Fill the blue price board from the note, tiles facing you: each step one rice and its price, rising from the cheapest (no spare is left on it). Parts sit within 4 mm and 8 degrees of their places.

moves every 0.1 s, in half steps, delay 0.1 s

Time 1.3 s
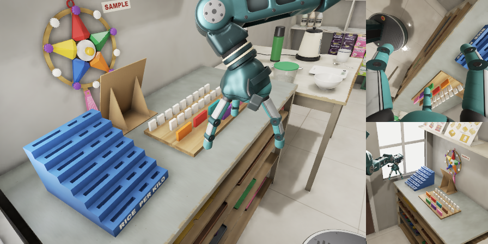C534 R529573349500600500416500554148t500416653i573542653m427542653e577495360

hold
R500498515501506498500
R500496537503514497500
R503496564506524496500
R503492585507530494500
R504488603509538493500
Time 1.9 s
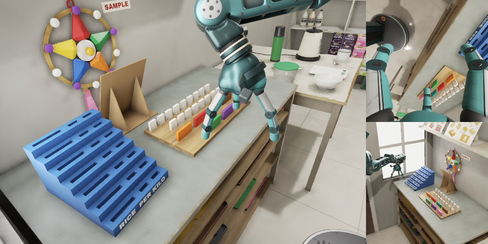C534 R529572358503600503423500564148t500416653i573542653m427542653e577494364

R509486618511544494500
R512484627511546494500
R515482629512546496500
R520484627512546496500
R521480625512546498500
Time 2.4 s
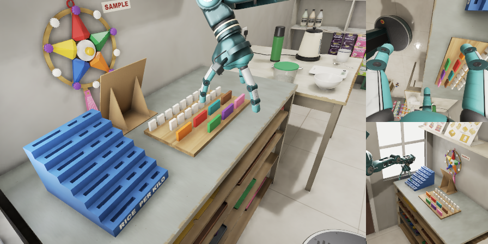C534 R532568390511599510454496589148t500416653i573542653m427542653e579493382

R519484594509534499500
R508492544
R501500507503502499500
hold
hold
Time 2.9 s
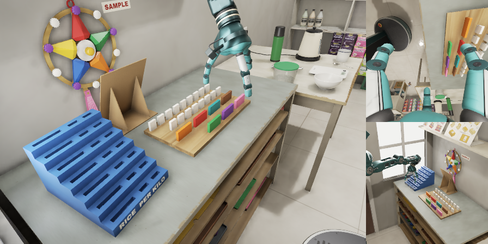C534 R536566406514598512472492596148t500416653i573542653m427542653e582491393

R498498499
hold
hold
hold
R500500504500502500500
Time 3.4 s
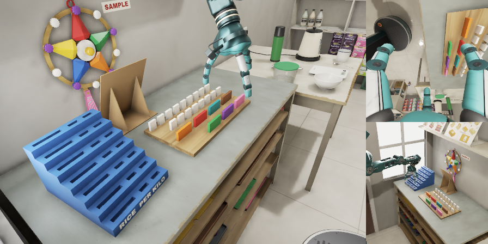C534 R535566406514598512471492596148t500416653i573542653m427542653e582492393

R506502524504510501500
R514506562508522501500
R528508604511536500500
R546512639513548499500e542552568
R566512664517560500500e551552583
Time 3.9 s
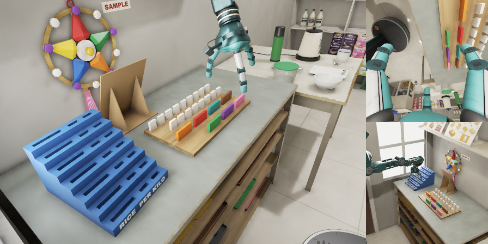C534 R539567421516597515490486599148t500416653i573542653m427542653e585493399

R591512681520572499500e568556589
R615510682520578499500
R637510673520580497500
R652508658519582497500
R660508633516580498500
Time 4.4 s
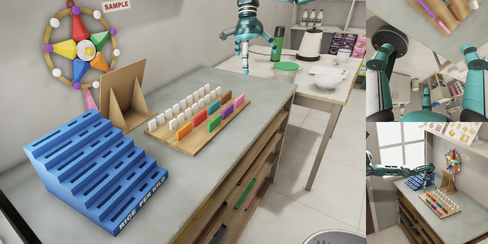C534 R568570466529594516552470580148t500416653i573542653m427542653e603507421

R653506607515572500500
R637504578513560499500
R610502555509548499500
R577500533507534499500
R542500514504518500500
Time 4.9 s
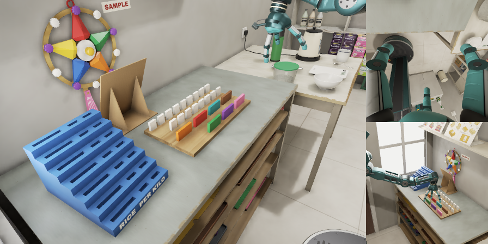C534 R604571489536593506586465536148t500416653i573542653m427542653e626520432

R513500505
hold
hold
hold
B500500501
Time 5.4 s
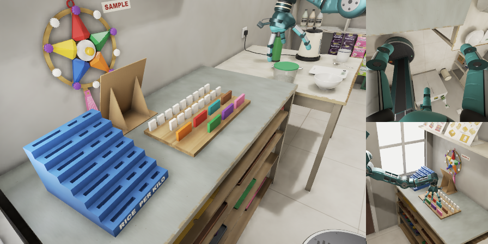C534 R607571490536593506588464531148t500416653i573542653m427542653e629521433

B501500507
B503500518
B506500531
R494502498 B508500542
B510500552
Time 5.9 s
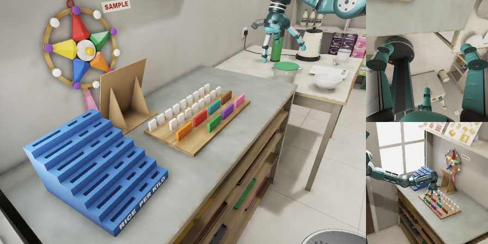C534 R598571486535593508586464537148t500416653i573542653m427542653e625521431

B511501560
R499498497 B512501567
R499498497 B513501573
B514501578
B515501582
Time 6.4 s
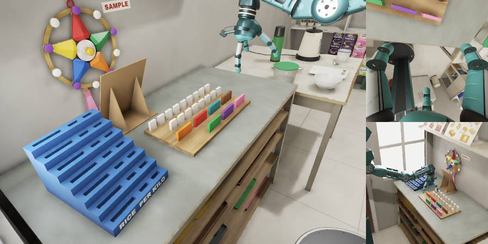C534 R562571466533593516575464556148t500416653i573542653m427542653e603522420

B515501582
B515501581
R501500498 B515501580
B514501576
B513501570
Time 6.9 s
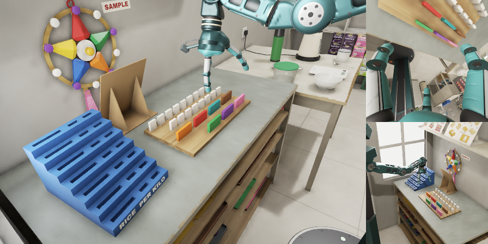C534 R527571430527593525555464575148t500416653i573542653m427542653e579522398

B511501563
B510501555
R501500503 B508501545
B507500533
R502498505 B504500523
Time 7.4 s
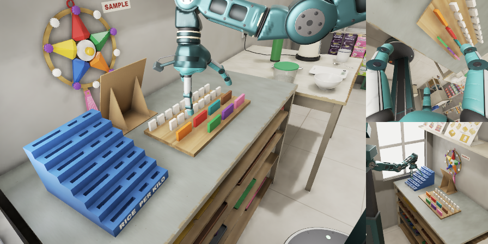C534 R509571399521593530539464585148t500416653i573542653m427542653e567522377

B502500511
B504500502
B513500496
B526500492
B538500489
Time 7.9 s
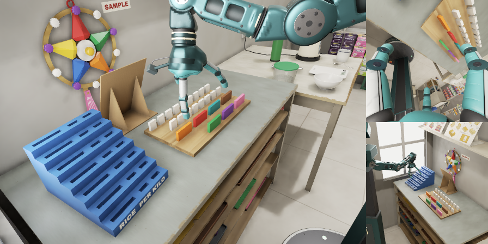C534 R506570396520593531537464586148t500416653i573542653m427542653e563522373

R488508497 B548500486
B556499483
B563499481
B566499481
B567499482
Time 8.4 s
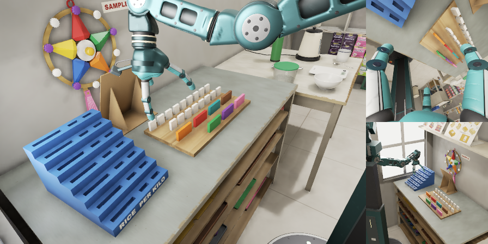C534 R480571397522593530541464584148t500416653i573542653m427542653e539522372

B567499481
B564499483
B559499484
B551499486
B542500489
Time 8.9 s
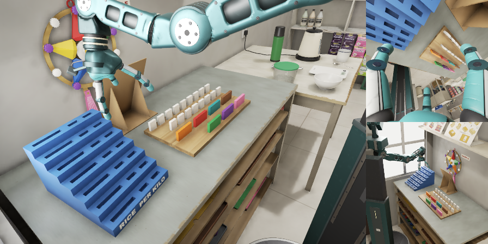C534 R450571401524593528547464581148t500416653i573542653m427542653e508522372

R506496500 B530500493
B518500495
B507500496
B501500492
B500500483
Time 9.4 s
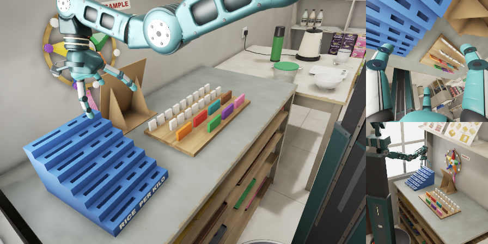C534 R440571403525593528548464580148t500416653i573542653m427542653e494522373

B500500470
R499502504 B501500459
B502500448
R500500504500502500500 B503500440
B502500432
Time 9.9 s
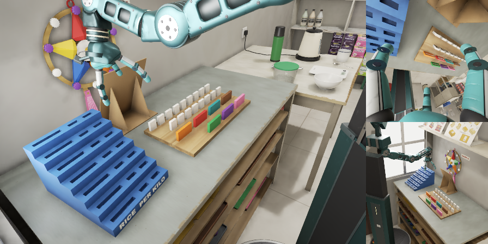C534 R450571422528593524559464572148t500416653i573542653m427542653e498522383

B502500426
B502500422
R502500501 B503500419
B503500418
B503500419
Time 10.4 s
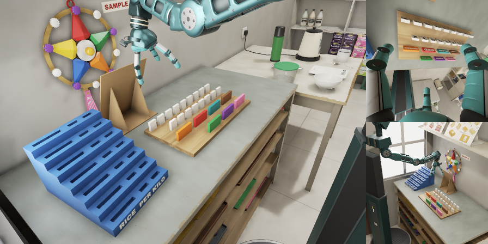C534 R477571456533593515577464553148t500416653i573542653m427542653e511522405

B502500421
B502500426
B502500433
B502500441
R496500499 B502500450
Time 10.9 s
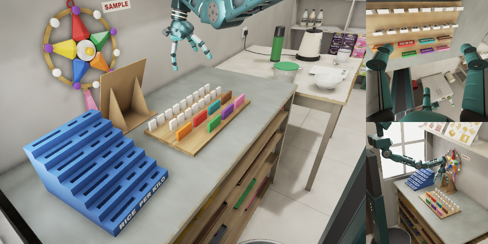C534 R511571481536593506588464530148t500416653i573542653m427542653e530522422

B501500459
R496500499 B501500471
B501500483
R497498497
hold
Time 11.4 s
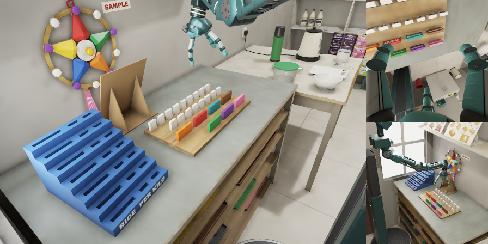C534 R526571488537593502591464520148t500416653i573542653m427542653e541521429

hold
hold
hold
hold
R479496504503496503500
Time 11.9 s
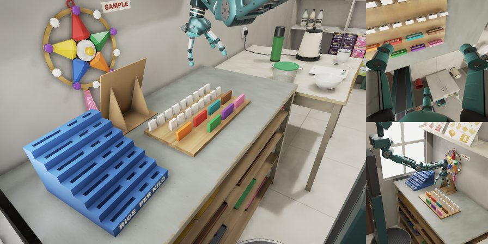C534 R525571488537593502591464520148t500416653i573542653m427542653e541522428

R453492509508492507500
R428486514510488513500
R414484515513484516500
R396478517516482519500
R386478515518482520500
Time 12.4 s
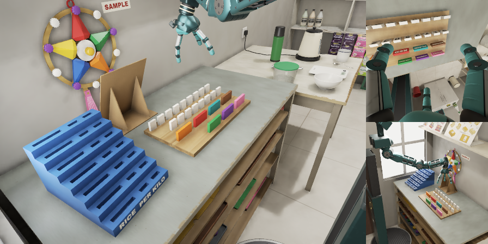C534 R509568491527595512592471526148t500416653i573542653m427542653e536518428

R379474512519482523500
R379476507521482523500
R377476500520482525500
R377482494518482525500
R385494486516484524500
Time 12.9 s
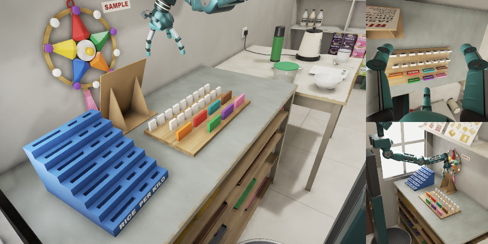C534 R477562493504595531591484537148t500416653i573542653m427542653e525512426

R396508480515486521500
R414518479513490516500
R435524480510492513500
R458524486507494509500
R478520491504496506500
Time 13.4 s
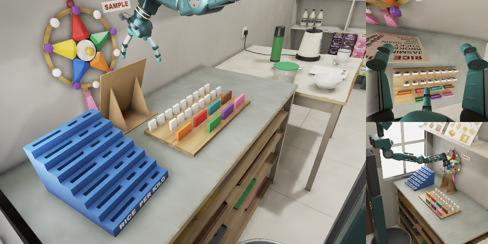C534 R453565489487590541589492545148t500416653i573542653m427542653e517511421

R491512496
R496506499
hold
hold
hold
R494488498508494490500t500505500i495497500m505497500
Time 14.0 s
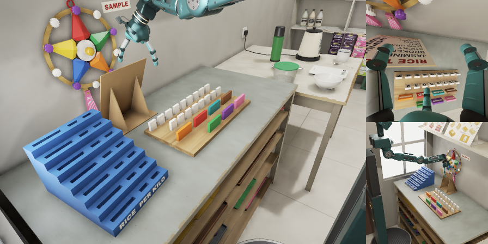C534 R451567488485589542589493546148t500416653i573542653m427542653e516512419

R488474497517486479500t500511500i491495500m509495500
R484460491523480468500t500511500i490494500m510494500
R488452487525474458500t500509500i491495500m509495500
R496448479524464451500t500506500i491495500m509495500
R507448477521454448500t500505500i491495500m509495500
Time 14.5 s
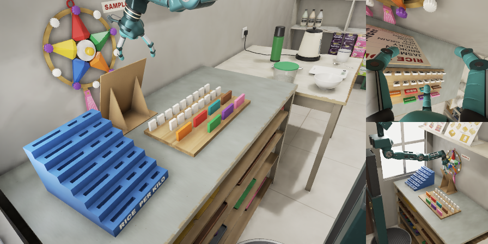C534 R449560487496584554578468555126t500428653i561535653m438536653e509505417

R516464481516444450500t500505500i491495500m509495500
R520476488509438456500t500507500i491495500m509495500
R518486499503432465500t500508500i490495500m510494500
R513490505500428472500t500508500i490494500m510494500
R506492513501426481500t500508500i490494500m510494500
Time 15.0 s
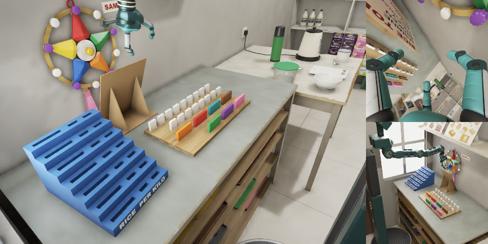C534 R452551484497577564523438575098t500439653i548528653m452528653e505499414

R498494516504424489500t500508500i490494500m510494500
R491494522512424496500t500508500i495497500m505497500
R484494524519426501500t500509500i495497500m505497500
R474492522529432507500t500512500
R469492518539440511500t500503500i494497499m506497499
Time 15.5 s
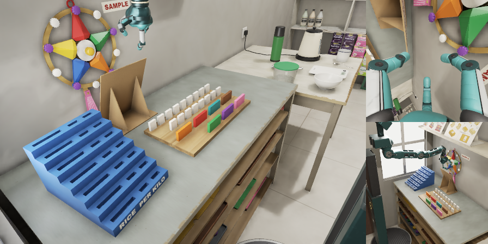C534 R450549488462573557467432565071t500452653i536521653m464521653e509502418

R472494506544452513500t500512497i482490494m518490494
R480492492549462513500t500504500i500500499m500500499
R488498470550466505500i505503501m495503501
R497504449549466496500t500498501
R503524434537460476500
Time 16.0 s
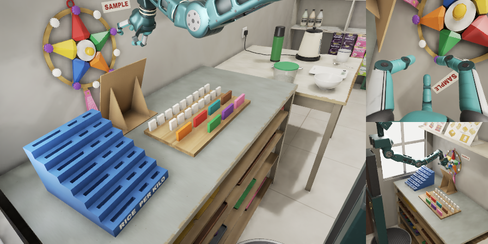C534 R444547488433546558454413517054t500462652i530517651m470517651e516527411

R503550428523452458500
R491566442508446447500
R480574460497444449500
R474568473492444456500
R475560477492446460500
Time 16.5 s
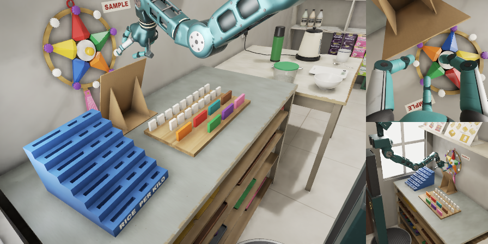C534 R442560472429561535430432476061t500461653i533519652m467519652e515534404

R476550473497444464500
R482546465501442464500
R496556451506440464500
R511568440507440460500
R532586435506446459500
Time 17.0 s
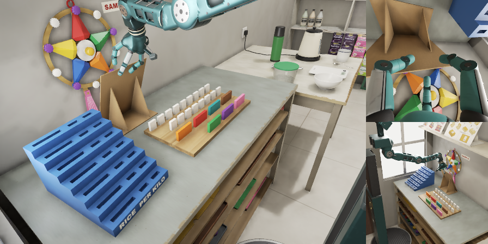C534 R437575463445584500433456440061t500461653i533519652m467519652e506517408

R545592436503454460500
R549596442505460465500
R543590452509464471500
R526580472516470481500t500505499i495497499m510494499
R510580480519474486500t500507498i493496498m519489499
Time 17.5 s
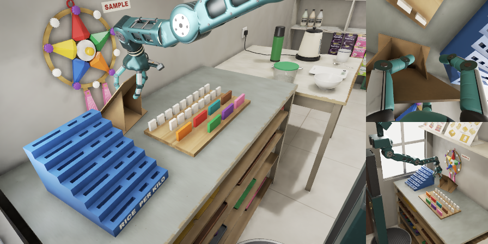C534 R447593451473596492452479415073t500461653i533519652m451529651e505526401

R502572484510482487500t500506499m524486501
R499562480
hold
hold
R513544484t500499500
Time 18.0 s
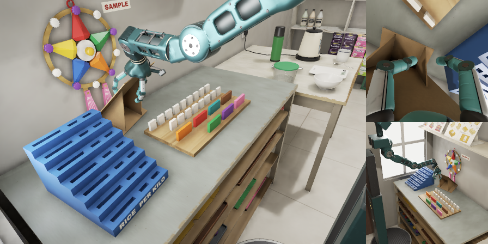C534 R446598451469595501460487409070t500467651i527516650m442533649e509535396

R515538484498494478500t500493501i506503502m522487503
R512534486497494480500t500481502i518510503m512493504
R509530488497496481500t500474501i525514502m506497504
R507524492499496482500t500477500i520512500
R505514493501496487500t500484498m511494503
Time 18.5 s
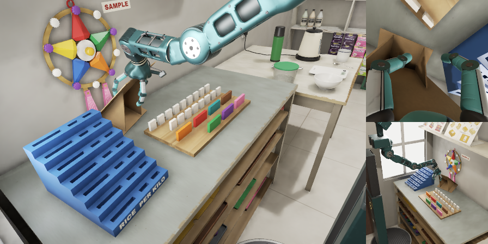C534 R447599450469595500460487409097t500450653i542524653m438536650e510537396

R502510494500498489500t500491498m514492503
R501506496499498491500t500495499m516491504
R501504496500500494500t500498500m518490504
R503500499500500496500t500503501i498499500m512493504
R504498501501500496500t500511501i492495500m514492502
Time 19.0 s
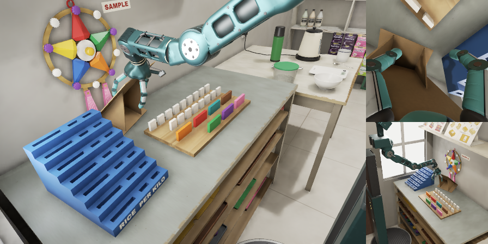C534 R447598450469595500460488409117t500433651i553531652m438536651e510537395

R505496504501500498500t500511501m512493502
R503494503501502498500
R499492502502502501500t500503500
R497492501t500502500i498499500m508496500
Rt500494500i508505500m499501499
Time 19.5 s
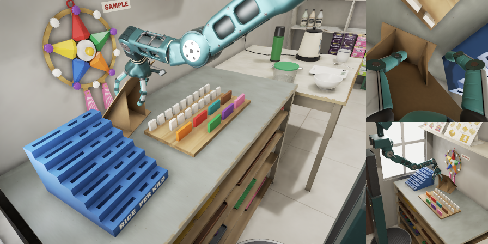C534 R447597451468595501460487409096t500444653i545526652m448530653e511538395

hold
Rm496502499
hold
hold
hold
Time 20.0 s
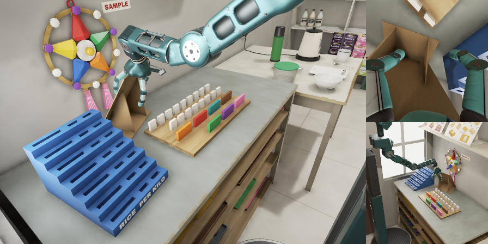C534 R447596451468595501460488409107t500439653i553531653m445532652e511538395

hold
Rt500502500i499500500
R499496504499502502500t500508500i495497500m501499501
R497492507500502504500t500512500i490494500
R498488510500504506500i490494500
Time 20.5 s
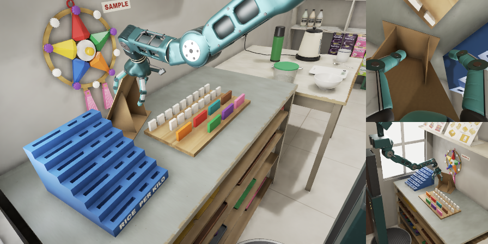C534 R446596451468595501459487410102t500444653i550529652m446531652e511538395

R499488508500506506500i490494500
R497482512501506509500t500503500i490494500
R497482514500506511500t500506500i490494500
R497480514500508511500t500511500i490494500m499500500
R494480515500508511500t500512500i489494500
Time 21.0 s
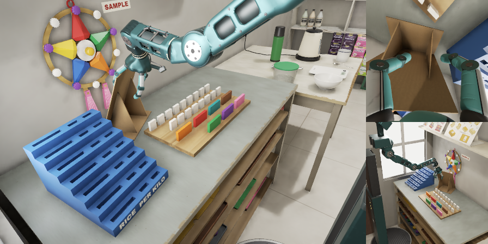C534 R445592454461592503456484412082t500454653i535520653m446531653e512538396

R493478517499508513500t500512500i495497500
R493478517499508513500t500506500i495497500
R495480517499508513500t500506500i498499500
R495482517499510513500t500507498i490494497m510494500
R493484517501510513500t500502500i499500500m501499500
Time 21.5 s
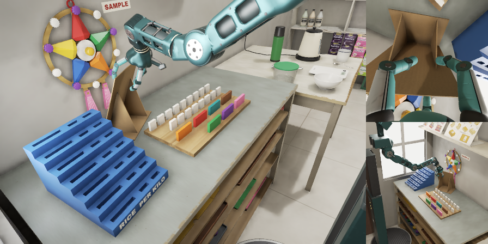C534 R444586459451587506451479415066t500469653i526515653m446531653e513538398

R493484517501508513500m504498499
R493486517499508513500m506497499
R494488519499508513500m510494500
R493490517500508511500m511494500
R494490515500508511500m510494500
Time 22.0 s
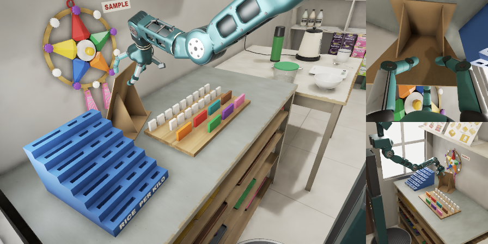C534 R442582464442581510447473419056t500470653i525515652m457525652e515538400

R495488513500508511500m510494500
R497488514500508511500m510494500
R496488511501506509500m510494500
R496490509501506509500t500511496i487493494m511493496
R496490509500504506500t500501500i501500500m501499500
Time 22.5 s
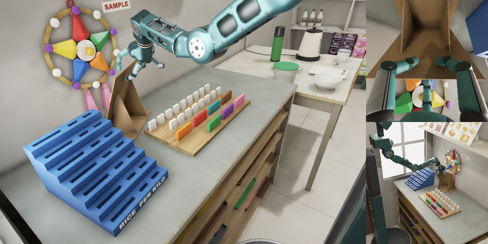C534 R440579467436576514445468423044t500470653i525514652m472516652e515538401

R497494507500504504500t500501500i499500500m502499500
Rt500494502i506504503m499501502
R500500500
hold
hold
R505500498499494502500t500503500i497498500m502499500
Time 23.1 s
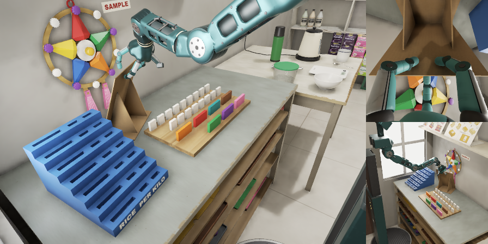C534 R440578468434574516444467424042t500470653i525514653m474515652e516538401

R510498497499490502500t500506500i495497500m504498500
R507498499500492500500m504498500
R502498501t500506500i495497500m504498500
Rt500506500i495497500m504498500
Rt500506500i495497500m504498500
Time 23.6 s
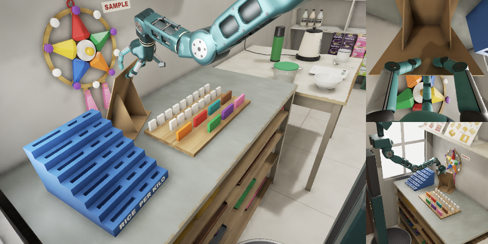C534 R441578468433573513448466421031t500477653i520512653m478513652e517539401

Rt500506500i495497500m504497500
Rt500506500i495497500m504497500
Rt500506500i495497500m504497500
Rt500506500i495497500m505497500
Rt500506500i494497500m505497500
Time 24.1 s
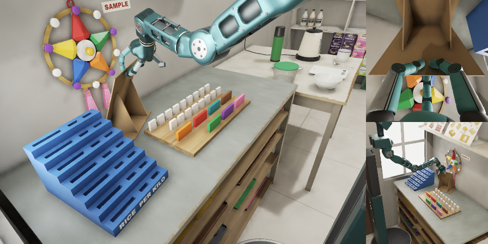C534 R441578468433573513448466421015t500486653i513507653m484509653e517539401

Rt500506500i494497500m505497500
Rt500506499i494497499m505497500
Rt500503498i496498497m504498498
Rt500506496i492495494m508495495
Rt500509494i487493491m513493491
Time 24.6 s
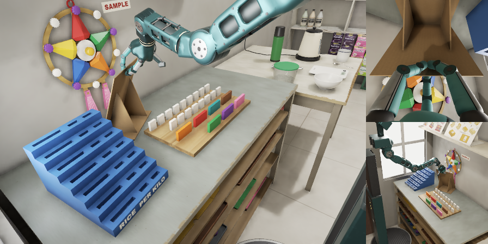C534 R441578468433573513448466421004t500492653i508504653m488507653e517539401

Rt500509495
Rt500506497i491495495m509495495
hold
hold
hold
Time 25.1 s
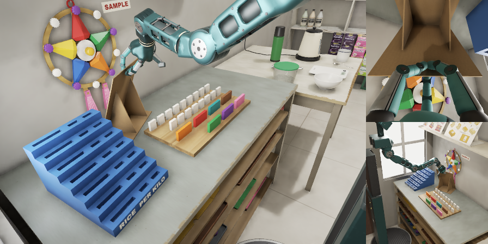C534 R441578468433574513448467421002t500493652i507504652m489507653e517539401

R502496501
hold
hold
hold
R501496498500502500500
R501492498500504500500
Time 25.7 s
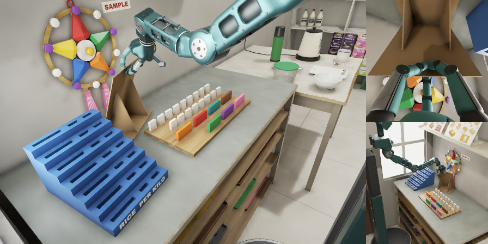C534 R441578468433573513448467421002t500493652i507504652m488507653e517539401

R500490500500506500500
R500490500499508502500
R500492500499510502500
R500496500500510500500i490494494m510494494
R500498500500512500500t500508496i489494493m511493493
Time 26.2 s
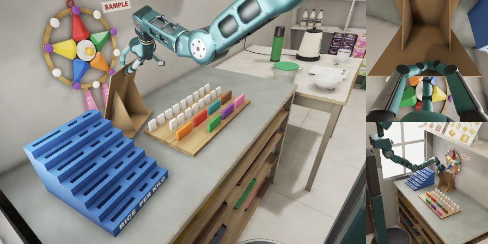C534 R441576468434573517443466425002t500493652i507504652m488507653e516539401

R500498500502514501500t500509495i488493492m513493492
R500498500502518501500
R500500500500520500500
R500500500500518500500
R500498500500518500500m512493493
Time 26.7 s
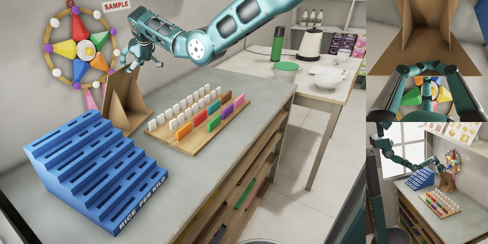C534 R441576469437573526433466434001t500494652i507504652m489506652e514538399

R500498500499518502500
R497498501499520502500
R497500501500518500500
R497498501500516500500
R499500502502514501500
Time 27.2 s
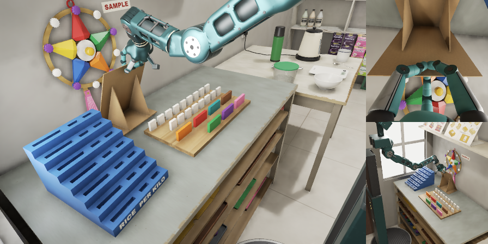C534 R441576469442573536423466446001t500494652i507504652m489506652e511536398

R500502500502512501500
R500504500500508500500
R500504500500506500500
R500506500500506500500
R498504499
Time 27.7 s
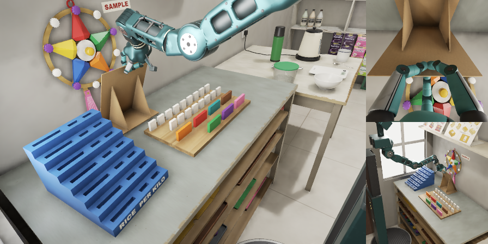C534 R441577470446573541418466453001t500494652i507504652m489506652e510534398

R500502500
R500500500
hold
hold
Rt500508496
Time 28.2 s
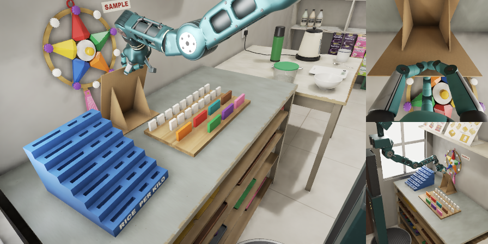C534 R440578470447574542418466455001t500494652i507504652m489507652e509534398

Rt500501497i495497495m506496495
Rt500489500i507504499m496502499
Rt500482501i516509501m489507500
Rt500480502i517510502m487507501
Rt500488501
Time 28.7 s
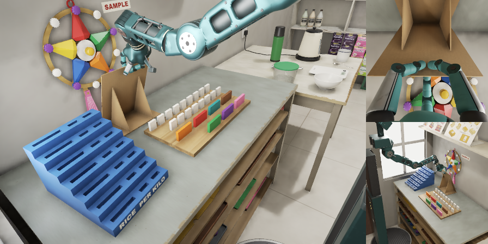C534 R440577470447573542418466454015t500484652i512507651m485509651e509534398

Rt500494500i505503500m496502500
Rt500499500
hold
Rt500501500
hold
R500498500
hold
R500498500
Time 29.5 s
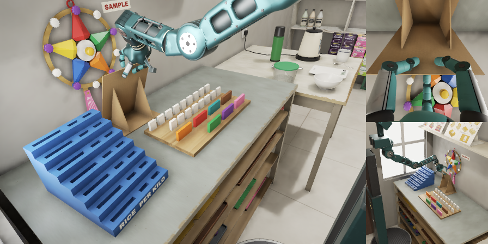C534 R440577470447573542418466454038t500472652i524514652m476514652e509534397

hold
R503492497
R509480493
R513464488
R521454485499498497500
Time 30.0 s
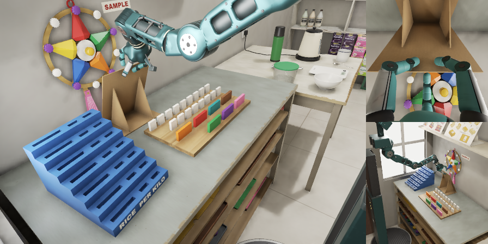C534 R441575469447573542418466454038t500472652i524514652m476514652e510535397

R535462477497486486500
R552484473496472473500
R561534471495462464500
R565576472492456460500
R566600470492454460500
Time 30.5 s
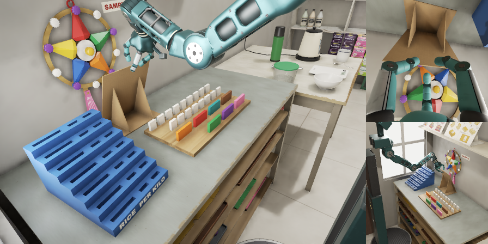C534 R452571463453582532422478441038t500472652i524514652m476514652e514541395

R566600470495456464500
R571598464496456468500
R575590457495458470500
R582584451493458469500
R583578449493458469500
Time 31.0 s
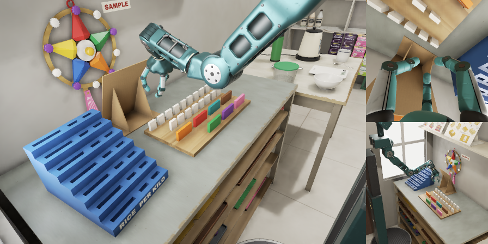C534 R470597453473596512447496415038t500472652i524514652m476514652e525553389

R578570449494462472500
R571566453495464474500
R556560462497470480500
R542554471498474484500
R525542482497484490500
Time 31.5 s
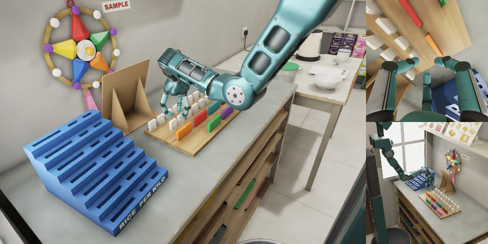C534 R490615441495600502478500403038t500472652i524514652m476514652e538563379

R513530490498492495500
R503518497
R500510500
hold
hold
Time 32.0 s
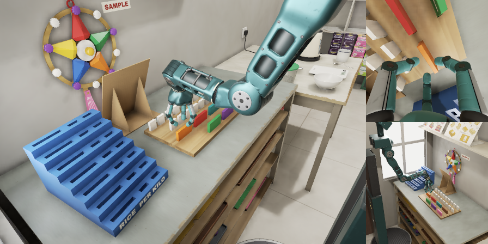C534 R494622438500600500486500401038t500472652i524514652m476514652e541564377

hold
R500508500500498500500
R500518500t500501500i499499500m501499500
R500524500t500504499i496498499m504498499
R499524502t500502500i499499500m501499500
R500520500t500506500i495497500m505497500
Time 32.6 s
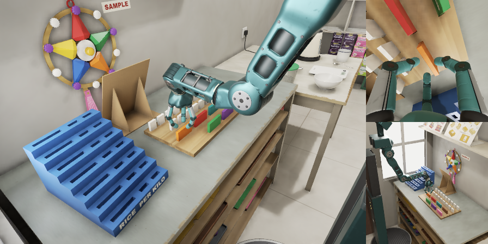C534 R494625438500600500486500401036t500474652i523513652m478513652e541564377

R500514500t500507501i494497501m505497501
R500508500t500504498i495497498m505497498
Rt500501500i499499500m501500500
Rt500503500i497498500m503498500
Rt500504499i496498499m504498499
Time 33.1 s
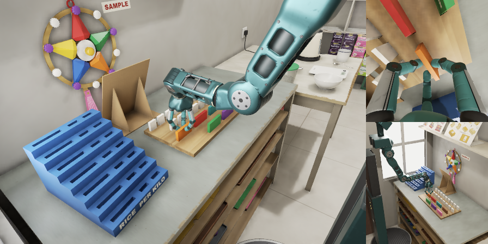C534 R494629438500600500486500401022t500480651i517510651m483510651e540564377

Rt500501500i499500500m500500501
Rm503498501
Rt500498501
Rm504498500
Rm505497499
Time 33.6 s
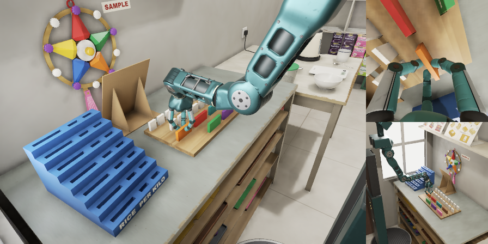C534 R494629438500600500486500401019t500482652i516509652m486508653e540564377

Rm506497499
Rt500501500m502499499
Rt500506498i493496497m507496496
Rt500511495i486492493m512493492
Rt500512494i483490491m515491490
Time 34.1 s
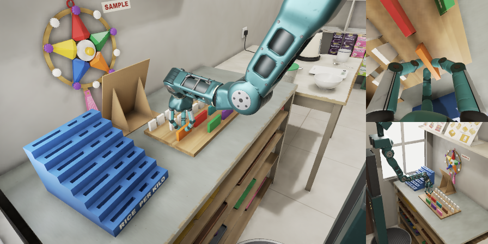C534 R494629438500600500486500401016t500483652i517510652m489506652e540564377

Rt500508496i484491491
hold
Rt500504498
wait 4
R498500499
Rm513493492
Rm513493492
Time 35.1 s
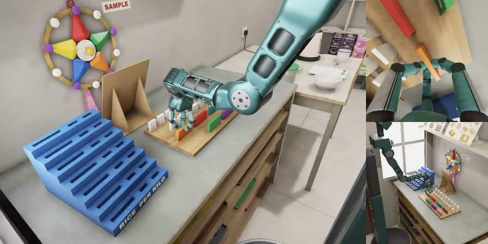C534 R494629438500600500486500401009t500490649i516509652m492505651e540564377

R499500502m513494492
Rm512494492
R500498500m512494492
R500484500m513494492
R498468499497502501500m512494492
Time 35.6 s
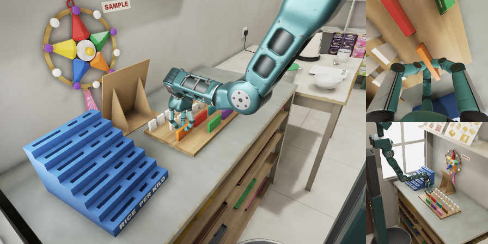C534 R494628438500600500486500401009t500490649i516509652m492505650e540564377

R488458493487506501500m512494492
R475456486471512503500m512493492
R457458472453520505500
R444460458439526508500
R428458443430530509500
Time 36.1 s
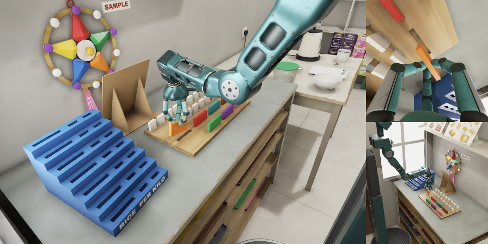C534 R487618433495597476476476406009t500490649i516509652m492504650e535560383

R420458431427532510500
R415458421429536510500
R415460412431542511500
R412464407436548509500
R411472404441552507500
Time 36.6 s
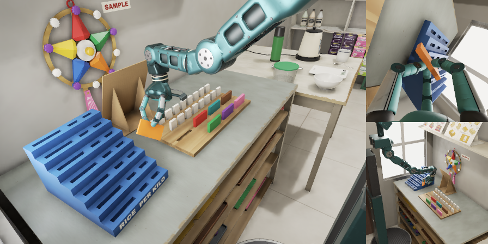C534 R465606412471564429457425450008t500490649i516509652m492504650e521544398

R408482401448556501500
R407490398455560495500
R413494399462564487500
R422494400467566480500
R436490406474564474500
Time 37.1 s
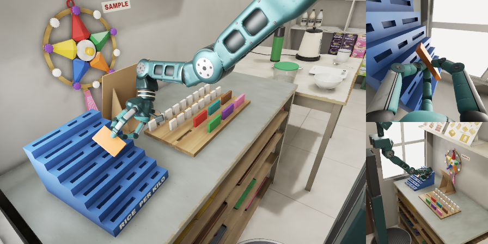C534 R440601387435538434443418509008t500490649i516509652m492504650e519548391

R452488414480560470500
R468486423485558468500
R480484427488558465500
R494482435491556462500
R505486439493556458500
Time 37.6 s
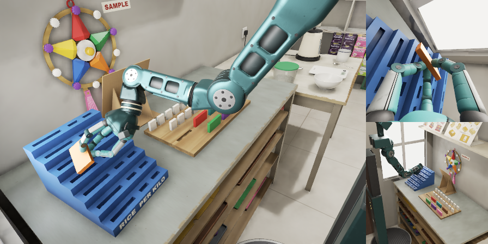C534 R430598367420551468440440552008t500490649i516509652m492504650e526560372

R514494443493556452500
R523502447492558449500
R533512455491558447500
R542520459488558444500
R549530464486558443500
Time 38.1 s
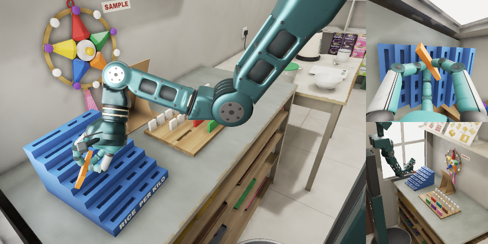C534 R436599354443582500455468583008t500490649i516509652m492504650e525561361

R552538467486558443500
R551548475485554447500
R546554482483550452500
R539558488483542461500
R528556494486534471500
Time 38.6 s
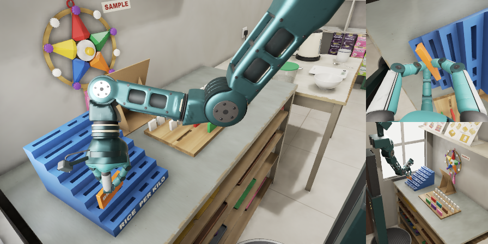C534 R450611347489599504491495599008t500490649i516509652m492504650e521559358

R516544498491520484500
R504530500
R500518500
hold
R500502500
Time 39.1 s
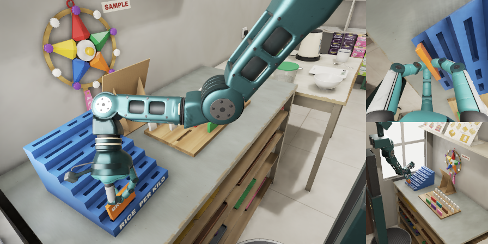C534 R453620346500600500503500600008t500490649i516509652m492504650e519558359

hold
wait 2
R500502500504502501500
R499506502506502507500
R500508500505502509500
R500510500
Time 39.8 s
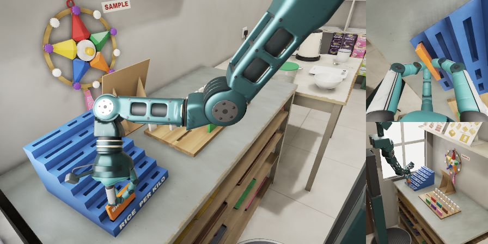C534 R453621347497600503504498600008t500490649i516509652m492504650e521559358

R500510500
R499510502
R500510500
R500510500
R500510500502500501500
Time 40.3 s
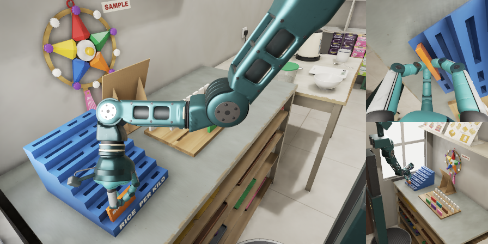C534 R453624347496600503504497600008t500490649i516509652m492504650e522559358

R500510500
R503508499
hold
R500500500
hold
hold
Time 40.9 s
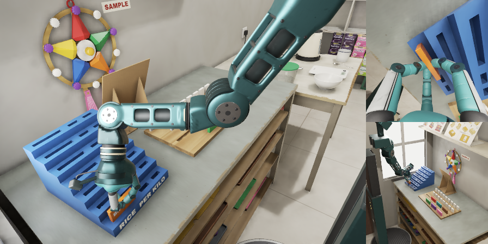C534 R453626347495600504504496600008t500490649i516509652m492504650e522559358

R500500500t500502499i486492493m510494494
Rt500494501i494497496m500500498
Rt500486503i504502499m488507501
Rt500484503i507504500m484509502
Rt500488502i508505501m484509502
Rt500495501i505503501m492505501
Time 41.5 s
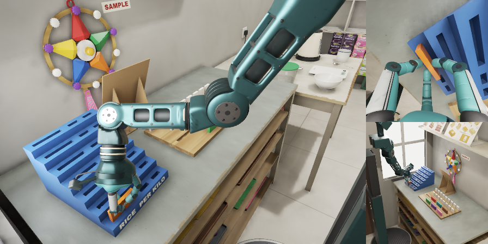C534 R453626347495600504504496600026t500478651i519511651m483510651e522559358

Ri502501501m498501501
hold
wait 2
R500490500t500494500i505503500m495503500
R500476500t500488500i510505500m490506500
R501462507501506498500t500484500i514508500m486508500
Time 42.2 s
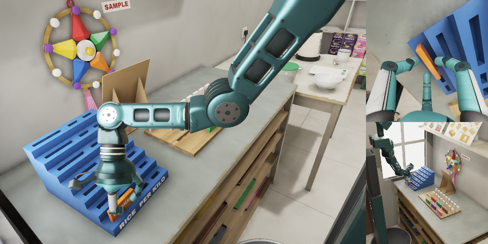C534 R453625347495600504504496600041t500471652i525514653m475514653e522559358

R504448523504514500500t500483500i515509500m485509500
R502446550508526501500
R496454580509538504500
R493466605505546509500
R493470620499548513500
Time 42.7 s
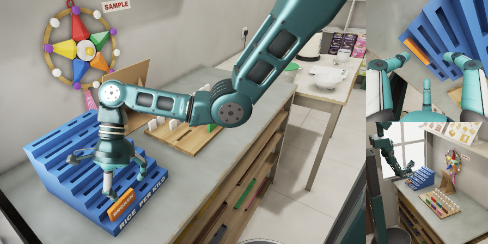C534 R453613356495599509522492597081t500450652i542524653m458524653e525561360

R496476628493552512500
R503482628485554511500
R505490629482556508500
R504496631481556505500
R517502625487552501500
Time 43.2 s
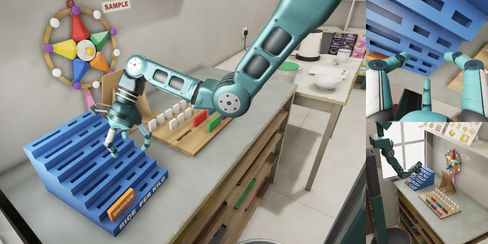C534 R452608389490599504564504577083t500450652i543525653m457525653e529561372

R545504615494546498500
R564516603502546494500
R570534595509548493500
R575548586511552494500
R581548582508554497500
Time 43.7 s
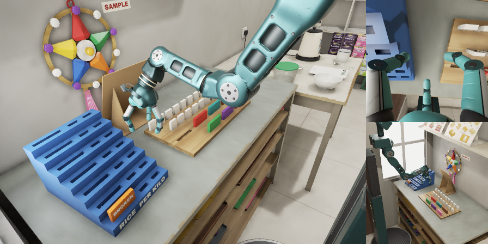C534 R464611418493600503591505541083t500450652i543525653m457525653e534561381

R583548578504556500500
R575548575504556501500
R555552561505546504500
R531556540505532504500
R513552522503516503500
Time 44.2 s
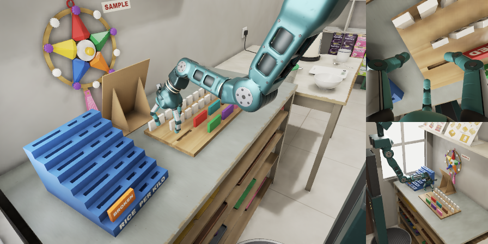C534 R483624438496599510600505494083t500450652i543525653m457525653e545565380

R503540510502506501500
R499524502
R498512499
hold
hold
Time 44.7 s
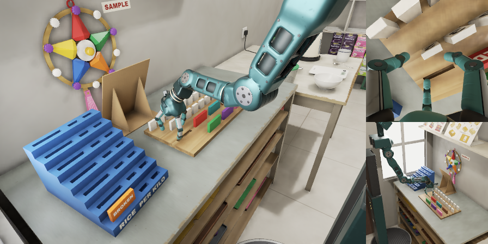C534 R485633441496599511599506486083t500450652i543525653m457525653e545564381

R500500500
hold
hold
R500504500
R500510500
R500512500
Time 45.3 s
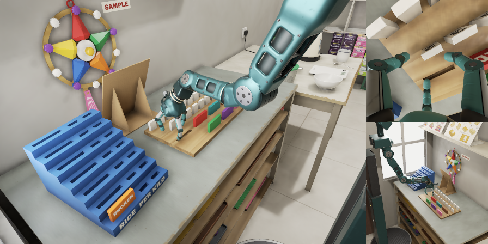C534 R485634441496599511599506487083t500450652i543525653m457525653e545564381

R500510500
R500508500
R500508500
R503506499m498501500
R506504496
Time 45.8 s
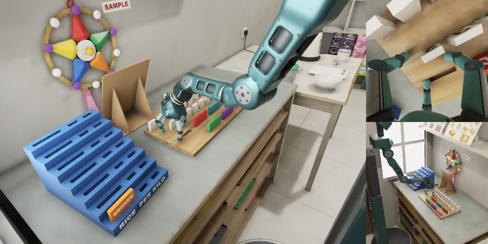C534 R485636441496599511599506487082t500450652i543525653m458524653e544564382

R512504492500498500500
R520506488500494500500m497502500
R530508484500492500500m495503500
R541508478501490498500m491505500
R552510471501486498500m487507501
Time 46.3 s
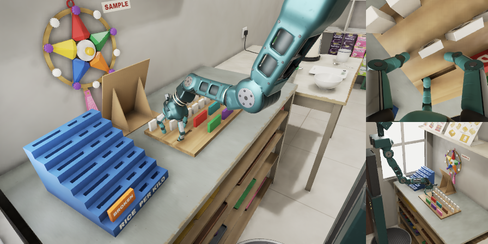C534 R487636439494599511599507489076t500450652i543525653m466520651e547565380

R560512468499484497500m484509502
R563512467499484497500m483510502
R563514465499484497500m481511502
R565516468499484497500m479512502
R566516468499484497500m477513501
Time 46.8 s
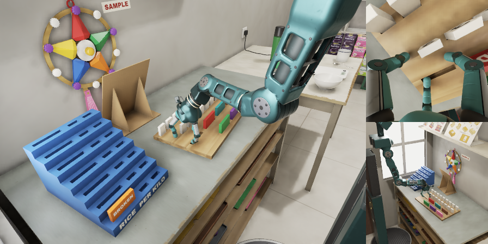C534 R500636433493599511600507501076t500450652i543525653m466520651e555569372

R569518467499482497500m475514501
R573518469499482497500m473516501
R575518470499482497500m471517501
R576518472499484497500m469518500
R575518474501482498500m467519500
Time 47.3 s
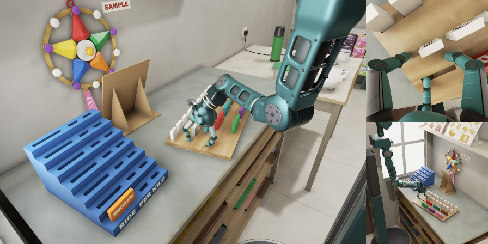C534 R514636428492599510599507514076t500450652i543525653m466520651e561570365

R574518476501482498500m465520499
R574518476499482497500m464521498
R573518480499484497500m462522498
R568518482501486498500m462522497
R561518483501488498500m462522496
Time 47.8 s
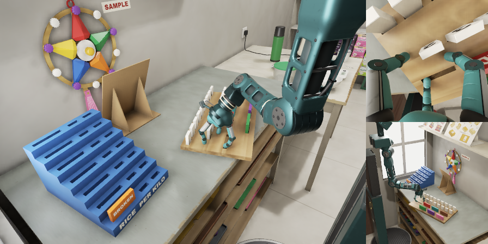C534 R528636424491599508596507526078t500450652i543525653m463521651e564571360

R551516486500490500500m462522496
R541516488m462522495
R527514491m463521495
R513512494
R505512493
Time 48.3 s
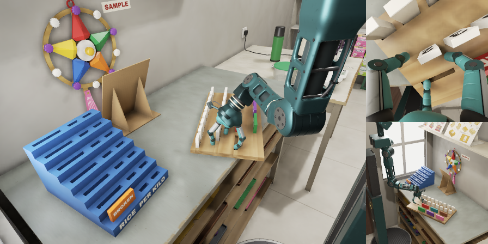C534 R535636423491599508595507530084t500450652i543525653m457525652e565571359

hold
Rm471517495
hold
R511512489500498500500m473516496
R503494497
R506484496m474515497
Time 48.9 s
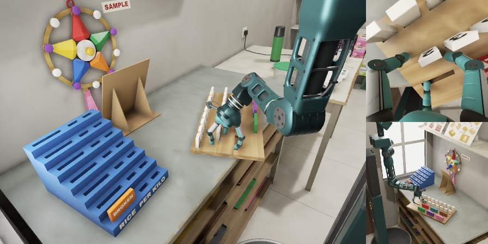C534 R534636423491599508595506531087t500450652i543525653m453527652e565571359

R506466496502498501500m478513496
R503446499504498500500m486508497
R490440515517490494500t500506500i495497500m505497500
R476456533538478485500t500511500i490494500m514492502
R472476553548464476500t500512500i490494500m515492502
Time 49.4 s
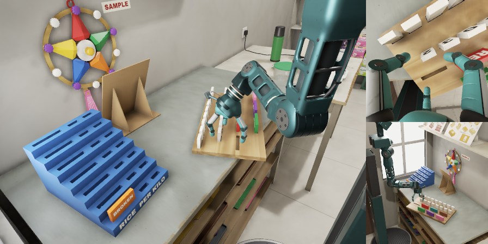C534 R533625425493598516593500536096t500453652i541524653m436537651e565571358

R482490572549450470500t500511500i489494500m513493501
R493494588542440471500t500511500i490494500m512493501
R499496594533434481500t500505500i495497500m511494500
R500486586527430485500t500505500i496497500m510494500
R497470566526428483500t500502500m510494500
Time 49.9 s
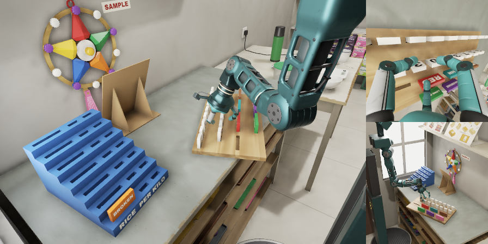C534 R530622447495586550563464569060t500469652i527516653m455526652e562570365

R494462543527428476500m510494500
R489466528528430473500m510494500
R488474519525430469500m510494500
R490480513524430467500t500502499i498499499m501499499
R495486507518428466500t500506498i493496497m504497498
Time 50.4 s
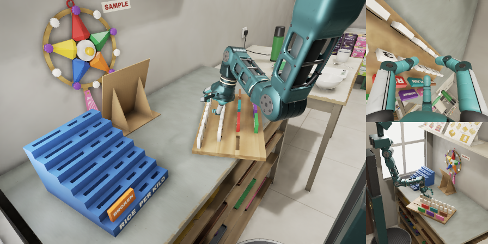C534 R528614457477576560501438579046t500471652i525515653m470517653e560569373

R501492498512428464500t500500501i500500499m504498500
R503498486506430464500t500498501i502501501m503498501
R506504474501430464500m502499501
R508510464497430464500m502499500
R510518459494434465500m502499500
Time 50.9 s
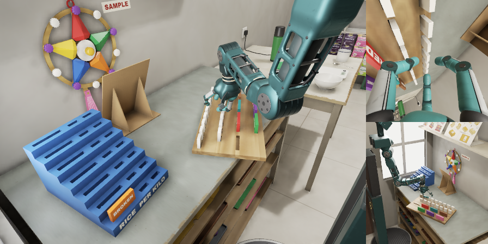C534 R528613453467581547437443553042t500471653i525514652m473516652e558569375

R510522459490444470500
R510524463488454476500
R509524471490468481500
R505522483494480489500
R501516492496492494500
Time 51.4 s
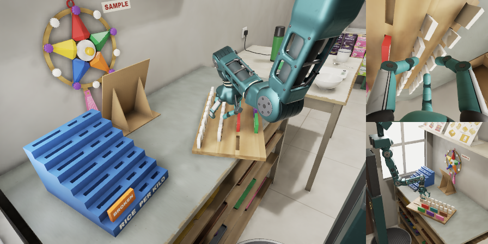C534 R531619444470592527410464524041t500471653i525514653m475515652e558569373

R501510496
R500506500
R500504500500500500500
hold
hold
R501512498
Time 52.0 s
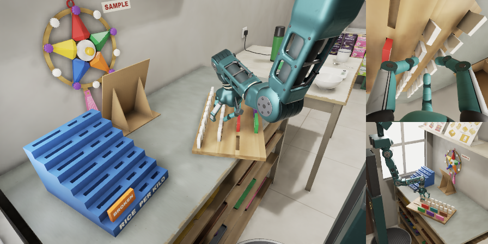C534 R531621443471593525409466522041t500471653i525514653m475515652e558569372

R503524497i499500500
R503530497t500501500m501499500
R500528500t500503500i497498500m502499500
R500524500t500508500i493496500m507496500
R500518500t500512500i490494500m510494500
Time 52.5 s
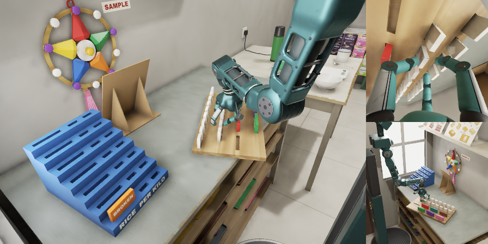C534 R531627443471593525409466522039t500472653i524514653m475514652e558569372

R500510500t500502499i498499499m502499499
R500504500t500506498i492495497m507496497
R500502500500498500500t500510495i487493493m513493493
Rt500513495i484491492m516491492
Rt500512495i489493494
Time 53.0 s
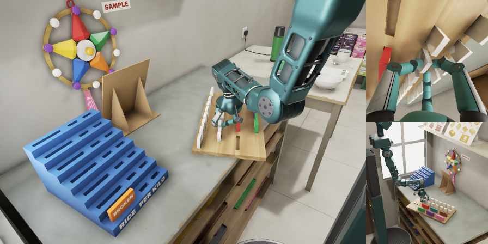C534 R531629443471593525409466522019t500481652i513508650m484509651e558569372

Ri492495495m510494495
Ri493496496m508495496
Ri494495496m507495496
Rt500513494i494495496m507494496
Ri494495496m507494496
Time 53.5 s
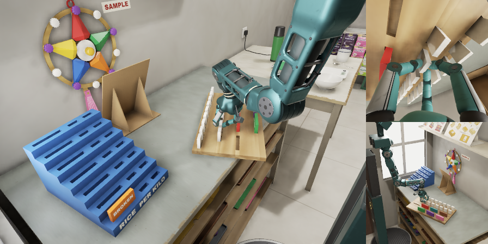C534 R532629443471593524408466521014t500481652i510506649m488507650e558569372

R497496501i494495496m507494496
R497482501i495494496m507493496
R495466502i495494496m506493496
R485446505501492503500i495494496m506493496
R470434510500480504500t500515493i495494497m504493497
R446426511501464509500t500511495i501496500m498497500
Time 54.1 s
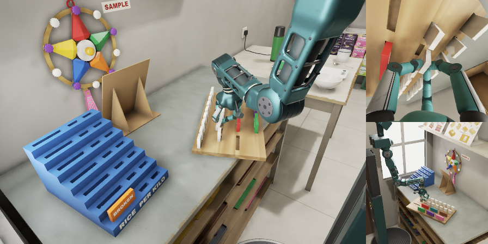C534 R530623443470592524408465519011t500481652i509505648m490506649e558569372

R419430509502452512500i501496501m498496501
R396456497502442512500t500512495i501496500m498496500
R379484484503434510500i501495500m499495500
R374502465505428509500t500513494i500494499m500495499
R380510450510424506500t500514493i498493498m501494498
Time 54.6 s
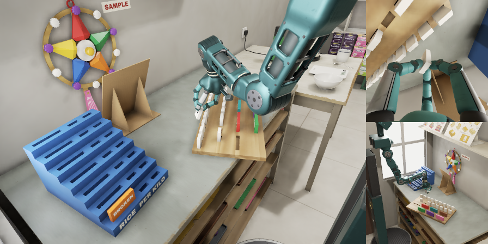C534 R508609443455589508412458478012t500482652i510506649m489506650e551566379

R393508438513424505500t500515492i497492497m502493497
R405502432514422503500t500516492i497492497m503492498
R416496430513422501500t500515492i497492497m502492498
R423492428511420500500t500511495i502495500m497496501
R433486430506420502500t500512494i501494499m498495499
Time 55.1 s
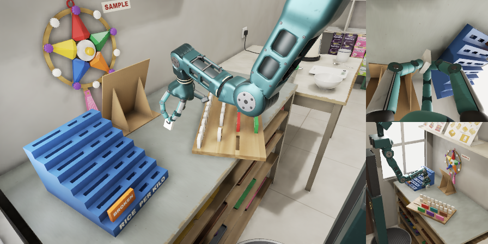C534 R480610426456588485449461423011t500482652i509505649m489506649e543565376

R443482432501420503500i502495500m497495500
R455480430497420503500t500515493i500494499m499494499
R462478429496422505500t500513494i502495500m498495500
R472482418495422507500i501495500m498495500
R480488406498420510500i501495500m498495500
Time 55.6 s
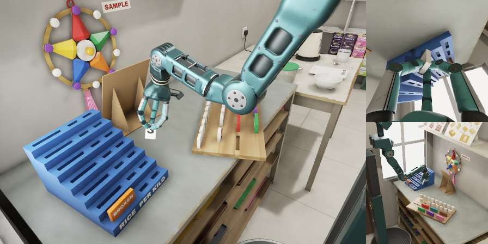C534 R467606407475588460514462409012t500482652i510506649m489507650e536563376

R490504390504424510500i501494500m498495500
R499520379513430510500i501494499m498495500
R506534377521438506500i501494499m498495500
R507542391526448504500i501494499m498495500
R503548417530460501500i501495499m498495499
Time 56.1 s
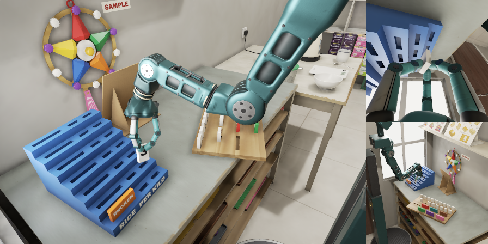C534 R465608378498591458570471434012t500482652i510506650m489507650e538566366

R498550445528470500500i501495499m498495499
R498544473517482500500i501495500m498495500
R499532491506494500500i501495499m498495500
R500518500i501495499m498495500
R501508503i501494499m498495500
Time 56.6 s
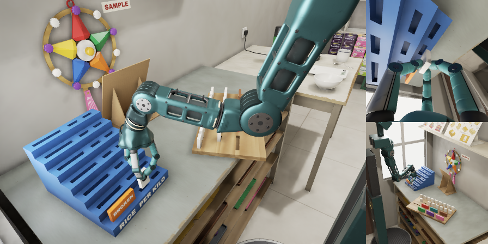C534 R465620366506597476584483449012t500482652i510506649m489507650e541568359

Ri501495500m498495500
R500502500i501495500m498495500
Ri501495500m498495500
Ri501494500m498495500
R500498500i501494500m498495500
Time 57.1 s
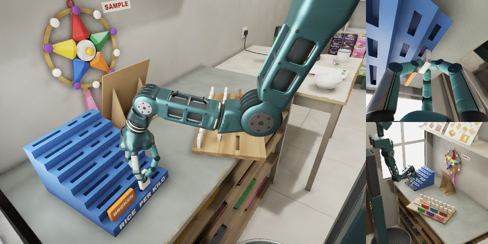C534 R465621366506597476584483448012t500482652i510506650m489507650e542568359

Ri501494499m498495500
Ri501494499m498495500
R500500500505500504500i501494499m498495500
R498502499508502507500i501495500m498495500
R496502499509502510500i501495499m498495499
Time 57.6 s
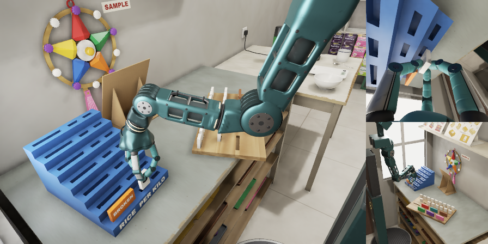C534 R465621366504597477584484448012t500482652i510506650m489507650e542568359

R496502499509502510500i501494499m498495499
R498506499i501494499m498495500
R500508500i501495499m498495500
R500510500i501495499m498495500
R500510500i501495500m498495500
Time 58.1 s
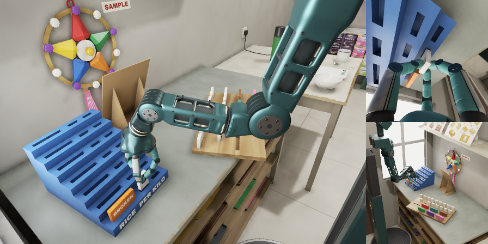C534 R464622366498599483584492446012t500482652i510506649m489507650e545569357

R500508500i501495500m498495500
R500508500i501494500m498495500
R500508500502500501500i501494499m498495500
R500508500i501494499m498495500
R500506500i501494499m498495500
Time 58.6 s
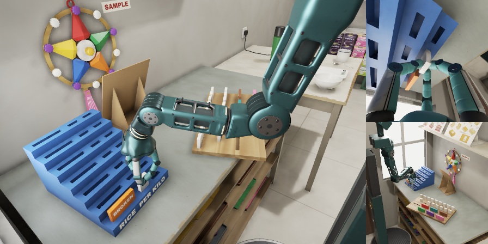C534 R464625366498599483584492446012t500482652i510506650m489507650e545569357

Ri501495500m498495500
Ri501495500m498495500
Ri501495500m498495500
Rt500510495i500496499m499497500
Rt500503499i500499500m499499500
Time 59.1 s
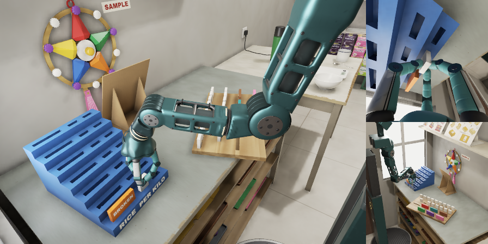C534 R464625366498599484584492446012t500482652i510506650m489507650e546569357

Rt500499500i501500500
Rt500499500i502501500m499501500
Rt500499499i502501500m498501500
Rt500499499i503502500m497502500
Rt500495500i507504501m494504501
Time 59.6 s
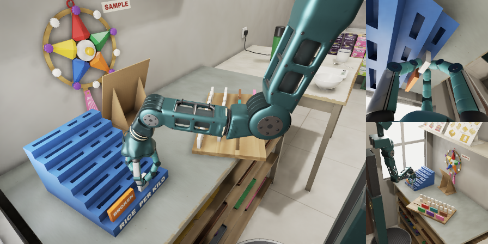C534 R464625366498599484584493446015t500479653i511506650m488507650e546569357

Rt500493500i510506502m491505502
Rt500495500i509505502
Rt500498500m495503501
Ri503502501m497502501
Ri502501501
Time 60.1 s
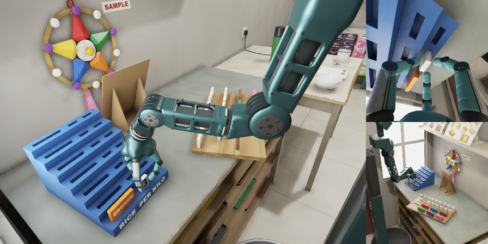C534 R464625366498599484584493446034t500473652i522512652m479512652e546569357

R500496500t500498501m498501501
R500482500
R500468504500502500500
R506460524498518499500
R511458548499534497500t500501500
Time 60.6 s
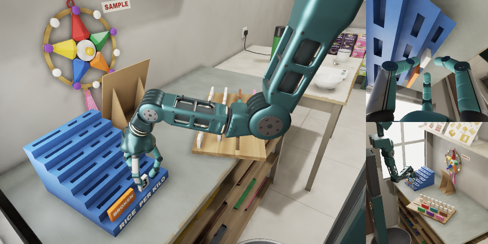C534 R464621367498599484583493445038t500472653i523513652m476514653e545569357

R519460581500552496500
R525464605501562496500
R530470620501568496500
R536472626503570497500
R539474628505570498500
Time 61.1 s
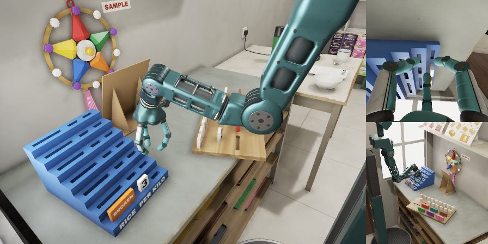C534 R470612391492599486545491411038t500473653i523513652m476514653e544568362

R539474628505568498500
R541476628505568498500
R544476627506566500500
R546476626508566501500
R549474625509566504500
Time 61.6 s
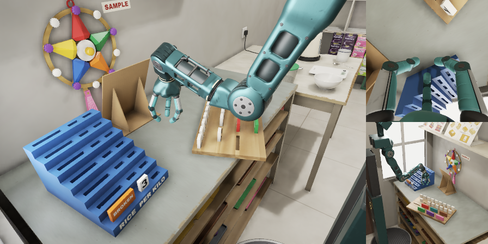C534 R481605424486599496485494401038t500473653i523513652m476514653e539565372

R550472623509566504500
R553472620509566506500
R554472618510564506500
R556470619510564506500
R558468618512564507500
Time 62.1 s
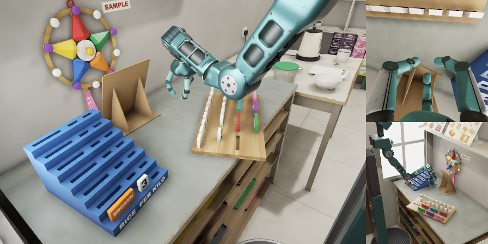C534 R495598457484598513432498426038t500473653i523513652m476514653e535559387

R560468614513564510500
R562466613513564512500
R565464612514564512500
R568464609516562513500
R570464605518560514500
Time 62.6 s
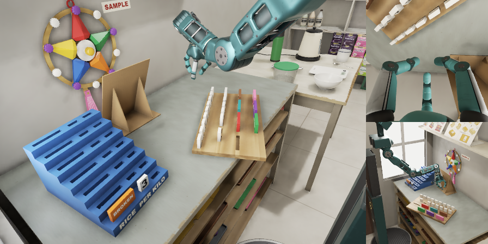C534 R511589487487594532403495475038t500473653i523513652m476514653e534547406

R567462598518558514500
R561464585518552514500
R551470568517542511500
R539478548514530508500
R520488525507516505500
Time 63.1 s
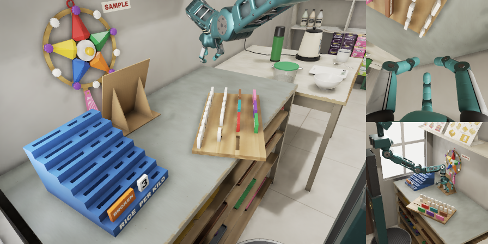C534 R527580510496586550403484519038t500473653i523513652m476514653e537530422

hold
hold
R498500499
hold
hold
hold
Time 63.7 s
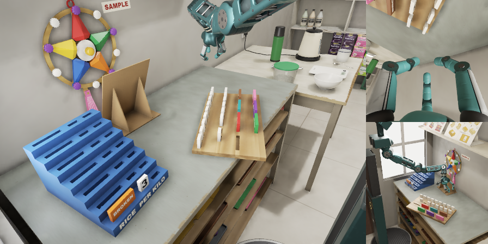C534 R529579512497585552404482523038t500473653i523513652m476514653e538527425

R500506500e501510498
R501518498e501520498
R501530498e501532498
R500540500e500538500
R499552502e500544500
R499556502e500546500
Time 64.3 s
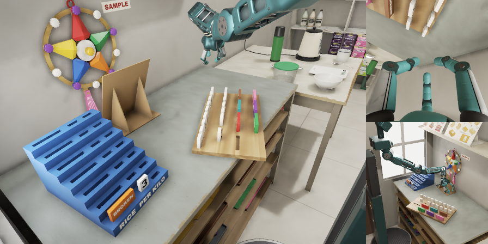C534 R529585512497585552404482523038t500473653i523513652m476514653e538533425

R500550500e500548500
R500546500e501546498
R500544500e500546500
R500544500e500546500
R500546500e498546499
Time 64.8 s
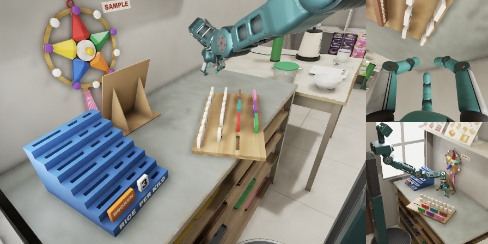C534 R529599512496585552404482522038t500473653i523513652m476514653e538545425

R500546500e498546499
R498546499e498546499
R498546499e498546499
R500544500e500546500
R500544500e500546500
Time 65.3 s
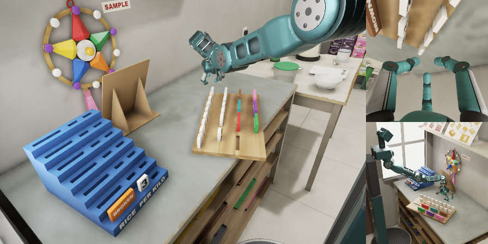C534 R529611512497585552404482523038t500473653i523513652m476514653e538557425

R500544500e501546498
R500538500e501546498
R500526500e501542498
R500514500
hold
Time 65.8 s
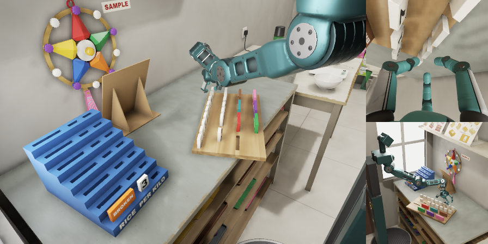C534 R529621512496585552404482522038t500473653i523513652m476514653e538569425

hold
hold
hold
R499514497
R497526497t500501500m501500500
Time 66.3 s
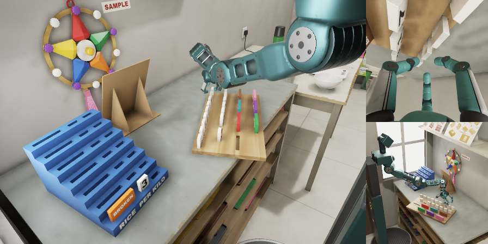C534 R529622512496585552404482523038t500473653i523513652m476514653e538569425

R497532497503500499500
R498528499t500504500i498499500m503498500
R500524500500500500500t500506500i493496500m507496500
R500518500t500506500i491495500m505497500
R500510500t500506500i495497500m505497500
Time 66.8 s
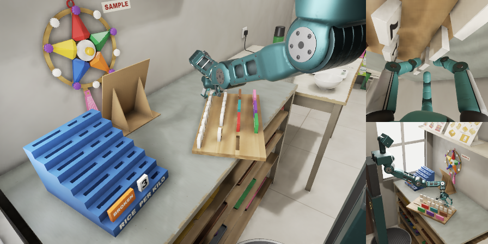C534 R529629512497585552404483522028t500478653i520511653m481511653e538569424

Rt500503500
Rt500505498i495497497m507496497
Rt500509495i489493494m512493493
Rt500514493i484491491m517490490
Ri489493494m514492492
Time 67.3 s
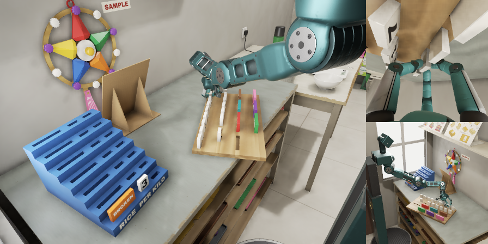C534 R529630512497585552404483523014t500482652i511506650m486508651e538569425

Ri492495496m511493495
Rt500513494i494496496m509494495
Ri494495496m508494495
Ri494495496m508494495
R500498500i494495496m508493495
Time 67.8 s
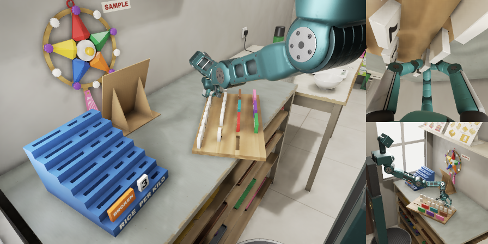C534 R529630512497585552404483523011t500482652i509505649m489506650e538569425

R500488500i495494496m508493495
R497472501500498500500i495494496m507493495
R483456504501490503500i495494496m507492495
R467448502501478507500t500515493i496494497m506492496
R443452486496458509500i496494497m505493496
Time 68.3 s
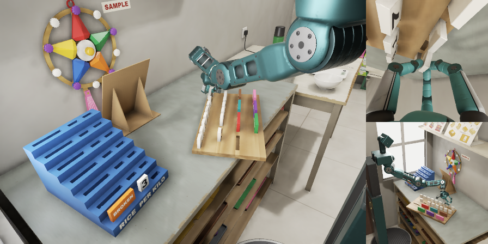C534 R526623512493585552403482518010t500482652i508505649m490506649e538570424

R423462461492442510500i497493497m504493497
R416474434488434508500t500514493i497493497m504492497
R420486414485434505500i497493497m504492497
R425494401486434503500t500515493i497493498m504492497
R432498395488434504500t500515492i498492497m503492496
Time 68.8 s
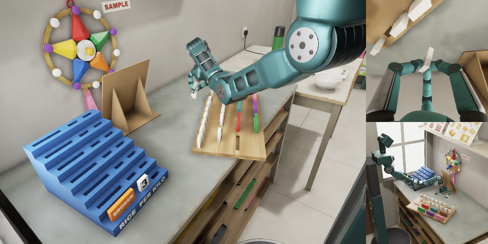C534 R506615497465588532408474469010t500482652i509505649m490506650e537580417

R441498390489434506500i498492497m503492496
R446498386491434507500i498492497m503491497
R452496384493434506500i498492498m502491498
R454496383495436507500i498492498m502491498
R459494382497436507500i499492498m502491497
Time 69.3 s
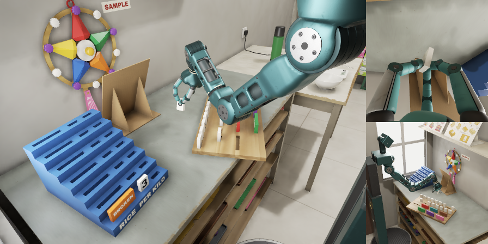C534 R491615466451587500442467426010t500482652i509505649m490506650e537591405

R464492380499436508500i499492497m502491497
R467490377501436509500i499491497m502491497
R469490378502436512500i499491498m501491498
R474490377502436512500i500491498m501491497
R476490376504436510500i500491498m501491497
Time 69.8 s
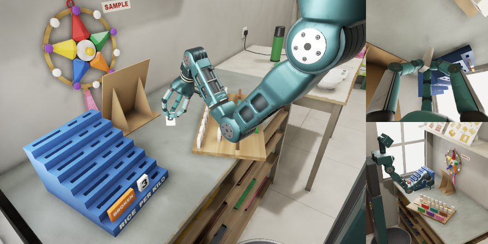C534 R482612434452584473494466406010t500482652i509505649m490506650e538599393

R479490375506436511500t500515492i499491498m501491497
R481492374506436511500i500491498m501491498
R482496372508434512500i500491498m501491498
R483502375510434513500i499491498m501491498
R482512383512436513500i499491498m501491498
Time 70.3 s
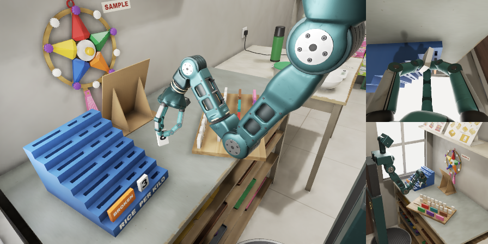C534 R477610400467583455551475417010t500482652i509505649m490506650e539605381

R481524398514442512500i500491498m501491498
R480536421515450510500t500516492i500491498m501491498
R481542445513462510500i500491498m501491498
R489538474508478507500i500491498m501491498
R497530492i500491498m501491498
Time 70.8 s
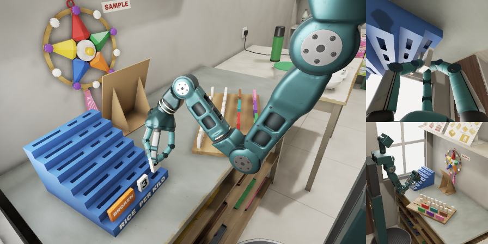C534 R473618379480586454584491446010t500482652i509505649m489506650e542609370

R500518500i500491498m501491498
R499508502i500491498m501491498
Ri500491498m501491498
R500502500i500491498m501491497
Ri500491498m501491497
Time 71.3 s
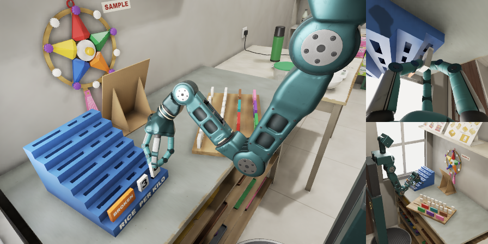C534 R473622379480586454584492447010t500482652i509505649m489506650e544610368

Ri500491498m501491498
Ri500491498m501491498
Ri500491498m501491498
R500500500502500501500i500491498m501491498
R500500500507502503500i500491498m501491498
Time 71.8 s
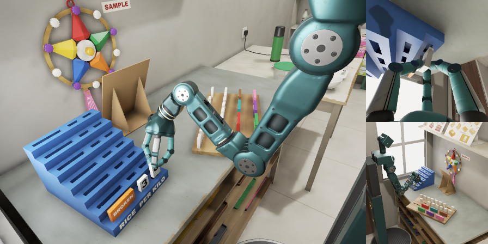C534 R473622378479586454584492447010t500482652i509505649m489506650e545610368

R498502499512504507500i500491498m501491498
R498504499510504506500i500491498m501491498
R501508498i500491498m501491498
R500510500i500491498m501491497
R499510502i500491498m501491497
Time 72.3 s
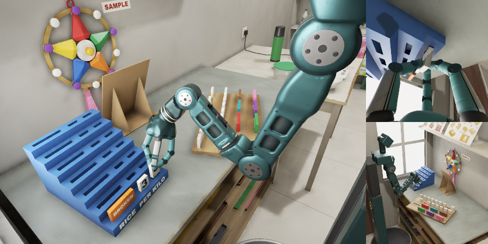C534 R473623378476588460583498445010t500482652i509505649m490506650e547611365

R499508502i500491498m501491498
R500508500i500491498m501491498
R501508498i500491498m501491498
R501508498i500491498m501491498
R500506500i500491498m501491498
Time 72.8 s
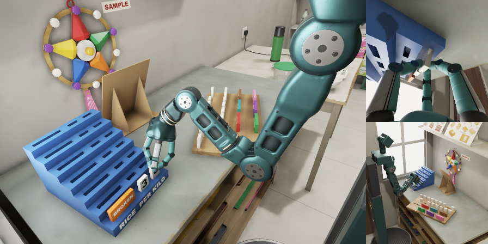C534 R472625378476588460583498445010t500482652i509505649m490506650e548611364

Ri500491498m501491498
Ri500491498m501491498
Ri500491498m501491498
Rt500512494i498495498m502495498
Rt500504498i500498499m500498499
Rt500499500i501500500m499500500
Rt500499500i501501500m499501500
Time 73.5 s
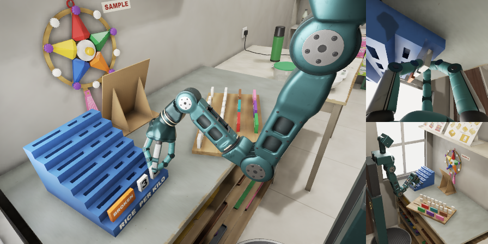C534 R472626379475588460583498445011t500481652i509505649m489506650e549611364

Rt500499499i502501500m498501500
Rt500499499i503502500m497502500
Rt500495499i507504501m493504501
Rt500493501i511506503m490506502
Rt500495501i510506503
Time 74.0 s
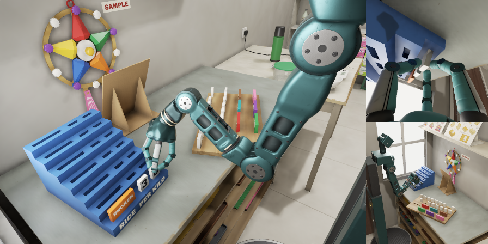C534 R472626379475588460583498445022t500476652i514508649m484509650e549611364

Rm494503501
Rm497502501
Ri502501501
Rt500497501
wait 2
R497496501
R497488501t500496501e500490500
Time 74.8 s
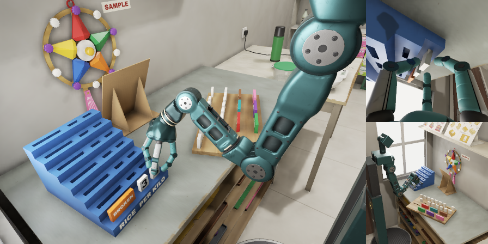C534 R473626378476588460583498445037t500474652i523513653m477513652e549611364

R500476500e500476500
R500464500t500499500e503464499
R500454500t500502499e500458500
R500444500e495454502
R500450500e497456501
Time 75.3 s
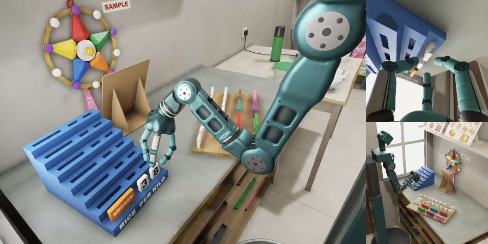C534 R472617379475588460583498445038t500472653i523513653m477513652e548604365

R500452500e497456501
R500460500e503458499
R500458500e503456499
R500456500e500456500
R500454500e500456500
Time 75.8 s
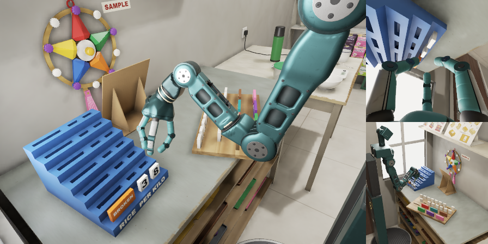C534 R472605379475588460583498445038t500472652i523513653m477513652e548593365

R500456500e500456500
R500458500e503458499
R500458500e500458500
R500458500e500458500
R500460500e503458499
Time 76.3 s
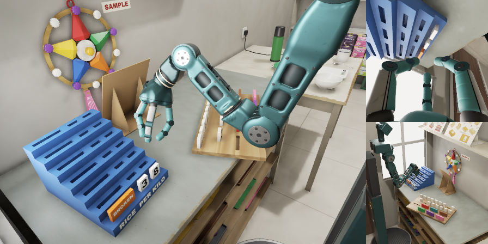C534 R472593379475588460583498445038t500472652i523513653m477513652e548581365

R500458500e503456499
R500462500e503456497
R500470500e506460496
R500482500e506476496
hold
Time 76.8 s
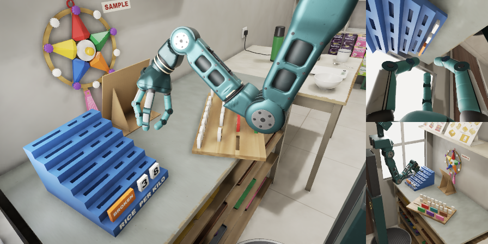C534 R472584379476588460583498445038t500472652i523513653m477513652e548570364

hold
hold
R500498500
hold
R507502509498506499500
R519508529496518494500
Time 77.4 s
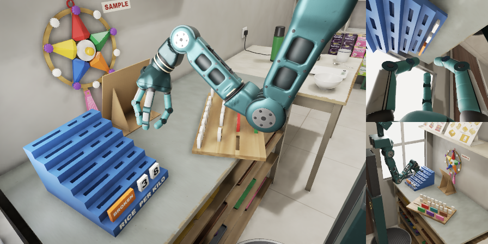C534 R472584379475588460583498444038t500472652i523513653m477513652e549569364

R533516552494532489500
R545520572493544486500
R556526587490556483500
R566530600488566480500
R572534606488572480500
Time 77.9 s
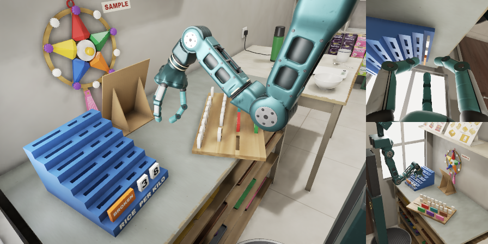C534 R483589396471588463556485419038t500472652i523513653m477513652e552569365

R577534608489574478500
R580534607491576479500
R581532605490576481500
R582532606491576484500
R585532605493576484500
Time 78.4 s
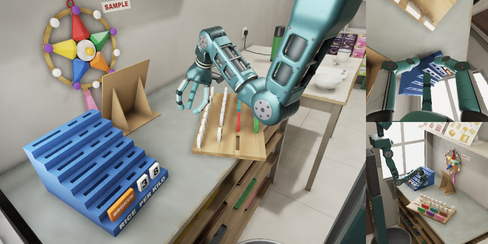C534 R503598424465590476490470405038t500472652i523513653m477513652e554569370

R587530601494576483500
R589530600494576483500
R589530600495578485500
R592530599497578486500
R593530595499578487500
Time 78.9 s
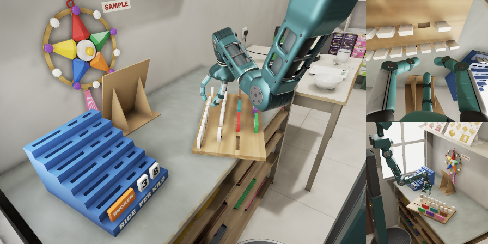C534 R526606450466594494429470436038t500472652i523513653m477513652e555566382

R594530594501578486500
R592530588503578486500
R585532579504574489500
R572532563504566491500
R557532546503554493500
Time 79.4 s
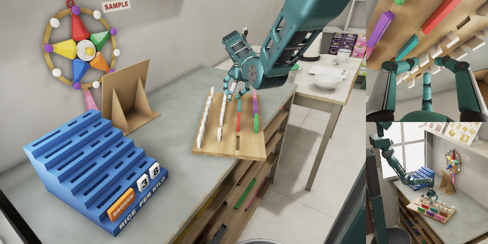C534 R550615473479597514402479497038t500472652i523513653m477513652e557559398

R538528530505540493500
R519524516504524495500
R507518505503512499500
R502512501
R500506500500500500500
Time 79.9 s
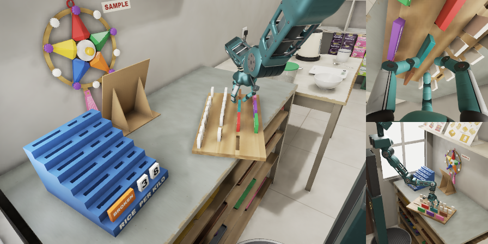C534 R558621479487597521404482522038t500472652i523513653m477513652e558554406

hold
hold
R500510500
R501522498i499500500
R501528498501502498500t500501500
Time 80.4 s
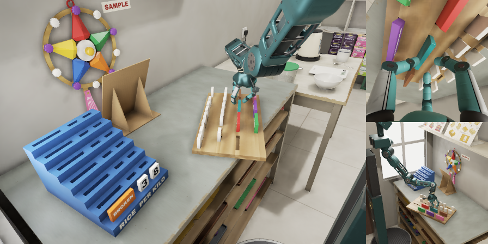C534 R558623479487597521404482522037t500472652i523513653m477513652e558553406

R500528500t500502500i497498500m502499500
R500522500t500508500i493496500m507496500
R500516500t500511500i495497500m509495500
R500510500t500505500i495497500m504497500
Rt500504500i496498500m504498500
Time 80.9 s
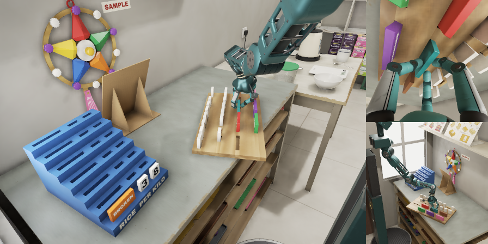C534 R558629479488597521404483522022t500481652i518510653m483510653e557552408

Rt500503498i494496497m505497497
Rt500508496i489494494m511493494
Rt500512494i486492491m516491491
Ri489494493m513493492
Rt500514494i491494495m510494494
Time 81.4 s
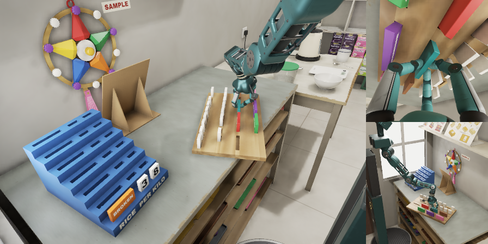C534 R558629479488597521404483522012t500482652i510506649m489506650e557552408

R498498499t500513494i492495496m508494495
Ri493495496m508494496
Ri493494496m508494496
R497498501i493494496m508494496
R499488502i493494496m508493495
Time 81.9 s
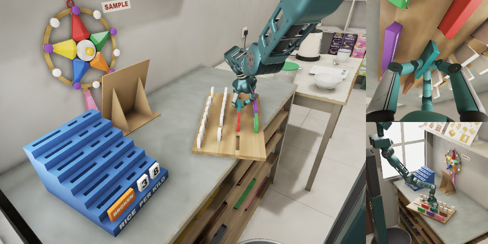C534 R558629479488597521404483522011t500482652i510506650m489506650e557552408

R497474501499498502500i493494496m507493495
R493456497499494502500i494493496m507493495
R481442493499488504500t500514493i494493495m507493495
R457430485499476508500t500515493i495493496m505493496
R431426479499464513500i495493496m505493496
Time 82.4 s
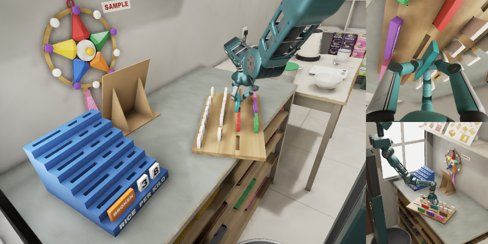C534 R555619478485597520403481516010t500482652i509505649m490506650e557554405

R407440469499456514500i496493496m505493496
R390458463498452516500t500514493i496492496m504493496
R380476456498452516500i496492497m504493497
R378488449499452514500t500515493i497492497m504493497
R380496444500450511500i497492497m503492497
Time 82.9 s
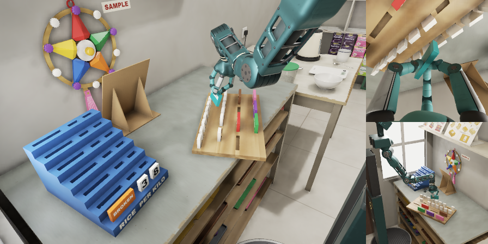C534 R528607469466594508408469478010t500482652i509505649m490506649e552558399

R384496439503450510500t500515492i497492497m503492497
R387496431503450510500i497492497m503492497
R392496427503448510500i497491497m503492497
R396492422504446510500i498491497m503492497
R400490417504446510500i498491497m502492497
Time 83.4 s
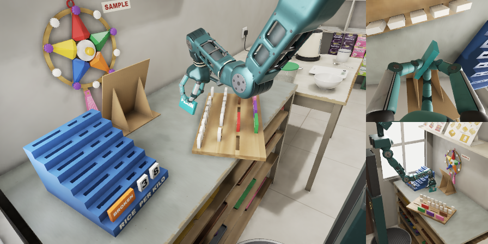C534 R498605451459591492431463438010t500482652i509505649m490506650e544560391

R405488410506444513500i498491497m502492497
R409486405506442513500i498491497m502492497
R415482401504440512500i498491497m501492498
R419480396504438512500t500515492i499491497m501492498
R425482392502436512500i499491497m501492498
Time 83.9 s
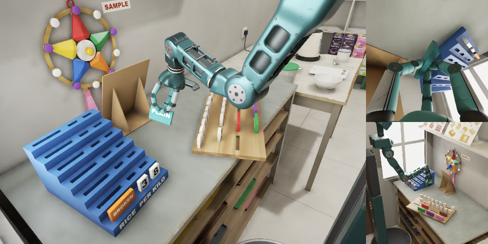C534 R473601426459587474475462411010t500482652i509505649m490506650e539563381

R430484390503434510500i499491498m501491498
R436488386503434508500i499491498m501491498
R440496381504434506500i499491498m501491498
R447504380507436503500i498491498m501491498
R451510375510438502500i498491498m501491498
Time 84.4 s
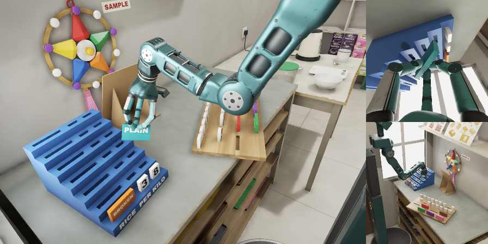C534 R457599395474586457532465412011t500482652i510506649m490506650e533562374

R456514373515440500500i498491497m501491498
R462518373520442499500i498491497m501491498
R467524379525446501500i498491497m501491498
R470532391529452503500i499491497m501491497
R476538415530460506500i499491497m501491497
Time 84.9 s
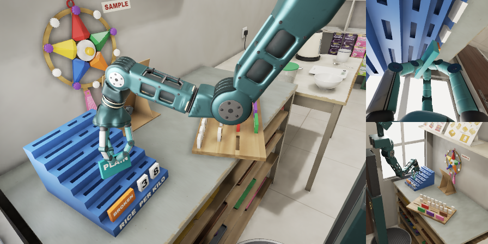C534 R447604363496594466573479435010t500482652i509505650m490506650e526561363

R481540439527470507500i499491498m501491498
R489536468517484505500i499491498m501491498
R496528490506494502500i499491498m501491498
R499518502i498491497m501491497
Ri498491497m501491498
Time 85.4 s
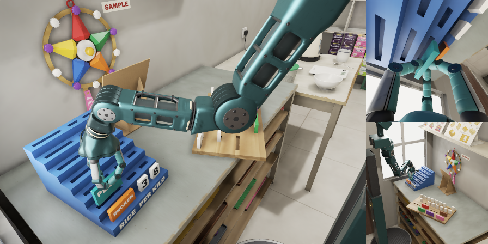C534 R443613353499598481585491448011t500482652i510506650m490506650e525561355

R502502501i498491497m501491498
R500502500i499491498m501491498
Ri499491498m501491498
Ri499491498m501491498
Ri498491497m501491497
Ri498491497m501491497
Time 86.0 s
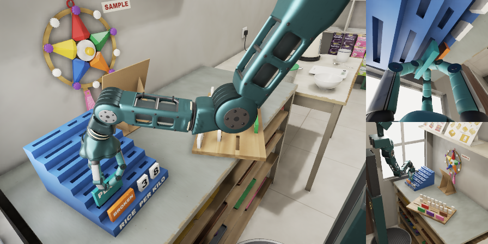C534 R443614353498598481585491447011t500482652i510506650m490506650e525561355

Ri498491497m501491497
R498502499506502502500i499491498m501491498
R496504499510502506500i499491498m501491498
R499508497i499491497m501491498
R500508500i498491497m501491498
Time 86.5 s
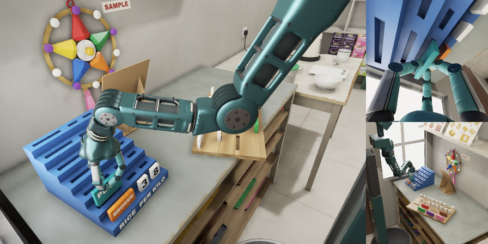C534 R443615353496599484584495446011t500482652i510506650m490506650e526562354

R500510500i498491497m501491498
R500510500i499491498m501491498
R500510500i499491498m501491498
R500510500i499491498m501491498
R500510500i498491497m501491497
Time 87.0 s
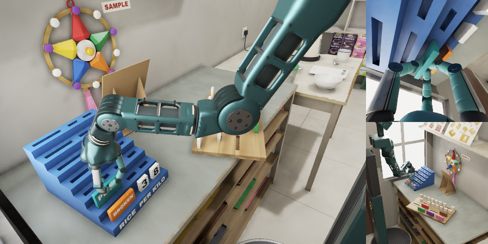C534 R443617353495599485584496446011t500482652i510506650m490506650e526562354

R500508500i498491497m501491497
Ri498491497m501491497
R500502500i499491498m501491498
Ri499491498m501491498
Ri499491498m501491498
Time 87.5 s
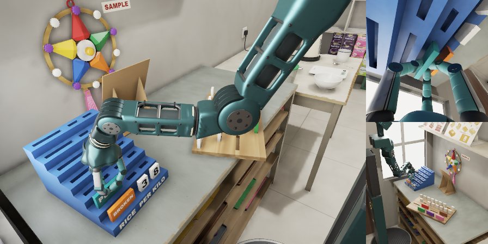C534 R443619353495599485584496446010t500482652i510505649m490506650e526562354

Rt500512494i498495498m502495498
Rt500504498i500498499m500498499
Rt500499500i501500500m499500500
Rt500499500i501501500m499501500
Rt500499499i502501500m498501500
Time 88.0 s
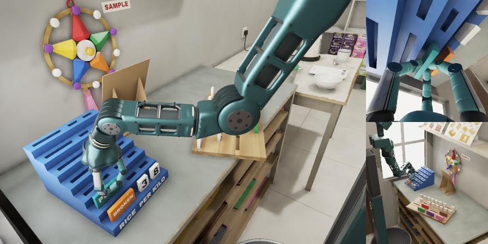C534 R443619353495599485584496446013t500480652i510506649m489506650e526562354

Rt500499499i503502500m497502500
Rt500495500i508504501m493504501
Rt500493500i510506502m491505502
Rt500495500i509505502m492505502
Rm494503502
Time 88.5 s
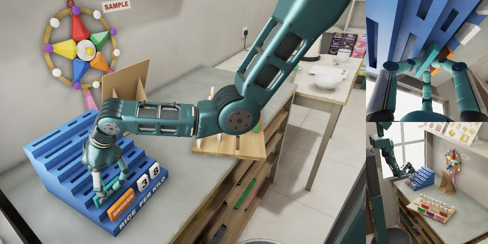C534 R443619353495599485584496446030t500474652i519511651m481511651e526562354

Rt500500501i503502501
Ri502501501m498501501
R500496500t500499501i502501501m498501500
R500484500
R500470504500502500500t500499500
R497460523501514498500
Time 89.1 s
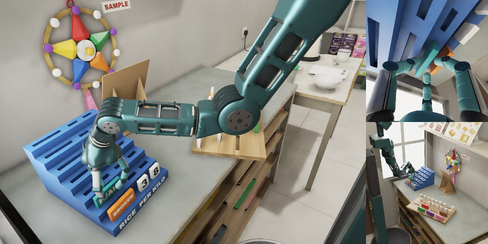C534 R443618353495599485584496446038t500473653i523514652m476514652e526562354

R495454545502530494500
R493454572503544493500
R492458596504554495500
R498466613504562495500
R506470621506564496500
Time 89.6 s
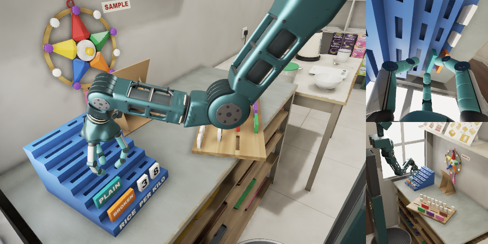C534 R442607367495599488565494424039t500472653i524514652m476514652e521559357

R515474624505564498500
R524478624503564499500
R533488621500564500500
R541498620499564504500
R550512617496564505500
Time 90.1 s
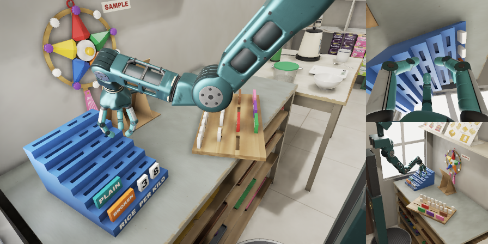C534 R446601399491599494512495401039t500472653i524514652m476514652e516554368

R558522614493564506500
R565528608491562505500
R571530602491562505500
R577530598491562505500
R582530591492562503500
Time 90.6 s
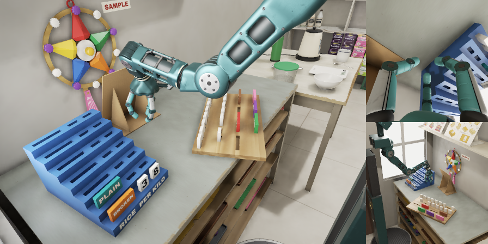C534 R461606428483598495456488411039t500472653i524514652m476514652e520553382

R588526587495562502500
R591522584496562500500
R597518580498564499500
R598516578501564498500
R602514573501564498500
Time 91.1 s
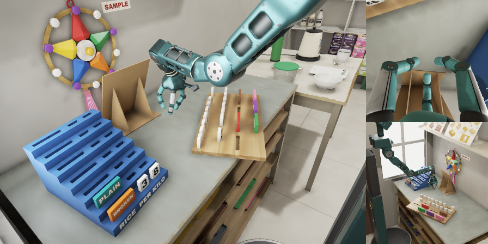C534 R484613451479598501416482449039t500472653i524514652m476514652e527551394

R603512567503562499500
R601512560505560498500
R593514552507558499500
R579518540506550500500
R560520528506542500500
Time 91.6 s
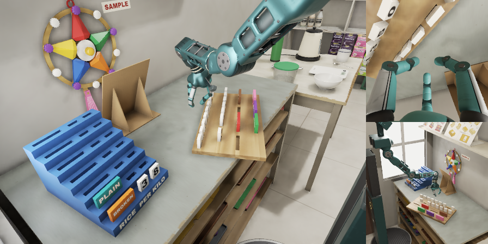C534 R511616468484598514401483501039t500472653i524514652m476514652e536549404

R535520516504526500500
R514518508503512499500
R501512503
R500506500500502500500
hold
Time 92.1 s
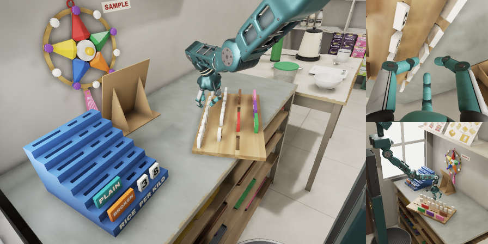C534 R520621473487597521404483522039t500472653i524514652m476514652e539548407

R500500500500500500500
hold
hold
R501512498
R501522498t500501500
R500528500i499500500m501499500
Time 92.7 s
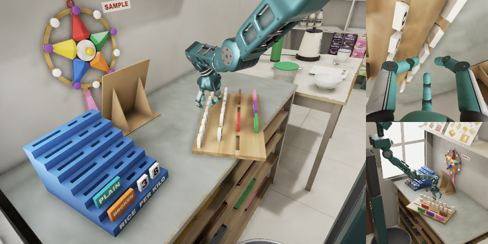C534 R520622473487597521404483522039t500472653i524514652m476514652e539548408

R500528500t500503500i498499500m502499500
R500524500t500508500i493496500m507496500
R500516500t500506500i495497500m505497500
R500508500t500505498i494497498m506497498
Rt500502500i498499500m501499500
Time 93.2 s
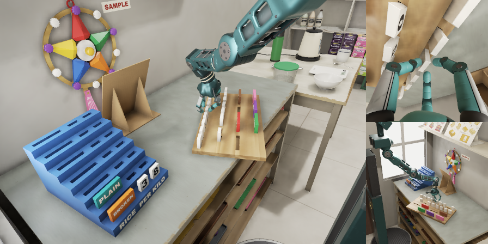C534 R520629473487597521404483522027t500479653i519511653m481511652e538545410

Rt500504500i496498500m503498500
hold
Rt500499500i496498500m504498500
Rt500499500i501500500m504498500
Ri501500500m504497500
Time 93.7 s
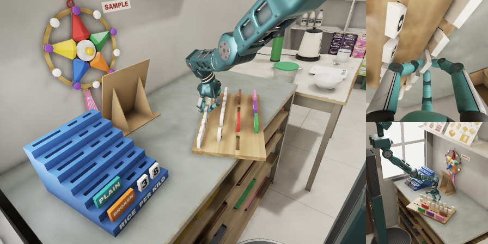C534 R520629473487597521404483522020t500481653i515509653m484509653e537544410

Rm504497500
Rm505497500
Rm505497500
Rm506497499
Rm507496499
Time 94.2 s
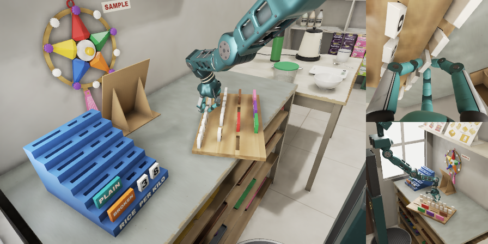C534 R520629473487597521404483522018t500480653i516509653m489507654e537544410

Rm507496499
Rt500506497i494497497m508496495
Rt500511495i488493494m513493491
Rt500515493i484491491m517490487
hold
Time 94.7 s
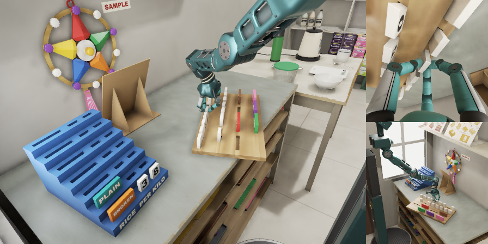C534 R520629473487597521404483522009t500480653i509505649m493504652e537544410

Ri492496495m515491489
Ri493496496
Rm514491490
hold
R498492499
R497482501
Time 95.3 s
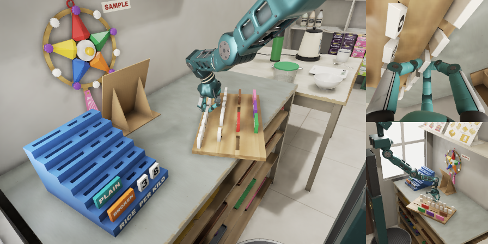C534 R520629473488597521404483522007t500480653i507504649m494504652e537544410

R495468502501496503500
R484458502501490503500
R453458494500470506500t500515493i494496496m513491490
R417460486498450510500i495496497m513490490
R396472465496438511500i495496497m513490491
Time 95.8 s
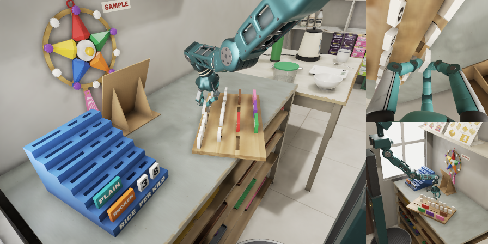C534 R515621473483597520403480513007t500480653i507504648m494503651e538548407

R390480445494432510500m513490491
R393488427494432510500i495496497m513490491
R398488421496432511500i495496497m513490491
R404488416498432510500i495496497m513490491
R405486415500432511500i495496497m513490491
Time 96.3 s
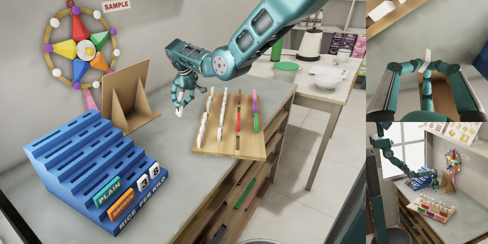C534 R487615458468595500414471458007t500480653i507504648m494503651e531551398

R408484412502434512500t500516493i495496497m512489491
R412478409503434514500i495496497m512489491
R419470405502432516500i495496498m512489491
R429462407499430514500i495496497m512489490
R449460417494428515500i495496497m512489491
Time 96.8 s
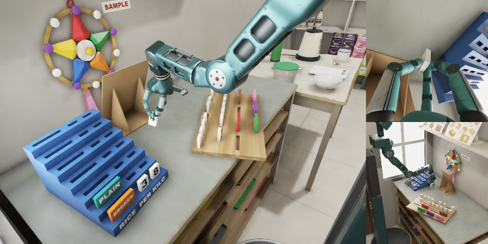C534 R464610434464591480458465416007t500480653i507504649m494504652e527555387

R466458428489426517500i495496497m512489491
R481460434487424516500i496496497m512488491
R490464434490424515500i496496497m512488491
R497476421497424512500i496496497m512488490
R502490404506424511500i496496497m512488490
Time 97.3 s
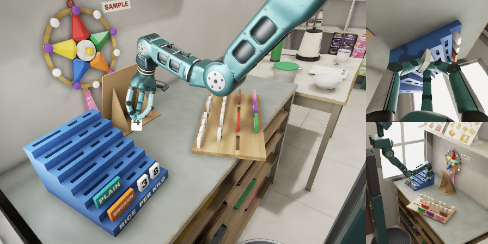C534 R455599413475585453523458412007t500480653i507504649m494504652e525555385

R502506387518430509500i496496497m512488490
R502520376527438507500t499516492i496496498m511488491
R501532378534448507500t499516492i496496498m511488491
R500540392536456508500t499516492i496496498m511488491
R499546416536466508500t499516492i496496498m511488491
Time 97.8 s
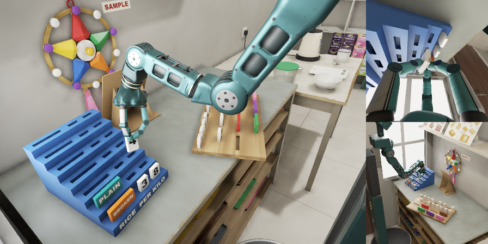C534 R456602385497592461572475435007t500480653i507504649m494504651e529561371

R496548440531474508500t499516492i497496498m511488491
R497540471517486507500t499516492i497496498m511488491
R499530491t499516492i497496498m511488491
R499518502500500500500t499516492i497496498m511488491
R499510502t499516492i497496498m511488491
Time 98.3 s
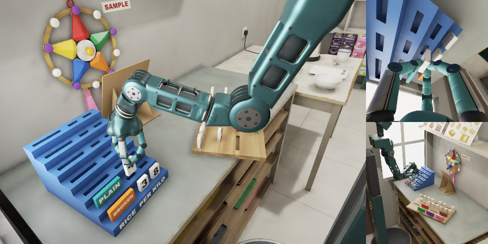C534 R455613372498598481585492447007t500480653i507504649m494504651e536566361

Rt499516492i497497498m510488491
Rt499516492i497497498m510488491
Rt499516492i497497498m511487491
Rt499516492i497497498m511487491
Rt499516492i498497498m511487491
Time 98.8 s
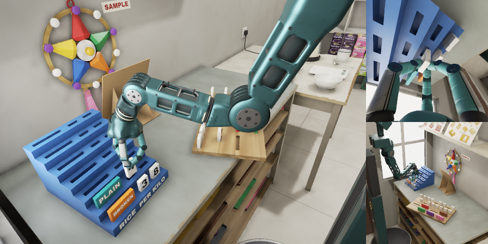C534 R455614372498598481585491447007t500480653i507504649m494504651e535566361

Rt499517492i498497498m511487491
Rt499517492i498497499m510487492
R499504497507500505500t499517492i498497499m510487492
R500508496513502510500t499517492i498497499m510487491
R501510496512502509500t499517492i498497499m511487491
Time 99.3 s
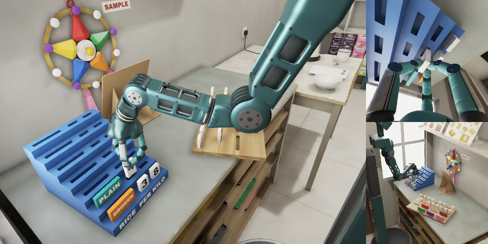C534 R455615372496599484585495447007t500481653i507504649m494504652e536566360

R501510498t499517492i498497499m511487491
R500510500t499517492i498497499m510487492
R500512500t499517492i498497499m510487492
R499512502t499517491i498497498m510487491
R500512500t499517492i498497499m510487491
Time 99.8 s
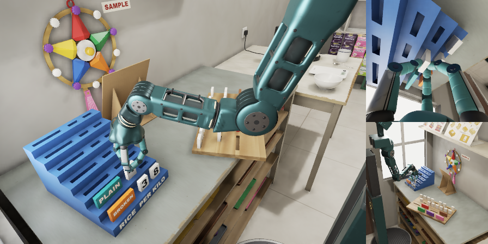C534 R455617372493599488584499446007t500481653i507504649m494504652e539567359

R500510500t499517492i498497499m510486491
R500508500t499517491i499497499m509487491
R500504500t499517492i498497499m509487492
R500502500t499517492i499497499m509487492
Rt499517492i499497499m510487492
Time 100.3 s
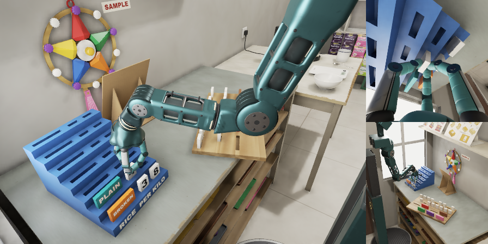C534 R455619372493599488584499446007t500481653i507504649m494504651e539567359

Rt499517492i499497499m510487492
Rt499513494i499498499m508491494
Rt500504498i500499500m503496498
Rt500499500i501500500m499500500
Rt500499500i501501500m499501500
Rt500499500i502501500m498501500
Rt500499499i503501500m498501499
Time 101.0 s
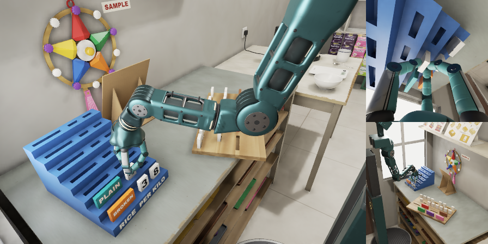C534 R455619372493599488584499446010t500478653i508505649m492504652e539567359

Rt500495499i506504501m493504500
Rt500491499i511507502m485509500
Rt500494500i511506503m486508501
Rt500499500i508505502
Rt500500501i505503502
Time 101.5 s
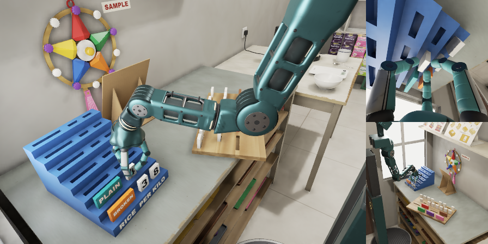C534 R455619372493599487584499446032t500472652i518511651m480511652e539567359

hold
R500496500t500497500i503502500m498501500
R500484500t500496500
R500470504t500498500i502501500
R504458523499506497500t500501500
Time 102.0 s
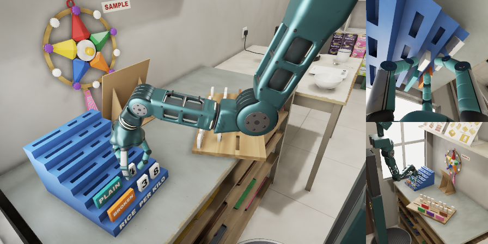C534 R455618372493599488584499446041t500470652i524514652m475514652e539567359

R511458548500512494500
R525474579502518490500
R542494599503522486500
R569508603505526483500
R591514595506526479500
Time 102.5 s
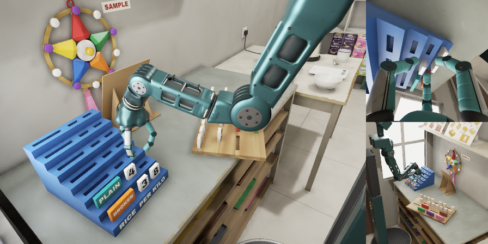C534 R460611386498599489577495436042t500471652i525514652m475514652e537566363

R605514583506526479500
R611510577508526480500
R614510571506526479500
R614510569507526477500
R614508569506526479500
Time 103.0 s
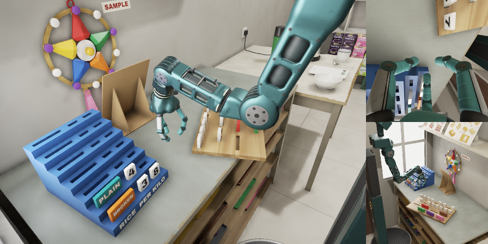C534 R488614408513599493558486420042t500471652i525514652m475514652e546568366

R616506566506524479500
R610508559507524481500
R604512552507522481500
R586516543506520485500
R566520533504516489500
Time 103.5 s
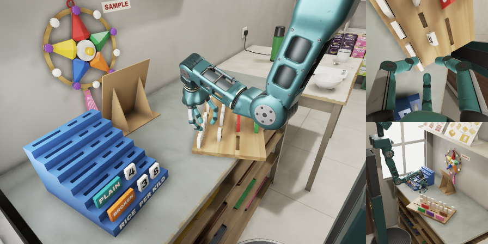C534 R517616425528596493536483408042t500471652i525514652m475514652e553569367

R541524521503510493500
R520524510
R507518503503502499500
hold
R498502499
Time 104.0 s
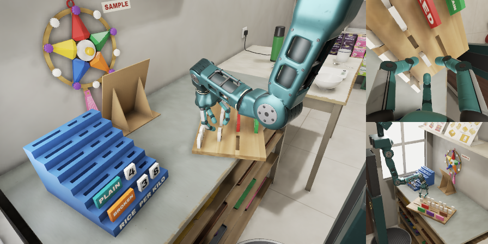C534 R528621430533594492527483405042t500471652i525514652m475514652e555570367

hold
hold
hold
R500512500
R503526499498500499500t500501500i499500500m501500500
R503532499t500503499i495497498m505497498
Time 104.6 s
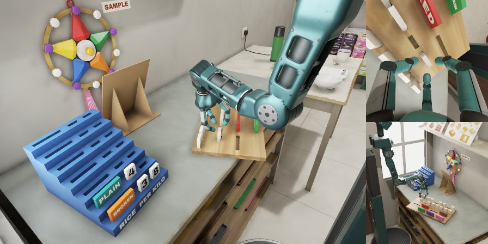C534 R527623430533594493527483405042t500471652i525514652m475514652e555570367

R500530500500500500500t500502500i498499500m502499500
R500526500t500506500i495497500m505497500
R501520498t500510501i492495501m508495501
R500510500t500504500i499499500m502499500
R500504500t500505498i493496497m507496497
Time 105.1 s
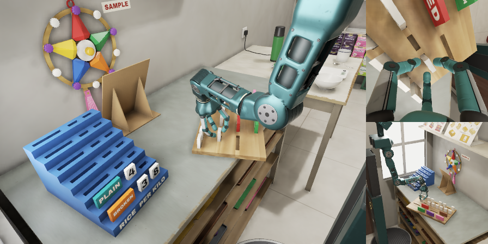C534 R528630430533594492526482405028t500478652i519511652m481511652e555570367

Rt500502500i498499500m502499500
Rt500503501i497498501m503499501
Rt500503501i503502501m502499501
Rt500505500m504498500
Rt500506500m504498500
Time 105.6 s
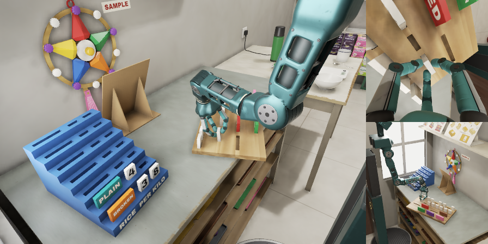C534 R528630430533594492526483405020t500482653i517510653m485509652e555570367

Rt500505500m504498500
Rt500505500m504498500
Rt500506500m504497500
Rt500506500m504497500
Rt500506499m505497500
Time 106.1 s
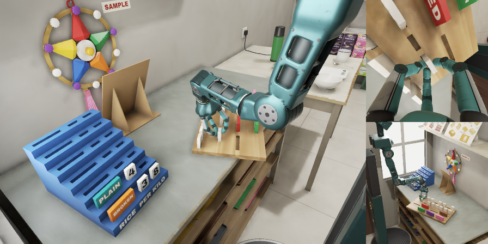C534 R528630430533594492526483405013t500490653i520512653m490506653e555570367

Rt500503499
Rt500507496i492495497m507496496
Rt500511493i485492493m512493491
Rt500514492i482489491m516491488
hold
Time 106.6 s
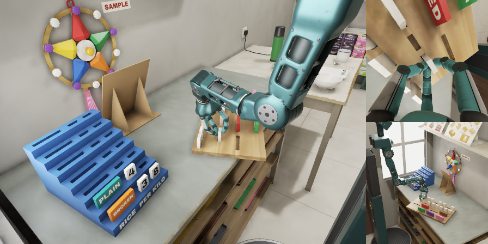C534 R528630430533594492526483405008t500494652i520512653m493504653e555570367

Rt500513493
Ri483490491
hold
R503498499
R503484499
R500468500500500500500
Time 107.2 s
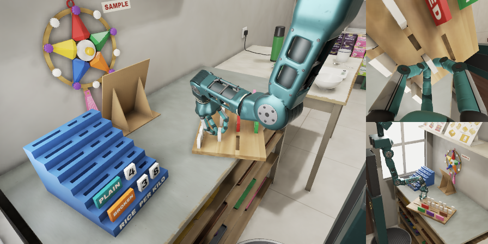C534 R527630430533594492526483405007t500494652i519511652m493504652e555570367

R491450501497510507500
R474436505495520517500
R449426510493534527500t500512493i486492493m514492490
R426428512490546537500t500510494i488493494m512493492
R408448510489554543500t500509495i489494495m511494493
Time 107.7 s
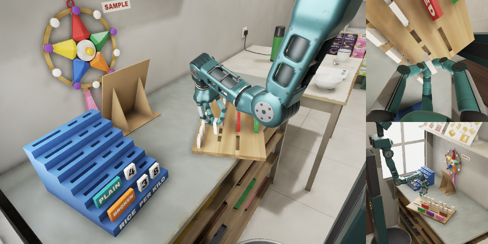C534 R522617430520597486515483403006t500494652i518510652m494504652e553569370

R400476507489560545500
R399500500487564542500
R401514495484564539500
R408522489481566536500t500511494i487493494m512493492
R415522486478568532500t500512493i486492493m514492491
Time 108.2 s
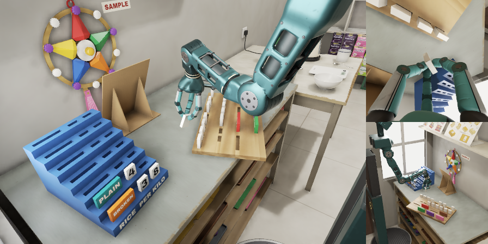C534 R495611431473594478472470409007t500494652i518511652m493504652e547566378

R423518482476568529500t500513492i484491492m515491489
R430510481472568527500
R439502476467568523500t500511494i487492494m513492492
R446496474463566522500t500509495i489494495m511494493
R453492473458562518500
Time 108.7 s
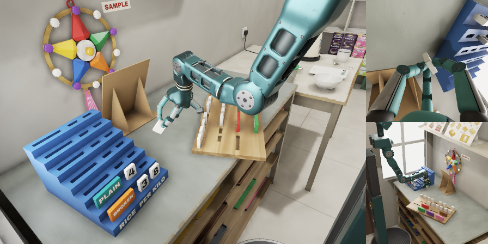C534 R475614426439577485438441449006t500494652i518510652m494504652e544565378

R458488470454562518500
R465482473452560517500t500510495i488493495
R473478472448556516500
R477474471447554515500t500511494i487492494m513492492
R481472471445554513500t500510495i488493495m512493493
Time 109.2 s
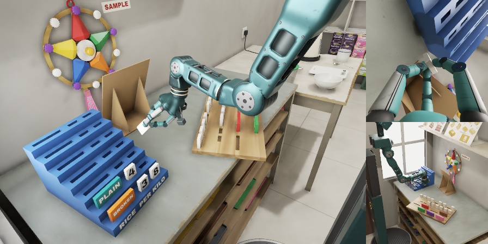C534 R464610419422562495438423514007t500494652i518511652m494504652e544565377

R487470467446554511500t500511494i486492494m513492492
R492470460445552508500t500513493i485491492m515492490
R497474447445552497500i484491492m515491489
R501480438448552486500
R504486431455550473500
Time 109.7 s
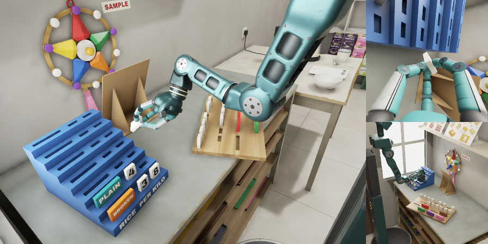C534 R460603409418557506465441573006t500494652i518510652m494504652e548567372

R507494429461548463500
R508502432468544451500
R506510436471540443500
R503520445475536443500
R501530455481534445500
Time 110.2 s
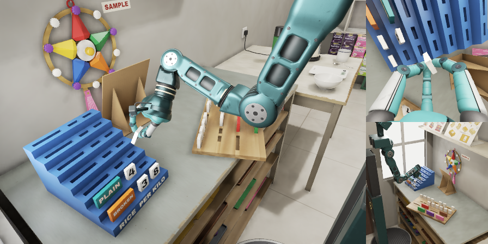C534 R463602392449585513488478597006t500494652i518510652m494504652e544567368

R497538469486528454500
R497542480490520466500t500511494i487492494m513493492
R497538490495512481500t500510495i488493495m511493493
R501528498i489494495m511494493
R502516501
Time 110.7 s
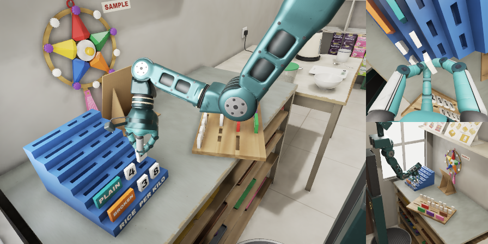C534 R463612384485598509504491600006t500494652i518510652m494504652e532563369

R502508501
hold
hold
hold
R499502502497498501500
R499508502496496500500
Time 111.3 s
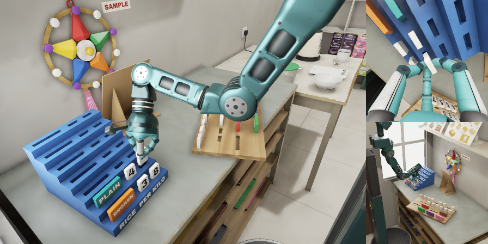C534 R463615384485598509504491600006t500494652i518511652m494504652e532563369

R499510502496496500500
R499510502
R500510500
R500512500
R501512498
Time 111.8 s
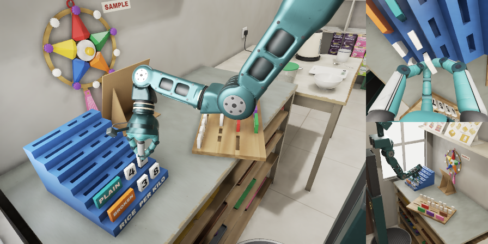C534 R463617384485599507502494600006t500494652i518511652m494504652e532563370

R500510500
R500510500
R500510500
R500508500
hold
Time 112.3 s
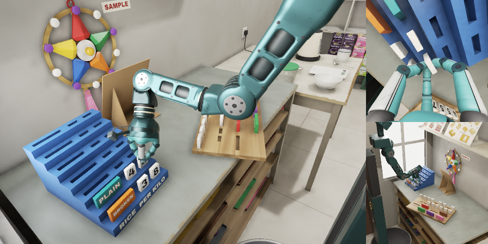C534 R463620384485599507502494600006t500494652i518511652m494504652e532563370

hold
hold
Rt500505498i494497498m506497497
Rt500501500i499500500m501500500
Rt500499500i501500500m499500500
Rt500498500i501501500m499501500
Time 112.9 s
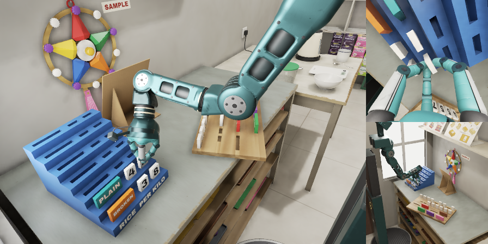C534 R463620384485599507502494600009t500493653i519511652m493504653e532563370

R500500500t500498499i501501499m498501499
Rt500497499i502501499m498501499
Rt500486499i507504500m491505500
Rt500482500i512507500m486508500
hold
Ri505503500m492505500
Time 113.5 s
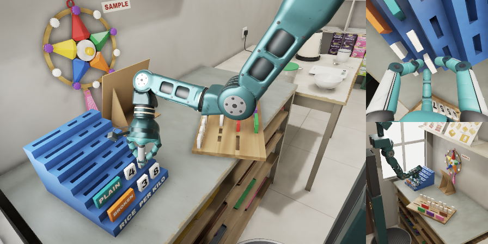C534 R463620384485599507502494600029t500479652i527515652m484509652e532563370

Ri500500501
Ri497498500
Ri496498500
Ri496498500
Ri496498500
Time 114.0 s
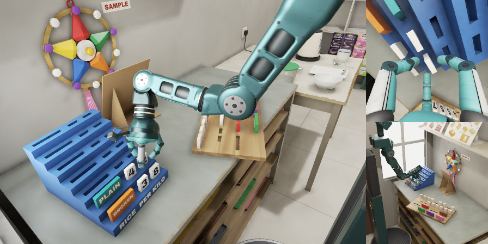C534 R463620384485599507502494600042t500473652i529517652m476514652e532563370

Ri496498500
hold
Ri497498500
R500490500
R500476500
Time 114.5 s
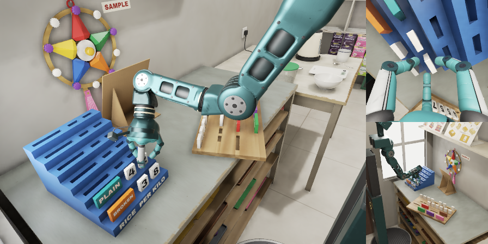C534 R463620384485599507502494600039t500473652i524514652m476514652e532563370

R497462512504498501500
R494454532507492505500
R490458563515488510500
R493474592525484514500
R507492613532478513500
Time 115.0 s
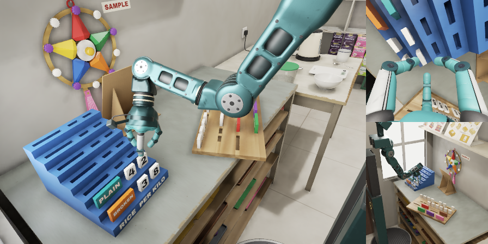C534 R462611391481597511497488599038t500473652i523513652m476514652e531562372

R527510621536472508500
R549522619537470504500
R567528613537470500500
R579524605535470494500
R587520599530470490500
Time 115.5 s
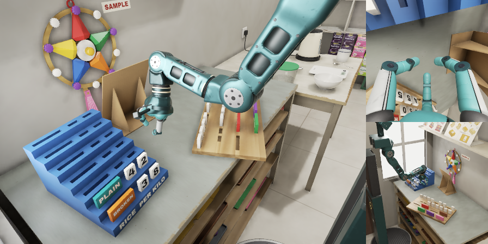C534 R470614421468589533476459588038t500473652i523513652m476514652e536563378

R594514594527468487500
R600508589526468483500
R606502579522466478500
R614498571519466475500
R619496558513468473500
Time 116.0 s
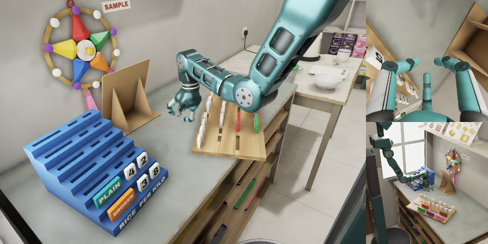C534 R495616446467584543447446565038t500473652i523513652m476514652e545565380

R625500543508470469500
R629502528503470467500
R632504514498472467500
R634506500492476467500
R633506486488478465500
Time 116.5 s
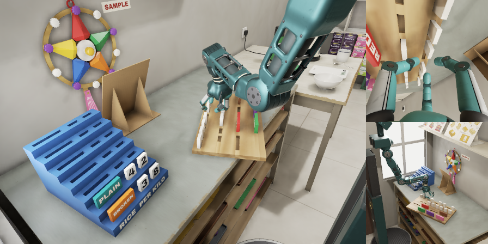C534 R528616456478589540419460544038t500473652i523513652m476514652e554566381

R626504477485478468500
R615504471482478469500
R600506471481480473500
R582512472484482476500
R558516478488486482500
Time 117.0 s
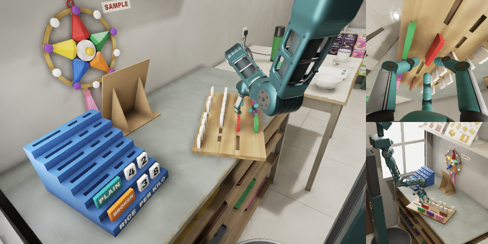C534 R560618450496597524405489529038t500473652i523513652m476514652e560568377

R534518485492492488500
R516516493496496494500
R504512500
R500506500
hold
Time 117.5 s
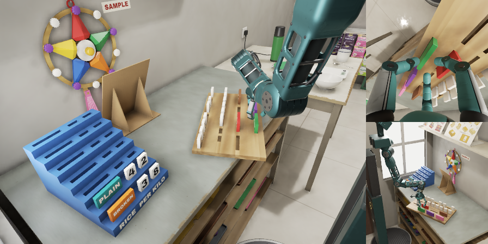C534 R569622446504598517402500522038t500473652i523513652m476514652e562569376

hold
R500510500
R500520500t500501500m501499500
R498526499t500503499i496498499m504498499
R498524499t500502500i499499500m501499500
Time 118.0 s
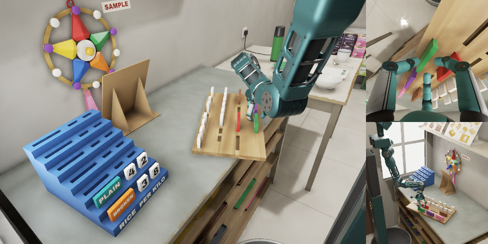C534 R569625446504598517403500522037t500473652i523513652m477513652e562569375

R500520500t500507500i494497500m505497500
R500516500t500507501i495497501m505497501
Rt500503499i495497498m505497498
R500502500t500501500i499499500m501500500
Rt500504500i497498500m503498500
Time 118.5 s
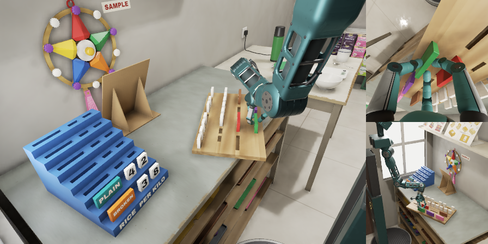C534 R569629446504598517403500522022t500480652i516509651m483510651e561569375

Rt500504499i497498499m503498499
Rt500501500i499500500m500500501
Rm503498500
Ri501501501m503498501
Rm504498500
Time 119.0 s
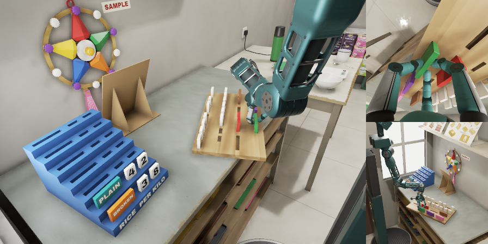C534 R569629446504598517403500522019t500481652i515509652m485509652e561569375

Rm505497500
R500500500498500499500m505497499
Rm506497499
Rm506497499
Rm506497499
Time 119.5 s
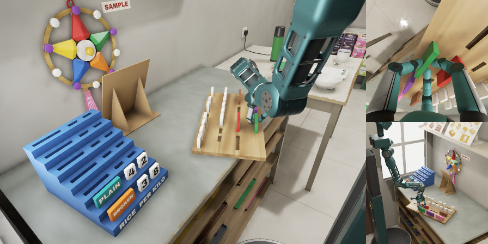C534 R569629446504599516403500522017t500481653i516509653m489507653e561568376

Rm506496499
Rt500503499i497498499m504497498
Rt500509497i491495496m510494494
Rt500514494i486492492m515491489
Rt500515493i486492492m517490488
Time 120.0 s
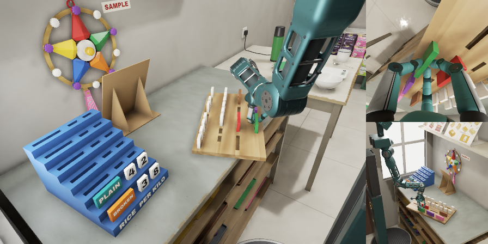C534 R569629446504599516403500522011t500481653i511506650m492505653e561568376

Ri492495495m516491489
Ri495497497m514491490
Ri495497497m514491490
Rm514491490
R498492499i495496497m513490491
R498476499i496496498m513490491
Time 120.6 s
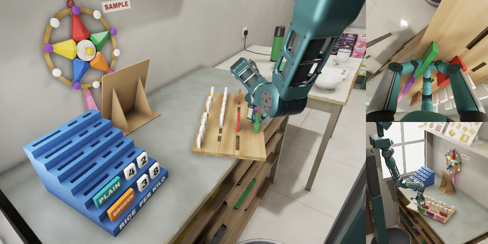C534 R569629446504599516403500522007t500481653i508504649m493504652e561568376

R494458500500494500500i496496497m513490491
R482444497500486500500i495496497m513490491
R461432489498474499500i496496497m513489491
R438424482496460499500i496496498m512489491
R417432476494448500500i496495498m512489491
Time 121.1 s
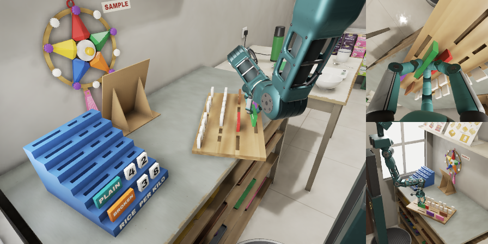C534 R563615445502599516400501509007t500481653i508504649m493504652e561569374

R398448470490440503500i497495498m512489491
R387466464487436506500t500515492i497495497m512488491
R383478460484434507500i497495497m512488491
R382488455484434509500i497495497m511488491
R383494453486434509500i497495498m511488491
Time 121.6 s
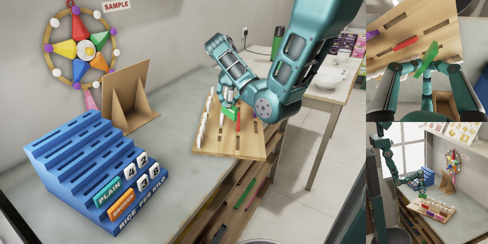C534 R535605435493600505411496455007t500481652i508504649m493504652e556569371

R384496450485432511500i497495498m511487491
R386494446487432512500i498495498m511487491
R386492441488430513500i498495498m511487491
R388492440489432511500i498495498m511487491
R390492437491434512500t500516492i498495498m510487491
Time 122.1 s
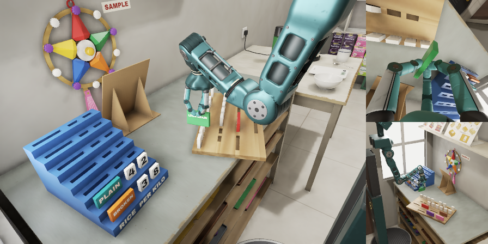C534 R505603421488598487454483413007t500481652i508505649m493504652e549568371

R389490432493434512500i498495498m510487491
R393490427496434511500i499495498m510487491
R395490424497438512500i499495498m510487491
R398490421497440512500i499495498m510487491
R402490418499442513500i499495499m510486491
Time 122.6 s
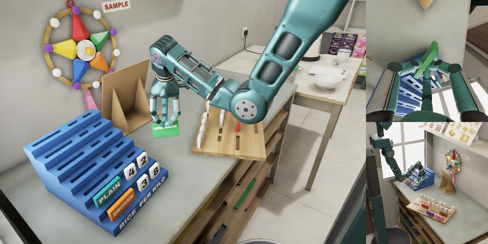C534 R478601402491597476511477403008t500481652i508505649m493504652e540566370

R402492416501444513500i499495499m510486491
R404496412504446512500i500495499m509486491
R406498411507450514500i500495499m509486492
R410500408510452513500i500494499m509486492
R415506410510452513500i500494499m509486492
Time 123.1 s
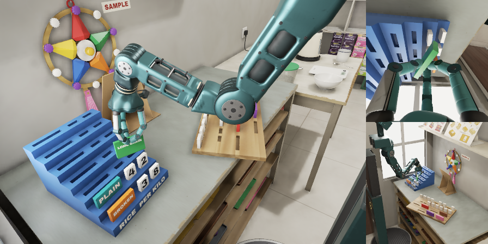C534 R453599379494597476558484420008t500481652i508505649m493504652e529562365

R420510414512456513500i500494499m509486492
R430518427512462513500i500494499m509486492
R444524441513468512500i500494499m509486492
R465528463508478507500i501494499m509486492
R484528485504488506500i501494499m509486492
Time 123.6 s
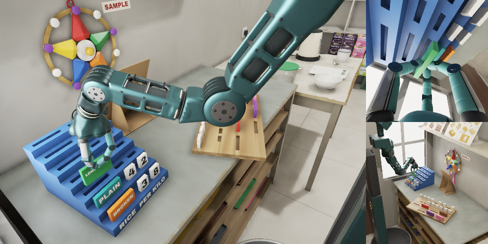C534 R435603360492599485584498445008t500481652i508505649m493504652e520558357

R496522499i501494499m509486492
R501512503t499517492i501494499m509487492
R501504503i501494500m509487492
Ri501493500m509487492
Ri501493499m509487492
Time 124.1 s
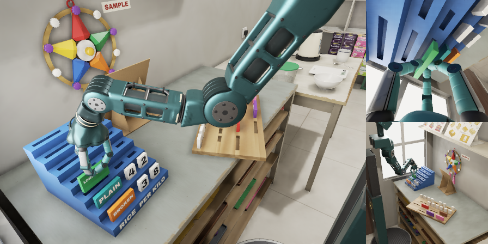C534 R434607359491599486585500448008t500481652i508505649m493504652e520558356

Ri501493499m509487492
R500500500i501493499m509487492
Ri501493499m509487492
Ri501493499m509487492
R498502499503500499500i501493499m509487492
R496504499509500499500i501493499m509487492
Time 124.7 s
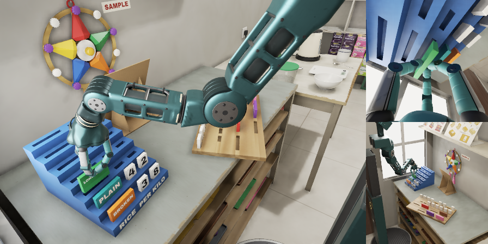C534 R434608359491599486585500447008t500481652i508505650m493504652e520558356

R494506498511500500500i501493499m509487492
R499508497i501493499m509487492
R501510498i501493499m509487492
R502512501i501493499m509487492
R501510503i501493499m509487492
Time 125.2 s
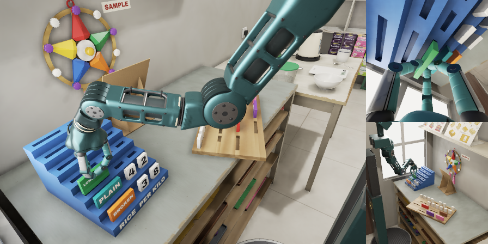C534 R433610359491599491585503448008t500481652i508505650m493504652e519558355

R499510502i501493498m509487492
R500510500i501493498m509487492
R501510498i501493499m509487492
R501508498i501493499m509487492
R500504500502500501500i501493499m509487492
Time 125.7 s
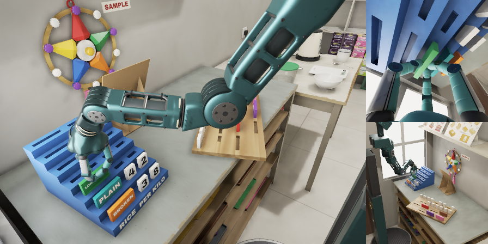C534 R433612359491599491585503448008t500481652i508505649m493504652e519558355

Ri501493499m509487492
Ri501493499m509487492
Ri501493499m509487492
Rt500509496i501496499m505493496
Rt500499500i499500500m501500500
Ri501501500m499500500
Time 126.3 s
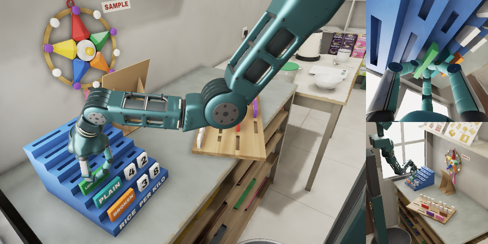C534 R433613359491599492585503448008t500481653i508505649m493504652e520558355

Rt500499500m499501500
Rt500499499i503502500m498501499
Rt500498499i503502500m497501499
Rt500492499i510506502m487507500
Rt500492500i511506503m485509501
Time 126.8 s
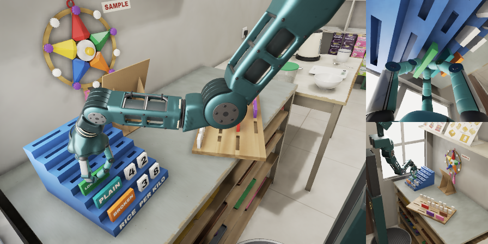C534 R433613359491599492585503448015t500477652i512507649m490506651e520558355

Rt500496500i510506502m488507501
Rt500501500i506503501
Ri503502501m498501500
hold
R500490500i501501501
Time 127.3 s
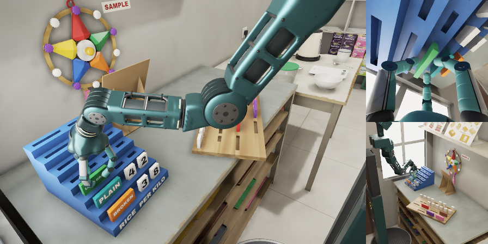C534 R433613359491599492585503448038t500472652i523513652m476514652e520558355

R500476500
R499464508495508496500
R499460523487520490500
R500462548479536487500
R502464576472550484500
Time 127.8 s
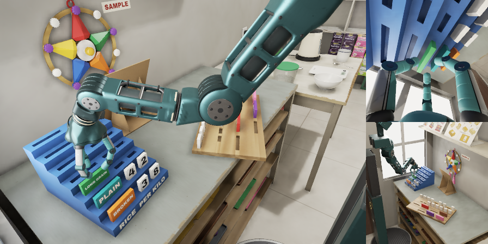C534 R433605362494599486580497440038t500472652i524514653m476514652e517556356

R508470598468560483500
R515472614468566483500
R526478623474570485500
R536484626483574489500
R547498624491576490500
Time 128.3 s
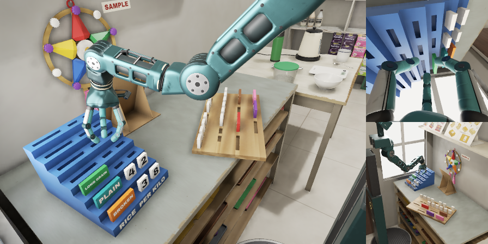C534 R437598388492593464533469411038t500472652i524514653m476514652e510549371

R557512617496574490500
R567528608500572489500
R573536602501570487500
R581540595501566487500
R586538592500564489500
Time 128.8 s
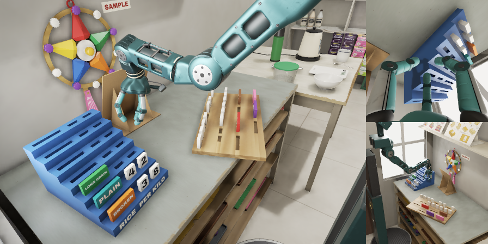C534 R453603418478593471468466412038t500472652i524514653m476514652e516549384

R593536586498564488500
R598532582498566488500
R603528578499566487500
R604526574499566487500
R608520569499566487500
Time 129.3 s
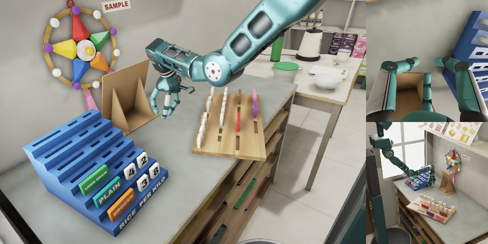C534 R479612440475595484421470446038t500472652i524514653m476514652e525551393

R612516564499566487500
R611514557499564487500
R607514551501562487500
R593514542502556490500
R576516530503550493500
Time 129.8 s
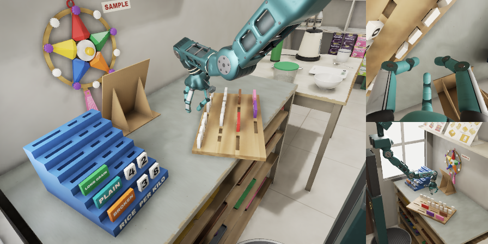C534 R507617456480598498402480500038t500472652i524514653m476514652e535551401

R553520519502536494500
R529520507501520496500
R510516502503510499500
R502510501
R500506500501500498500
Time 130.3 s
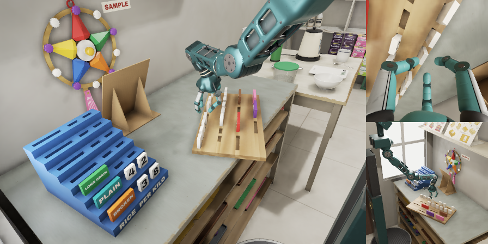C534 R517621460483598504404482523038t500472652i524514653m476514652e540551403

hold
hold
hold
R498510499
R498520499499500502500i499499500
R500526500t500503499i495497498m505497498
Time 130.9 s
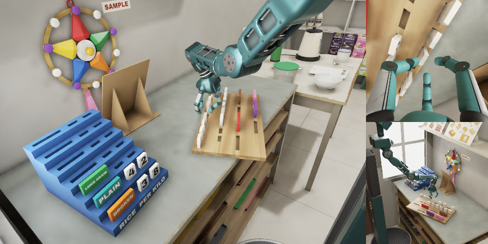C534 R517622460483599504404483522038t500472652i524514653m476514652e540551404

R499526502t500502500i498499500m502499500
R499522502t500507500i494497500m506497500
R500516500t500510501i497498501m507496501
R501508498t500504500i496498500m503498500
Rt500505500i495497500m504498500
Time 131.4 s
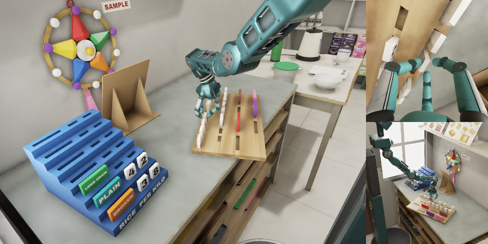C534 R517628460483598504404482522025t500479652i519511653m482510652e539549406

Rt500503499i495497498m504498498
Rt500508497i490494495m510494495
Rt500512494i486492491m515491491
Rt500512494i487492492m514492492
hold
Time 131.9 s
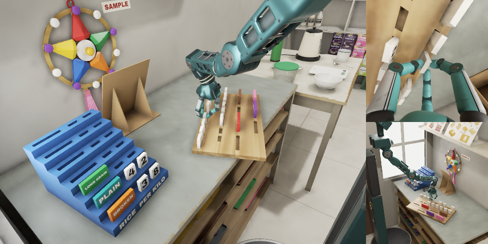C534 R517629460483598504404482522014t500482652i512507650m488507650e539549405

hold
R497490501t500513494
R497478501500498500500i491495495m509495495
R488462504501492503500
R471452503502484505500
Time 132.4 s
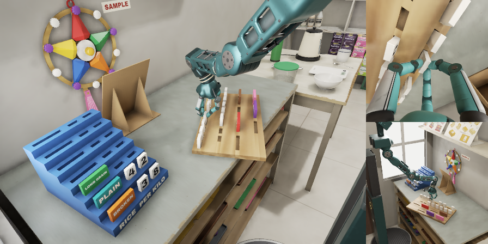C534 R517627460483598503404483522011t500482652i510506649m490506649e539550405

R439452495501464509500
R410460483501446513500
R392466468500436515500
R388472451499430514500
R392474437497428512500
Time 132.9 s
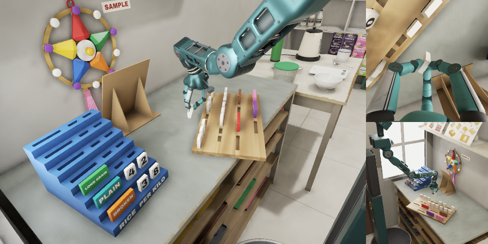C534 R499616457474597497404474487009t500481652i508505648m491505649e534550402

R394476430500428511500
R399478425502428512500
R403480420503426514500t500514493i494496496m506495496
R404482416505426515500
R409484414505426515500
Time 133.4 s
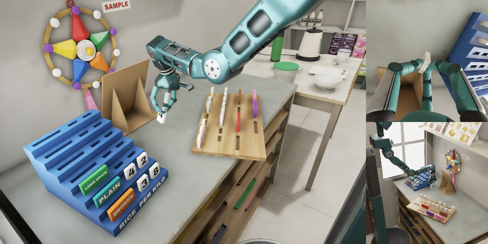C534 R472609438473594479436466431009t500481652i508505648m491505649e524550393

R423480418500426511500
R441472422495426507500
R462460429489426500500i494495496m506495496
R478456431486426497500i494495496m506495496
R477460424484426502500i494495496m506495496
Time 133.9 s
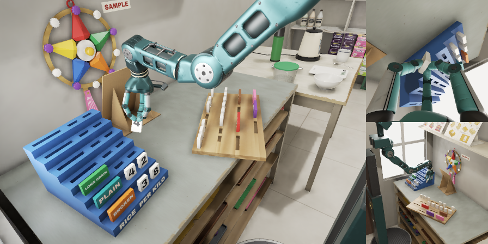C534 R454603416486591462495461408009t500481652i508505648m492505649e516548386

R468472414482428512500i495495496m506495496
R461482398482432523500i495495496m506495496
R465490389487438527500i495495496m506495496
R478504399507442525500t500513494i493496496m508496496
R490516418528444522500
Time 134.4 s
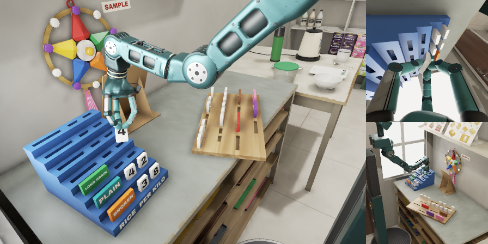C534 R446596392505585448554454429009t500481652i509505648m492505649e512547381

R498526441543454515500
R500530461552466510500
R503530477549476507500
R504528484539484505500
R503526493523492503500
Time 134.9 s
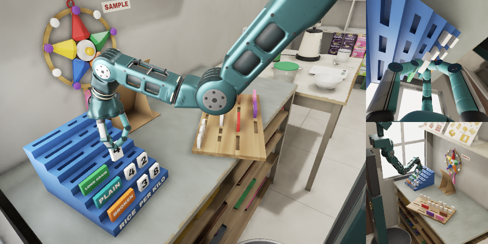C534 R445602378508599485582485445009t500481653i508505648m492505649e518556364

R501524498
R499518502
hold
R500502500
hold
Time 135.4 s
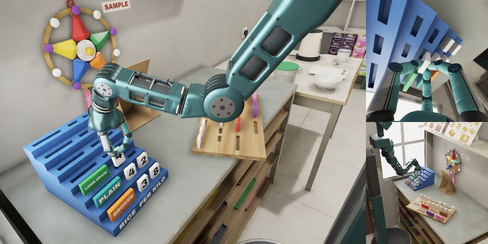C534 R445607378507600495584491447009t500481653i508505648m492505649e521558361

hold
R500500500
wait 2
R500502500501500503500
R500502500505498509500
R501504498508498512500
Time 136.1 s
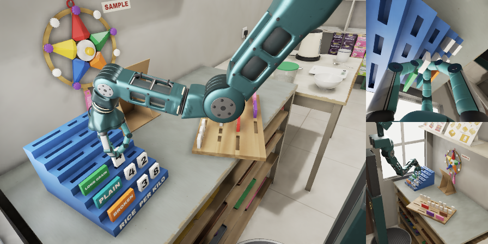C534 R445608378506600496585493447009t500481653i508505648m492505649e521559361

R503504499509498514500
R502506501508498512500
R500508500
R500510500501500503500
R500512500
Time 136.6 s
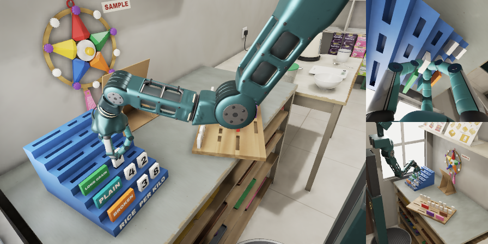C534 R445609378497600502586504448009t500481653i508505648m492505649e527562360

R500512500
R500510500
R500510500
R500510500
R500508500
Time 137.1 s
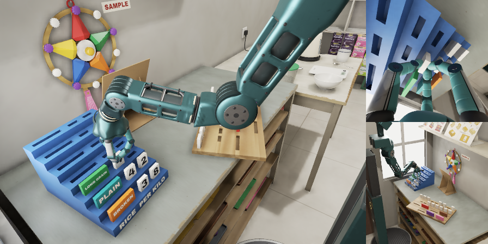C534 R445612378497600502585504448009t500481653i508505648m492505649e527562359

hold
hold
hold
Rt500507497i497498498m504498498
Rt500499500i499500500m501500500
Ri501500500m499500500
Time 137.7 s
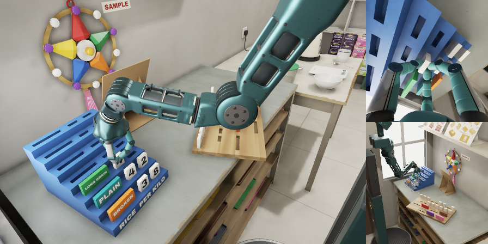C534 R445613378496600502585504448009t500481653i509505648m492505649e528562359

Rt500499500i502501500m498501500
Rt500499499i502501500m498501500
Rt500498499i503502500m497502500
Rt500493499i509505502m490506502
Rt500494500i511506503m489506503
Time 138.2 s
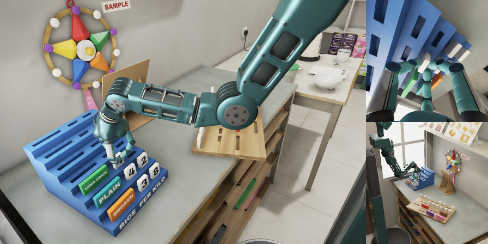C534 R445613378496600502585504448016t500477652i511507648m489506649e528562359

Rt500497500i509505503m490506502
Ri506504502m494503501
R500498500m497502501
Ri502501501
R500490500t500498500i503502501m497501501
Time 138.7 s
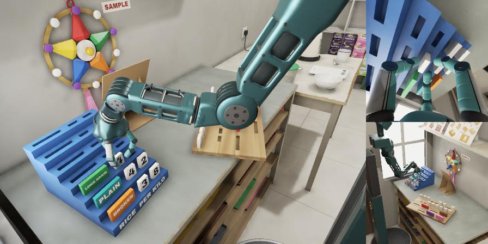C534 R445613378497600502585504448037t500473652i522513652m477513652e528562359

R500476500
R503464508496508500500
R510462517489524500500
R521468534485542500500
R530480553481556499500
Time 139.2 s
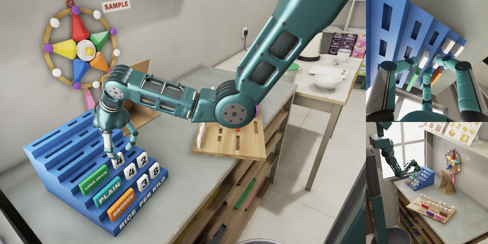C534 R447606380496600498579502439041t500471652i525514652m475514652e527562360

R540496568478566500500
R547510577478574500500
R554520580478576500500
R559524579480578501500
R562524581484578502500
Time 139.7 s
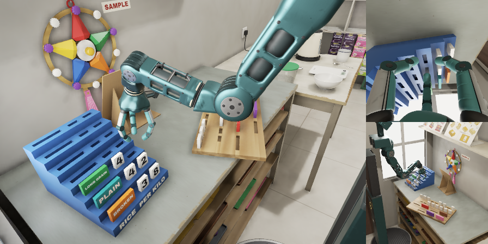C534 R458607398489598482528486405041t500471652i525514652m475514653e529562368

R564522577487578501500
R567520574487578501500
R570516573488578502500
R572514572490578503500
R574512568492578503500
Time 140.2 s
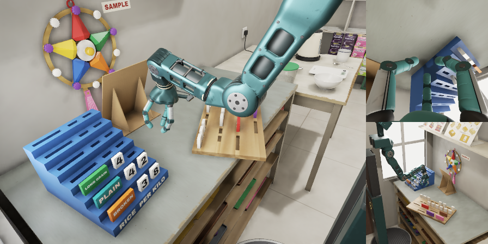C534 R475612418473595484460474412041t500471652i525514652m475514653e536564374

R578512563495578502500
R581508562497580503500
R581506560497580503500
R583506557497580501500
R579508551499576502500
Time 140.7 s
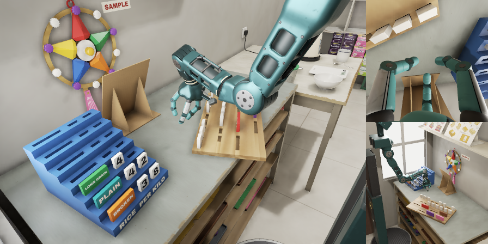C534 R496614435464593502414468461041t500471652i525514653m475514653e544565378

R573510544501572503500
R563512536502564501500
R550516526500552500500
R534518518500538500500
R518520509500524500500
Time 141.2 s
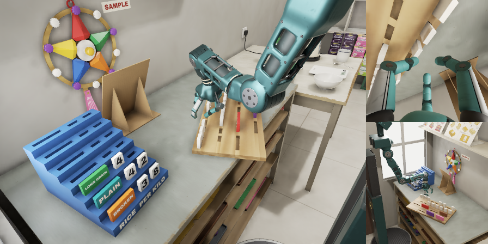C534 R513617445470593522407466514041t500471652i525514653m475514653e549566380

R506516502500510500500
R500510500
R500506500
hold
hold
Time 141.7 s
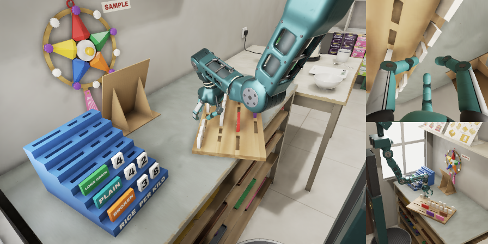C534 R514620446471593524408466521041t500471652i525514653m475514653e549566380

hold
R500512500502500501500
R500524500t500501500i499500500m501500500
R501532498t500503499i495497498m505497498
R500532500t500502500i498499500m502499500
R500528500t500506500i494497500m506497500
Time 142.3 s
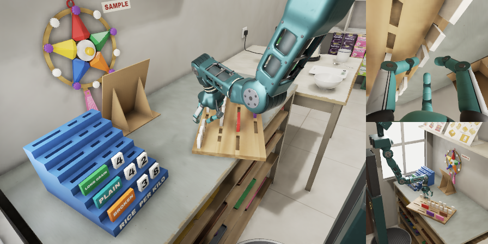C534 R514625446471592525408466520037t500472652i523513652m477513652e550566380

R500520500t500510501i492495501m508495501
R500510500t500506500i496498500m503498500
Rt500504498i494496497m506496497
Rt500508496i489493494m512493494
Rt500512494i485491491m516490491
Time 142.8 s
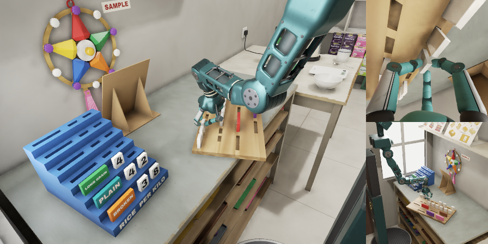C534 R514629446471592525408466520020t500480652i515509651m484509651e550566380

Ri488493494m513492493
Rt500513495i492495496m510494495
Rt500512495i494496497m508495496
Rm507495496
Ri494496497m507494496
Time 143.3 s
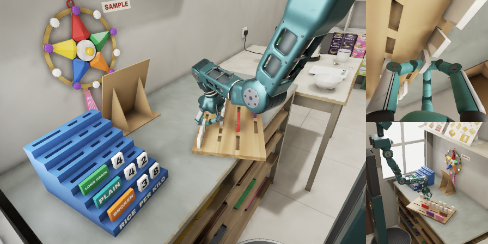C534 R514629446471593525408466521012t500480652i509505649m489506650e550566380

Ri495495497m507494496
R499498502i495495496m507494495
R499484502t500513494i495495496m507494495
R496466500499498502500i495495496m507493495
R481452505500486504500i496494497m506493495
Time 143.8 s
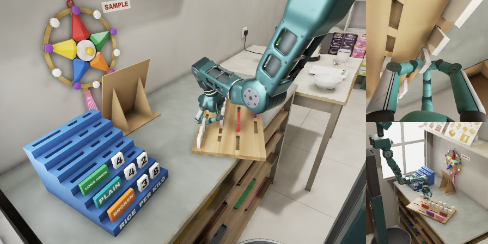C534 R514627446471593525408466520012t500480652i509505649m489506650e550566380

R463450507500470504500t500514494i496494498m505494497
R438454499500452506500i497494498m504494497
R416460484498436510500i497494498m504493497
R403466468496426509500t500514493i497494498m504493497
R399470455496420509500i497493498m503493497
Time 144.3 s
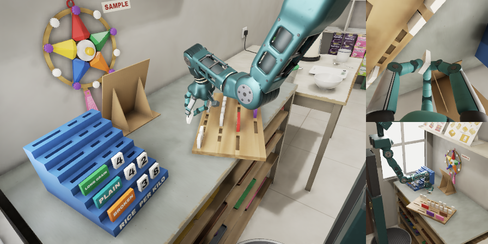C534 R499615445458590510410460485009t500481652i508505648m491505649e546564383

R405472447499418508500t500515493i498493498m503493497
R410472440501418509500i498493497m503492497
R416472436503420508500i498493497m503492497
R423470435505420509500t500514493i498493498m503492498
R430470433508420507500i499493498m502492498
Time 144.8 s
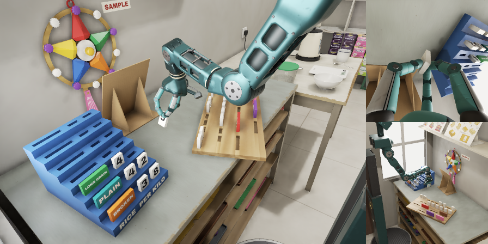C534 R475608429458588478445456429009t500481652i508505648m491505649e537561384

R434468433509420506500i499493498m502492497
R445470433510420506500t500515492i499492498m502492497
R453470434510420506500i499492498m502492497
R461474435510420506500i500492498m501492497
R469476438510420506500t500514493i500492499m501492498
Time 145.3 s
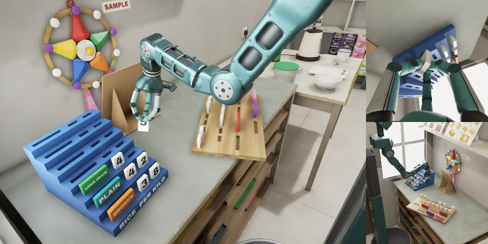C534 R461600411477589461510462408009t500481652i508505649m491505649e529559381

R475486443510420508500i500492499m501492498
R481498445510422508500t500515492i500492498m501492498
R485510447513426505500i500492498m501492498
R487518447516434504500i500492498m500491498
R486530454523448503500i500492499m500491498
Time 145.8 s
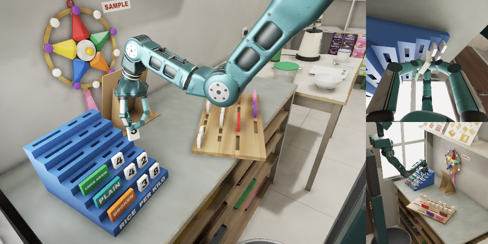C534 R455599396500593462570473434010t500482652i509505649m491505649e524557377

R486538464525464503500i500492499m500491498
R490536481518480503500i500492498m500492498
R496528494i500492498m500492498
R502518501i500492498m500492498
R501508503i500492498m500492498
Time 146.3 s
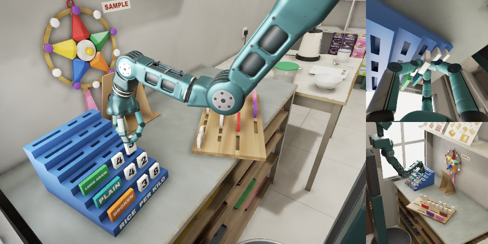C534 R453607390506597477584483448010t500482652i509505649m491505649e525559371

R499502502i500492498m500492498
R498500499i500492498m500492498
Ri500492499m500492498
Ri500492499m500492498
Ri500492498m500492498
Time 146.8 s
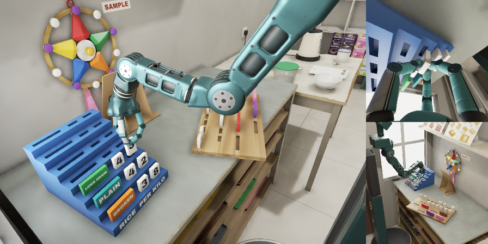C534 R453608390505597476584483448010t500482652i509505649m491505649e525560371

Ri500492498m500492498
Ri500492498m500492498
R500502500505500504500i500492499m500492499
R500504500512502509500i500492499m500492499
R501506498514502512500i500492498m500492498
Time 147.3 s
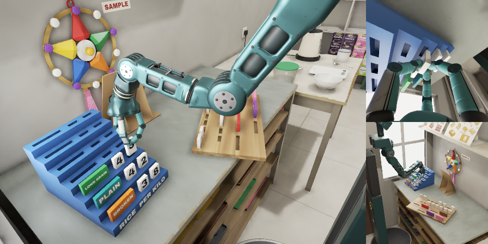C534 R453608391503598479584486447010t500482652i509505649m490506649e526560370

R503506499514500512500i500492498m500492498
R503508499508500507500i500492498m500492498
R500508500i500492498m500492498
R498510499i500492498m500492498
R498510499i500492499m500492499
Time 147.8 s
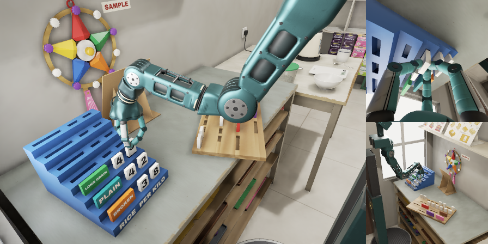C534 R453610390497599486584495446010t500482652i509505648m491505649e531563367

R500510500i500492499m500492498
R502510501i500492499m500492498
R502510501i500492498m500492498
R500510500i500492498m500492498
Ri500492498m500492498
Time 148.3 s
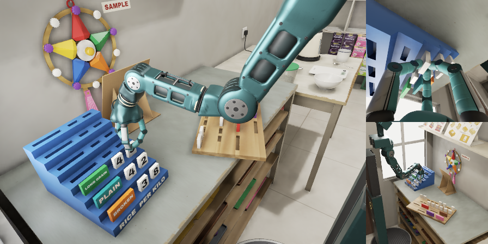C534 R453613390497599486584495446010t500482652i509505649m491505649e531563367

Ri500492498m500492498
Ri500492499m500492499
Ri500492499m500492499
Rt500511495i499496499m501495499
Rt500504498i500498499m500498499
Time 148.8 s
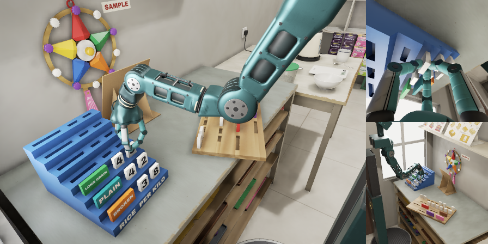C534 R453613390497599486584495446010t500482652i509505649m490506649e531563367

Rt500499500i500500499m500500499
Rt500499500i501501500m499501500
Rt500499499i502501500m498501500
Rt500499499i503502500m497502500
Rt500495499i508505501m492505501
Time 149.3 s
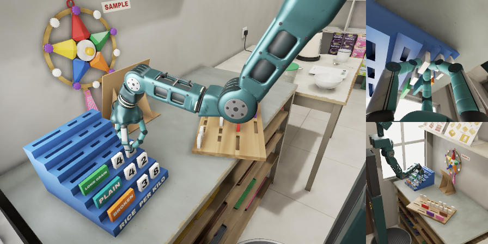C534 R453613390497599486584495446014t500478652i510506648m489506649e531563367

Rt500493500i511506502m490506502
Rt500496501i510506503m491505503
Rm494503502
Ri504502502
R500500500t500498501m498501501
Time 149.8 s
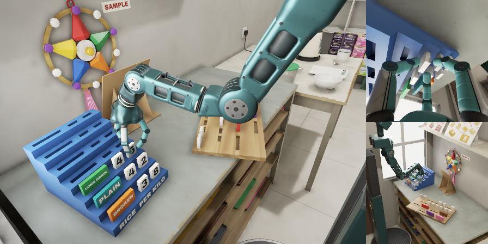C534 R453613390497599486584495446035t500474652i522513652m478513652e531563367

R500498500
R500484500t500497501
R501470503500502500500
R508462518497514497500t500499500
R517464539491530494500t500501500
R532476566488548491500
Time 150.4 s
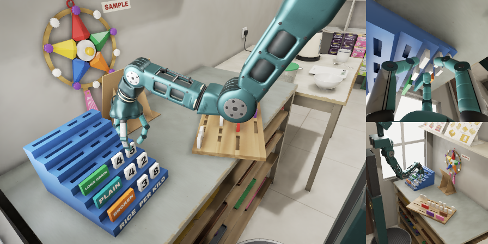C534 R454608392497599486582494443038t500471653i523513652m477513652e531563368

R547494588487558488500
R559512601488564487500
R566524604490566487500
R574528601494566489500
R580530597496564490500
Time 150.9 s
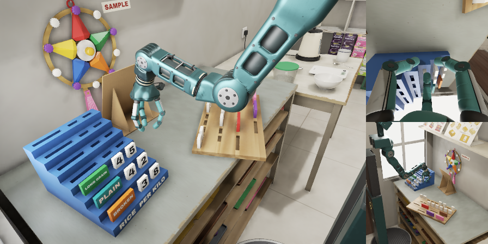C534 R466607414496597476542480412037t500473653i523513652m477513653e530561377

R586530592497564490500
R587526589498562488500
R593524585500562489500
R597520580500562489500
R601518575502564490500
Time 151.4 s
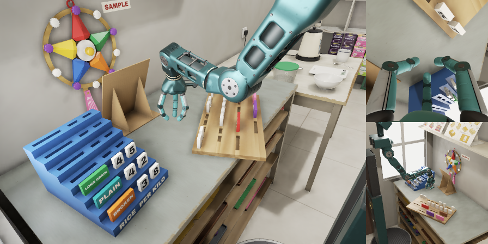C534 R488615438491597477485476404037t500473653i523513652m477513653e536560386

R603514571504564491500
R607510566506562491500
R610506563506562490500
R614504559506562490500
R614502554508560490500
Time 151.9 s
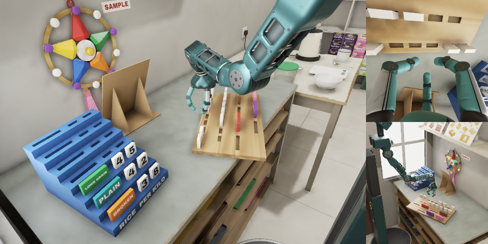C534 R516618456487598486434481428037t500473653i523513652m477513653e544559394

R616500549511560489500
R618500543511558489500
R621500536513558490500
R622500534513558490500
R616500527514556491500
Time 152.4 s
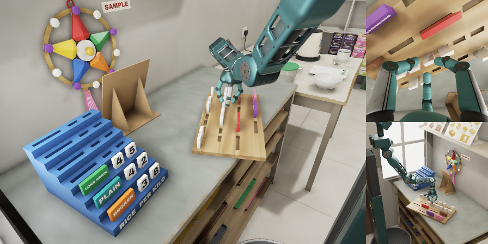C534 R547618469491600501404492472037t500473653i523513652m477513653e553557400

R605502523514552491500
R589508514514546491500
R569510510514540493500
R542514504508526497500
R521516502505514498500
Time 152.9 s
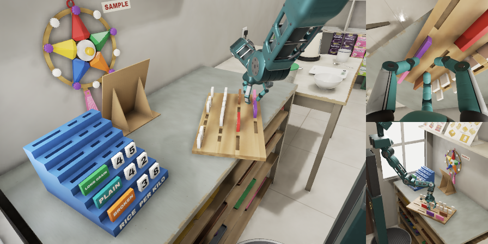C534 R573620475502599515401499516037t500473653i523513652m477513653e561556403

R506514502
R500508500
hold
hold
hold
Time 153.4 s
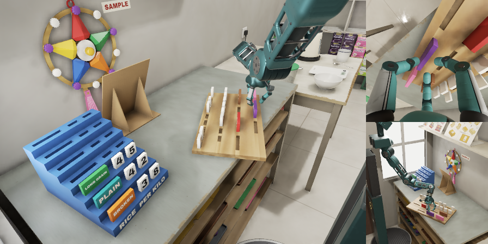C534 R576622475504598517402500522037t500473653i523513652m477513653e561555404

R500510500
R500520500t500501500m501499500
R500524500m501500500
R498522499t500503500i498499500m502499500
R498520499t500508500i493496500m504497500
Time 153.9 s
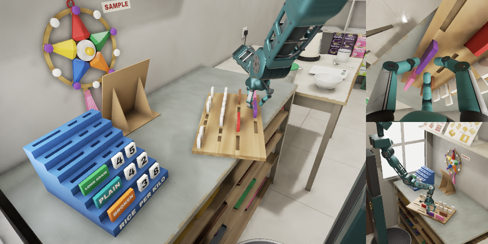C534 R576626475504598517402500522036t500474653i523513652m478513652e561555405

R500516500t500506500i491495500
Rt500506500i496498500m505497500
Rt500505500i496498500m505497500
hold
Rt500504498i494497498m505497498
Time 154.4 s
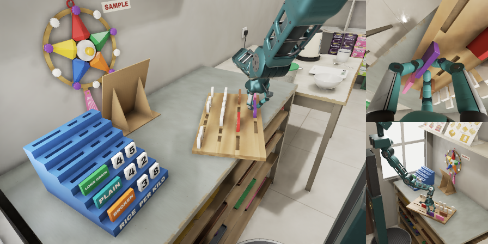C534 R576629475504598517402500522020t500482653i516509653m484509653e561554406

Rt500508495i489494494m510494494
Rt500513493i484491491m515491491
Ri487492492m512493492
Rt500514494i489493494m509494495
Rt500513494i490494495m508495496
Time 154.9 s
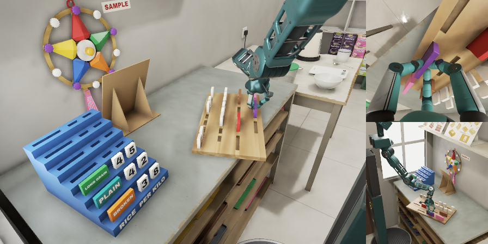C534 R576629475504598517402500522011t500483652i510506650m489506650e561554406

Ri491494495m507495496
Ri491493495m507494496
Rt500514493i491493494m507494496
R500494500i492493494m506494496
R500482500i492492494m506494496
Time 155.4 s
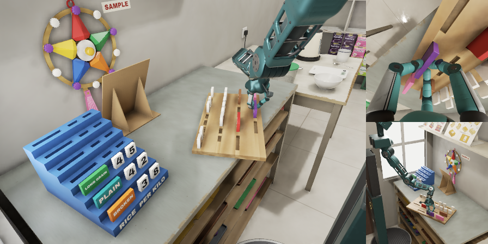C534 R576629475504598517402500522011t500483652i510506651m489506650e561554406

R491466501499500502500i492492494m506493495
R476454506499496504500i492492495m506493496
R452448513500490506500i493491495m505493496
R423446521503482510500i493491494m505493496
R398450524503474514500i493491494m504492496
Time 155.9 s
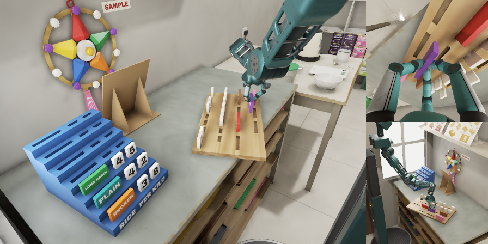C534 R569619477500599517402497517011t500483652i510506650m490506650e560555405

R383454522503468514500t500515493i493491495m504492497
R377460518503462514500i494491495m504492497
R373468512503456514500i494490495m504492497
R370476502502450512500i494490495m504492497
R370480491501446509500i494490495m504491496
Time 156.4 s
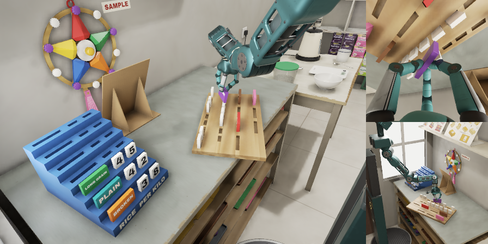C534 R537608481482597516402485484011t500483652i510506650m489506650e550552406

R372482481500446506500i494490495m503491496
R373484473499446504500i495490495m503491496
R375484463499448502500t500515492i495490495m503491497
R377482453499448502500i495490495m502491497
R382480446500450504500i495490495m502491497
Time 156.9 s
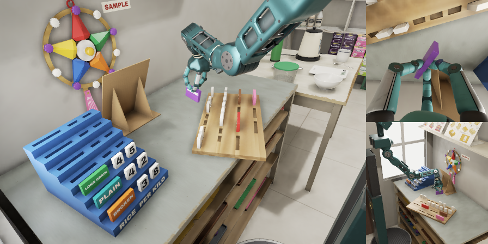C534 R503604474474596504422482441011t500483652i510506650m489506650e538550405

R384476441500450504500i495490495m502491497
R388476436500450506500i496489495m502491497
R390474430499450508500i496489496m502491497
R394474425498446510500i496489496m502491497
R400472421499442514500t500516492i496489496m502491497
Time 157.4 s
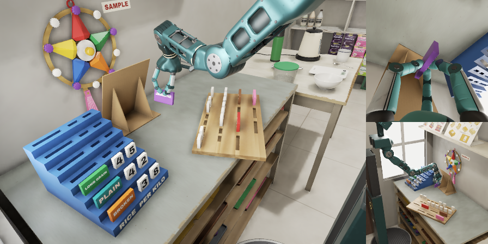C534 R473598457471595491457479412011t500483652i510506650m489506650e527548399

R408472418497436518500i496489495m502491497
R418474415494430519500i496489496m502491498
R429476418494424519500i496489496m502491498
R445480422494424519500i496489496m502491497
R455484424496422516500i496489496m502491497
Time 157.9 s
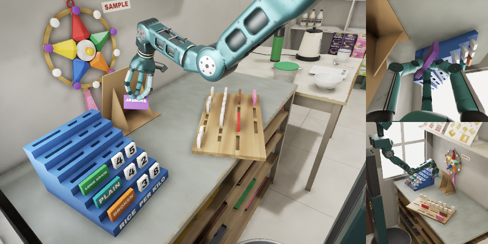C534 R451591435469590469520474406011t500483652i510506650m489506650e521548394

R463486421499422513500i496489496m502491497
R465490411506424507500i496489496m502491497
R460496396515430500500i496489496m502491497
R455500381524442494500i496489496m502491497
R454504374528458494500i496489496m502491497
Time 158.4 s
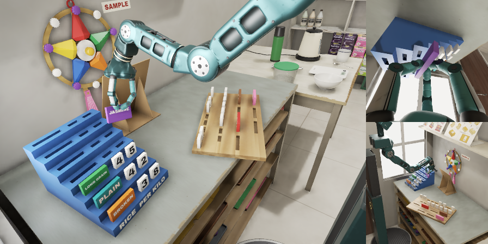C534 R441588411490591460576480437011t500483652i510506650m489506650e515546389

R457510371527476496500i496489496m502491498
R459512372524488499500i496489496m501491498
R460518379519494501500i496489496m502491497
R460524389515498506500i496489496m502491497
R465530404511502511500i496489496m502491497
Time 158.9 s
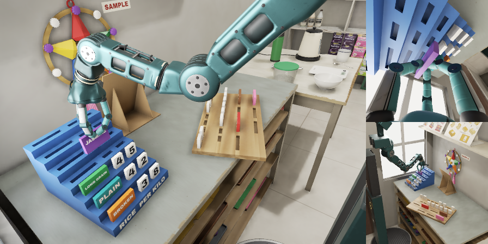C534 R430592379498598480585491448011t500483652i510506650m489506650e509549369

R470532425508502512500i496489496m501491497
R479532451505502509500i496489495m501491497
R489528478i496489495m502491497
R498520495i496489496m502491498
R501512503499500502500i496489496m502491497
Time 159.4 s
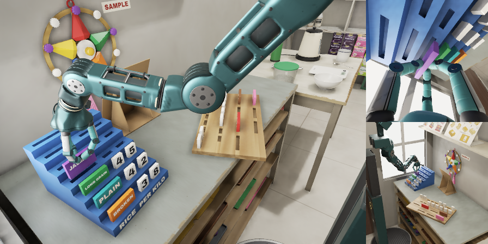C534 R424600365491599485585499447011t500483652i510506650m489506650e509550359

Ri496489496m502491497
Ri496489496m502491497
R500500500i496489496m501491498
Ri496489496m501491498
Ri496489496m502491498
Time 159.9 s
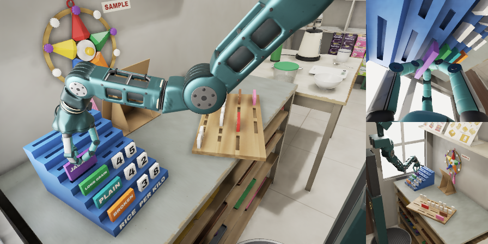C534 R424601365491598485585500447011t500483652i510506650m489506650e510551359

Ri496489496m502491497
Ri496489496m502491497
R499500502502500501500i496489496m502491497
R497504503502502505500i496489496m502491497
R497508501504502506500i496489496m501491497
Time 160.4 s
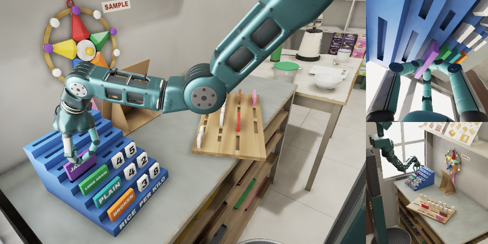C534 R424601365490598486585501447011t500483652i510506650m489506650e510551359

R498510499i496489496m501491497
R498508499i496489496m502491498
R499510502i496489496m502491498
R502510501i496489496m502491498
R502512501i496489496m502491497
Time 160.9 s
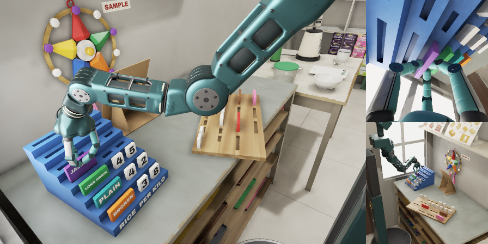C534 R423604365488598487584504446011t500483652i510506650m489506650e511552359

R500510500i496489496m502491497
R502512501i497489496m502491497
R499508502i496489496m502491497
Ri496489496m502491497
R500500500i496489496m502491497
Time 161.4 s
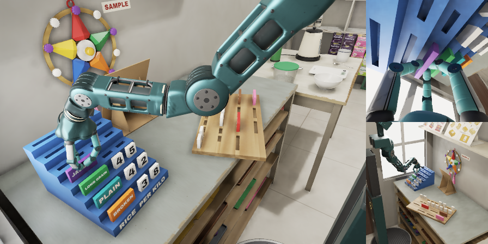C534 R423606365488598487584503446011t500483652i510506650m489506650e511552359

Ri496489495m501491497
Ri496489495m501491497
Ri496489495m502491497
Rt500512494i496494497m502495498
Rt500504498i499497499m500498499
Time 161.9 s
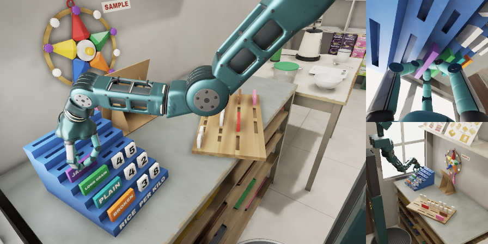C534 R423606365488598487584504446011t500483652i510506650m489506650e511552359

Rt500499500i501500500m499500500
Rt500499500i501501500m499501500
Rt500499499i502501500m498501500
Rt500499499i502501500m497502500
Rt500495500i507504501m494504501
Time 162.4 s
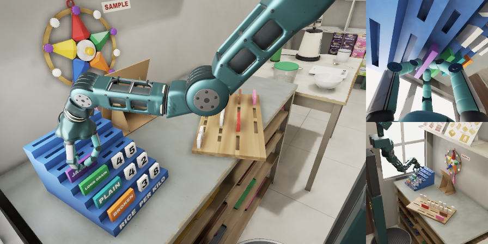C534 R423606365488598487584504446016t500480652i512507650m488507650e511552359

Rt500492500i510506501m491505502
Rt500494501i509505502m492505502
hold
Rt500499500i503502501m497502501
hold
R500496500t500498500
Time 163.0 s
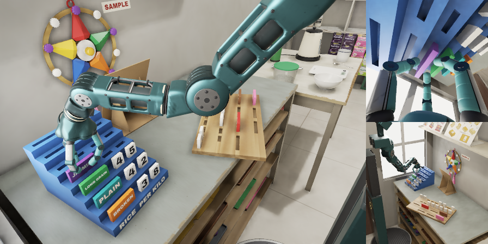C534 R423606365488598487584504446036t500474652i522513652m478513652e511552359

R500484500m499501500
R500470504500502500500
R504460523500506496500
R511458548500512489500
R526470575498516488500
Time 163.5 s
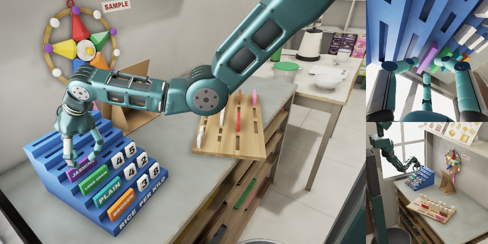C534 R424601367488599487583503445038t500472652i523513652m476514652e511551359

R544486595499518491500
R564498605503520493500t500501500
R574506605507522494500
R580514603510522496500
R578520600511520494500
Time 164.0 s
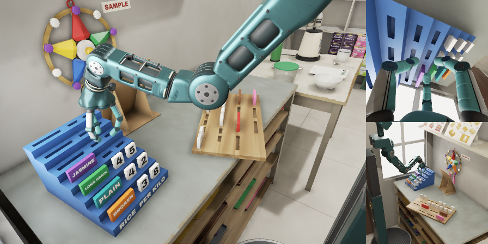C534 R436597391494599490573498431038t500472652i523513652m476514652e515554368

R579532594510518491500
R582542591508518490500
R590546583506520491500
R597542575504520491500
R605538566503520488500
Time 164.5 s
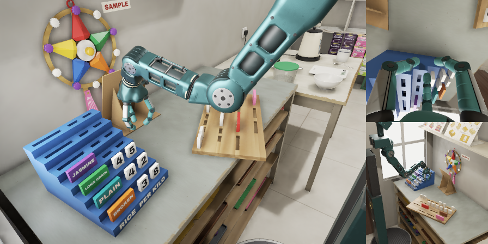C534 R458606415499600498559499419038t500473652i523513652m476514652e527560373

R611534557503522488500
R615530546501522487500
R618524539501522486500
R617520532501520486500
R610520522501518487500
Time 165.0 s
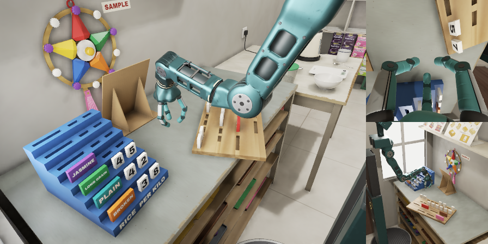C534 R488614430509600498542495410038t500473652i523513652m476514652e541565374

R591520515499516491500
R572522509499514493500
R545522505500508496500
R523522501500504496500
R506516500501502498500
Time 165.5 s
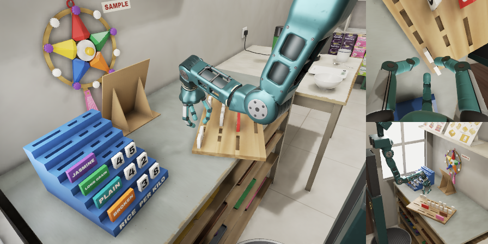C534 R509620433516599496530491405038t500473652i523513652m476514652e550568371

R500508500
hold
hold
R500500500
hold
R500502500
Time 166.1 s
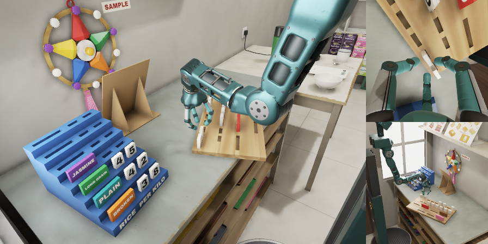C534 R510622433517599496529492405038t500473652i523513652m476514652e551568370

R502510501
R502522501i499499500m501500500
R502528501t500501500i499500500
R502526501t500502500i498499500m502499500
R500522500500500500500t500508500i493496500m507496500
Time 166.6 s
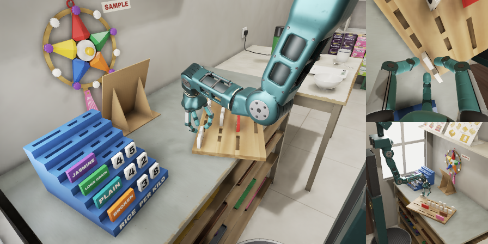C534 R511627433517598496529491405037t500473652i523513652m477513652e551568370

R500518500t500504500i498499500m503498500
Rt500504499i494496498m506497498
Rt500502500i498499500m502499500
Rt500504500i496498500m503498500
R500500500i497498501m502499501
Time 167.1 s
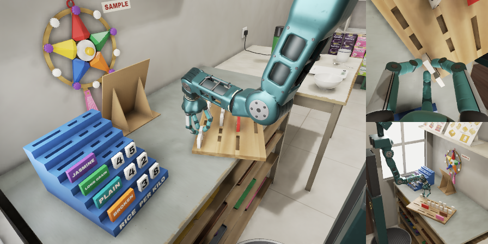C534 R511629434517598496529491405023t500480652i517510652m483510652e551568370

Rt500504500i496498500m504498500
Rt500504500i500500499m504498500
Rt500505500i500500499m504497500
Rt500499500m505497500
Rt500498500m505497500
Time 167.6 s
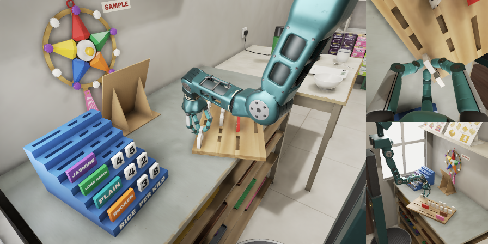C534 R511629434517598496529491405016t500485653i517510653m487508653e551568370

Ri499500500m503498500
Rt500507498i493496497m506496496
Rt500512495i487493493m512493492
Rt500514493i483490490m516491489
Rt500510495
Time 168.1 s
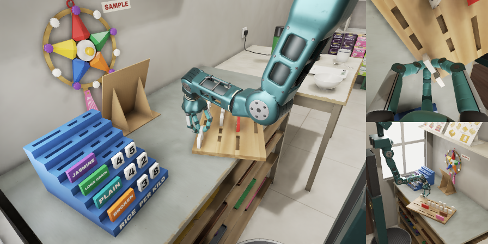C534 R511629434517598496529491405010t500489651i516509652m491505651e551568370

hold
Rm512493492
hold
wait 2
R500484500
R497468501
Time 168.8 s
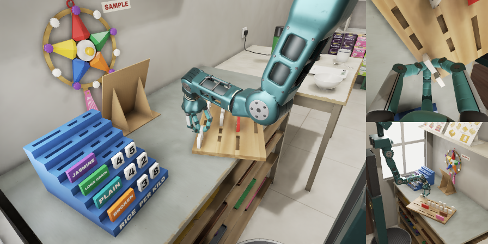C534 R511629434517598496529491405008t500492650i517510652m493504650e551568370

R488460504497510507500
R472462506493524517500
R450466506487538527500
R431472507484548535500
R417476503480556539500
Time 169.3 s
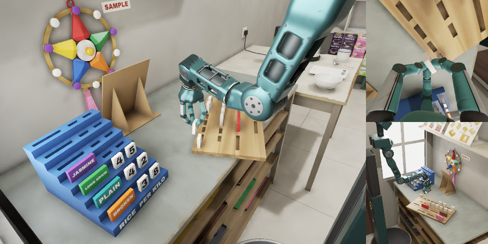C534 R503620434501599488511488401007t500492650i517510652m493504650e548567374

R408476500476560540500
R405472494471560540500
R405470490467558539500
R408466489462558536500
R408460487458556535500
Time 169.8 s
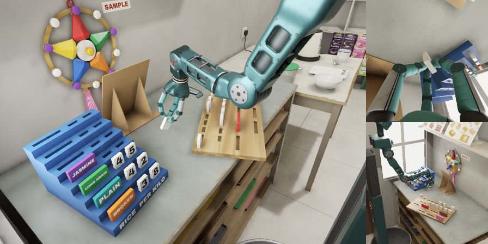C534 R477613433458587476469461413007t500492650i517510652m493504650e541563382

R412456484453554531500
R415452481450552528500
R420448479445548523500
R423444476442546522500
R425444472438544520500
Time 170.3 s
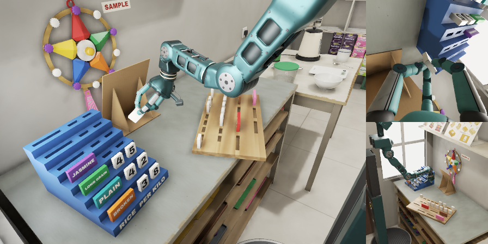C534 R454600428425560471452421460007t500492650i517510652m493504650e534558389

R425446468437542518500
R424452463436542515500
R422458458437542512500
R419470455437544507500
R416478451438546503500
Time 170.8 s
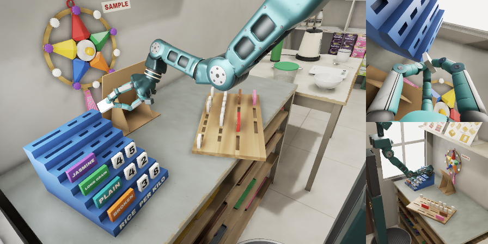C534 R433586419408533478462412527007t500492650i517510652m493504650e528554391

R417488450442552499500
R418492446447554494500
R428494443452556485500
R439490441458554477500
R461486441465548464500
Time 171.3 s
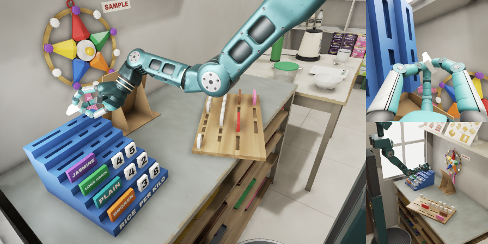C534 R413584406407535507483439578007t500492650i517510652m493504650e521553383

R483482446469540453500
R514482449472530441500
R540486454470524434500
R564506459472524431500
R576526461472524431500
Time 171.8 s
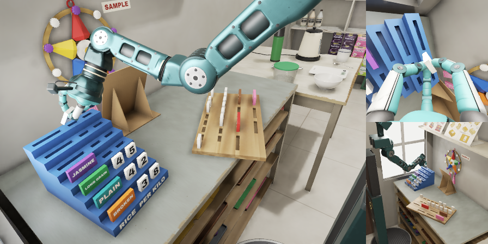C534 R415581392438577517488469594007t500492650i517510652m493504650e510547376

R577548468472524435500
R569562472475524443500
R558566480480524453500
R543558485486520464500
R525544493493512480500
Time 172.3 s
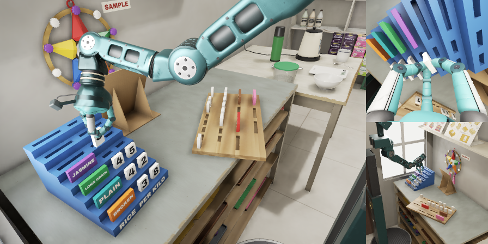C534 R434595384487599506500494600007t500492650i517510652m493504650e504541376

R510530497
R502518501
R499508502499500502500
hold
R500500500
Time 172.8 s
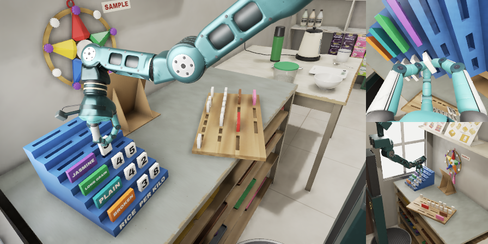C534 R436601384493600505503496600007t500492650i517510652m493504650e503540377

hold
hold
hold
R499502502501502503500
R499508502501506507500
R501512503503508508500
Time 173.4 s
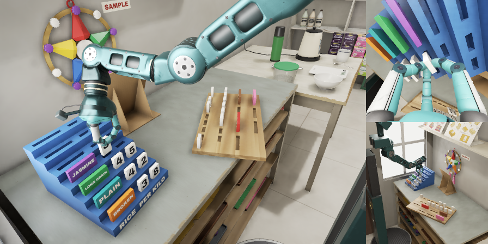C534 R436602384491599505504495600007t500492650i517510652m493504650e504541377

R502512501
R500510500
R500510500
R500510500
R500510500
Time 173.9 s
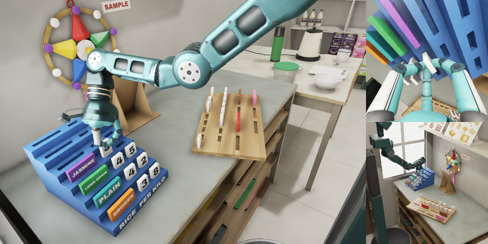C534 R436605384488599507507494600007t500492650i517510652m493504650e506544376

R502512501
R500512500
R500508500
R500504500
hold
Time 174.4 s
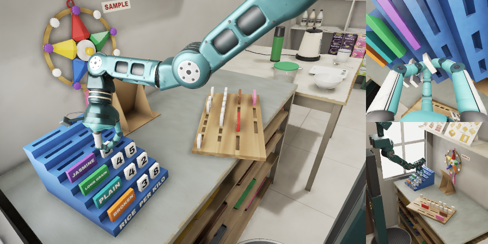C534 R436607384488599507507494600007t500492650i517510652m493504650e506543376

hold
hold
Rt500505497i484491491m510494493
Rt500496500i492496496m500500498
Rt500486502i502501499m489507501
Rt500482503i507504500m484509502
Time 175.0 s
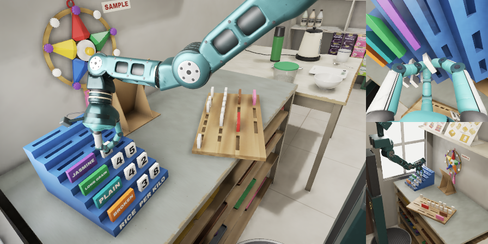C534 R436607384488599507507494600010t500489649i517510652m492505650e506543376

Rt500483503i508504501m483510503
Rt500493501i506503501m490506502
Ri502501500m497502501
Rt500501500
R500498500
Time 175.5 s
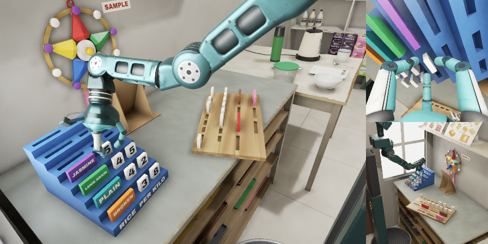C534 R436607384489599507507494600039t500472653i524514652m475514653e506543376

hold
R501492498
R501480498
R501466509502496501500
R503456529506488500500
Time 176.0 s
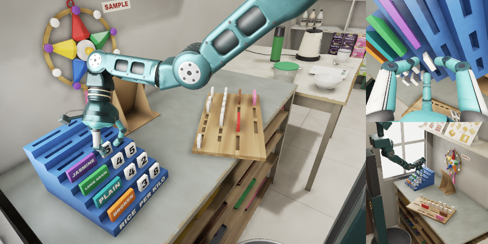C534 R436604384488599507507494600039t500473653i524514652m476514653e506544376

R507456557511478500500
R513464587516472502500
R518478606520468504500
R523492619523468503500
R532504620523468501500
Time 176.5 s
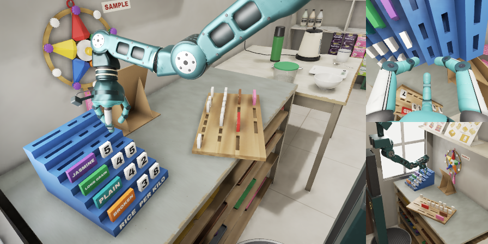C534 R439596404484597516485481597039t500473653i524514652m476514653e505540382

R541516620522468500500
R549520614520466499500
R557520611519464497500
R565516608517464494500
R571512604516466491500
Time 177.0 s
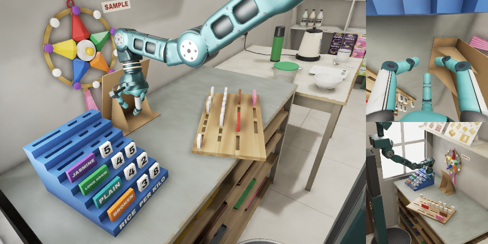C534 R451600435478594527457465583039t500473653i524514652m476514653e509537394

R578508602514468491500
R582502597513468490500
R586496592512470487500
R590490588510472485500
R593486585509472484500
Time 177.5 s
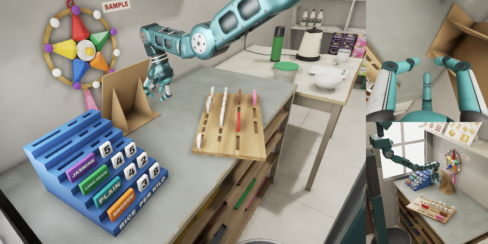C534 R472601461477592531432462563039t500473653i524514652m476514653e517536404

R595482579509474484500
R597478575507476481500
R600474572507476481500
R601470571507476481500
R603472567507478481500
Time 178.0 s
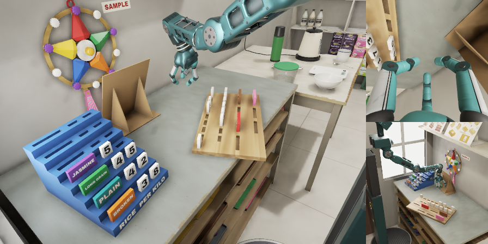C534 R498595481484593533415470543039t500473653i524514652m476514653e527535413

R599470565509478484500
R592472560508480486500
R578476548506484485500
R561480537505486487500
R542486525506490491500
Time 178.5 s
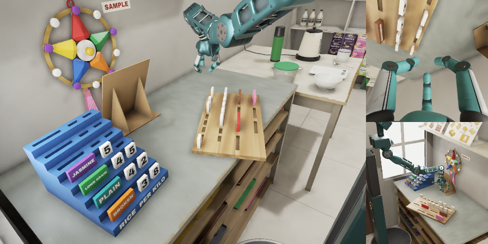C534 R522588496491593536405481525039t500473653i524514652m476514653e537534419

R519494512
R506498502
hold
hold
R498504499
R498512499e500510500
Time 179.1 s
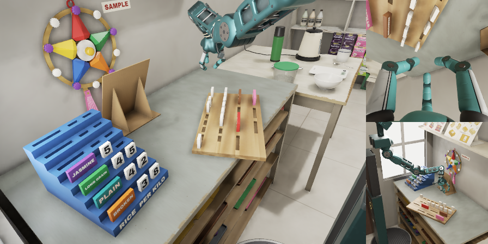C534 R526587499492592537404483522039t500473653i524514652m476514653e539534420

R500524500e500526500
R500538500e500538500
R500550500e500542500
R500550500e500542500
R500548500e500542500
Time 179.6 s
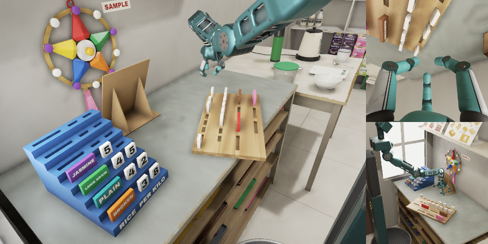C534 R526596499492593537404483522039t500473653i524514652m476514653e539541420

R500540500e499540502
R500538500e500540500
R500538500e500540500
R500540500e500540500
R500538500e500540500
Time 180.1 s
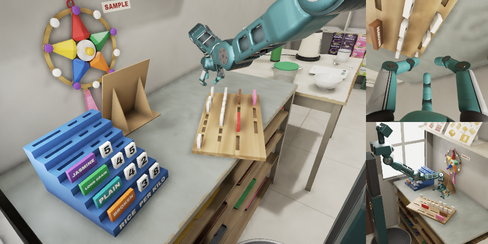C534 R526607499492592537404483522039t500473653i524514652m476514653e539552420

R500540500e500540500
R500538500e500540500
R501538498e500540500
R500536500e500538500
R500534500e499538502
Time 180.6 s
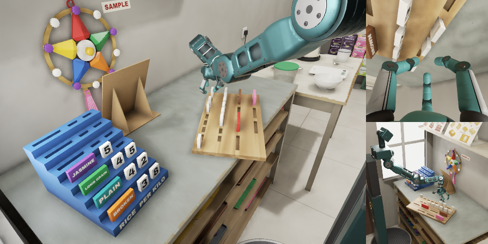C534 R526617499492592537404483522039t500473653i524514652m476514653e539562420

R500526500e499538502
Re499522502
hold
hold
hold
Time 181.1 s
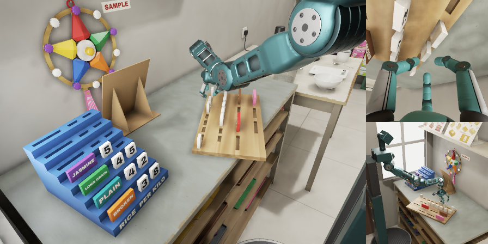C534 R526621499492592537404483522039t500473653i524514652m476514653e539569420

hold
R498514499
R496524499t500501500m501500500
R498530499i499500500
R500528500t500503500i498499500m503498500
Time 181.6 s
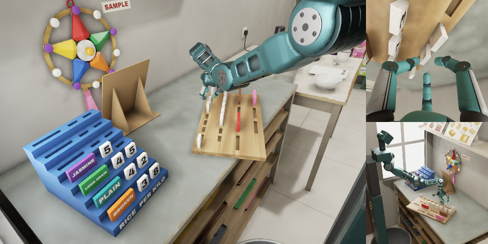C534 R526624499492592537404483522038t500473653i524514652m476514653e539569420

R500526500t500508500i494496500m507496500
R500520500t500506500i495497501m505497500
Rt500505498i495497498m506496497
R500502500t500502500i499499500m502499500
Rt500504500i496498500m504498500
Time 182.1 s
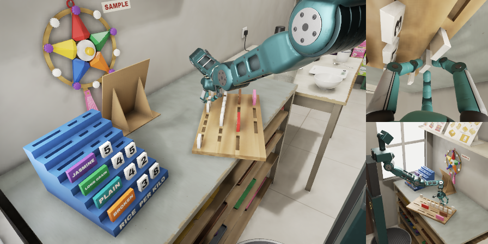C534 R526629499492592537404483522023t500481652i518510652m483510651e539569420

Rm502499501
Rt500499500i496498500m499500500
R500500500497500501500i496498500
Ri496497500
R500500500500500500500i495497500
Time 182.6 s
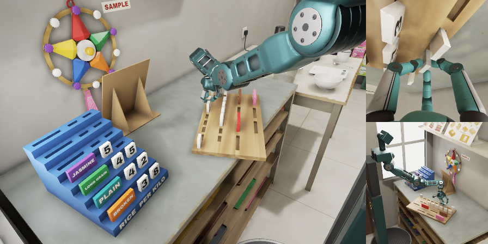C534 R526629499491593536404482522020t500480653i514508653m483510652e539569420

Ri495497500
Ri495497500
Rt500505498i495497497m505497498
Rt500510496i490494493m511494495
Rt500514493i486492489m516491491
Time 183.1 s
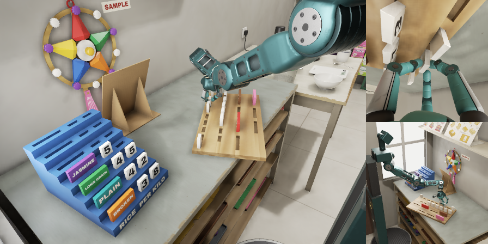C534 R526629498492593537404483522015t500481652i509505653m485509651e539569420

Ri487492491m511493494
Rt500513494i488493492m506496497
Ri489493493m504497498
Ri490492493m504497498
Ri490492493m504496498
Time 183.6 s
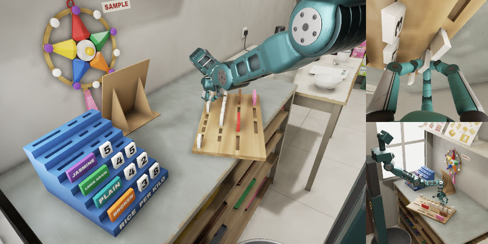C534 R526629498492593537404483522009t500481652i507504651m491505649e539569420

R499492502i490491493m504496498
R500476500i490491493m504496497
R490460503499496502500i491490493m504496497
R473452504500486504500i491490493m503495497
R449450499499472508500t500515493i492490493m502496498
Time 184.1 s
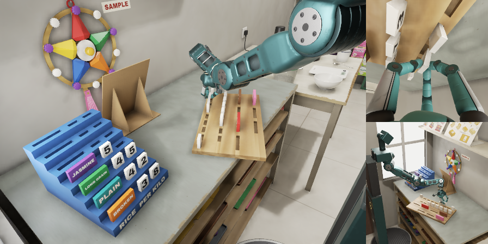C534 R525624499490593536404482520008t500481652i507504651m491505649e539568420

R422454484496460511500i492489493m502496499
R403462468491450512500i492489493m501495498
R394468453489444511500t500514493i493489493m501495498
R394474442489440511500i493489493m501495498
R396478432490438509500i493488493m501495499
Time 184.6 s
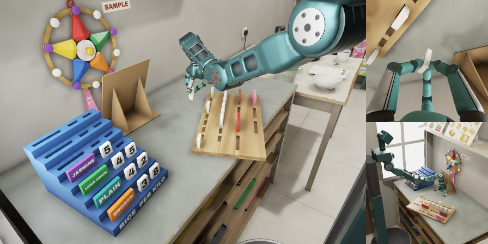C534 R501613491469593522406473481008t500481652i507504650m491505649e533568418

R400482426491438507500i493488493m500495499
R405482421493436508500i493488493m500495499
R409480414494434509500i494488493m500495499
R413478411496432509500t501515493i494488493m499495499
R419476407499430508500i494487494m499495500
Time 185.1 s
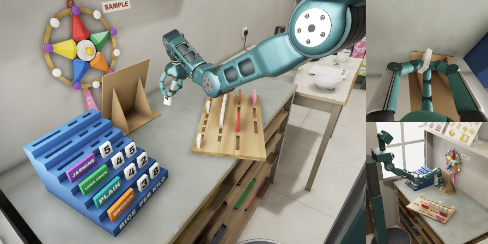C534 R476608470458591494433465435008t500481652i507504650m491505649e525570412

R425474403501430509500i494488494m499495500
R431472397500430511500i494488494m499495500
R439470394500428511500t501515493i494488494m499495500
R449468391499428514500t501515493i494488494m499495500
R459464391497428518500t501515493i494488494m498494499
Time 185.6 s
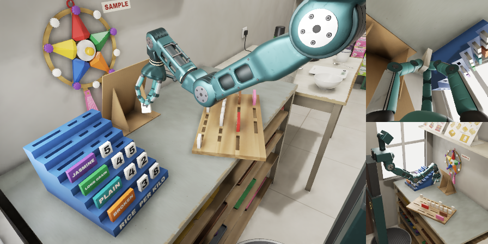C534 R457601443463587468489462408009t500481652i507504650m491505649e519573404

R469464395496428522500t501515493i494488494m498494499
R474468397496428526500t501515492i494488494m498494499
R477476400499428525500t501515493i494488494m498494500
R477486402506428524500t501515492i494488494m497494500
R473500405519434518500t501515492i494488494m497494500
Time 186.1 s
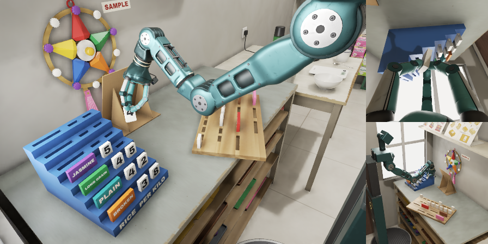C534 R450592415475581447554466423009t500481652i507504650m490506649e516576397

R470514413532444513500t501515492i494488494m497494499
R474522431536458506500t501515493i494488494m497494500
R479526451535470503500t501515493i494488494m497494500
R486526471527482502500t501515492i494488494m497494500
R496526490513492501500t501515492i494488494m498493500
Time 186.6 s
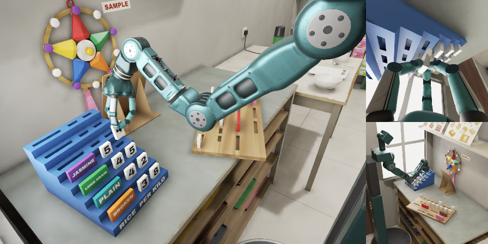C534 R444597397488592464583489446009t500481652i507504650m490506649e512581384

R500522500502498501500t501515493i494488494m498493500
R501514503t501515493i494488494m497493500
Rt501515492i494488494m497493499
Rt501515492i494488494m497493499
Rt501515493i494488495m497493500
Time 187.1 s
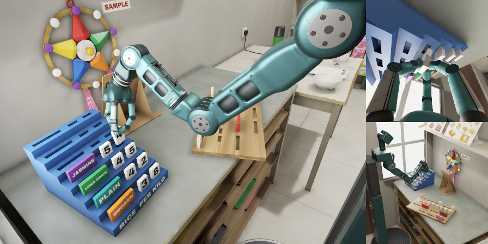C534 R444601397489593466585491447009t500481652i507504650m490506649e514583382

R500500500t501515493i494488494m497494500
Rt501515493i494488494m497493500
Rt501515493i494488494m497493500
Rt501515493i494488494m497493500
R500502500501500503500t501515493i494488494m497493500
R502504501501502507500t501515493i494488494m497493500
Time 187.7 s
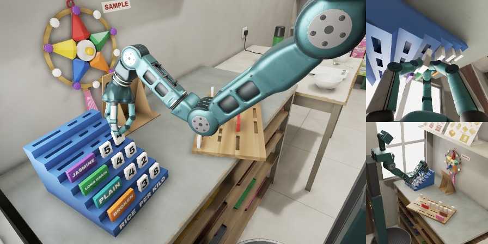C534 R444601397489593466584491447009t500481652i507504650m490506649e514583382

R501504503502504512500t501515492i494488494m497493499
R503504503502504512500t501515492i494488494m497493499
R501506503501502509500t501515493i494488494m497493500
R502510501t501515493i494488494m497493500
R500512500t501515493i494488494m497493500
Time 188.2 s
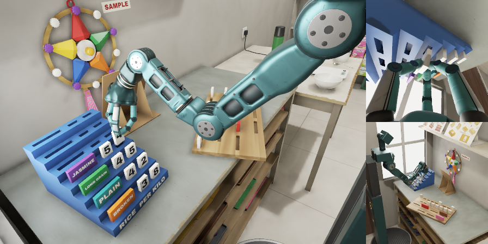C534 R444602397481593467584498445009t500481652i507504650m490506649e517586381

R500512500t501515493i494488494m497493500
R500512500t501515492i494488494m497493500
R500512500t501515492i494488494m497493500
R500512500t501515493i494488494m497493500
R500512500t501515493i494488494m497493500
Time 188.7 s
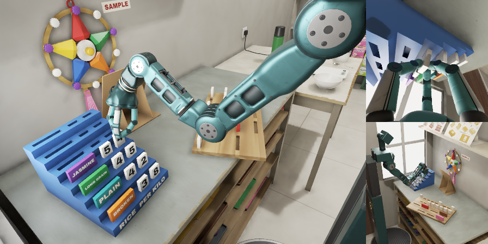C534 R444606397480592467584499445009t500481652i507504650m490506649e519587380

R500510500t501515493i494488494m497493500
Rt501515492i494488494m497493499
Rt501515492i494488494m497493499
Rt501515493i494488494m497493500
Rt501515493i494488494m497493500
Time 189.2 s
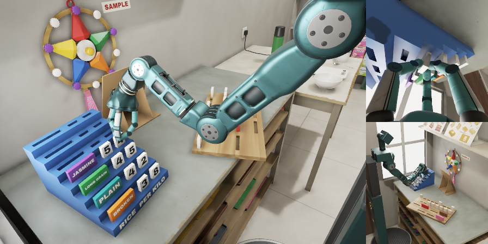C534 R444608397480592467584499445009t500481652i507504650m490506649e520588380

Rt500508497i497494497m499497500
Rt500500499i499500500
R500498500t500499500i501500500m499501500
Rt500499500i502501500m498501500
Rt500499500i502501500m497502500
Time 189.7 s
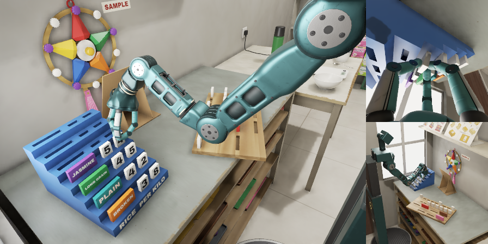C534 R444607397480592467584499445011t500479652i507504651m490506649e519588380

Rt500498499i503502500m497502500
Rt500492500i513508501m491505502
Rt500493500i514508501m491505502
Rm492505503
Rt500494501i505503501m495503502
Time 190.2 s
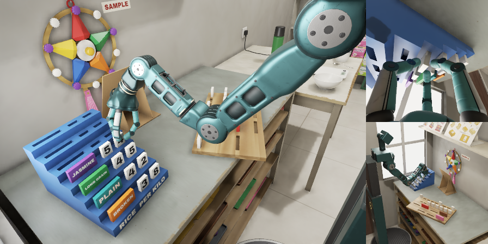C534 R444607397480592467584499445028t500475651i518510651m482510650e519588380

Rm497502501
Rt500494502
R497492501t500493502i501501500m498501500
R497476501t500492502
R503466514496510499500t500493502
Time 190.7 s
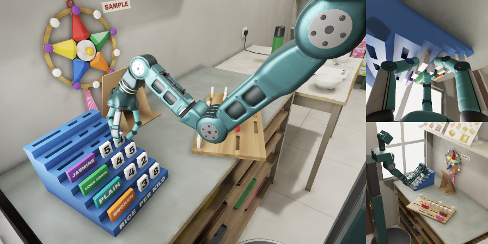C534 R444606397480592467584499445039t500471652i523514652m477514652e519588380

R516466535491524494500t500500501
R533474563487540490500t500505499
R546488589484552487500t500506499
R558502607483560484500
R566512615485564483500
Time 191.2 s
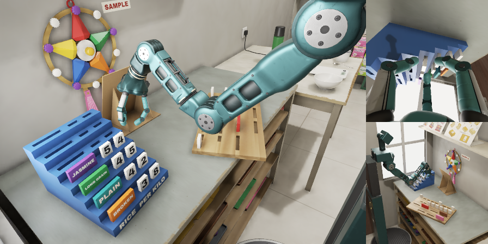C534 R451600412476591465562487423040t500471653i524514652m476514652e519585386

R572520615487564484500
R576522612489562485500
R579522609491560486500
R582522608493560486500
R586522603492560488500
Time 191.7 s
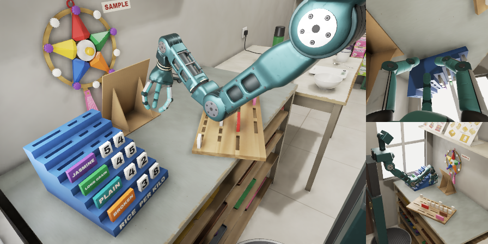C534 R470605441469590470509471405039t500472652i524514652m476514652e526582398

R589522600494562489500
R593520597496562490500
R597518592498560488500
R601516588500560489500
R602514584500562489500
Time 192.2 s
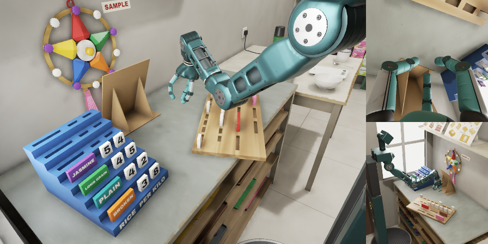C534 R494610467464592484455468417039t500472652i524514652m476514652e535579408

R607512582501562492500
R611510577503560493500
R613508573506560491500
R615508568507560492500
R617508564509560493500
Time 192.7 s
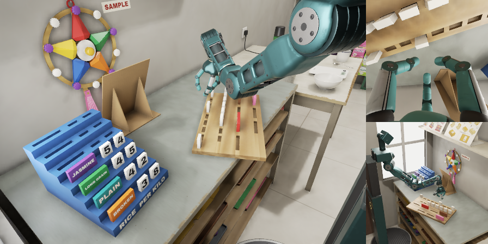C534 R523613489468595505415474454039t500472652i524514652m476514652e545575417

R618508560510560491500
R617508553512558492500
R611510546514556493500
R597514539513552494500
R579518529512546496500
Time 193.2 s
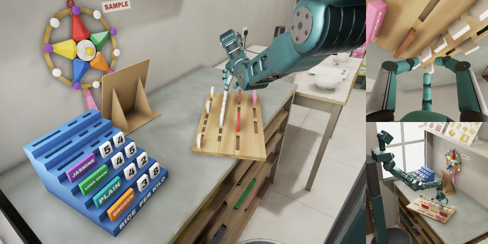C534 R554616503482594528402481501039t500472652i524514652m476514652e555571423

R556520520510536496500
R532522511506522496500
R513516505503510499500
R504510501
R500506500
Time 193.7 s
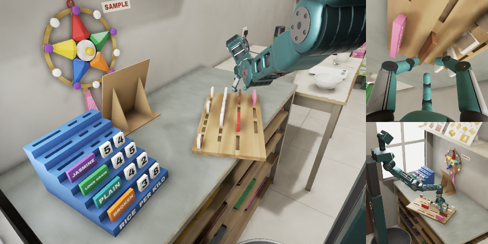C534 R565620508492593537404482522039t500472652i524514652m476514652e559569425

hold
hold
hold
R498512499
R498524499
R498530499t500504499i495497499m505497499
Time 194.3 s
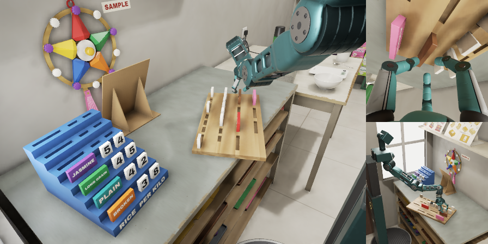C534 R565623508491593537404483522039t500472652i524514652m476514652e559569425

R500530500t500502500i499499500m501499500
R500526500t500507500i495497500m505497500
R501518498t500507501i494497501m506497501
R501510498t500504498i495497498m505497498
Rt500501500i499500500m501500500
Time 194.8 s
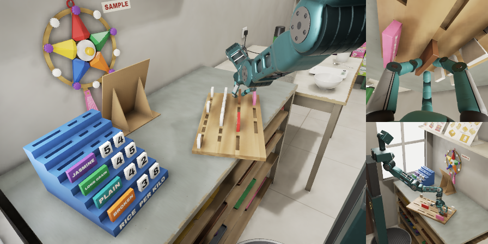C534 R565629507491593537404482522025t500480653i518511653m482511653e559570424

R500500500t500504500i496498500m504498500
Rt500504499i496498499m504498499
Rt500508496i489494495m511494495
Rt500512494i486492492m515491491
Ri489494493
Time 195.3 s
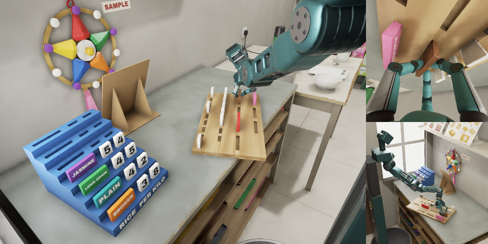C534 R565629507491593537404483522015t500482651i512507650m486508651e559570424

Rt500513494i491495495m511494494
Rt500512495i493495496m509495496
Ri493495496
R498496499i493495496m508494495
R498482499t500513494i493495496m508494495
R496466499i494495496m507494495
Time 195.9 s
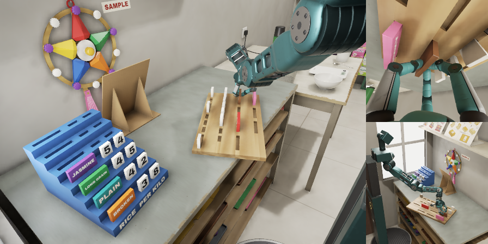C534 R565629507492593537404483522011t500482652i510506649m489506650e559570424

R486448497498494499500i494494496m507494495
R472436489494484500500t500514493i495495497m506494496
R447426481488474502500i495494497m505494497
R422426473485466505500i496494497m505494497
R401434467484460509500i496494497m505494497
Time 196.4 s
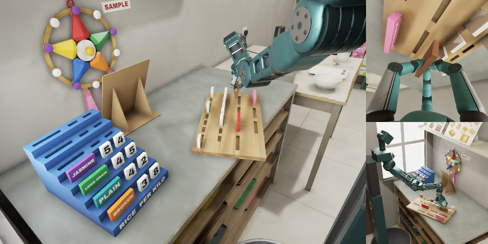C534 R559615505488594532402483512010t500482652i509505649m490506649e557569424

R388448462486456514500i496493497m505493497
R382460457487452516500t500515493i496493497m504493497
R379470454489452517500i497493497m504493497
R379474452491452518500i497493497m504493496
R381476448491452518500t500514493i497492497m504492496
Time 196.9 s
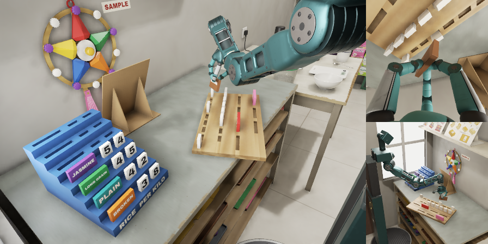C534 R529602494469594512407472476010t500482652i509505649m490506650e547567424

R382476444493452519500i497492497m504492497
R384478441492452520500i497492497m503493497
R385478437494452521500i498492497m503492497
R387476433494454519500t500515492i498492497m503492497
R390476430494454519500i498492497m503492497
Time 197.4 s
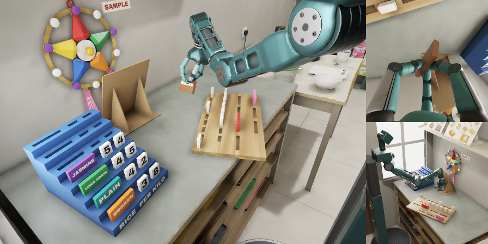C534 R498596479453588488431455443010t500482652i509505649m490506650e537566421

R393474427494454519500i498492497m502492497
R396474422495454517500t500514493i498492498m502492498
R397474418496454516500i499492498m502492498
R398472416496454516500i499492498m502492498
R401470413499454514500t500515492i499491497m502492497
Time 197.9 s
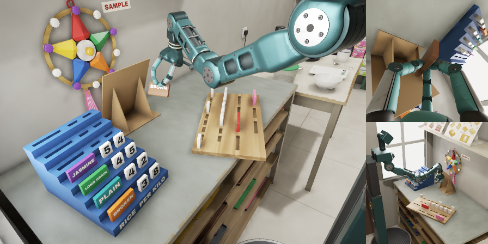C534 R470590458451579464468445423011t500482652i510505649m490506650e525564416

R405472408499452513500i499491497m502492497
R409474403500452511500i499491497m501492497
R413478401501452509500i499492498m501492497
R414482397503452508500i499492498m501491497
R418488392509452506500i499492498m501491498
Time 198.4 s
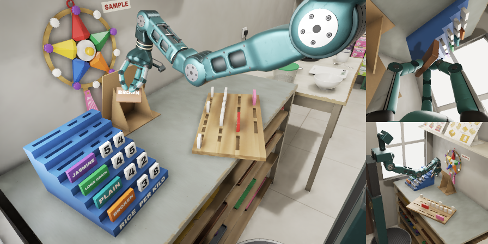C534 R446583433463574444509443418011t500482652i509505649m489506649e511557409

R424494388512452507500i499492498m501492498
R431500382514452508500i499492498m501492498
R436506380518452509500i499492498m501491498
R442512376523452513500i499492498m501491498
R448516376526452517500i499492498m501491498
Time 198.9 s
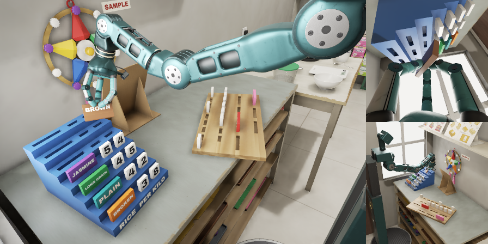C534 R427582404485579441547453425011t500482652i510506649m489506649e497553394

R457524382531452519500i499492498m501491498
R463528393532456522500i499492498m501491498
R472534413532464522500i499492498m501491498
R480534438527474519500i499492498m501491498
R489532468516484513500i499492498m501491498
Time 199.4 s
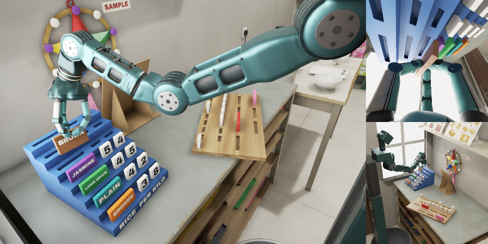C534 R416589375491591461580483443011t500482652i510506649m489506650e493561373

R497528492i499492498m501491498
R500518504i499492498m501491498
R501510503i499492498m501491498
Ri499492498m501491497
Ri499492498m501491497
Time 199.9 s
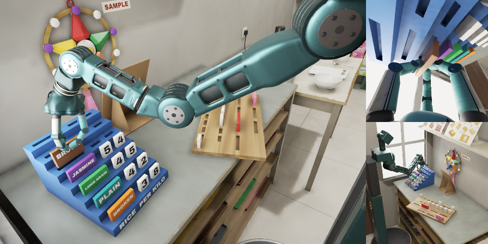C534 R414595371489594467585491447011t500482652i510506649m489506650e495566369

R500500500i499492498m501491498
Ri499492498m501492498
Ri499492498m501491498
Ri499492498m501491498
R500498500502500501500i499492498m501491498
R500500500506502502500i499492498m501491498
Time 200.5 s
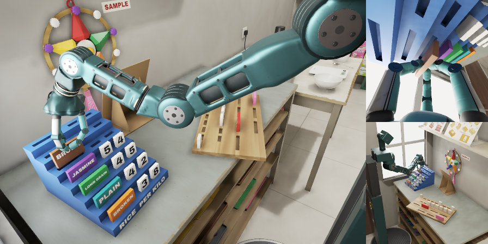C534 R414595371489594466585491447011t500482652i510506649m489506650e495566369

R500502500507502505500i499492498m501491498
R500502500508502507500i499492498m501491497
R500504500510502508500i499492498m501491497
R500506500i499492498m501491498
R500508500i499492498m501491498
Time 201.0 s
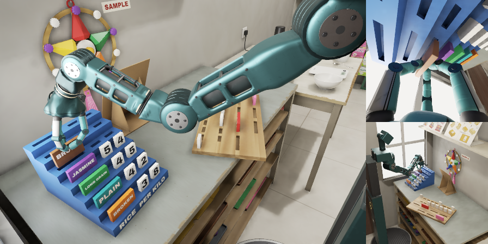C534 R414596372484595473584499446011t500482652i510506649m490506650e496570367

R500512500i499492498m501491498
R500512500i499492498m501491498
R500510500i499492498m501491498
R500510500i499492498m501491498
R502512501i499492498m501491497
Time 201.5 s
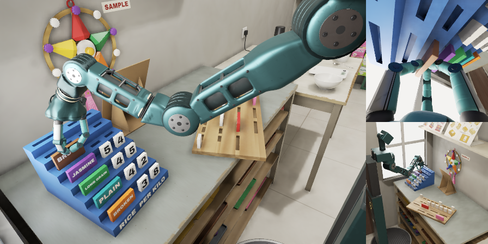C534 R414598372483595473584500445011t500482652i510506649m489506650e497571367

R501512503i500492498m501491497
R502510505i500492499m501491497
Ri499492498m501491498
R500500500i499492498m501491498
Ri499492498m501491498
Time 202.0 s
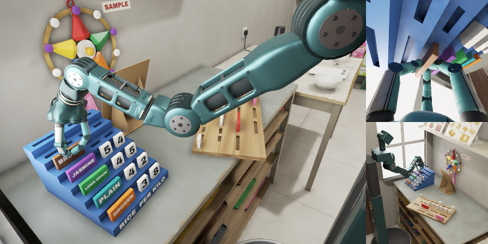C534 R414600372483595473584499445011t500482652i510506649m489506649e498572367

Rt500511495i498495499m501495499
Rt500504498i500498499m500498499
Rt500499500i501500500m499500500
Rt500499500i501501500m499501500
R500498500t500499499i502501500m498501500
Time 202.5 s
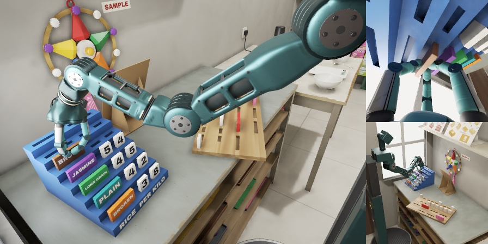C534 R414600372483595473584500445012t500481652i510506649m489506650e498572367

Rt500499499i503502500m497502500
Rt500495500i508504501m493504501
Rt500493500i510506502m491505502
Rt500495500i509505502m492505502
Rt500497501i506503502
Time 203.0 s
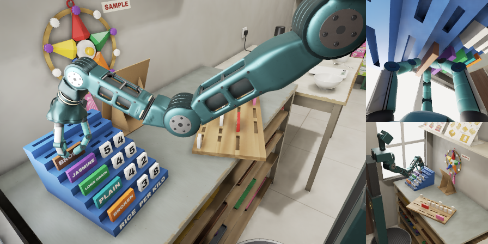C534 R414600372483595473584500445026t500475652i517510650m483510651e498571367

Rm497502501
Ri502501501m498501501
Rt500497501
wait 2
R500498500t500496501
R500488500e500488500
R499472502e500470500
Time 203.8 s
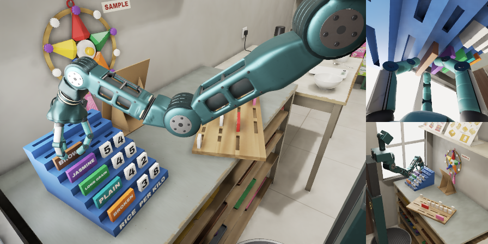C534 R414600372483595474584500445037t500473652i523513652m477513652e498571367

R499456502t500499500e500456500
R500446500t500502500e498452499
R501444498e496452499
R501452498e498456499
R500458500e500458500
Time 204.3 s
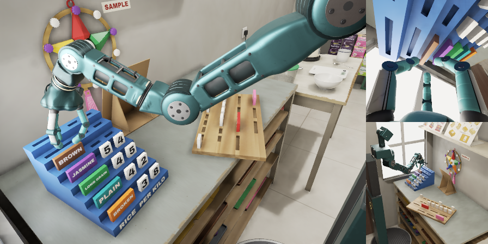C534 R414588372483595474584500445038t500472653i523513652m477513652e497561367

R500460500e500458500
R499458502e500458500
R500460500e500460500
R500460500e500460500
R500460500e501460498
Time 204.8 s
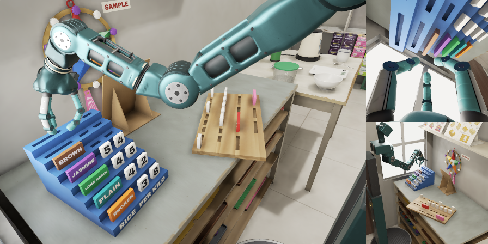C534 R414577372483595473584500445037t500473653i523513652m477513652e497550367

R500464500e503460499
R500476500e504466500
hold
hold
hold
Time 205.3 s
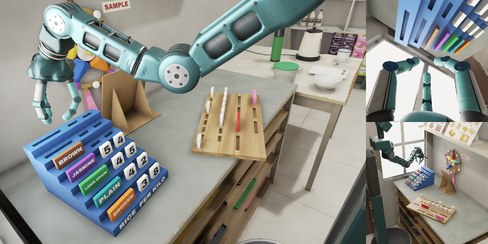C534 R414570372483595474584500445037t500473653i523513652m477513652e498541367

hold
hold
R517506517500512496500
R533514537497524490500
R551524557496536488500
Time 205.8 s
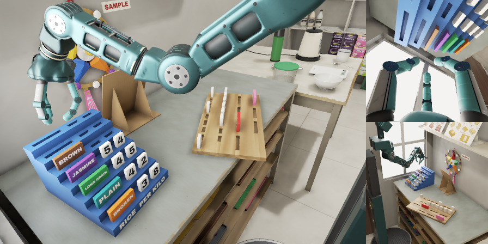C534 R415571373483595474582499443037t500473653i523513652m477513652e498542367

R561530569495544485500
R575538582497554481500
R584540587497560481500
R589542589497562481500
R591540590497562481500
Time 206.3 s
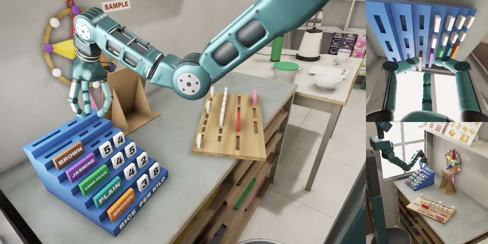C534 R432579391486596477550487415037t500473653i523513652m477513652e506550373

R594540589497564481500
R594540587499564482500
R595540585500562483500
R598540584501562486500
R600538583503564486500
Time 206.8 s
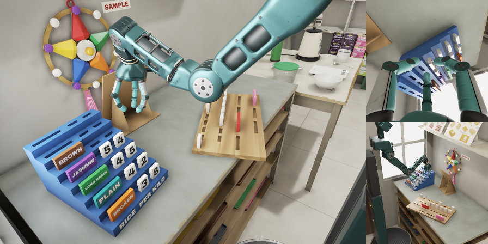C534 R456590415488598482494481402037t500473653i523513652m477513652e516556380

R601538581503564486500
R602536579503564488500
R603536576504564489500
R604534574506562490500
R607536573508562490500
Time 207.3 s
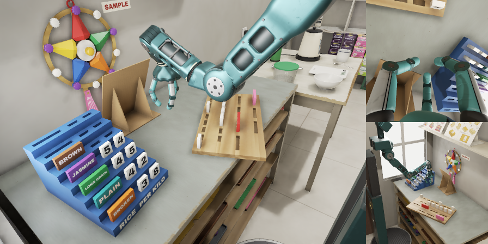C534 R483600436490599490439486422037t500473653i523513652m477513652e526559387

R609534572510562491500
R610534570510562491500
R611534568512564492500
R608534563513564494500
R604536557515560495500
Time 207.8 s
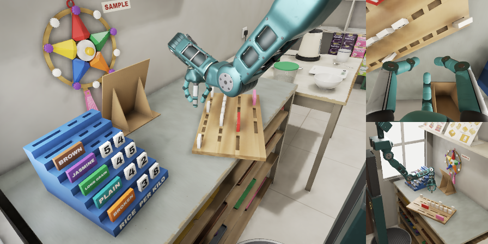C534 R512609455495600503406496467037t500473653i523513652m477513652e536560395

R596536551515556495500
R581534541514550497500
R563534532512544498500
R538530517509530499500
R518524509504516500500
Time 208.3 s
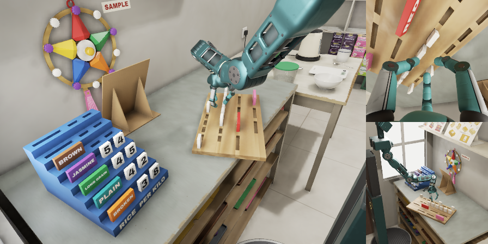C534 R535618467502599515401500515037t500473653i523513652m477513652e544559401

R506516502
hold
R498502499
hold
hold
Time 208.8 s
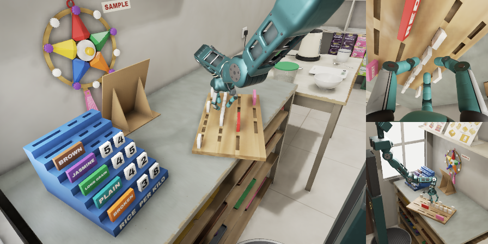C534 R538622469504599517403500522037t500473653i523513652m477513652e544558403

hold
R498510499
R498520499503500499500t500501499i499500500
R498526499
R498526499t500504500i498499500m502499500
R499522502t500509500i494496500m507496500
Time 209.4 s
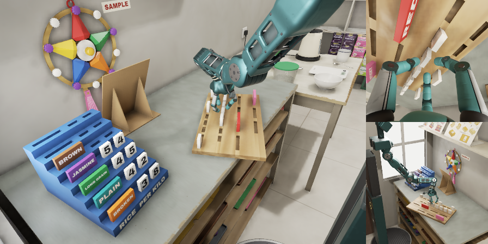C534 R537625469504598518403500522036t500474652i523513652m477513652e544558403

R500516500t500501500i499499500m502499500
Rt500505498i492495497m508495497
Rt500504500i497498500m503498500
R500500500t500504501m503498501
Rt500503501i499499501m502499501
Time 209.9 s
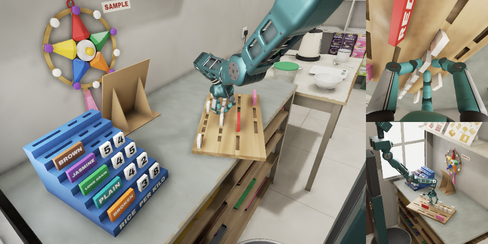C534 R537629469504598518403500522021t500481651i516509651m484509651e544557403

Rt500498500i497498500m504498500
Rm505497500
Ri496498501m505497500
Ri496498501m505497500
Ri496498500m505497499
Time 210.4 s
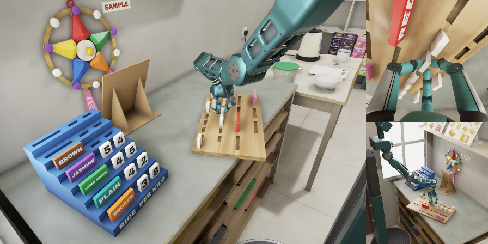C534 R537629469504598518403500522017t500480653i513508652m488507653e544557404

Ri494497499m501499499
Ri494497499
hold
Ri495497500
Rt500506498i493496496m506496497
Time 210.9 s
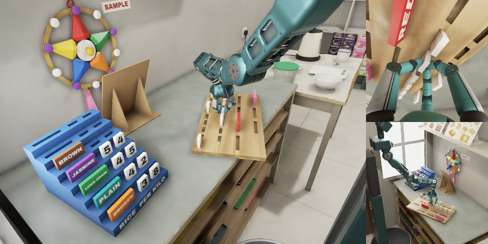C534 R537629469504598518403500522012t500479653i508505653m490506652e544557404

Rt500511495i488493491m512493493
Rt500515493i485491488m516491490
hold
hold
R500488500
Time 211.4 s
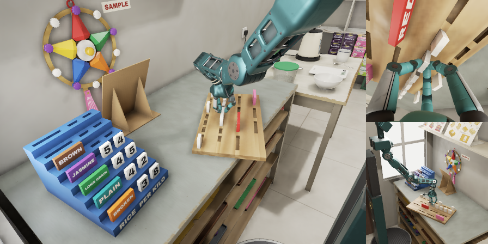C534 R537629469504598518403500522006t500480652i506503652m494504650e544557404

R497474501500498500500
R486458503497490501500
R467450506496480505500
R436454504493464508500
R409462496489450511500
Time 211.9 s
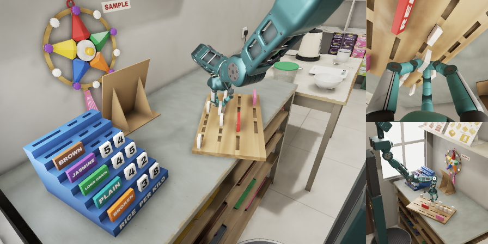C534 R532620470500599516401498512006t500480652i506503652m494504650e543558403

R390470484487442512500
R382474472486438514500
R382478461487436512500
R385478454488436513500
R387478448490436513500
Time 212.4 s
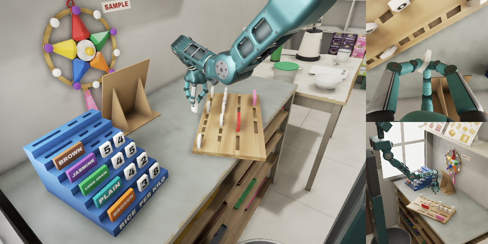C534 R503613463485599500409487460006t500480652i506503652m494504650e534555402

R391478444490436513500
R394474441491434512500
R396470437493432512500
R397466433492432514500
R402464428492430514500
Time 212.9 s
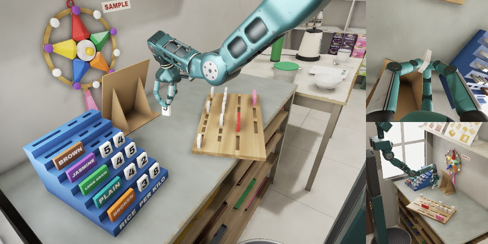C534 R475606447481596481449474418006t500480652i506503652m494504650e524552397

R409462427490428515500
R413462427489428517500
R421462428489428517500
R426462425491428518500
R432466421492428520500
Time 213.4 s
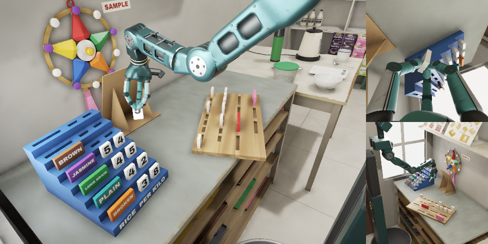C534 R452596427487592462513464408006t500480652i506503652m494504650e515548394

R435468416496428522500
R435474409504430521500
R433480402517434522500
R439492400529444520500
R445500405538454519500
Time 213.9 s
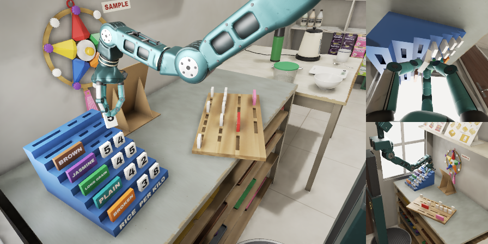C534 R435589404496592462570476433006t500480652i506503652m494504650e507545386

R459508425538468517500
R471516450533480515500
R486522475519490507500
R496524494
R499516502
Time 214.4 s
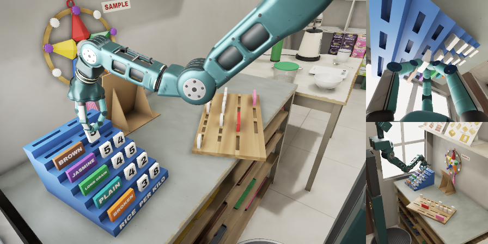C534 R426593390492599486585500447006t500480652i506503652m494504650e508552371

R499508502499502502500
R500502500
hold
hold
hold
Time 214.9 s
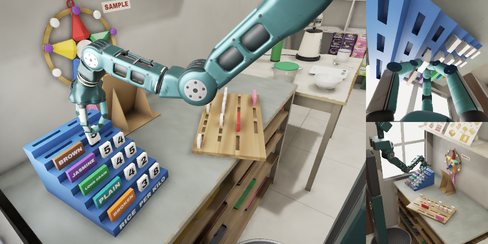C534 R426595390491599486585500447006t500480652i506503652m494504650e508552371

hold
R502504501501500503500
R502506501503500510500
R503508499502500512500
R502508501
R502510501
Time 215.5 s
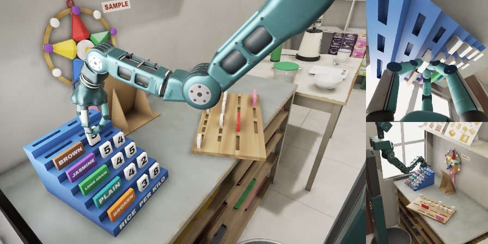C534 R426596390486598487584505447006t500480652i506503652m494504650e511555370

R499510502
R500512500
R500510500
R500510500
R500510500
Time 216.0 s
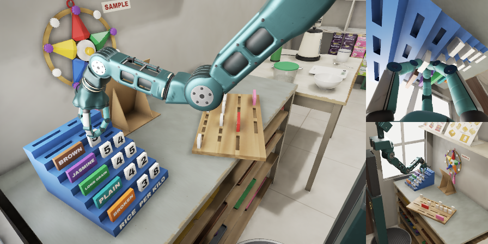C534 R426599390485598487584506447006t500480652i506503652m494504650e512556370

R500508500
hold
hold
hold
Rt500507497i492496495m507496496
Rt500501500i499500500m501500500
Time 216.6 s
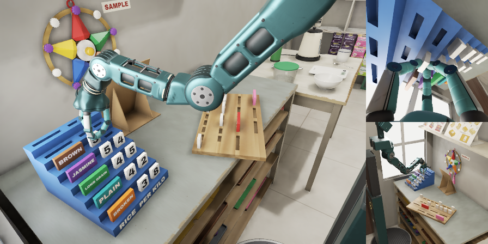C534 R426600390485598487584506447006t500480652i506503652m494504650e512556370

Rt500499500i501500500m499500500
Rt500499500i501501500m499501500
Rt500499499i502501499m498501499
Rt500498499i502501499m498501499
Rt500491500i512507500m487508501
Rt500490500i515509501m486508502
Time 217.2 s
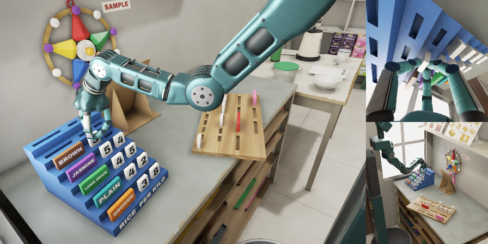C534 R426600390485598487584506447012t500477652i509505651m491505650e512556370

Rt500494500m488507502
hold
R500500500t500498501
hold
R500492500t500499501
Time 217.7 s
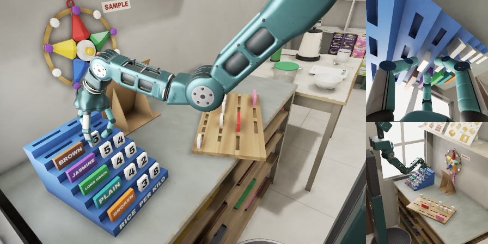C534 R426600390485598487584506447039t500470652i523514652m477513652e512556370

R500478500t500503499i495497498m505497498
R507464509502504501500t500508498i489494496m510494496
R521456523503510499500t500511496i486492494m513492494
R547470538502516494500t500499501i505503502m495503502
R575496549503522488500
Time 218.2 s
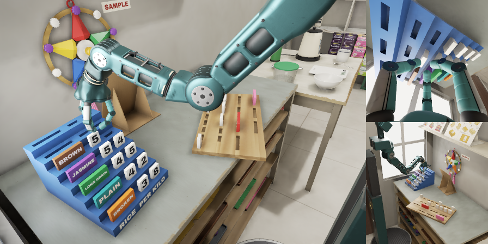C534 R429592393485598489582506443018t500478650i513507648m487507648e513556371

R598522552502526484500
R607536551503526482500
R613542547503526482500
R614544543503526482500
R616542540503526482500
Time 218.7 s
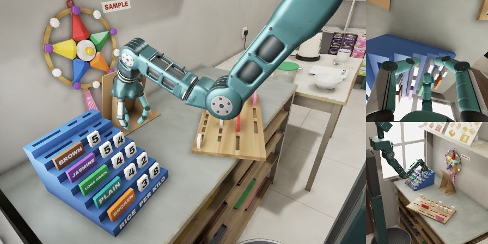C534 R456599406496600493567497426038t500472652i524514653m477513653e525564372

R616542538502528484500
R617540536504528484500
R620540535505528483500
R613538530504526484500
R608538526503524486500
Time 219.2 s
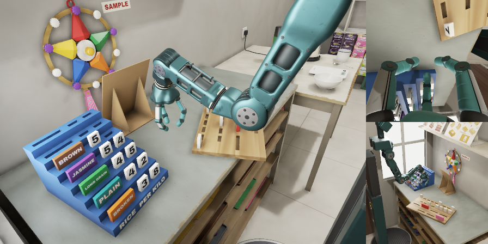C534 R487610416509599495546492411038t500472652i524514653m477514653e541571370

R593538520505522487500
R573538516504518489500
R549536511503512493500
R527530507501508496500
R512522503
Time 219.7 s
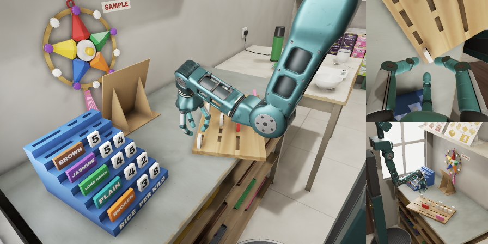C534 R507620420517599496530491405038t500472652i524514653m477514653e552574365

R504514500
R500506500
hold
hold
hold
R498510499
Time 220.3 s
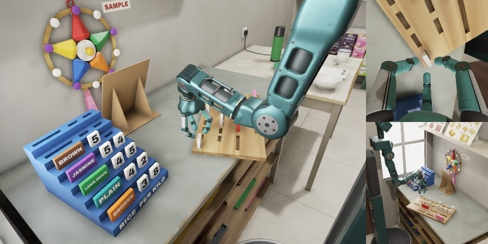C534 R508622420517598496529491405038t500472652i524514653m477514653e553575365

R498522499i499499500m501500500
R501528498t500503499i495497498m505497498
R500526500502500501500t500502500i498499500m502499500
R500522500t500507500i494497500m506497500
R500518500t500510501i497498501m503498501
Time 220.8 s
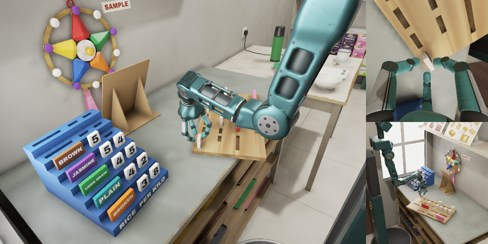C534 R507628420517599497529492405033t500474652i521512652m479512652e554575364

R500510500t500504500i496498500m504498500
Rt500505500i495497500m504498500
Rt500503499i496498499m504498499
Rt500507497i492496496m507496496
Rt500510495i487493492m513493493
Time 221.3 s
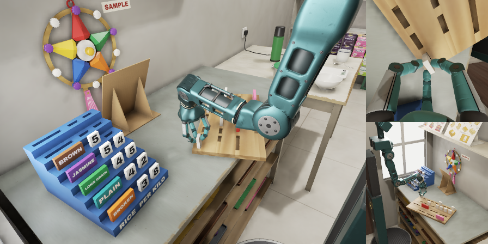C534 R507630420517599497529492405018t500483652i516509653m485509652e554575364

Rt500512495i485491491m514492492
hold
Rt500508496
hold
hold
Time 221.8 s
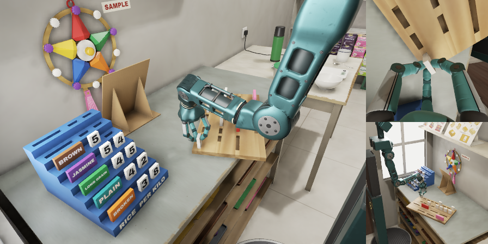C534 R507629420517599497529492405011t500488650i515509652m490506649e554575364

R500484500
R498468499499502502500
R487458501495512507500
R472456500488524513500
R451458500482538523500
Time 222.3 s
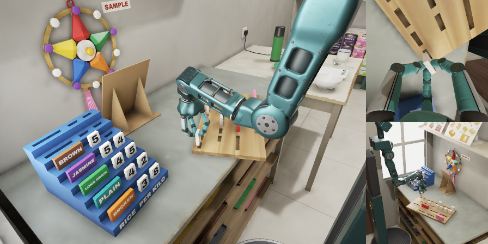C534 R506623420513599494524491403010t500489650i515509652m490506649e553575365

R432462499476550529500
R416466501471556536500
R407464502466558536500
R404464503463558539500
R403466505458556539500
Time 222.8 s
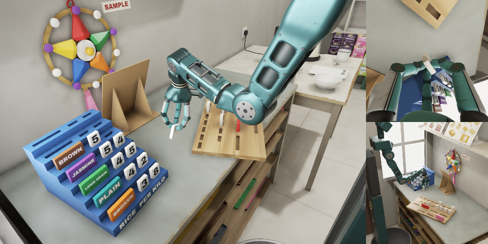C534 R485613419477593471484467407010t500489650i516509652m490506649e543571375

R408468509454550540500
R413468513452546539500
R421468516449542542500
R427472516446536543500
R435472517444534542500
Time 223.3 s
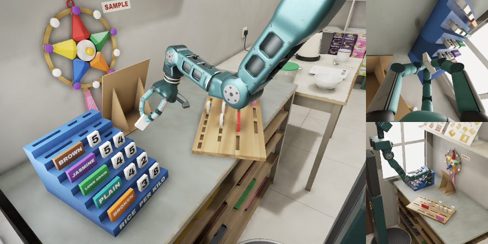C534 R460604422432560457471424441010t500489650i516509652m490506649e537565386

R441472517442532542500
R446472517441534539500
R448470518440536532500
R449466514437538518500
R452462507436538504500
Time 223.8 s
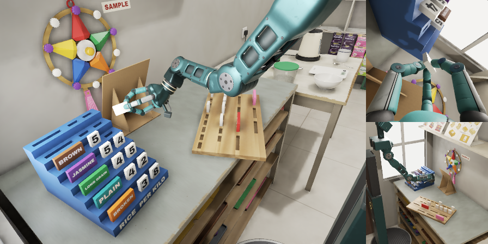C534 R444595427407511464490401496010t500489650i515509652m490506649e536560394

R457462500438538488500
R462464491439536474500
R473466483448534464500
R481468473454532460500
R490470466459534456500
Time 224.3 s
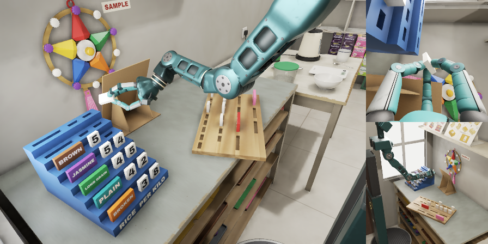C534 R435585425402517491481416550010t500489650i516509652m490506649e533560392

R497474460464536455500
R498480456465538452500
R494484455466542450500
R488490459465544447500
R485500462466544445500
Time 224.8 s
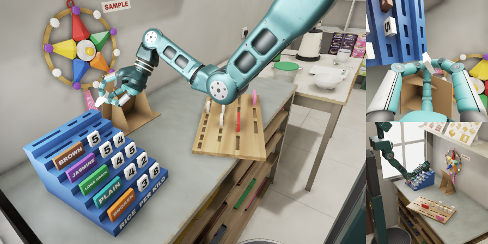C534 R434580415418556511475447581010t500489650i516509652m490506649e527561385

R485506466467542444500
R487512469467542442500
R490520472470538441500
R496524473473534444500
R503526477479528451500
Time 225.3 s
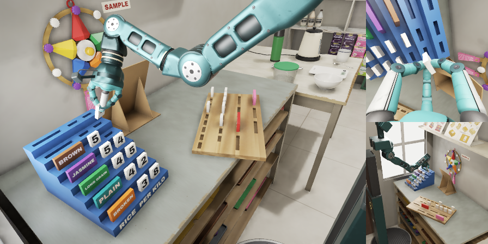C534 R431585407462592512490483598010t500489650i516509652m490506649e509547386

R506528481484522459500
R508526486490516472500
R509526488493512480500
R506526496
R503524499
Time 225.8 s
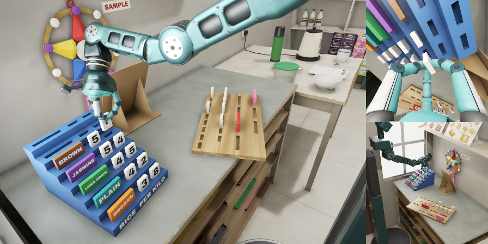C534 R434592402492600505504495600010t500489650i516509652m490506649e499533388

R500516500500500500500
R499508502
hold
R500502500
hold
hold
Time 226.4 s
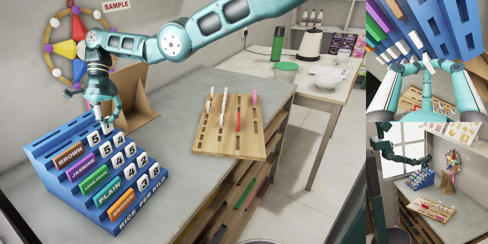C534 R434595402493600505504495600010t500489650i516509652m490506649e498531388

hold
R499502502499500502500
R499506504497502503500
R500510504496502505500
R501510503
R500510500
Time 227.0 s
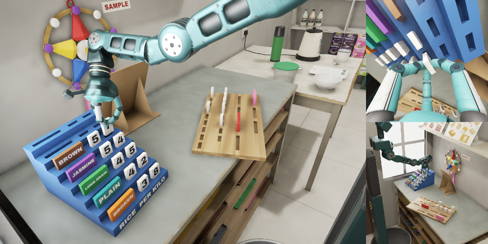C534 R434597403490599503505497600010t500489650i516509652m490506649e498532389

R498508499
R498508499
R500510500
R500510500
R500510500
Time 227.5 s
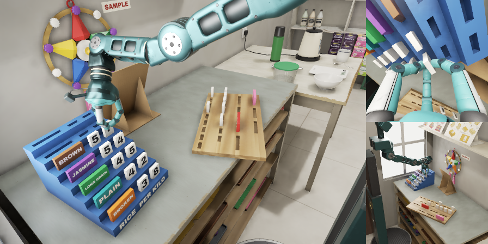C534 R433599403490599503505497600010t500489650i516509652m490506649e498531389

R500508500
hold
R500502500
hold
hold
Rt500505497i486492492m508495495
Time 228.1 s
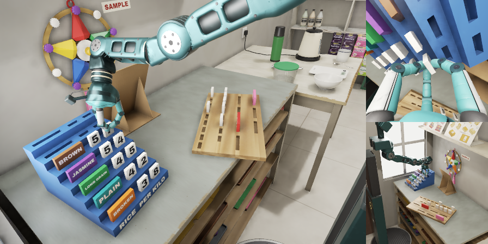C534 R433601403490599503505497600010t500489650i516509652m490506649e498530389

Rt500498500i493496496m501499499
Rt500489502i503502500m491505502
Rt500485503i508504501m486508503
Rt500486502i508505501m486508503
Rt500493501m492505502
Rt500498500i502501500m497502501
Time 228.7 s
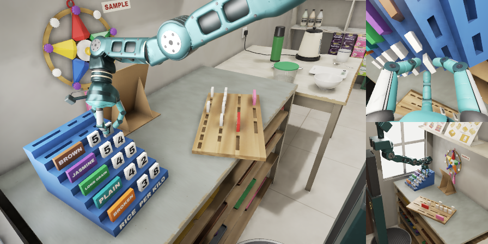C534 R433601403490599503505497600033t500474652i522512652m479512652e498530389

hold
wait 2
R500494500m501500500
R500484500
R503472508502498501500
R507460525506490500500
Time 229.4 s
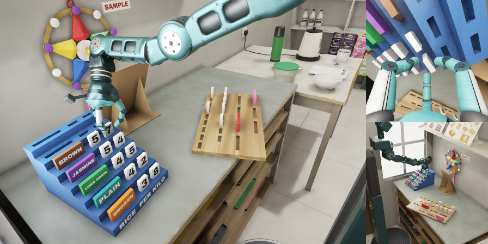C534 R433599403490599503505497600039t500472652i524514652m476514653e498531389

R515458549513480499500
R522472580523470501500
R535500602531466504500
R547534609536466506500
R559558605536468506500
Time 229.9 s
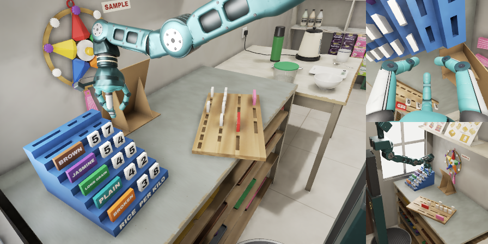C534 R438592418487598517485482597038t500472652i524514652m476514653e500531393

R569568597535470505500
R580568586531470504500
R590564577526468500500
R602554569522468494500
R614544560520466488500
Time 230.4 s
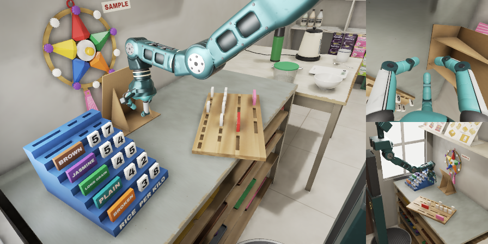C534 R457608444475589538461455580038t500472652i524514652m476514653e516548395

R621536553517466483500
R627528544515468478500
R628520536512470475500
R628516530511470472500
R630510524510470470500
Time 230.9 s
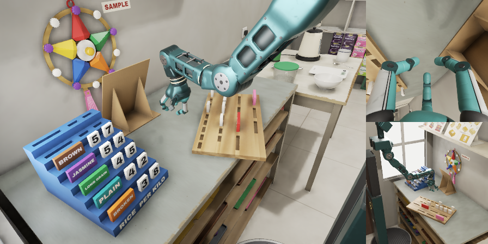C534 R488617457476587543433454558038t500472652i524514652m476514653e533560392

R634506515508472469500
R634500504506474468500
R635496491504476467500
R630494481500478468500
R620496470494480467500
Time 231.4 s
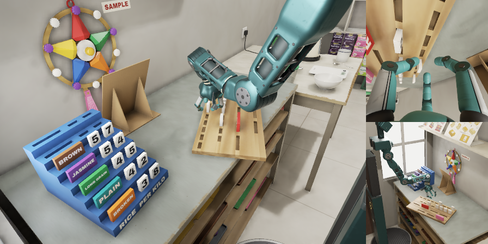C534 R524618460489589544411472535038t500472652i524514652m476514653e548569384

R602502465490484470500
R581512465486488475500
R559518470488492480500
R536520480493494486500
R516518491497496492500
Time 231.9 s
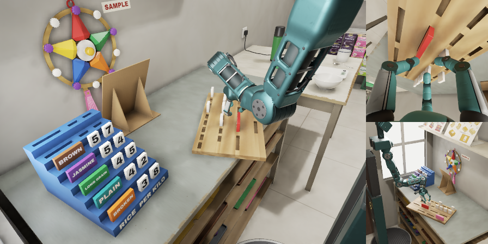C534 R549620451505593535403496524038t500472652i524514652m476514653e556573375

R505514498
hold
R500502500
hold
hold
R500510500499502502500
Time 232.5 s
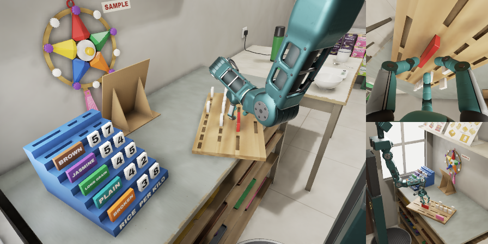C534 R552622450508594534402500522038t500472652i524514652m476514653e557573374

R500520500m501499500
R500526500t500504499i495497498m505497498
R498524499498500499500t500502500i498499500m502499500
R500520500t500507500i494497500m504498500
R499516502t500509501i493496501m503498501
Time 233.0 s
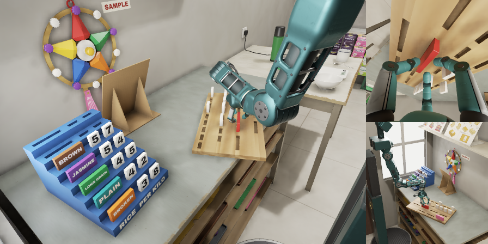C534 R552627450507594533403500523032t500475652i521512652m479512652e557573375

Rt500504500i496498500m504498500
Rt500505500i496498500m505497500
Rt500502499i498499499m502499499
Rt500506498i493496497m506496497
Rt500510495i488493493m512493493
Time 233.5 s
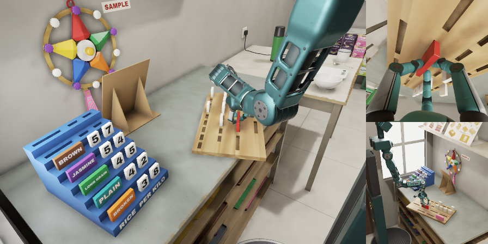C534 R551629450508594533403500523019t500482652i515509652m484509652e556573375

Rt500513494i485491492m515491492
Ri488493493m511493493
Rt500514493i490494494m509495495
Ri491494495m507495496
Ri492494495m507495496
Ri492494495m507495496
Ri492493495m507494496
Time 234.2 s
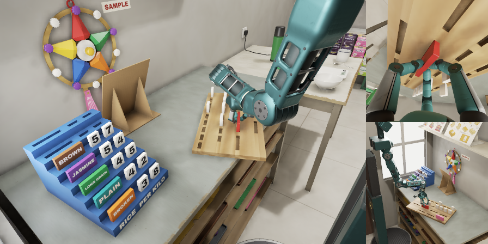C534 R552629450508594533403500523011t500483652i510506650m489506650e556573375

R500492500i492493495m506494496
R500476500i492493495m506494496
R494458504501498503500i492493495m506494496
R485442511500494506500i493492495m506493496
R467434523499486513500i493492495m506493496
R445430536499480519500i493492495m505493496
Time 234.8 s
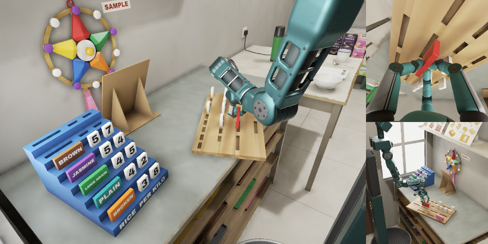C534 R550621451505594533402498521011t500483652i510506650m489506650e556573376

R419438541498474521500t500515493i493492495m505493496
R396456538498468521500i494491495m505493496
R382474531497462518500i494491496m504493497
R375484521496456516500i494491496m504492497
R373488512496452511500t500515492i494491495m504492497
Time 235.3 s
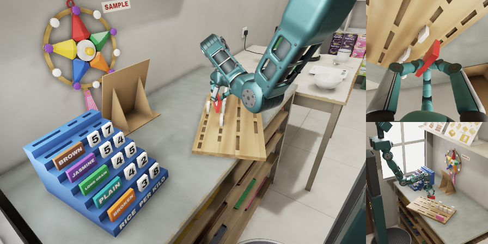C534 R527608460481594529402481496011t500483652i510506650m489506650e550569386

R372488503498448506500i494491495m504492497
R374484493499442502500i494490495m504492497
R376478483499438502500i495491495m504492496
R377470474500438500500i495490495m503492496
R380466465501438498500i495490496m503492497
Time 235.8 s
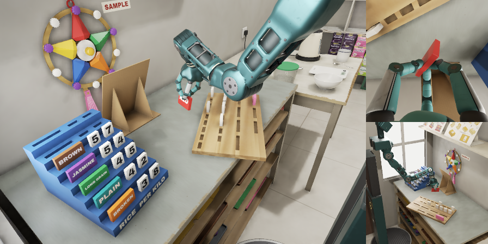C534 R494604460466593513416476451011t500483652i510506650m489506650e537562392

R385462458503438499500t500516492i495490496m503492498
R388458451502440501500i496490496m502492498
R392454446503442503500i496490496m502492497
R396452441503442503500i496490496m502492497
R399452436503442503500i496490496m502492497
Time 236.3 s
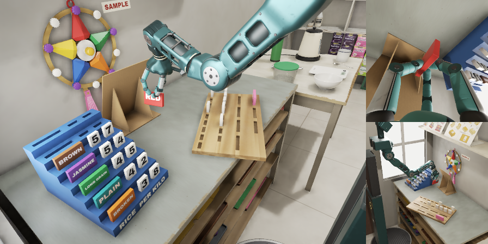C534 R463594448465594495454478414011t500483652i510506650m489506650e523554393

R402450433502444505500i496490496m502492498
R406448428504446506500i496490496m501492498
R410448423506446507500i496490496m501492498
R412454418506444507500i496490496m502492498
R416458413506444507500i496490496m502492498
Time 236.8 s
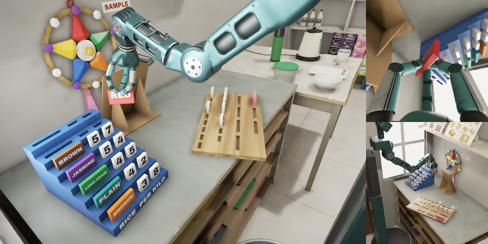C534 R438581429468593481503481402012t500483652i510506650m489507650e510546390

R421464406506444507500i496490496m502492498
R424468399508444507500t500516491i497490496m502492497
R428472394508444507500i497490496m502491497
R436472390508444507500i497490496m501492497
R442474393510446508500i496490496m501492498
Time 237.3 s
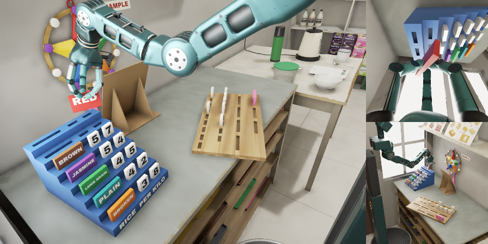C534 R418572404476593473552489415011t500483652i511506650m489506650e499537381

R449476400510450508500i496490496m501492498
R459480415508458507500i496490496m501492498
R471484432506468507500i496490496m502491498
R481490456504480506500i496490496m502491498
Ri497490497m502491498
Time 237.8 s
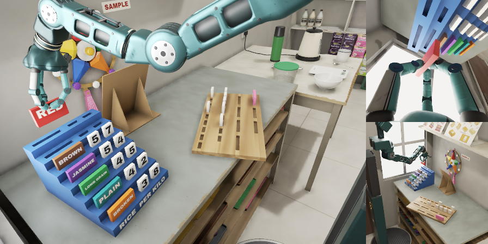C534 R405566380482594471582498443012t500483652i511506650m489507650e492531372

R499498497499498502500i497490496m502491497
Ri496490496m502491497
R502500501i496490496m501491497
Ri497490496m501492497
Ri497490497m501492498
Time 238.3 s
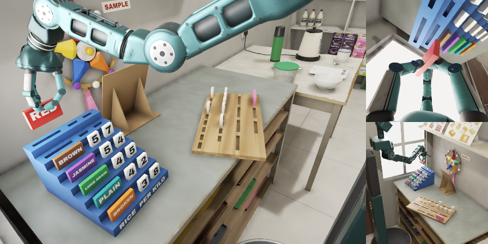C534 R404566377482594471585500447011t500483652i511506650m489506650e492531371

Ri497490496m501492498
R500500500i496490496m501491498
R500508500i496490496m502491498e500506500
R500524500i496490497m502491498e500522500
R500540500i497490497m502491498e500536500
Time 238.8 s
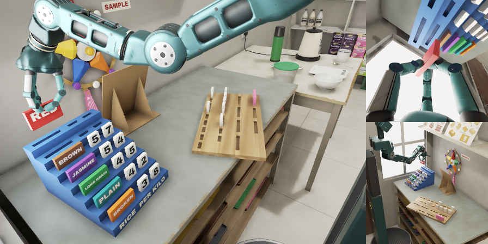C534 R404567377481594471585500447011t500483652i511506650m489507650e492532371

R500552500i496490496m502491497e502544501
R500546500i496489496m502491497e500542500
R502540501i496490496m501491497e500540500
R500534500i496490496m501492498e497536501
R500534500i496490496m501491498e497536501
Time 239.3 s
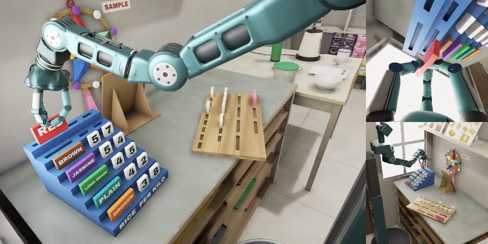C534 R404579377482594471585500447011t500483652i511506650m489507650e492542371

R500536500i496490496m501491498e497538501
R500538500i496490496m502491498e500540500
R500534500i496490496m502491498e497538501
R500518500i496490496m502491497e497528501
Ri496490496m502491497
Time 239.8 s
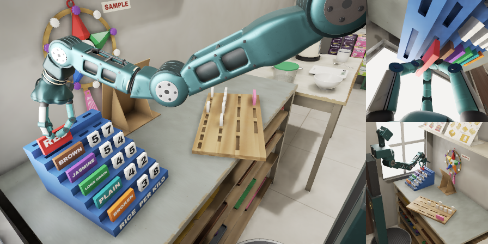C534 R404588377482594471585500447011t500483652i511506650m489507650e492552371

Ri496490496m501491497
R502500501i496490496m501491498
Ri496490496m501491498
Ri496490496m501491498
R499504502498500499500i496490496m502491497
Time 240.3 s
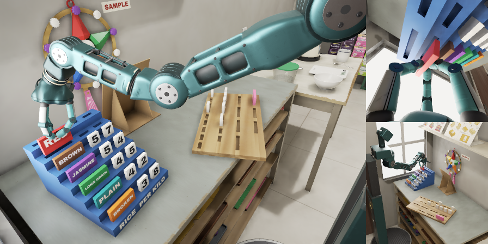C534 R404588377482594471585500447012t500483652i511506650m489507650e492553371

R496506505i496490496m502491497
R496506505498502499500i496490496m502491497
R499508504i496490496m501491498
R502510501i496490496m501491498
R502512501i496490496m501491498
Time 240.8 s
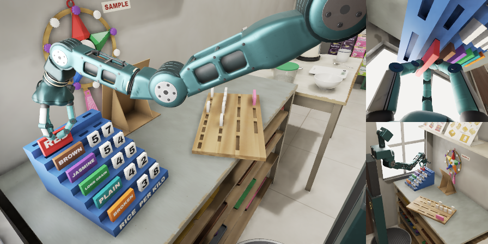C534 R404590378482594470584499446011t500483652i511506650m489507650e491553372

R500510500i496490496m501491497
R500512500i497490496m502491497
R502514501i497490496m502491497
R501514503i497490496m501491498
Ri496490496m501491498
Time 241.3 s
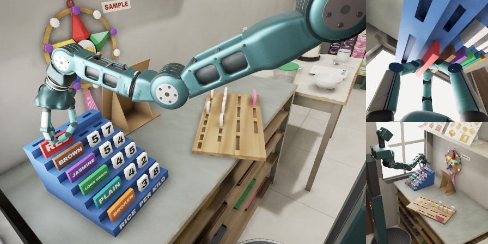C534 R404593378482594470584499446012t500483652i511506650m489507650e492554371

R502502501i496490496m501491498
Ri496490496m501491498
Ri496490496m502491498
Ri496490496m502491498
Ri496490496m502491497
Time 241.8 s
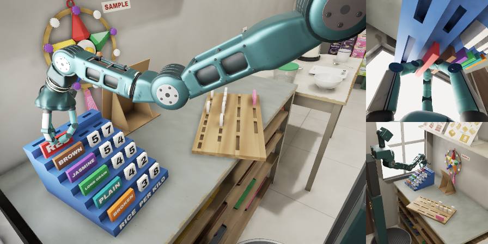C534 R404593378482594470584499446011t500483652i511506650m489507650e492554371

Rt500511495i497494498m502495498
Rt500503499i499498500m500499500
Rt500499500i501500500m499500500
Rt500499499m499501500
Rt500499499i502501499m498501500
Rt500499499i503502500m497502500
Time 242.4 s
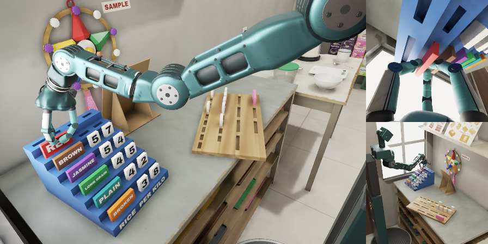C534 R404593378482594470584499446014t500480652i511506650m488507650e492554371

Rt500494500i509505501m492504501
Rt500492501i511506502m491505502
Rt500495501
Rm495503501
Rt500498501i502501501
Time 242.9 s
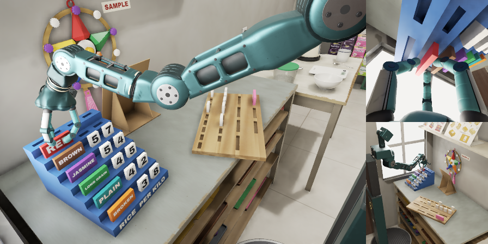C534 R404593378482594470584499446033t500474652i521512652m479512652e492554371

Rt500498500
R498496499t500497500
R498482499t500496500i501500500
R500468506498504499500
R508460523490516498500t500500501
R516462547482532497500t500501500
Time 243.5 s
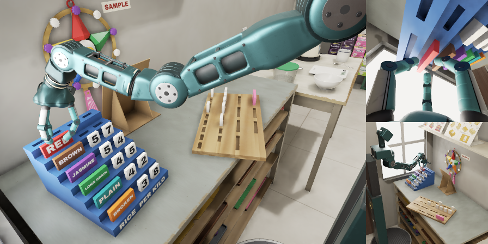C534 R404590378482594470584499445039t500471652i524514652m477514652e492553372

R527472578476546495500
R538484599474556494500t500501500
R549496614475560492500
R557504617478558491500
R562510613480552490500
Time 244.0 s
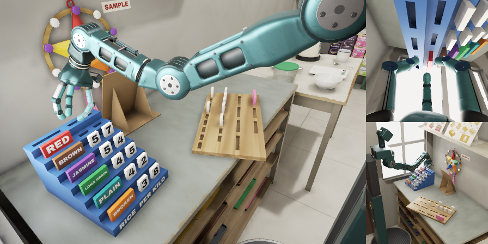C534 R412584399471588462554482418038t500472653i524514652m477514652e495553383

R568516611483550489500
R568520609486548488500
R572524606486546486500
R578528602486546486500
R582528595488548487500
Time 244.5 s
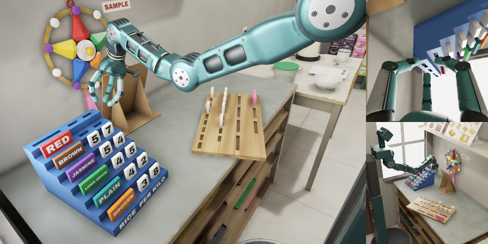C534 R429588428462585464511465407038t500472653i524514652m477514652e504555397

R587532591491548486500
R591530586491548484500
R597532582491552484500
R599530576493554484500
R600530572494554483500
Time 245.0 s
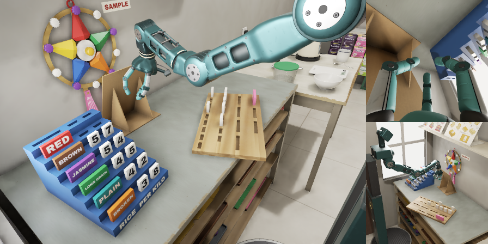C534 R452596452458587473465458416038t500472653i524514652m477514652e514557407

R603530567495554481500
R606532564497554481500
R608532558499554482500
R611532555501558481500
R613532552503558482500
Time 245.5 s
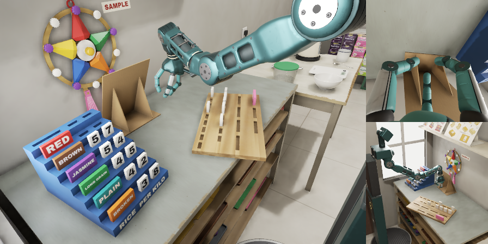C534 R479604470463592490424463446038t500472653i524514652m477514652e524560413

R615532546503558482500
R612532543504560484500
R606534536508558486500
R596536530508554486500
R577534522509548488500
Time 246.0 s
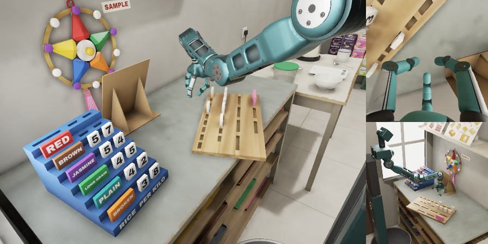C534 R509613482476597510403477493038t500472653i524514652m477514652e535563417

R558528517507538492500
R536526508505524493500
R516520502503512497500
R504514500
R500508500500502500500
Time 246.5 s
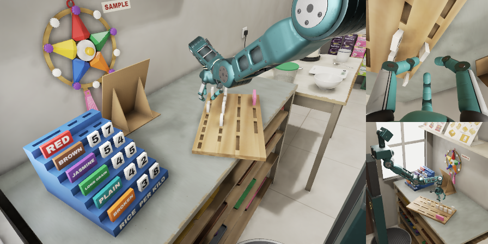C534 R523620486487597520404483521038t500472653i524514652m477514652e539565417

hold
hold
hold
R498510499
R499522497t500501500i499500500
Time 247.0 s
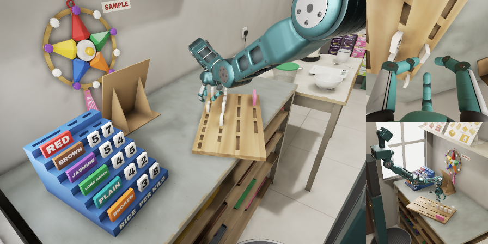C534 R523621486487597521404483522038t500472653i524514652m477514652e539565417

R499530497
R498528499t500503500i498499500m502499500
R500522500t500508500i493496500m507496500
R500516500t500504500i497498500m503498500
R500510500t500505498i494496498m506497498
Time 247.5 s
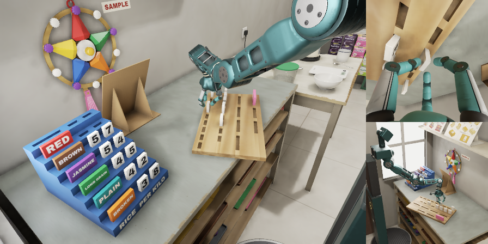C534 R523628486487597521404483522029t500478653i520512653m480512652e539565417

Rt500503500i498499500m501499500
R500500500t500504500i496498500m503498500
Rt500503501m502499501
Rt500499500i496498500m503498500
Rt500499500i496498500m504498500
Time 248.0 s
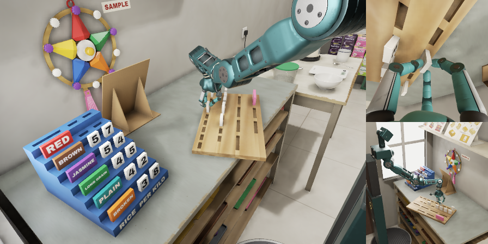C534 R523629486487597521404483522021t500482653i516509652m483510653e539565417

Ri496498500m505497500
Ri496498500
Ri496497500m505497500
Ri498499500m505497500
Ri500500499m506497499
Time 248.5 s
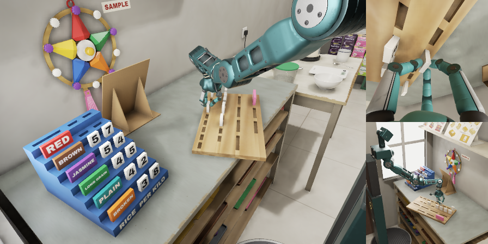C534 R523629486487597521404483522015t500480653i511506653m488507653e539565417

Rm506496499
Ri501500500m507496499
Rt500505498i496498498m505497497
Rt500510496i490494495m511494493
Rt500515493i485491491m516491488
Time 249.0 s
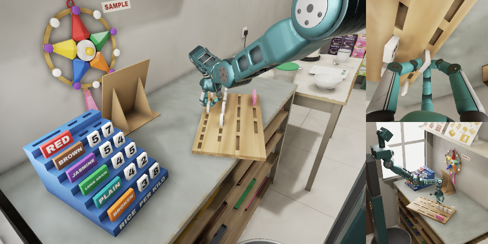C534 R523629486487597521404483522011t500480653i510506652m492505653e539565417

Rt500515493m516491488
Rt500515493m515491489
Rm514491490
Ri490494494
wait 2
R500484500m513491491
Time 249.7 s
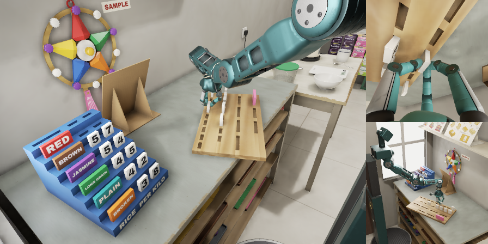C534 R523629486488597520404483522007t500480653i507504650m494504652e539565417

R496468500500498500500m513491491
R482456497497486501500m513491491
R462452491494474504500i491494494m513490491
R434454482491460507500i491494494m513490491
R409458474488448508500i491494494m512490491
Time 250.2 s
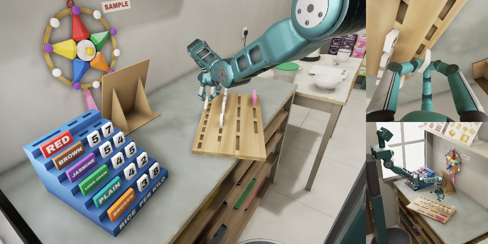C534 R519621485485597517402482513007t500480653i507504650m494504652e538565417

R393462466490442509500i491494494m512490491
R388466462492440510500i491494495m512490491
R387466455494438510500i491494495m512490491
R391464450494438510500t500516493i491494495m512489491
R393464444496438511500i491493494m512489491
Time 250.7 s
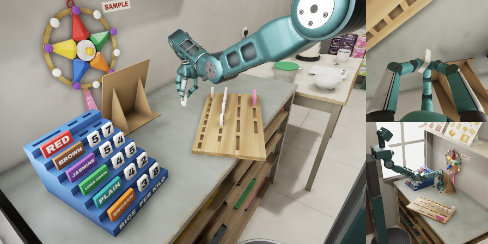C534 R492611476473596498410474466007t500480653i507504650m494504652e527559415

R394464441498438510500i491493494m511489491
R399462436498438510500i491493494m511489491
R403458431498436510500i491493494m511489491
R407456426497434512500i492493494m511489491
R411456421497434514500i492493494m511488491
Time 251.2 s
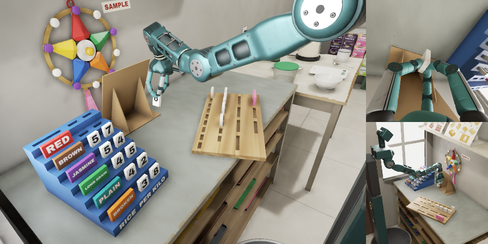C534 R465601459472594479445466424006t500480653i507504650m494504652e515555410

R417456417496430516500t499516492i492493494m511488491
R424456416495428517500i492493495m511488492
R431456414494428519500i492493495m511488492
R435460414494430521500i492493495m511488491
R440466413496428522500i492493495m511488491
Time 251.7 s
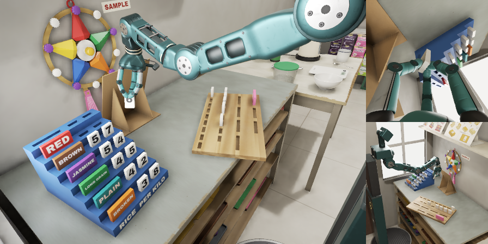C534 R444589437479589460506460409007t500480653i507504650m493504652e506550404

R441470410500428522500i492493495m511488491
R438476402508430518500t499516492i493493495m510488491
R433482398517434516500t499516492i493493495m510488491
R433492398529442514500t499516492i493494495m510488492
R440504407537452510500t499516492i493494495m510488492
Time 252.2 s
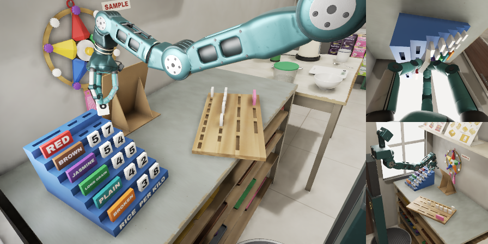C534 R428582412494589454565469431007t500480653i507504650m494504652e497546394

R452514425538464507500t499516492i493494496m510488492
R466520450533478504500i493494496m510487492
R484524474520488504500t499517492i493494496m510487492
R496524494t499517492i493494496m510487492
R499516502t499517492i494494496m510487492
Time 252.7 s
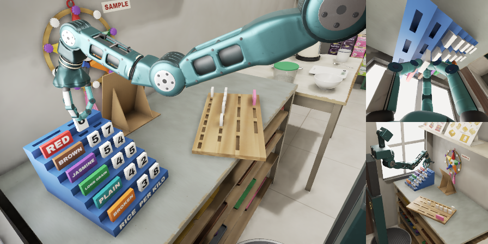C534 R417586396499598481585491448007t500481653i507504650m493504652e492550379

R499508502t499517492i494494496m510487492
R500504500t499517491i494494495m510487491
Ri494494496m510487492
Ri494494496m510487492
Rt499517491i494494496m509487491
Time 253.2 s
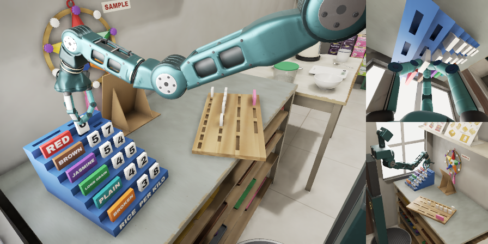C534 R417588396498598481585491448007t500481653i507504650m493504652e492551378

Rt499517491i494494496m510487491
Rt499517492i494494496m510487492
Rt499517492i494494496m509487492
R500502500505502504500t499517492i494494496m509487492
R499504502510502508500t499517492i494494496m510487492
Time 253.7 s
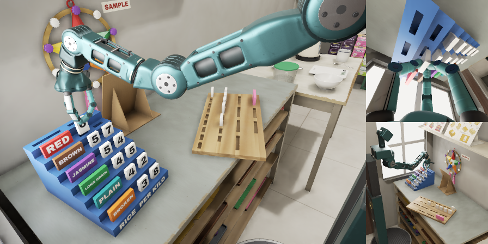C534 R417588396498598481585491448007t500481652i507504650m493504652e492551378

R499506502508502507500t499517492i494494496m510487492
R500508500t499517492i494494496m510487492
R500510500t499517491i494494496m510487491
R500510500t499517491i495494496m509487491
R499510502t499517491i495494496m509487491
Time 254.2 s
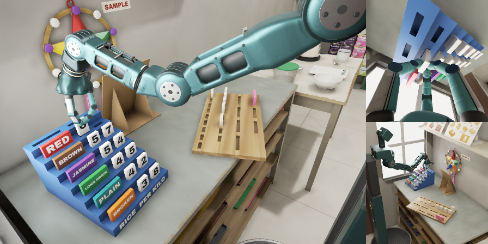C534 R416590396494599485584497446007t500481653i507504650m493504652e494555377

R500512500t499517492i495494496m509487492
R500512500i495494496m509487492
R502510501t499517492i495494497m509487493
R502506501t499517492i495494497m509487493
Rt499517492i495493497m510487492
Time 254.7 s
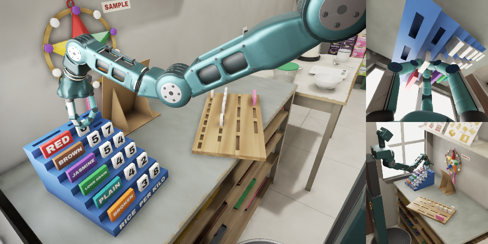C534 R416593396494599485584497446007t500481652i507504650m493504652e495556377

Rt499517492i495493497m510487492
Rt499517491i495493496m510487491
Rt499513494i496495497m508492494
Rt500504498i499498499m502497498
Rt500499500i501500500m499500500
Rt500499500i501501500m499501500
Rt500499500i502501500m498501500
Rt500499499i503501500m498501500
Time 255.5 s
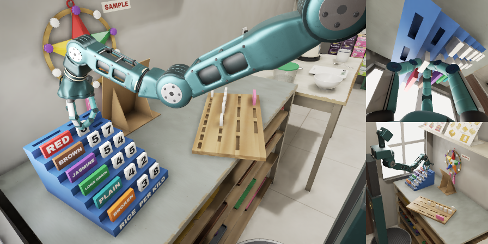C534 R416593396494599485584497446010t500478653i508504651m492504652e495556377

Rt500495499i508504500m493504500
Rt500490499i513508501m485508500
Rt500493500i512507502
Rt500498501
Rt500499501i504502501
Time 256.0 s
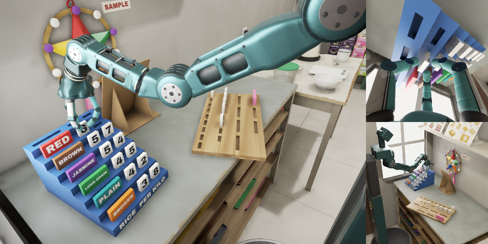C534 R416593396494599485584497446033t500471652i519511651m480511652e495556377

hold
R498498499t500498500i502501500
R500484500
R501470503500502500500
R509464521496516500500t500501500
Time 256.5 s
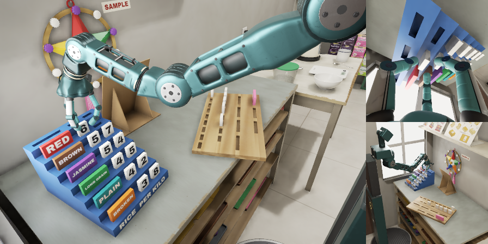C534 R416591396494599485584497446040t500470652i524514652m477513652e495556377

R521464545490532498500t500503500
R535476574488546497500
R548490597487556499500
R558506609487562499500
R567516613488564497500
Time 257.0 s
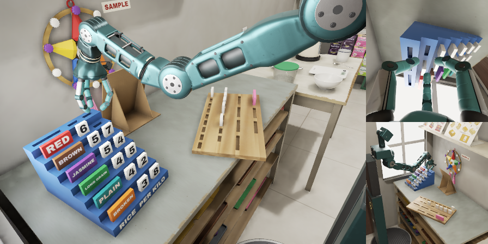C534 R424585413487597480559491420038t500472652i524514652m477514652e496554384

R574524605490564498500
R581530599493564497500
R588534591493564497500
R593534586493562497500
R597538582493562497500
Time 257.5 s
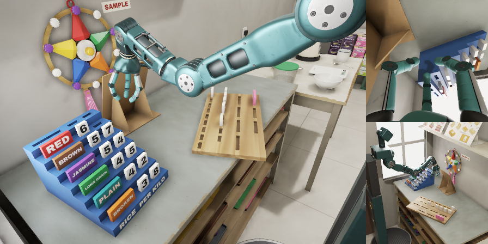C534 R445592439477596481505482402038t500472652i524514652m477514652e506559396

R598538578493564497500
R601536575495564496500
R606534570497564497500
R610534565499564497500
R612534560501564498500
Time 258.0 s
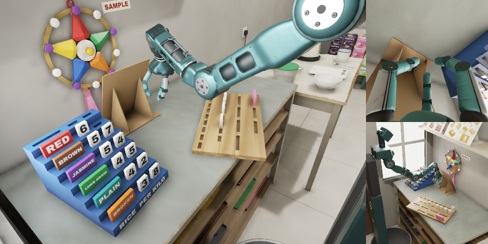C534 R471602459471595492451478416038t500472652i524514652m477514652e519566403

R614530554501562498500
R616528550503562497500
R618526545505562498500
R620526539505562498500
R622526534506562496500
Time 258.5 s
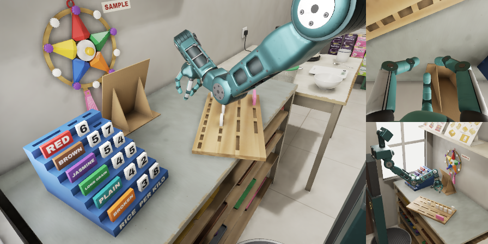C534 R502609473472595511413480456038t500472652i524514652m477514652e533573406

R621524531508562497500
R617524525510560497500
R607524519512556498500
R590526512512548496500
R570526509510540497500
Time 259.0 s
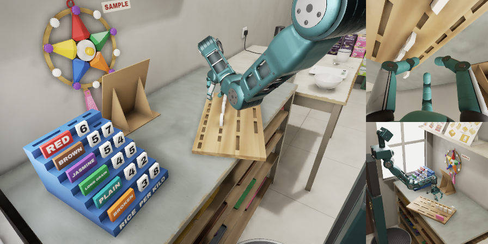C534 R532616481485594531402482505038t500472652i524514652m477514652e545579406

R543524504507528499500
R521522502503516499500
R506516500
hold
R498502499
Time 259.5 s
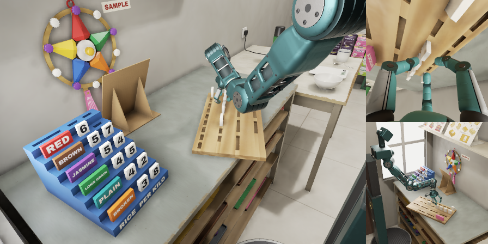C534 R541621482492593537404483522038t500472652i524514652m477514652e549581404

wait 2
R500500500
R500502500
R500512500502500501500
R500524500
R501530498t500504499i495497499m504498499
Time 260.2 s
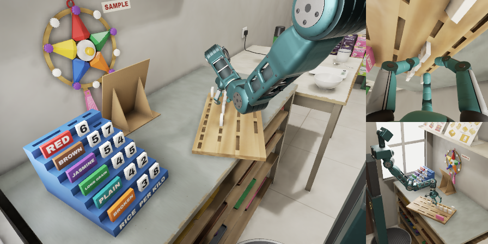C534 R540623482492592537404483521038t500472652i524514652m477514652e549581403

R501530498t500502500i499499500m501499500
R500524500t500507500i495497500m505497500
R500518500t500507501i494497501m506497501
R500510500t500503498i494497498m505497498
Rt500501500i499499500m501500500
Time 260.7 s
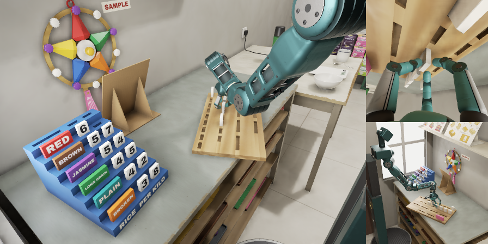C534 R541629482492592537404483521025t500480653i518510653m482510652e549582402

Rt500504500i497498500m503498500
Rt500504500i496498499m504498499
Rt500501500i499500500m500500501
Rt500499500i497498500m504498500
hold
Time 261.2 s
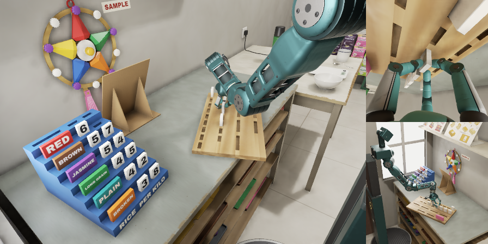C534 R541629482492592537404483521020t500481652i515509652m484509652e549582402

Ri497498501
Ri496498500m505497500
Ri496498500
Ri495497500m505497500
Ri500500499m506497500
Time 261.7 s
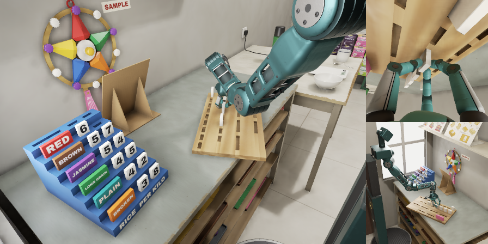C534 R541629482492592537404483521014t500480653i511506653m489507653e549582402

Ri501501499m506497499
Ri498499499
Rt500507497i491495496m508495494
Rt500512495i485492493m514492491
Rt500515493i484491490m517490488
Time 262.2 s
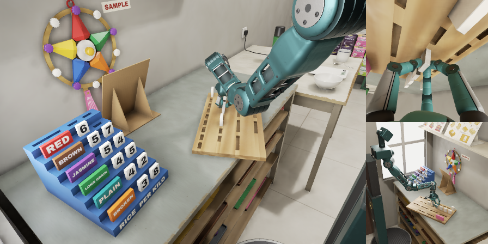C534 R541629482492592537404483521008t500479653i507504651m493504653e549582402

Ri487492492m515491489
Rt500515493m515491490
Rt500514494m514491490
Rm514491490
hold
R498496499
R498484499i488492492m513491490
R496468500i488492492m513490490
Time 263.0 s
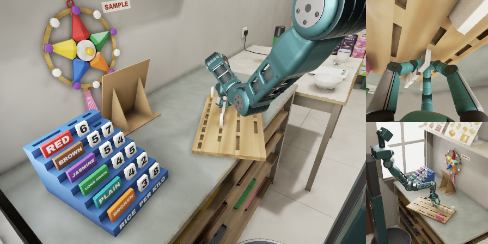C534 R541629482492592537404483522006t500480653i506504651m494504652e549582402

R483456500496488500500i488492492m513490490
R464452494490472503500t500515493i488492492m513490491
R432456486485454505500i488492492m513490491
R405462479483440506500i488492492m512490491
R386466472484432507500i488492492m512490491
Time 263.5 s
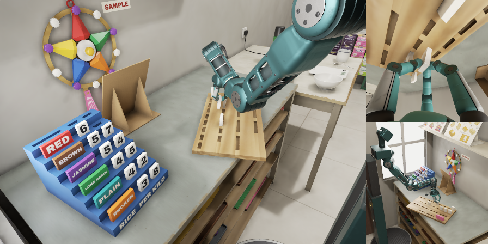C534 R533619480484594529402482505006t500480653i506503651m494504652e547580405

R380470467486430507500i489492492m512490491
R378470460486430507500i489492492m512489491
R380468456488430508500i489492492m512489491
R381468453490430509500i489492493m512489491
R383468447492430510500i489492493m511489491
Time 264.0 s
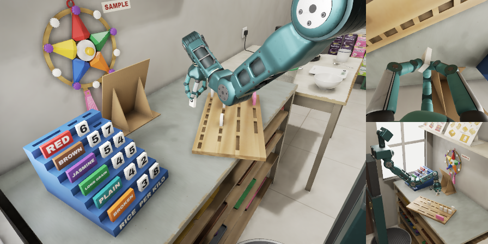C534 R501611470469595501418473449006t500480653i506503651m494504652e536574407

R386466441494430509500i489492493m511489492
R389462438496430509500i489492493m511489492
R393460434497430512500i489491493m511489492
R396458431499430513500i489491492m511488491
R400458426502430512500i489491492m511488491
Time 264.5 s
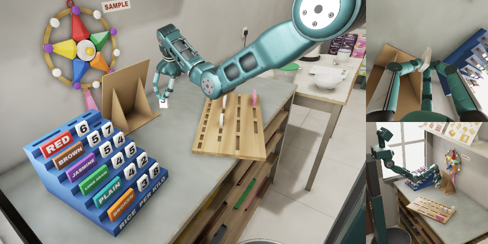C534 R472601454469592476466465412006t500480653i506503651m493504652e523567406

R403456420504430512500i489491492m511488491
R407456415505430515500i490492493m511488492
R410456412507428516500t499516493i490492493m511488492
R411458411509428516500i490492493m510488492
R413460409510430517500i490492493m511488492
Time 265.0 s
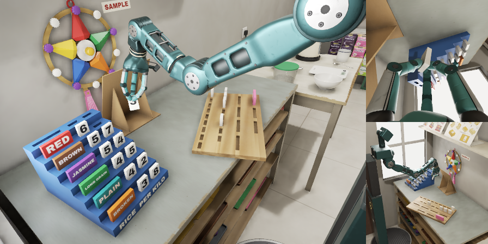C534 R447590433480590462530469410006t500480653i506503651m493504652e510560400

R419470412514432519500i490492493m511488491
R429482420517438517500i490492493m510488491
R443498438516448515500i490492493m510488491
R457510457512460513500i490492493m510488491
R477520478507478509500t499516492i490492493m510488492
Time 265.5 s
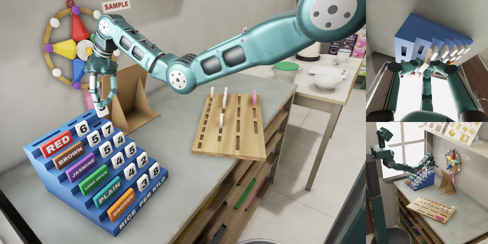C534 R427584411489593465578486439006t500480653i506503651m493504652e500555391

R494524493t499516492i490492493m510487492
R501516503t499516492i491492493m510487492
R501508503t499516492i491492493m510487492
Rt499516492i491492494m510487492
R500502500t499516492i491492494m510487492
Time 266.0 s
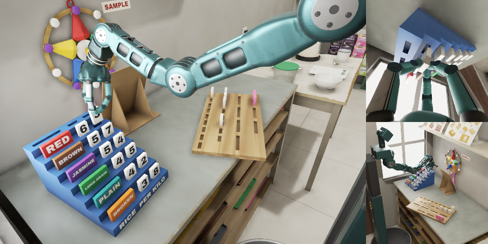C534 R424588409489594467584491447006t500480652i506504651m493504652e500556390

Rt499516492i491492494m510487492
Rt499516492i491492494m509487492
Rt499516492i491492494m509487492
Rt499516492i491492494m510487492
Rt499516492i491492494m510487492
R501504498505500504500t499516492i491492494m510487492
R499508497507500509500t499516492i491492494m510487492
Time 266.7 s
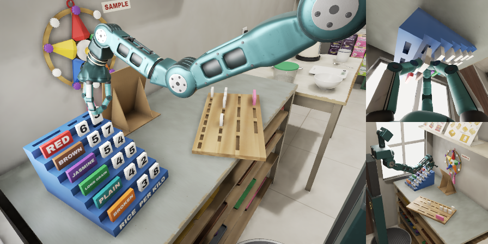C534 R424588409488594467584492447006t500480652i506504651m493504652e500556390

R499510497t499516492i491492494m510487492
R500510500t499516492i491492494m510487492
R500510500t499516492i491492494m510487492
R500512500t499516492i491492494m510487492
R500510500t499516492i492492494m510487492
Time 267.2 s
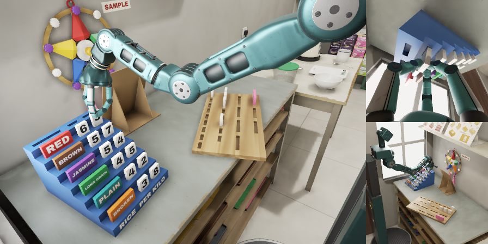C534 R424591409485594470585496447006t500480652i506504651m493504652e502560388

R500510500t499516492i492492494m510487492
R500510500t499516492i492491494m510487492
R500510500t499516492i492491494m510487492
R500506500t499516492i492491494m510487492
Rt499516492i492491494m510487492
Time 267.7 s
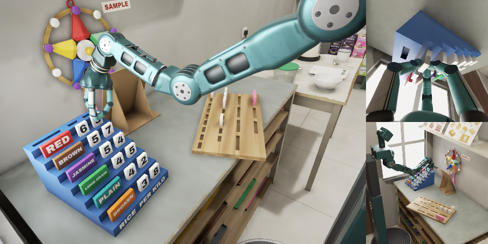C534 R424594409485594469585496447006t500480652i506504651m493504652e503561388

Rt499516492i492491494m510487492
Rt499516492i492491494m510487492
Rt499512494i494493496m508492494
Rt500504498i498498498m503497498
Rt500499500i501500500m499500500
Rt500499500i501501500m499501500
Rt500499500i502501500m498501500
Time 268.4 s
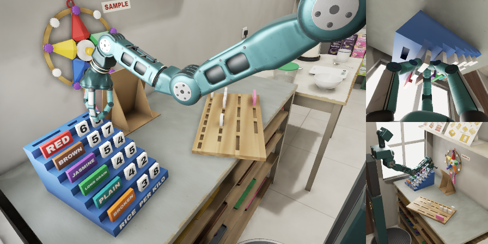C534 R424594409485594469585496447009t500478653i507504651m492504652e503561388

Rt500499500i502501500m498501500
Rt500495499i507504500m493504500
Rt500489499i514508501m485509500
Rt500492500i513508501
hold
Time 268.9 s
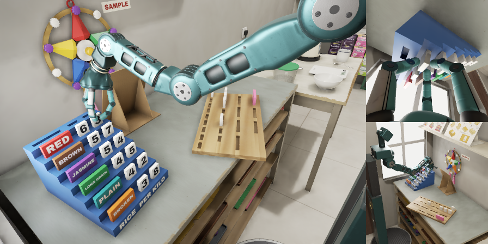C534 R424594408485594469585496447028t500473651i517510652m483510652e503561388

Rt500495501
Rt500494501
R497498501
R499486502t500493502
R500472504500502500500
R513464520499514497500t500497501i501500500
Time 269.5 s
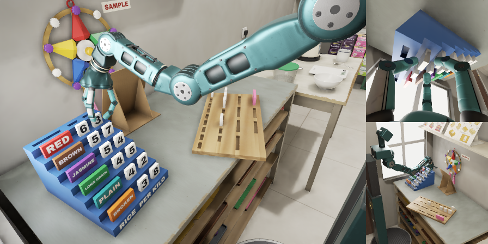C534 R424592408485594470585496447041t500468652i523513652m476514652e502561388

R535464537499530493500t500504500
R561476559496544490500t500506499
R579492572494552487500t500507499
R591506584493554484500
R595512585495554485500t500502500
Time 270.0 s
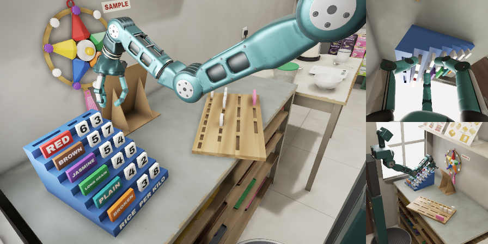C534 R435586420482594472565490425039t500471652i524514652m476514652e506562392

R598520582495554485500
R602522579498554484500
R603524578497552486500
R603524576499552487500
R604526574498552488500
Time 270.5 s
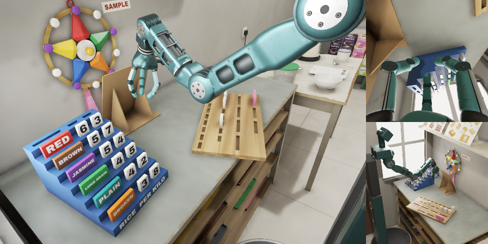C534 R461590441481595477521481404038t500473652i524514652m476514652e517567400

R604524574498552488500
R605524572500552489500
R608526569503552488500
R610526565504552491500
R610524565504552491500
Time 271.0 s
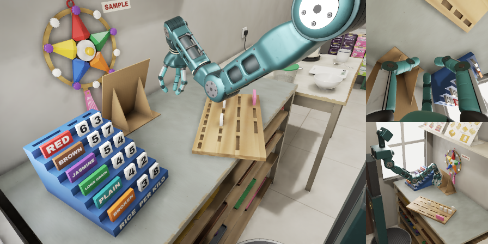C534 R488597461481597485472481406038t500473652i524514652m476514652e528571406

R610524563504552491500
R611524562506550491500
R612524560507550492500
R613522558507552492500
R613522556509552493500
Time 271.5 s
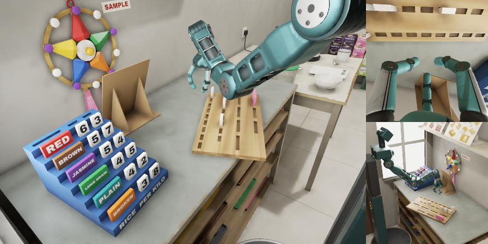C534 R518604477484599498432487428038t500473652i524514652m476514652e540572411

R617524553511552494500
R616524550511552494500
R616524549513552494500
R617524547515550495500
R618526545517552496500
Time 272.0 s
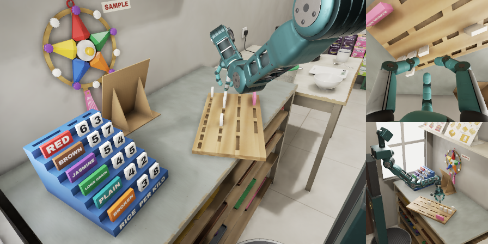C534 R548610492491599513406496467038t500473652i524514652m476514652e551570417

R609526539517550496500
R599530533517548496500
R582530526517542496500
R565528522516536498500
R540526512512524498500
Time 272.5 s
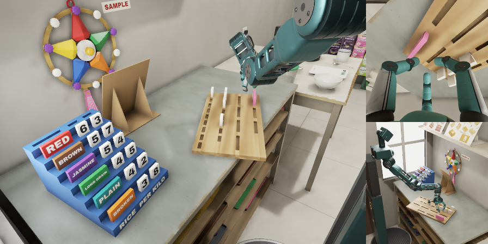C534 R576617502503596528400500510038t500473652i524514652m476514652e561566421

R521522506507514499500
R506514502
R500508500
R498504499500500500500
hold
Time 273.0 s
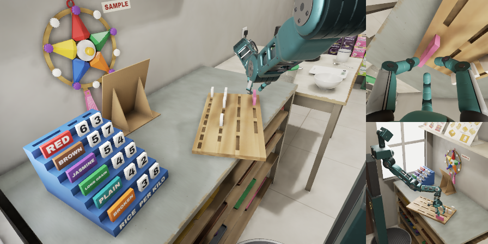C534 R582622504507594533402500522038t500473652i524514652m476514652e563565423

hold
R500508500
R500520500
R500526500t500504499i495497499m505497498
R500524500t500502500i499499500m502499500
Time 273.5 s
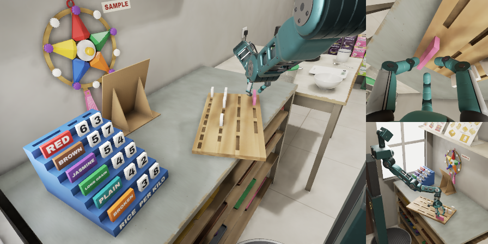C534 R582625504507594533402500522038t500473652i524514652m476514652e563565423

R500520500t500507500i495497500m506497500
R499516497t500507501i495497501m505497501
Rt500504499i494497498m505497498
R500504500t500501500i499500500m501499500
Rt500503500i497498500m503498500
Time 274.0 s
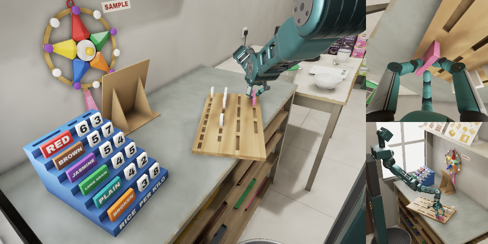C534 R582629504507594533402500522022t500481652i516509651m484509651e563564423

Rt500504499i497498499m503498499
Rt500501500i500500501m500500501
Ri497498500m503498500
Ri501501501
Rm504498500
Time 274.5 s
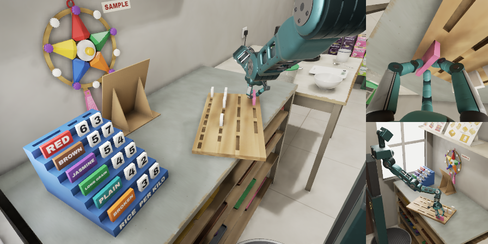C534 R582629504507594533402500522019t500481652i515509652m485509652e563564423

Rm504498500
Rm505497500
Rm505497500
Rt500505498i494496497m506497497
Rt500511495i488493493m511494492
Rt500515493i484491491m515491489
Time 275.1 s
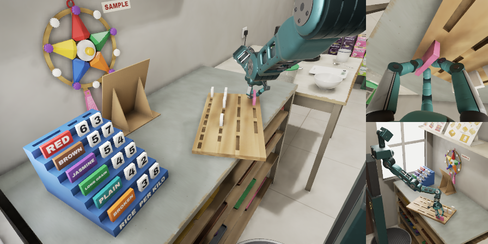C534 R582629504507594533402500522016t500481653i515509652m489506653e563564423

Ri489493494
Ri492495496m512493492
Rt500514494i494496497m510493494
Ri494495497m510493494
Ri494495496m510492493
Ri494495496m509492493
R498492499t500514493i494495496m509492493
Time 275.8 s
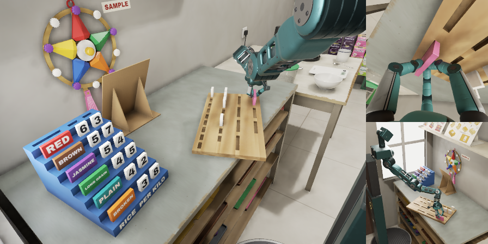C534 R582629504507594533402500522009t500481653i509505649m492505651e563564423

R498478499i495494496m509492493
R490462498498496499500i495494496m508491494
R473450498493486497500i495494496m508491494
R445444493485474494500i491495494m512493492
R416442490480462492500
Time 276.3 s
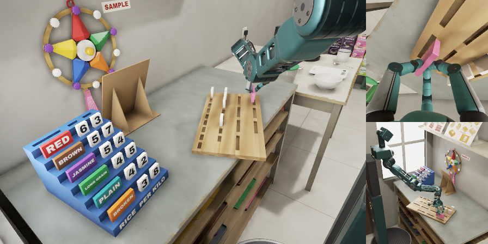C534 R578621503507595530401502515008t500481652i509505649m492505651e562565423

R392446485475456492500
R381448480474454494500
R376448476476454495500
R374452471478452496500
R373456467477452497500
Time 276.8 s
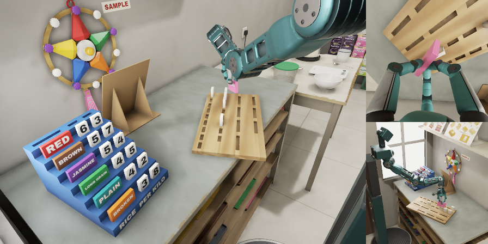C534 R549607498505599512404507475008t500481652i508505649m492504650e548561424

R376458461477454497500
R376458459479454498500
R378460455480452501500
R377460451480452501500
R379460447480452501500
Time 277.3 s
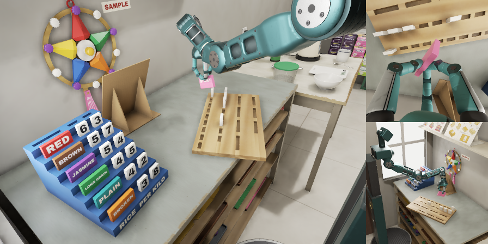C534 R517596487505600495423500436008t500481652i508505649m492504650e532554422

R382460446482450501500
R383460442483450504500
R384462441485450505500
R384462439485450505500i492495495
R385462437486448507500
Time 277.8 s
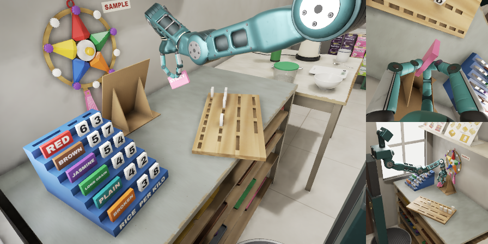C534 R486586472509598483459488409008t500481652i508505649m492504650e516545417

R387464433487448510500
R387466431489448511500
R389468428490450513500
R390468426490452515500
R391470422491454518500
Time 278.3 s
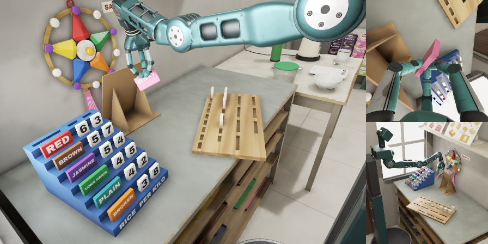C534 R456577453510597477506476403008t500481652i508505649m492504650e502532409

R393474418493456519500
R397482414494456521500
R398486410493458523500
R403494408494462526500i493495496m511492492
R407498405496466526500
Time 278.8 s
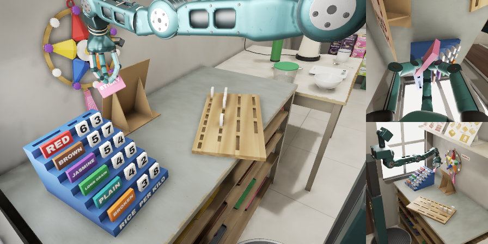C534 R428572431503596473547475416008t500481652i508505649m492504650e492520399

R411508400497468525500
R413508394497470525500m511492492
R419510390499472525500i493495495m511492492
R428512389501472524500i493495495m511492492
R438514396503474520500i493495496m511492493
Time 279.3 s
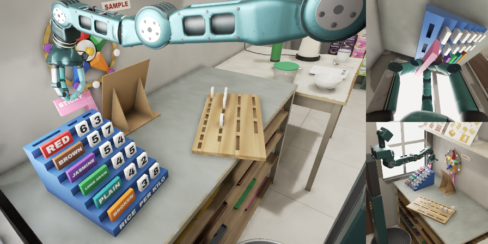C534 R406574403490595471573487433008t500481652i508505649m492504650e486522386

R449518406503478519500i493495496m511492493
R462522422504480517500i493495496m511492493
R476524447504486512500i493495495m511492492
R487526478501494507500i493495495m511492492
R497522497i493495495m511492492
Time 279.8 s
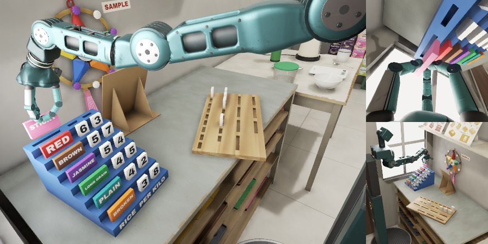C534 R395579383482594472585500447008t500481652i508505649m493504650e484531375

R501514503i493495496m510492493
Ri494495496m510492493
Ri494495496m510492493
R500500500i494495496m510492493
Ri494495496m510492493
Ri494494496m510492493
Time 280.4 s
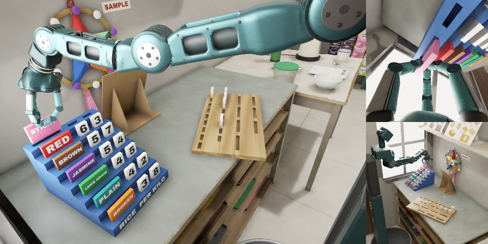C534 R395582383482594471585500447008t500481652i508505649m493504650e484532375

Ri494494496m510492493
Ri494494496m510492493
R499500502501500503500i494494496m510492493
R497500501506502507500i494494496m510492493
R500504500505502509500i494494496m510492493
R501508498t500515493i494494496m510491493
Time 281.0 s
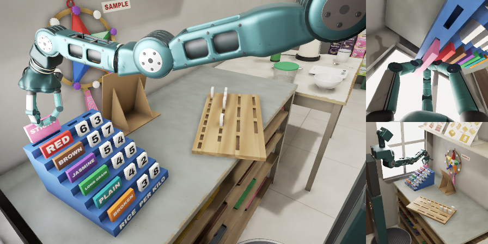C534 R394582384479594474584504446008t500481652i508505649m493504650e485535374

R500510500i494494496m510491493
R499510502i494494496m510491493
R502510501i494494496m510491493
R502512501i494494496m510491493
R500512500i494494496m510491492
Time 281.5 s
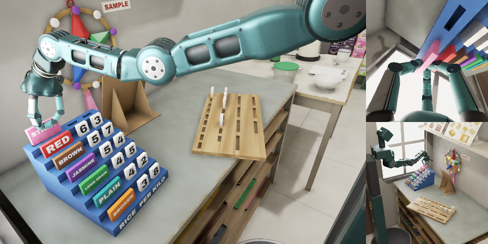C534 R394584384477594474584505446008t500481652i508505649m493504650e486539374

R502512501i494494496m510491492
R501512503i495494496m510491492
Ri494494496m509491493
Ri494494496m509491493
Ri495494496m509491493
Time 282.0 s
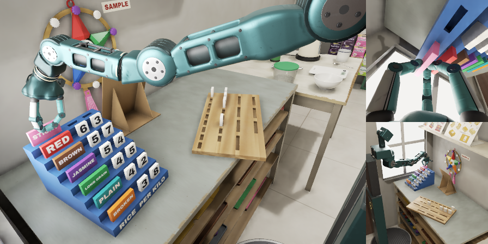C534 R394587384477594474584505446008t500481653i508504649m493504650e486540374

Ri495494496m509491493
Ri495494496m509491493
Rt500511495i496495497m507493495
Rt500504498i499498499m502498498
Rt500499500i501500500m499500500
Rt500499500i501501500m499501500
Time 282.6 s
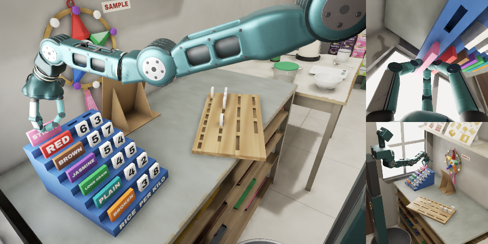C534 R394587384477594474584505446008t500480653i508505649m493504650e486540374

Rt500499500i502501500m498501500
Rt500499499i503501500m498501500
Rt500495500i507504501m492504501
Rt500492499i511506502m487508501
Rt500494500i511506503m488507502
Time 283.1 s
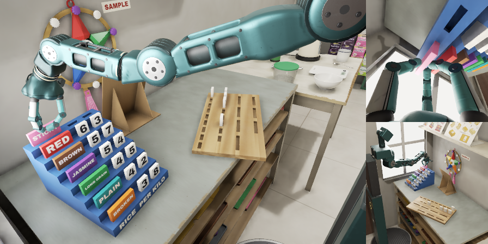C534 R394587384477594474584505446016t500477653i512507649m489506650e486540374

Rt500499500
Ri504503501m496502501
hold
R502496501
R502482501
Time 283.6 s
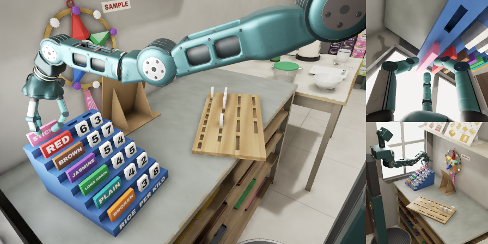C534 R394586384477594474584505446037t500472653i523513652m477513652e486540374

R503468503501502498500
R513460520497514492500
R531460540492526482500
R553466566491536475500
R570474584489544468500
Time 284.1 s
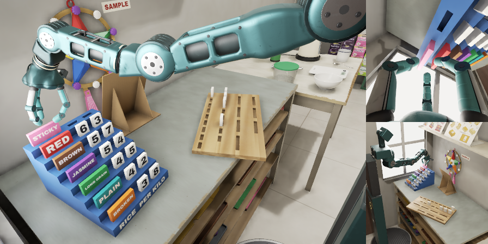C534 R398579388480594474579499439037t500472653i523513652m477513652e486536376

R582488595490548466500
R589494600490550466500
R593504597491550468500
R593508595494552472500
R595516596497550475500
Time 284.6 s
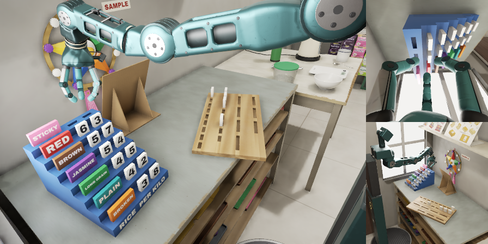C534 R419576411495595470543474413037t500472653i523513652m477513652e488531388

R595520596496550477500
R593526595497550480500
R593530591500550483500
R595534590503552486500
R596536588504552489500
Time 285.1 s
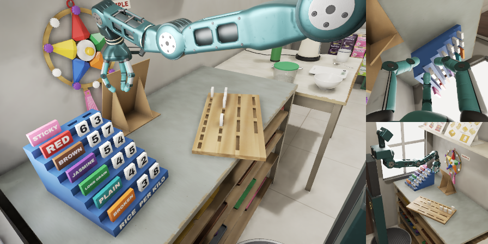C534 R444581436498595468494468405037t500472653i523513652m477513652e497535401

R598538584506552490500
R597540582508550490500
R600540579510552491500
R603540576514552493500
R606540570516552493500
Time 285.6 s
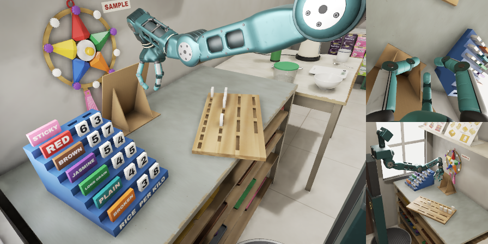C534 R469592458493597476448476418037t500472653i523513652m477513652e509544412

R607542566516552493500
R608542563516554491500
R611540562518554492500
R613538558520552493500
R614540554522552494500
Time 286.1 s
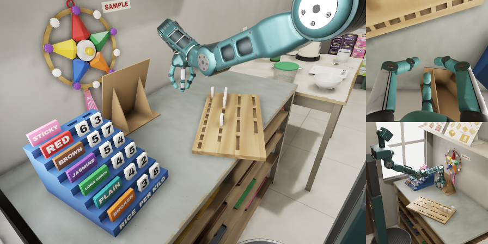C534 R497602476491599494414490450037t500472653i523513652m477513652e524555417

R616540549524554494500
R615540546524554494500
R609540539526550495500
R601540534526548495500
R585538525525544497500
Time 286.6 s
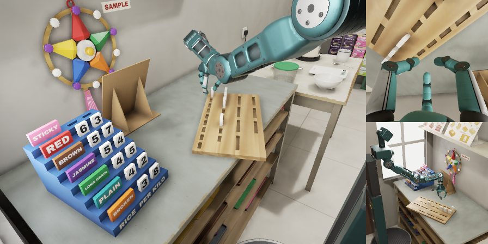C534 R527613490498598518400499494037t500472653i523513652m477513652e537563418

R565534520522536498500
R541530510516524498500
R522524504509512499500
R507516503503504499500
R502508501
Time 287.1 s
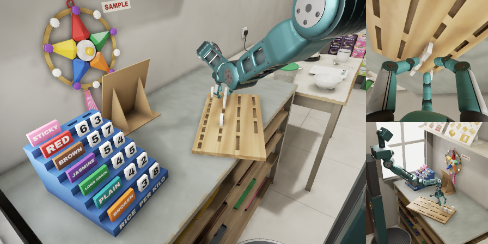C534 R543621495507594533402500521037t500472653i523513652m477513652e543567417

hold
R498502499500500500500
hold
hold
R500508500
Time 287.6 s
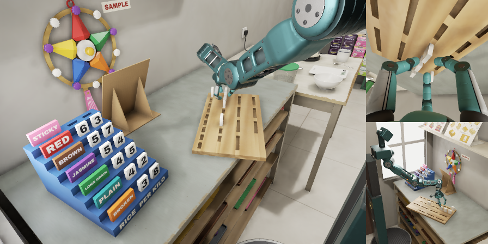C534 R543622495507594533402500522037t500472653i523513652m477513652e543567417

R501520498t500501500
R499526497t500504499i496498499m505497499
R498526499t500502500i499499500m502499500
R500520500t500507500i495497501m506497500
R500516500t500504501i493496501m503498501
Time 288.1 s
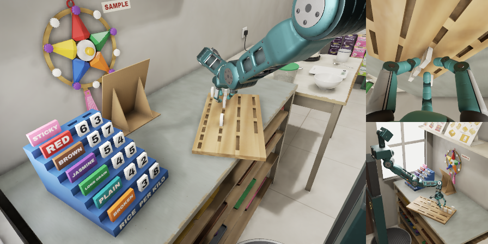C534 R543627495508594533402500522032t500475652i521512652m479512652e543567417

Rt500505500i496498500m504498500
Rt500505500i495497500m504497500
Rt500504498i496498498m504498498
Rt500507497i491495496m509495496
Rt500511495i487492493m513492493
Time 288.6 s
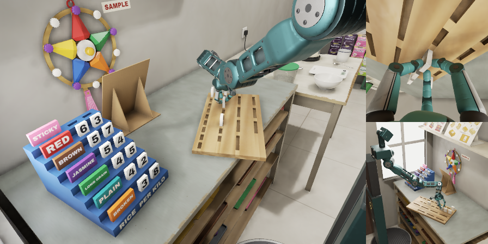C534 R543629495507594533402500522019t500482653i515509652m484509652e543567418

Rt500513494i486492492m514492492
R500500500i488493493m511493494
Ri490494494m509495495
Ri491494495m508495496
Ri492494495m507494496
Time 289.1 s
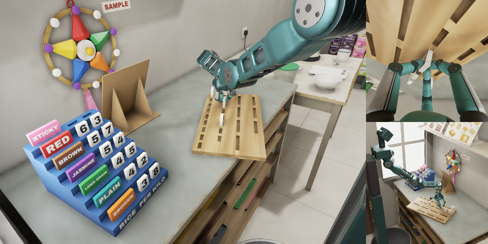C534 R543629495508594533402500522010t500482652i510506650m490506650e543567418

Ri492493495m507494496
Ri492493495m507494496
R500492500i492493495m507494496
R500476500i492493495m507493496
R492462499497494501500i493492495m507493495
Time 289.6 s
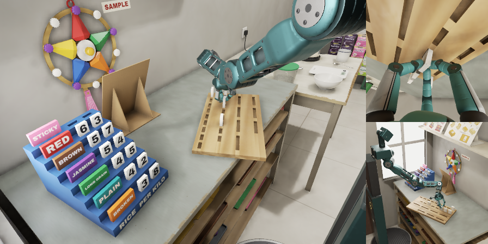C534 R543628495507594533402500522011t500482652i510506650m490506650e543567418

R475454497490484503500t500514493i493492495m506493495
R450454491481468505500i493492495m506493495
R422456486473450509500i494491495m505492496
R399458479470440512500i494491495m505492496
R384460473469436513500i494491495m505492496
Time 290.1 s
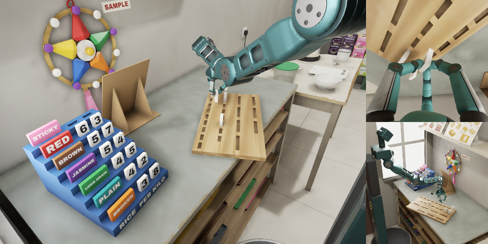C534 R530617492496598519400497495010t500482652i510506650m490506650e540564419

R380464465471434514500i494491495m505492496
R378464460474434516500i494491495m505492496
R382464455477436519500i495491495m504492496
R384462450482438519500t500515493i495490495m504492496
R387462444484438519500i495490496m504491497
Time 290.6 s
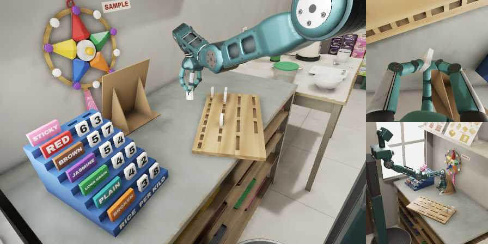C534 R499607481480597488421477443010t500482652i510506650m490506650e529554421

R390460441486440518500i495490496m504491497
R394458436490442520500i496490496m504491497
R394456430492442520500i496490495m503491496
R400456426494444519500i496490495m503491496
R402452422499444519500i496490496m503491496
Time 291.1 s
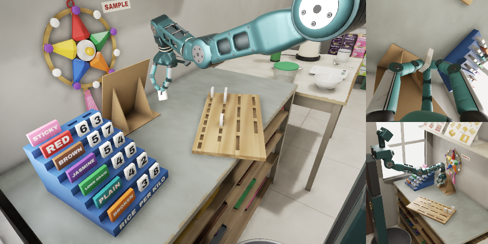C534 R470596464477591466466460415011t500482652i510506650m490506650e518548417

R408452418501448518500t500515492i496490496m503491496
R409452414503448519500i497490496m502491497
R413452411505450519500i497490496m502491497
R413452409508450518500i497490496m502491497
R414456408510450517500i497490496m502491497
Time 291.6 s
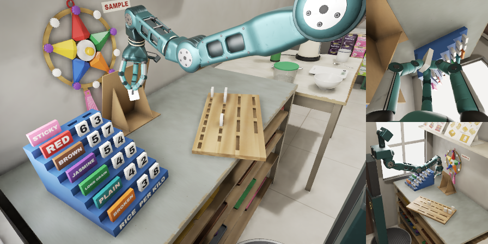C534 R446584442481589459515462409011t500483652i510506650m490506650e508547408

R410458406512450520500i497490496m502491497
R408464407515450521500t500515492i497490496m502491497
R407472409517450522500i497490496m502491497
R408484412519450523500i497490496m502491497
R413500416519450523500i497490496m502491497
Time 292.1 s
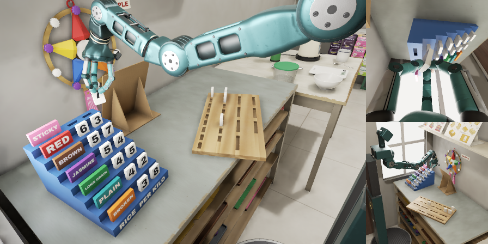C534 R423575418484592463560480423011t500483652i510506650m490506650e497544396

R426512427518454520500i497490497m502491497
R441522442517460516500t500516492i497490497m502491497
R461526463513472512500i497490497m502491497
R483528484506488507500i496490496m502491497
R496524499i496490496m502491497
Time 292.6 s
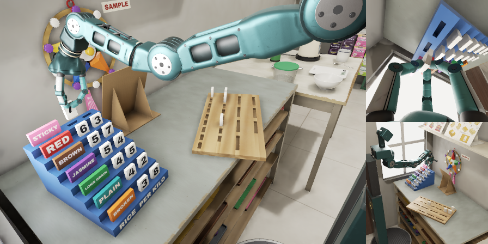C534 R407579402483594471585499447011t500483652i510506650m490506650e491542386

R501514503i496490496m502491497
Ri496490496m502491497
Ri496490496m502491497
R500500500i496490496m502491497
Ri496490496m502491497
Ri496490496m502491497
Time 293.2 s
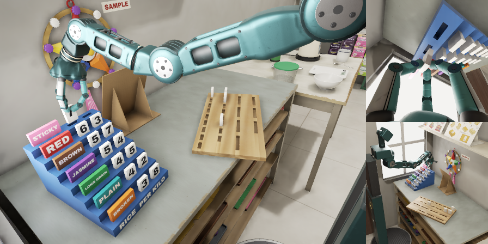C534 R407582402482594471585500447011t500483652i510506650m490506650e491544385

Ri496490496m502491497
Ri496490496m502491497
R499502502501500503500i496490496m502491497
R497506503502500505500i496490496m502491497
R499510504502500505500i496490496m502491497
R499510502i496490496m502491497
R499510502i496490496m502491497
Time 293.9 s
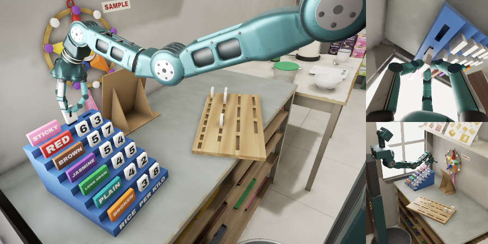C534 R406583403479594472585503447011t500483652i510506650m490506650e492546385

R500510500i496490496m502491497
R500510500i496490496m502491497
R500512500i496490496m502491497
R500512500i496490496m502491497
R500510500i496490496m502491497
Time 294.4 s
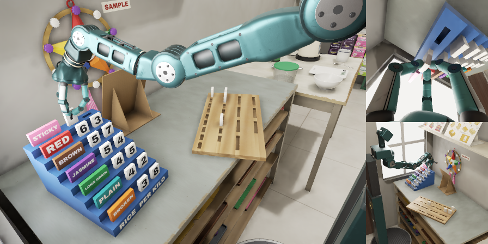C534 R406585403479594472585503447011t500483652i510506650m490506650e493547385

R500508500i496490496m502491497
Ri496490496m502491497
Ri496490496m502491497
Ri496490496m502491497
Ri496490496m502491497
Rt500509496i498495498m501495499
Rt500501500i500499500m500499500
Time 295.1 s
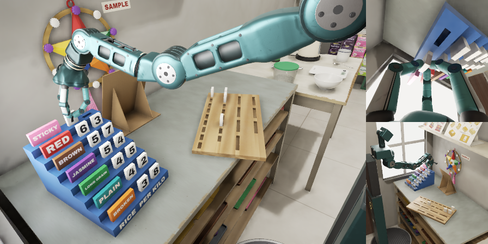C534 R406587403479594472585503447011t500483652i510506650m490506650e493547385

Rt500499500i501500500m499500500
Rt500499499i502501500m498501500
Rt500499499i502501500m498501500
Rt500499499i503502500m497502500
Rt500492500i510506501m491505501
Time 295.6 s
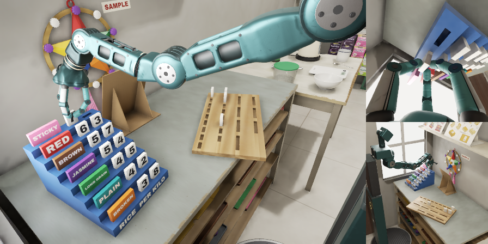C534 R406587403479594472585503447015t500480652i512507650m488507650e493547385

Ri510506501m491505501
Rt500496501i508505502m492505502
hold
Ri502501501
R500498500
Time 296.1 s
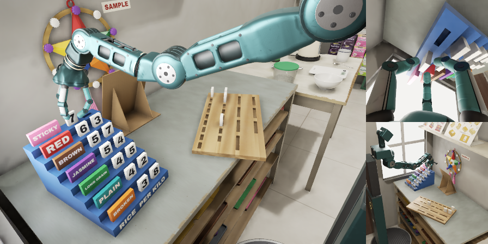C534 R406587403479594472585503447036t500473653i523513652m478513652e493547385

Rm499501500
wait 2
R502498501
R502488501e500488500
R500472500e500472500
R500456500e500458500
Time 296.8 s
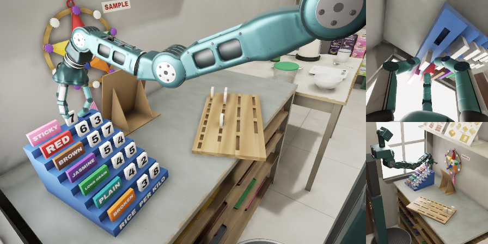C534 R406585403479594472585503447037t500473653i523513652m476514652e493547385

R500446500e498454499
R500450500e500456500
R500458500e500458500
R500462500e500460500
R500462500e500462500
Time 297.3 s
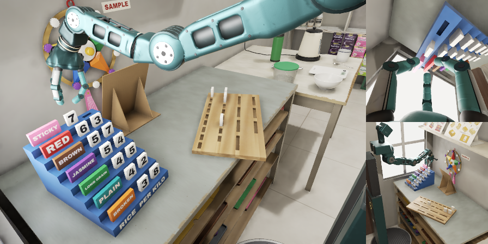C534 R406573403479594472585503447037t500473653i523513652m476514652e493535385

R502462501e500464500
R502464501e501464498
R500464500e500462500
R500464500e501462498
R500468500e501464498
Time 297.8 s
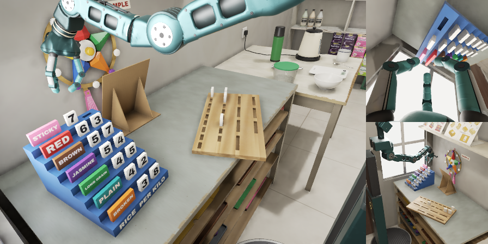C534 R406563403479594472585503447037t500473653i523513652m476514652e493525385

R500482500e503474499
Re503488499
hold
hold
hold
R504500501500502500500
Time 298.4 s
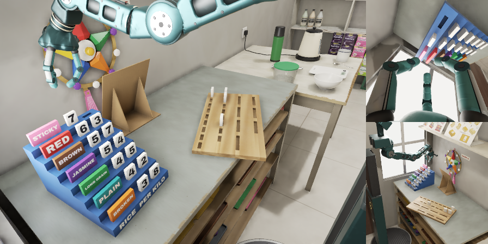C534 R406560403479594472585503447037t500473653i523513652m476514652e493520385

R519510512500512496500
R537522526497526490500
R555534539494540487500
R571542548493550486500
R587550556493560484500
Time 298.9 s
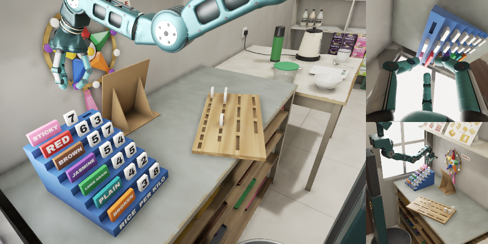C534 R413564408480594474575498433037t500473653i523513652m476514652e496526385

R598554561496568483500
R606556559498570484500
R609556556498572484500
R612554553499572487500
R613554552501572487500
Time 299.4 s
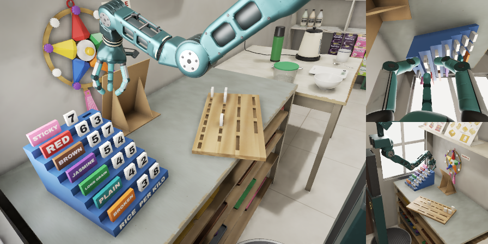C534 R438578423478596482523487403037t500473653i523513652m476514652e509542386

R616554550503572488500
R614552550504570491500
R617552547504570491500
R618550543506570491500
R619548541507570494500
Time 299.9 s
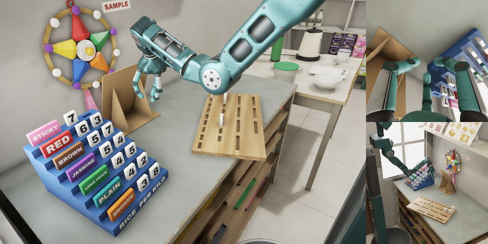C534 R468592437480598498459489409037t500473653i523513652m476514652e524554385

R618548539509570495500
R619548537509570495500
R620548535510570496500
R620548533512570496500
R619548530512570496500
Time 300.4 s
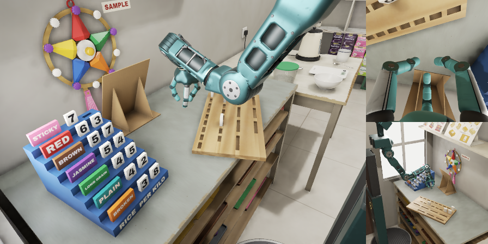C534 R500604447488598516413497452037t500473653i523513652m476514652e537561384

R613546526514566497500
R603546522514562497500
R584544516513554499500
R564540513511546500500
R538532507508530501500
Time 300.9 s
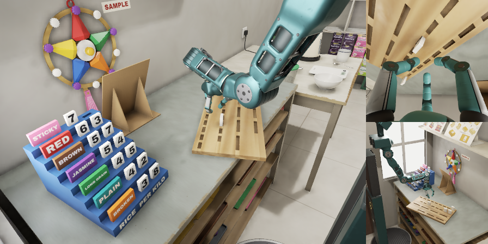C534 R528616454503595530400501507037t500473653i523513652m476514652e546564383

R518524503504516500500
R506516500
R502508501
hold
hold
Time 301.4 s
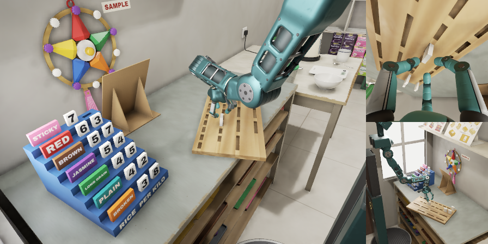C534 R534622455508594533402500522037t500473653i523513652m476514652e547564384

hold
R499510502
R499520502502500501500m501499500
R500526500
R500526500t500504500i498499500m502499500
R498522499t500509500i493496500m506497500
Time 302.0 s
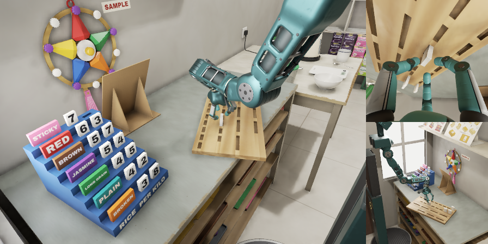C534 R534626455507594534402500522037t500473653i523513652m477513652e547564384

R500516500t500506500i491495500m509495500
Rt500506500i495497500m504498500
R500502500t500504500i496498500m504498500
Rt500504499i497498499m503498499
Rt500508496i491495495m509495495
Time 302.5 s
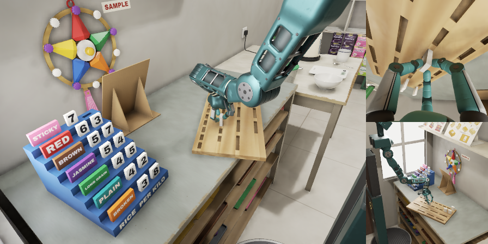C534 R534629455507594534402500522020t500482653i516509653m484509652e547564384

Rt500512494i486492492m514492492
Rt500513493i486492491m514492491
Ri488493493m511493494
Ri491494495m509495496
Rm507495496
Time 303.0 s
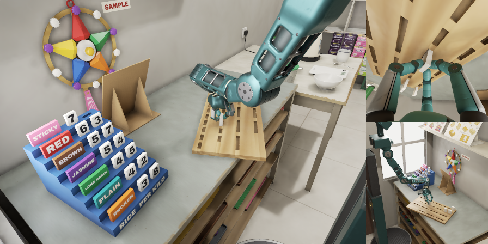C534 R534629455507594534402500522011t500483652i510506650m489506649e547564384

Ri492494495m507495496
R500492500i492494495m507494496
R500476500i492493495m507494496
R492460499497492501500i493493495m507494496
R477450499494480500500i493493495m506494496
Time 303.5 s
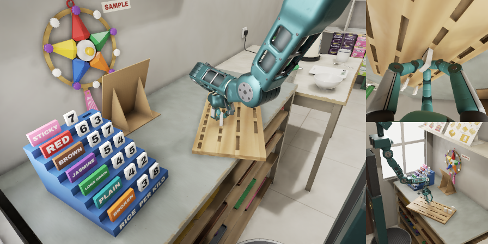C534 R534627455507594534402500522011t500483652i510506650m489506650e547564384

R452444496490464498500t500514493i493493495m506493496
R424440491486448499500i493492495m506493496
R404440487483436500500i494492496m506493496
R392442485484430502500i494492496m505493496
R387444481486430503500i494492496m505492496
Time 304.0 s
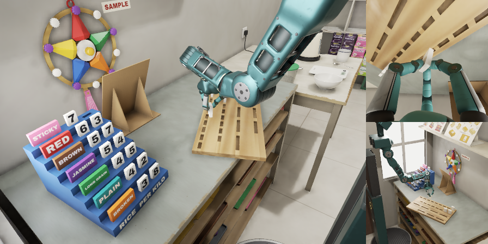C534 R519613453497597525401501486011t500483652i510506650m490506650e543563384

R384446477486430503500i494491495m505492496
R385444476488430504500i494491495m505492496
R386444472489428506500i495491495m505492496
R387444470491428507500t500515493i495491496m504492497
R388444468491428507500i495491496m504492497
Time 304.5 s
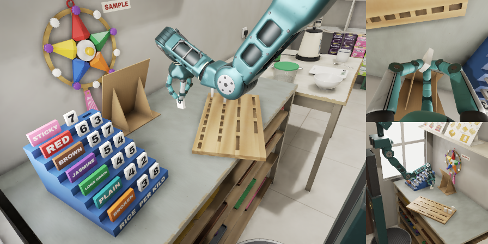C534 R489598447484598507429493430011t500483652i510506650m490506650e532557387

R389442466493428508500i495491496m504492496
R389440464494428509500t500515492i495491496m504491496
R390440463496428509500i496490496m504491496
R393440461498428510500i496490496m503491497
R394438458499426513500i496490496m503491497
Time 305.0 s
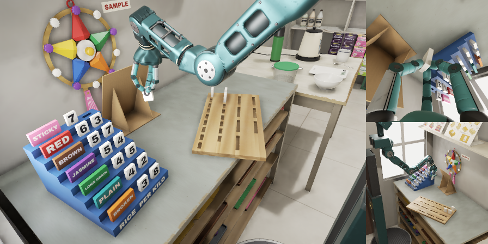C534 R459583437480597488487485402011t500483652i510506650m489506650e518548390

R396436454499426513500i496490496m503491497
R396436452501428513500i496490496m503491497
R397434450502428516500i497490496m502491497
R403438451503430519500i497490496m502491497
R415440453505436519500i497490496m502491497
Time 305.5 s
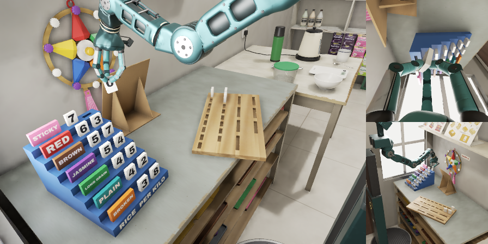C534 R432566425482595475552488415011t500483652i510506650m489506650e504533392

R429450457504446517500i497490497m502491497
R447460466506458513500i497490497m502491497
R466474478503474510500i497490497m502491497
R484488491i497490496m502491497
R496498500499498502500t500516492i497490496m502491497
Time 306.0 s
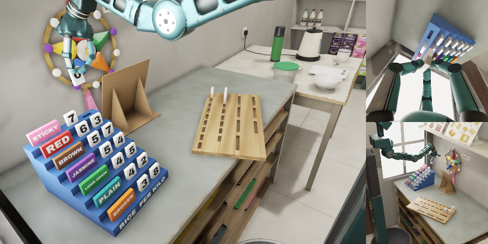C534 R415555415482594472584499446011t500483652i511506650m489506650e496519392

Ri497490496m502491497
R502500501i497490496m502491497
R502504501i497490496m502491497
R502514501i497490496m502491497e503518499
R500530500i497490497m502491498e500534500
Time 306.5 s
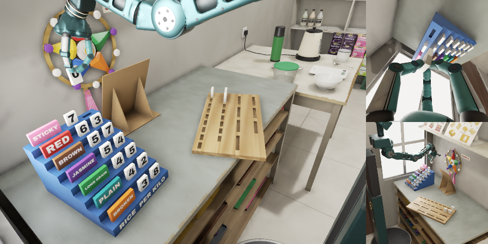C534 R414554415482594471585500447011t500483652i510506650m489506650e496519392

R500544500500500500500i497490497m502491498e500548500
R500552500i497490496m502491497e501552498
R500562500i497490497m502491497e503554499
R500558500i497490497m502491497e503550499
R500546500i497490496m502491497e500544500
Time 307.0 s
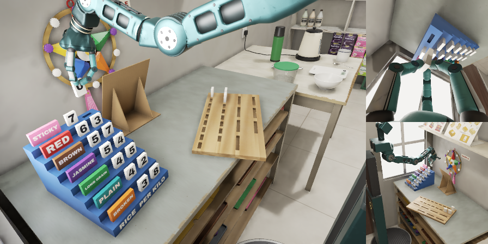C534 R414566415482594471585500447011t500483652i510506650m489506650e496530392

R500540500i497490496m502491497e500544500
R500542500i497490496m502491497e500546500
R500544500i497490496m502491497e500546500
R500536500i497490496m502491497e500542500
R500522500i497490496m502491497e499532502
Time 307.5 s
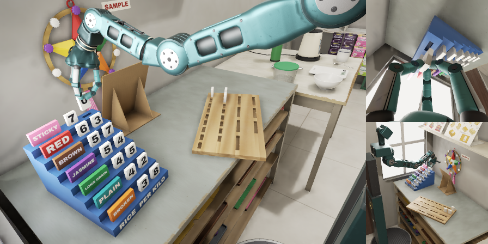C534 R414579415482594471585500447011t500483652i510506650m489506650e496542392

Ri497490497m502491497e500514500
Ri497490497m502491497
Ri497490497m502491497
Ri497490496m502491497
Ri497490496m502491497
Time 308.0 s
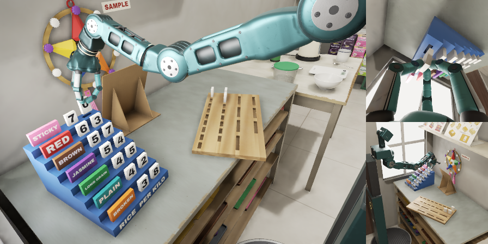C534 R414581415481594471585500447011t500483652i511506650m489506650e496546392

R500504500i497490496m502491497
R497506501501500503500i497490497m502491498
R497510501502500505500i497490497m502491498
R497510501500500504500i497490496m502491497
R500512500i497490497m502491497
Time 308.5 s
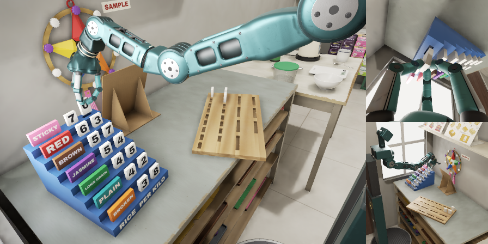C534 R414582415480594472585502447011t500483652i511506650m489506650e496547392

R499510502i497490497m502491497
R500512500i497490496m502491497
R500512500i497490496m502491497
R501512498i497490496m502491497
R500512500i497490496m502491497
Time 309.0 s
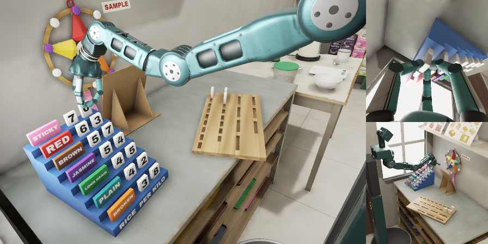C534 R414585415479594472585503447011t500483652i510506650m489506650e497549392

R500510500i497490496m502491497
R500506500i497490496m502491497
R500502500i497490497m502491498
Ri497490497m502491497
Ri497490497m502491497
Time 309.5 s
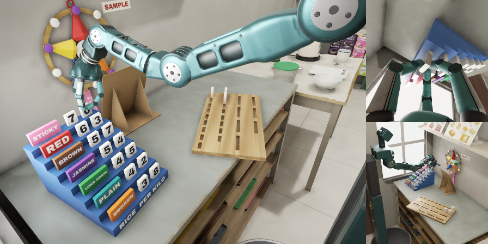C534 R414587415479594472585503447011t500483652i511506650m489506650e497549392

Rt500512494i497494498m503495498
Rt500504498i499497499m500498499
Rt500499500i501500500m499500500
Rt500499500i501501500m499501500
Rt500499500i502501500m498501501
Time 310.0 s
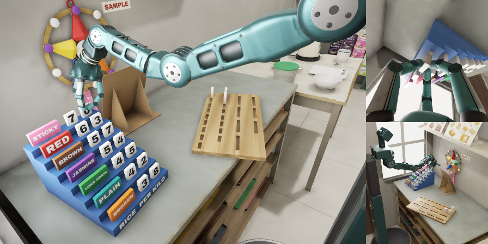C534 R414587415479594472585503447013t500481653i511506650m489507650e497550392

Rt500499499i503502500m497502500
Rt500495499i507504500m494504500
Rt500492499i510506501m491505501
Rt500494500i508505502m492505502
Ri506503502
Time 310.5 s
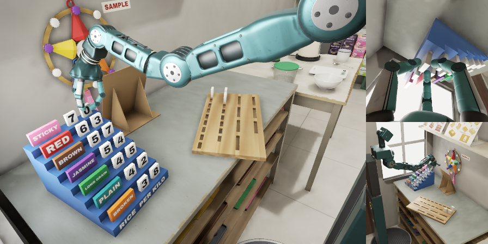C534 R414587415479594472585503447027t500475652i518510651m483510650e497550392

Rm497502501
R500498500
R500496500t500497500i504502500m496502500
R500484500t500492500i508505500m492505500
R504472501t500487500i512507500m487507500
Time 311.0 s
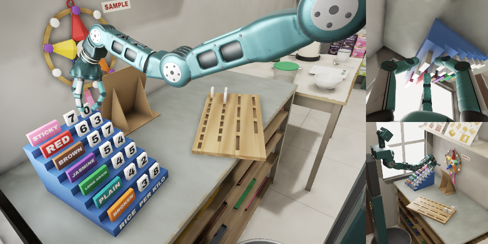C534 R414587415479594472585503447041t500471652i525514652m476514652e497549392

R518470514504504501500t500484500i515508500m485509500
R537480526506508500500t500485500i513508500m486508500
R564506539510512497500
R588530544511514494500
R602558541510518491500
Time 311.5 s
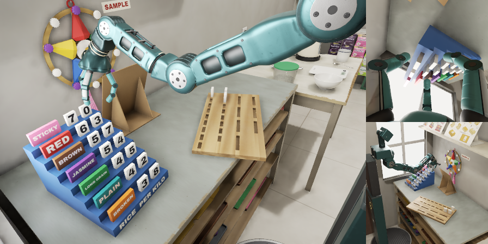C534 R423583421478595478581506442082t500450652i542524652m457525652e501555392

R605572529508518490500
R604582514507518488500
R604584503505518487500
R604580494503516486500
R608574487503514486500
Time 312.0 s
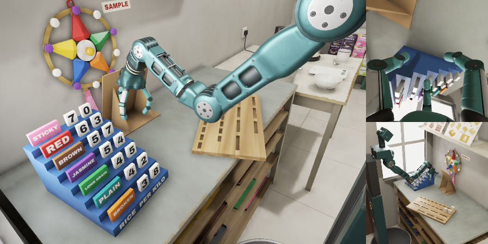C534 R451603426484598488571503429083t500450652i543525652m457525652e518576388

R613566481501514486500
R615558475500516485500
R618550469500516485500
R620544464499514487500
R622536458499514487500
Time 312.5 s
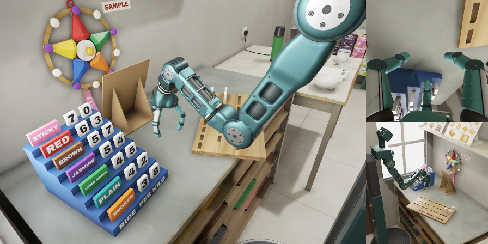C534 R481618420494599490560496420083t500450652i543525652m457525652e538591377

R619530455499516487500
R613526455499516487500
R601524458499514487500
R576530466498510488500
R550538477499508493500
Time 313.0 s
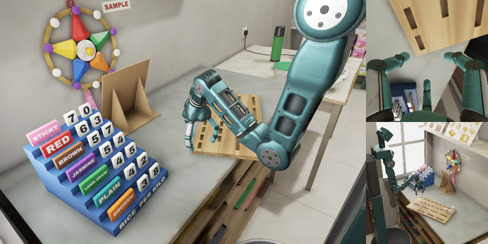C534 R510626409503599490548490413083t500450652i543525652m457525652e558598361

R524538488500504496500
R508532497
R500520500
R499510502
R499504502
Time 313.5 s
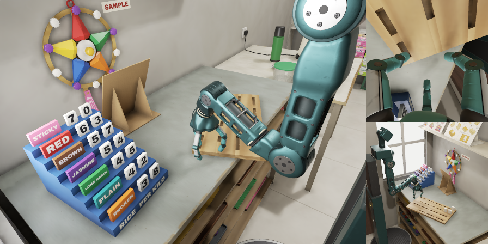C534 R515633407506599490546488412083t500450652i543525652m457525652e565599355

hold
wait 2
R499502497
R500508496
R500510496
R501510498
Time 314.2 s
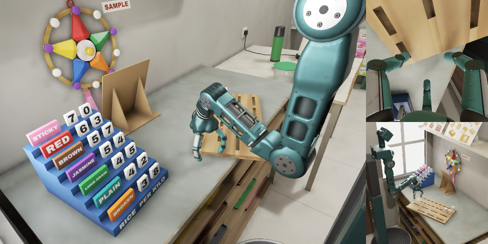C534 R515635406506599490546488412083t500450652i543525652m457525652e565599355

R500508500
R500506500
R498506499
R496506500498502499500
R488506502t500499501
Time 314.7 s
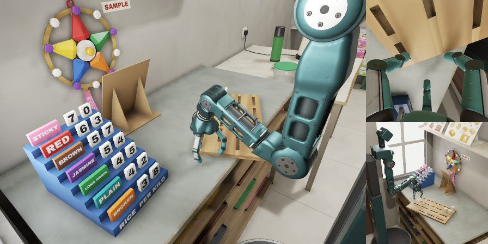C534 R515636406505599490546489412083t500451652i543525652m457525652e566599354

R478506506498504499500
R467506508498506499500
R453506509497506501500t500493501
R443508514497506501500t500491501
R436508520497508501500t500489501
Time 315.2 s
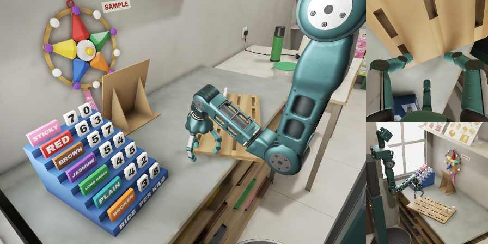C534 R510636408505599490540489409078t500457652i543525652m457525652e562598358

R435508523498508499500t500487501
R433508527498510499500t500484502
R432510529497510501500t500482502
R432510531497510501500t500480502
R434510532497510501500t500479502
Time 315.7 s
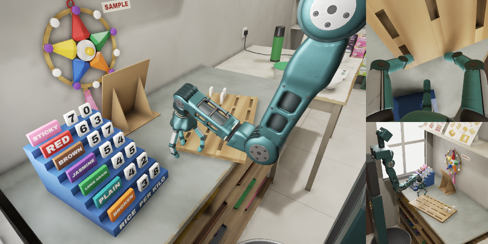C534 R495636414504599490530489405078t500459651i543525652m457525652e550596366

R433510533497510501500t500477501
R436510537496510500500t500476501
R436510537496510500500t500475500
R440512536497508501500t500476500
R442512537498508499500t500476500
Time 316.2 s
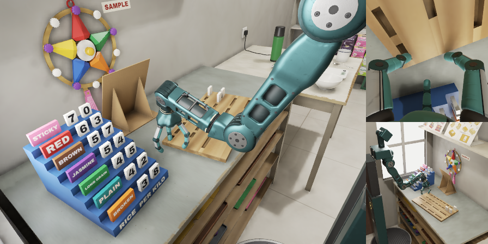C534 R481636421502599489519489402082t500453652i543525652m457525652e537592374

R445510536497508501500
R447510537496508500500t500478500
R451510536496508500500
R455512536496506500500t500482500
R458512535497506501500
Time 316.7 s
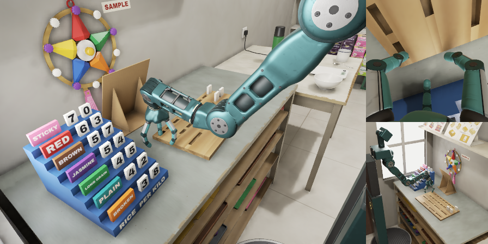C534 R470636428501599489510489401085t500447652i543525652m457525652e526584381

R458510535497506501500t500484500
R461510534496504500500t500485500
R464510531496504500500t500486499
R470512527t500487499
R474510522497502501500t500488500
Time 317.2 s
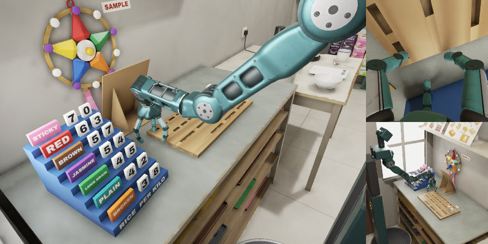C534 R462636435501599489503489401085t500447652i543525652m457525652e517576387

R479510520t500488500
R483508517t500488500
R489508511t500489500
R497508503t500489501
R500508500t500490501
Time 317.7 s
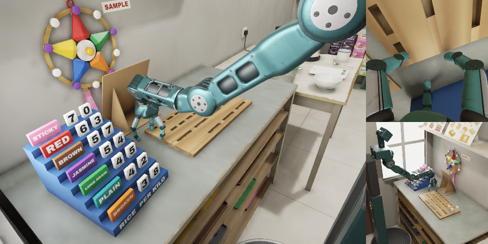C534 R460636437501599489501489401084t500448652i543525652m457525652e514572390

R500508500
Rt500492500
Rt500493500
Rt500494500
R499496504498500499500t500495501
R499482502498498499500t500496501
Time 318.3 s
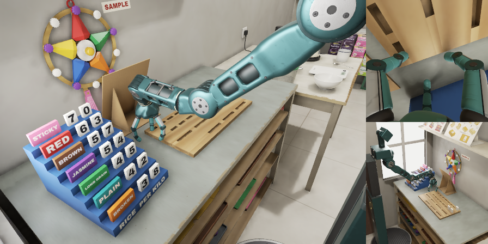C534 R460636436500599489502489401085t500447652i543525652m457525652e515573389

R499462504t500498500
R499440502t500501500
R489420496506498502500t500504500
R469406486518494503500t500505499
R451398472528490505500t500505499
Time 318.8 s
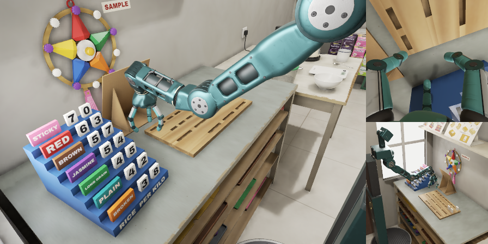C534 R458622436499600492504492400086t500446653i543525652m457525652e514573389

R445394459534490507500
R455394445535492510500t500501500
R468394434534494511500
R487404419532496513500
R507414408531498514500
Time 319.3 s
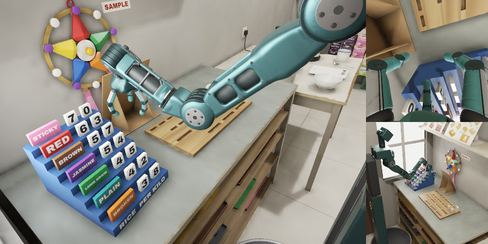C534 R447594424491597522510522403083t500450652i543525652m456525652e509574377

R526430403526500515500
R544446406521502513500
R552464419515504510500
R551478436510504508500
R544492455507502505500
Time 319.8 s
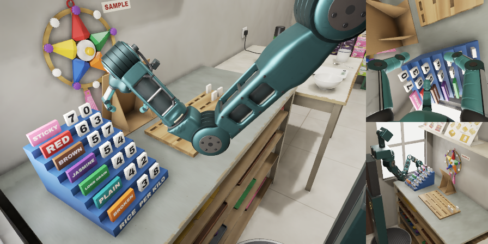C534 R456579401479589541505542410083t500450652i543525652m456525652e514581360

R531502471
R517506483503500499500
R507506492
R503504497
hold
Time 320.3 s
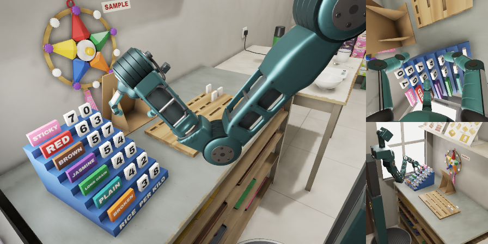C534 R461579396478587543504545411083t500450652i543525652m456525652e519585355

hold
hold
hold
hold
hold
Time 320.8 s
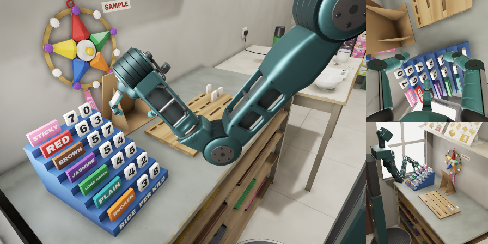C534 R462579396478588543504545411083t500450652i543525652m456525652e519585355

hold
hold
hold
hold
hold
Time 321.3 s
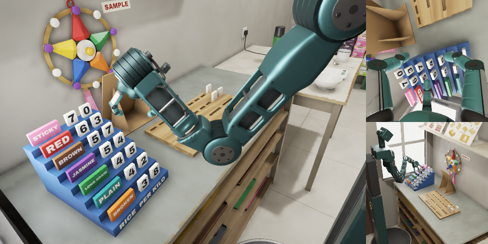C534 R462579396478588543504545411083t500450652i543525652m456525652e519585355

done
